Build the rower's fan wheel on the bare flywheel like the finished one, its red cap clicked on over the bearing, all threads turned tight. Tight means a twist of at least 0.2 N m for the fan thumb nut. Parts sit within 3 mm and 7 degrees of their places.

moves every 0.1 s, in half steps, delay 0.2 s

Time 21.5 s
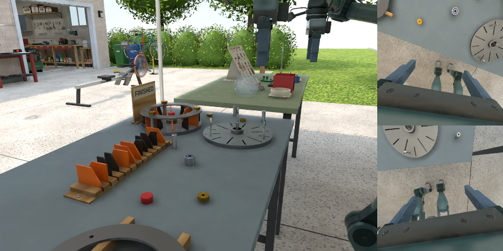C518 R602523492500600500530500595110e652478548 L540517410500600499529501596110e579473346

hold
R500504500 L500504500
R500516500e500516500 L500516500e500516500
R500532500e500534500 L500534500e500534500
R500548500e500546500 L500548500e500546500
R500556500e501550502 L500556500e499550498
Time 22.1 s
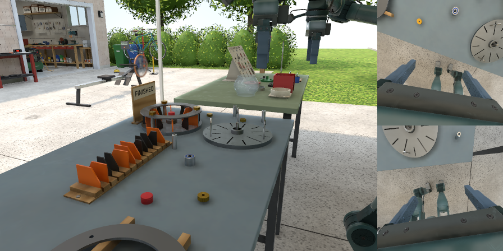C518 R602526492500600500530500595110e652481548 L540521410500600499529501596110e579476346

R500552500e500548500 L500550500e499548498
R500544500e500544500 L500544500e500544500
R500542500e500542500 L500542500e500542500
R500540500e500540500 L500540500e500540500
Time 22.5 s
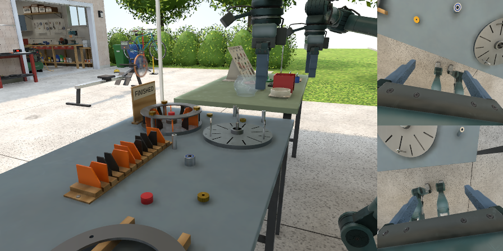C518 R602537492500600500530500595110e652491548 L540531410500600499529501596110e578486346

R500540500e500540500 L500540500e500540500
R500538500e500540500 L500540500e500540500
R500534500e500538500 L500534500e501538502
R500518500e499526498 L500518500e501526502
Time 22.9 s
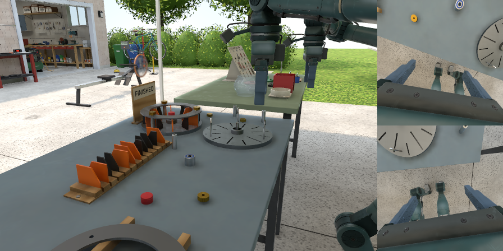C518 R602546492500600500530500595110e652500548 L540540410500600499529501596110e578495346

R500506500
L500500500
hold
hold
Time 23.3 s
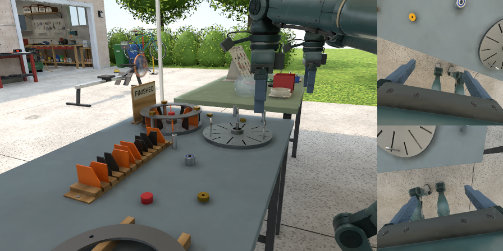C518 R602548492500600500530500595110e652503548 L540542410500600499529501596110e579498346

hold
R500500500 B504502496
B513505485
B527510469
B540515454
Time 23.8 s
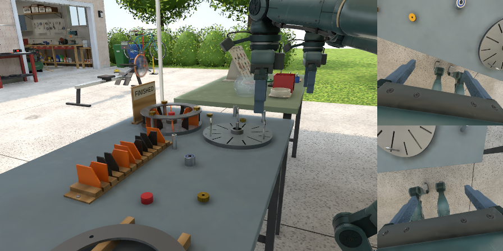C518 R602548492500600500531500595110e651503548 L539542411500600499530501596110e575498347

B551519443
B557520436
B560521433
B558520434
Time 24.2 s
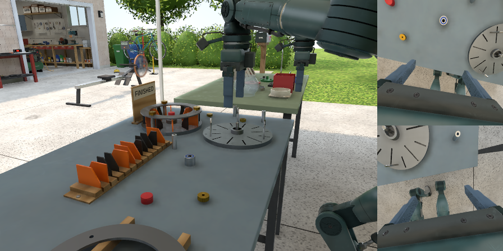C518 R594548501500600500543500590110e651503550 L521543429500600499542501591110e544498364

B554519439
B545516448
B535513460
B522508474
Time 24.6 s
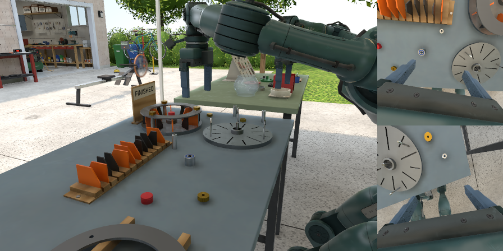C518 R585548516500600500559500580110e650503553 L500543459500600499559501581110e512498388

hold
hold
hold
hold
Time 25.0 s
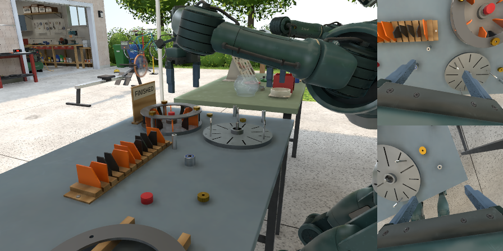C518 R583548521500600500565500576110e650503553 L494543470500600499564501577110e505498396

hold
hold
L501502497500500500460
L501510479500500500460
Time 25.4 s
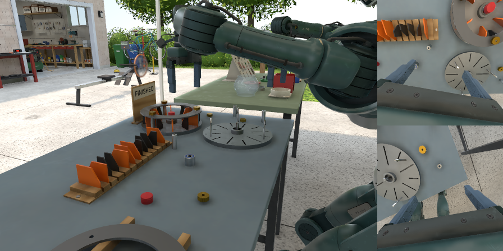C518 R583548521500600500564500577110e650503553 L495543469500600499563501577110e505498395

L502522456500498500460
L505538427500498500460
L508550406500498500460
L507556393500496500464
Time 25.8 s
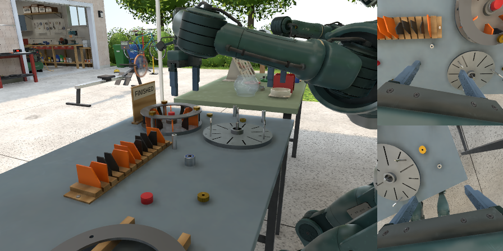C518 R583548521500600500564500577110e650503553 L495547461500600499563501578082e504500386

L508556390
L508558401499498498500
L507558422499498498500
L504564451
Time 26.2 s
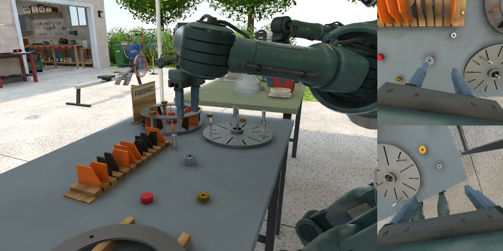C518 R583548521500600500564500577110e650503553 L497559439500600500561500579047e507508364

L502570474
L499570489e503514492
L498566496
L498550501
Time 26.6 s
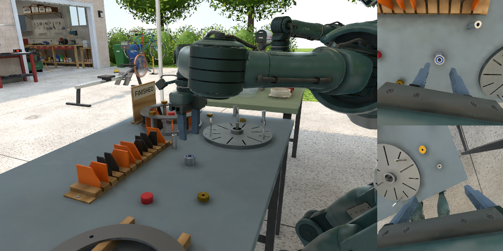C518 R583548521500600500564500577110e650503553 L498573431501600499561500579046e509513357

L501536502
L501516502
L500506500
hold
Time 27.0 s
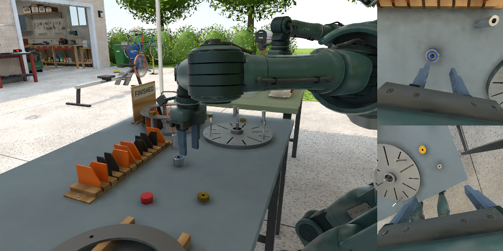C518 R583548521500600500564500577110e650503553 L498581431500600499561500579046e509515358

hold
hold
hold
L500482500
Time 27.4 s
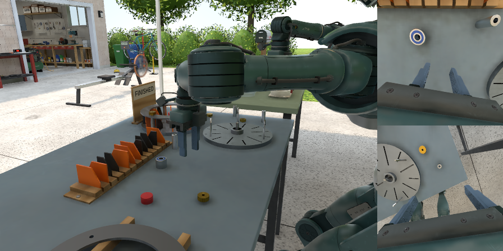C518 R583548521500600500564500577110e650503553 L498581431500600499561500579046e509515358

L500462500
L500446500
L500442500
L500438500
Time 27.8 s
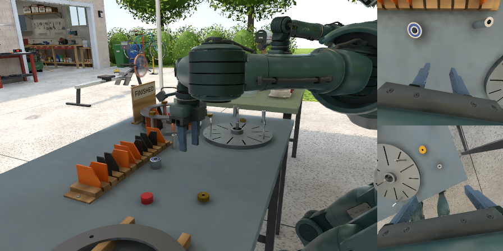C518 R583548521500600500564500577110e650503553 L498575431500600499561500579046e509513357

L500438500
L500442500
L500450500
L500462500
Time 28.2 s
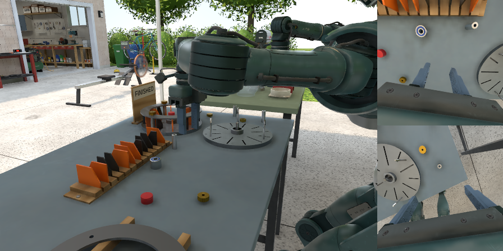C518 R583548521500600500564500577110e650503553 L498562431500600499561500579046e510510357

L500474500e501486502
L500486500
hold
L500502500500498500500
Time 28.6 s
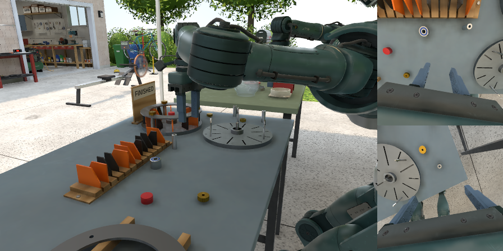C518 R583548521500600500564500577110e650503553 L498556431500600499561500579046e510508358

hold
hold
L479506495500496500500
L457512491500492500500
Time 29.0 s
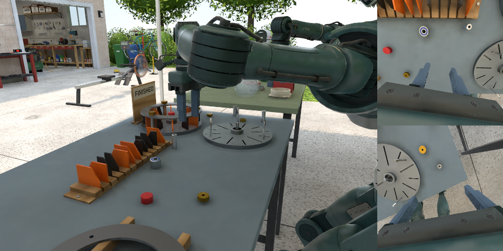C518 R583548521500600500564500577110e650503553 L498556432500600499560500580046e510508358

L431518488500486500500
L414524486500482500500
L416532485500482500500
L430542487501484502500
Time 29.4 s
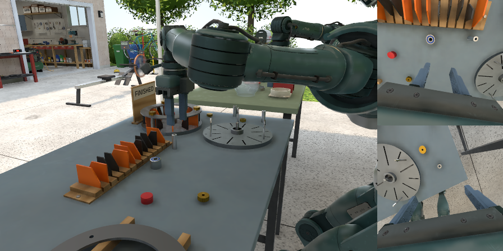C518 R583548521500600500564500577110e650503553 L485559429501600499552500585046e509510358

L453554493499490503500
L476564497
L491566500
L497560499e500508500
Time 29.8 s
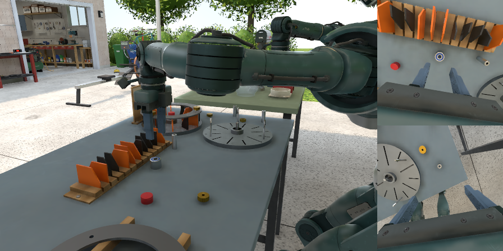C518 R583548521500600500564500577110e650503553 L474570427500600499546501589046e508513360

L500546500e500506500
L501530502
L501516502
hold
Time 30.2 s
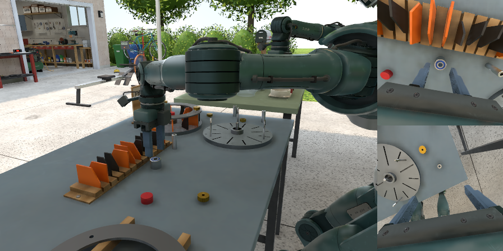C518 R583548521500600500564500577110e650503553 L474580427500600499546501589046e508515361

hold
hold
R506496520 L499512498
R511492544500502500500 L499526498
R518488574500506500500 L500528500
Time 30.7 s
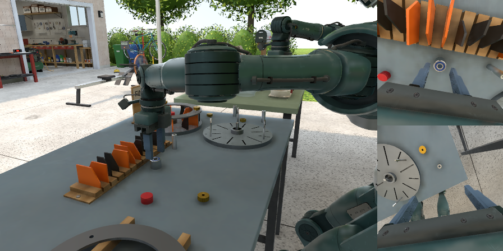C518 R583548521500600500564500577110e651503553 L474581427500600499546501589046e508515361

R522484594500506500500 L500520500500500500460
R525480609500506500500e548502498 L500510500500498500460
R526478615500506500500 L500500500500498500460
R525480609500506500500 L498478501500500500465
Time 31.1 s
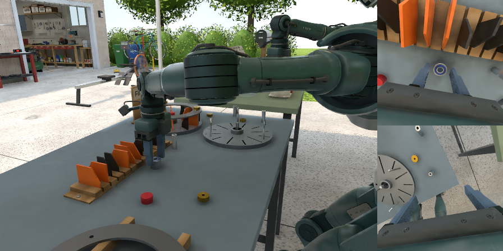C518 R587545538500600500567500574110e661505553 L474586427500600499546501589039e507517361

R523484596502506499500 L500454500
R519486580503506501500 L500428500
R515490564 L502414499
R510502542500502500500 L505406504
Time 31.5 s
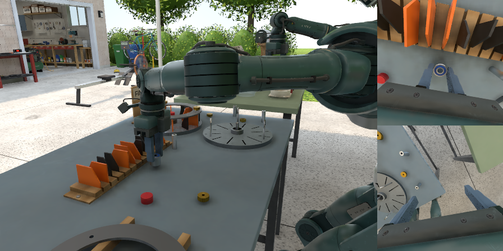C518 R592541559500600500570500571110e665506553 L474580427500600499546501589031e508514361

R505512522500502500500 L516410514
R501510511 L545438540
R499504503 L575468567e491478534
L591490584
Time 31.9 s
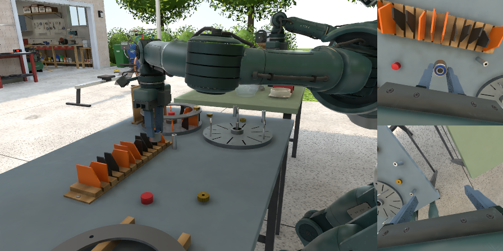C518 R594542567500600500571500570110e666507553 L476562429500600499545501589031e508510362

L594496586
R500500500 L594500586502500499500
L594500586
L594500586e492482585
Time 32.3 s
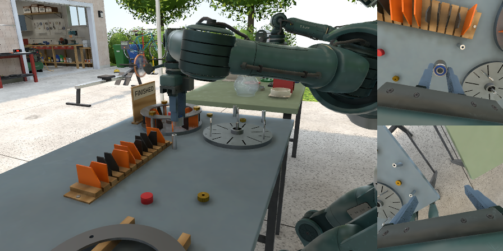C518 R594542567500600500571500570110e666507553 L495559446499600499545501589031e505506374

L596500585e497480589
L596500585e502484596
L594500586e509488599
L594500586e517486602
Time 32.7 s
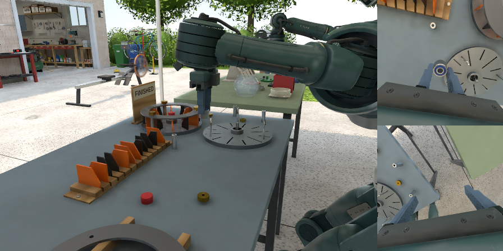C518 R594542567500600500571500570110e666507553 L515559464499600499545501589031e504503392

L590500582
L576510569
L561522556
L539540536
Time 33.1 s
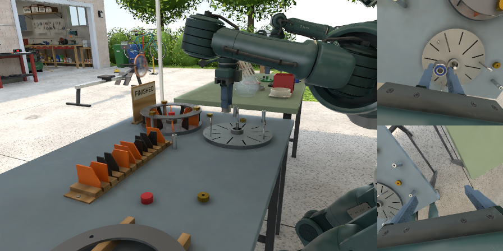C518 R594542567500600500571500570110e666507553 L534560482499600499545501589031e508501413

L518550518
L505548506
L500532500
L500514500
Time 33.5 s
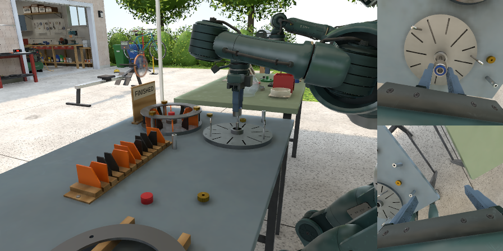C518 R594542567500600500571500570110e666507553 L541568488500600499546501589031e510506420

L499504498
hold
hold
L500502500
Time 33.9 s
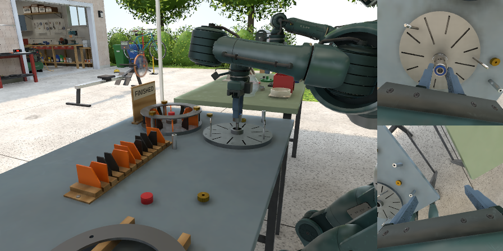C518 R594542567500600500571500570110e666507553 L541571488500600500546501589031e510507420

L502506499
L502508499
L502506499
L500506500
L500506500
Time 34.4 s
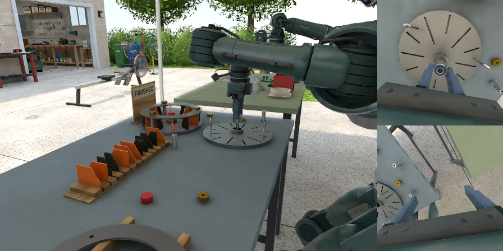C518 R594542567500600500571500570110e666507553 L541573488500600500546501589031e510507420

L500508500
L500506500
L500504500
hold
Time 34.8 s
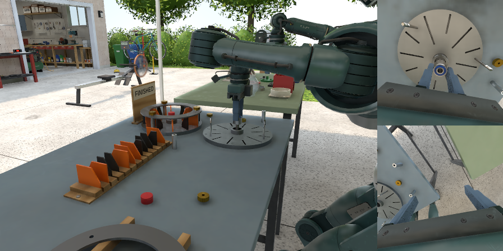C518 R594542567500600500571500570110e666507553 L541574488500600499546501589031e510508421

hold
hold
L500514500
L500530500
L500536500
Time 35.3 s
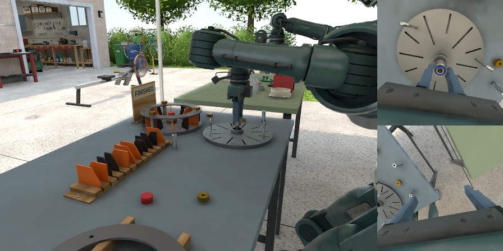C518 R594542567500600500571500570110e666507553 L541575488500600500546501589031e510509421

L500530500
L500522500
L500516500
hold
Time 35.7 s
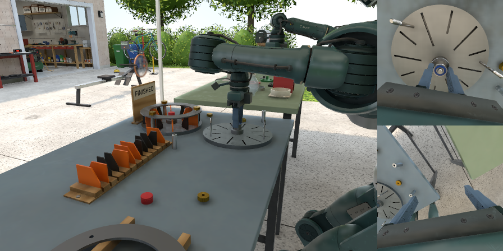C518 R594542567500600500571500570110e666507553 L541582488500600500546501589031e509512421

hold
hold
L500502500500500500510
L500502500500500500509
hold
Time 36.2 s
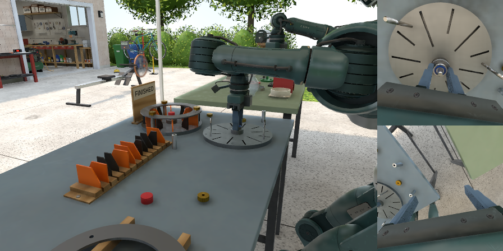C518 R594542567500600500571500570110e666507553 L541583488500600499546501589031e510513421

hold
L500490500
L500470500
L500442500
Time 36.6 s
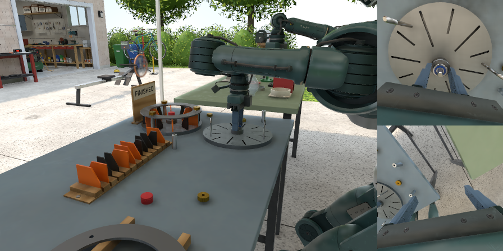C518 R594542567500600500571500570110e666507553 L541582488500600499546501589040e510513421

L499422498
L478418493500500500474e499454480
L444430484
L411452476500498500500
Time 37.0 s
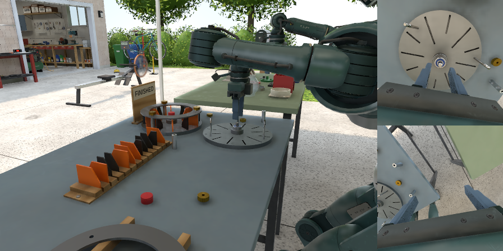C518 R594542567500600500571500570110e666507553 L540568487499600500546501589034e509505419

L390478469
L381494465500498500500
L376500465500496500500
L376500465
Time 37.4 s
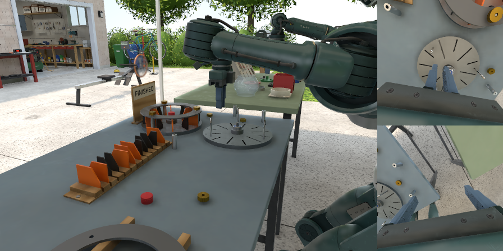C518 R594542567500600500571500570110e666507553 L519562482500600500544500590014e506504407

L378502464498498501500
L378502464
L381502465500498500500e497502486
L387502469
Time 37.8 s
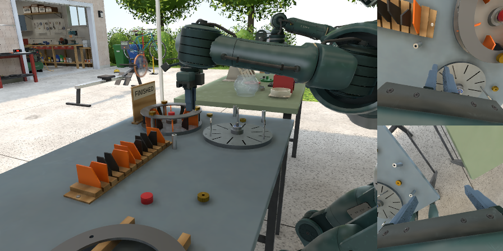C518 R594542567500600500571500570110e666507553 L493562474500600499543501590014e504507400

L398506472501498502500
L421522478
L448538486
L474544493
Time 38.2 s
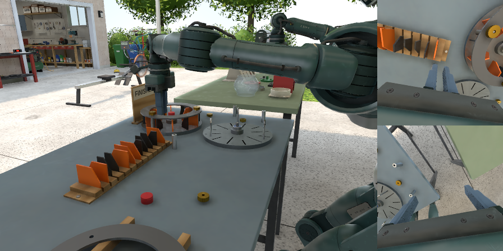C518 R594542567500600500571500570110e666507553 L471564468500600500542500591014e504508400

L490538498
L498524501
L501510502
L501502502
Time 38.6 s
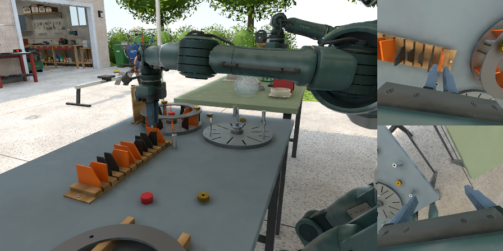C518 R594542567500600500571500570110e666507553 L468571467500600499542501591014e503512401

hold
hold
L500512500
L500526500
L500534500
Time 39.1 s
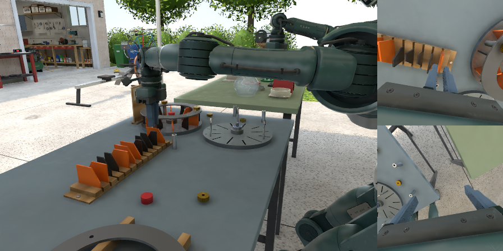C518 R594542567500600500571500570110e666507553 L468572467499600500542501591014e503512401

L500532500500498500500
L500524500
L500516500500500500486
L501508502
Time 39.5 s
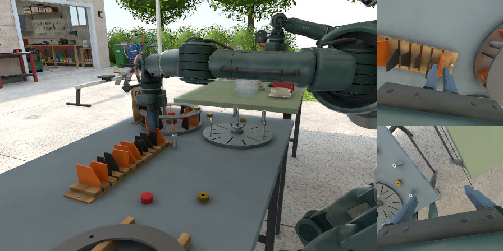C518 R594542567500600500571500570110e666507553 L468578467500600499541501591014e503515401

hold
L500500500
L500496500
L500478500
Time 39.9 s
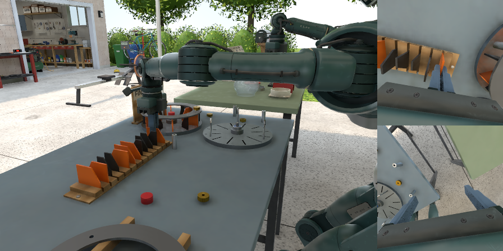C518 R594542567500600500571500570110e666507553 L468580467500600499541501591003e503516401

L500454500
L500428500
L505416502500496500500
L532418510500486500500
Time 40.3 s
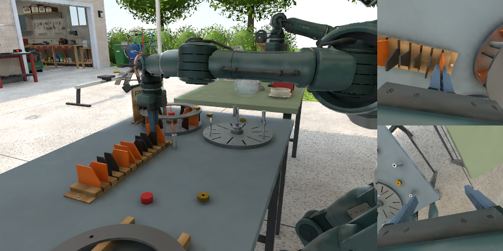C518 R594542567500600500571500570110e666507553 L468574467499600499541501591003e503512401

L564430523499474498500
L594454534497468499500e507464505
L612476543500468500500
L621490546500470500500
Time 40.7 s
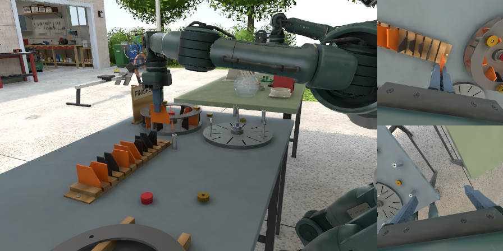C518 R594542567500600500571500570110e666507553 L477557470500600500529501596003e504504401

L621490546501470497500
L618490545499470498500
L606494540500472500500
L586514532502478499500
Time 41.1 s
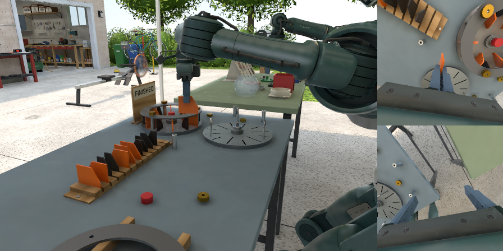C518 R594542567500600500571500570110e666507553 L502555480499600499508501600003e506501406

L562536524502484499500
L533558512499490498500
L512570505
L501570502
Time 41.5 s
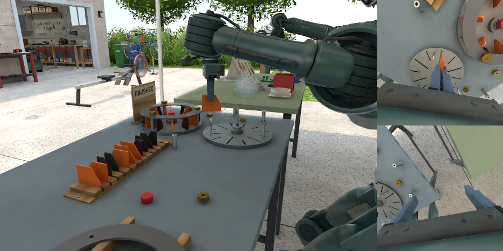C518 R594542567500600500571500570110e666507553 L518559486499600499493501600003e507502412

L500564500
L500550500e498514501
L500534500e499510503
L498516501
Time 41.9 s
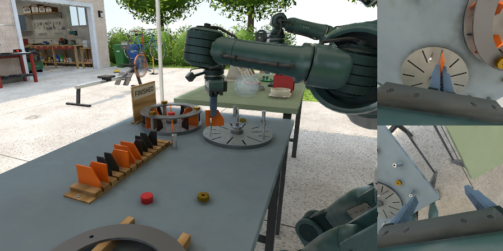C518 R594542567500600500571500570110e666507553 L519573486500600499492501600003e507508413

hold
hold
hold
L500502500
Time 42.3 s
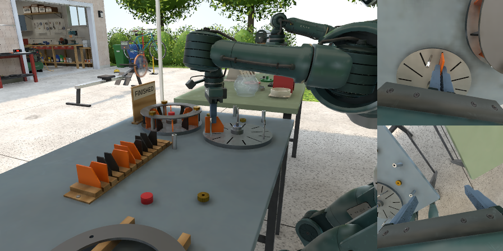C518 R594542567500600500571500570110e666507553 L519576486500600499492501600003e507509413

L500504500
L499508498
L499508498
L500506500
L501504502
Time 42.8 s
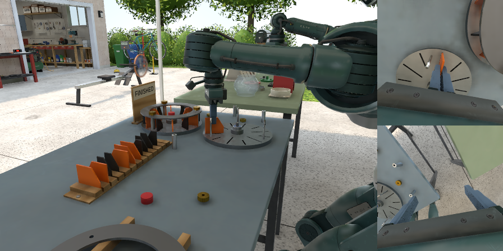C518 R594542567500600500571500570110e666507553 L519578486500600499492501600003e507510413

L500506500
L500506500
L500506500
L500506500
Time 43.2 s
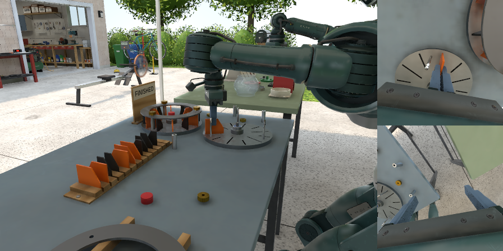C518 R594542567500600500571500570110e666507553 L519579486500600499492501600003e507510413

L500506500
L500506500
hold
hold
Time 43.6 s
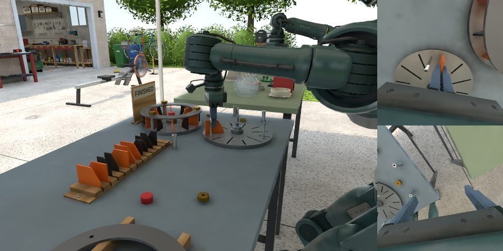C518 R594542567500600500571500570110e666507553 L519580486500600499492501600003e507511414

L500502500500500500511
hold
L500500500
hold
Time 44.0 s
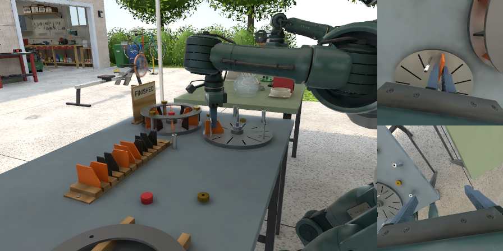C518 R594542567500600500571500570110e666507553 L519580486500600499492501600014e507511414

L500496500
L500476500
L499452498500502500500
L493426495500508500500
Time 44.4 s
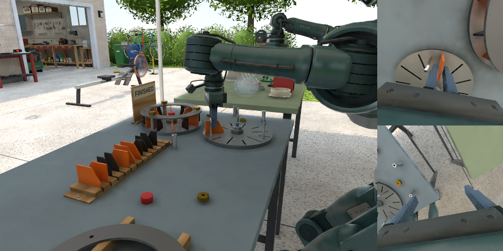C518 R594542567500600500571500570110e666507553 L519579486500600499492501600014e507510413

L481416490500514500500
L444434470500522500500
L407464451500528500500
L386488440500530500500
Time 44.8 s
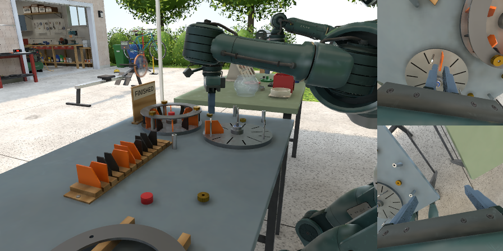C518 R594542567500600500571500570110e666507553 L514563484500600499502501600014e506504409

L382496437500530500500e490502442
L383500439500530500500
L385500438500530500500
L395506444498528501500
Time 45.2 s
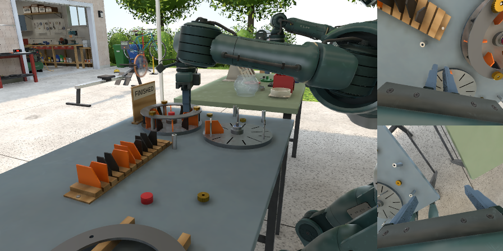C518 R594542567500600500571500570110e666507553 L489562471500600500523500597014e504505397

L407512451499526503500
L435528466500518500500
L459544478500510500500
L482544491
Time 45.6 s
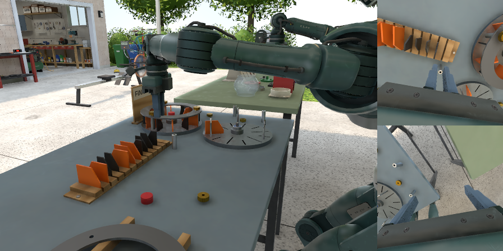C518 R594542567500600500571500570110e666507553 L470564460500600499540500592014e503508393

L494534497
L500518500
hold
hold
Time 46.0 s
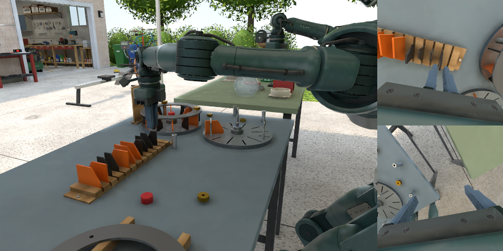C518 R594542567500600500571500570110e666507553 L468572459500600499541501591014e503512393

hold
hold
L498520501
L499538503
L500542500
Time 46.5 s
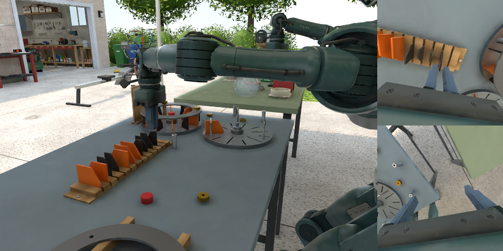C518 R594542567500600500571500570110e666507553 L468573459500600499541501591014e503512393

L500532500500500500486
L500516500
hold
hold
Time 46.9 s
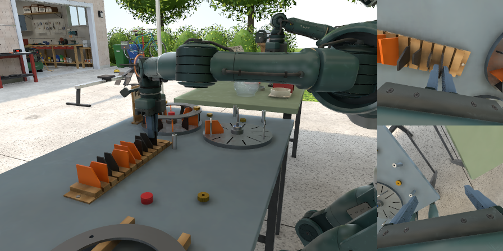C518 R594542567500600500571500570110e666507553 L468580459500600499541501591004e502515393

L500496500
L500478500
L500454500
L502428499
L507414501
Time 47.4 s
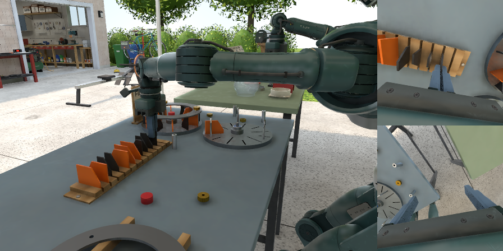C518 R594542567500600500571500570110e666507553 L468577459500600499541501591003e502513393

L537418506e504458491
L572434512e505462484
L603460516498502501500e504472482
L621482521
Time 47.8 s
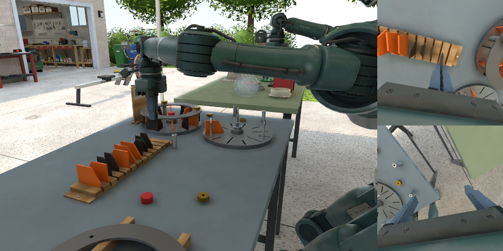C518 R594542567500600500571500570110e666507553 L473560460500600499541501591003e503506391

L629494523
L632494524
L632494524
L634496523e506482533
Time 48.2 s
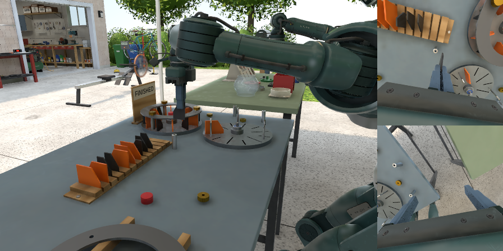C518 R594542567500600500571500570110e666507553 L498556465499600499542502591003e504503390

L631496522e508480541
L632496524501502497500e512478553
L632494524
L632494524
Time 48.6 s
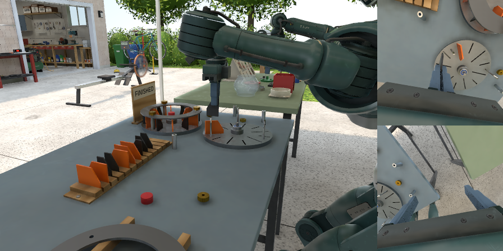C518 R594542567500600500571500570110e666507553 L525555469499600499542501591003e505499399

L625494523
L614500520
L594516517
L570536513500502500500
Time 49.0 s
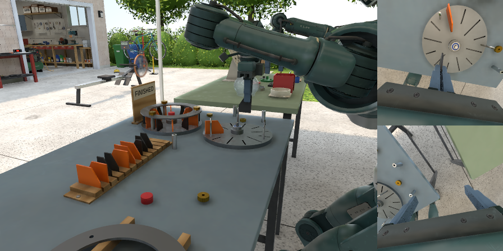C518 R594542567500600500571500570110e666507553 L552554474500600499543501590003e510495414

L538556507
L515568503
L503570501e497530511
L500566500e499528512
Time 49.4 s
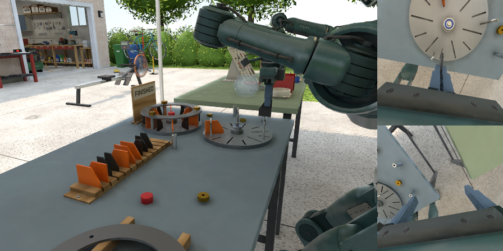C518 R594542567500600500571500570110e666507553 L565562477500600499543501590003e513499423

L500552500e497524506
L500536500e498518505
L500518500
hold
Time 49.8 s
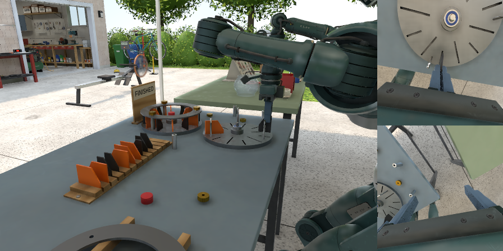C518 R594542567500600500571500570110e666507553 L565575476500600499544501590003e513504425

hold
L498500501
L498502501
L498506501
L500506500
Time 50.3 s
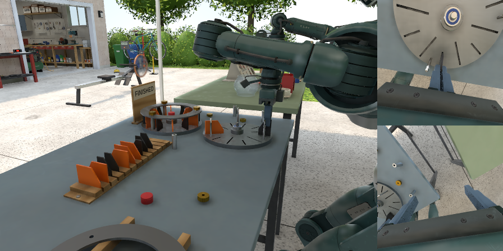C518 R594542567500600500571500570110e666507553 L565576477500600499544501590003e513504425

L500506500
L500506500
L500506500
L500506500
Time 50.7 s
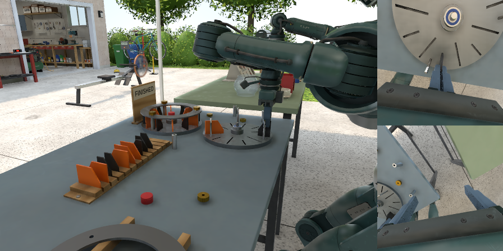C518 R594542567500600500571500570110e666507553 L565578477500600499544501590003e513505425

L500506500
L500506500
L500506500
L500506500
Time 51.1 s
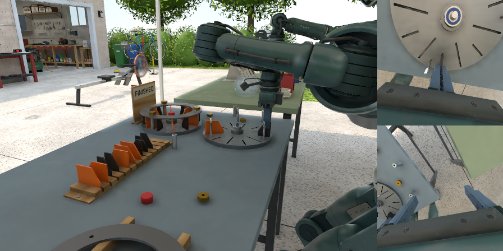C518 R594542567500600500571500570110e666507553 L565579477500600499544501590003e513505426

hold
hold
hold
hold
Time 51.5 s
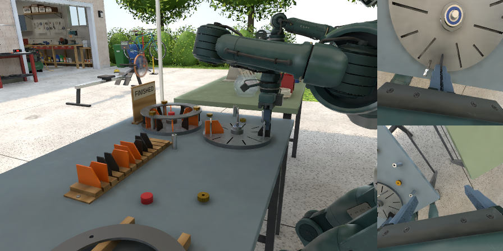C518 R594542567500600500571500570110e666507553 L565580477500600499544501590003e513506426

L500502500500498500511
hold
hold
hold
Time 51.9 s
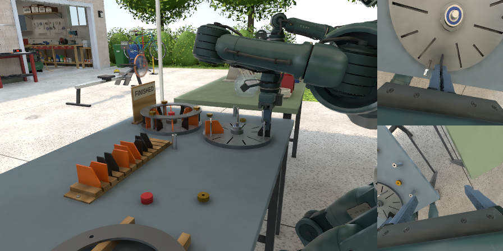C518 R594542567500600500571500570110e666507553 L565580477500600499543501590013e513506426

L500490500
L500470500
L497444499
L492422497
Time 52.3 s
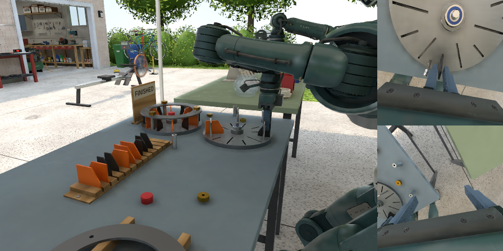C518 R594542567500600500571500570110e666507553 L565579477500600499543501590014e513505425

L469422493
L429444485
L394470478
L378490473e470504412
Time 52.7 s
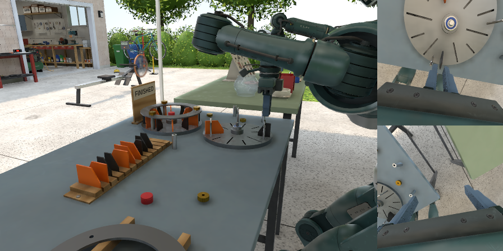C518 R594542567500600500571500570110e666507553 L560564476500600499543501590014e510499417

L376498474
L376500474
L376502474
L376500474
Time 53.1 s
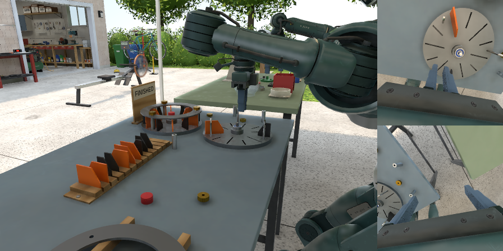C518 R594542567500600500571500570110e666507553 L535561470500600499543500590014e505501400

L376500474501498502500
L378500473
L376500474e499508471
L376500474e500504482
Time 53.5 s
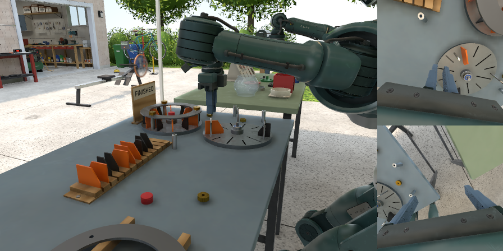C518 R594542567500600500571500570110e666507553 L509562465500600500542500591014e503504389

L377498476e499506494
L379500475e498506505
L384502477
L397510479498498501500
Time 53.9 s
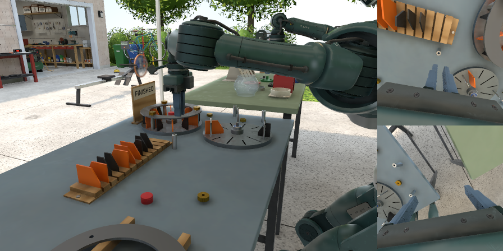C518 R594542567500600500571500570110e666507553 L483561459500600500542500591014e503506387

L420520485
L448536491
L471544497
L489540501
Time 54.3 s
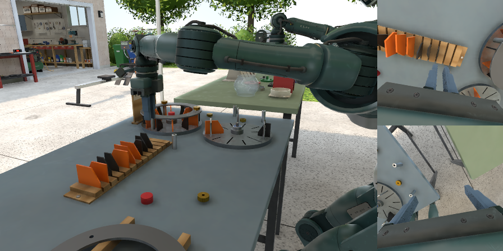C518 R594542567500600500571500570110e666507553 L464564455500600499541501591014e503509391

L496526502
hold
L500502500
hold
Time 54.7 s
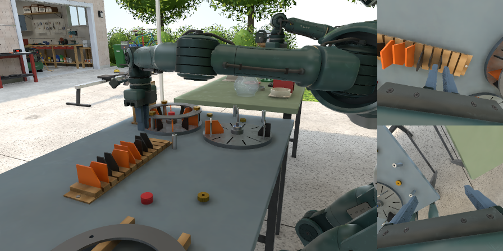C518 R594542567500600500571500570110e666507553 L461572454500600499541501591014e503511392

hold
hold
L501520502
L501538502
L500544500
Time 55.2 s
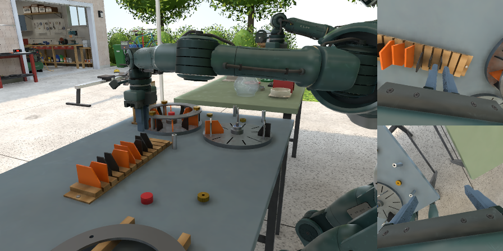C518 R594542567500600500571500570110e666507553 L461572455500600499541501591014e503512392

L500530500500500500486
L500516500
hold
hold
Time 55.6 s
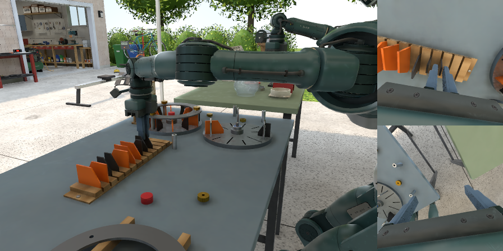C518 R594542567500600500571500570110e666507553 L462579455500600499541501591004e502515393

L500500500
L500480500
L500454500
L500424500
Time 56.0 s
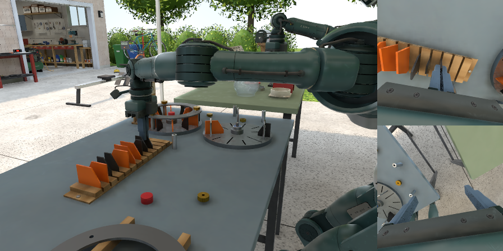C518 R594542567500600500571500570110e666507553 L461578455500600498541502591003e502514392

L506412503
L530418523
L560434546500502500500e507460517
L585458569
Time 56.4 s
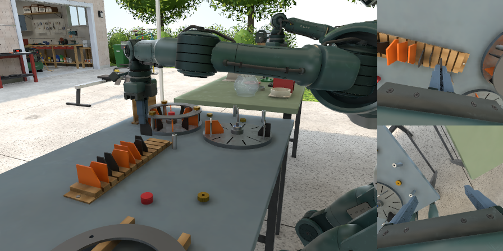C518 R594542567500600500571500570110e666507553 L464562456500600499541501591003e503508392

L600478579
L604492583
L604492583502502499500
L607492584
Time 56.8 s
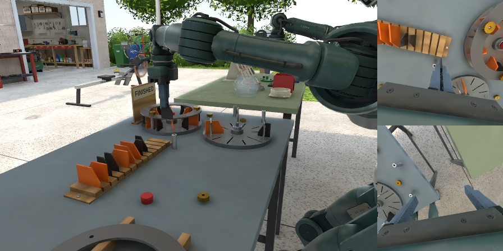C518 R594542567500600500571500570110e666507553 L483556472499600499542502591003e505503400

L604492583
L600494581
L592496574e528488571
L576514560
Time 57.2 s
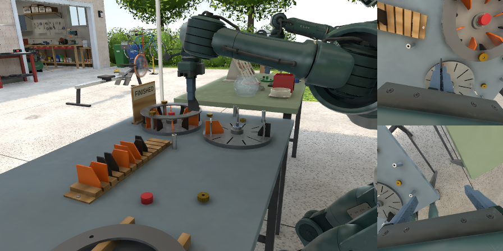C518 R594542567500600500571500570110e666507553 L505554489499600499543501590003e509501414

L555534546500502500500
L532556526
L513568511
L503572501
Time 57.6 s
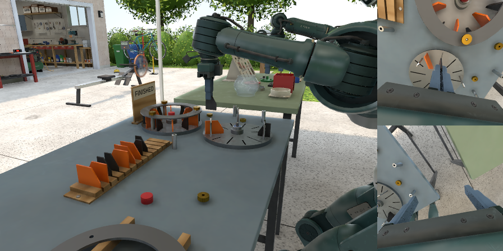C518 R594542567500600500571500570110e666507553 L517560499499600499543501590003e513503425

L499568498
L498552501
L498536501
L500518500
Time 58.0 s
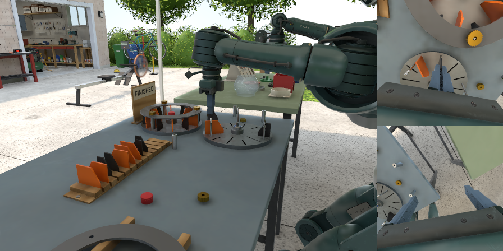C518 R594542567500600500571500570110e666507553 L518574499499600499544501590003e512510425

hold
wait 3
L497502499
L497504499
L498506501
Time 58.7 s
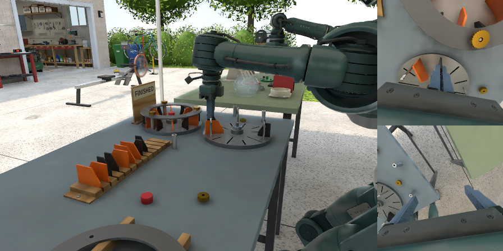C518 R594542567500600500571500570110e666507553 L518576499499600499544501590003e512511425

L498506501
L500506500
L502508499
L502510499
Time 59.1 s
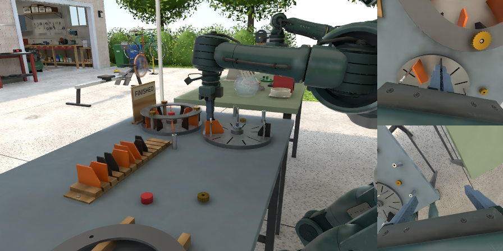C518 R594542567500600500571500570110e666507553 L517577500499600499544501590003e512511425

L500512500
L500516500
L500518500
L500520500
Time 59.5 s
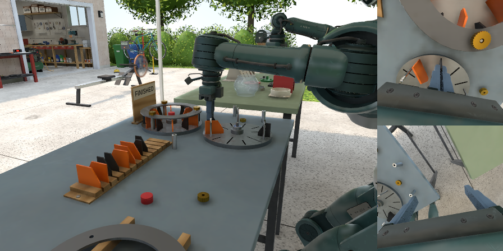C518 R594542567500600500571500570110e666507553 L517577500499600500544501590003e512511425

L500522500
L500524500
hold
hold
hold
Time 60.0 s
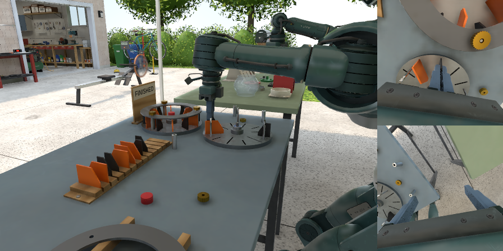C518 R594542567500600500571500570110e666507553 L517577500498600500543501590003e512511425

L500522500
L500510500
L501500497
L501498497
hold
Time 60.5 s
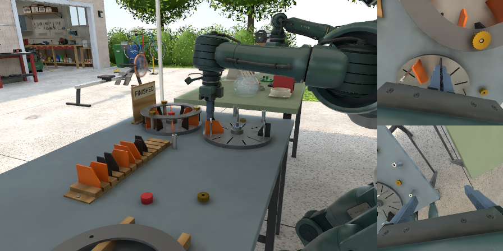C518 R594542567500600500571500570110e666507553 L517577500499600499544501590003e512511425

L500502500
L498506501
hold
L501504497
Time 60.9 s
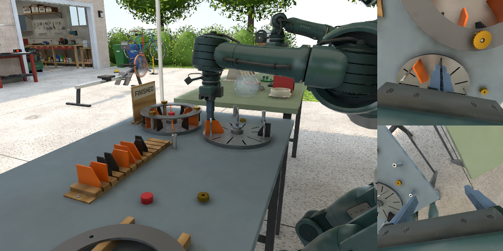C518 R594542567500600500571500570110e666507553 L517577499499600499544501590003e511511425

L502504499
L503504501
L499502503
hold
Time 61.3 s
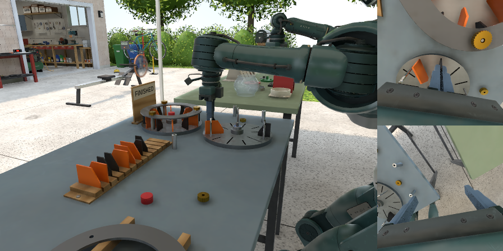C518 R594542567500600500571500570110e666507553 L517578499499600500544501590003e511512425

L497502499
hold
L497506499
L500508500
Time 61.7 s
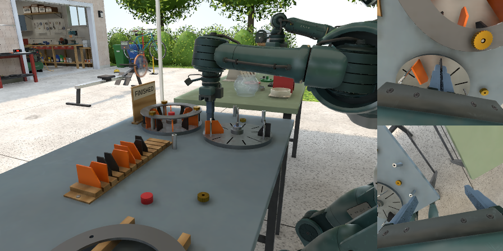C518 R594542567500600500571500570110e666507553 L517578499500600499544501590003e512512425

L500510500
L500510500
hold
hold
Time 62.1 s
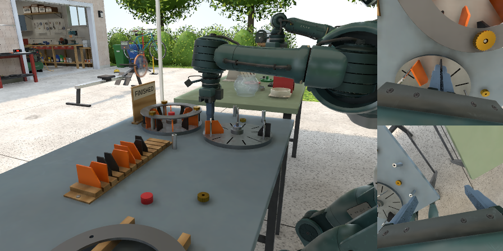C518 R594542567500600500571500570110e666507553 L517580499499600499544501590003e511513425

L498504501500500500511
hold
hold
hold
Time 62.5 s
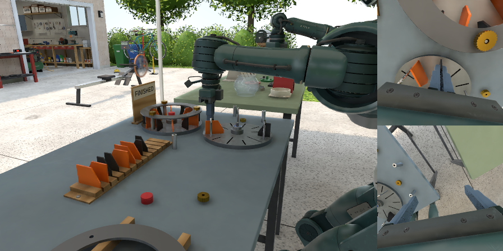C518 R594542567500600500571500570110e666507553 L517580499500600499543501590012e511513425

L502488499
L502468499
L499442498
L495422496e503454492
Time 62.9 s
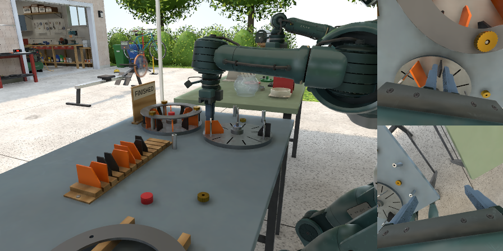C518 R594542567500600500571500570110e666507553 L517579499500600499544501590014e511511425

L475424477
L443444451
L416470429500498500500
L407490420
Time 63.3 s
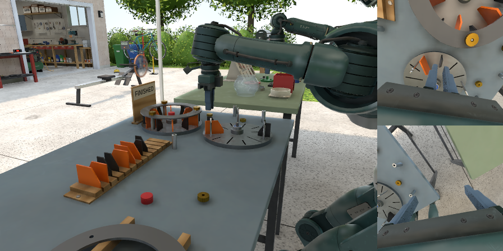C518 R594542567500600500571500570110e666507553 L514564496499600499543501590014e510504419

L406498418
L408502417
L406502418
L406500418500498500500
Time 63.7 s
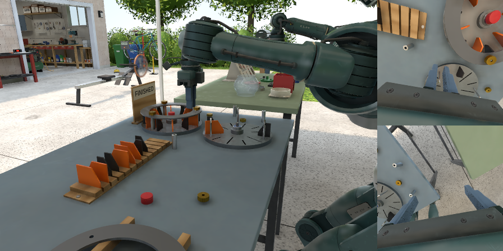C518 R594542567500600500571500570110e666507553 L494561480500600500543501590014e505505403

L406500418e494500449
L407500420
L411502424
L423510434498498501500
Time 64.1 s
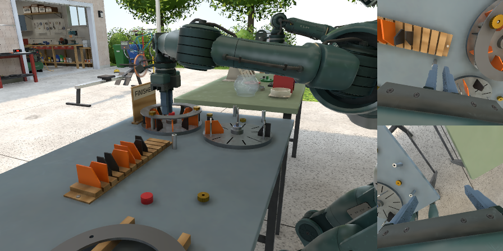C518 R594542567500600500571500570110e666507553 L475562462500600500542500591014e503506392

L442524449
L462540466
L480544483500500500500
L491536496
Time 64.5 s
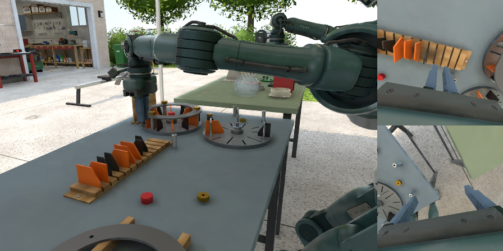C518 R594542567500600500571500570110e666507553 L460565450500600499541501591014e503509388

L498524501
hold
L502502499
hold
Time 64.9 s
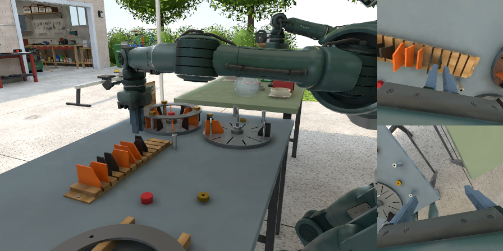C518 R594542567500600500571500570110e666507553 L458572448500600499541501591014e503511388

hold
hold
L500520500
L498540501
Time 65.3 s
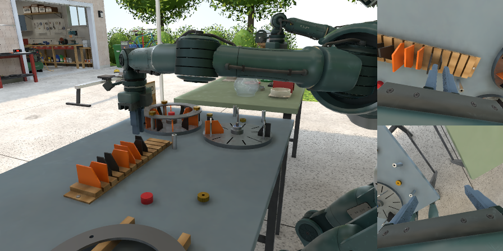C518 R594542567500600500571500570110e666507553 L459572448500600499541501591014e503511387

L498544501
L500530500500500500486
L502516499
hold
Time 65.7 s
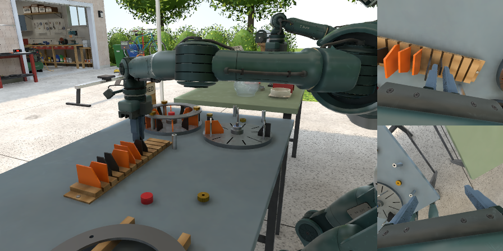C518 R594542567500600500571500570110e666507553 L459579448500600499541501591009e502515388

hold
L500498500
L500480500
L500454500
L500428500
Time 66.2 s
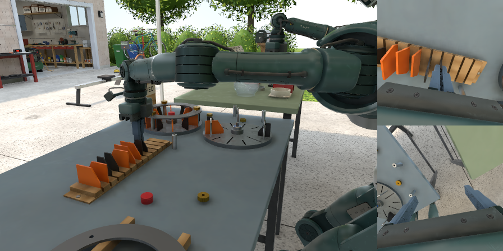C518 R594542567500600500571500570110e666507553 L459579448500600499541501591003e502514388

L505418502500496500500
L529418512500476500500
L559428523500456500500e505458493
L589454537500446500500
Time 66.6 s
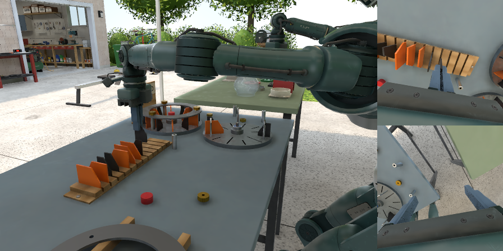C518 R594542567500600500571500570110e666507553 L459565449500600499539501592003e503508387

L609478545499446498500
L617492547499448498500
L620492548502448499500
L622492549502448499500
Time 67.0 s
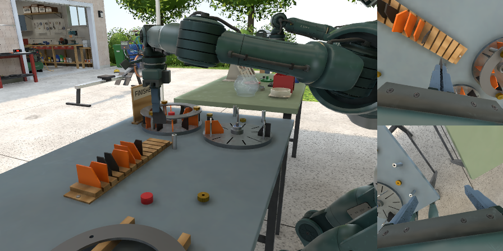C518 R594542567500600500571500570110e666507553 L479556457499600499502501600003e504502386

L620492548501448497500e505476536
L613494548499450498500
L601498542500452500500
L580516533502462499500
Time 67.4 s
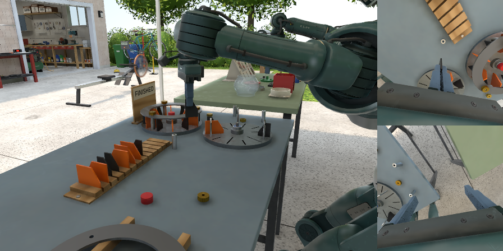C518 R594542567500600500571500570110e666507553 L504554467500600499466501594003e505498393

L558538524502474499500
L530560514499486498500
L510570506
L500570500
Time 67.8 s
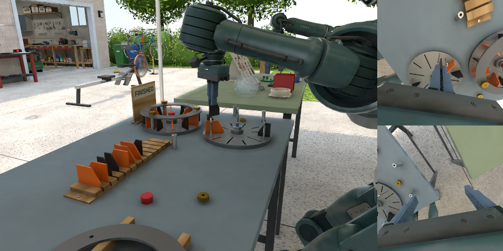C518 R594542567500600500571500570110e666507553 L519559473500600499444500583003e505499400

L499564498
L500548500
L500534500e499508503
L498516501
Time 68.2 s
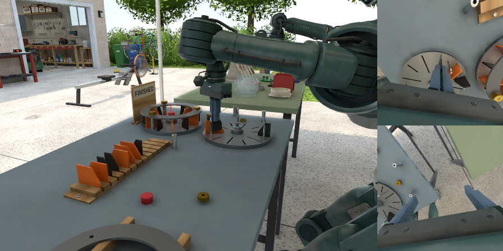C518 R594542567500600500571500570110e666507553 L519573473500600499444501583003e504505401

hold
hold
hold
L500502500
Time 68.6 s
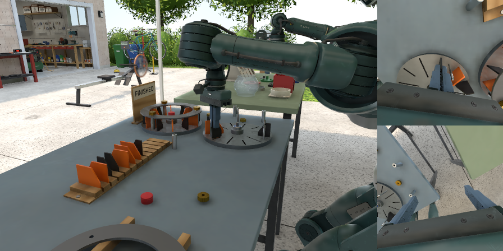C518 R594542567500600500571500570110e666507553 L519576473500600499444501583003e504505401

hold
L499506498
L499508498
L500508500
L501504502
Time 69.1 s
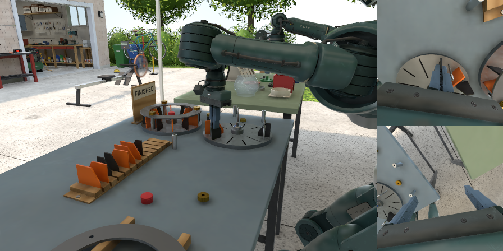C518 R594542567500600500571500570110e666507553 L519577473500600499444501583003e504506401

L500506500
L500506500
L500506500
L500506500
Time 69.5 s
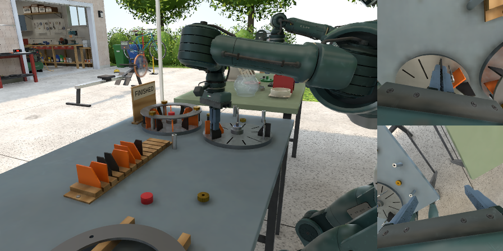C518 R594542567500600500571500570110e666507553 L519578473500600499444501583003e504506402

L500508500
L500508500
hold
hold
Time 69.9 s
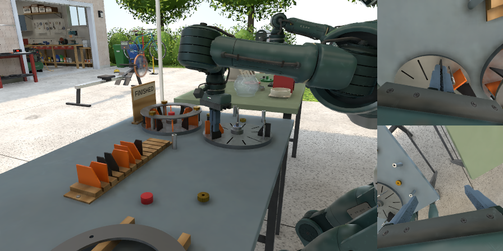C518 R594542567500600500571500570110e666507553 L519580473500600499444501583003e504507402

L500502500500500500511
hold
hold
hold
L500488500
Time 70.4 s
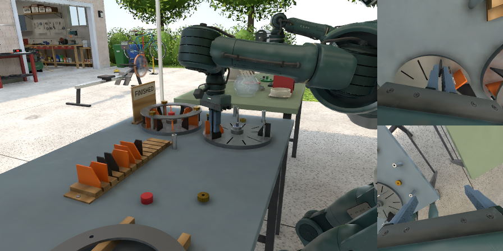C518 R594542567500600500571500570110e666507553 L519580473500600499444501583014e504507402

L500466500
L496440497500506500500
L493418495500516500500
L468422481500530500500
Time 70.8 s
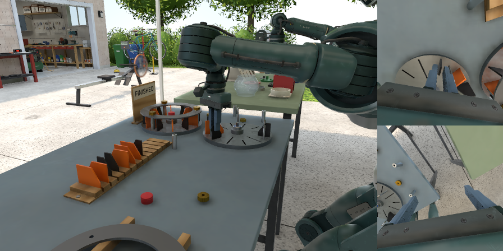C518 R594542567500600500571500570110e666507553 L519576473500600499444501583014e504505401

L428448461500544500500
L399476444500552500500
L387492439500552500500e497506438
L386498437500552500500
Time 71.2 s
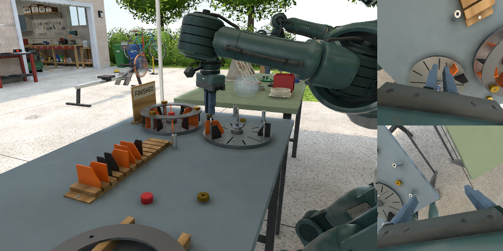C518 R594542567500600500571500570110e666507553 L509562468500600499466501594014e504502391

L385500438500552500500
L387502439498550501500
L387502439498550501500
L395502442501548502500
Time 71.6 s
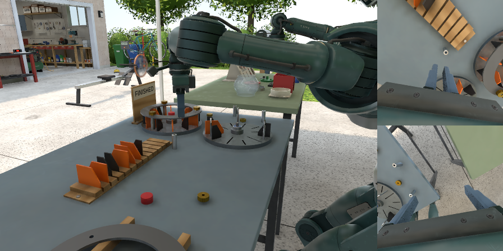C518 R594542567500600500571500570110e666507553 L485562454501600499502501600014e504505381

L405508448501546502500
L425520460499536503500
L451538476498522501500
L474546489498510501500
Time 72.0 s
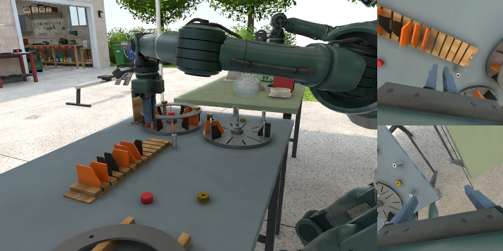C518 R594542567500600500571500570110e666507553 L464563443500600500535500594014e504508379

L489540497
L497524499
hold
L502502499
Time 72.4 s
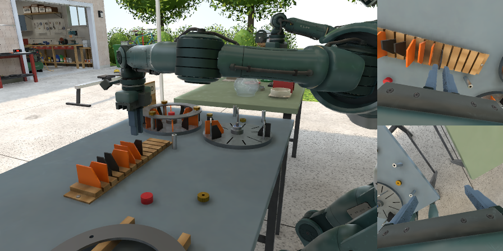C518 R594542567500600500571500570110e666507553 L459571440500600499541501591014e503511380

hold
L500500500
L498510501
L501530502e499506503
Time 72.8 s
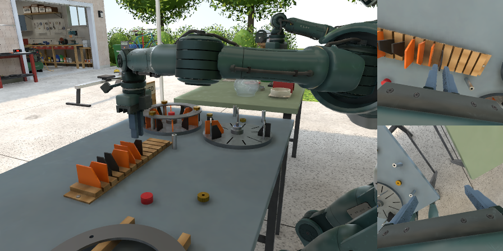C518 R594542567500600500571500570110e666507553 L459572440500600499541501591014e503511379

L501542502e498508505
L501538502
L500524500502500499486
hold
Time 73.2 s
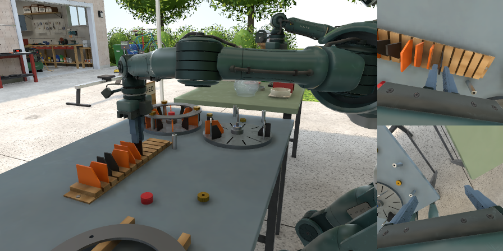C518 R594542567500600500571500570110e666507553 L459578440500600499541501591014e503513380

hold
hold
L500488500
L500464500
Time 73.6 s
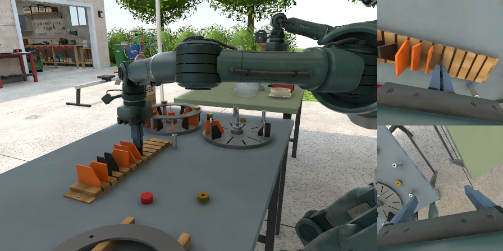C518 R594542567500600500571500570110e666507553 L459580440500600499541501591003e503514380

L500438500500502500500
L500418500
L520416503500514500500
L557424513500532500500
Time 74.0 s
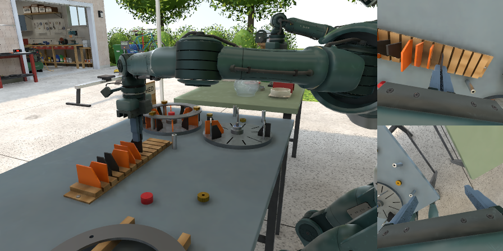C518 R594542567500600500571500570110e666507553 L459571440500600499542501591003e503510379

L591448523498544501500
L614472529498546501500
L627490531499546498500e504488487
L632494533501544497500e503488496
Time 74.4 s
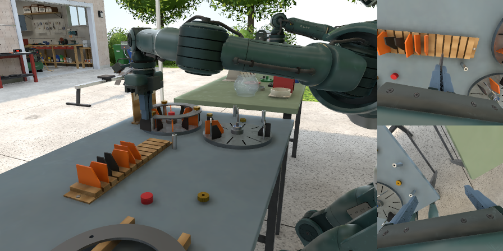C518 R594542567500600500571500570110e666507553 L473557444499600499561501579003e505505375

L633494535501544497500e501486511
L633494535499544498500
L633494535499544498500
L633496535499544498500
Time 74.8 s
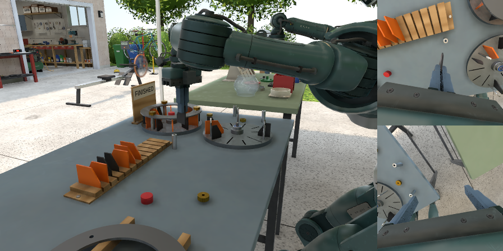C518 R594542567500600500571500570110e666507553 L500555451499600499583501555003e505502376

L628496533501544497500
L625496532501542497500e503480566
L609506527502536499500e505480563
L586524523500530500500
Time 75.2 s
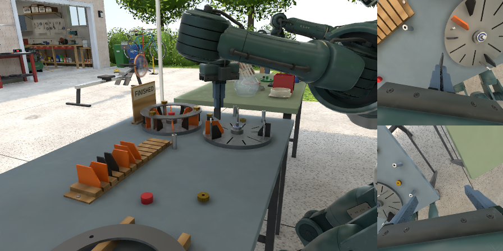C518 R594542567500600500571500570110e666507553 L527554458500600499596500526003e505499388

L557544515499520498500
L527562509
L508572503502502499500
L501572502
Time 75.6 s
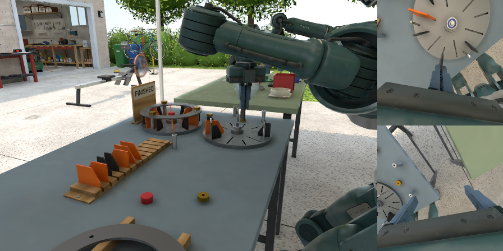C518 R594542567500600500571500570110e666507553 L543560462500600499600500508003e505501397

L500560500
L500544500
L500526500
hold
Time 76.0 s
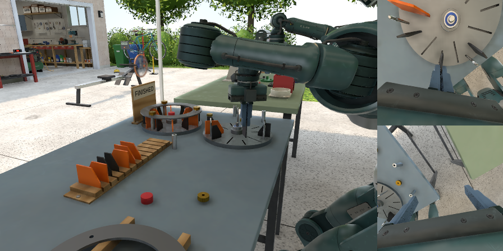C518 R594542567500600500571500570110e666507553 L543574462500600500600500508003e504507399

L500502500
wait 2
L500502500
L500504500
L500506500
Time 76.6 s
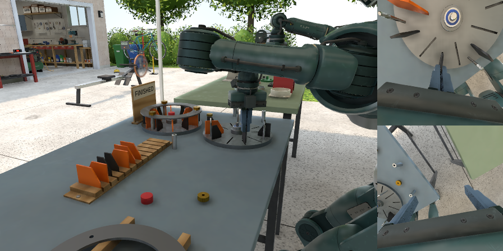C518 R594542567500600500571500570110e666507553 L543576462500600500600500508003e504508399

L500506500
L500506500
L498506501
L498506501
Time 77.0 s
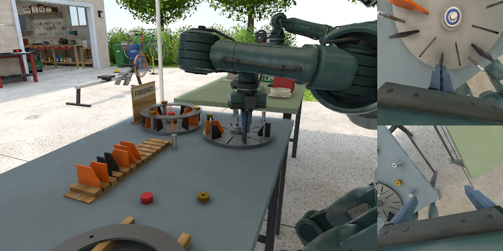C518 R594542567500600500571500570110e666507553 L543577462500600500600500508003e503509399

L500506500
L500506500
L500506500
L500506500
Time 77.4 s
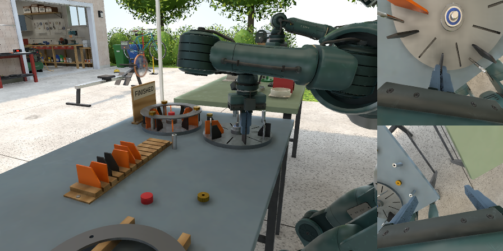C518 R594542567500600500571500570110e666507553 L543579462500600500600500508003e503510399

L500506500
hold
hold
hold
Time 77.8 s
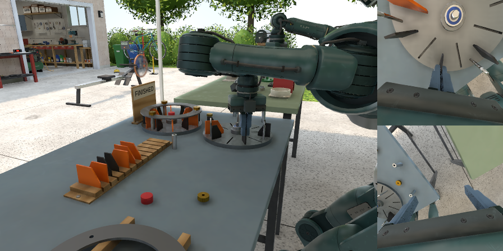C518 R594542567500600500571500570110e666507553 L543580462500600500600500508003e503510399

hold
hold
L500500500500500500511
hold
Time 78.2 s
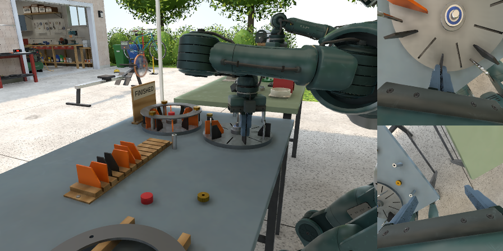C518 R594542567500600500571500570110e666507553 L543580462500600500600500508003e503510399

hold
hold
hold
L500486500e502486499
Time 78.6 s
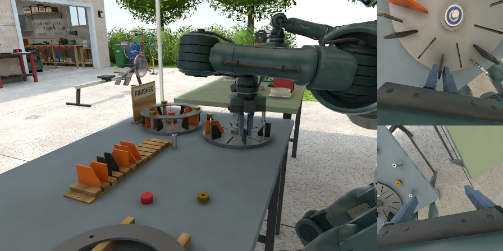C518 R594542567500600500571500570110e666507553 L543580462500600500600500508014e503510399

L500464500e503474496
L497436499500494500500
L489418497500486500500
L457428486500474500500
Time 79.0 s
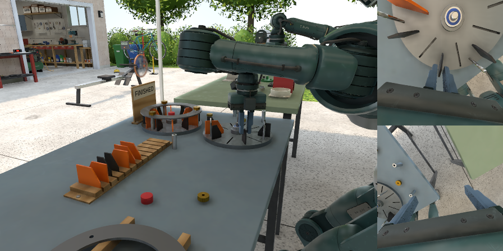C518 R594542567500600500571500570110e666507553 L543575462500600500600500508014e504506398

L417452475500464500500
L388478466499458498500
L380492463499460498500e503506427
L378500464498462501500
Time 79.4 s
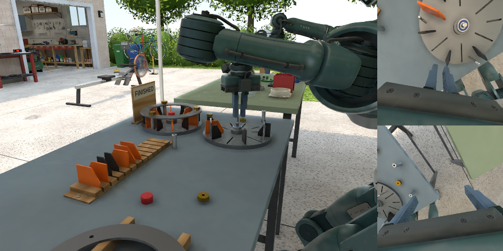C518 R594542567500600500571500570110e666507553 L531562458500600500596500529014e504503386

L379500466499462503500
L378502464498462501500
L377502462500462500500
L378500464501462502500
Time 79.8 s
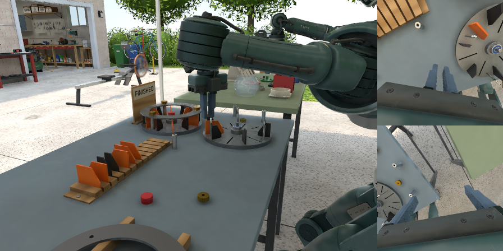C518 R594542567500600500571500570110e666507553 L506561451500600499584500554014e505505375

L378500464499460503500e502502490
L378500464498462501500e500496504
L379500466500462500500
L390504469501464502500
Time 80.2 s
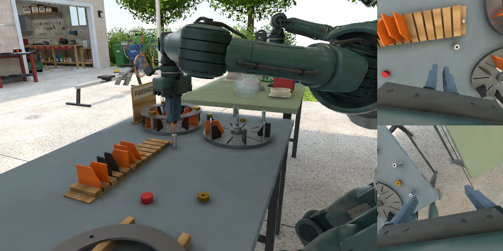C518 R594542567500600500571500570110e666507553 L480562443501600499565500576014e505506373

L401510475499466503500
L427524481499476503500
L454540490501488502500
L478544496501496502500
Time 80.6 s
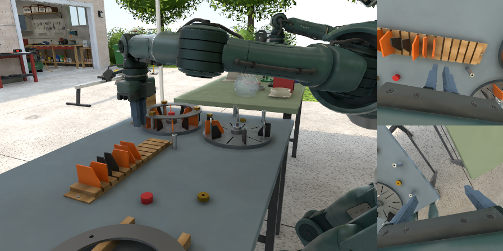C518 R594542567500600500571500570110e666507553 L458563436501600499544501590014e504508378

L491536500
L499522503
hold
hold
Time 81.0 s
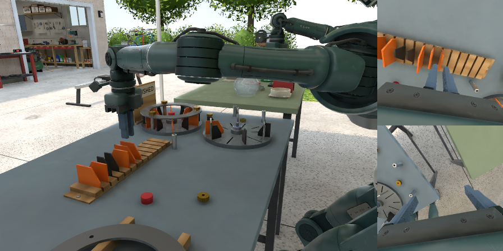C518 R594542567500600500571500570110e666507553 L453571435500600499541501591014e503511379

hold
L498520501
L498538501
L500542500
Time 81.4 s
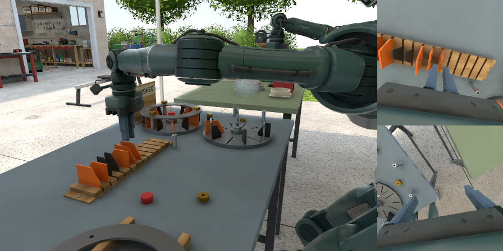C518 R594542567500600500571500570110e666507553 L454572435500600499541501591014e503512379

L500530500500500500486
L500516500
hold
hold
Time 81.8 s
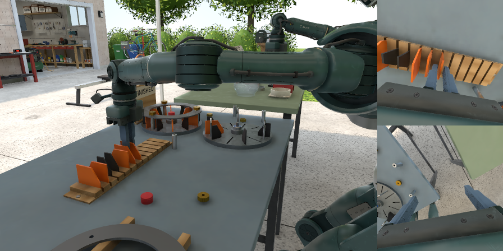C518 R594542567500600500571500570110e666507553 L453579435500600499541501591010e503514379

L500496500
L500478500
L500452500
L500428500500498500500
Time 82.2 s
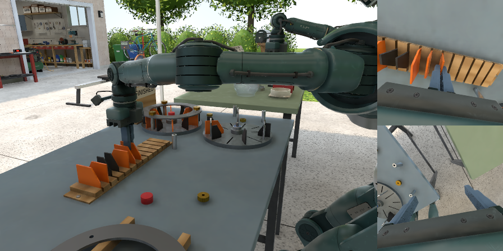C518 R594542567500600500571500570110e666507553 L453579435500600499542501591003e503514379

L505414502500492500500
L534418514500468500500e506462490
L568432528499444498500e508462485
L600458541499434498500
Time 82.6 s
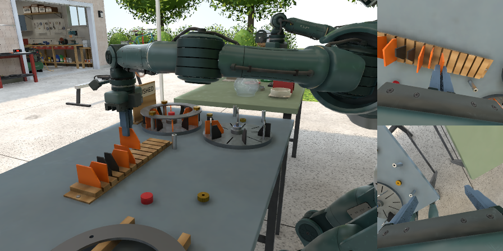C518 R594542567500600500571500570110e666507553 L454564436500600500537501593003e504507378

L614482547500434500500
L622494549500434500500
L623492551501434497500
L624492553501434497500e500482522
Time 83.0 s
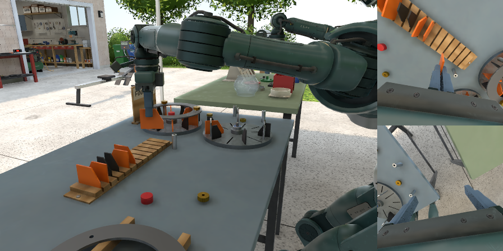C518 R594542567500600500571500570110e666507553 L475556444499600499491501600003e505503375

L624494553501434497500e501474533
L624496553500434500500
L623494551500434500500
L618494549502438499500
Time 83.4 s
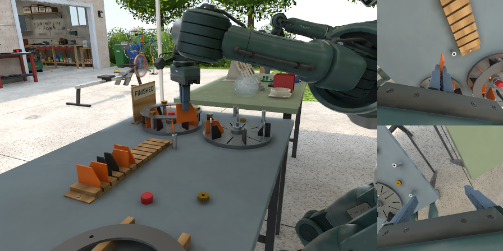C518 R594542567500600500571500570110e666507553 L501555455500600499447501585003e505498381

L610498547501442497500
L587514538501450497500e509478556
L565534529502462499500e506492546
L538556516502478499500e500514534
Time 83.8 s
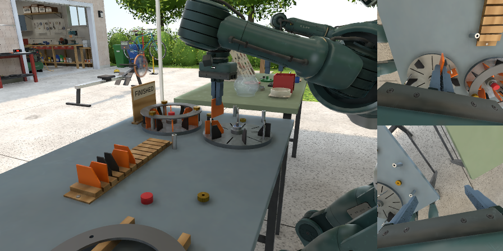C518 R594542567500600500571500570110e666507553 L525554465500600499417501555003e506494394

L514570506e494526519
L501572502e493530513
L498566501500500500500
L500552500
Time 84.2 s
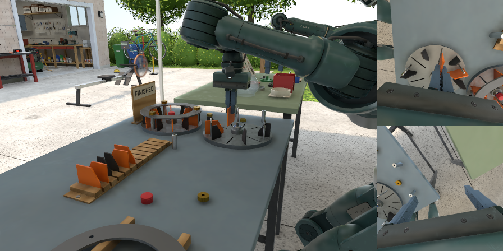C518 R594542567500600500571500570110e666507553 L532566468500600499410501543003e506498399

L500536500
L500516500
hold
L500500500
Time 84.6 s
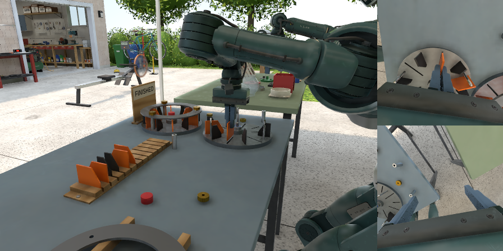C518 R594542567500600500571500570110e666507553 L532576468500600499410501543003e505502400

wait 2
L497502499
L497504499
L497506499
L499506498
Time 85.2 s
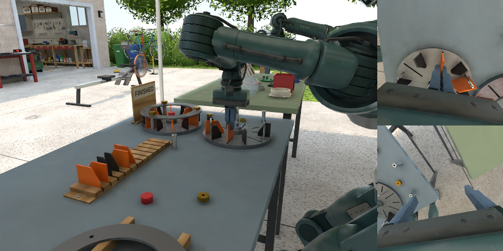C518 R594542567500600500571500570110e666507553 L531577468500600499410500543003e505502400

L500506500
L501506502
L501506502
L500506500
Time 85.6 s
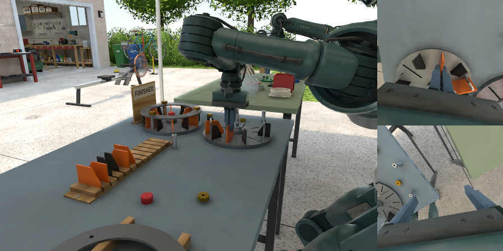C518 R594542567500600500571500570110e666507553 L531578468500600499410500543003e505502401

L500506500
L500508500
L500508500
L500506500
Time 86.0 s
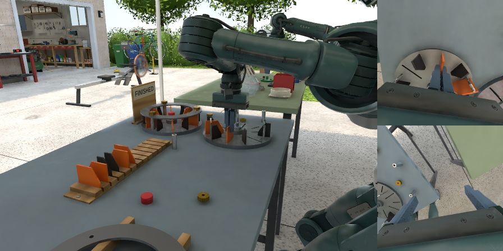C518 R594542567500600500571500570110e666507553 L531579468500600499410500543003e505503401

hold
hold
L500502500500500500511
hold
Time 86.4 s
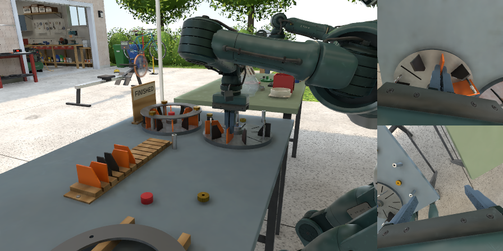C518 R594542567500600500571500570110e666507553 L531580468500600499410500543003e505503401

hold
hold
L500488500
L500468500
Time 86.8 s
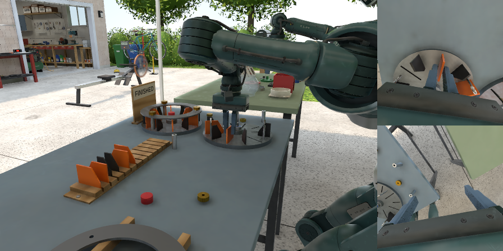C518 R594542567500600500571500570110e666507553 L531580468500600499410500543014e505504401

L497444499500506500500
L494424497500516500500
L470424486500532500500
L433444467500550500500
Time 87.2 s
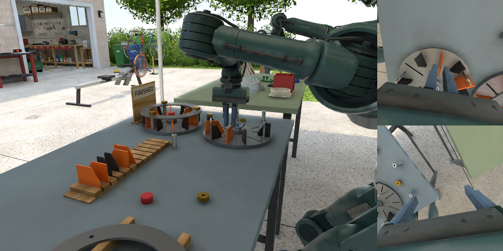C518 R594542567500600500571500570110e666507553 L531569468500600499412500548014e505499398

L404470453500560500500e496504428
L392488448500560500500e498512427
L389498447498560501500e500516435
L388502445498558501500
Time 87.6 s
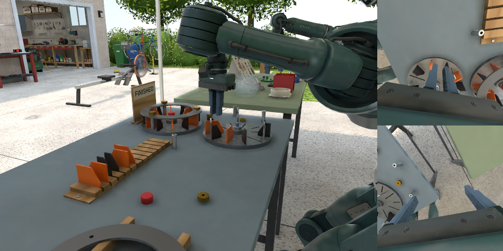C518 R594542567500600500571500570110e666507553 L513561459500600500437500577014e505499385

L388502445498558501500
L388502445500558500500
L389500447500558500500
L389500447500558500500
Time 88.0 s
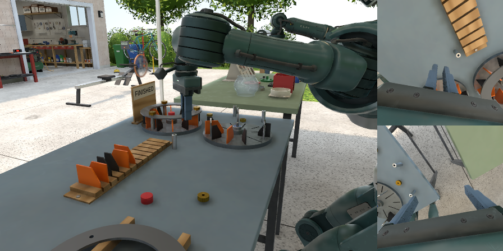C518 R594542567500600500571500570110e666507553 L490562448500600499473501596014e505504374

L387500448499558503500
L389500447499556503500e499500503
L398504451498554501500
L408508458500552500500
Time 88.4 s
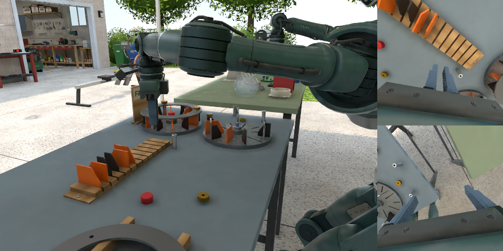C518 R594542567500600500571500570110e666507553 L467562436500600499513501599014e505506372

L430524469501540502500
L454538481501524502500
L478544491
L492536497
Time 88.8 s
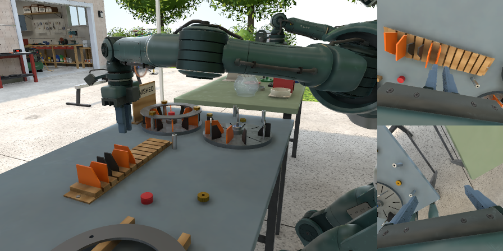C518 R594542567500600500571500570110e666507553 L451566429500600499540500592014e504509375

L498522501
L501510502
hold
hold
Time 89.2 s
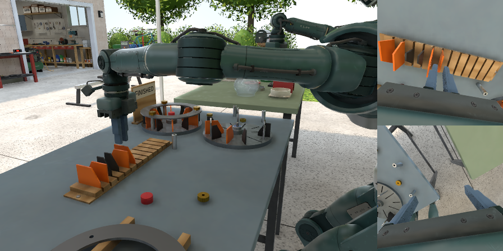C518 R594542567500600500571500570110e666507553 L450572429500600499541501591014e504511376

hold
L500520500
L500538500
L500542500
L500530500500500500486
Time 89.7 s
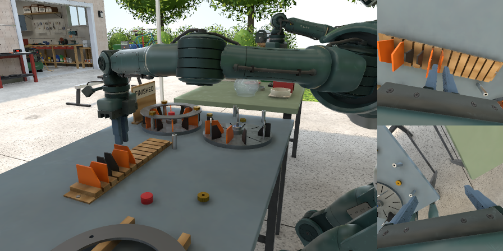C518 R594542567500600500571500570110e666507553 L451574429500600499541501591014e504512376

L501516502
hold
hold
L500496500
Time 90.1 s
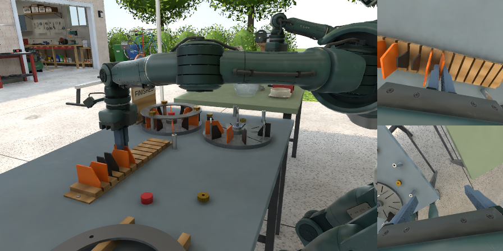C518 R594542567500600500571500570110e666507553 L451580429500600499541501591003e503514376

L500478500
L500454500
L500428500
L504416503500502500500
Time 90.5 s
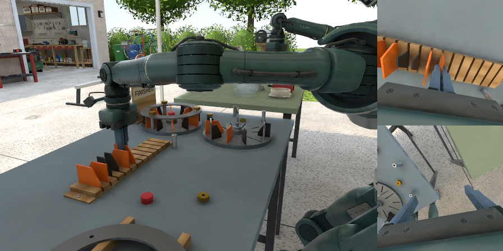C518 R594542567500600500571500570110e666507553 L451577429500600499541501591003e504512376

L525420523500510500500
L550432548500516500500
L574458572498518501500e502472517
L587482585500518500500e499478528
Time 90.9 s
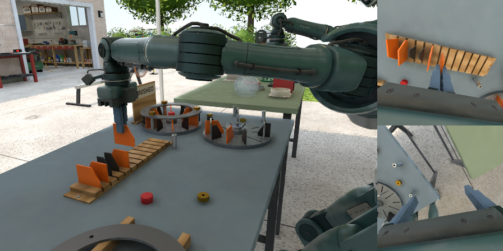C518 R594542567500600500571500570110e666507553 L454560432500600499545501589003e504506376

L593494592499518498500
L594496593499518498500
L594496593500518500500
L595496593502518499500
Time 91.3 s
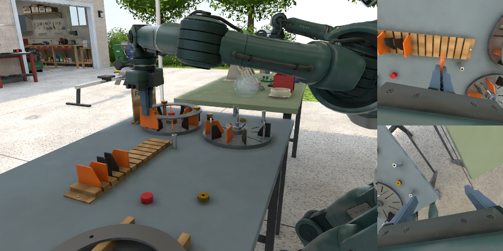C518 R594542567500600500571500570110e666507553 L472556450499600499556501583003e504503384

L595496593502518499500e505488565
L593494592502516499500e509484574
L591494593500516500500e515486580
L593494592500518500500e519490585
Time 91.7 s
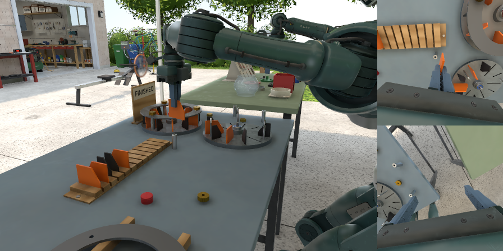C518 R594542567500600500571500570110e666507553 L491555470499600499567501575003e505500398

L593494592500518500500e525490588
L592494590502518499500
L588496587502516499500
L580502580500514500500
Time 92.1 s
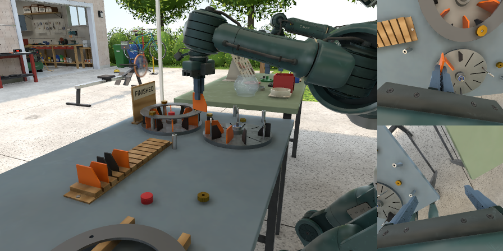C518 R594542567500600500571500570110e666507553 L511554489499600499576501566003e510498416

L564518563500512500500
L546538546502510499500
L525558526
L508568512
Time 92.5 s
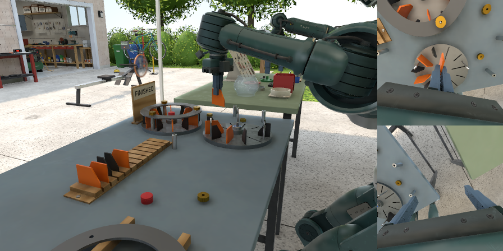C518 R594542567500600500571500570110e666507553 L526556504499600499582501558003e517501431

L501570502500500500500
L499564498
L500550500
L500534500
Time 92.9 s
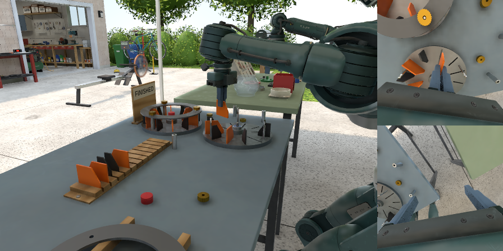C518 R594542567500600500571500570110e666507553 L528570506500600499582501557003e517508433

L498518501
hold
hold
hold
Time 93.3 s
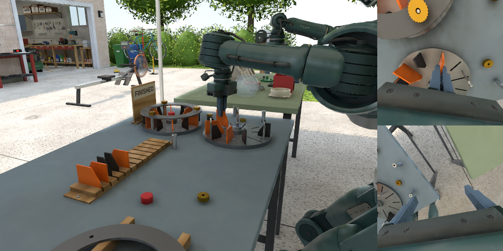C518 R594542567500600500571500570110e666507553 L528576507500600500583501557003e516510433

hold
L500500500
L500502500
L500506500
L500508500
L502506499
L501506497
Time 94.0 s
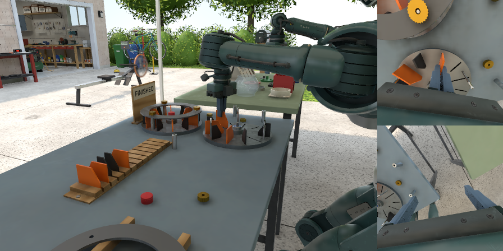C518 R594542567500600500571500570110e666507553 L528577507500600500583501556003e516511433

L499506498
L500508500
L500506500
L500506500
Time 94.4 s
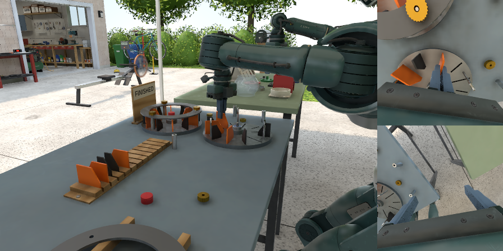C518 R594542567500600500571500570110e666507553 L528578506500600500583500556003e516511433

L500506500
L500506500
L500504500
hold
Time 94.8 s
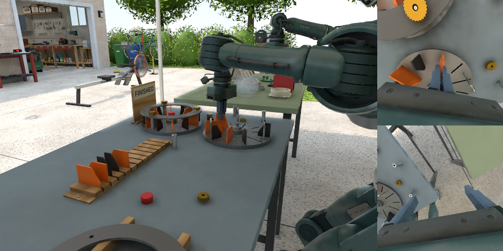C518 R594542567500600500571500570110e666507553 L529580506500600500583501556003e516512433

hold
hold
hold
hold
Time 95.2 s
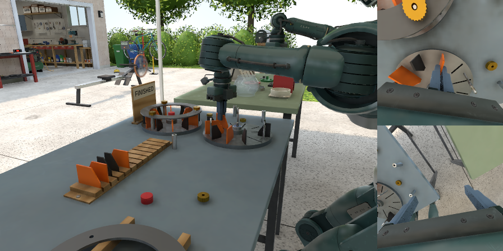C518 R594542567500600500571500570110e666507553 L529580506500600500583501556003e516512433

hold
hold
hold
hold
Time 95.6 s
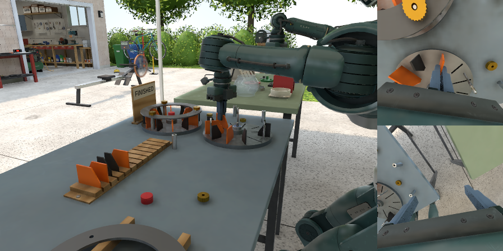C518 R594542567500600500571500570110e666507553 L529580506500600499583501556003e516512433

hold
hold
hold
hold
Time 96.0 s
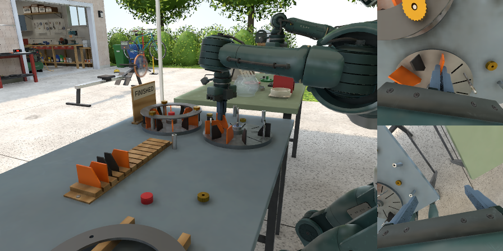C518 R594542567500600500571500570110e666507553 L529580506500600499583501556003e516512433

hold
L500502500500500500511
hold
hold
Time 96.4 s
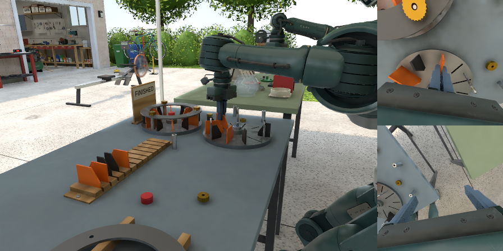C518 R594542567500600500571500570110e666507553 L529580506500600500583501556003e516512433

hold
L500494500
L500476500e502480499
L498454501
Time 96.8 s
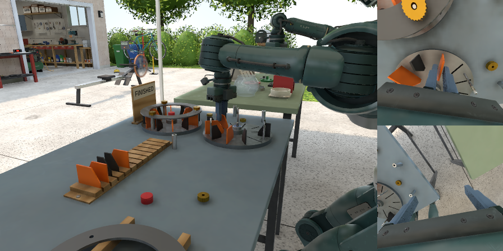C518 R594542567500600500571500570110e666507553 L529580506500600499583501556014e516512433

L496430497500498500500
L488420486500494500500
L463434459500488500500
L437460431500484500500
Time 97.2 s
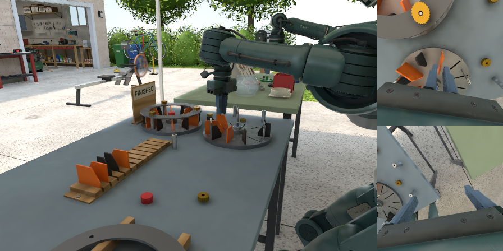C518 R594542567500600500571500570110e666507553 L528569506499600500582501557014e516505431

L419482414500482500500
L415494409500484500500
L416500408497484499500e470496407
L416500408497484499500
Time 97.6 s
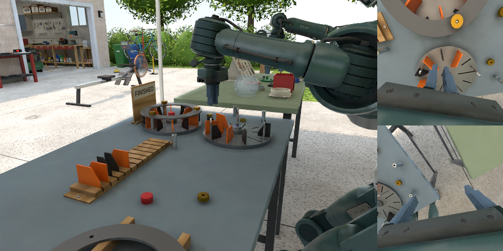C518 R594542567500600500571500570110e666507553 L515562491499600500575500566014e508502414

L417500410500484500500
L415502409500484500500
L415500409500484500500
L416500411498484501500
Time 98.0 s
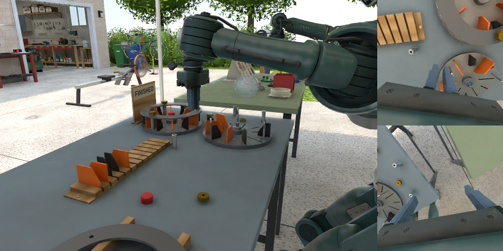C518 R594542567500600500571500570110e666507553 L497561472500600500567500575014e504503395

L415500409498484501500e502502434
L415502409498484501500
L417500410500486500500
L417500410500486500500
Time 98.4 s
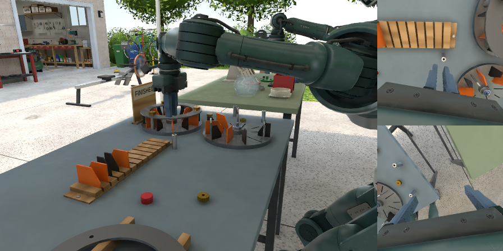C518 R594542567500600500571500570110e666507553 L479562453500600499558501582014e504504381

L416500411500484500500
L419502414498484501500
L428508422498486501500
L440516436500488500500
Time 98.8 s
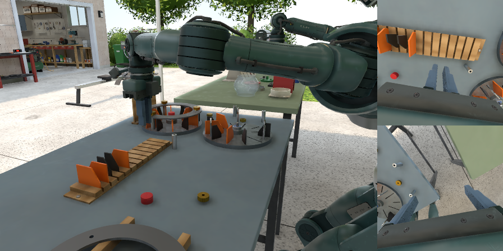C518 R594542567500600500571500570110e666507553 L461562434500600499548500588014e505507372

L459532456500492500500
L476544476e502512495
L490542489e498508501
L496528497
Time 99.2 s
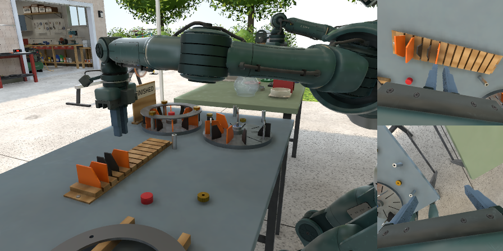C518 R594542567500600500571500570110e666507553 L451566422501600499542501591014e505510370

L500514500
hold
hold
hold
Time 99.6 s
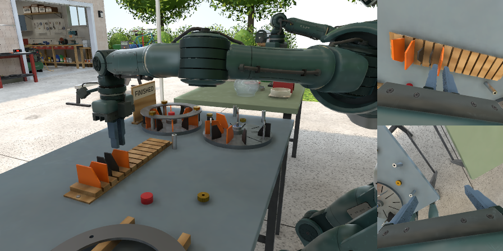C518 R594542567500600500571500570110e666507553 L450572421500600499542501591014e505511371

hold
L501520502
L499538503
L498542501
L500530500501500502486
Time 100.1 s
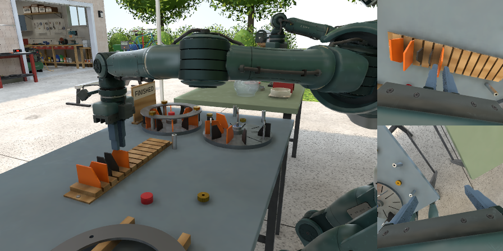C518 R594542567500600500571500570110e666507553 L450575421500600499542501591014e505512371

L500516500
L500506500
hold
L500498500
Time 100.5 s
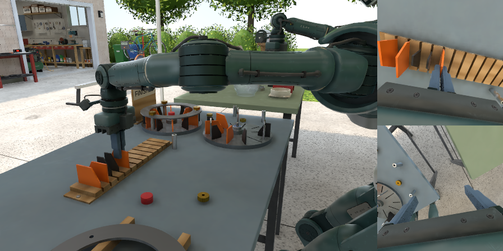C518 R594542567500600500571500570110e666507553 L450579421500600499542501591003e505514371

L500480500
L500456500
L500430500
L505418502499498498500
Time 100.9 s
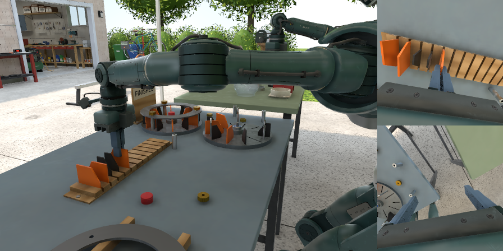C518 R594542567500600500571500570110e666507553 L450575421500600499542501591003e505512370

L528418515499494498500
L555430532500488500500
L582456550500486500500e507478487
L601482560500486500500e506482490
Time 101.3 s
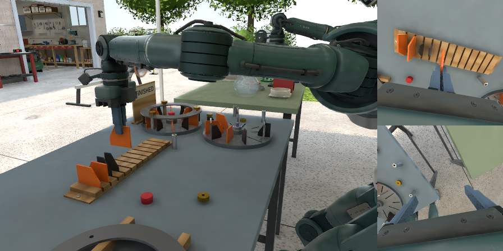C518 R594542567500600500571500570110e666507553 L455559425500600499538501593003e506507369

R500500500 L608496566499488498500e503486501
L611496566499486498500
L611496566501486497500
L611496566502488499500
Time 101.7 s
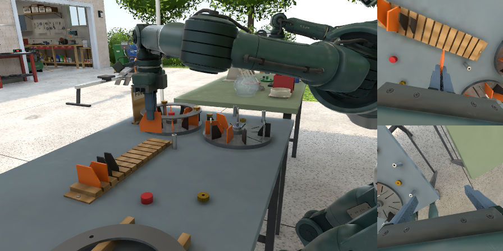C518 R594542567500600500571500570110e666507553 L477556438499600499528501596003e506503369

L611498566502488499500
L611498566500486500500e495478552
L611496566499486498500e496476563
L611494566501486497500e500474570
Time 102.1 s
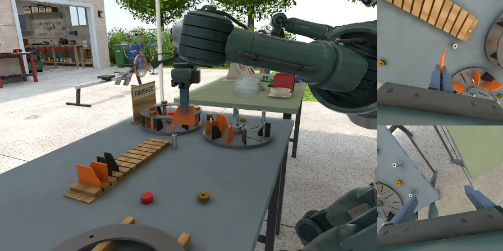C518 R594542567500600500571500570110e666507553 L500556452499600499519501598003e505501377

L609496567502486499500
L608496566502486499500
L611496566502486499500
L610496565500486500500e521476597
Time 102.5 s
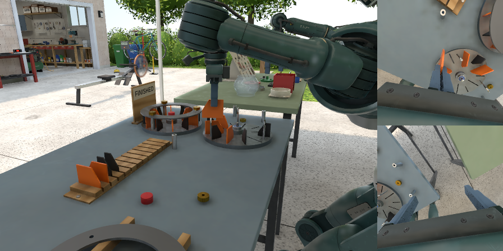C518 R594542567500600500571500570110e666507553 L523555466499600499509501600003e506495393

L608496566500488500500e529474600
L608496566501488497500e537476598
L602498562501488497500
L592502556502488499500
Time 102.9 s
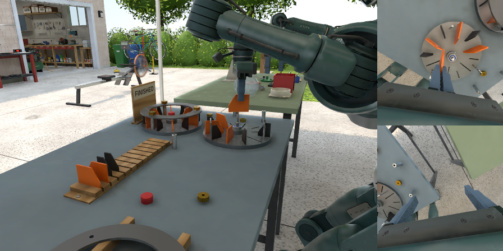C518 R594542567500600500571500570110e666507553 L546554479500600499500501600003e512490414

L572520544502490499500
L550540531502494499500
L524558517500496500500
L510568506
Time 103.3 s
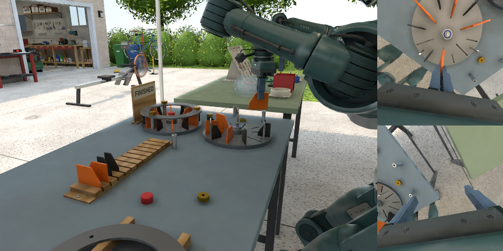C518 R594542567500600500571500570110e666507553 L562558489500600500493500600003e519491428

L501568502
L500564500
L499550498
L500534500
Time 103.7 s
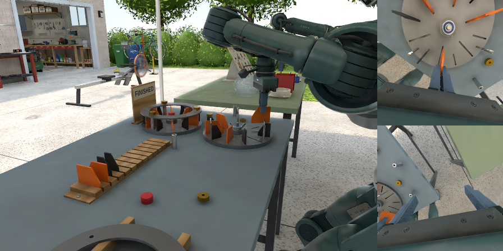C518 R594542567500600500571500570110e666507553 L563572490500600499492501600003e519497432

L500516500
hold
hold
hold
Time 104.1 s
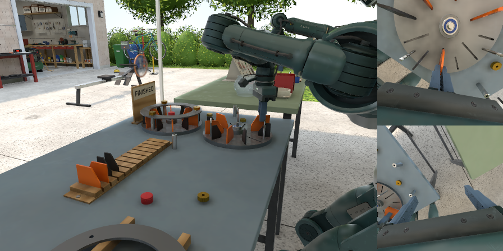C518 R594542567500600500571500570110e666507553 L563576490500600499492501600003e519500433

L498500501
L498502501
L500506500
L500508500
L500506500
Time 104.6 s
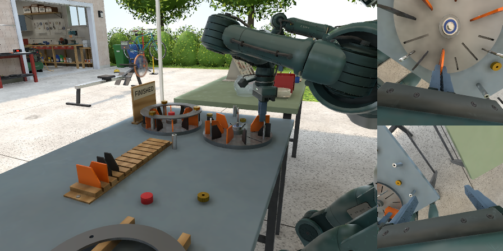C518 R594542567500600500571500570110e666507553 L563577490500600499492501600003e519500433

L498504501
L500506500
L500506500
L500506500
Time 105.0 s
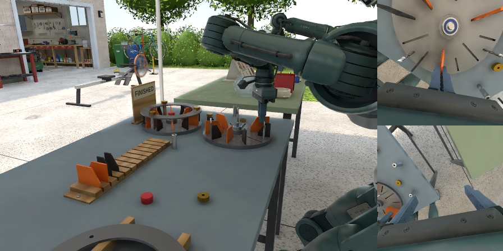C518 R594542567500600500571500570110e666507553 L563578490500600499492501600003e519501433

L500506500
L500506500
L500506500e504496503
hold
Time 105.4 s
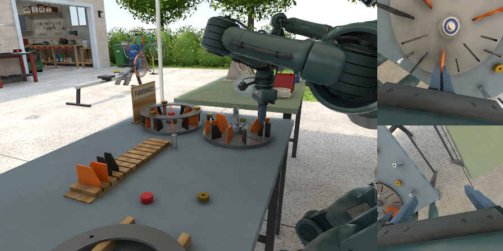C518 R594542567500600500571500570110e666507553 L563579490500600499492501600003e519502434

L500502500
hold
hold
hold
hold
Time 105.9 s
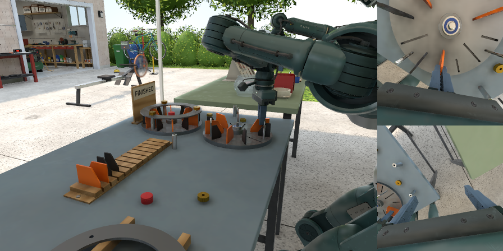C518 R594542567500600500571500570110e666507553 L563580490500600499492501600003e519501434

L500502500500500500511
hold
hold
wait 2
L500486500
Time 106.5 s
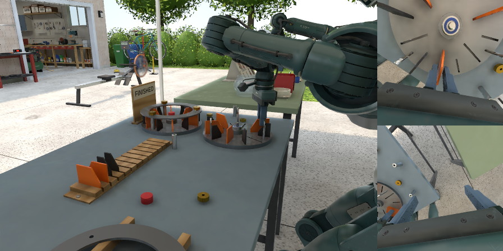C518 R594542567500600500571500570110e666507553 L563580490500600499492501600014e519501434

L500464500
L495436496500490500500
L489416492500474500500
L460424476500454500500
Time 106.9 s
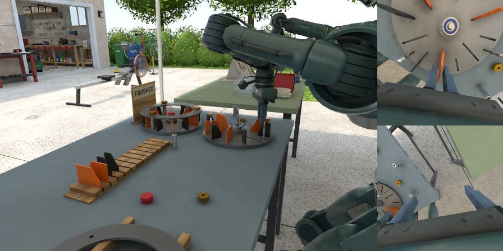C518 R594542567500600500571500570110e666507553 L563575490500600499492501600014e519497432

L424452454500438500500
L397480436500430500500e457482400
L387494430500430500500e460490392
L388498432500432500500e468498395
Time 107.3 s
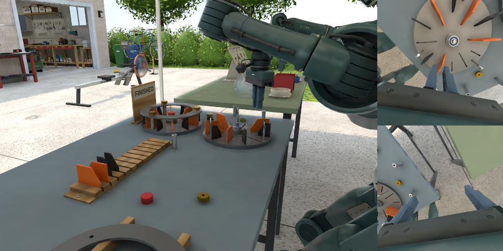C518 R594542567500600500571500570110e666507553 L552562483500600500457500590014e513491417

L388500432500432500500e476504397
L388500432498432501500e483506403
L388500432498434501500e489510409
L386500433500434500500e495510412
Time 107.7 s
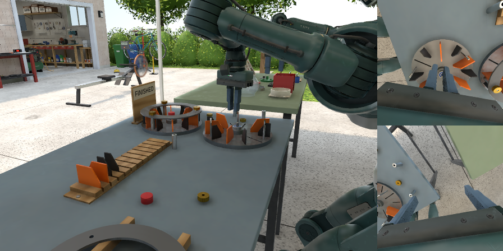C518 R594542567500600500571500570110e666507553 L529561468500600500419500558014e507491395

L386500433500434500500
L388500432498432501500
L388500432498432501500
L388500432499432503500
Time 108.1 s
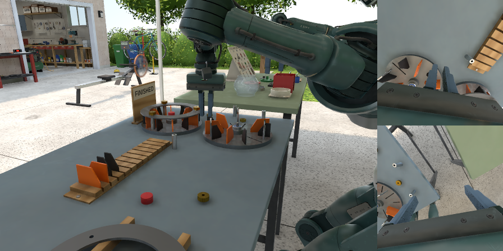C518 R594542567500600500571500570110e666507553 L505561454501600500401501513014e507494378

L388500432501434502500
L388500432500434500500e505510470
L388502432498434501500e503504485
L389500434498434501500
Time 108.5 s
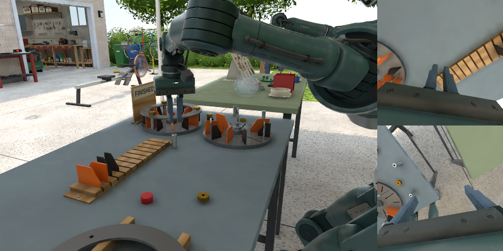C518 R594542567500600500571500570110e666507553 L481562439500600500406500465014e508498369

L389500434500434500500
L395504437500436500500
L406508445499440503500
L429520458499454503500
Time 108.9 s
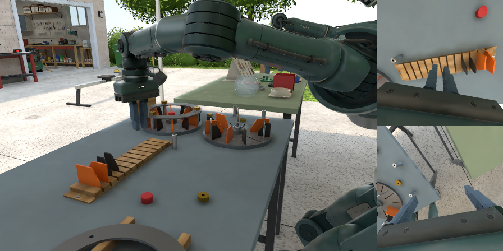C518 R594542567500600500571500570110e666507553 L458562425501600499434500425014e507500369

L452538473499472503500
L473546487
L487540498500498500500
L498524501500500500500
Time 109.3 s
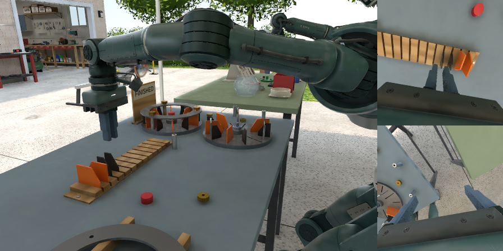C518 R594542567500600500571500570110e666507553 L445567416500600499458499409014e505504373

hold
hold
L500500500
hold
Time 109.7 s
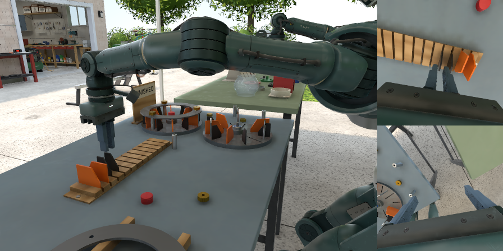C518 R594542567500600500571500570110e666507553 L444571416500600499459499409014e505505374

L500514500
L500532500
L500540500
L498534501500500500486
L500522500
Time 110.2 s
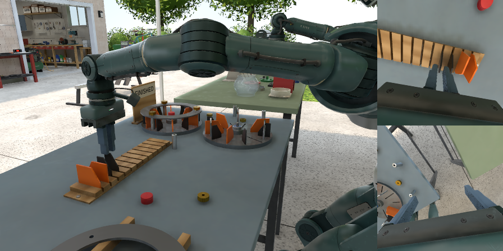C518 R594542567500600500571500570110e666507553 L444576416500600499459499409014e505507374

L500510500
hold
hold
L500490500
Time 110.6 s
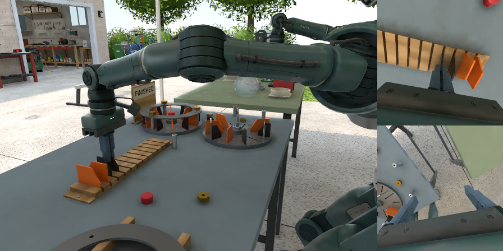C518 R594542567500600500571500570110e666507553 L444579416500600499458499409003e504509374

L500468500
L500440500e505470497
L502420499500502500500
L517416511500516500500
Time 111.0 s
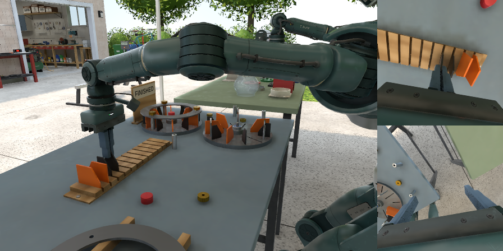C518 R594542567500600500571500570110e666507553 L444573416500600499459499409003e505506374

L542426530500536500500
L570448549500550500500
L590474566500554500500
L601492574499552498500
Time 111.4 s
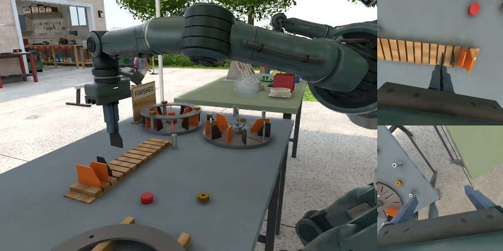C518 R594542567500600500571500570110e666507553 L452558422499600499440499420003e507499370

L605496576499550498500e504482507
L605496576499550498500e502480517
L605496576502552499500e499482525
L605496576502552499500
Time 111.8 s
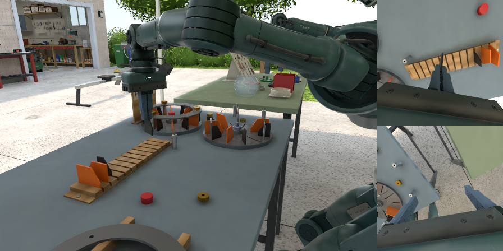C518 R594542567500600500571500570110e666507553 L473556438499600498415498448003e508496371

L604496575500550500500
L604496575499550498500
L605496576501550497500
L603498577501550497500e504480568
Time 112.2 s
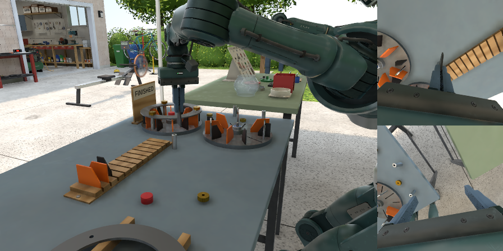C518 R594542567500600500571500570110e666507553 L495555454499600499402499483003e507492380

L602498575500550500500
L605494576500552500500
L604496575502550499500
L604496575502550499500
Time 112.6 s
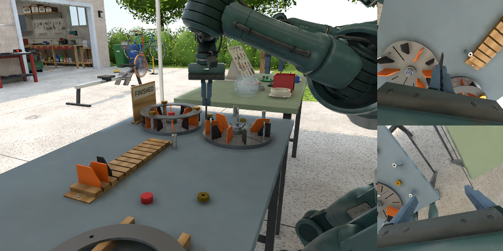C518 R594542567500600500571500570110e666507553 L517555470499600499402499520003e509489396

L604496575500550500500e528490594
L604496575500550500500e536490596
L602496575502550499500e541498596
L599498573501550497500e545504591
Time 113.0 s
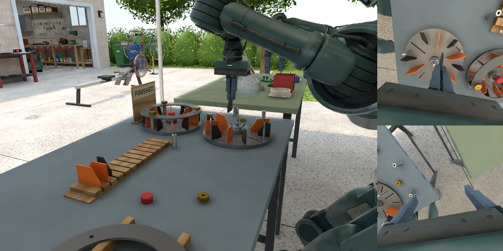C518 R594542567500600500571500570110e666507553 L539554485499600499415500553003e514487416

L591500568499546498500
L576512555500538500500
L558532542502528499500
L534552527502516499500
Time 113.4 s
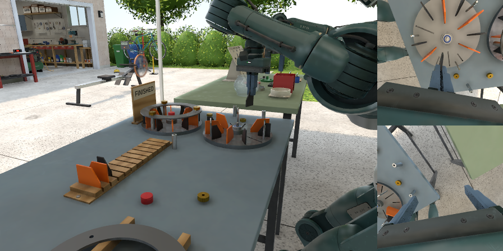C518 R594542567500600500571500570110e666507553 L558555499499600499438501578003e524488434

L514566513
L504570503
L499566498
L499554498
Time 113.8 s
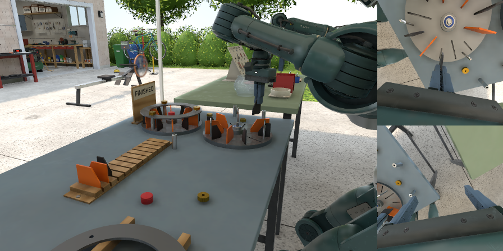C518 R594542567500600500571500570110e666507553 L563567503500600499444500583003e526495440

L500540500
L500524500
hold
hold
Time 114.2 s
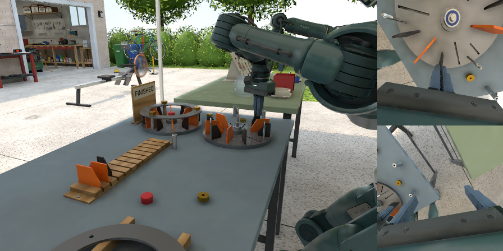C518 R594542567500600500571500570110e666507553 L563576503500600500443500582003e525500441

L500500500
L500502500
L501504502
L501506502
L500508500
hold
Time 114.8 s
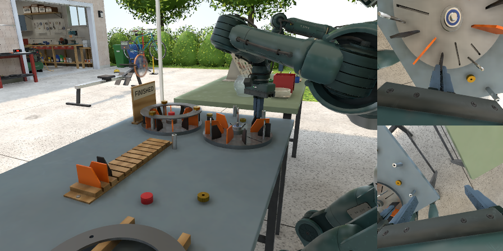C518 R594542567500600500571500570110e666507553 L563577503500600500443500582003e525500441

L497506499
L498506501
L500506500
L500506500
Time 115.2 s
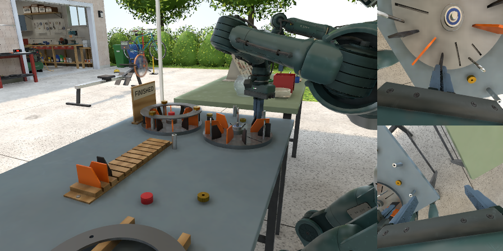C518 R594542567500600500571500570110e666507553 L563578503500600500443500583003e525501441

L500506500
L500506500
L500506500
hold
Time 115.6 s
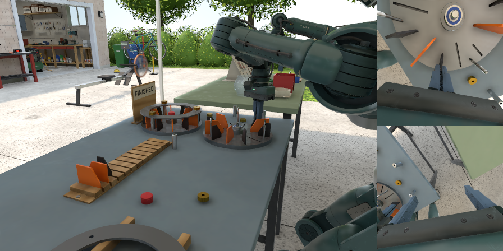C518 R594542567500600500571500570110e666507553 L563579503500600500443500582003e525502442

hold
L500504500500500500511
hold
hold
hold
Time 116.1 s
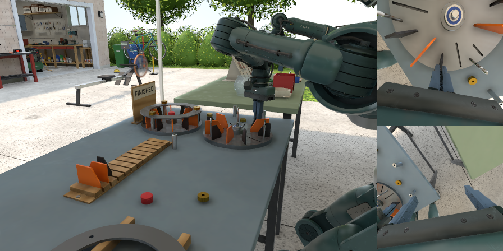C518 R594542567500600500571500570110e666507553 L563580503499600500443500582008e525502442

L500488500
L500466500
L496440497500494500500
L492416493500484500500
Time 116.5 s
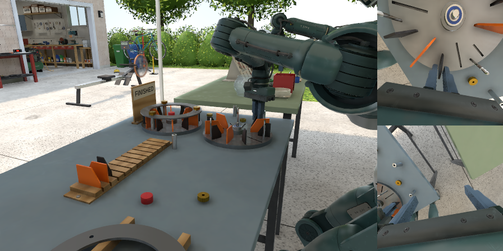C518 R594542567500600500571500570110e666507553 L563578503500600500443500582014e525500441

L468422474500468500500e485446458
L433448449500456500500
L405478430500448500500
L396492421500448500500
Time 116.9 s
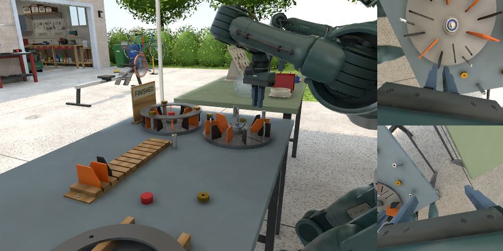C518 R594542567500600500571500570110e666507553 L558563499499600500431500572014e522491432

L396498421500450500500
L396500421500450500500
L396502421497450499500e469500401
L396502421497452499500e478500406
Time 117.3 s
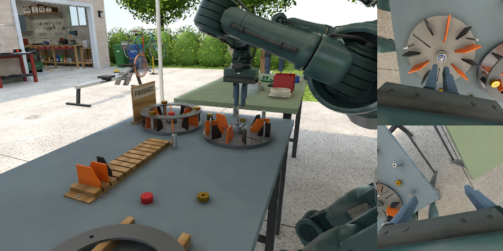C518 R594542567500600500571500570110e666507553 L536561483500600500409499542014e511490411

L396500421498452501500
L396500421498452501500
L394498422500450500500
L394500422500450500500
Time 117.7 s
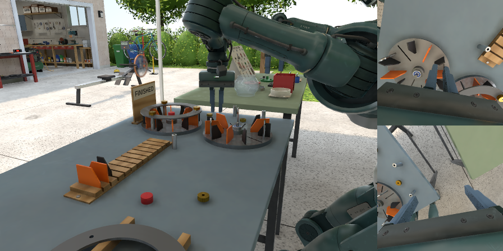C518 R594542567500600500571500570110e666507553 L515562466500600499400500507014e507491391

L396500421499450503500e503512428
L396500421498452501500e506510438
L397500423498452501500e506512450
L396502421498452501500e505516457
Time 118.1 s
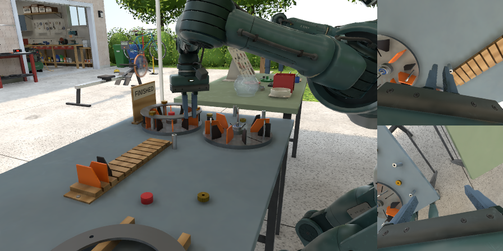C518 R594542567500600500571500570110e666507553 L493562449500600499404500471014e507494375

L396500421498450501500e505514466
L396500421501450502500
L396500421501452502500e498524483
L396502421498452501500e494528497
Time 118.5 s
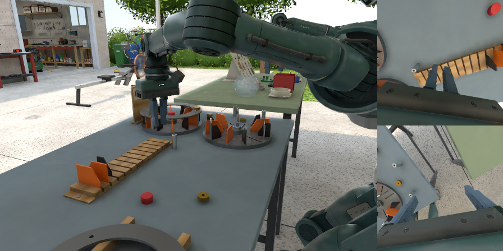C518 R594542567500600500571500570110e666507553 L471562433500600499421500439014e508498368

L401504427500452500500e492518511
L412506435500456500500
L429518449499466503500
L451538467499478503500
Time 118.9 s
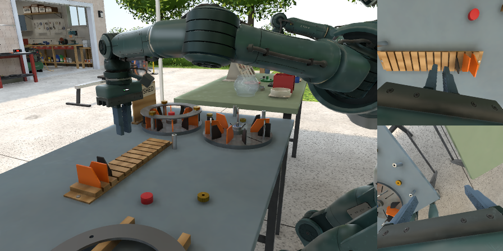C518 R594542567500600500571500570110e666507553 L450562416501600499446500416014e507502369

L474546484
L490538494500498500500
L498524501
hold
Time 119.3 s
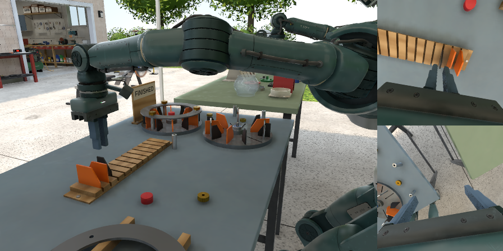C518 R594542567500600500571500570110e666507553 L441569410500600499458499409014e505506372

hold
hold
L500520500
L500538500
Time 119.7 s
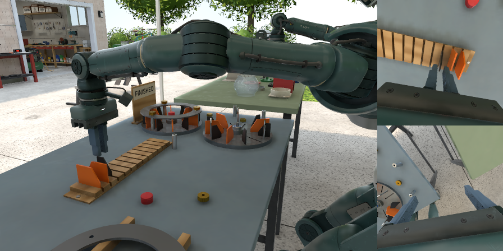C518 R594542567500600500571500570110e666507553 L441571410500600499458499409014e505507372

L499542498
L498530501500500500486
L500516500
hold
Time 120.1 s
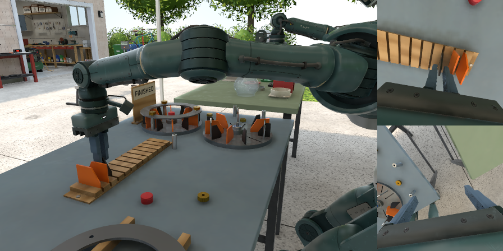C518 R594542567500600500571500570110e666507553 L441578410500600499458499409012e505510372

hold
L500498500
L500480500
L500456500
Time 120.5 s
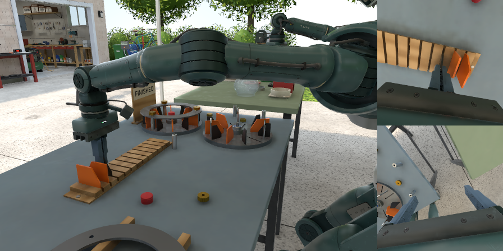C518 R594542567500600500571500570110e666507553 L441579410500600499458499409003e505510372

L500432500
L504420503500502500500
L520420521500510500500
L544430545500522500500
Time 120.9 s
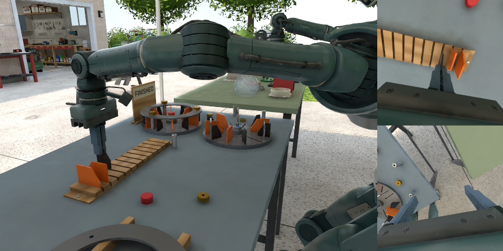C518 R594542567500600500571500570110e666507553 L441567410500600499458499409003e505505371

L565456568500528500500e508470494
L580480585500526500500e505474502
L585496591499526498500e502480512
L588498592499526498500
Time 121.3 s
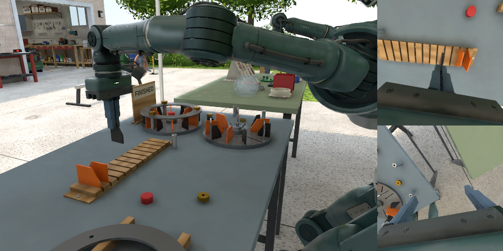C518 R594542567500600500571500570110e666507553 L453557423499600499443499418003e507499370

L586496593500526500500
L586496593500526500500
L589496594502526499500
L588496592502526499500e499482555
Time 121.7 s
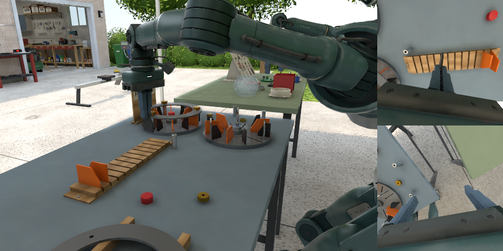C518 R594542567500600500571500570110e666507553 L471556442499600499429498430003e507496376

L586496593502526499500e501482563
L586496593500526500500e503484571
L585496591500526500500e506486576
L585496591500526500500e511486578
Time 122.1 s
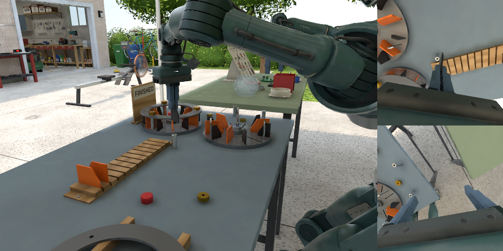C518 R594542567500600500571500570110e666507553 L490555462499600499417499445003e507493389

L585496591501524497500e515490585
L588496592501526497500
L588496592500526500500
L585496591501526502500
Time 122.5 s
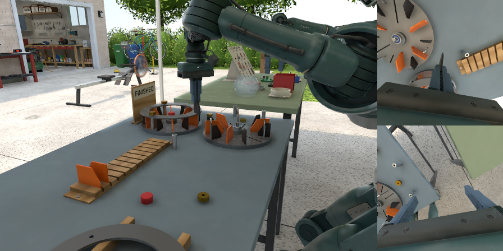C518 R594542567500600500571500570110e666507553 L508555481500600499408500461003e510490407

L586496593502526499500
L584496589502524499500
L579498583500524500500
L574504577500522500500
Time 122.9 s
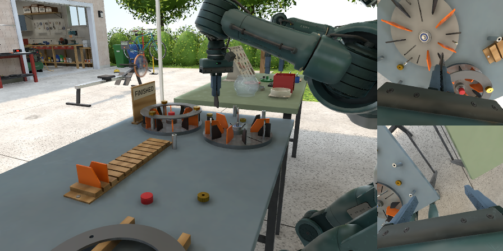C518 R594542567500600500571500570110e666507553 L526554500499600499402499479003e517491426

L555522559500516500500
L537542541502510499500
L517560520502506499500
L505568509e502526512
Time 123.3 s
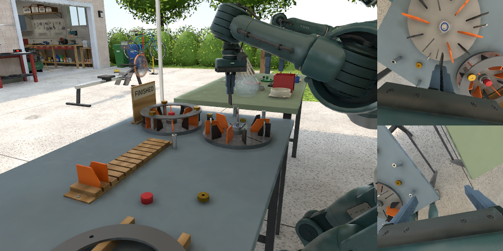C518 R594542567500600500571500570110e666507553 L538558513499600499400499491003e526495440

L500568500
L500562500
L500548500
L498532501
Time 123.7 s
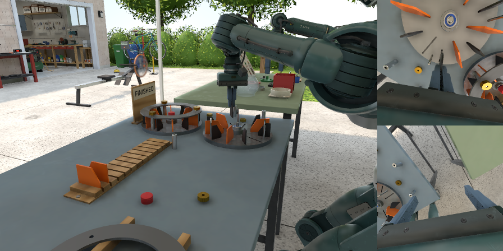C518 R594542567500600500571500570110e666507553 L539572514500600499400500493003e526501442

L500516500
hold
L500500500
hold
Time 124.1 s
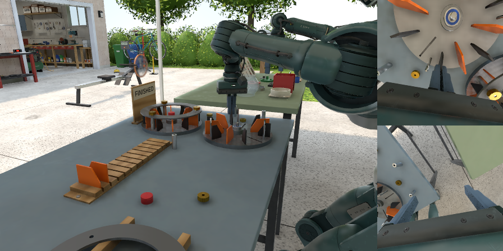C518 R594542567500600500571500570110e666507553 L539576514500600500400500493003e525503442

hold
L500500500
L500502500
L500506500
L500508500
L500506500
L499504498
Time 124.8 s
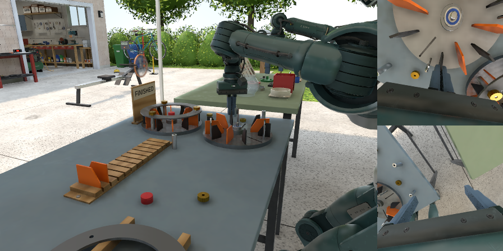C518 R594542567500600500571500570110e666507553 L539577514500600500400500493003e525504443

L499506498
L500508500
L500508500
L500506500
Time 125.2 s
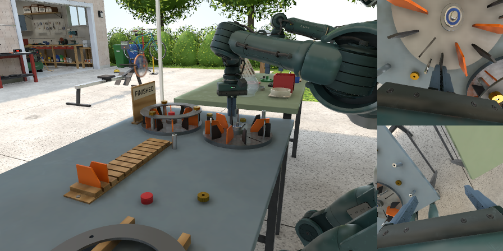C518 R594542567500600500571500570110e666507553 L539578514500600500400500492003e525505443

L500506500
L500506500
hold
hold
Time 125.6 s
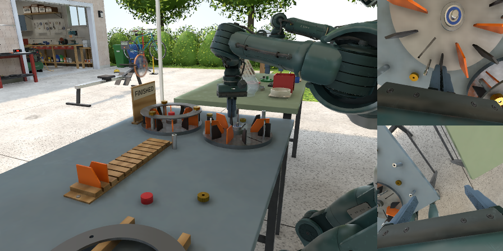C518 R594542567500600500571500570110e666507553 L539580514500600500400500493003e525505443

L498502501500500500511
hold
hold
hold
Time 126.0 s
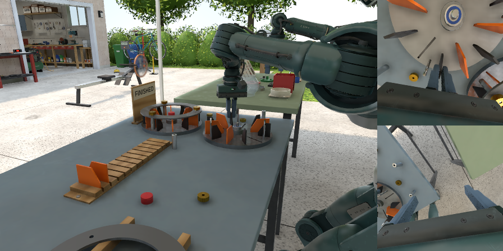C518 R594542567500600500571500570110e666507553 L539580514500600499400500492014e525505443

L502496499
L502478499
L500454500
L495428496500494500500
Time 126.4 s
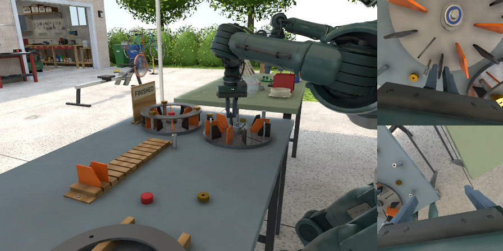C518 R594542567500600500571500570110e666507553 L539578514500600500400500493014e525505443

L488416486500488500500
L462434457500480500500
L436460425500476500500
L418484407500474500500
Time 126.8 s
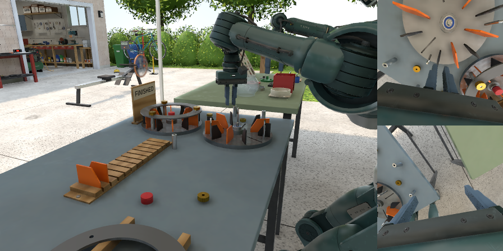C518 R594542567500600500571500570110e666507553 L536564511499600500401499485014e523496437

L415494405500474500500
L416500404498474501500e457488405
L415502402497474499500e466490405
L416500404499476498500
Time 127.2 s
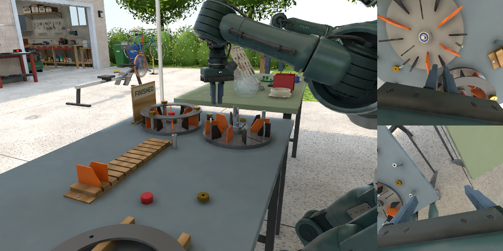C518 R594542567500600500571500570110e666507553 L518561490499600500406499466014e512493416

L415500405500476500500
L415500405498476501500
L416500404498474501500
L416500404498474501500
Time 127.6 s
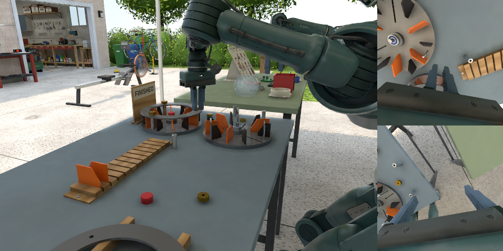C518 R594542567500600500571500570110e666507553 L500561470500600500414500450014e507493396

L415500405500476500500e500508421
L415500405500476500500
L416500404500476500500
L416500404498474501500
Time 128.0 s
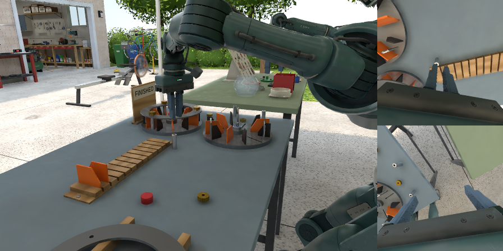C518 R594542567500600500571500570110e666507553 L483561450500600500424500435014e506496379

L415502405498474501500
L415502405498476501500e507512461
L416502404500476500500e505508470
L416498404500474500500
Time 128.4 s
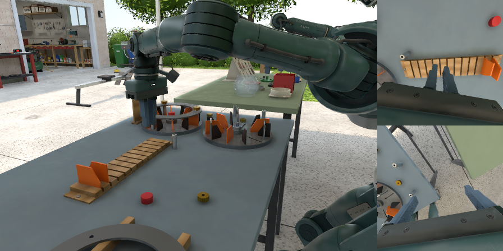C518 R594542567500600500571500570110e666507553 L465562430500600499437499422014e508499368

L418500407500474500500
L425506417498478501500
L435514428498480501500
L454530450498486501500
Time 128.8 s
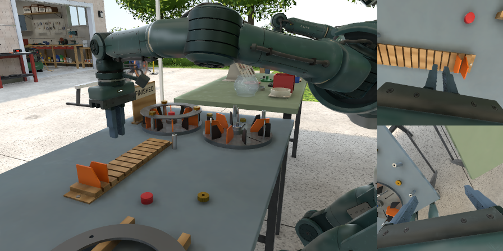C518 R594542567500600500571500570110e666507553 L448562410500600499452499412014e508502365

L471542470
L486542487501498502500
L495532496
L500518500
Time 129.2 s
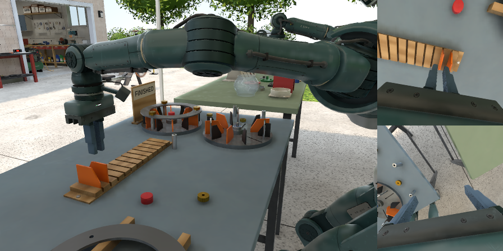C518 R594542567500600500571500570110e666507553 L441569402500600499458499409014e507506366

hold
hold
hold
L500520500
L500538500
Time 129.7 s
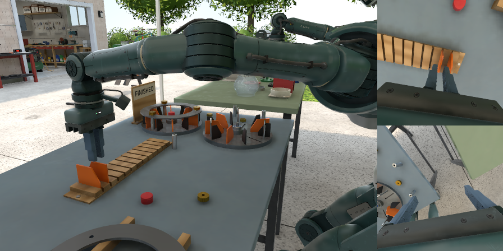C518 R594542567500600500571500570110e666507553 L441571402500600499459499409014e507507366

L500542500
L500530500500500500486
L500516500
hold
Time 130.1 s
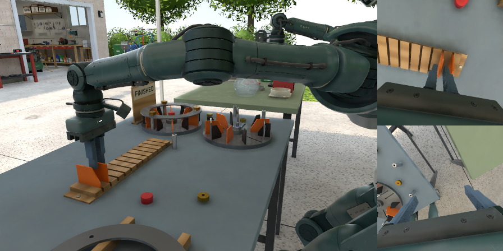C518 R594542567500600500571500570110e666507553 L441578402500600499459499409014e506509367

hold
L500496500
L500478500
L500456500
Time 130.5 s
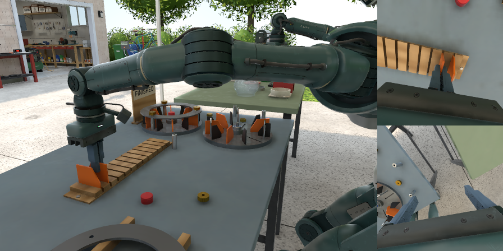C518 R594542567500600500571500570110e666507553 L441579402500600499458499409003e506510367

L500432500
L505418504500502500500e506464499
L527418517500506500500
L555430532500512500500
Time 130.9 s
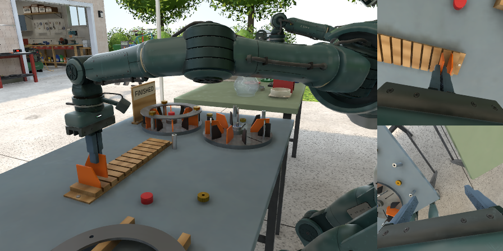C518 R594542567500600500571500570110e666507553 L441569402500600499459499409003e507505366

L582458545499514498500
L600482558499516498500
L608494566499516498500
L611496566500514500500
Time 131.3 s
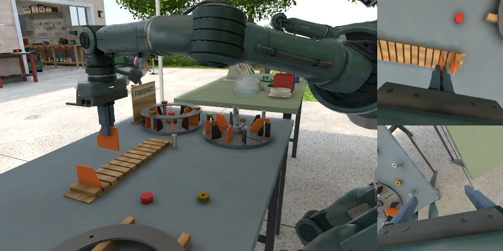C518 R594542567500600500571500570110e666507553 L454557410500600499451499413003e511501359

L610496565502514499500e504490495
L611498566501514497500e503482505
L611496566501514497500
L611498566499514498500
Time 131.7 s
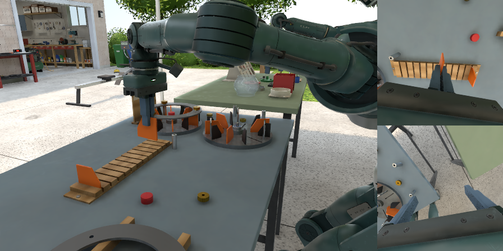C518 R594542567500600500571500570110e666507553 L477556423499600499442499419003e512499357

L609496567500514500500
L609496567502514499500e493470547
L611496566501514497500
L611496566501514497500
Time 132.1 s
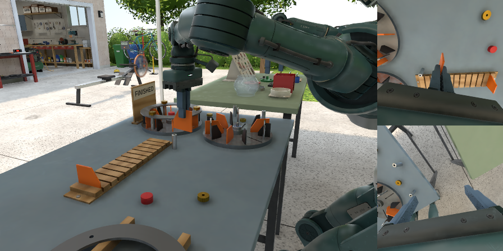C518 R594542567500600500571500570110e666507553 L499555437499600499434498425003e510494365

L611498566501516497500
L608496566502516499500e501464585
L611496566502514499500e508462593
L608496566500514500500e513466599
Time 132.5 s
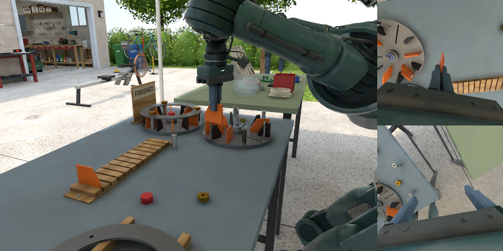C518 R594542567500600500571500570110e666507553 L522554451500600499426499433003e510487380

L602498562499514498500e518474599
L592502556501512497500e520480591
L572520544502508499500
L550542531502506499500
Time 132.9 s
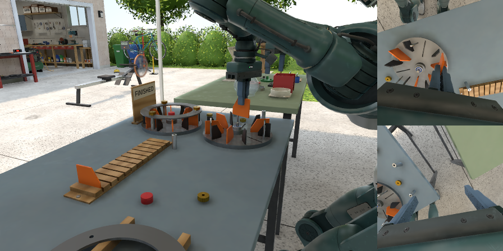C518 R594542567500600500571500570110e666507553 L544554464499600499420499440003e513481401

L524560517
L508568507
L501568502
L500562500
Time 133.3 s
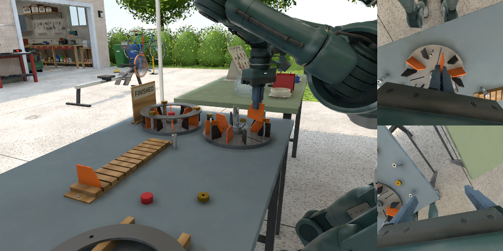C518 R594542567500600500571500570110e666507553 L553563470500600499418500443003e514484411

L500546500
L500532500
L500516500
hold
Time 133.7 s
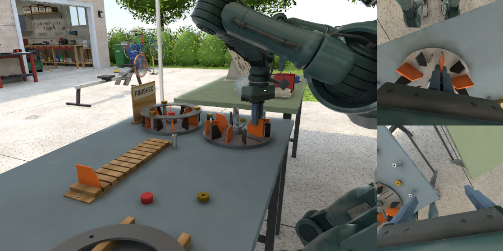C518 R594542567500600500571500570110e666507553 L554575470500600500418500443003e513489415

hold
L498502501
L498504501
L499506498
L501506497
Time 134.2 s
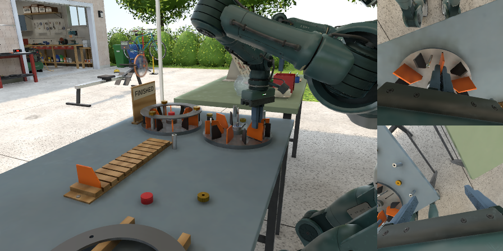C518 R594542567500600500571500570110e666507553 L553576470500600500418500443003e512490415

L500506500
L499506503
L499506503
L500506500
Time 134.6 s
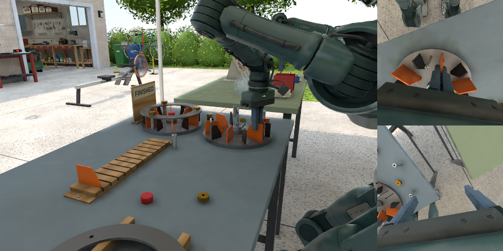C518 R594542567500600500571500570110e666507553 L553578469500600500418500443003e512490415

L500506500
L500506500
L500506500
L500506500e504496503
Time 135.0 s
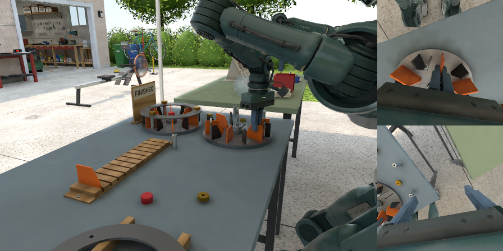C518 R594542567500600500571500570110e666507553 L553579469500600500418500443003e512491416

hold
hold
hold
hold
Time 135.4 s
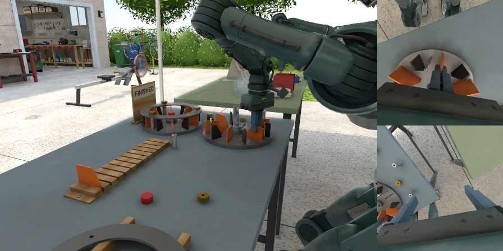C518 R594542567500600500571500570110e666507553 L553580469500600500418500443003e513490416

hold
L500502500500500500511
hold
hold
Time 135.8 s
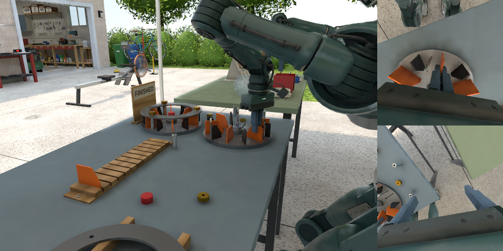C518 R594542567500600500571500570110e666507553 L553580469500600500418500443003e513490416

hold
L500492500
L500472500
L497448499
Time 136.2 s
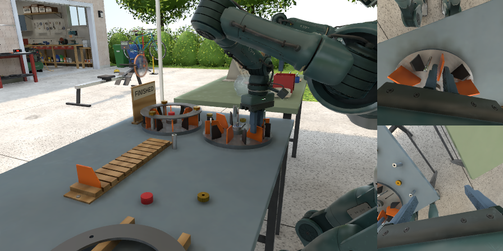C518 R594542567500600500571500570110e666507553 L553580469500600500418500443014e513490416

L493424495500496500500
L476418483500492500500
L440440463500488500500
L408470444500486500500
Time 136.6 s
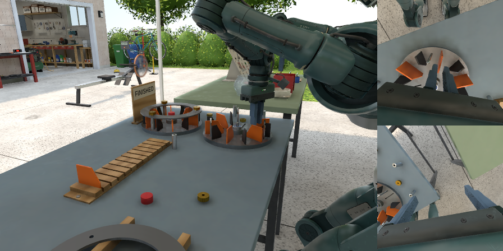C518 R594542567500600500571500570110e666507553 L552568469500600500419500442014e513484408

L391490433498486501500e480514387
L389498429498486501500e489518391
L388500432498486501500
L388500432498486501500
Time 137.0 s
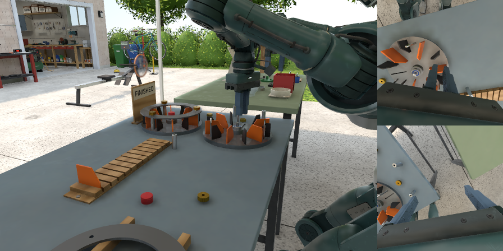C518 R594542567500600500571500570110e666507553 L533561457500600500425500434014e509487386

L388500432500486500500
L388500432500486500500
L388502432498486501500e512526435
L388500432499486503500
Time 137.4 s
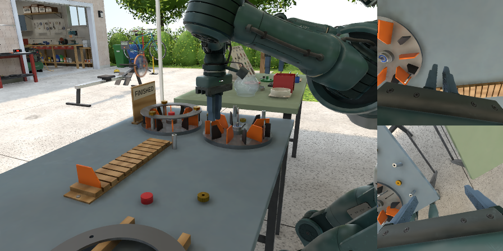C518 R594542567500600500571500570110e666507553 L510561443501600500432500427014e510494366

L386500433499486503500e507532458
L386500433498486501500e504534469
L389502434498486501500e503522480
L389500434498486501500
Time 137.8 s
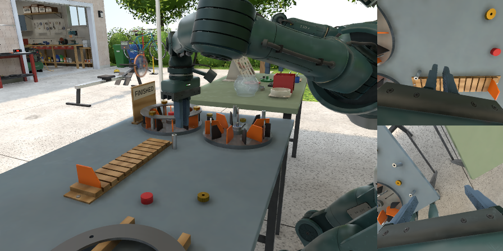C518 R594542567500600500571500570110e666507553 L487561428500600499440500420014e511501357

L388500432499486503500
L389500434501486502500
L389500434501486502500
L392500439498488501500
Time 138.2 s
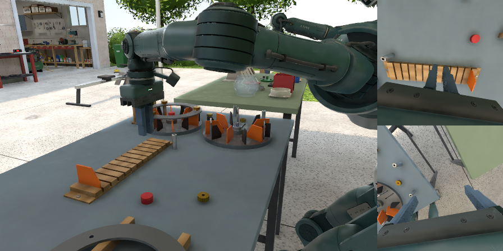C518 R594542567500600500571500570110e666507553 L464562414500600499448499415014e511503356

L401506443498488501500
L417514453499490503500
L440532468501492502500
L462542484
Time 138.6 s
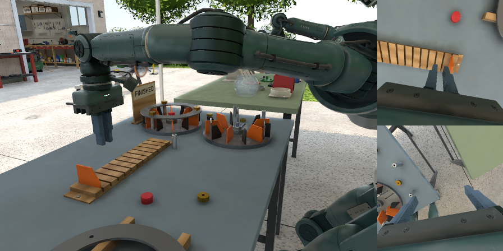C518 R594542567500600500571500570110e666507553 L443562400501600499456499410014e507505365

L482542496
L494530501499500503500
hold
L501504502
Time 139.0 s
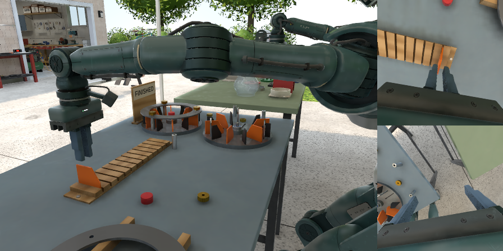C518 R594542567500600500571500570110e666507553 L436570396501600499458499409014e505509369

hold
hold
L498512501e498498505
L500526500
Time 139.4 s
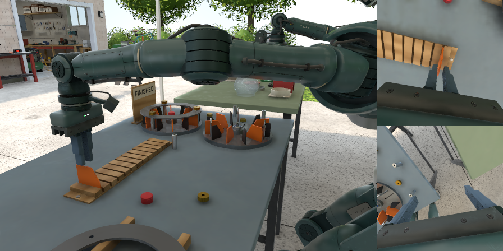C518 R594542567500600500571500570110e666507553 L436571397500600499458499409014e506509369

L501532502
L500532500
L500524500
L500516500500500500486
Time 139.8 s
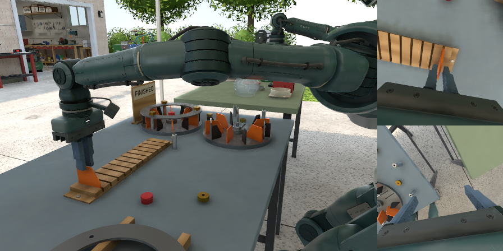C518 R594542567500600500571500570110e666507553 L436576397500600499458499409014e505510370

L500508500
hold
hold
L500496500
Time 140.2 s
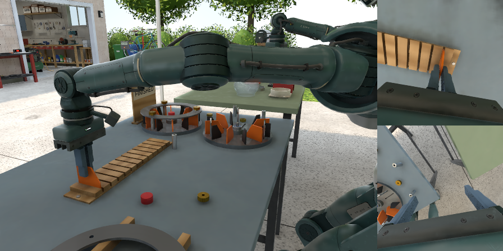C518 R594542567500600500571500570110e666507553 L436579397500600499458499409003e505511370

L500478500
L500456500
L500432500
L505418504500504500500
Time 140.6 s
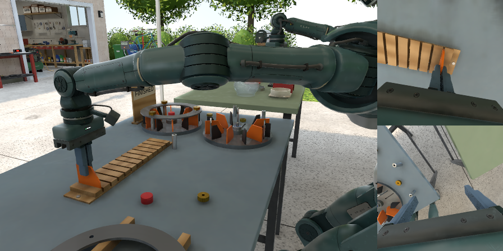C518 R594542567500600500571500570110e666507553 L436576397500600499458499409003e505510369

L525420523500516500500
L548432545500530500500
L571458567499536498500
L585482582499536498500e512480480
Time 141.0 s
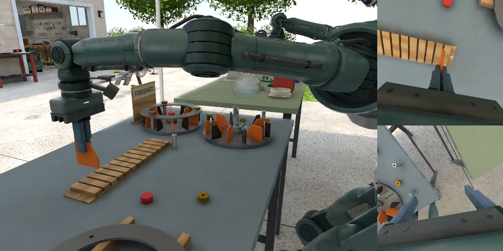C518 R594542567500600500571500570110e666507553 L439561400499600499452499412003e507503366

L592496590500536500500e508482489
L593496589500536500500
L593496589501536497500
L592498590501536497500
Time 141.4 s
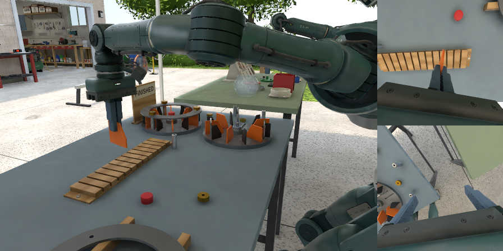C518 R594542567500600500571500570110e666507553 L457557417499600498430498428003e509500363

L593498592501534497500
L594496591502534499500e493482539
L593496589500536500500e494476550
L592496590500536500500e495476559
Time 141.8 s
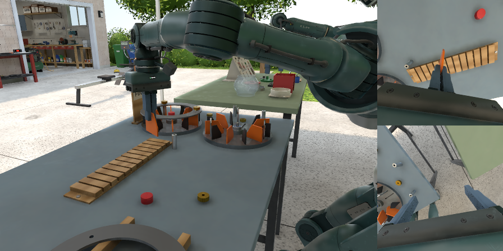C518 R594542567500600500571500570110e666507553 L476556436500600499415499448003e508497369

L592496590502534499500e496480565
L592498590502534499500
L593496587499536498500
L591496588499536498500
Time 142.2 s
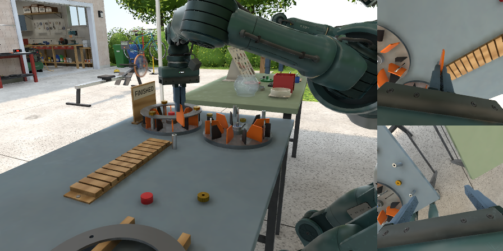C518 R594542567500600500571500570110e666507553 L495555455499600499404499472003e507492383

L592496590502536499500
L591496588502534499500e516486591
L591496588502534499500e525484595
L591496588500534500500
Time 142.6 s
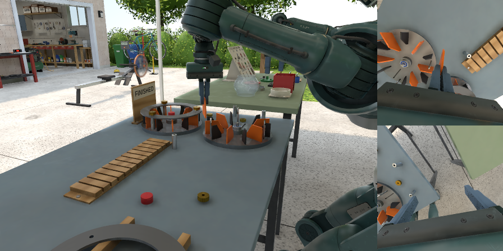C518 R594542567500600500571500570110e666507553 L515554473500600499400500498003e509490402

L593498589500534500500
L590496586502534499500
L585498582502534499500
L577502575502530499500
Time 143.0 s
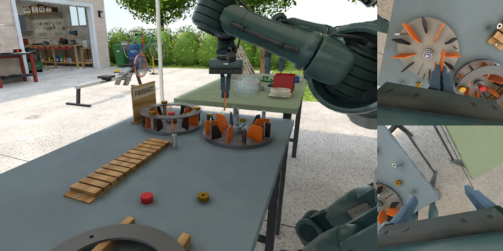C518 R594542567500600500571500570110e666507553 L534554492499600499403500522003e516489423

L560522559500524500500
L542542541500516500500
L520560521
L506566508502502499500
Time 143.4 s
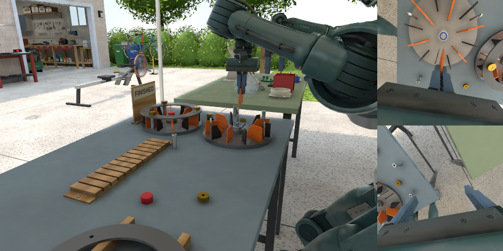C518 R594542567500600500571500570110e666507553 L549556506500600499409500542003e525493437

L501568502
L500564500
L500550500
L499534498
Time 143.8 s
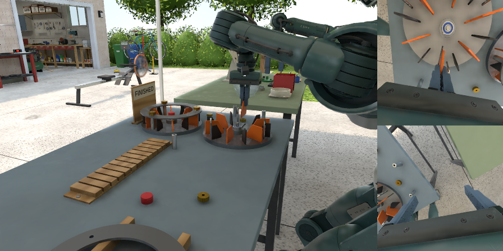C518 R594542567500600500571500570110e666507553 L550570508500600499410500543003e524500440

L500516500
hold
L500500500
hold
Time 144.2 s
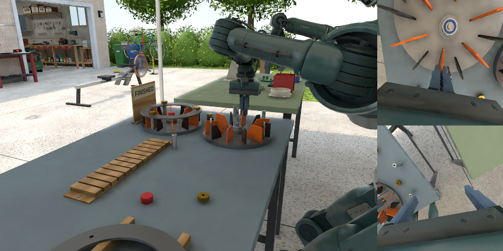C518 R594542567500600500571500570110e666507553 L551576508500600500410500543003e524502440

hold
L500502500
L500504500
L500506500
L500506500e504496503
L500506500
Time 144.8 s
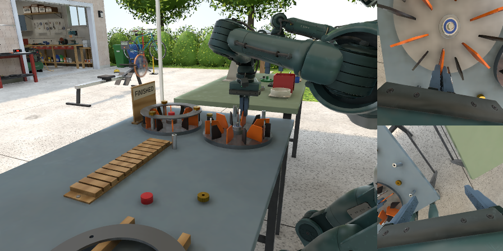C518 R594542567500600500571500570110e666507553 L550577508500600500410500543003e524503440

L500504500
L500506500
L500508500
L500506500
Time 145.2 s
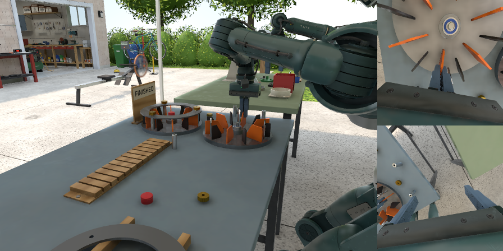C518 R594542567500600500571500570110e666507553 L550578508500600500410500543003e524502441

L500506500
L500506500
L500506500
L500504500
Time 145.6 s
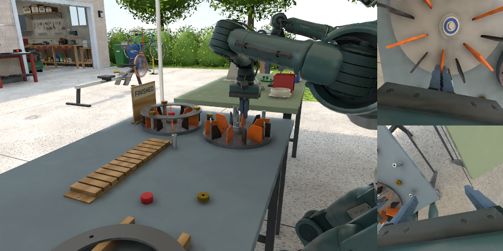C518 R594542567500600500571500570110e666507553 L551579508500600500410500543003e524503441

hold
hold
L500502500500500500511
hold
L500500500
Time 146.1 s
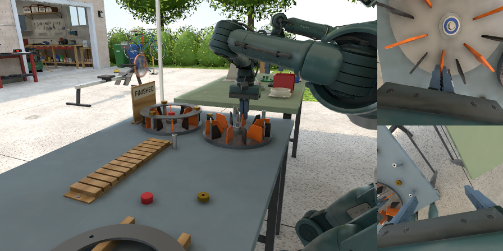C518 R594542567500600500571500570110e666507553 L551580508500600500410500543004e524503441

hold
R495504491500500500460 L500486500
R487512475500498500460 L500464500
R476524454500494500460 L496438497
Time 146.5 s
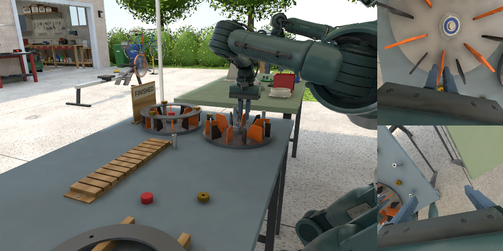C518 R594542567500600500571500570110e666507553 L551580508500600499410500543014e524503441

R466536434500492500460e481500503 L491414491
R459544420500492500460 L468414474
R453548409502490499460 L436434445
R452550408500490500460 L410458423
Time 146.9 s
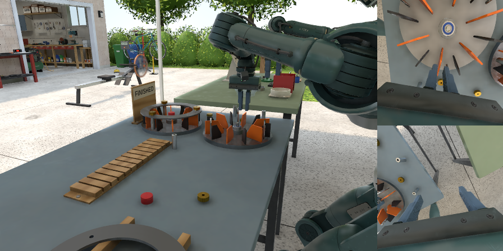C518 R588548556500600500568500573076e662507554 L549566507500600500410500543014e523495436

R454548411500490500467 L402470416
R462550423500492500500 L401476414
R470554441500494500500 L400476412e465490399
R481556463498496501500e473514500 L401476414498500501500
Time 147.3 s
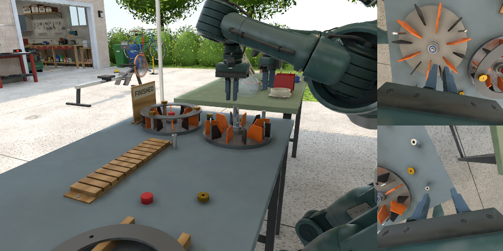C518 R579558538500600501563499578040e651510554 L531557491500600500410500543014e512492416

R491558482e487514500 L401476414
R496550493 L401478414
R499536498 L401480414
R500520500 L401476414
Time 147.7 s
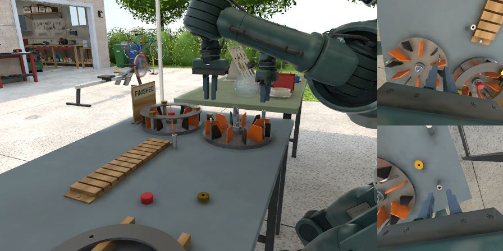C518 R575570531500600501561499579029e647513555 L510552473500600499410500543014e507492395

R501510502 L401476414
L401476414e504506437
L399476415e505504445
L406478418e505506457
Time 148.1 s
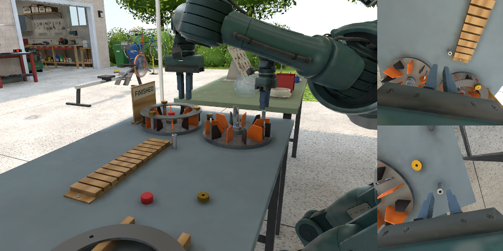C518 R575574531500600500561500579029e647514555 L489547455500600499410500543014e507494380

L411480424e504506469
L422484432
L437486445
L455496460
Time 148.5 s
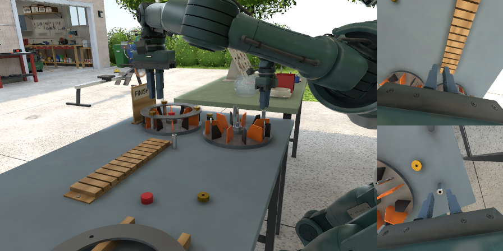C518 R575574531500600500561500579029e647514555 L470542438500600499410501543014e507496373

L472508476
L486512489
hold
L500502500
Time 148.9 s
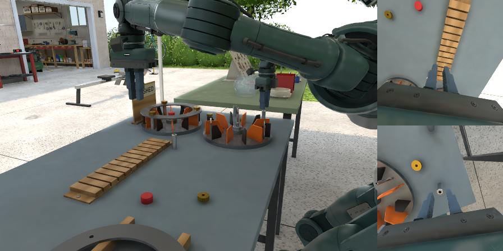C518 R575574531500600500561500579029e647514555 L461542430500600499410501543014e507497372

L500500500
hold
R500508500
R500520500
R500530500
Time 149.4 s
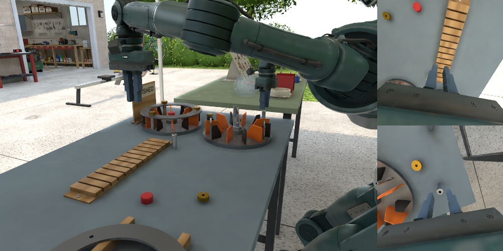C518 R575574531500600501561500579029e647514555 L461543430500600499410500543014e507497372

R500534500
R499532498
R500524500
R500514500500500500470
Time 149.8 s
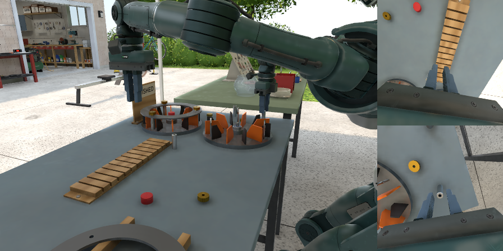C518 R575580531500600500561500579029e646517555 L461543430500600499410500543014e507497372

hold
hold
hold
hold
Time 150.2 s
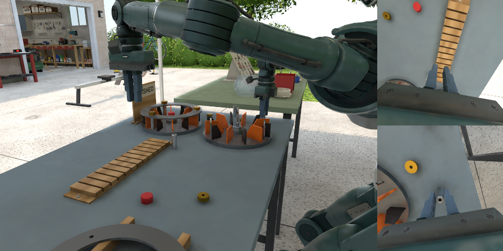C518 R575583531500600500561500579015e646518555 L461543430500600499410500543014e507497372

hold
R500488500
R500466500
R500442500
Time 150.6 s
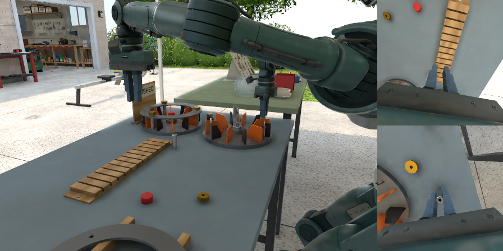C518 R575582531500600501561500579014e646518555 L461543430500600499410500543014e507497372

R500422500
R496410497500498500500
R487406493499494498500
R462426479499488498500e454460490
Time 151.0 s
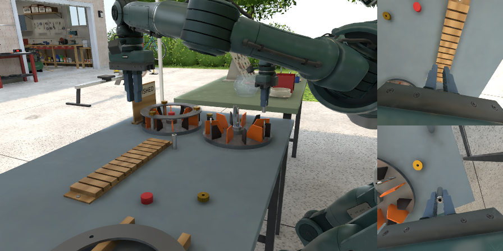C518 R575567530500600500561500579014e647512555 L461543430500600499410500543014e507497372

R422458459500484500500
R401486448500482500500
R400498446500482500500
R413504455501486502500
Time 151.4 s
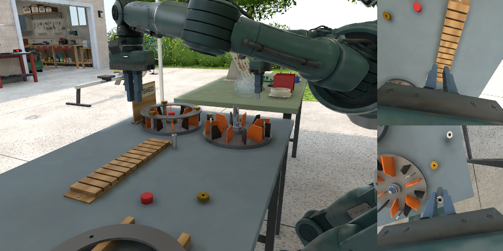C518 R561556523501600500552500585014e631506551 L461543430500600499410500543014e507497372

R429510463501488502500
R451518476501492502500
R475524486
R493522495
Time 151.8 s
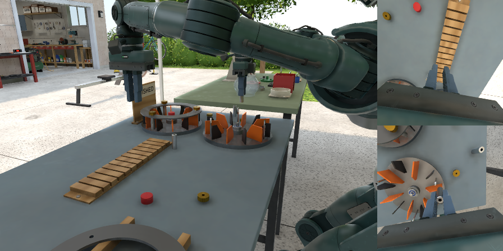C518 R546558515501600501544499590014e616507544 L461543430500600499410500543014e507497372

hold
hold
hold
R498502501
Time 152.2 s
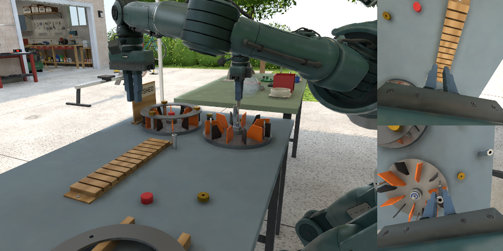C518 R546561514500600501544499590014e615508544 L461543430500600499410500543014e507497372

R498504501
R500506500
R500508500
R500508500
R500508500
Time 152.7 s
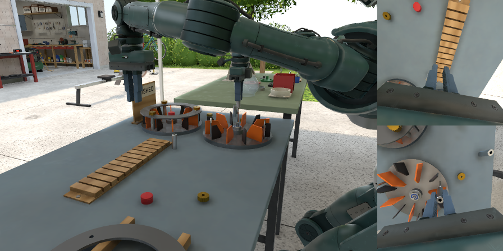C518 R545562514500600501544499590014e615509544 L461543430500600499410500543014e507497372

R500508500
R500508500
hold
hold
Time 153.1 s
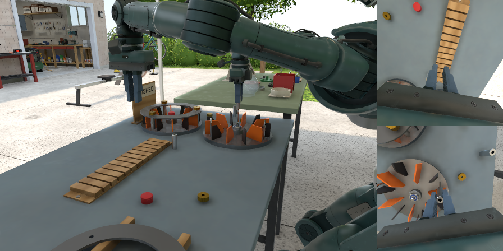C518 R545564514500600501544499590014e614510544 L461543430500600499410500543014e507497372

hold
R500518500
R500538500
R500546500
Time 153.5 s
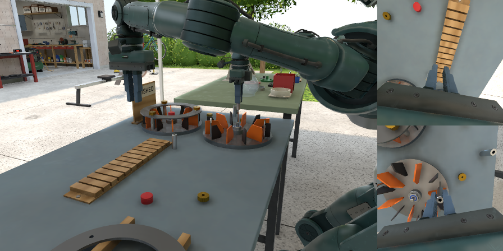C518 R545565514500600501544499590014e614510544 L461543430500600499410500543014e507497372

R500540500
R500536500
R500532500
R500528500
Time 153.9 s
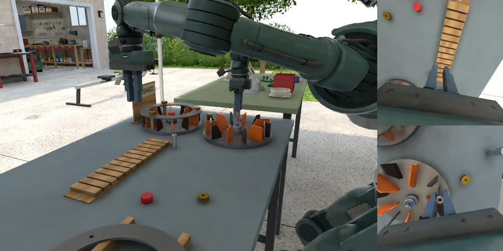C518 R545574514500600501544499590014e614515545 L461543430500600499410500543014e507497372

R500522500
R500516500
R500510500
R500506500
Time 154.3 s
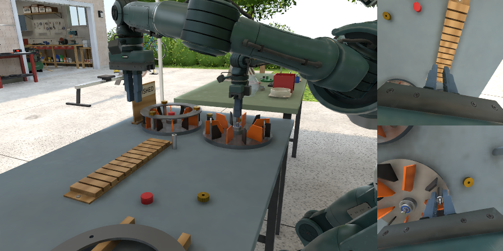C518 R545579515500600501544499590014e614517545 L461543430500600499410500543014e507497372

hold
hold
R500502500500500500510
hold
hold
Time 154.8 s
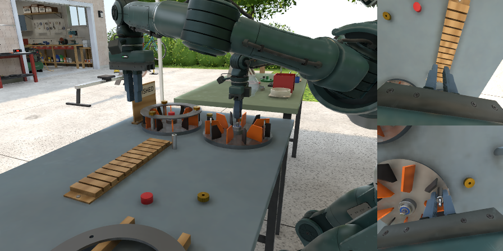C518 R545580515500600501544499590014e614517545 L461543430500600499410500543014e507497372

hold
R500486500e503486501
R500464500
R501438506500502500500
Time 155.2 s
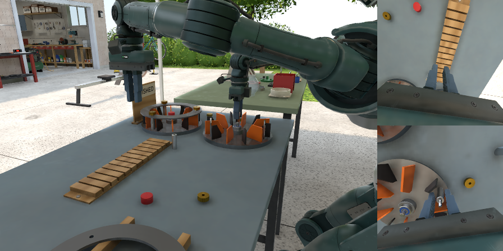C518 R545580514500600501544499590024e614517545 L461543430500600499410500543014e507497372

R502418517500506500500
R504422547500512500506
R508452588500514500500
R511482621499516498500
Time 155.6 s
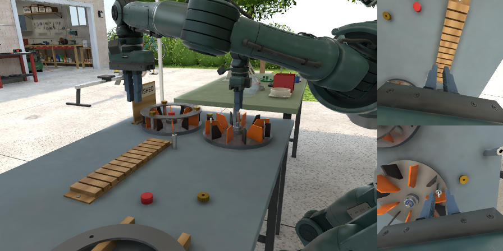C518 R546566517500600501547499588024e616510545 L461543430500600499410500543014e507497372

R511496630499516498500
R510506619500516500500
R510518601500514500500
R506534573500510500500
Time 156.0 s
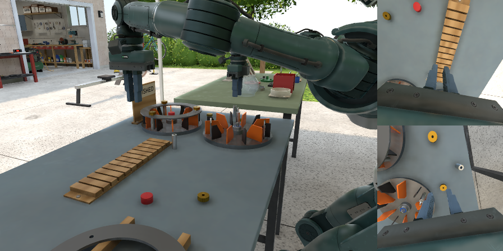C518 R548562541501600500557500582030e623510549 L461543430500600499410500543014e507497372

R503550541
R501554515
R500542504
R500526500
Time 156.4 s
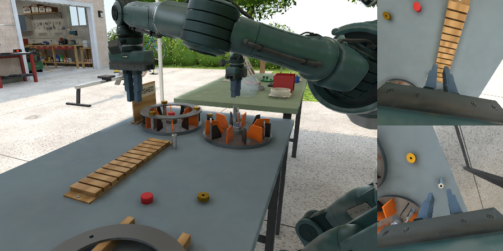C518 R549570554501600500561500579030e624515549 L461543430500600499410500543014e507497372

hold
R500504500
R500500500
hold
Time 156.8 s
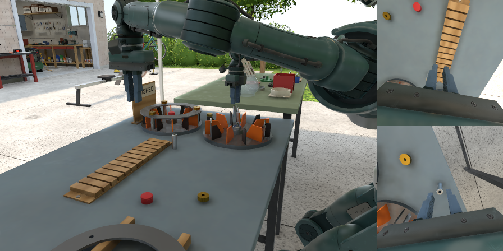C518 R549574555500600500561500579030e624516549 L461543430500600499410500543014e507497372

R500506500
R500520500
R500532500
R497534499
R497528499
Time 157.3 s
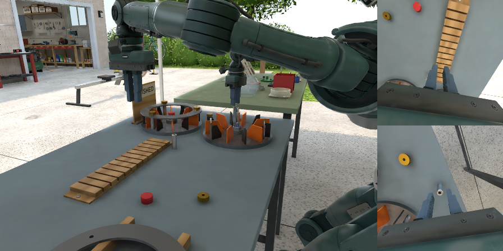C518 R549577555501600500561500579030e624518549 L461543430500600499410500543014e507497372

R500522500
R501512502500500500470
hold
R500500500
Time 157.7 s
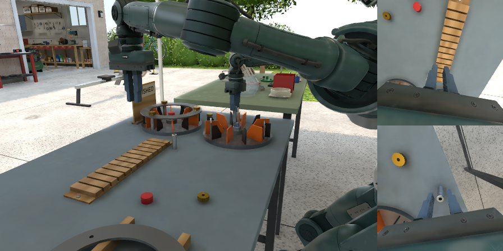C518 R549583555501600500561500579030e624520549 L461543430500600499410500543014e507497372

hold
hold
hold
R500490500e503488501
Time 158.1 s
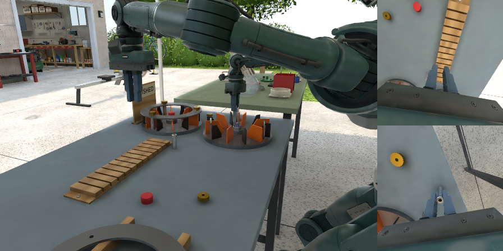C518 R549583555501600500561499579014e624520549 L461543430500600499410500543014e507497372

R500468500
R500442500
R500424500
R501414497500506500500
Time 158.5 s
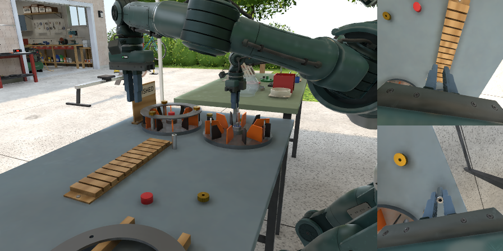C518 R549577555500600500561500579014e624516549 L461543430500600499410500543014e507497372

R502408490500516500500
R506424463500530500500
R510454420500546500500
R514480389502554499500
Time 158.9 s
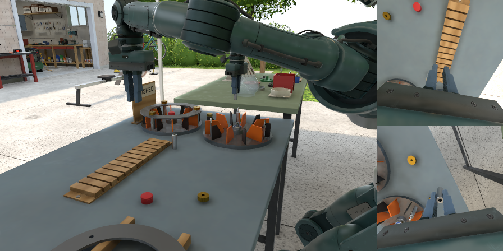C518 R549559551500600500570500571014e625509549 L461543430500600499410500543014e507497372

R517494376499556498500
R518500374497556499500e490486494
R517500376498556501500e484482490
R516500375500556500500e472484485
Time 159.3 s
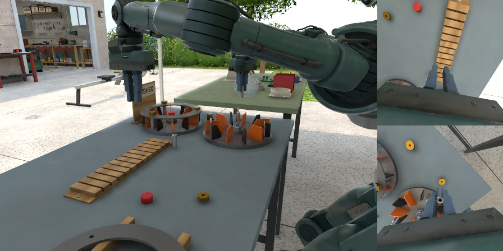C518 R552556527500600501592500539014e625506549 L461543430500600499410500543014e507497372

R516500375499556498500e462482479
R518500374497556499500
R517502376498556501500
R517500381500554500500
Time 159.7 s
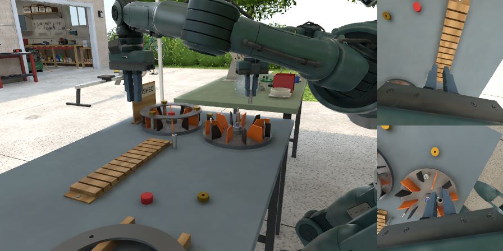C518 R556556501500600501600500500014e617501544 L461543430500600499410500543014e507497372

R515500393500548500500
R511504409498542501500
R509510430498534501500
R506516452497524499500
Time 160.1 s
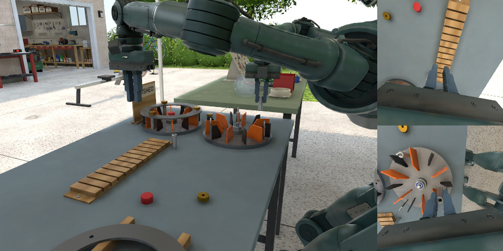C518 R559557478500600501594501466014e607498536 L461543430500600499410500543014e507497372

R505522475
R502520490500504500500
hold
R498502501500500500500
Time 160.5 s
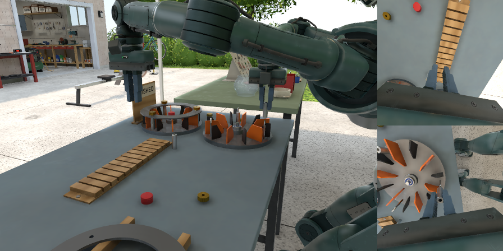C518 R560561471500600500590500456014e603499533 L461543430500600499410500543014e507497372

hold
hold
R501502502
R501506502
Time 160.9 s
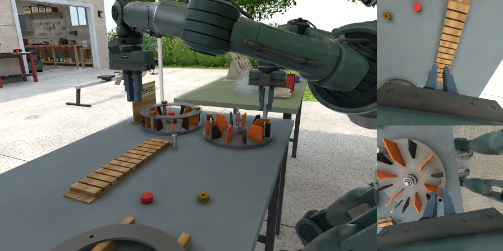C518 R560561471500600500590500456014e603499533 L461543430500600499410500543014e507497372

R501508502
R500506500
R500506500
R500508500
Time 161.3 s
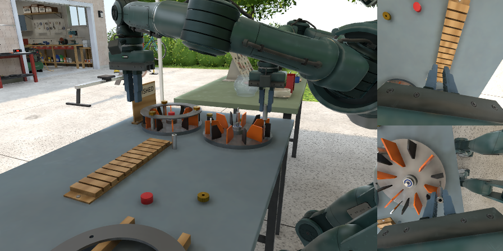C518 R560562472500600500590500456014e603499533 L461543430500600499410500543014e507497372

R500508500
R500506500
R500504500
hold
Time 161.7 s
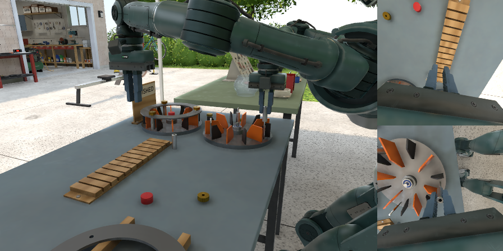C518 R560564472500600500590500456014e602500534 L461543430500600499410500543014e507497372

hold
hold
R500518500
R500538500
R500546500
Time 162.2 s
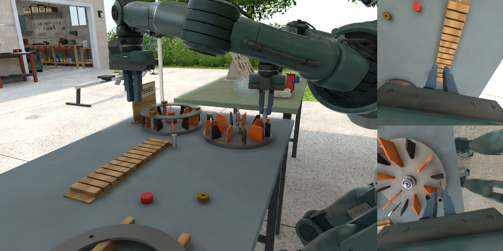C518 R560564472500600500590500456014e602501534 L461543430500600499410500543014e507497372

R500548500e496514500
R500556500e493520499
R500534500
R500524500
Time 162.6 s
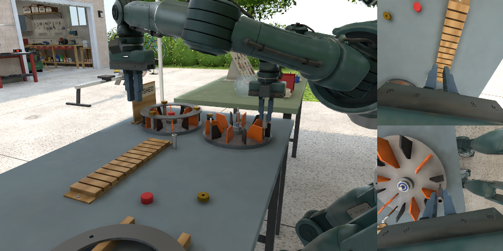C518 R560573472500600500590500456014e601505533 L461543430500600499410500543014e507497372

R500522500
R500516500
R500512500
hold
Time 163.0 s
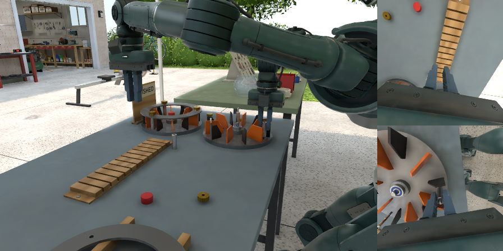C518 R560579472500600500590500456014e600507533 L461543430500600499410500543014e507497372

hold
hold
hold
R500500500500500500510 L508506512500484500516
R500496500 L519514524500466500500
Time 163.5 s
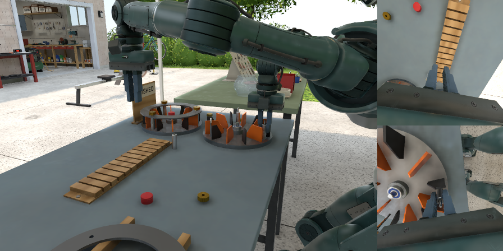C518 R560580472500600500590500456014e600508533 L461543430500600499410500543014e507497372

R500478500 L532524540500444500500
R501454502 L539532550500426500500
R503428510 L546536559500414500500e497498524
R507412523 L549538565500408500500e498494530
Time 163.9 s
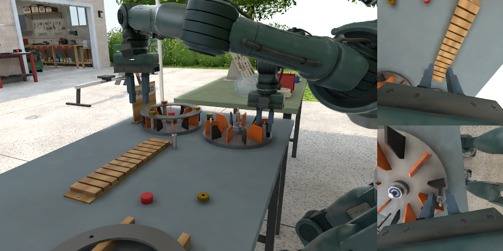C518 R560577472500600500590500456024e601505534 L466546436500600499401500515030e507497374

R521422559 L552538565501404502500e497496533
R534444593 L551540564503404501500e495498539
R542464616 L546540559502410499500e496498540
R542470620 L541538553500418500500e498498539
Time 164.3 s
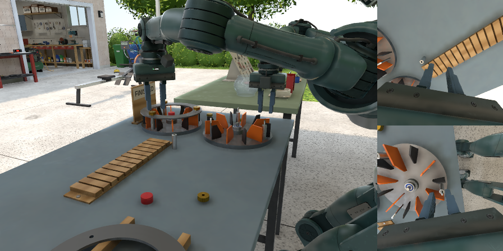C518 R563561480500600500590500456024e613498541 L476554449499600499413499451030e506496381

R542472620 L532544540500436500500e497504533
R542474620 L521548527500456500500e497510524
R542474620 L510554515502478499500e495516516
R543472622 L505556509
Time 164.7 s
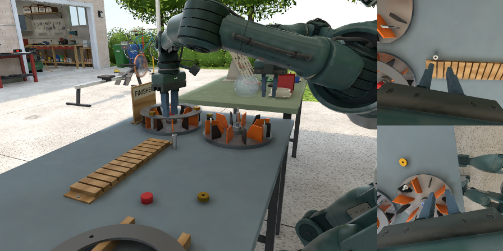C518 R572554505500600499590500456024e636500551 L484563459500600499449499414030e505497388

R542472620 L502546504
R542474620 L500532500500500500500
R542474620 L500516500
R542472620e555504497
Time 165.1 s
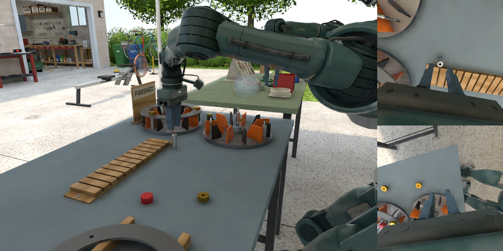C518 R581548530500600499590500456024e654503553 L485574460500600499454499411030e504501390

R538474613e543502496
R534476600e529500496
R527482583
R522488565503502501500
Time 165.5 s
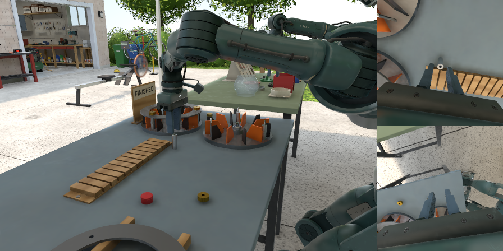C518 R590543555500600499590499456024e664504553 L485575460500600499454499411030e504501390

R514500545
R508510525502500499500
R503510510
hold
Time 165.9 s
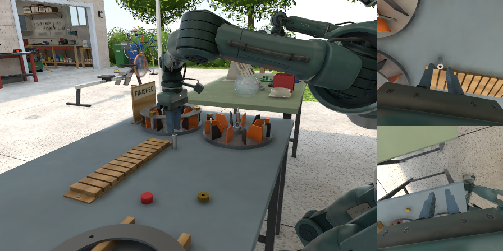C518 R594541567500600500589500455024e666504553 L485575460500600499454499411030e504501390

hold
L500514500
L500528500
L500536500
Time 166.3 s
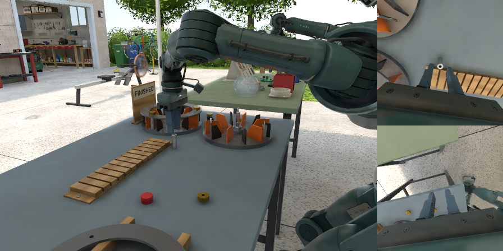C518 R594542568500600500589500455024e666505553 L485576460500600499454499411030e504502390

L500532500
R500500500 L500526500
L500518500500500500470
hold
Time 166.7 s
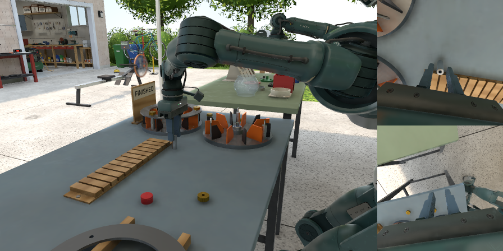C518 R594542568500600500589500455024e666504553 L485582460500600499454499411030e504504391

hold
hold
hold
hold
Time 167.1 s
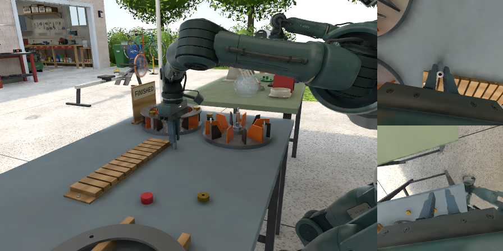C518 R594542568500600500589500455024e666504553 L485584460500600499454499411014e503505391

L500496500
L499480498
L500460500
L500438500
L500424500
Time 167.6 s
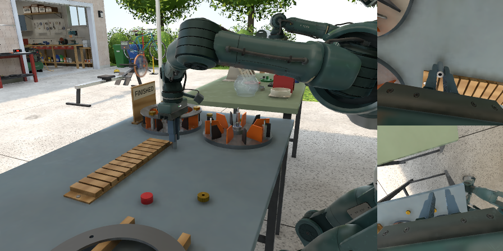C518 R594542568501600500589500455024e666505553 L485581460500600499454499411014e504503390

L502416499500504500500
L506418503500508500500e510462497
L535432520500522500500
L565450538498536501500
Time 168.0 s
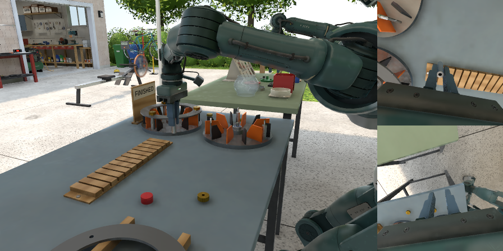C518 R594542568500600500589500455024e666504553 L485565460500600499453499412014e505497389

L587474554498542501500
L593492558500540500500
L589502555501536497500
L579502547501530497500
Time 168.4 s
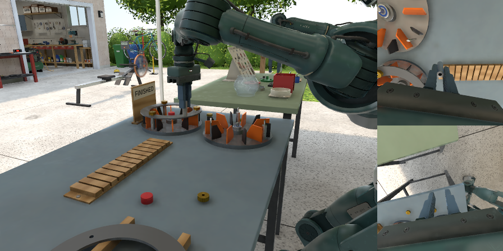C518 R594542568501600500589500455024e666504553 L499556469499600499433499426014e507492396

L560512537500522500500e510494540
L543522527500518500500
L523528515
L510524506
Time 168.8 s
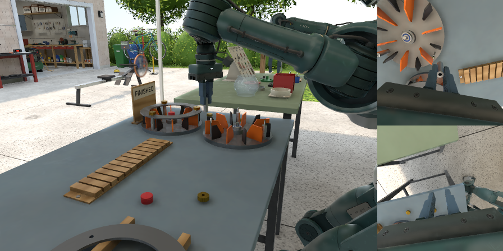C518 R594542568501600500589500455024e666505553 L514558478499600499419499441014e509492405

L503514501
hold
hold
hold
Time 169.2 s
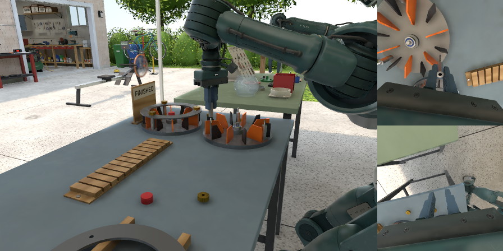C518 R594542568500600500589500455024e666504553 L516562479500600499418499443014e508493406

L499502498
L500504500
L500506500
L500508500
L500508500
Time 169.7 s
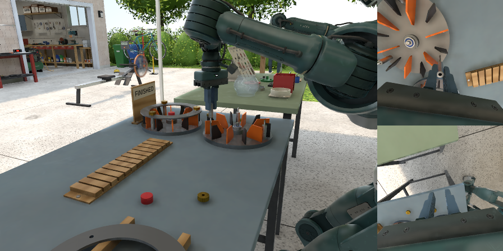C518 R594542568500600500589500455024e666504553 L516562479500600499418499443014e508493406

L500508500
L500508500
L500508500
hold
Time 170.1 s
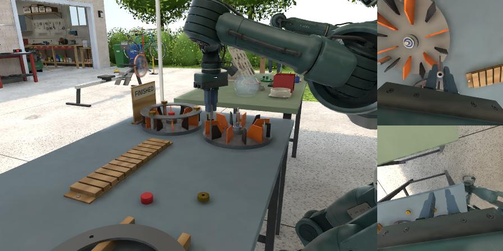C518 R594542568500600500589500455024e666504553 L516564479500600499418499443014e508494406

hold
hold
L500518500
L500538500
L500546500
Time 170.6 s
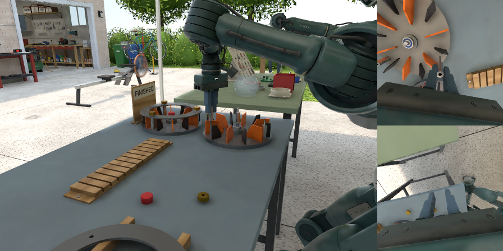C518 R594542568500600500589500455024e666504553 L516566479500600499418499443014e508495406

L500540500
L500534500
L500532500
L500528500
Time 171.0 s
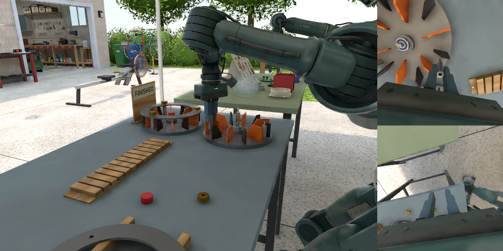C518 R594542568500600500589500455024e666504553 L516575479500600499418499443014e507499407

L500524500
L500516500
L500510500
hold
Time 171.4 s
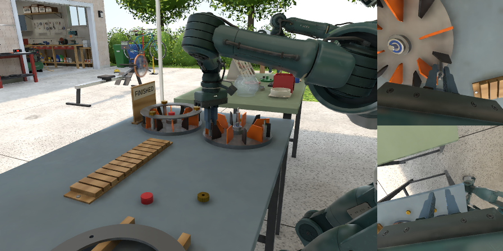C518 R594542568500600500589500455024e666504553 L516580479500600499418499443014e507501408

hold
R513500520 L500502500500500500510
R527498543 L500500500
R544494572 L500484500
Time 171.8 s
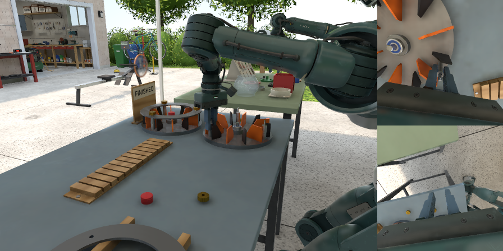C518 R595542569501600500590500455024e666505553 L516580479500600499418499443019e507502408

R558492590500502500500 L500462500
R563494596 L500444500
R559494591 L500434500e507466492
R550496580 L500436500e509464491
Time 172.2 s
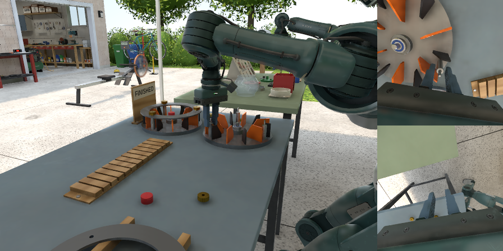C518 R606541586500600500589500455024e670506552 L516574479500600499418499443024e507499407

R542498564 L500444500
R527508543 L502462499
R514514522 L500474500
R505512509 L500488500
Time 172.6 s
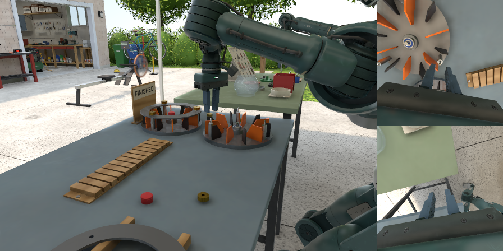C518 R615541600500600500589500455024e670506552 L516562479500600499418499443024e508493406

hold
L502500499500502500500
hold
hold
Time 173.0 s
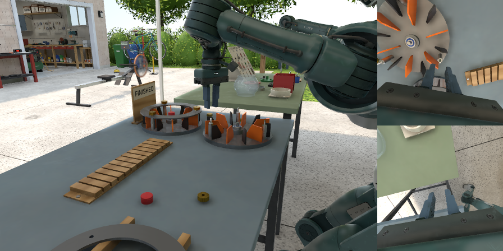C518 R616542601501600500589499455024e670507552 L516560479500600499418499443024e509492405

B499500501
B499503511
B499508527
B499513546
B498517558
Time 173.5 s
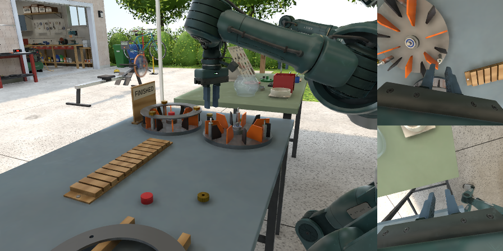C518 R612543600500600500590500456024e665507552 L515560476499600499418499442024e509492400

B498518563
R502500499 B498517560
L500500500 B499514550
B499509533
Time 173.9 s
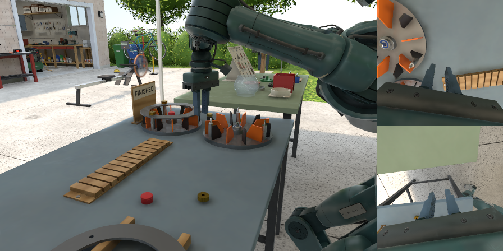C518 R579542589501600500596499472024e639507551 L504560451500600499429499429024e511492374

hold
hold
hold
hold
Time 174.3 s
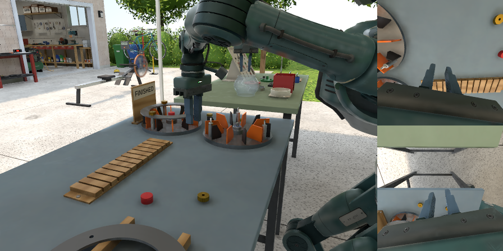C518 R564542582501600501598499480024e630507550 L501560438500600500435500424024e513492365

hold
hold
hold
L490500480500500500518
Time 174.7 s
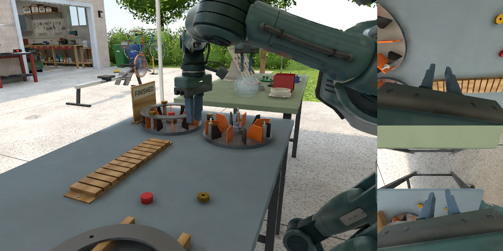C518 R565542582501600500598499479024e630507550 L501560439500600499435499424024e513492366

L479502459500498500500
L464502431
L454502411500498500500
L448502396500496500500
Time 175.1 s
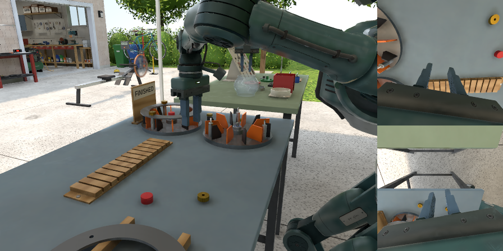C518 R565542582501600500598499479024e630507550 L497561431500600499436499424042e513493359

L446502391
L444502387500496500500e524512420
L443504390
L445504393500496500500
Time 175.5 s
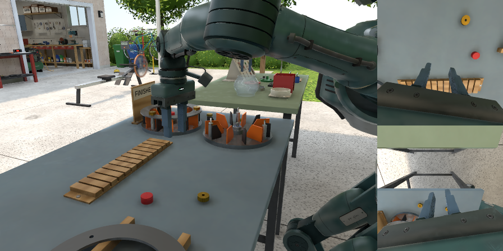C518 R565542582501600500598499479024e630507550 L486561409500600500437500422042e517497341

L451508401
L462522423497498499500
L471540445497498499500
L483556471
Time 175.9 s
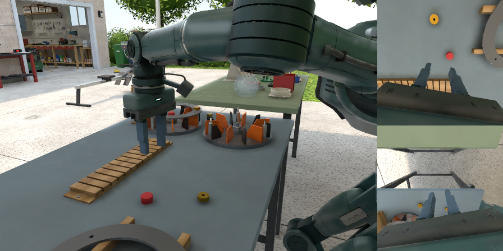C518 R565542582501600500598500479024e630507550 L476563388501600500439500421042e522501329

L492566488
L498566496e495516503
L500562500e494514505
L501548502e496510505
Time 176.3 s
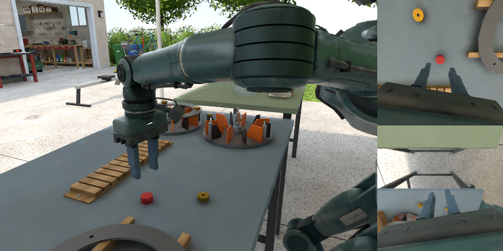C518 R565542582501600500598499479024e630507550 L474576384501600499439500420042e521506328

L501532502
L500514500
hold
hold
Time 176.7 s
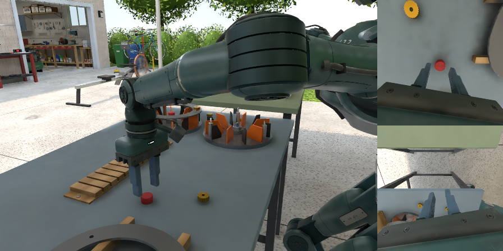C518 R565542582501600500598499479024e630507550 L474583384501600499439500420042e520507329

L500500500
L501502502
L499514503
L498526501501500502500
L498526501
L500520500500500500460
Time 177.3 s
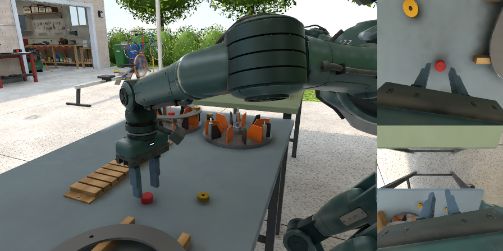C518 R565542582501600500598499479024e630507550 L474585384501600499439499420042e520508330

L500510500500500500460
L500504500500500500460
hold
hold
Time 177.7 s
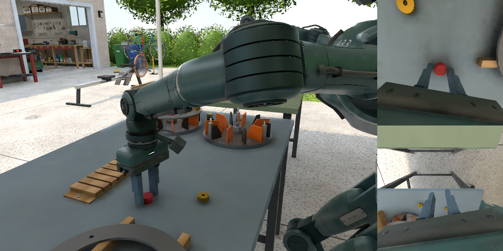C518 R565542582501600500598499479024e630507550 L474589384500600499439499420028e519509330

hold
L500496500
L500476500
L500452500
L502428499
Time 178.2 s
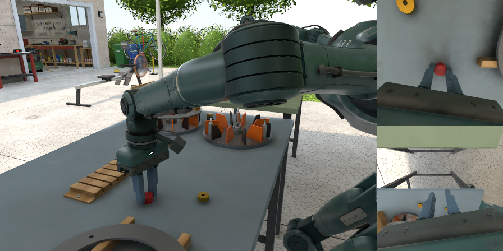C518 R565542582501600500598499479024e630507550 L473587385500600499439499420027e520509330

L503412501
L506404508
L515410519e506464503
L536438556e496464522
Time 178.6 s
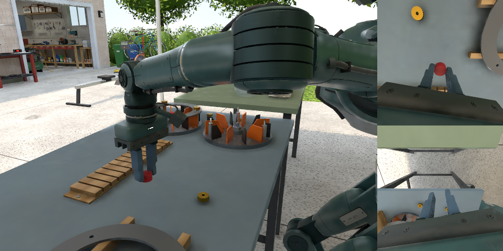C518 R565542582501600500598499479024e630507550 L474570385500600499440499420027e522504328

L558472590
L570494608
L574498613
L574500613e477476573
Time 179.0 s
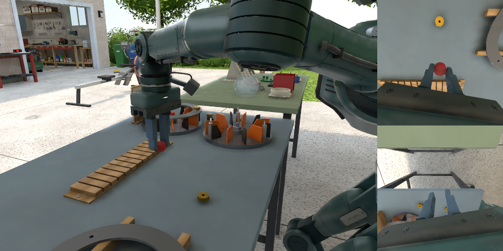C518 R565542582501600500598499479024e630507550 L484562401500600499440499420027e519498335

L574502613
L573500611
L573500611
L571500612
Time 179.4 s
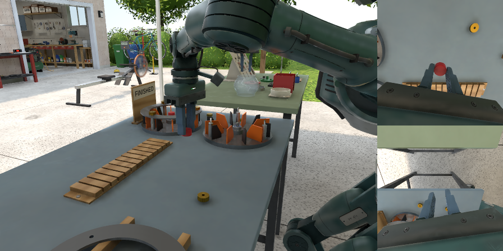C518 R565542582501600501598499479024e630507550 L500562425500600499440499420027e514493352

L574500613e499484606
L574500613e508486611
L571498612
L572500609
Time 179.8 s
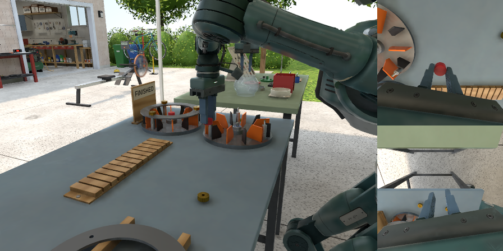C518 R565542582501600501598499479024e630507550 L515562448500600499440499420027e514490375

L572498609
L571500607
L568502605
L560512593
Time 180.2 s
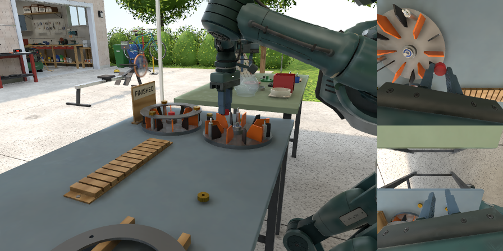C518 R565542582501600501598499479024e630507550 L530561471500600499440499420027e520491399

L549522576
L531542547
L514554522
L502550508
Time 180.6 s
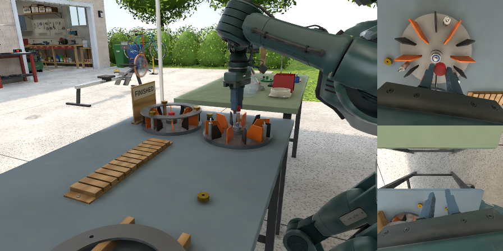C518 R565542582501600501598499479024e630507550 L541566487500600499440499420027e528496415

L499536503
L500518500
hold
L499500498
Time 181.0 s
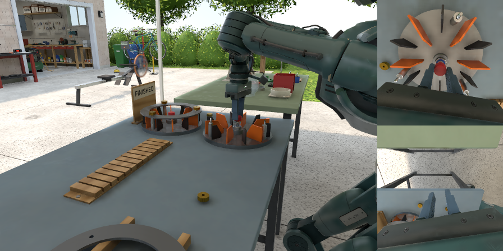C518 R565542582501600500598499479024e630507550 L541574488500600500440499420027e528500417

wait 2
L500502500
L498504501
L498508501
L500508500
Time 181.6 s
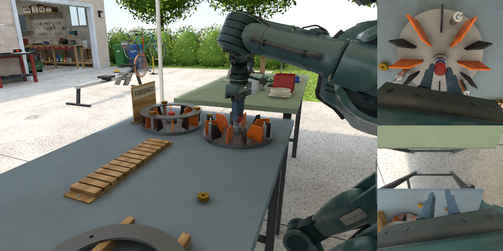C518 R565542582501600500598499479024e630507550 L541574488500600500440499420027e528500417

L500508500
L500506500
L500508500
L500510500
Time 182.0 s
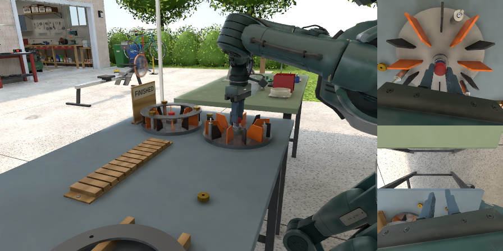C518 R565542582501600501598499479024e630507550 L541576488500600500439499420027e527501417

hold
L500502500
hold
hold
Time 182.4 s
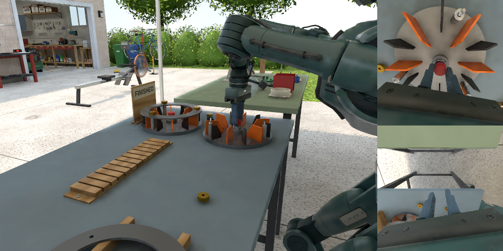C518 R565542582501600500598499479024e630507550 L541577488500600500439499420027e527502417

L500502500
L500506500
L500510500
L500512500
L500518500
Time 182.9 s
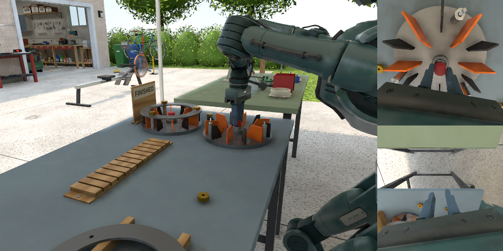C518 R565542582501600500598499479024e630507550 L541578488500600500439499420027e527502417

L500522500
L500526500
L500526500
L500526500
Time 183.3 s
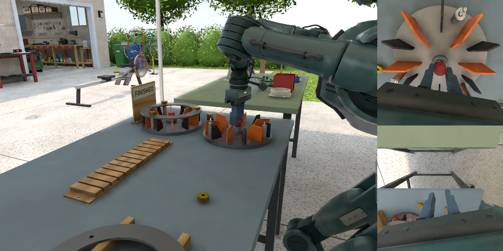C518 R565542582501600501598500479024e630507550 L541579488499600500440500420027e527503417

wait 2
L500516500
L500510500
L500504500
L500498500
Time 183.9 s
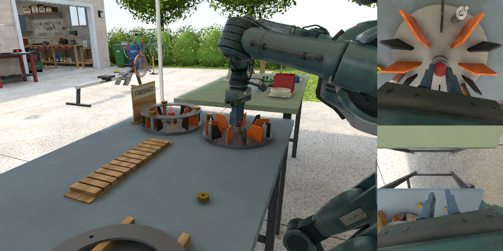C518 R565542582501600501598500479024e630507550 L541579488499600500440499420027e527503417

hold
hold
L500498500500500500510
L500498500500500500509
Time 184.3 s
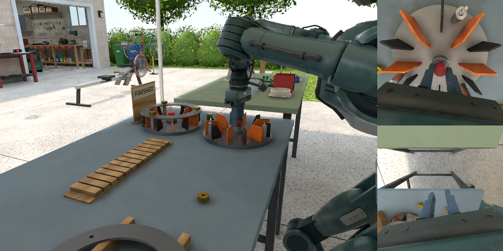C518 R565542582501600500598499479024e630507550 L541579488499600500440499420027e527503417

hold
hold
L500496500
L500478500
L499454498
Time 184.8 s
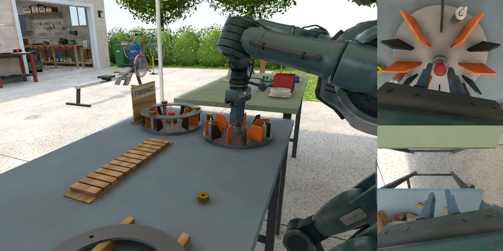C518 R565542582501600500598499479024e630507550 L541579488499600500440500420036e527503417

L494428488500498500500
L484418474500498500516
L461438442500496500500e474452437
L442470410
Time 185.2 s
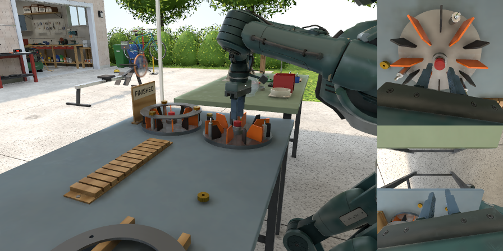C518 R565542582501600500598499479024e630507550 L540568487499600500440500420037e526495413

L430492392500496500500
L430498390500496500500
L427500389498494501500
L428502391
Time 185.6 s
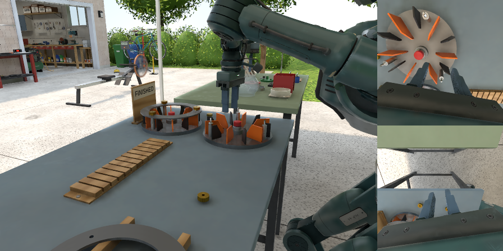C518 R565542582501600500598499479024e630507550 L528562468499600500442500418052e517490392

L430502390497496499500
L430500390499496498500
L430500390500496500500e499504394
L430502390498496501500
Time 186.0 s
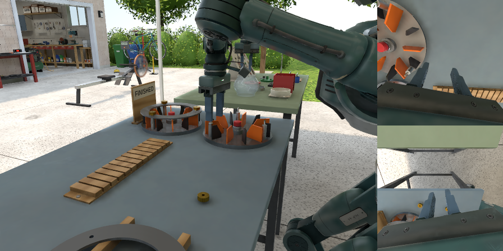C518 R565542582501600500598499479024e630507550 L513562445500600500445500416052e513491368

L433500388498496501500
L435500387500496500500
L437500384500494500500
L440500385e528518415
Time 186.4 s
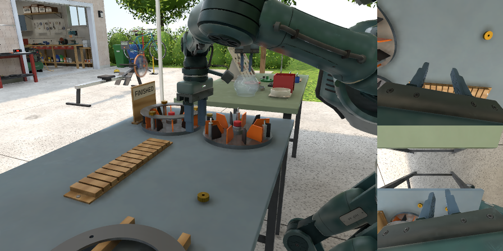C518 R565542582501600500598499479024e630507550 L499562422500600500447500415052e516494346

L442500384497496499500e532516423
L445500382498496501500e535520428
L449502380498494501500
L452500381
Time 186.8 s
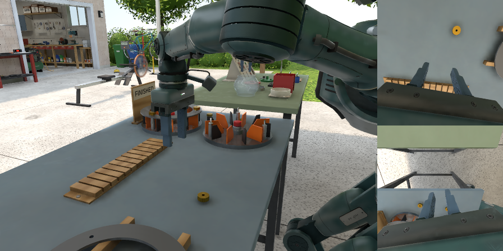C518 R565542582501600500598499479024e630507550 L486562397500600500450500413052e522498329

L455500379500496500500
L456500376500496500500
L461500376498496501500
L462500375498496501500e528514467
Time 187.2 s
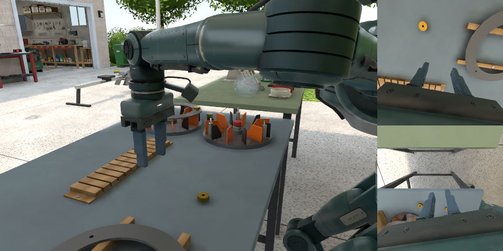C518 R565542582501600500598499479024e630507550 L477562371500600500453500412052e530505316

L465500376498494501500
L466500373
L466502373500496500500
L466502373500496500500
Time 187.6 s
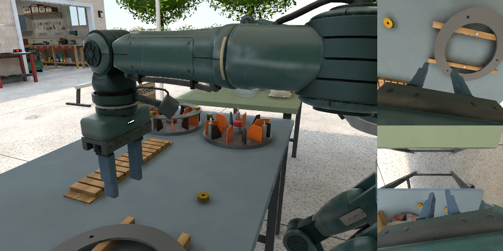C518 R565542582501600500598499479024e630507550 L469562345500600499456499410052e536508310

L468502377497496499500
L470502381498496501500
L470508394498496501500
L475518409498496501500
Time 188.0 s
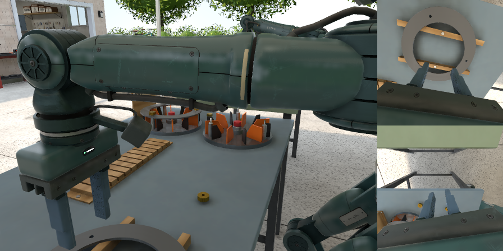C518 R565542582501600500598499479024e630507550 L462562319501600499459500409052e536510310

L480538440
L487556466e483506515
L494566488
L498562496
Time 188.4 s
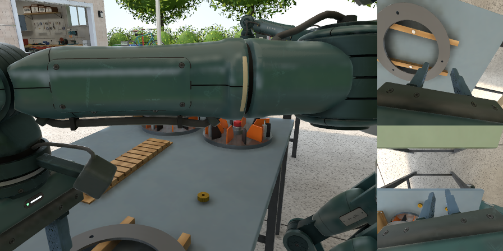C518 R565542582501600500598499479024e630507550 L458567302501600499460499408052e532511314

L498550501
L498534501
L499516503
L501506502
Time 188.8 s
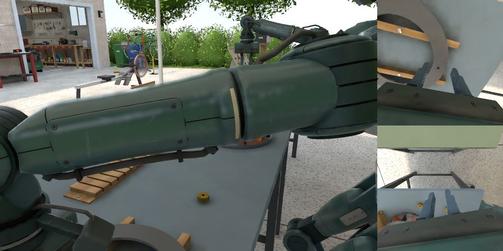C518 R565542582501600500598499479024e630507550 L458579301500600498460499408052e531513314

L500500500
hold
L500502500
L498516501
L498530501
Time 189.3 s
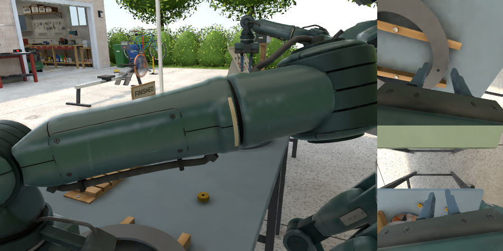C518 R565542582501600500598499479024e630507550 L458581301500600498460499408052e531514314

L500530500
L500522500500500500460
L500512500500500500460
L500504500500500500460
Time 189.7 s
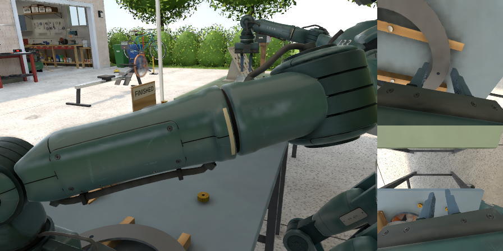C518 R565542582501600500598499479024e630507550 L458586301500600498460499408052e530516315

L500500500500500500460
hold
hold
L500496500
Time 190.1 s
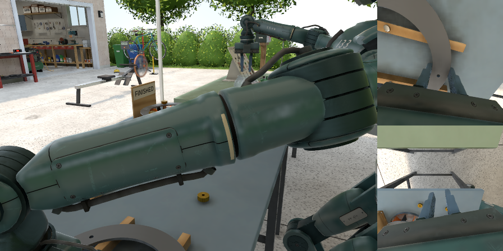C518 R565542582501600500598499479024e630507550 L458587301501600498460499408037e530516315

L500476500
L502454499
L503430501
L502416504
L507412523502504499500
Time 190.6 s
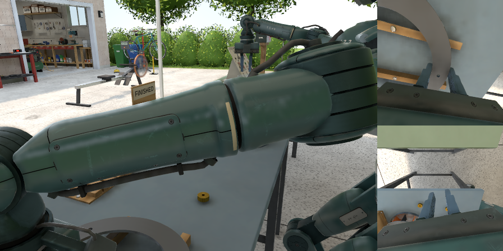C518 R565542582501600500598499479024e630507550 L458578301500600498460498408037e531513314

L518422547502510499500
L528454580500514500500
L537482607500514500500
L542496620502514499500
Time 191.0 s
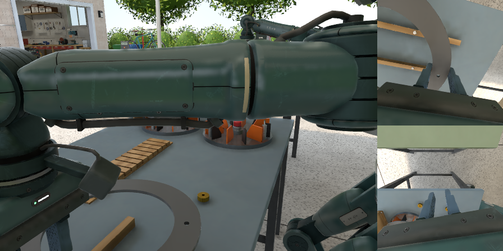C518 R565542582501600500598499479024e630507550 L461563310500600498455498411037e536510310

L542498625504514498500e508498494
L543500626503514496500e499490503
L543500626501514497500e489488510
L542502625502514499500e483486515
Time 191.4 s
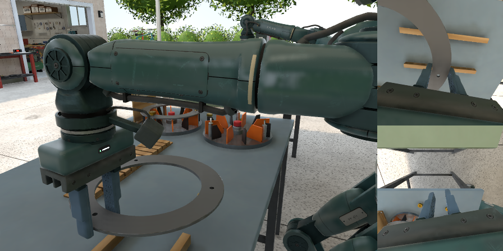C518 R565542582501600501598499479024e630507550 L469563336500600498446498416037e539510307

L542502625504514498500
L542502625504516498500
L542500625501516497500
L542500625502514499500
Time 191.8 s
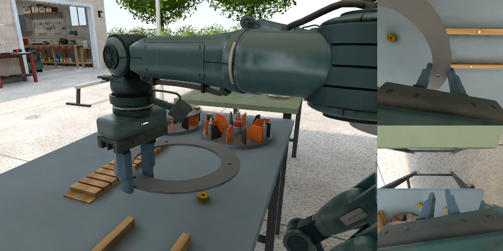C518 R565542582501600501598499479024e630507550 L478563361499600498438498422037e534507312

L542500625502514499500e456468559
L542500625504514498500e457464565
L541500623501514497500
L543500622501514497500
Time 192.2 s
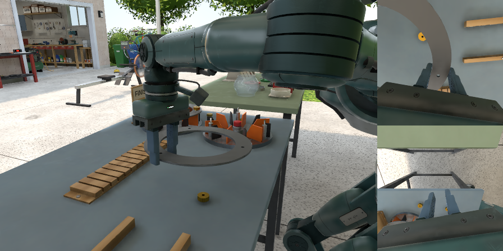C518 R565542582501600501598499479024e630507550 L486563387499600498430498428037e525500324

L544500624502514499500
L541498623504514498500
L541500623502516499500e469482602
L541500623502516499500e477482607
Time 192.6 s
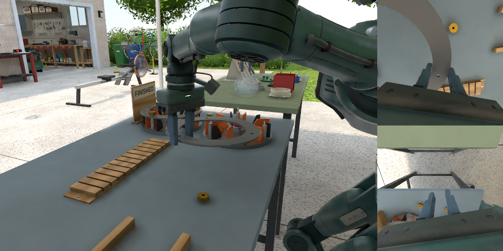C518 R565542582501600501598499479024e630507550 L495563413499600498423498436037e517496342

L542498625502514499500e483488610
L543498622502514499500e490494611
L543500622502514499500e498498614
L540498621502514499500
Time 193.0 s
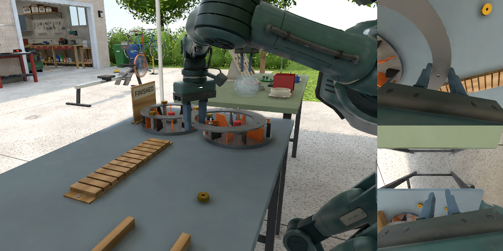C518 R565542582501600501598499479024e630507550 L504563439499600498417499444037e513493366

L539498619502514499500
L537498611502514499500
L535502597502512499500
L526510577502508499500
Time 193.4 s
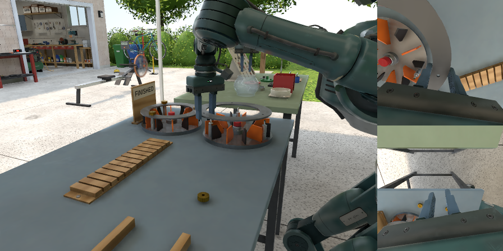C518 R565542582501600501598499479024e630507550 L512563464499600499412499453037e515495390

L520520560502506499500
L509526534
L503526514
hold
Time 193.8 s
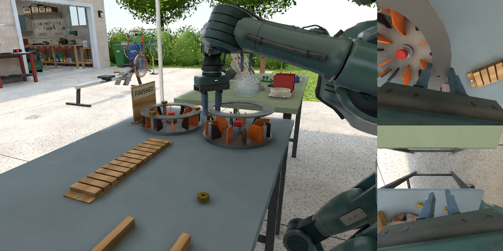C518 R565542582501600500598499479024e630507550 L517567476499600499410499457037e519499403

L500504500
hold
hold
L501506497
L501512497501498497500
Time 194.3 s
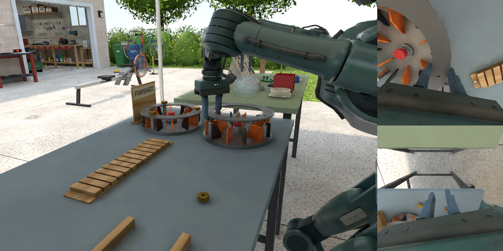C518 R565542582501600500598499479024e630507550 L517569477499600499410499457037e519500403

L502512499
L500506500
L500504500
L500504500
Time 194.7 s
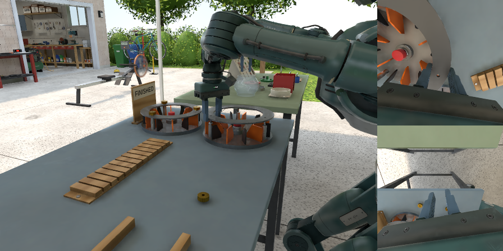C518 R565542582501600500598499479024e630507550 L517571477500600499410500456037e519501403

L500504500
L500504500
L500506500
L500508500
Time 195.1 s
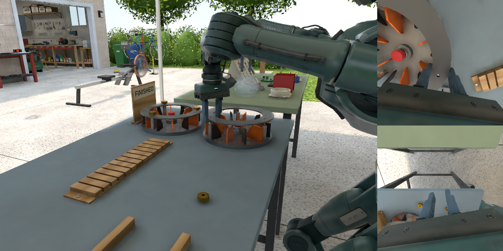C518 R565542582501600500598499479024e630507550 L517572477500600499410500456037e518501403

hold
hold
hold
L500506500
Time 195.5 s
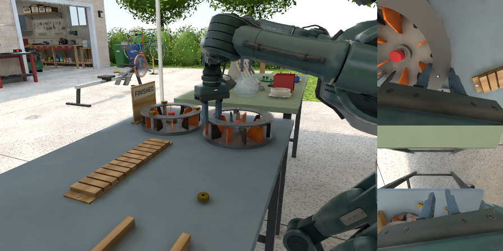C518 R565542582501600500598499479024e630507550 L517573477500600499410500456037e518502403

L500514500
L500516500
L500510500
L500504500
hold
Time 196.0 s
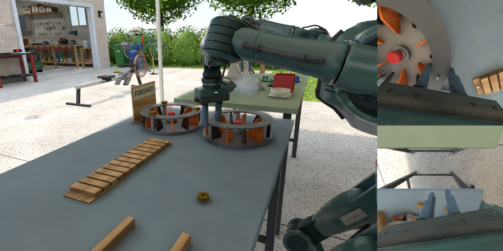C518 R565542582501600500598499479024e630507550 L517576477500600499410500456037e518503403

hold
hold
L503502501500500500510
L503502501500500500509
hold
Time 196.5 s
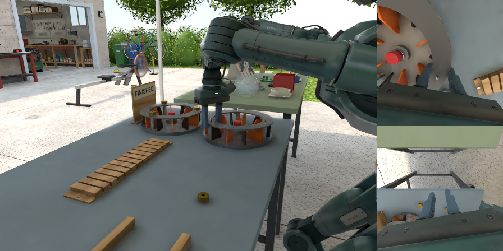C518 R565542582501600500598499479024e630507550 L517576477500600500410500456037e518504403

hold
L500496500
L500476500
L500454496500500500495
L496434475500494500500
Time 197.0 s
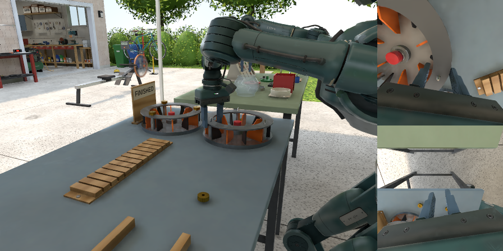C518 R565542582501600500598499479024e630507550 L517576477500600500410500456046e518503403

L493428447500486500500e491446444
L489450413500482500500
L486480386500482500500
L484498373500482500500
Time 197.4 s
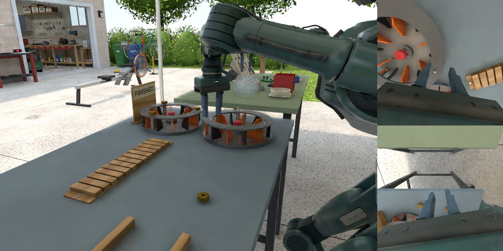C518 R565542582501600500598499479024e630507550 L516563470500600500413500451041e516493392

L483502371500482500500
L483502371497484499500
L483502371497484499500e508498376
L482502370497482499500e517502376
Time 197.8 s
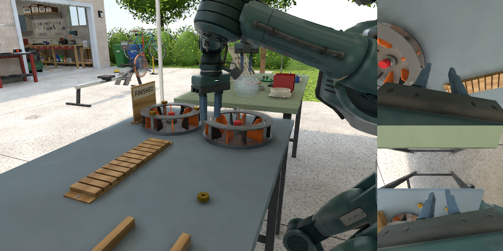C518 R565542582501600500598499479024e630507550 L513561443500600501420500440041e513491366

L482502370499482498500e527510373
L482502370499482498500
L483502371498484501500
L484502378498484501500
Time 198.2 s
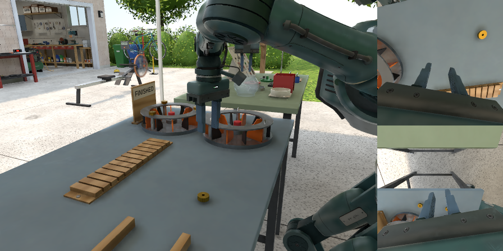C518 R565542582501600500598499479024e630507550 L509562416501600500428501430041e519493339

L484506387497484499500
L488522407497486499500
L489538431498490501500
L493556461e517524476
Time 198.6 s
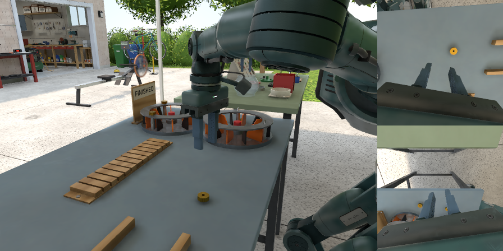C518 R565542582501600500598499479024e630507550 L506562392501600500437500422041e529502318

L496568484e502514495
L498568496e493514504
L499564498e492526502
L500550500e490524507
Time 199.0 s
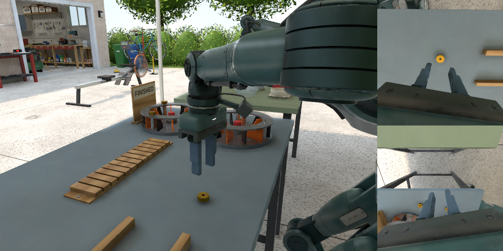C518 R565542582501600500598499479024e630507550 L506575384500600499440500420041e531506315

L500534500
L498516501500500500500
hold
hold
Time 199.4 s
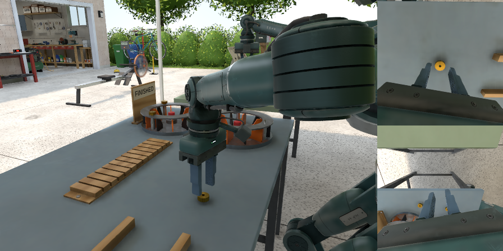C518 R565542582501600500598499479024e630507550 L506584384500600499439500420041e530509316

hold
L500514500
L500528500
L500530500
L499520503500500500460
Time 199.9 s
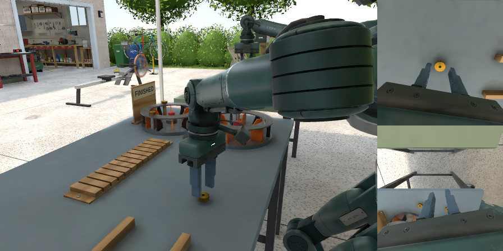C518 R565542582501600500598499479024e630507550 L506586384501600499439500420041e529510317

L501510502
L500504500
hold
L500498500
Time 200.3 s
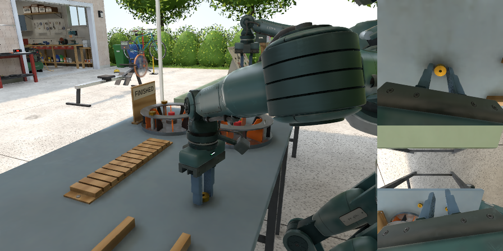C518 R565542582501600500598499479024e630507550 L506590385501600499439500420026e528511317

L500480500
L500456500
L500432500
L502418499500498500500
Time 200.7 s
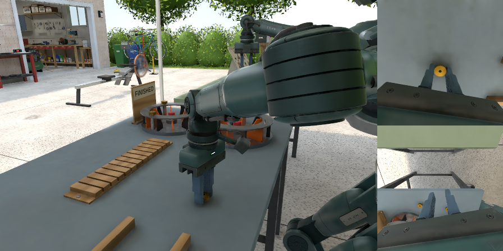C518 R565542582501600500598499479024e630507550 L505587385501600499439500420026e529510316

L502410504500490500500
L503412514500478500500e501468506
L505434554500456500500
L509462592499436498500
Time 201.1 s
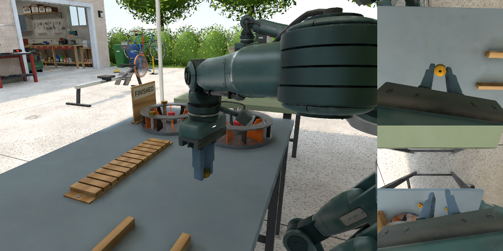C518 R565542582501600500598499479024e630507550 L506570385500600500444500417026e531506315

L513486617499430498500
L515496625500432500500e444456614
L516500627503432501500e455460618
L513498626503432501500
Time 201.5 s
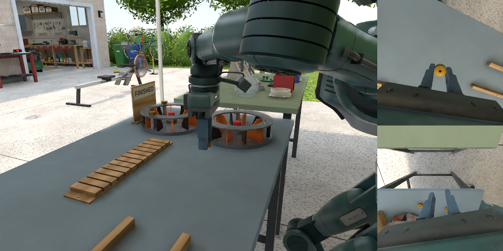C518 R565542582501600501598499479024e630507550 L508563404501600499484499401026e520496335

L513500626503432501500
L515500625502432499500
L515500625500432500500
L513500626501432502500
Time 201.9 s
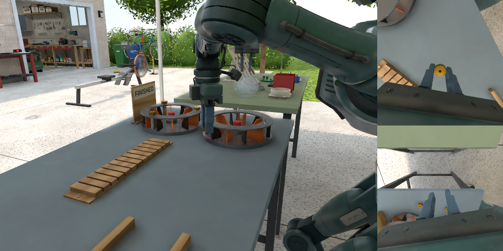C518 R565542582501600501598499479024e630507550 L511563431500600499532499405026e514491361

L515500625501432502500
L514500623503434501500
L513500613502440499500
L510502598500446500500
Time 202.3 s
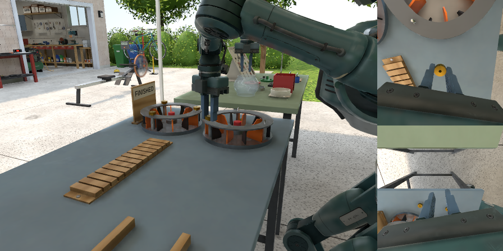C518 R565542582501600501598499479024e630507550 L514563457500600499573499432026e516490387

L507510578501454502500
L504520559501466502500
L501526533502482499500
L500526513
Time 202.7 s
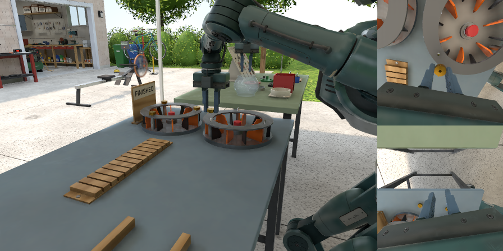C518 R565542582501600501598499479024e630507550 L516564476500600499593500462026e522493405

L499516503501498502500
hold
hold
hold
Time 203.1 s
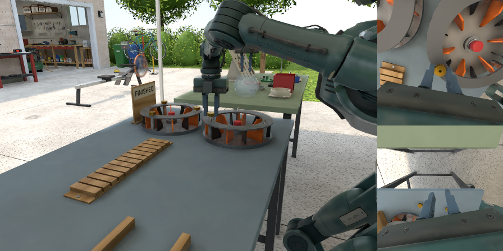C518 R565542582501600501598499479024e630507550 L516568480500600500595500468026e522495407

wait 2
L499500498
L497504499
L497506499
L500506500
L500506500
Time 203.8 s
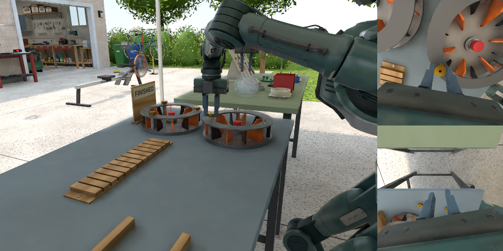C518 R565542582501600500598499479024e630507550 L516569479499600500595500468026e522496406

L500506500
L500506500
L500504500
hold
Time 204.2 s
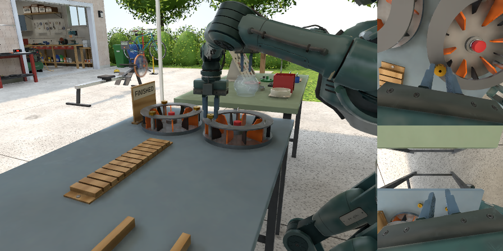C518 R565542582501600500598499479024e630507550 L516570479499600500595500468026e522496406

hold
L500500500
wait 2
L500504500
L500506500
L500506500
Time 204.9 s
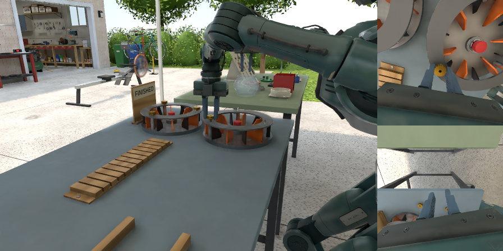C518 R565542582501600500598499479024e630507550 L516570479499600500595500467026e522497407

L500504500500508500500
L500502500500548500500
L500502500500592500500
L500502500500618500500e495512498
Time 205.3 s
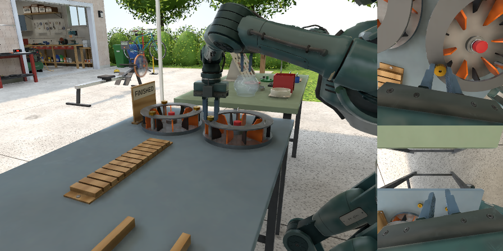C518 R565542582501600500598499479024e630507550 L516571479499600500593500462026e521498406

L500502500500622500500
L500502500503620501500
L500502500503620501500
L500502500501622502500
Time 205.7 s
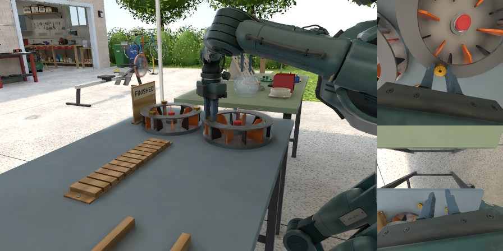C518 R565542582501600500598499479024e630507550 L516571479500600500535500406026e520500405

L499502498500622500500
L499502498502622499500
L499502498500620500500
L499502498501620502500
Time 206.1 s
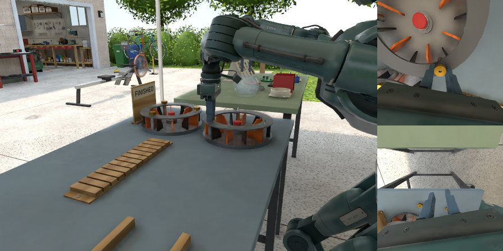C518 R565542582501600500598499479024e630507550 L516572479500600500451500413026e519504405

L499502498503622501500
L499502498500622500500
L496502497500622500500
L496502497500622500500
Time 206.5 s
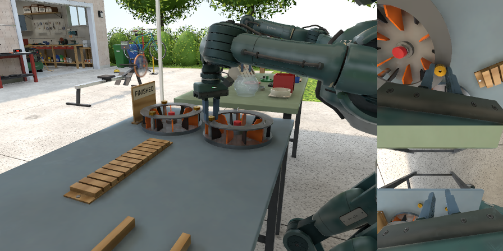C518 R565542582501600500598499479024e630507550 L516572480501600501402501482026e518507404

L496502497501620502500e499502498
L496502497501620502500
L496502497501622502500
L496502497501622502500
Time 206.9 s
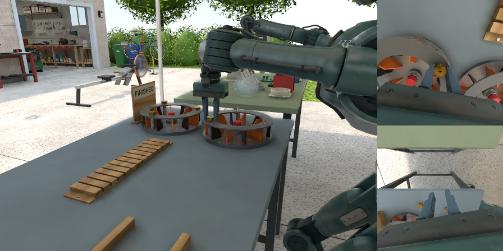C518 R565542582501600500598500479024e630507550 L516572480502600501422501563026e518508404

L496502497501620502500
L496502497501620502500
L495502498501622502500
L495502498501622502500
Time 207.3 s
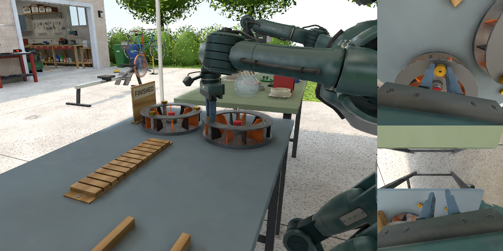C518 R565542582501600500598499479024e630507550 L516572479502600500499500600026e517511404

L496502500501620502500
L496502500501622502500
L496502500503614501500
L496502500503572501500
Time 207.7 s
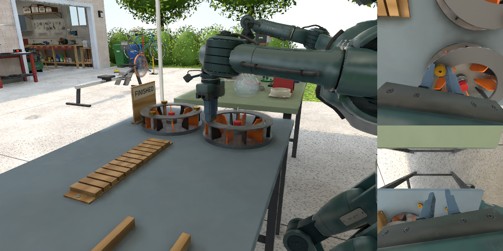C518 R565542582501600500598500479024e630507550 L516572479501600499576500565026e517512405

L497502499501528502500
hold
hold
L497502499500450500510
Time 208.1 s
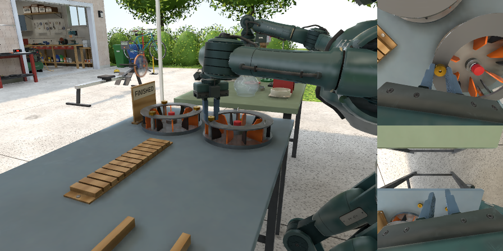C518 R565542582501600500598499479024e630507550 L516572479500600499596500527026e517513404

L497502499500400500507
L497500499500374500500e500490500
L503498501499376498500
L503498501499376498500
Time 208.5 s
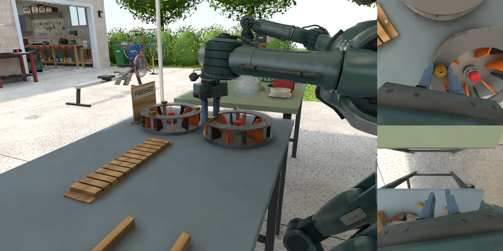C518 R565542582501600500598499479024e630507550 L516572479501600500575500566033e517512404

L503498501497376499500
L500498500498376501500
L500500500500376500500
L500500500500374500500e501486497
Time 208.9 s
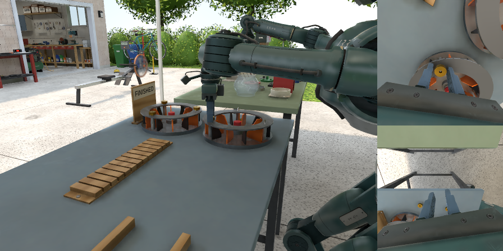C518 R565542582501600500598499479024e630507550 L516572479501600499495501600033e517510404

L500500500499374498500
L500498500499374498500
L500500500500376500500
L500500500500376500500
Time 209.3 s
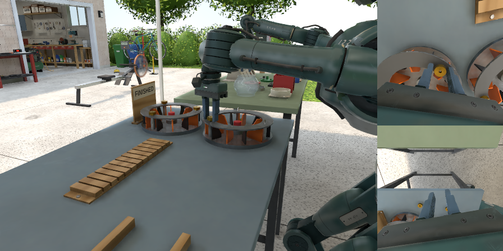C518 R565542582501600500598499479024e630507550 L516572479501600500419501558033e518508404

L502500499499376498500
L500500500499374498500
L500500500498374501500e505482502
L500500500498376501500
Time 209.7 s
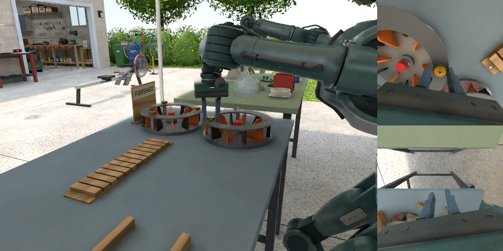C518 R565542582501600500598499479024e630507550 L516572479501600501404501473033e518506404

L503500501499376498500
L501500502499376498500
L500500500500374500500
L500500500500374500500
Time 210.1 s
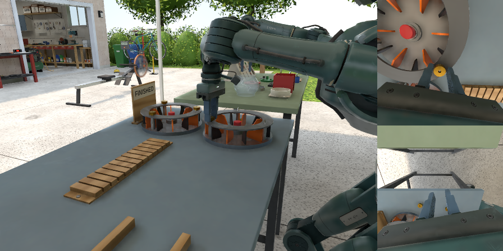C518 R565542582501600500598499479024e630507550 L516572479500600501461501408033e519503405

L502500499499376498500e509478504
L500500500499376498500
L500500500499392498483
L500500500500474500500
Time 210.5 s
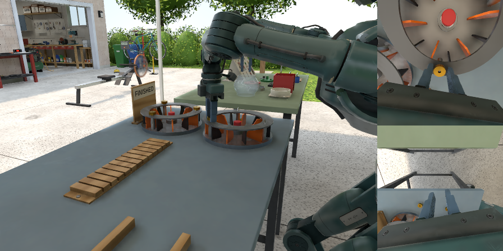C518 R565542582501600500598499479024e630507550 L516572479500600500548500412033e521499406

L500500500500566500500
L502500499500616500500
L502500499501626502500
L501500497501626502500
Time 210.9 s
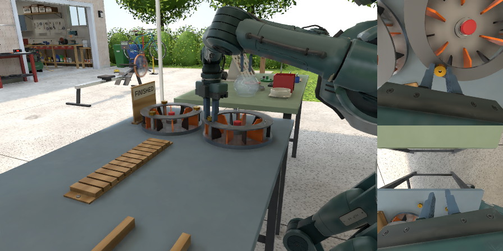C518 R565542582501600500598499479024e630507550 L516572479500600500548500412026e520500406

L501500497501626502500
L501500497500628500500
L502500499500628500500
L500500500500626500500
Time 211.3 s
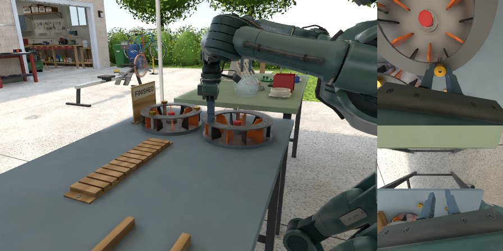C518 R565542582501600500598499479024e630507550 L516572479500600501462500408026e519504405

L499500498502626499500
L499500498503626501500
L499500498501624502500
L499500498500624500500
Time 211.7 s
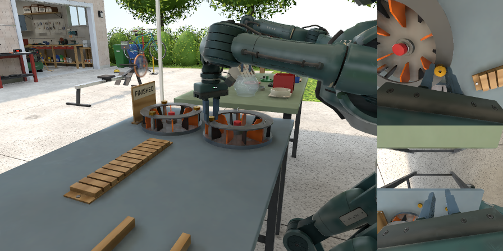C518 R565542582501600500598499479024e630507550 L516572479501600501404501474026e518507404

L499500498500624500500e500504500
L499500498501624502500
L499500498501626502500
L499500498501626502500
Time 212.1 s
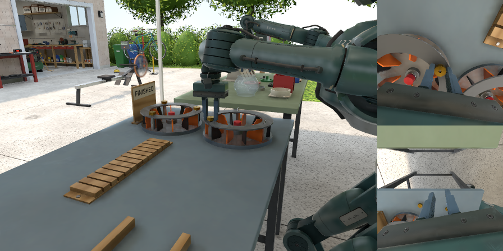C518 R565542582501600500598499479024e630507550 L516572479501600500419501558026e518508404

L501500497501624502500
L501500497501624502500
L501500497500624500500
L501500497500624500500
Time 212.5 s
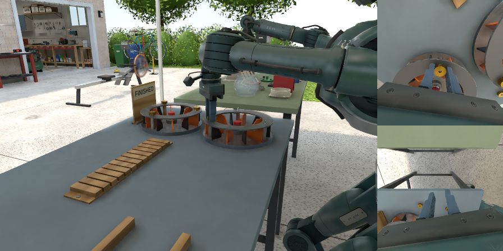C518 R565542582501600500598499479024e630507550 L516572479501600500495500600026e517510404

L501500497500626500500
L501500497500626500500
L501500497500616500500
L501500497500574500500
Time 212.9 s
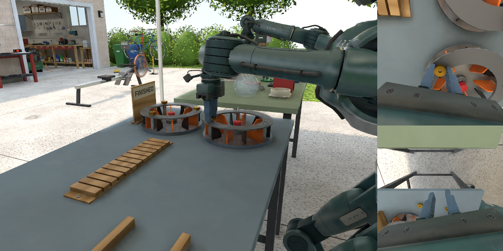C518 R565542582501600500598499479024e630507550 L516572479500600499575500566026e517512404

L501500497500530500500
hold
hold
L501500497500450500510
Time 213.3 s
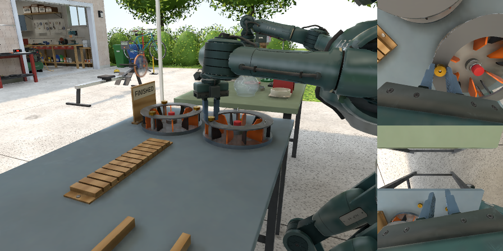C518 R565542582501600500598499479024e630507550 L516572479500600500596500527026e517513404

L501500497499400498507e501488502
L501500497499376498500
L500498500499374498500
L500500500499376498500
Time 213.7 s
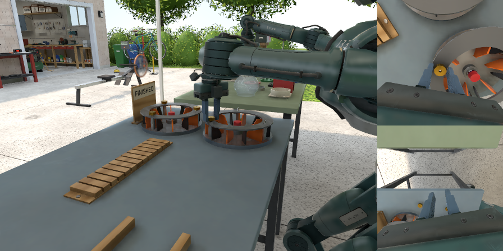C518 R565542582501600501598499479024e630507550 L516572479501600499575500566033e517511404

L500500500498374501500
L500500500498374501500
L500500500500376500500
L500498500500376500500
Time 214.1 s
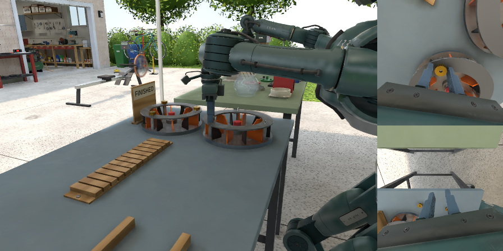C518 R565542582501600500598499479024e630507550 L517572479501600499495501600033e517510404

L500500500499376498500
L500500500499376498500
L500500500500376500500
L500500500500376500500
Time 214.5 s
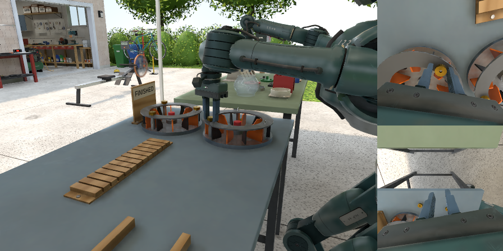C518 R565542582501600500598499479024e630507550 L517572479501600500419501558033e517508404

L500500500500374500500e503484501
L500500500499374498500
L503500501499376498500
L500500500499376498500
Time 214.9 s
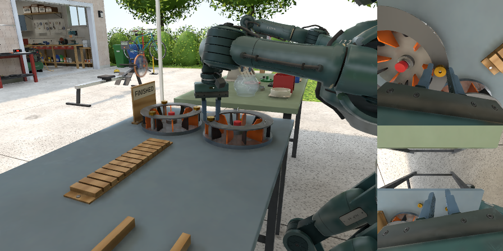C518 R565542582501600500598499479024e630507550 L516572479500600501404501472033e518506404

L500500500500376500500
L500500500498376501500
L502500499497376499500
L501498502499376498500e508480507
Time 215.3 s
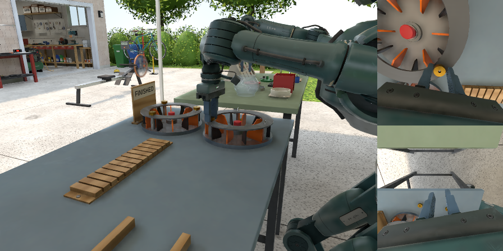C518 R565542582501600500598499479024e630507550 L516572479500600501461501408033e519503404

L500500500500374500500
L500500500500374500500
L500500500499392498483
L500500500499476498500
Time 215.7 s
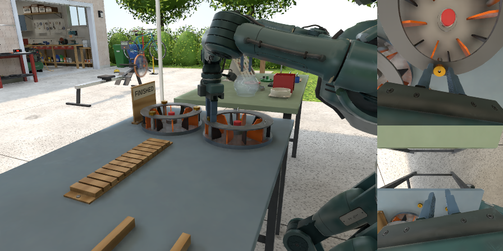C518 R565542582501600500598499479024e630507550 L516572479499600500548501412033e520499405

L500500500500566500500
L503500496501614502500
L501500497501626502500
L501500497500628500500
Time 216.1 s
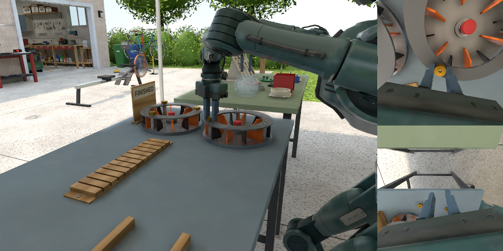C518 R565542582501600500598499479024e630507550 L516572479500600500548500412026e520500405

L501500497500628500500
L501500497500626500500
L501500497501626502500
L501500497501626502500
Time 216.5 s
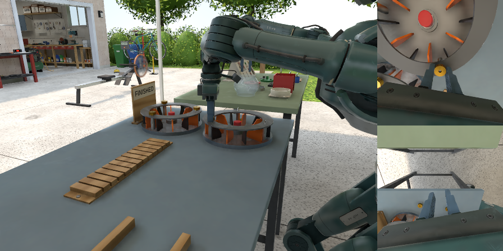C518 R565542582501600500598499479024e630507550 L516572479500600500461500408026e519504405

L501500497500626500500
L501500497500628500500
L501500497500628500500e499504498
L501500497500626500500
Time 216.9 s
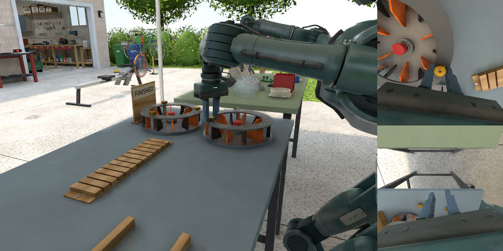C518 R565542582501600500598499479024e630507550 L516572479500600501404500472026e518507404

L501500497500626500500
L501500497500628500500
L501500497501628502500
L501500497501626502500
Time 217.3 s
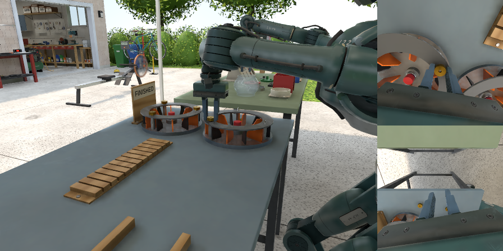C518 R565542582501600500598499479024e630507550 L516572479501600500418501558026e518508404

L501500497500626500500
L501500497500628500500
L501500497500628500500
L501500497500626500500
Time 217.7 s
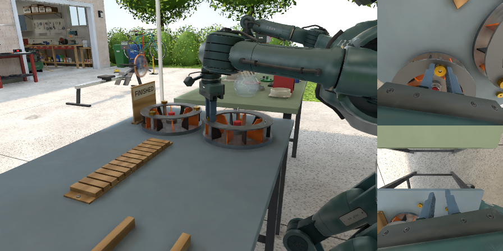C518 R565542582501600500598499479024e630507550 L516572479501600500494500600026e517511404

L501500497500626500500
L501500497501628502500
L501500497500620500500
L501500497500578500500
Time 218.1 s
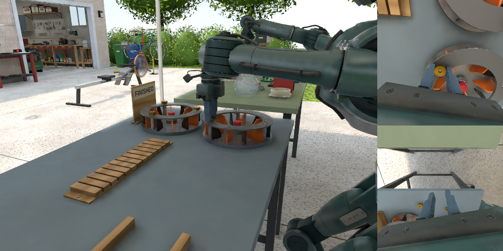C518 R565542582501600500598499479024e630507550 L516572479500600499574500567026e517512404

hold
hold
hold
L501500497499452498510
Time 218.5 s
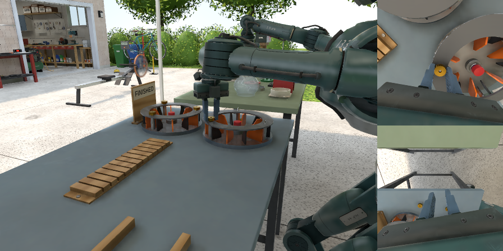C518 R565542582501600500598499479024e630507550 L516572479500600499596500528026e517513404

L501500497499402498507e500490496
L501500497499378498500
L499498498500376500500
L499500498500376500500
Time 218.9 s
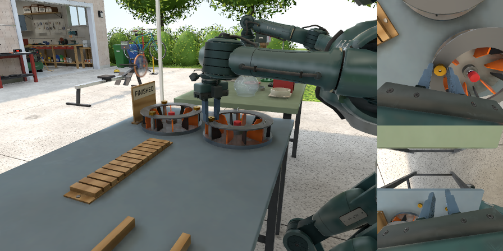C518 R565542582501600501598499480024e630507550 L517572479501600500575500566033e517511404

L500500500499376498500
L500500500499376498500
L500500500499376498500
L500500500499376498500
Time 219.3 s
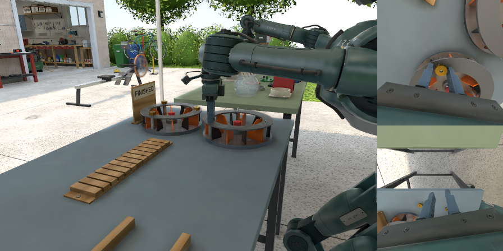C518 R565542582501600500598499479024e630507550 L517572479501600500495500600033e517510404

L500500500499374498500
L500498500498376501500
L500498500498376501500e504482503
L503500501499376498500
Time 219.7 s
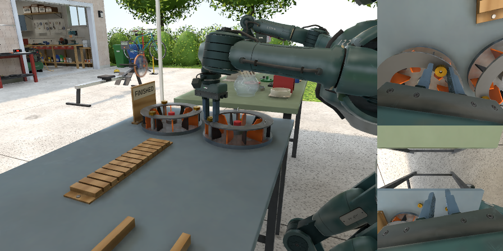C518 R565542582501600500598499479024e630507550 L516572479501600501419501558033e517509403

L500500500499374498500
L500500500500376500500
L500500500500376500500
L502500499499376498500
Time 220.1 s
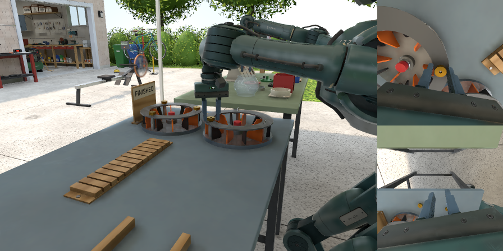C518 R565542582501600500598499479024e630507550 L516572479501600501404501473033e518506404

L500500500499376498500
L501500502497376499500
L500500500497376499500e508480507
L500500500500376500500
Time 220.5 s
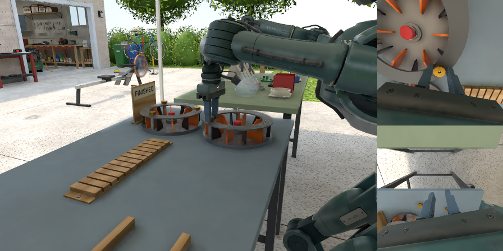C518 R565542582501600500598499479024e630507550 L517572479500600501461501408033e519504404

L500500500500374500500
L500502500499376498500
L501500502499392498483
L500500500498474501500
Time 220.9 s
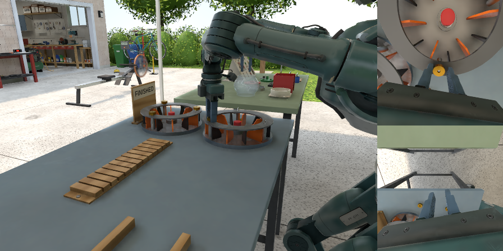C518 R565542582501600501598499479024e630506550 L517572479500600500548500412033e520500405

L502498499498566501500
L503498496500616500500
L504498498502626499500
L503498496500628500500
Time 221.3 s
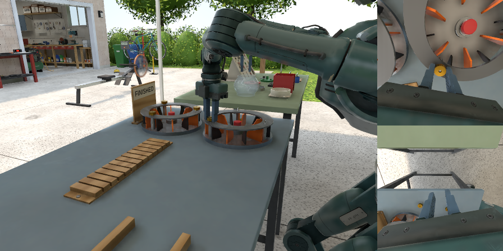C518 R565543582501600500598499479024e630507550 L516572479499600500549500413025e520501405

L503498496501628502500
L503498496500628500500
L503498496500628500500
L503498496500628500500
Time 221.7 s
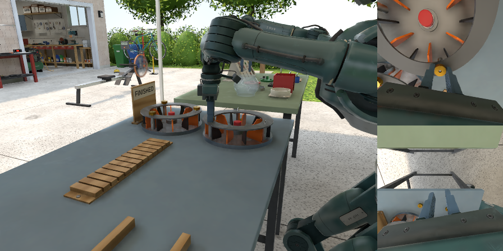C518 R565542582501600500598499479024e630506550 L516572479499600501462500408025e518504404

L503498496500628500500
L503498496500628500500
L503498496500628500500
L503498496500626500500e499504498
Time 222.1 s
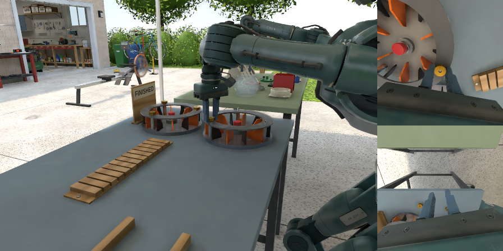C518 R565542582501600500598499479024e630506550 L516572479500600501404500472025e518507404

L503498496500626500500
L503498496500628500500
L502498495500628500500
L500498496501628502500
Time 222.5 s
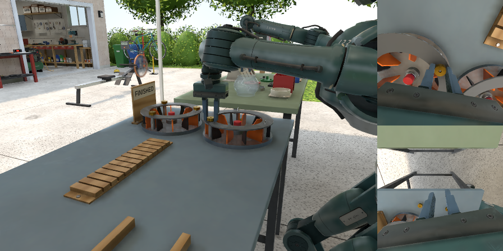C518 R565543582501600500598499479024e630507550 L516572479501600500418501557025e517509404

L500498496501628502500
L501498497500628500500
L501498497500628500500
L501498497500628500500
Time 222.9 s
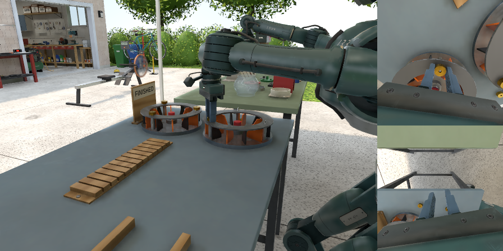C518 R565542582501600500598499479024e630507550 L516572479501600500494500600025e517511404

L500498496501628502500
L500498496501626502500
L501498497500618500500
L501498497500578500500
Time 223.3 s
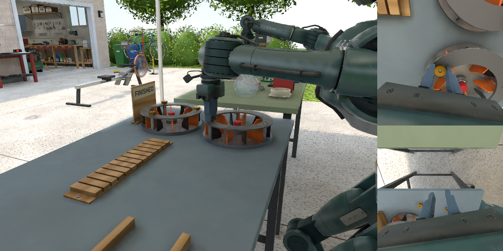C518 R565542582501600500598499479024e630507550 L516572479500600500574500567025e517512404

hold
L501498497500508500500
hold
hold
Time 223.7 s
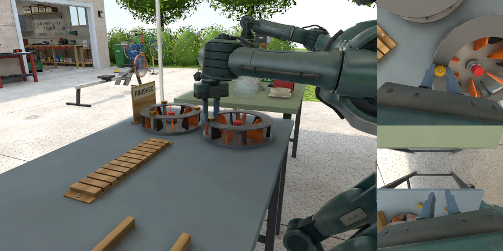C518 R565542582501600500598499479024e630507550 L516572479500600500596500528025e517513404

L501498497499452498510
L501498497499402498507e501488502
L501498497499378498500
L500500500498376501500
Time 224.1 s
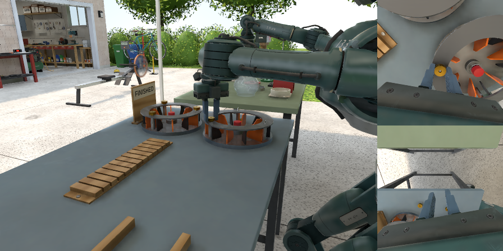C518 R565542582501600500598499479024e630507550 L517572479501600499587500548033e517512404

L500502500497376499500
L500500500499376498500
L500500500500374500500
L500500500500374500500
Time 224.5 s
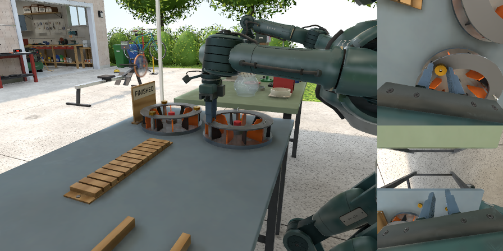C518 R565542582501600500598499479024e630507550 L517572479501600499518501598032e517511404

L500500500500374500500
L499500498499376498500
L500500500499376498500
L500500500500374500500
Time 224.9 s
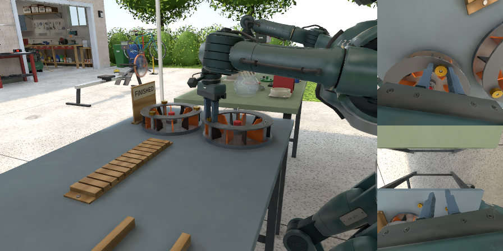C518 R565542582501600500598499479024e630507550 L517572479501600500434500575032e517509404

L500500500500374500500e502484499
L500500500499376498500
L500498500499376498500
L501500502499376498500
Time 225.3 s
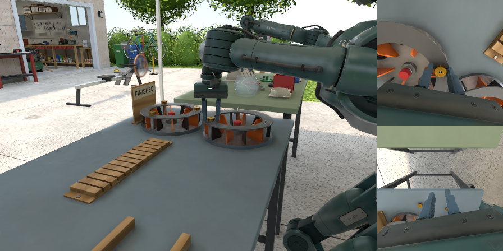C518 R565542582501600500598499479024e630507550 L516572479501600501400501495032e518507404

L500500500498376501500
L500500500498376501500
L500500500499374498500
L500500500499376498500
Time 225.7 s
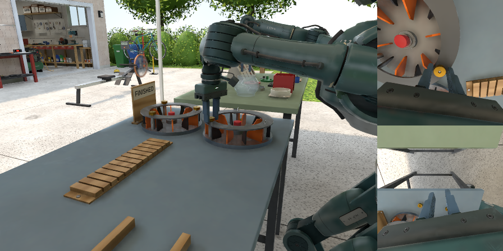C518 R565542582501600500598499479024e630507550 L516572479500600501442500419032e518504404

L501500502499376498500e508480507
L503500501498376501500
L502500499500376500500
L500500500500390500484
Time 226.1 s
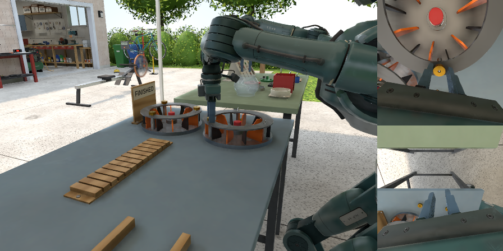C518 R565542582501600500598499479024e630507550 L516572479500600500527500404032e520501405

L497500499499472498500
L501500497499560498500
L503500496500608500500
L501500497500618500500
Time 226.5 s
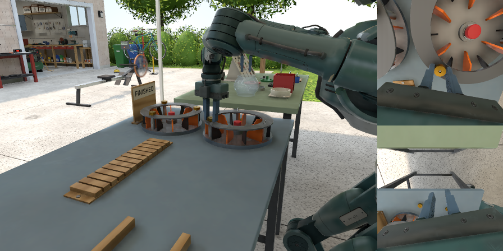C518 R565542582501600500598499479024e630507550 L516572479500600500566500425026e520500405

L501500497501620502500
L501500497501620502500
L501500497500618500500
L501500497500618500500
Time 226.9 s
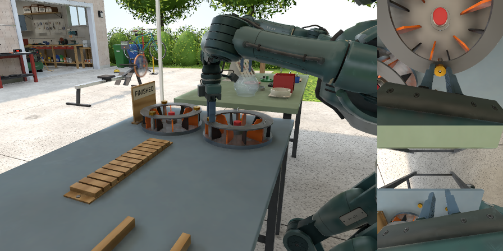C518 R565542582501600500598499479024e630507550 L516572479500600501490501401025e519503405

L501500497500620500500
L501500497501620502500
L501500497503618501500
L501500497502620499500
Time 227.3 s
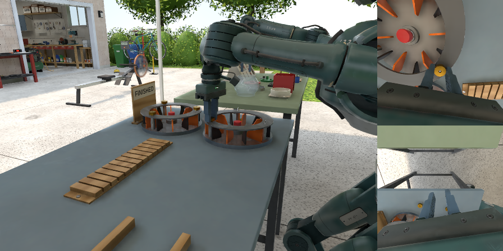C518 R565542582501600500598499479024e630507550 L516572479500600500419500441025e518506404

L501500497500620500500
L501500497500618500500
L501500497500618500500
L501500497500620500500e500504500
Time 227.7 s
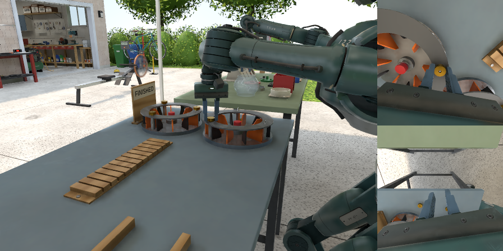C518 R565542582501600500598499479024e630507550 L516572479501600501402501521025e517509404

L501500497501620502500
L501500497501620502500
L501500497500620500500
L503500496500620500500
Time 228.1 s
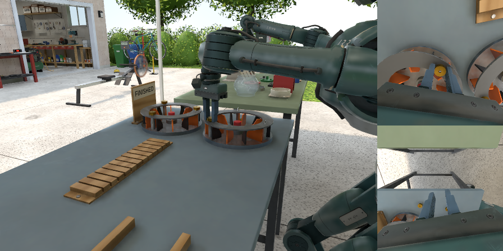C518 R565542582501600500598499479024e630507550 L516572479501600500450500587025e517510404

L503500496500618500500
L503500496500618500500
L503500496500620500500
L503500496500614500500
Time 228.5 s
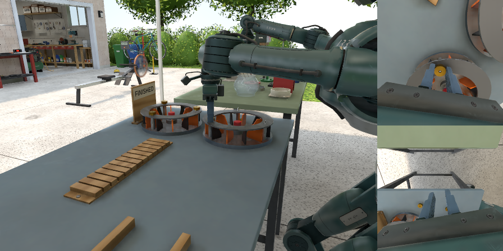C518 R565542582501600500598499479024e630507550 L516572479501600500531500595025e517512404

L499500498500574500500
L497500499500530500500
hold
hold
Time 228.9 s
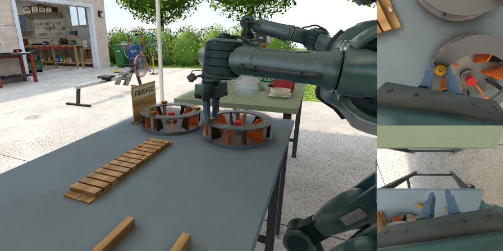C518 R565542582501600500598499479024e630507550 L517572479501600499581500558026e517513404

L500500500501544502500
L500500500501580502500
L500500500500566500500
hold
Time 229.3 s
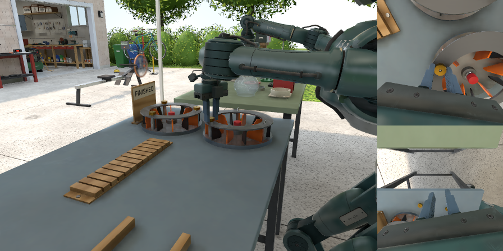C518 R565542582501600500598499479024e630507550 L517572479500600499591501540027e517513404

hold
hold
R497506481500500500516 L500500500500500500510
R493516461500498500500 L500496500500500500509
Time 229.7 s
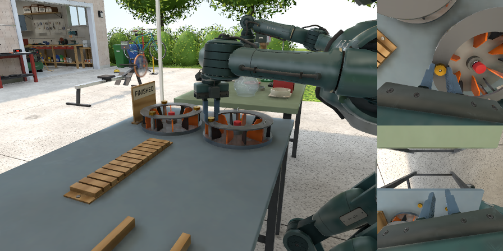C518 R565542582501600500598499479024e630507550 L516572479500600499598500522026e517513404

R487526435 L499478498500498500500
R481532415500496500500 L496458493500492500500
R478538401500496500500 L487440471500482500500
R477540395500496500500 L475434443500474500500e480458440
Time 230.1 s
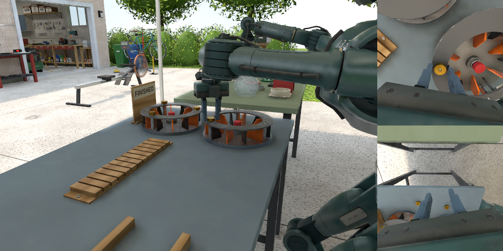C518 R563546572501600501598500481040e633509550 L516569479500600499597500523035e517511404

R477542390498494501500 L464444413500468500500
R476542393498494501500 L456460397500466500500
R477542399 L451468388500468500500
R480542414499496498500e475500499 L451468388500468500500
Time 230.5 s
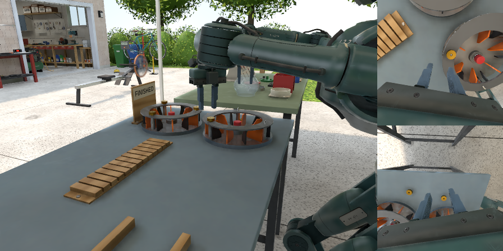C518 R558555550500600501599500484040e632511550 L511557465500600499591500542035e512504387

R487548435 L451468388499468498500
R491556457498498501500 L451466388499468498500
R496564479 L452468390500468500500e508488403
R498566492 L453468392498468501500e514488409
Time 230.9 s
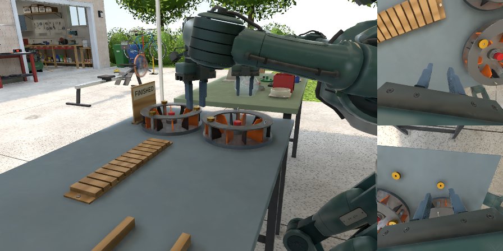C518 R554565534501600501599499487040e628512550 L500551442501600500579500562035e510502365

R499562498 L456470399498470501500e516494422
R500556500 L460474410499474498500e516498435
R501544502 L468480424499478498500e517496446
R501530502 L474486441498484501500e514498461
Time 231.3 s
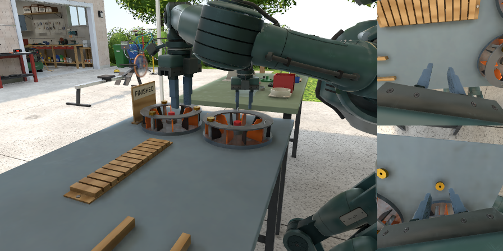C518 R554578532500600500599500487040e627516550 L491544420500600500563500578035e514501347

L482498462498490501500
R498504501 L489508479500494500500
R498500501 L495510491
hold
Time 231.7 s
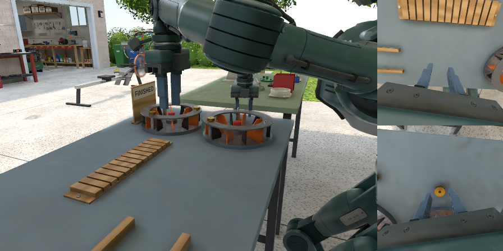C518 R554583532500600500599500487040e627518550 L486542409501600499554500584035e516501341

hold
hold
hold
R500514500
R500528500
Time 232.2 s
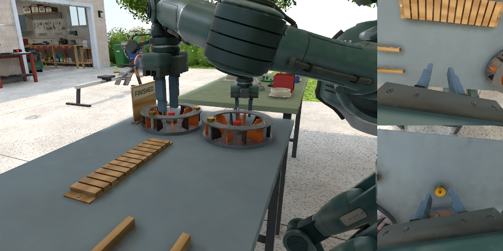C518 R554583532500600500599500487040e626518550 L486543408501600500554500584035e516501341

R500532500
R500524500500500500460
R500512500
hold
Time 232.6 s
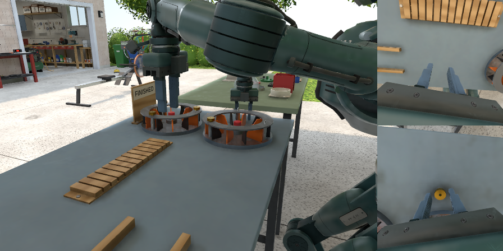C518 R554588532500600500599500487039e626519550 L486543408501600500554500584035e516501341

hold
R502496499
R502480499
R500458500
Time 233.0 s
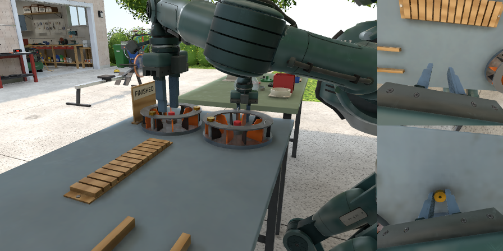C518 R554589532500600500599500487025e626519550 L486543408501600500554500584035e516501341

R498434501
R500420500500498500500
R500420500500488500500e499472498
R499430498500470500500e499472498
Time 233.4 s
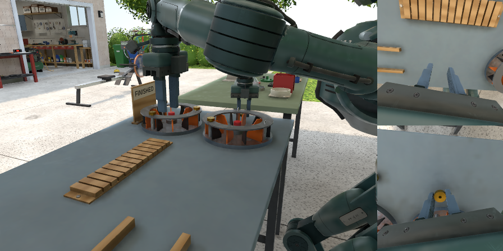C518 R554579532500600500599500487025e627516550 L486543408501600500554500584035e516501341

R497448495501444497500
R494464489501420497500
R491476482500410500500
R487484475498406501500
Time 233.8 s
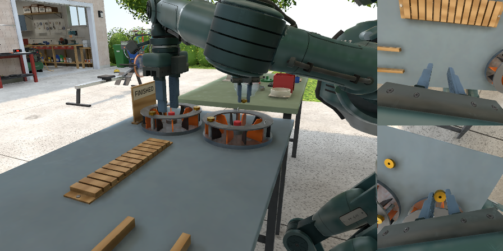C518 R554566531501600501599499516025e626512550 L486543408501600499554500584035e516501341

R485492467500406500500
R481496463500406500500e470490495
R480498461500406500500
R480500461500408500500
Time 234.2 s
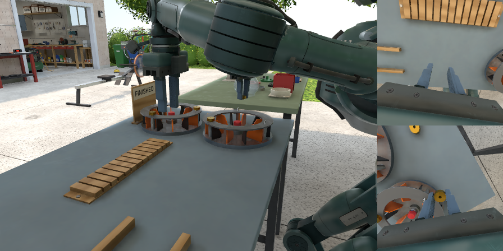C518 R551563526500600501567499574025e621511549 L486543408501600500554500584035e516501341

R483502464500414500500
R487504471500424500500
R491508478500440500500
R491514482500456500500
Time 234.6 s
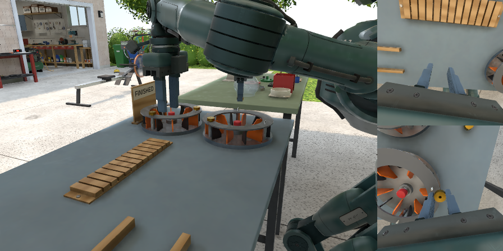C518 R547563518500600501509499600025e615511548 L486543408501600499554500584035e516501341

R494518489498476501500
R496520493
R499514498
hold
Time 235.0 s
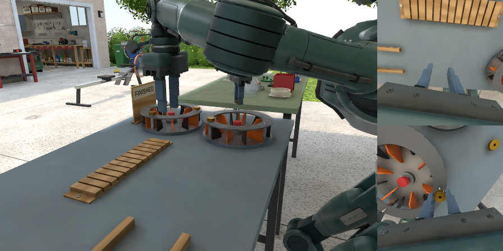C518 R546566515500600500482500598025e613513548 L486543408501600500554500584035e516501341

R500500500
R500500500
hold
R500502500
R500504500502500499500
R500506500
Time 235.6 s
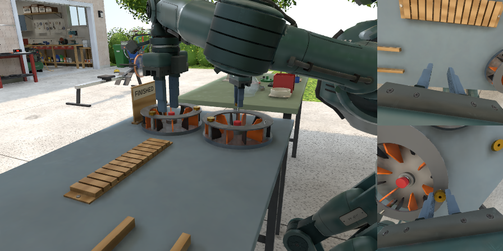C518 R545568514500600500482500598025e613513548 L486543408501600500554500584035e516501341

R500506500
R500506500
R500506500
R500506500
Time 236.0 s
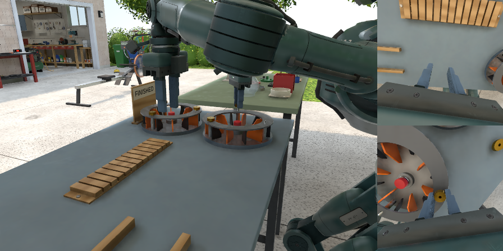C518 R545569514500600501482499598025e613513548 L486543408501600500554500584035e516501341

R500506500
hold
hold
hold
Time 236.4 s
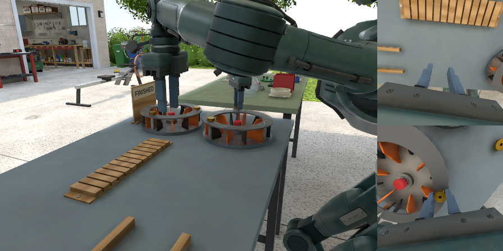C518 R545570514500600501482499598025e613514548 L486543408501600500554500584035e516501341

R500502500
R500506500
R500506500
R500504500500508500500
R500502500500548500500e503496501
R500502500500592500500
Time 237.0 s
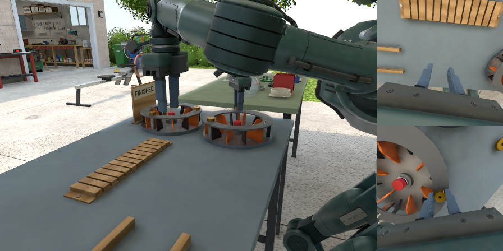C518 R545571514501600501483500598025e613514548 L486543408501600500554500584035e516501341

R500502500500616500500
R500502500500620500500e503496501
R500504500500622500500
R500504500500622500500
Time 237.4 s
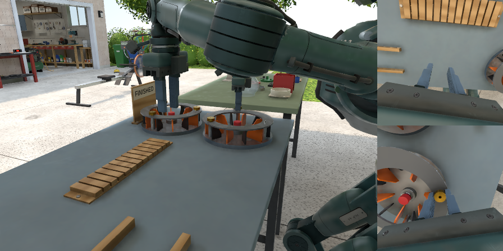C518 R545571514500600500546500589025e613514548 L486543408501600500554500584035e516501341

R500502500500620500500
R500502500500620500500e503496501
R500502500500622500500
R500502500499622498500
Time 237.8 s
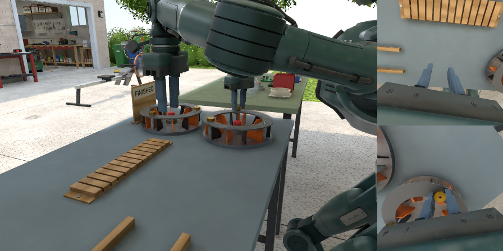C518 R545571514500600500597500523025e613513548 L486543408501600500554500584035e516501341

R500504500499622498500
R500504500499622498500e503494501
R500502500499622498500
R500502500499622498500
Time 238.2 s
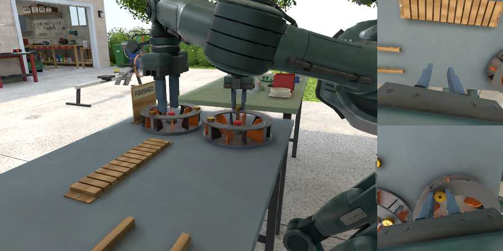C518 R545571514500600500580500439025e613513548 L486543408501600500554500584035e516501341

R500502500500620500500
R500502500500620500500
R500502500499620498500e503496501
R500502500499622498500
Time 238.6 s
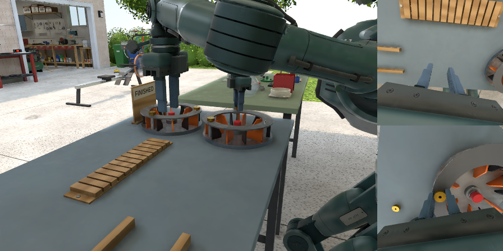C518 R545571514500600500505500400025e613513548 L486543408501600500554500584035e516501341

R500502500499622498500
R500502500500622500500
R500502500500622500500e499492498
R500502500500622500500
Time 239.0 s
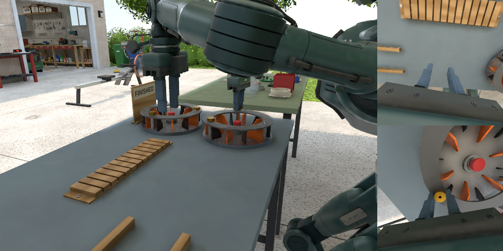C518 R545571514500600500427500432025e613512548 L486543408501600500554500584035e516501341

R500502500499620498500
R500504500499620498500
R500502500500622500500
R500502500500614500500
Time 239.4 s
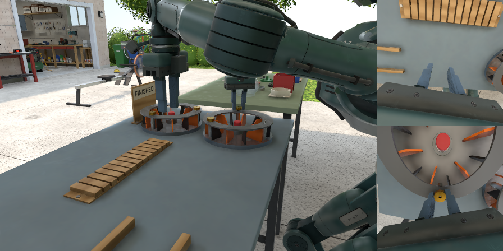C518 R545571514500600500401500512025e613511548 L486543408501600500554500584035e516502341

R500502500499572498500
R500502500499528498500
hold
R500502500500500500500
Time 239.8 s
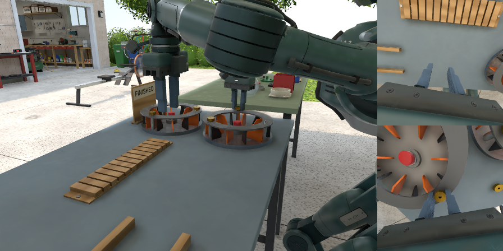C518 R545571514500600500428499570025e613511548 L486543408501600500554500584035e516502341

hold
R500502500500492500510e500496500
R500502500500450500507e500496500
R500502500500404500500
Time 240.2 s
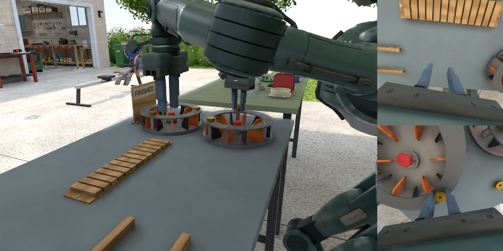C518 R545571514500600500428499569026e613511548 L486543408501600500554500584035e516501341

R500500500500380500500
R500498500500376500500e500500500
R500498500500376500500
R500498500500374500500
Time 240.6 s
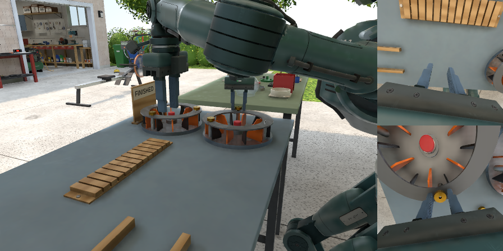C518 R546572514500600500400500499032e613512548 L486543408501600499554500584035e516501341

R501500502500374500500
R498500501499376503500e505498502
R500500500498376501500
R500498500500376500500
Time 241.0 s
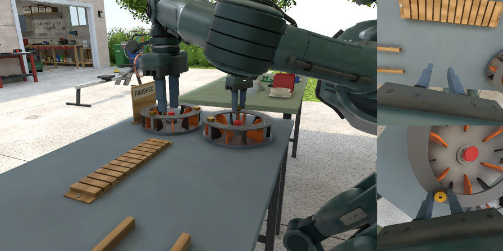C518 R545571515500600500439500421032e613512548 L486543408501600500554500584035e516501341

R500500500500374500500
R500500500501374502500
R500500500500376500500e500498500
R500500500500376500500
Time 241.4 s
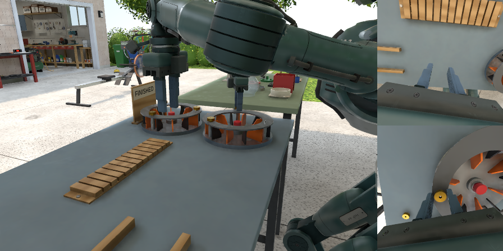C518 R545571515500600500523500403032e613513548 L486543408501600500554500584035e516501341

R500500500498376501500
R500500500498374501500
R500500500500374500500e497498499
R500500500500376500500
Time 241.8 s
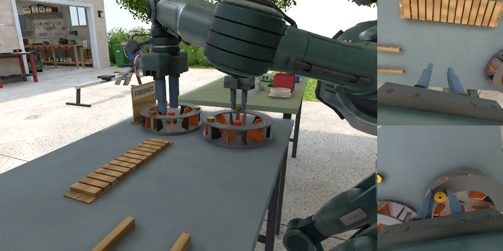C518 R546571515501600500590499457032e613513548 L486543408501600500554500584035e516501341

R500500500500376500500
R500500500500376500500
R500500500500376500500e500500500
R500500500500374500500
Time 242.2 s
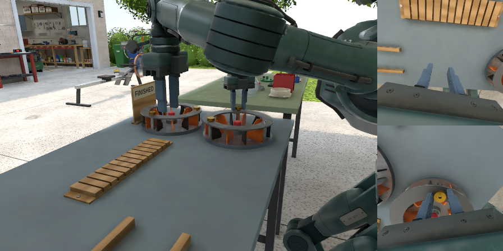C518 R545571515501600500590499544032e613514548 L486543408501600500554500584035e516501341

R500500500498376501500
R500500500498392501484
R500500500500474500500e500496500
R500500500502566499500
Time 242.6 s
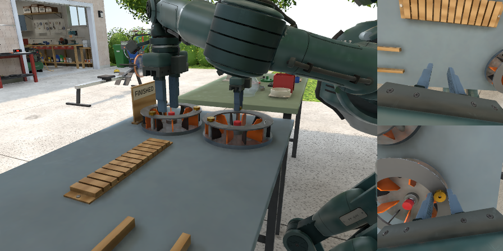C518 R546571515500600500526500597032e613514548 L486543408501600500554500584035e516501341

R500500500502616499500
R500500500500624500500
R501500502500624500500e499492498
R501500502500626500500
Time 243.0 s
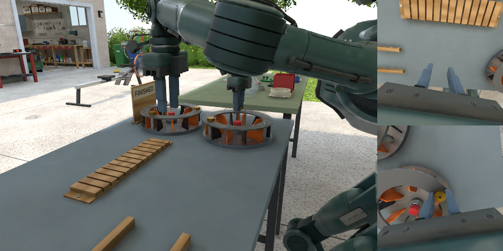C518 R545571514501600500578500563025e613514548 L486543408501600500554500584035e516501341

R501500502500626500500
R501500502502624499500
R501500502501624497500
R501500502499624498500
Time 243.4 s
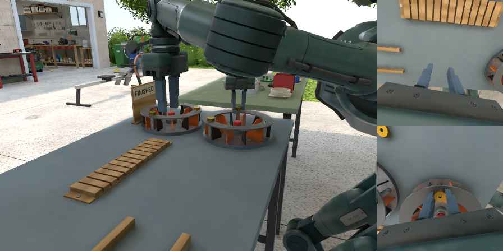C518 R545571514500600500598500478025e613513548 L486543408501600500554500584035e516502341

R501500502500626500500e503494501
R501500502500626500500
R501500502499624498500
R501500502499624498500
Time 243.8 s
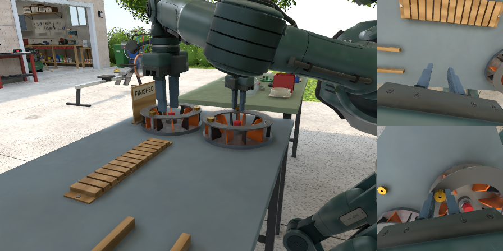C518 R545571514500600500544500410025e613513548 L486543408501600500554500584035e516501341

R501500502499624498500e499492498
R501500502500626500500
R500500500500626500500
R500500500499626498500
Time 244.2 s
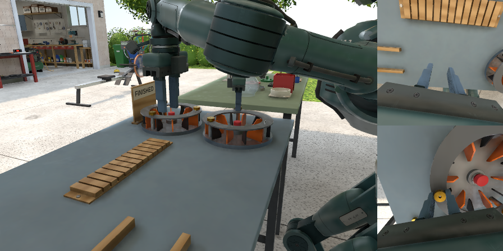C518 R545571515500600500457500410025e613512548 L486543408501600500554500584035e516502341

R500500500499624498500
R500500500500626500500e503494501
R500500500500626500500
R500500500499624498500
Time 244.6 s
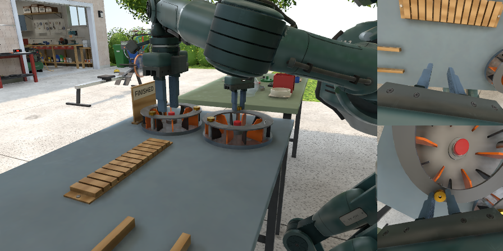C518 R545571515499600500403499477025e613512548 L486543408501600500554500584035e516501341

R500500500499624498500
R500500500499616498500e500494500
R500500500500576500500
hold
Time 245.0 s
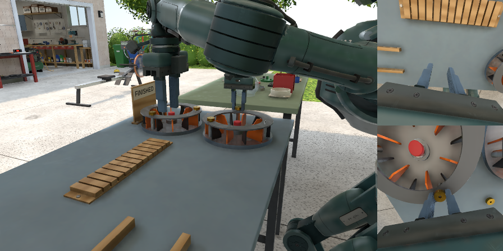C518 R545571515499600500420499560025e613511548 L486543408501600500554500584035e516501341

hold
R500500500500500500500
R500500500500492500510
R500500500500450500507
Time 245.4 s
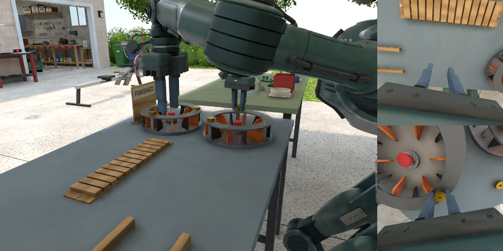C518 R545571515499600500429499570025e613511548 L486543408501600500554500584035e516501341

R500500500500404500500
R500500500500380500500
R501500502500378500500e503498501
R501500502500376500500
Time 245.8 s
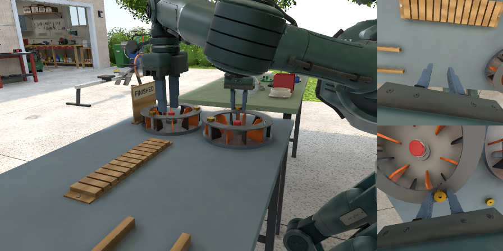C518 R545571514500600500402500521032e613512548 L486543408501600500554500584035e516501341

R500500500501376502500
R502500499501374502500
R500500500500374500500
R500500500500376500500e500498500
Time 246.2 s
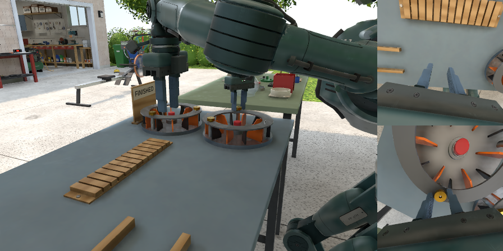C518 R546571515500600500423500437032e614512548 L486543408501600500554500584035e516501341

R500500500500376500500
R500500500500376500500
R500500500500376500500
R500500500498374501500e503500501
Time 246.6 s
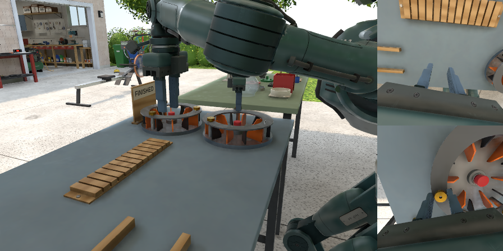C518 R546571515501600500501500400032e613512548 L486543408501600500554500584035e516501341

R500500500498374501500
R500500500501376502500
R500500500501376502500
R500500500500376500500e500496500
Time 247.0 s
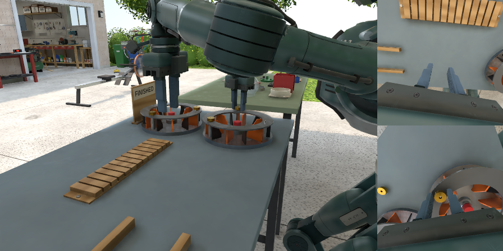C518 R546571515501600500579500438032e613513548 L486543408501600500554500584035e516501341

R500500500500376500500
R500500500500376500500
R500500500500376500500
R500500500500376500500
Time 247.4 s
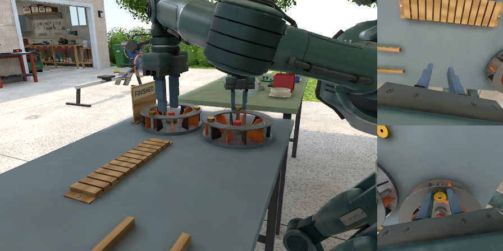C518 R546571515501600500597499523032e613513548 L486543408501600500554500584035e516501341

R500500500500374500500e500498500
R500500500500376500500
R500500500500392500484
R500500500500474500500
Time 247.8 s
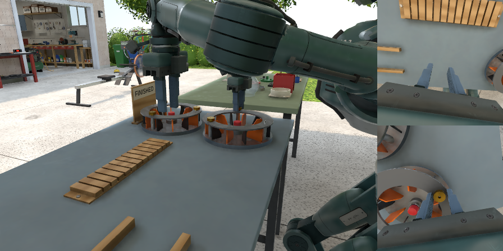C518 R546571515500600501543499590032e613514548 L486543408501600500554500584035e516501341

R500500500500566500500
R501500502500614500500e503494501
R501500502500624500500
R501500502500626500500
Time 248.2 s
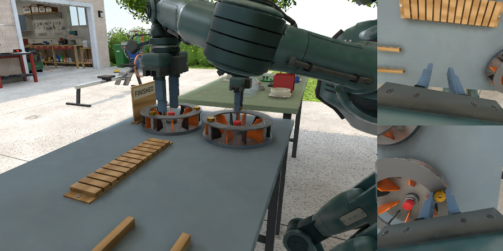C518 R546571514500600500562500579025e613514548 L486543408501600500554500584035e516501340

R501500502499626498500
R501500502499626498500e499492498
R501500502500628500500
R501500502502626499500
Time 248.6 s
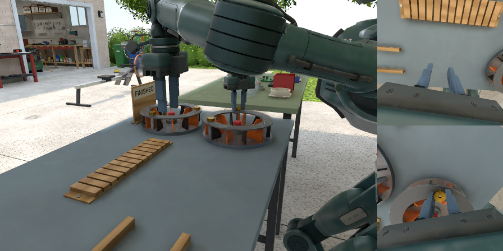C518 R545571514500600500600500501025e613513548 L486543408501600500554500584035e516501340

R502500504501626497500
R502500504499626498500
R501500502499626498500
R503500501501626497500e500492500
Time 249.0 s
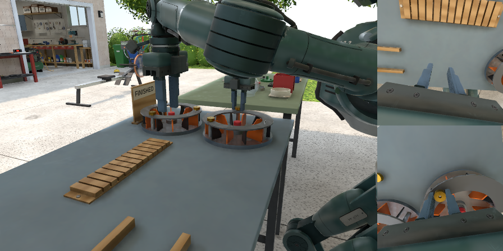C518 R545571514500600500563500422025e613513548 L486543408501600500554500584035e516502341

R503500501499626498500
R503500501499626498500
R503500501499626498500
R503500501499626498500
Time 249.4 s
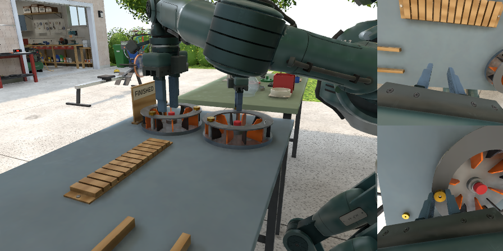C518 R545571514500600500479500402025e613512548 L486543408501600500554500584035e516501341

R503500501499626498500e499490498
R503500501499626498500
R503500501499626498500
R503500501499624498500
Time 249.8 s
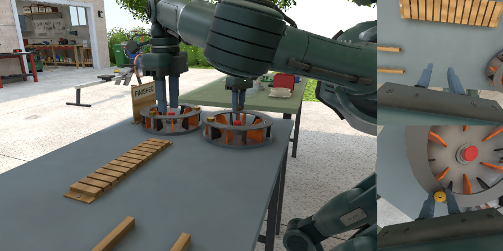C518 R545571515499600500410499456025e613511548 L486543408501600500554500584035e516502341

R503500501499626498500
R503500501499626498500
R503500501499618498500e496490497
R502500499499576498500
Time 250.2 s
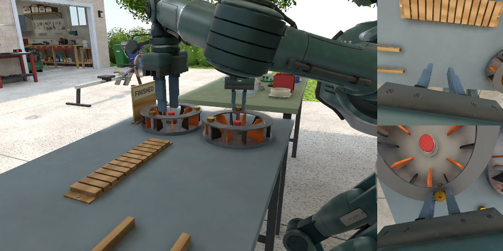C518 R545572515499600500410499543025e614512548 L486543408501600500554500584035e516502341

hold
R500500500499506498500
hold
hold
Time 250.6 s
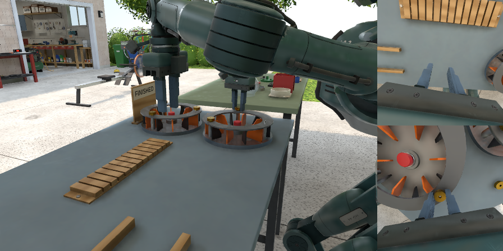C518 R545572515499600500429499570025e613510548 L486543408501600500554500584035e516502341

R501500502500450500510
R501500502500400500507
R501500502500378500500
R500500500500376500500
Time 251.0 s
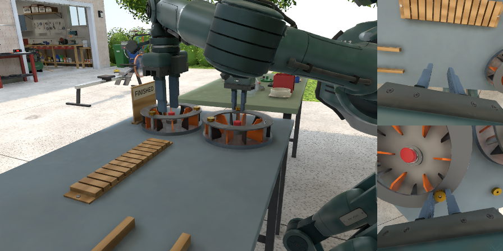C518 R546572515500600500410500543032e614511548 L486543408501600500554500584035e516502341

R500500500500376500500e497500499
R500500500500376500500
R500500500501376502500
R500500500501376502500
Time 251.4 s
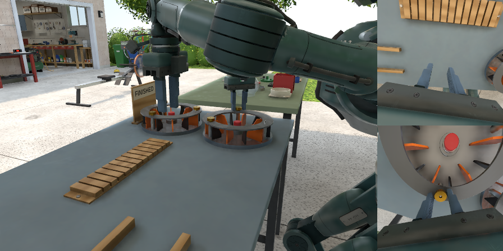C518 R546571515500600500410500456032e613512548 L486543408501600500554500584035e516501341

R500500500500374500500e500496500
R500500500500374500500
R499500498500374500500
R500500500500376500500
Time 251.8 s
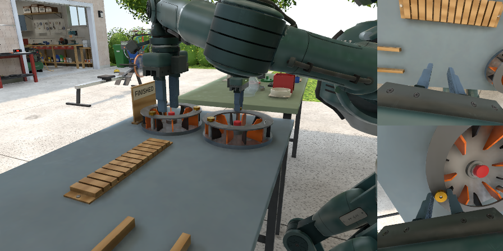C518 R546572515500600500479500402032e613512548 L486543408501600500554500584035e516501341

R500500500498376501500
R500500500498376501500e500500500
R500500500500376500500
R500498500501376502500
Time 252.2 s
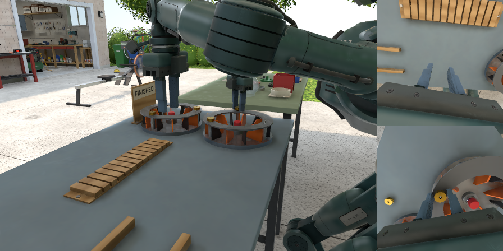C518 R546572515501600500563499422032e613513548 L486543408501600500554500584035e516501341

R500500500500376500500
R500500500500376500500e500498500
R500502500500374500500
R500500500500374500500
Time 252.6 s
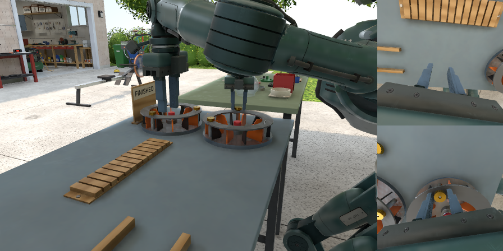C518 R546572515501600500600499500032e613513548 L486543408501600499554500584035e516501341

R500498500500376500500
R500500500500376500500
R500502500500376500500e503496501
R500500500500392500484
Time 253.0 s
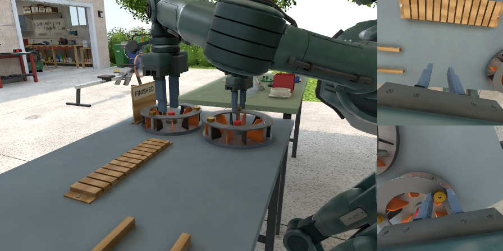C518 R546571515501600501562499579032e613514548 L486543408501600500554500584035e516501341

R500498500500474500500
R500500500500566500500
R501500502500614500500
R501500502500624500500
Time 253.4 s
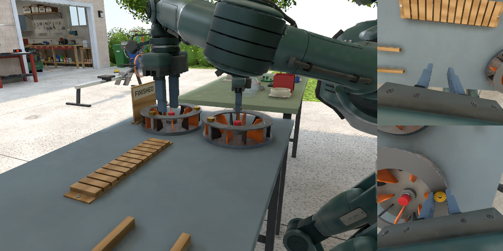C518 R545572514500600501543499590026e613514548 L486543408501600500554500584035e516501341

R501500502500626500500e503494501
R501500502499626498500
R501500502499626498500
R501500502500626500500
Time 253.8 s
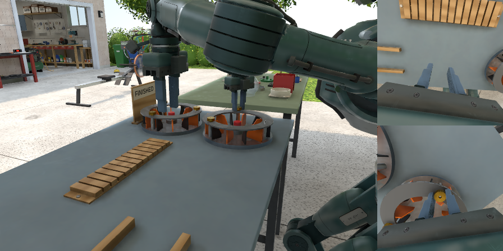C518 R545572514500600500597500523026e613513548 L486543408501600500554500584035e516501341

R501500502502626499500e503496501
R501500502501626497500
R501500502499626498500
R501500502499626498500e503496501
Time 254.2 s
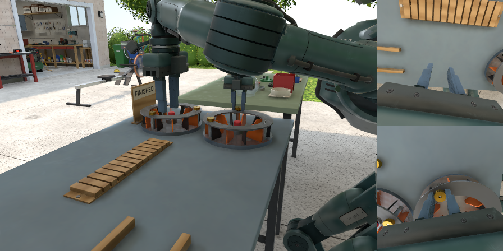C518 R545572514500600500579500438026e613513548 L486543408501600500554500584035e516501340

R503500501499626498500
R503500501499626498500
R503500501499626498500e499494498
R503500501499624498500
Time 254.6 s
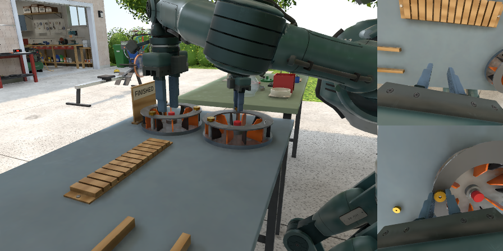C518 R545572514500600500500500400026e613513548 L486543408501600500554500584035e516501341

R503500501499624498500
R503500501499624498500
R503500501499626498500
R503500501499626498500e503494501
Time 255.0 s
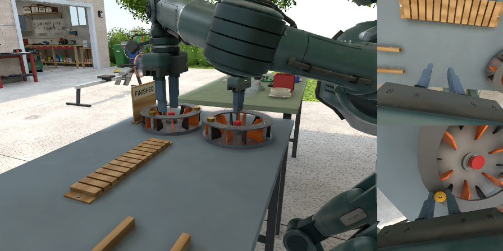C518 R545572514499600500423499437026e613512548 L486543408501600500554500584035e516501341

R503500501501626497500
R503500501501626497500
R503500501501626497500
R503500501499618498500e496494497
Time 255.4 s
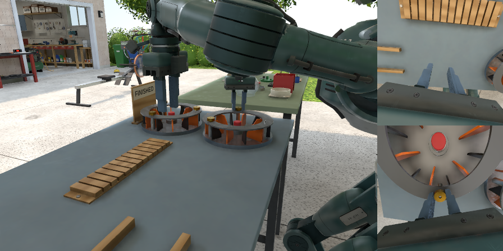C518 R545572515499600500402499521026e613512548 L486543408501600500554500584035e516501341

R503500501499574498500
R503500501499530498500
hold
hold
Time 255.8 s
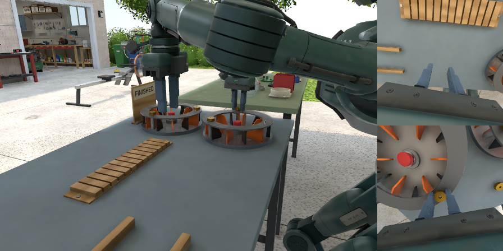C518 R545572515499600500429499570026e613511548 L486543408501600500554500584035e516501341

R501500502500452500510
R501500502500406500507
R500500500500384500500
R500500500500382500500e500498500
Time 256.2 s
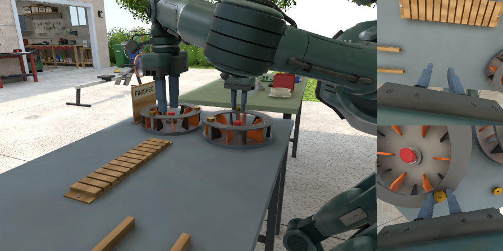C518 R546572515499600500410499544035e614511548 L486543408501600500554500584035e516501341

R500500500500382500500
R500500500500382500500
R500500500500382500500
R500500500501382502500
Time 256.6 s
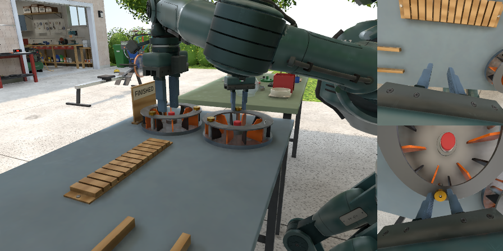C518 R546572515500600500407500463033e613512548 L486543408501600500554500584035e516501341

R500500500501382502500e503498501
R502500499500382500500
R499500498500382500500
R499500498500382500500
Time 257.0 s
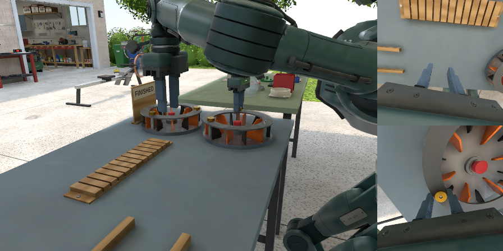C518 R546572515500600500467500406033e613512548 L486543408501600500554500584035e516501341

R500500500500382500500
R500500500498382501500e503498501
R500500500498382501500
R500500500500384500500
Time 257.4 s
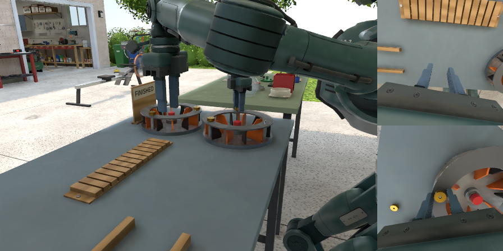C518 R546572515500600500549500413033e613513548 L486543408501600500554500584035e516501341

R500500500500382500500
R498500501500382500500e500496500
R501500502500382500500
R500500500500382500500
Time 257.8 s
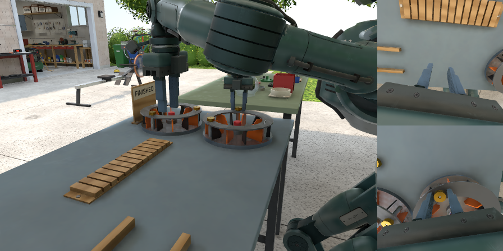C518 R546572515501600500598499479033e613513548 L486543408501600500554500584035e516501341

R500500500500382500500
R500500500500398500483
R500500500500476500500
R500500500500562500500e503494501
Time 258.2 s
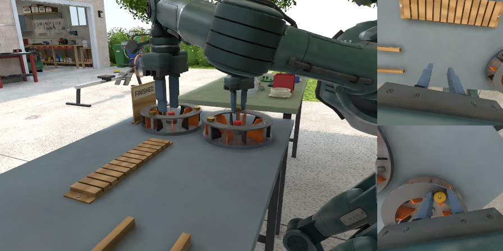C518 R546572515501600501583499556028e613514548 L486543408501600500554500584035e516501341

R503500501500610500500
R503500501500618500500
R503500501500618500500
R500500500500620500500
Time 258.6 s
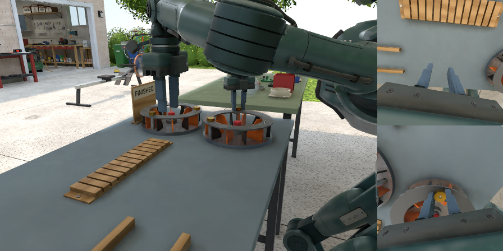C518 R545572515500600500600500500025e613513548 L486543408501600500554500584035e516501341

R500500500500620500500e503494501
R501500502500620500500
R501500502499618498500
R501500502499618498500
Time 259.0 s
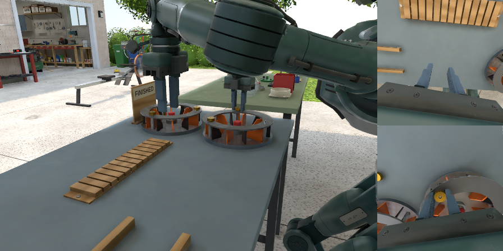C518 R546572515500600500566500424025e613513548 L486543408501600500554500584035e516501341

R501500502499618498500e499492498
R501500502500618500500
R501500502500620500500
R501500502499618498500
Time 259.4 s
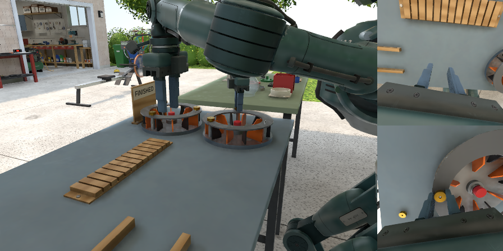C518 R546572514500600500487499401025e614512548 L486543408501600500554500584035e516502341

R501500502499618498500
R501500502499618498500
R501500502502618499500e500492500
R501500502502618499500
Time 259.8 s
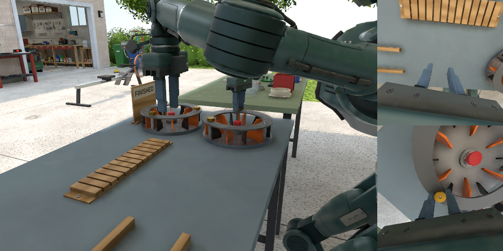C518 R545572514500600499417499445025e614513548 L486543408501600500554500584035e516502341

R501500502501618497500
R501500502499612498500
R501500502500572500500
R501500502500528500500
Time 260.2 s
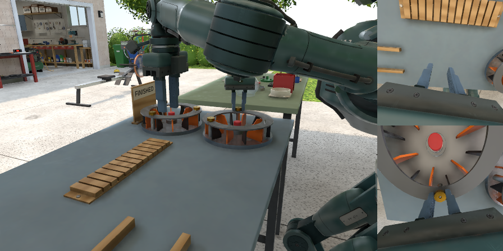C518 R545572514500600500403500524025e613512548 L486543408501600499554500584035e516501341

hold
hold
R500500500500546500500
R500500500500582500500e496492497
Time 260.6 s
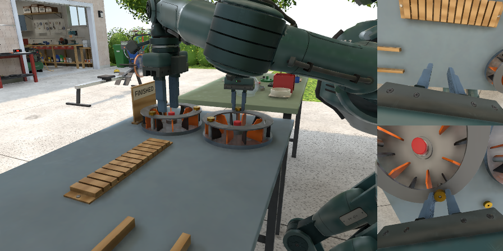C518 R545572515499600500407499535025e613512548 L486543408501600500554500584035e516501341

R500500500500564500500
R500500500500526500500
hold
hold
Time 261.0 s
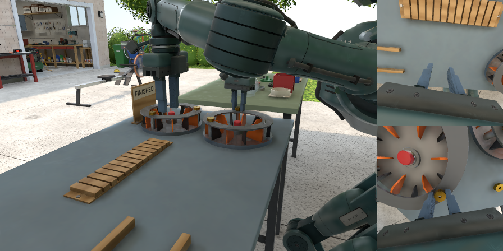C518 R546572515500600500427499568026e613511548 L486543408501600500554500584035e516502341

R500500500500502500510
R500500500500502500509
hold
hold
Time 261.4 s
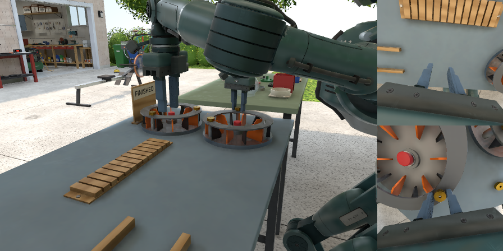C518 R546572515500600500428499569035e613511548 L486543408501600500554500584035e516502341

R500498500500498500500
R500482500500488500500
R497466504500474500506
R490456516500448500500
R482458530500424500500
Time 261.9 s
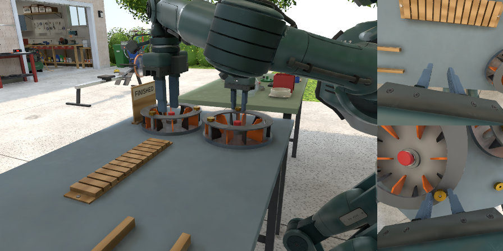C518 R545569515499600500424499565035e614510548 L486543408501600500554500584035e516502341

R468470548502408499500
R459486564502402499500
R453496574500400500500e476496492
R451500579500398500500
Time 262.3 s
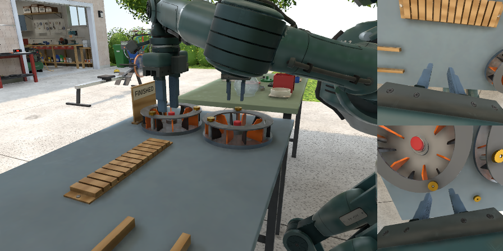C518 R541562522500600501401500515041e611509547 L486543408501600500554500584035e516502341

R449500580501398502500
R449502580501400502500
R450502578502402499500
R454504571502408499500
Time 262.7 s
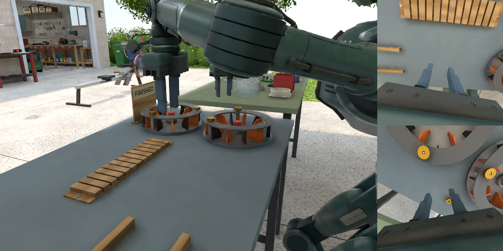C518 R530562539500600500416500446041e604510544 L486543408501600500554500584035e516502341

R464516557501424502500
R475532542501444502500
R484552526501468502500
R490566512
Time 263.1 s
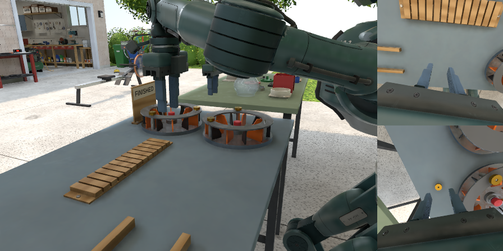C518 R522564552501600500461500408041e596512541 L486543408501600500554500584035e516502341

R496570505
R498566501
R500552500
R500534500
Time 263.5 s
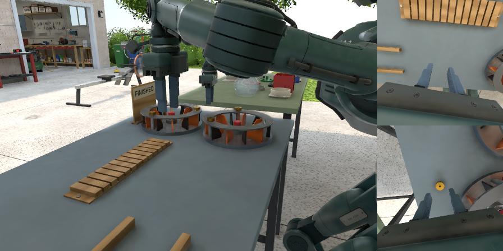C518 R520577555501600500470501405041e594518540 L486543408501600500554500584035e516502341

R500516500
hold
R500500500
hold
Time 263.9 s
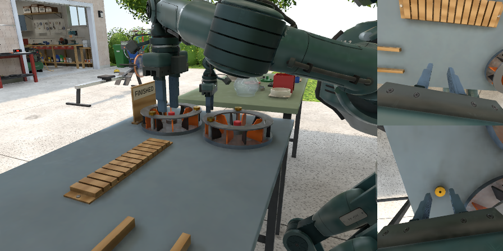C518 R520583555500600501470501405041e594520540 L486543408501600500554500584035e516502341

R500502500
R500514500
R500528500
R500530500
R500524500500500500460
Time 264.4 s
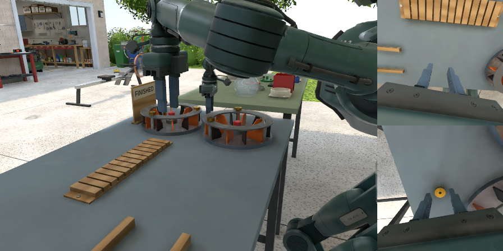C518 R520586555500600501470501405041e594522540 L486543408501600500554500584035e516502341

hold
R500504500
hold
hold
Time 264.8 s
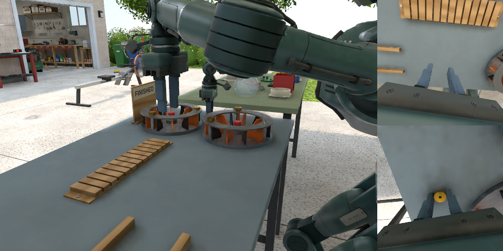C518 R520589555500600501470501405026e593523539 L486543408501600500554500584035e516502341

hold
R500496500
R500478500
R500452500
R500428500
R502414499500496500500
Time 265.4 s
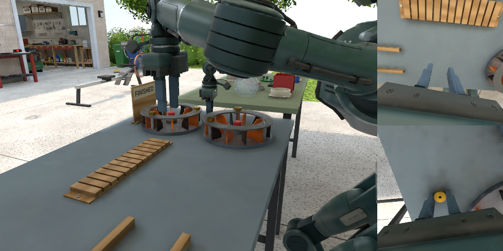C518 R520587555500600501470501405025e594521540 L486543408501600500554500584035e516502341

R501416497500480500500
R503424492500458500500e504458500
R510444477499432498500e511466503
R520464460502412499500e524484512
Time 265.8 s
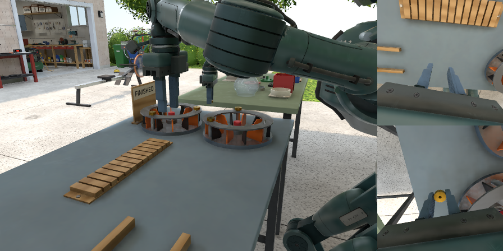C518 R521570554500600501479501402025e595513540 L486543408501600500554500584035e516501341

R528484445500402500500e533494517
R533494433499402498500
R535498428499400498500
R535498428500400500500
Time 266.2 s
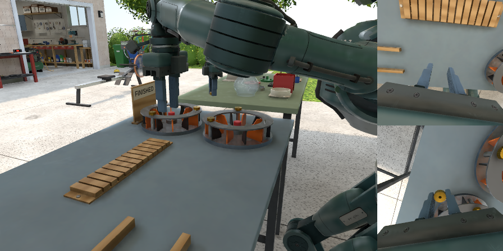C518 R525563545500600501541501409025e601511543 L486543408501600499554500584035e516502341

R535500428498400501500
R535500428499400498500
R535500428499402498500
R535500428499402498500
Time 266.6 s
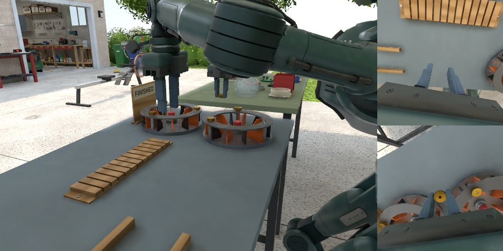C518 R532563530500600501591501459025e606511545 L486543408501600500554500584035e516501341

R535502428499402498500e505496502
R535502428499400498500
R535500428500400500500
R535500428498400501500
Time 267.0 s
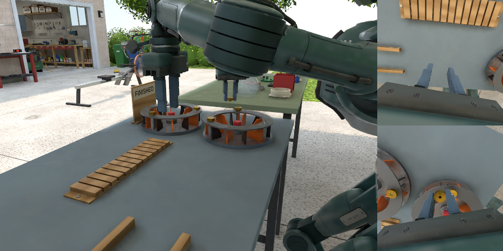C518 R539563515500600501596499529025e608511546 L486543408501600500554500584035e516501341

R535500428499400498500
R533500429499402498500e483496493
R533500429500402500500e479492490
R535500428500400500500
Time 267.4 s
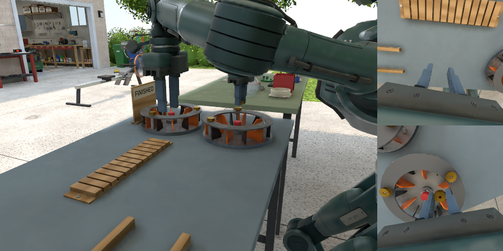C518 R547563500500600501552499585025e606511545 L486543408501600499554500584035e516501341

R535500428499400498500
R534500431499402498500
R531500434500410500500
R529502442500418500500e466498482
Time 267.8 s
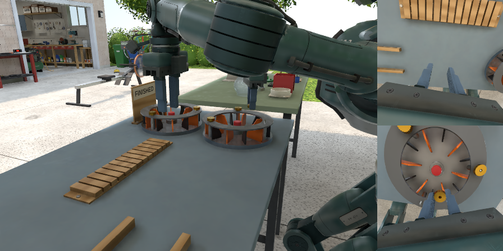C518 R554563484500600501483499598025e600511543 L486543408501600500554500584035e516501341

R522506455499432498500e471498483
R515512468499450498500
R510520479500472500500
R506522490
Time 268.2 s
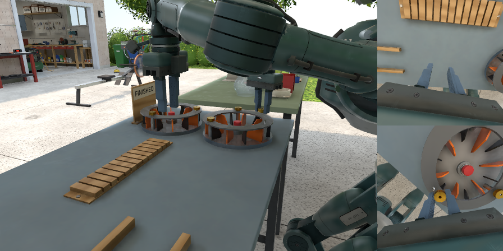C518 R559564473500600501433500575025e594511539 L486543408501600499554500584035e516501341

R503516496498498501500
hold
hold
hold
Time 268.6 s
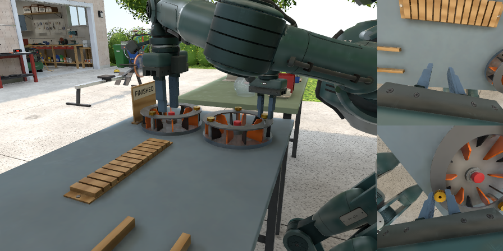C518 R560568471500600500427500569025e593513539 L486543408501600500554500584035e516501341

R500502500
R500504500
R500506500
R500506500
R500506500
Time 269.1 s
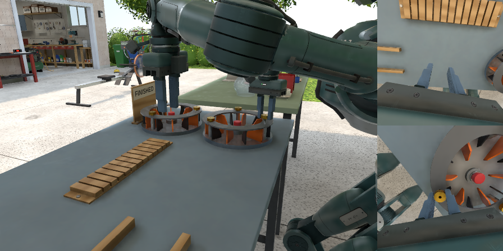C518 R560568471500600500427500569025e593514539 L486543408501600500554500584035e516501341

R500506500
R500506500
R500504500
R500502500
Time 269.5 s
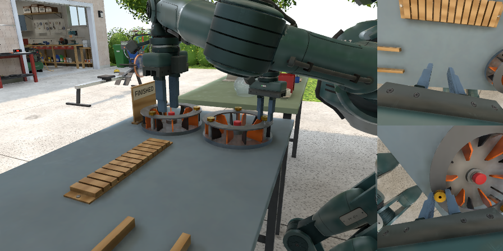C518 R560569471500600500427500569025e593515539 L486543408501600500554500584035e516501341

hold
hold
R500502500
R500506500
R500508500
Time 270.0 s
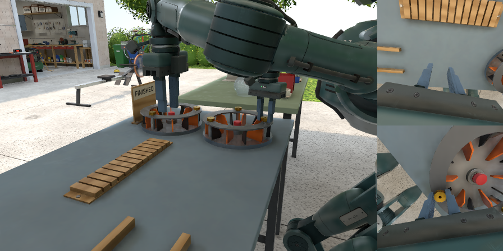C518 R560570471500600500427500569025e593515539 L486543408501600500554500584035e516501341

R500506500500508500500
R498502501500548500500
R500502500500592500500
R500502500502616499500e497494499
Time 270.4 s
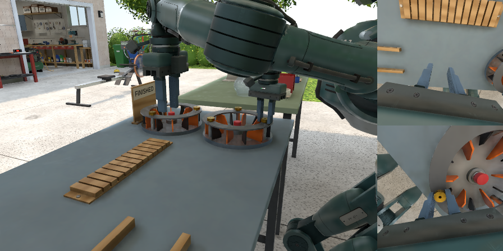C518 R560571471500600500437500578025e593515539 L486543408501600500554500584035e516501341

R500502500502622499500
R498502501500622500500
R498502501500620500500
R498502501500622500500e499496498
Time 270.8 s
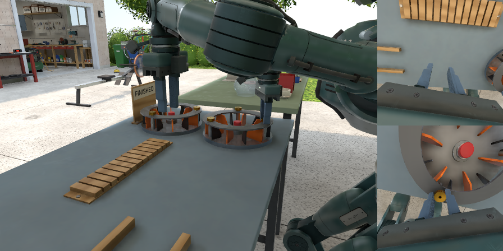C518 R560571471500600500516499599025e593515539 L486543408501600500554500584035e516501341

R498502501500620500500
R498502501500620500500
R498502501500622500500e503496501
R498502501500622500500
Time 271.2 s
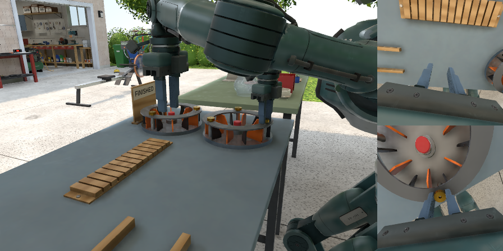C518 R560571471501600500586499552025e593514539 L486543408501600500554500584035e516501340

R498502501502622499500
R498502501502622499500
R498502501500620500500
R498502501500620500500
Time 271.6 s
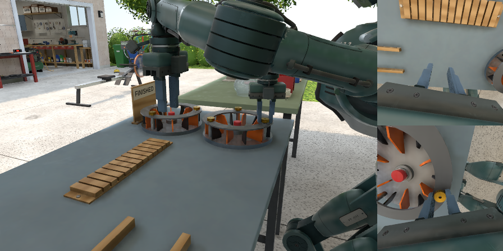C518 R560571471501600500594499467025e593514539 L486543408501600500554500584035e516502341

R498502501500620500500e499494498
R498502501502620499500
R498502501502622499500
R498502501500622500500e503494501
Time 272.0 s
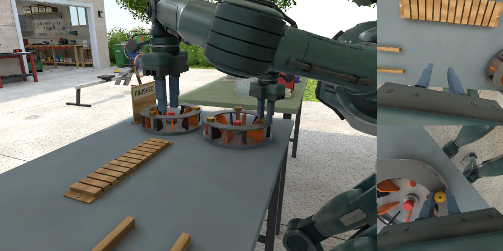C518 R560571471501600500536500407025e593513539 L486543408500600500554500584035e516501341

R498502501500620500500
R498502501500620500500
R498502501502620499500
R498502501502620499500
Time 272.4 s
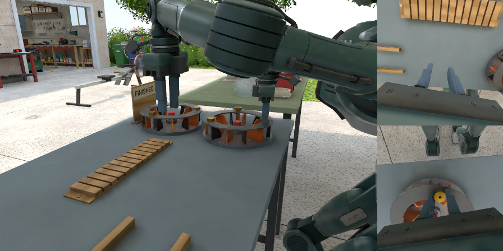C518 R560571471500600499452500412025e593512539 L486543408501600500554500584035e516501341

R498502501500622500500e498494496
R500502500500622500500
R500502500502614499500
R500502500502572499500 L500502500
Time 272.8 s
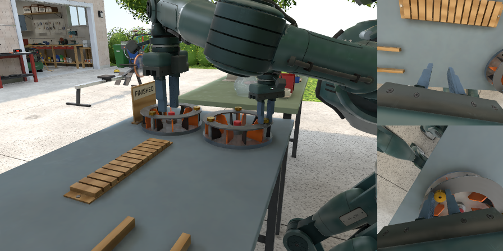C518 R560571471500600500402500480025e593511539 L486543408500600500554500584035e516501341

hold
R500502500500504500500
hold
R500502500500492500510
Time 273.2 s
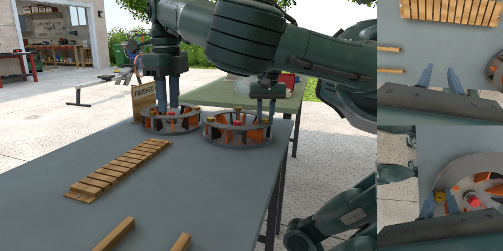C518 R560571471500600500401500512025e593511539 L486543408501600500554500584035e516501340

R500502500500450500507e499498498
R500502500500404500500
R500498500500380500500
R500498500500376500500
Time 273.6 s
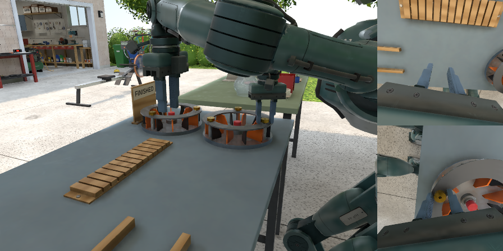C518 R560572471500600500402500478032e593511539 L486543408501600500554500584035e516501340

R500500500500376500500e500500500
R500500500500374500500
R500498500500374500500
R500498500498376501500
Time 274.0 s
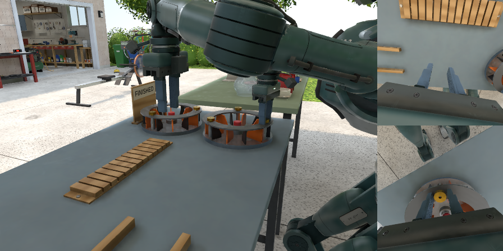C518 R560571471500600500456500410032e593512539 L486543408501600500554500584035e516501341

R500502500497376499500e503502501
R500502500500374500500
R499500498500376500500
R500498500500376500500
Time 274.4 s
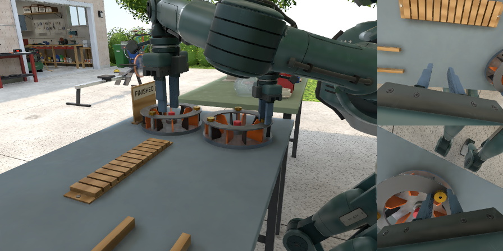C518 R560572471501600500543500410032e593513539 L486543408501600500554500584035e516502341

R500500500500376500500e497502499
R500500500500376500500
R500500500500374500500
R500502500500374500500
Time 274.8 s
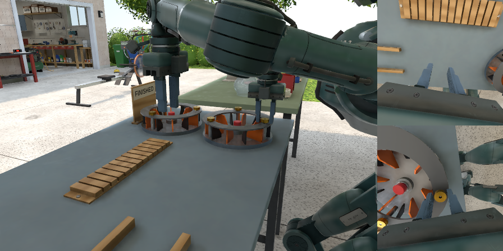C518 R560571471501600500597500477032e592513539 L486543408500600500554500584035e516501341

R500500500498376501500e503500501
R500500500500376500500
R500500500500376500500
R500500500500376500500
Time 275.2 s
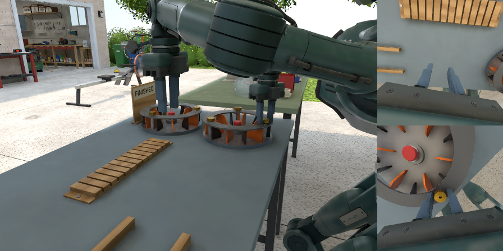C518 R560571471500600501578500562032e593514539 L486543408501600500554500584035e516501341

R498500501500376500500e500502500
R500500500500376500500
R500500500500376500500
R500500500500392500484
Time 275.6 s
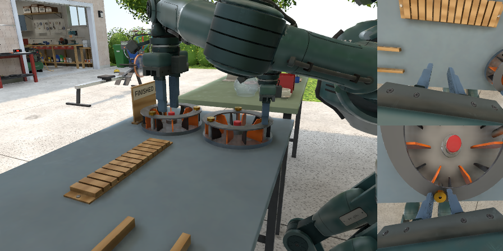C518 R560571471500600501501499600032e592515539 L486543408501600500554500584035e516501341

R500500500500474500500e499496498
R500500500500564500500
R500500500500614500500
R500500500500624500500
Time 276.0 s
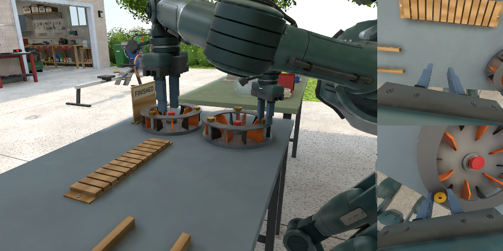C518 R560571471500600500479499598032e593515539 L486543408501600500554500584035e516501341

R500500500500624500500e500492500
R500500500500624500500
R500500500500624500500
R500500500500624500500
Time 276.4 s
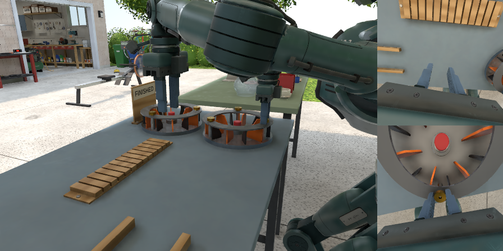C518 R560571471500600501563499577025e592514539 L486543408501600500554500584035e516501341

R500500500500626500500e499496498
R499500498500624500500
R499500498500626500500
R499500498500624500500e500494500
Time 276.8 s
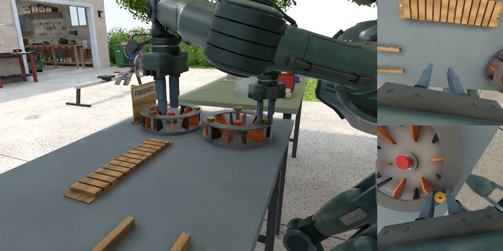C518 R560571471500600501600500499025e593514539 L486543408501600500554500584035e516501341

R499500498500626500500
R499500498500626500500
R497500499500624500500
R497500499500624500500e499494498
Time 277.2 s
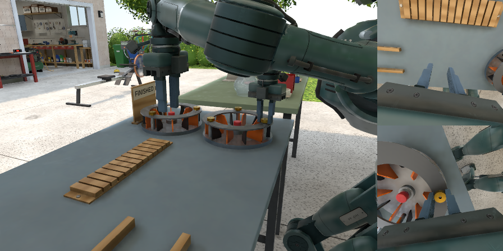C518 R560571471501600500561500421025e593513539 L486543408501600500554500584035e516501341

R497500499500626500500
R497500499500624500500
R497500499500626500500e499496498
R498500501500624500500
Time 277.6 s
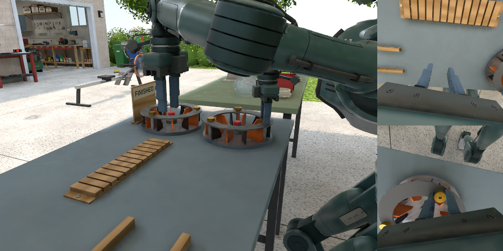C518 R560571471501600500477500403025e593513539 L486543408501600500554500584035e516501340

R498500501500624500500
R498500501502624499500e500488500
R498500501502626499500
R498500501502618499500
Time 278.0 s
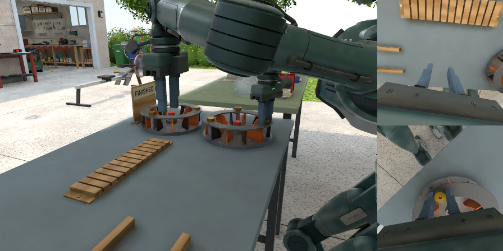C518 R560571471500600500410500457025e593511539 L486543408501600500554500584035e516501340

R498500501500576500500
R498500501500530500500
hold
hold
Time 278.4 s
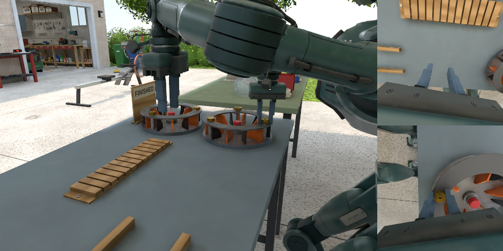C518 R560572471500600500401500512025e593511539 L486543408501600500554500584035e516501341

R498500501500450500510
R498500501500400500507
R500500500500376500500
R500500500500374500500e501498502
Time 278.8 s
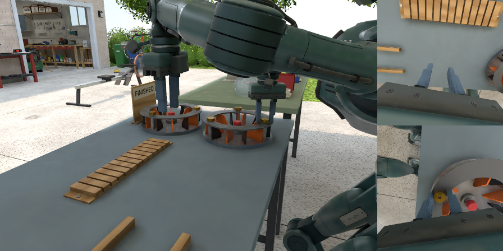C518 R560572471500600500402500478034e593511539 L486543408501600500554500584035e516501341

R500500500500376500500
R500500500500376500500
R502500499500374500500
R500500500500376500500
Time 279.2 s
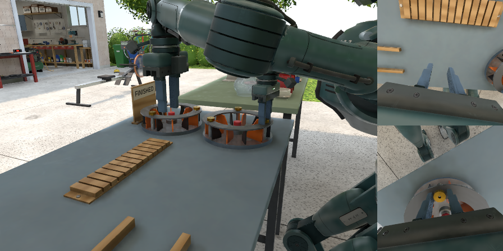C518 R560571471500600500456500410032e593512539 L486543408501600500554500584035e516501341

R500500500500374500500e501498502
R500500500498374501500
R502500499498374501500
R500500500500376500500
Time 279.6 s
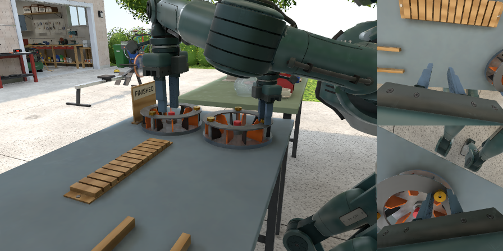C518 R560572471501600500543500410032e593513539 L486543408501600500554500584035e516502341

R500500500500376500500e496502497
R500500500500376500500
R501500502500376500500
R501502502500374500500
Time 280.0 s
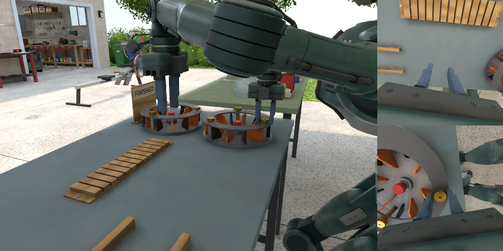C518 R560571471501600500597499477032e592514539 L486543408501600500554500584035e516501341

R500500500500376500500e500500500
R499500498500376500500
R499500498500376500500
R500500500500376500500e500502500
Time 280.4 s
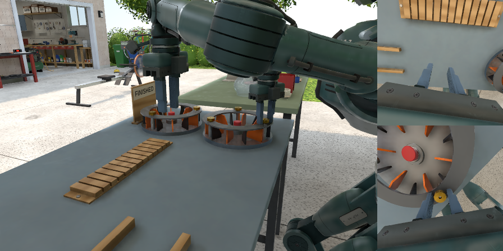C518 R560572471500600501578499562032e592514539 L486543408501600500554500584035e516502341

R499500503500376500500
R498500501500374500500
R500500500499376498500e499500498
R500500500499390498484
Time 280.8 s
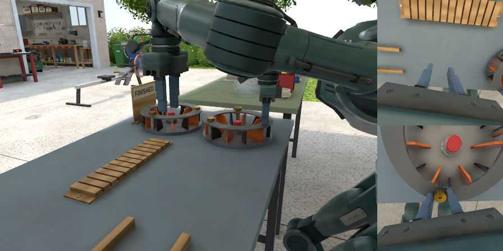C518 R560572471500600501501499600032e592515539 L486543408501600500554500584035e516501341

R500500500500474500500
R500500500500566500500
R500500500500614500500
R500500500500624500500e499494498
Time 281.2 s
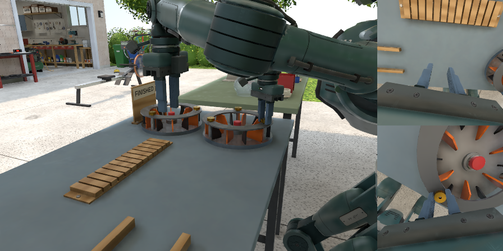C518 R560572471500600500479500598025e592515539 L486543408501600500554500584035e516501341

R500500500500626500500
R500500500500626500500
R500500500502624499500e500492500
R499500498502624499500
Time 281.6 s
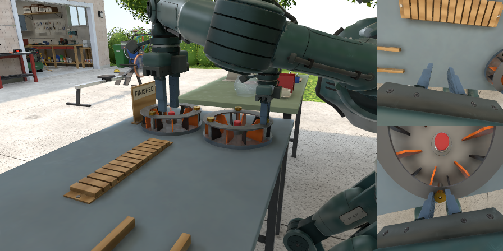C518 R560572471500600500563500577025e593515539 L486543408501600500554500584035e516501340

R499500498502624499500
R499500498500624500500
R499500498500624500500
R499500498500626500500
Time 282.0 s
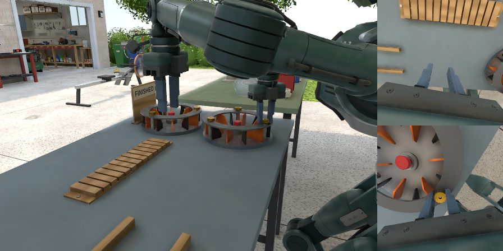C518 R560572471501600500600499499025e593514539 L486543408500600500554500584035e516502341

R499500498500626500500
R499500498500624500500e499492498
R497500499500624500500
R497500499500624500500
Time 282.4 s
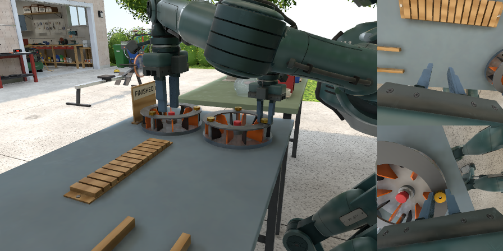C518 R560572471500600500562500421025e593513539 L486543408501600500554500584035e516502341

R497500499500626500500
R497500499500626500500e499492498
R497500499500626500500
R497500499500624500500
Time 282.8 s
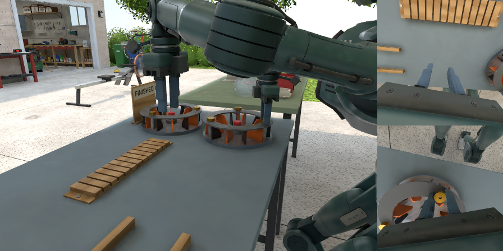C518 R560572471500600500477500403025e593513539 L486543408501600499554500584035e516501341

R498500501500624500500
R498500501500626500500
R498500501500624500500e499490498
R498500501500616500500
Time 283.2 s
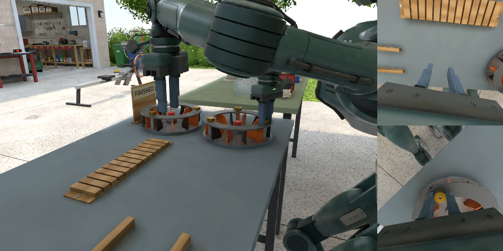C518 R560572471500600500410499457025e593512539 L486543408501600500554500584035e516501341

R498500501499576498500
hold
hold
R498500501502500499500
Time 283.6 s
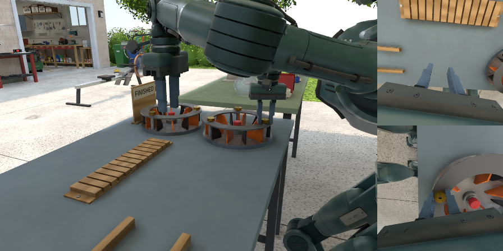C518 R560572471500600500401500511025e593511539 L486543408501600500554500584035e516501340

hold
R498500501500500500500
hold
R498500501500492500510
R498500501500450500507
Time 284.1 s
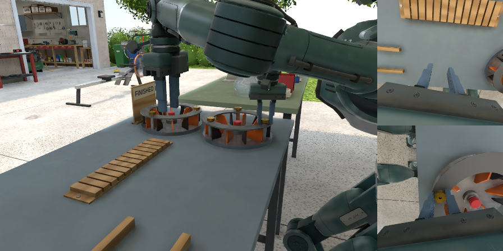C518 R560572471500600500401500512025e593511539 L486543408501600500554500584035e516501340

R500500500500404500500
R502500499500380500500
R500500500500374500500e500502500
R500500500500374500500
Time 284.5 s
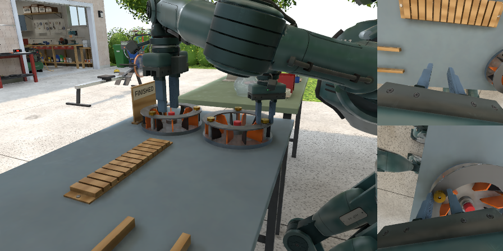C518 R560572471500600500405500467032e593512539 L486543408501600500554500584035e516501340

R500500500500376500500
R500500500500376500500e501500502
R500500500500374500500
R500500500500374500500
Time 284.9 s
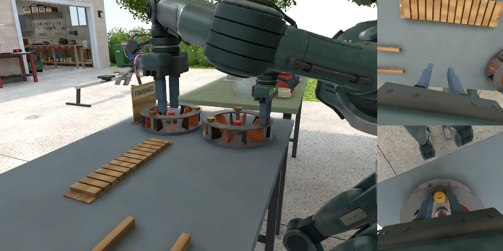C518 R560572471500600500466500406032e593513539 L486543408501600500554500584035e516501341

R500500500499376498500
R500500500499376498500e501500502
R500500500498376501500
R500500500498374501500
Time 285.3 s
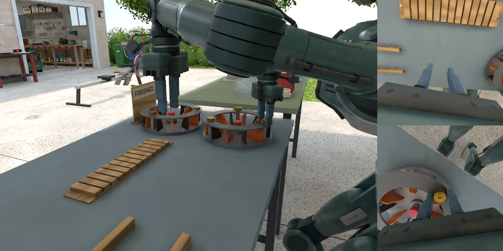C518 R560572471501600500553500415032e592513539 L486543408501600500554500584035e516502341

R500500500500376500500
R500500500500376500500e496502497
R500500500500374500500
R500500500500374500500
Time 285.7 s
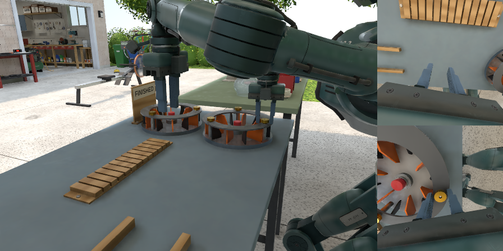C518 R560572471501600500599499488032e592514539 L486543408501600500554500584035e516501341

R500502500500376500500e501500502
R500500500500376500500
R500500500500376500500
R500500500500374500500
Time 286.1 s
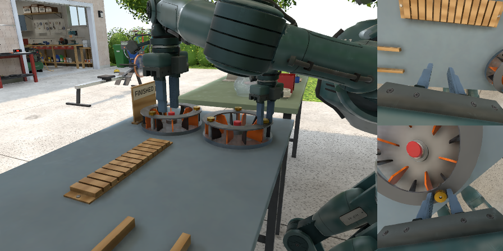C518 R560572471500600501571499570032e592514539 L486543408501600499554500584035e516501341

R500500500500376500500e500502500
R500500500500376500500
R500500500500392500484
R500500500500474500500
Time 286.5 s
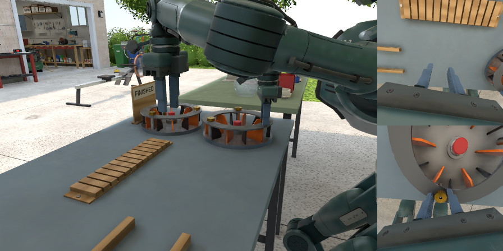C518 R560572471500600501489499599032e592515539 L486543408501600500554500584035e516501341

R500500500500566500500e499492498
R500500500500614500500
R500500500500624500500
R502500499500624500500
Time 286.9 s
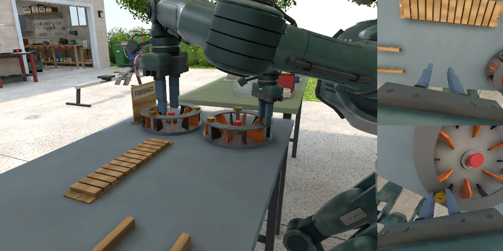C518 R560572471500600501490499599025e592515539 L486543408501600499554500584035e516501341

R501500497500626500500
R501500497500626500500e501492502
R501500497500624500500
R501500497500624500500
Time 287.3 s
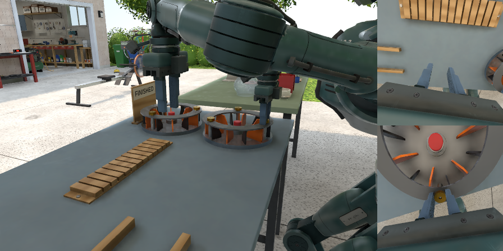C518 R560572471500600501571499570025e592514539 L486543408501600499554500584035e516502341

R499500498500624500500
R498500496500624500500
R498500496500626500500e497494499
R498500496500624500500
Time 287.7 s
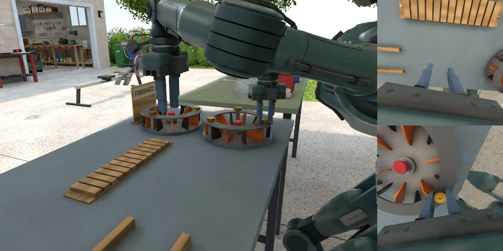C518 R560572471500600501599500488025e593514539 L486543408501600500554500584035e516502341

R498500496500624500500
R498500496500624500500e499496498
R496500497500626500500
R496500497501626502500
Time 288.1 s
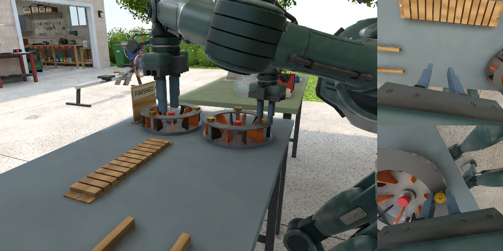C518 R560572471501600500553500415025e593513539 L486543408501600499554500584035e516501340

R496500497501626502500
R497500499501624502500e499494498
R497500499501624502500
R497500499501624502500
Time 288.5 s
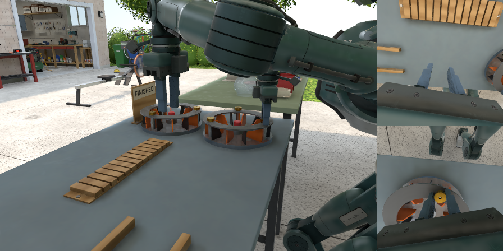C518 R560572471501600500467500406025e593513539 L486543408501600500554500584035e516501341

R497500499500626500500e498494496
R497500499500626500500
R498500501500616500500
R498500501500574500500
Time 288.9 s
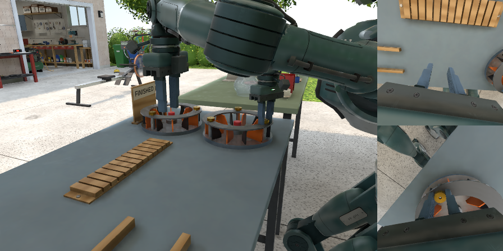C518 R560572471500600500405500468025e593512539 L486543408501600499554500584035e516501340

hold
hold
hold
R498500501500454500510
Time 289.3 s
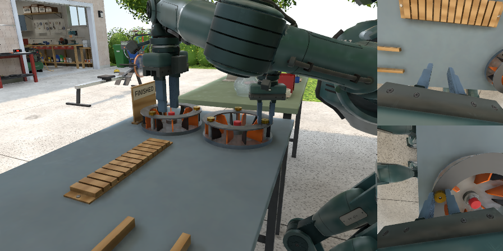C518 R560572471500600500401500511025e593512539 L486543408501600500554500584035e516501340

R498500501500406500507e500496500
R500500500500384500500
R502500499500382500500
R502500499500382500500
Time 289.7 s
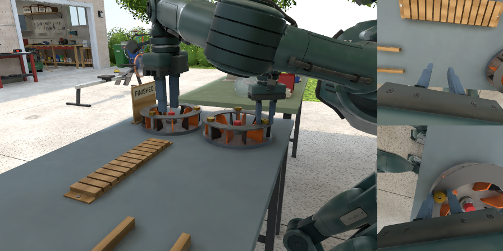C518 R560572471500600500405500469032e593511539 L486543408501600500554500584035e516501341

R500500500500382500500
R500500500500382500500e501498502
R500500500500382500500
R500500500500384500500
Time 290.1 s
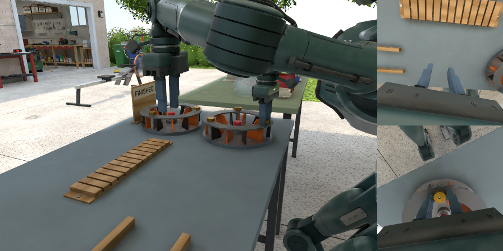C518 R560572471501600500460500408032e593513539 L486543408501600500554500584035e516501341

R500500500498384501500
R500500500498382501500
R500500500500382500500e501498502
R500500500500382500500
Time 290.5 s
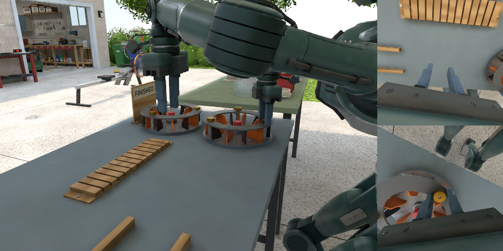C518 R560572471500600500542500409032e593514539 L486543408501600500554500584035e516502341

R499500498500382500500
R500500500500384500500
R500500500500384500500e497500499
R500500500500382500500
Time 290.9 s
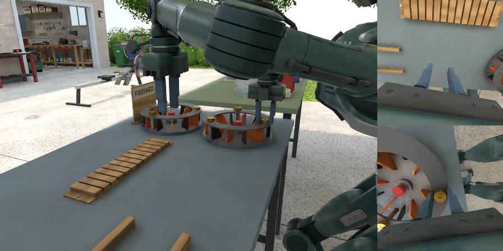C518 R560572471500600500596500471032e592514539 L486543408501600500554500584035e516502341

R500502500500382500500
R500502500500382500500
R498498501500384500500
R500500500500382500500e503498501
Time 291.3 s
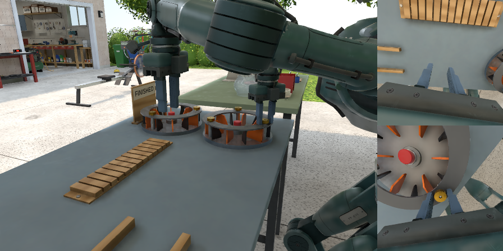C518 R560572471500600501585499552032e592515539 L486543408501600499554500584035e516501340

R500500500500398500484
R500500500500476500500
R500498500500562500500
R499498498500610500500
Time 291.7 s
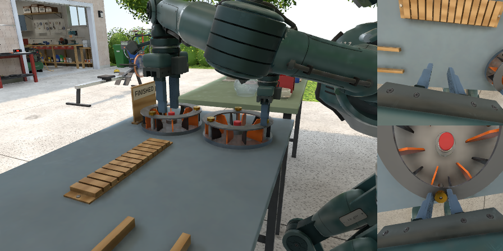C518 R560572471500600501528499596027e592515539 L486543408501600500554500584035e516502341

R499498498500618500500
R499498498500618500500e501490502
R499498498500620500500
R499498498500620500500
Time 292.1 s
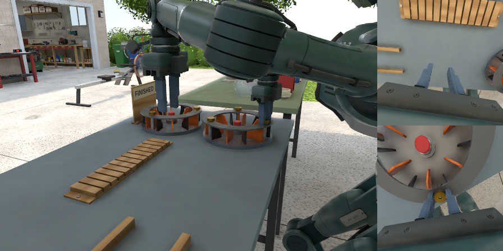C518 R560572471501600501585499552026e592514539 L486543408501600500554500584035e516502341

R499498498500618500500
R499498498500618500500
R499498498500618500500
R499498498500618500500e499492498
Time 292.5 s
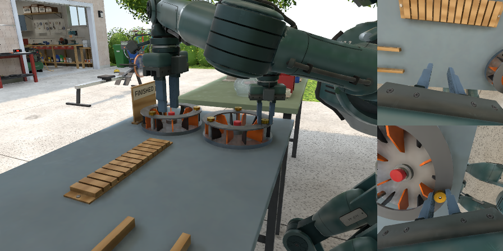C518 R560572471501600500595499470026e593514539 L486543408501600499554500584035e516502341

R499498498500618500500
R499498498500618500500
R499498498500618500500
R499498498500618500500
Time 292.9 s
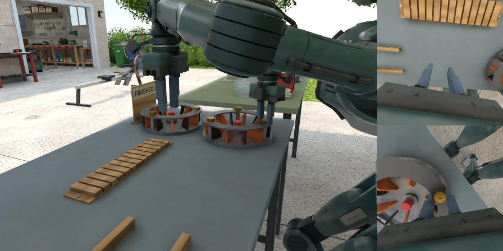C518 R560572471500600500540500409026e593513539 L486543408501600499554500584035e516501341

R499498498500618500500e500492500
R499498498500618500500
R499498498500618500500
R499500498500618500500
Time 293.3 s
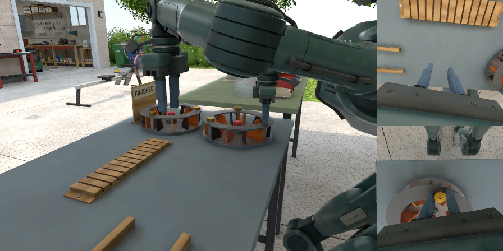C518 R560572471500600500458500409026e593512539 L486543408501600500554500584035e516501341

R499500498500610500500
R499500498500570500500e500492500
R499500498500528500500
hold
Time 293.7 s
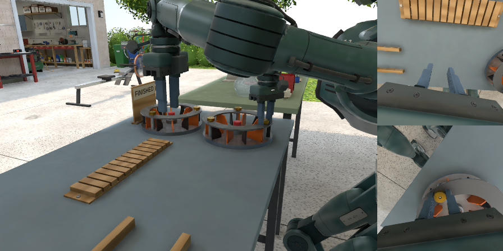C518 R560572471500600500406500466026e593512539 L486543408501600499554500584035e516501341

hold
R499500498500544500500
R499500498500580500500
R501500497500562500500
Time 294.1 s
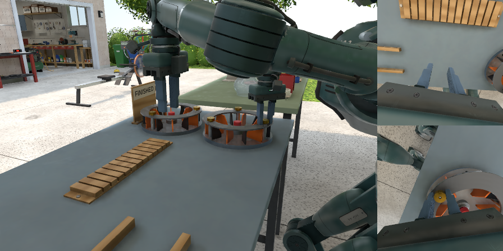C518 R560572471500600500403500474026e593511539 L486543408501600500554500584035e516502341

R501498497500524500500
hold
hold
R499500498500462500510
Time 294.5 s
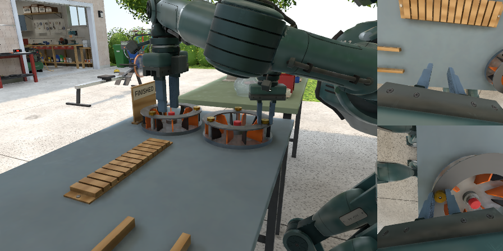C518 R560572471500600501401500510026e593511539 L486543408501600500554500584035e516502341

R499500498498422501507
R499500498499404498500
R500500500500402500500e500500500
R500500500500404500500
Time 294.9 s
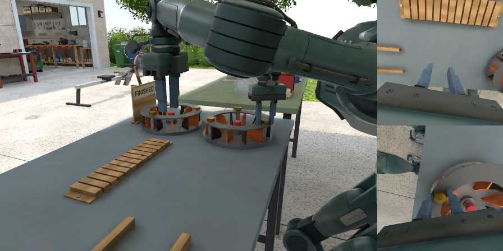C518 R560572471500600500403500475033e593512539 L486543408501600500554500584035e516502341

R501500502500414500483
R500500500500468500500
R497500499498526501500
R497500499500558500500
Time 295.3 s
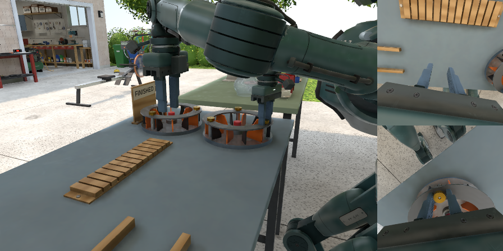C518 R560572471500600500436500423026e593513539 L486543408501600500554500584035e516501341

R497500499500560500500
R497500499500540500500
hold
hold
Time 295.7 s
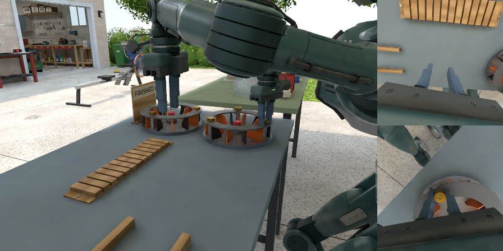C518 R560572471500600500414500449025e593513539 L486543408501600500554500584035e516501341

hold
R499500498500548500500e500492500
R499500498501584502500
R499500498501570502500
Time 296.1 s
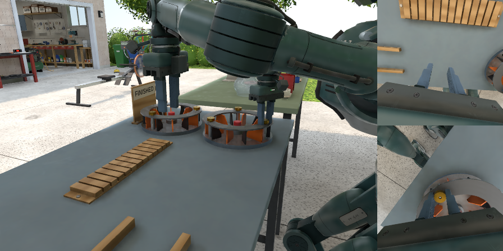C518 R560572471501600500412500453025e593512539 L486543408501600500554500584035e516501341

hold
hold
hold
R500500500500462500510
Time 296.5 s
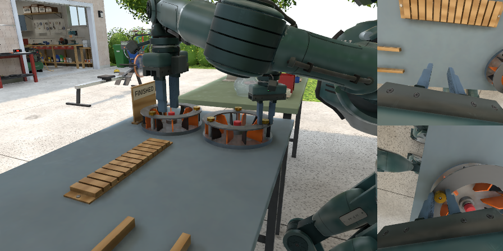C518 R560572471500600500401500489026e592512539 L486543408501600500554500584035e516501341

R500500500500424500507
R500500500500406500500
R500500500499404498500e500498500
R500500500499404498500
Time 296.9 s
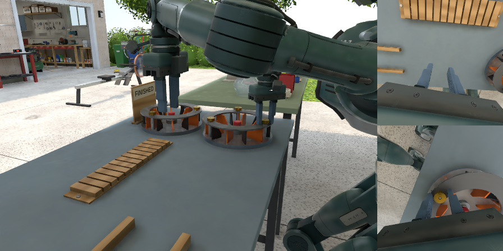C518 R560572471500600500410500456033e592513539 L486543408501600500554500584035e516501341

R499500498500414500483
R500500500500468500500
R496500497498524501500
R499500498498556501500
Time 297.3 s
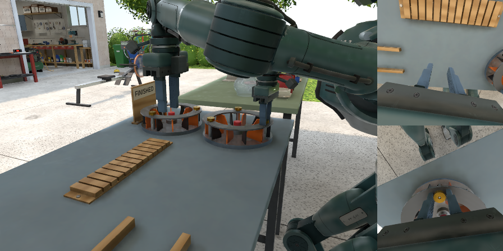C518 R560572471501600500452501412026e592513539 L486543408501600499554500584035e516501341

R501500497498560501500
R500500496500540500500
R498500496500518500500
hold
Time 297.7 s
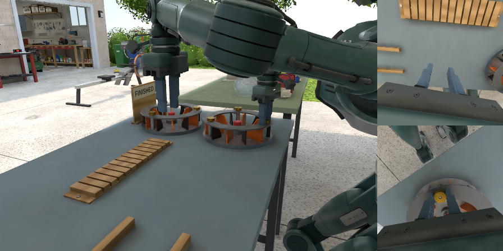C518 R560572471500600500426500433026e593513539 L486543408501600500554500584035e516501341

hold
R499500498500546500500e500492500
R499500498500584500500
R499500498500566500500
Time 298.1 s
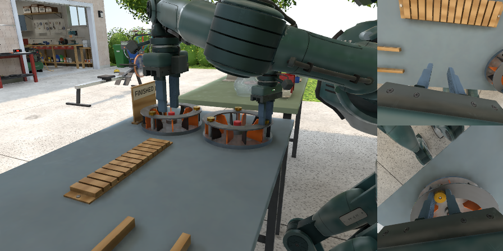C518 R560572471500600500422500437026e593512539 L486543408501600499554500584035e516501341

R499500498500528500500
hold
hold
R498500501500502500510
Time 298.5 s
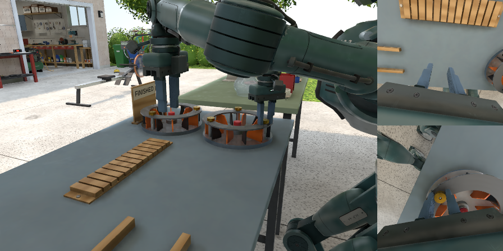C518 R560572471500600500405500470026e592512539 L486543408501600500554500584035e516501341

R498500501500502500509
hold
hold
R500496500
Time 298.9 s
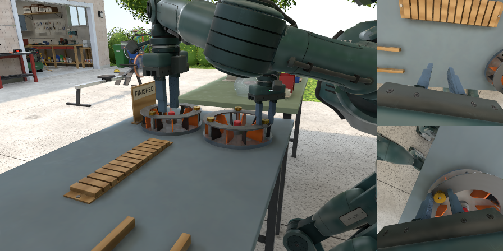C518 R560572471500600500404500471034e592512539 L486543408501600500554500584035e516501341

R500478500
R498454505500500500535
R487430523501502502500
R472414542501506502500
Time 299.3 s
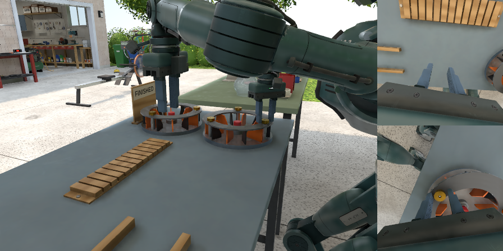C518 R560568471500600500404500471038e593510539 L486543408501600500554500584035e516501341

R460410561500506500500
R451416575499506498500
R450424578500506500500
R455432570500506500500
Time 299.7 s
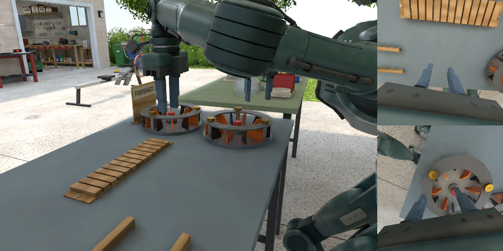C518 R552550483500600500403500475069e600503541 L486543408501600500554500584035e516501341

R462444558
R469456545503502501500
R480480531503502501500
R488498520
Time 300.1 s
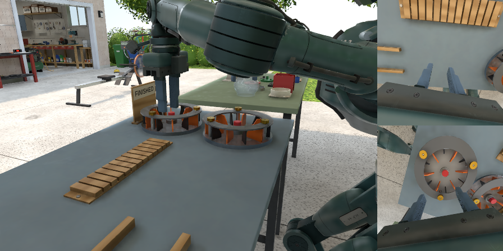C518 R544537496500600500403500478069e602500541 L486543408501600500554500584035e516501341

R494506510500502500500
hold
hold
hold
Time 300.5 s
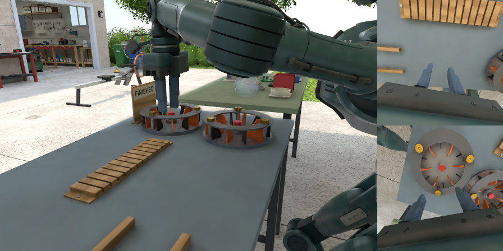C518 R542537498500600500402500479069e602500541 L486543408501600500554500584035e516501341

hold
hold
hold
hold
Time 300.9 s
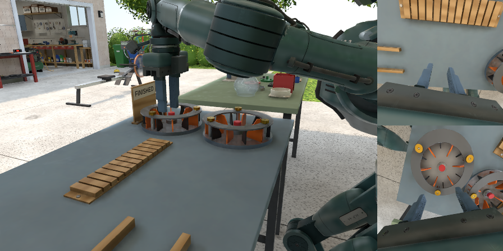C518 R542537498500600500402500479069e602500541 L486543408501600500554500584035e516501341

hold
hold
hold
hold
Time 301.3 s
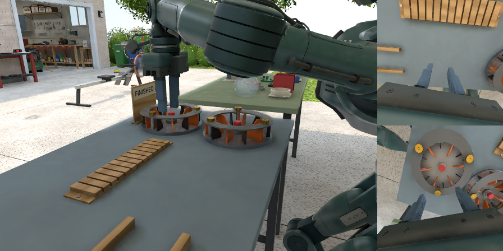C518 R542537498500600500402500479069e602500541 L486543408501600500554500584035e516501341

done
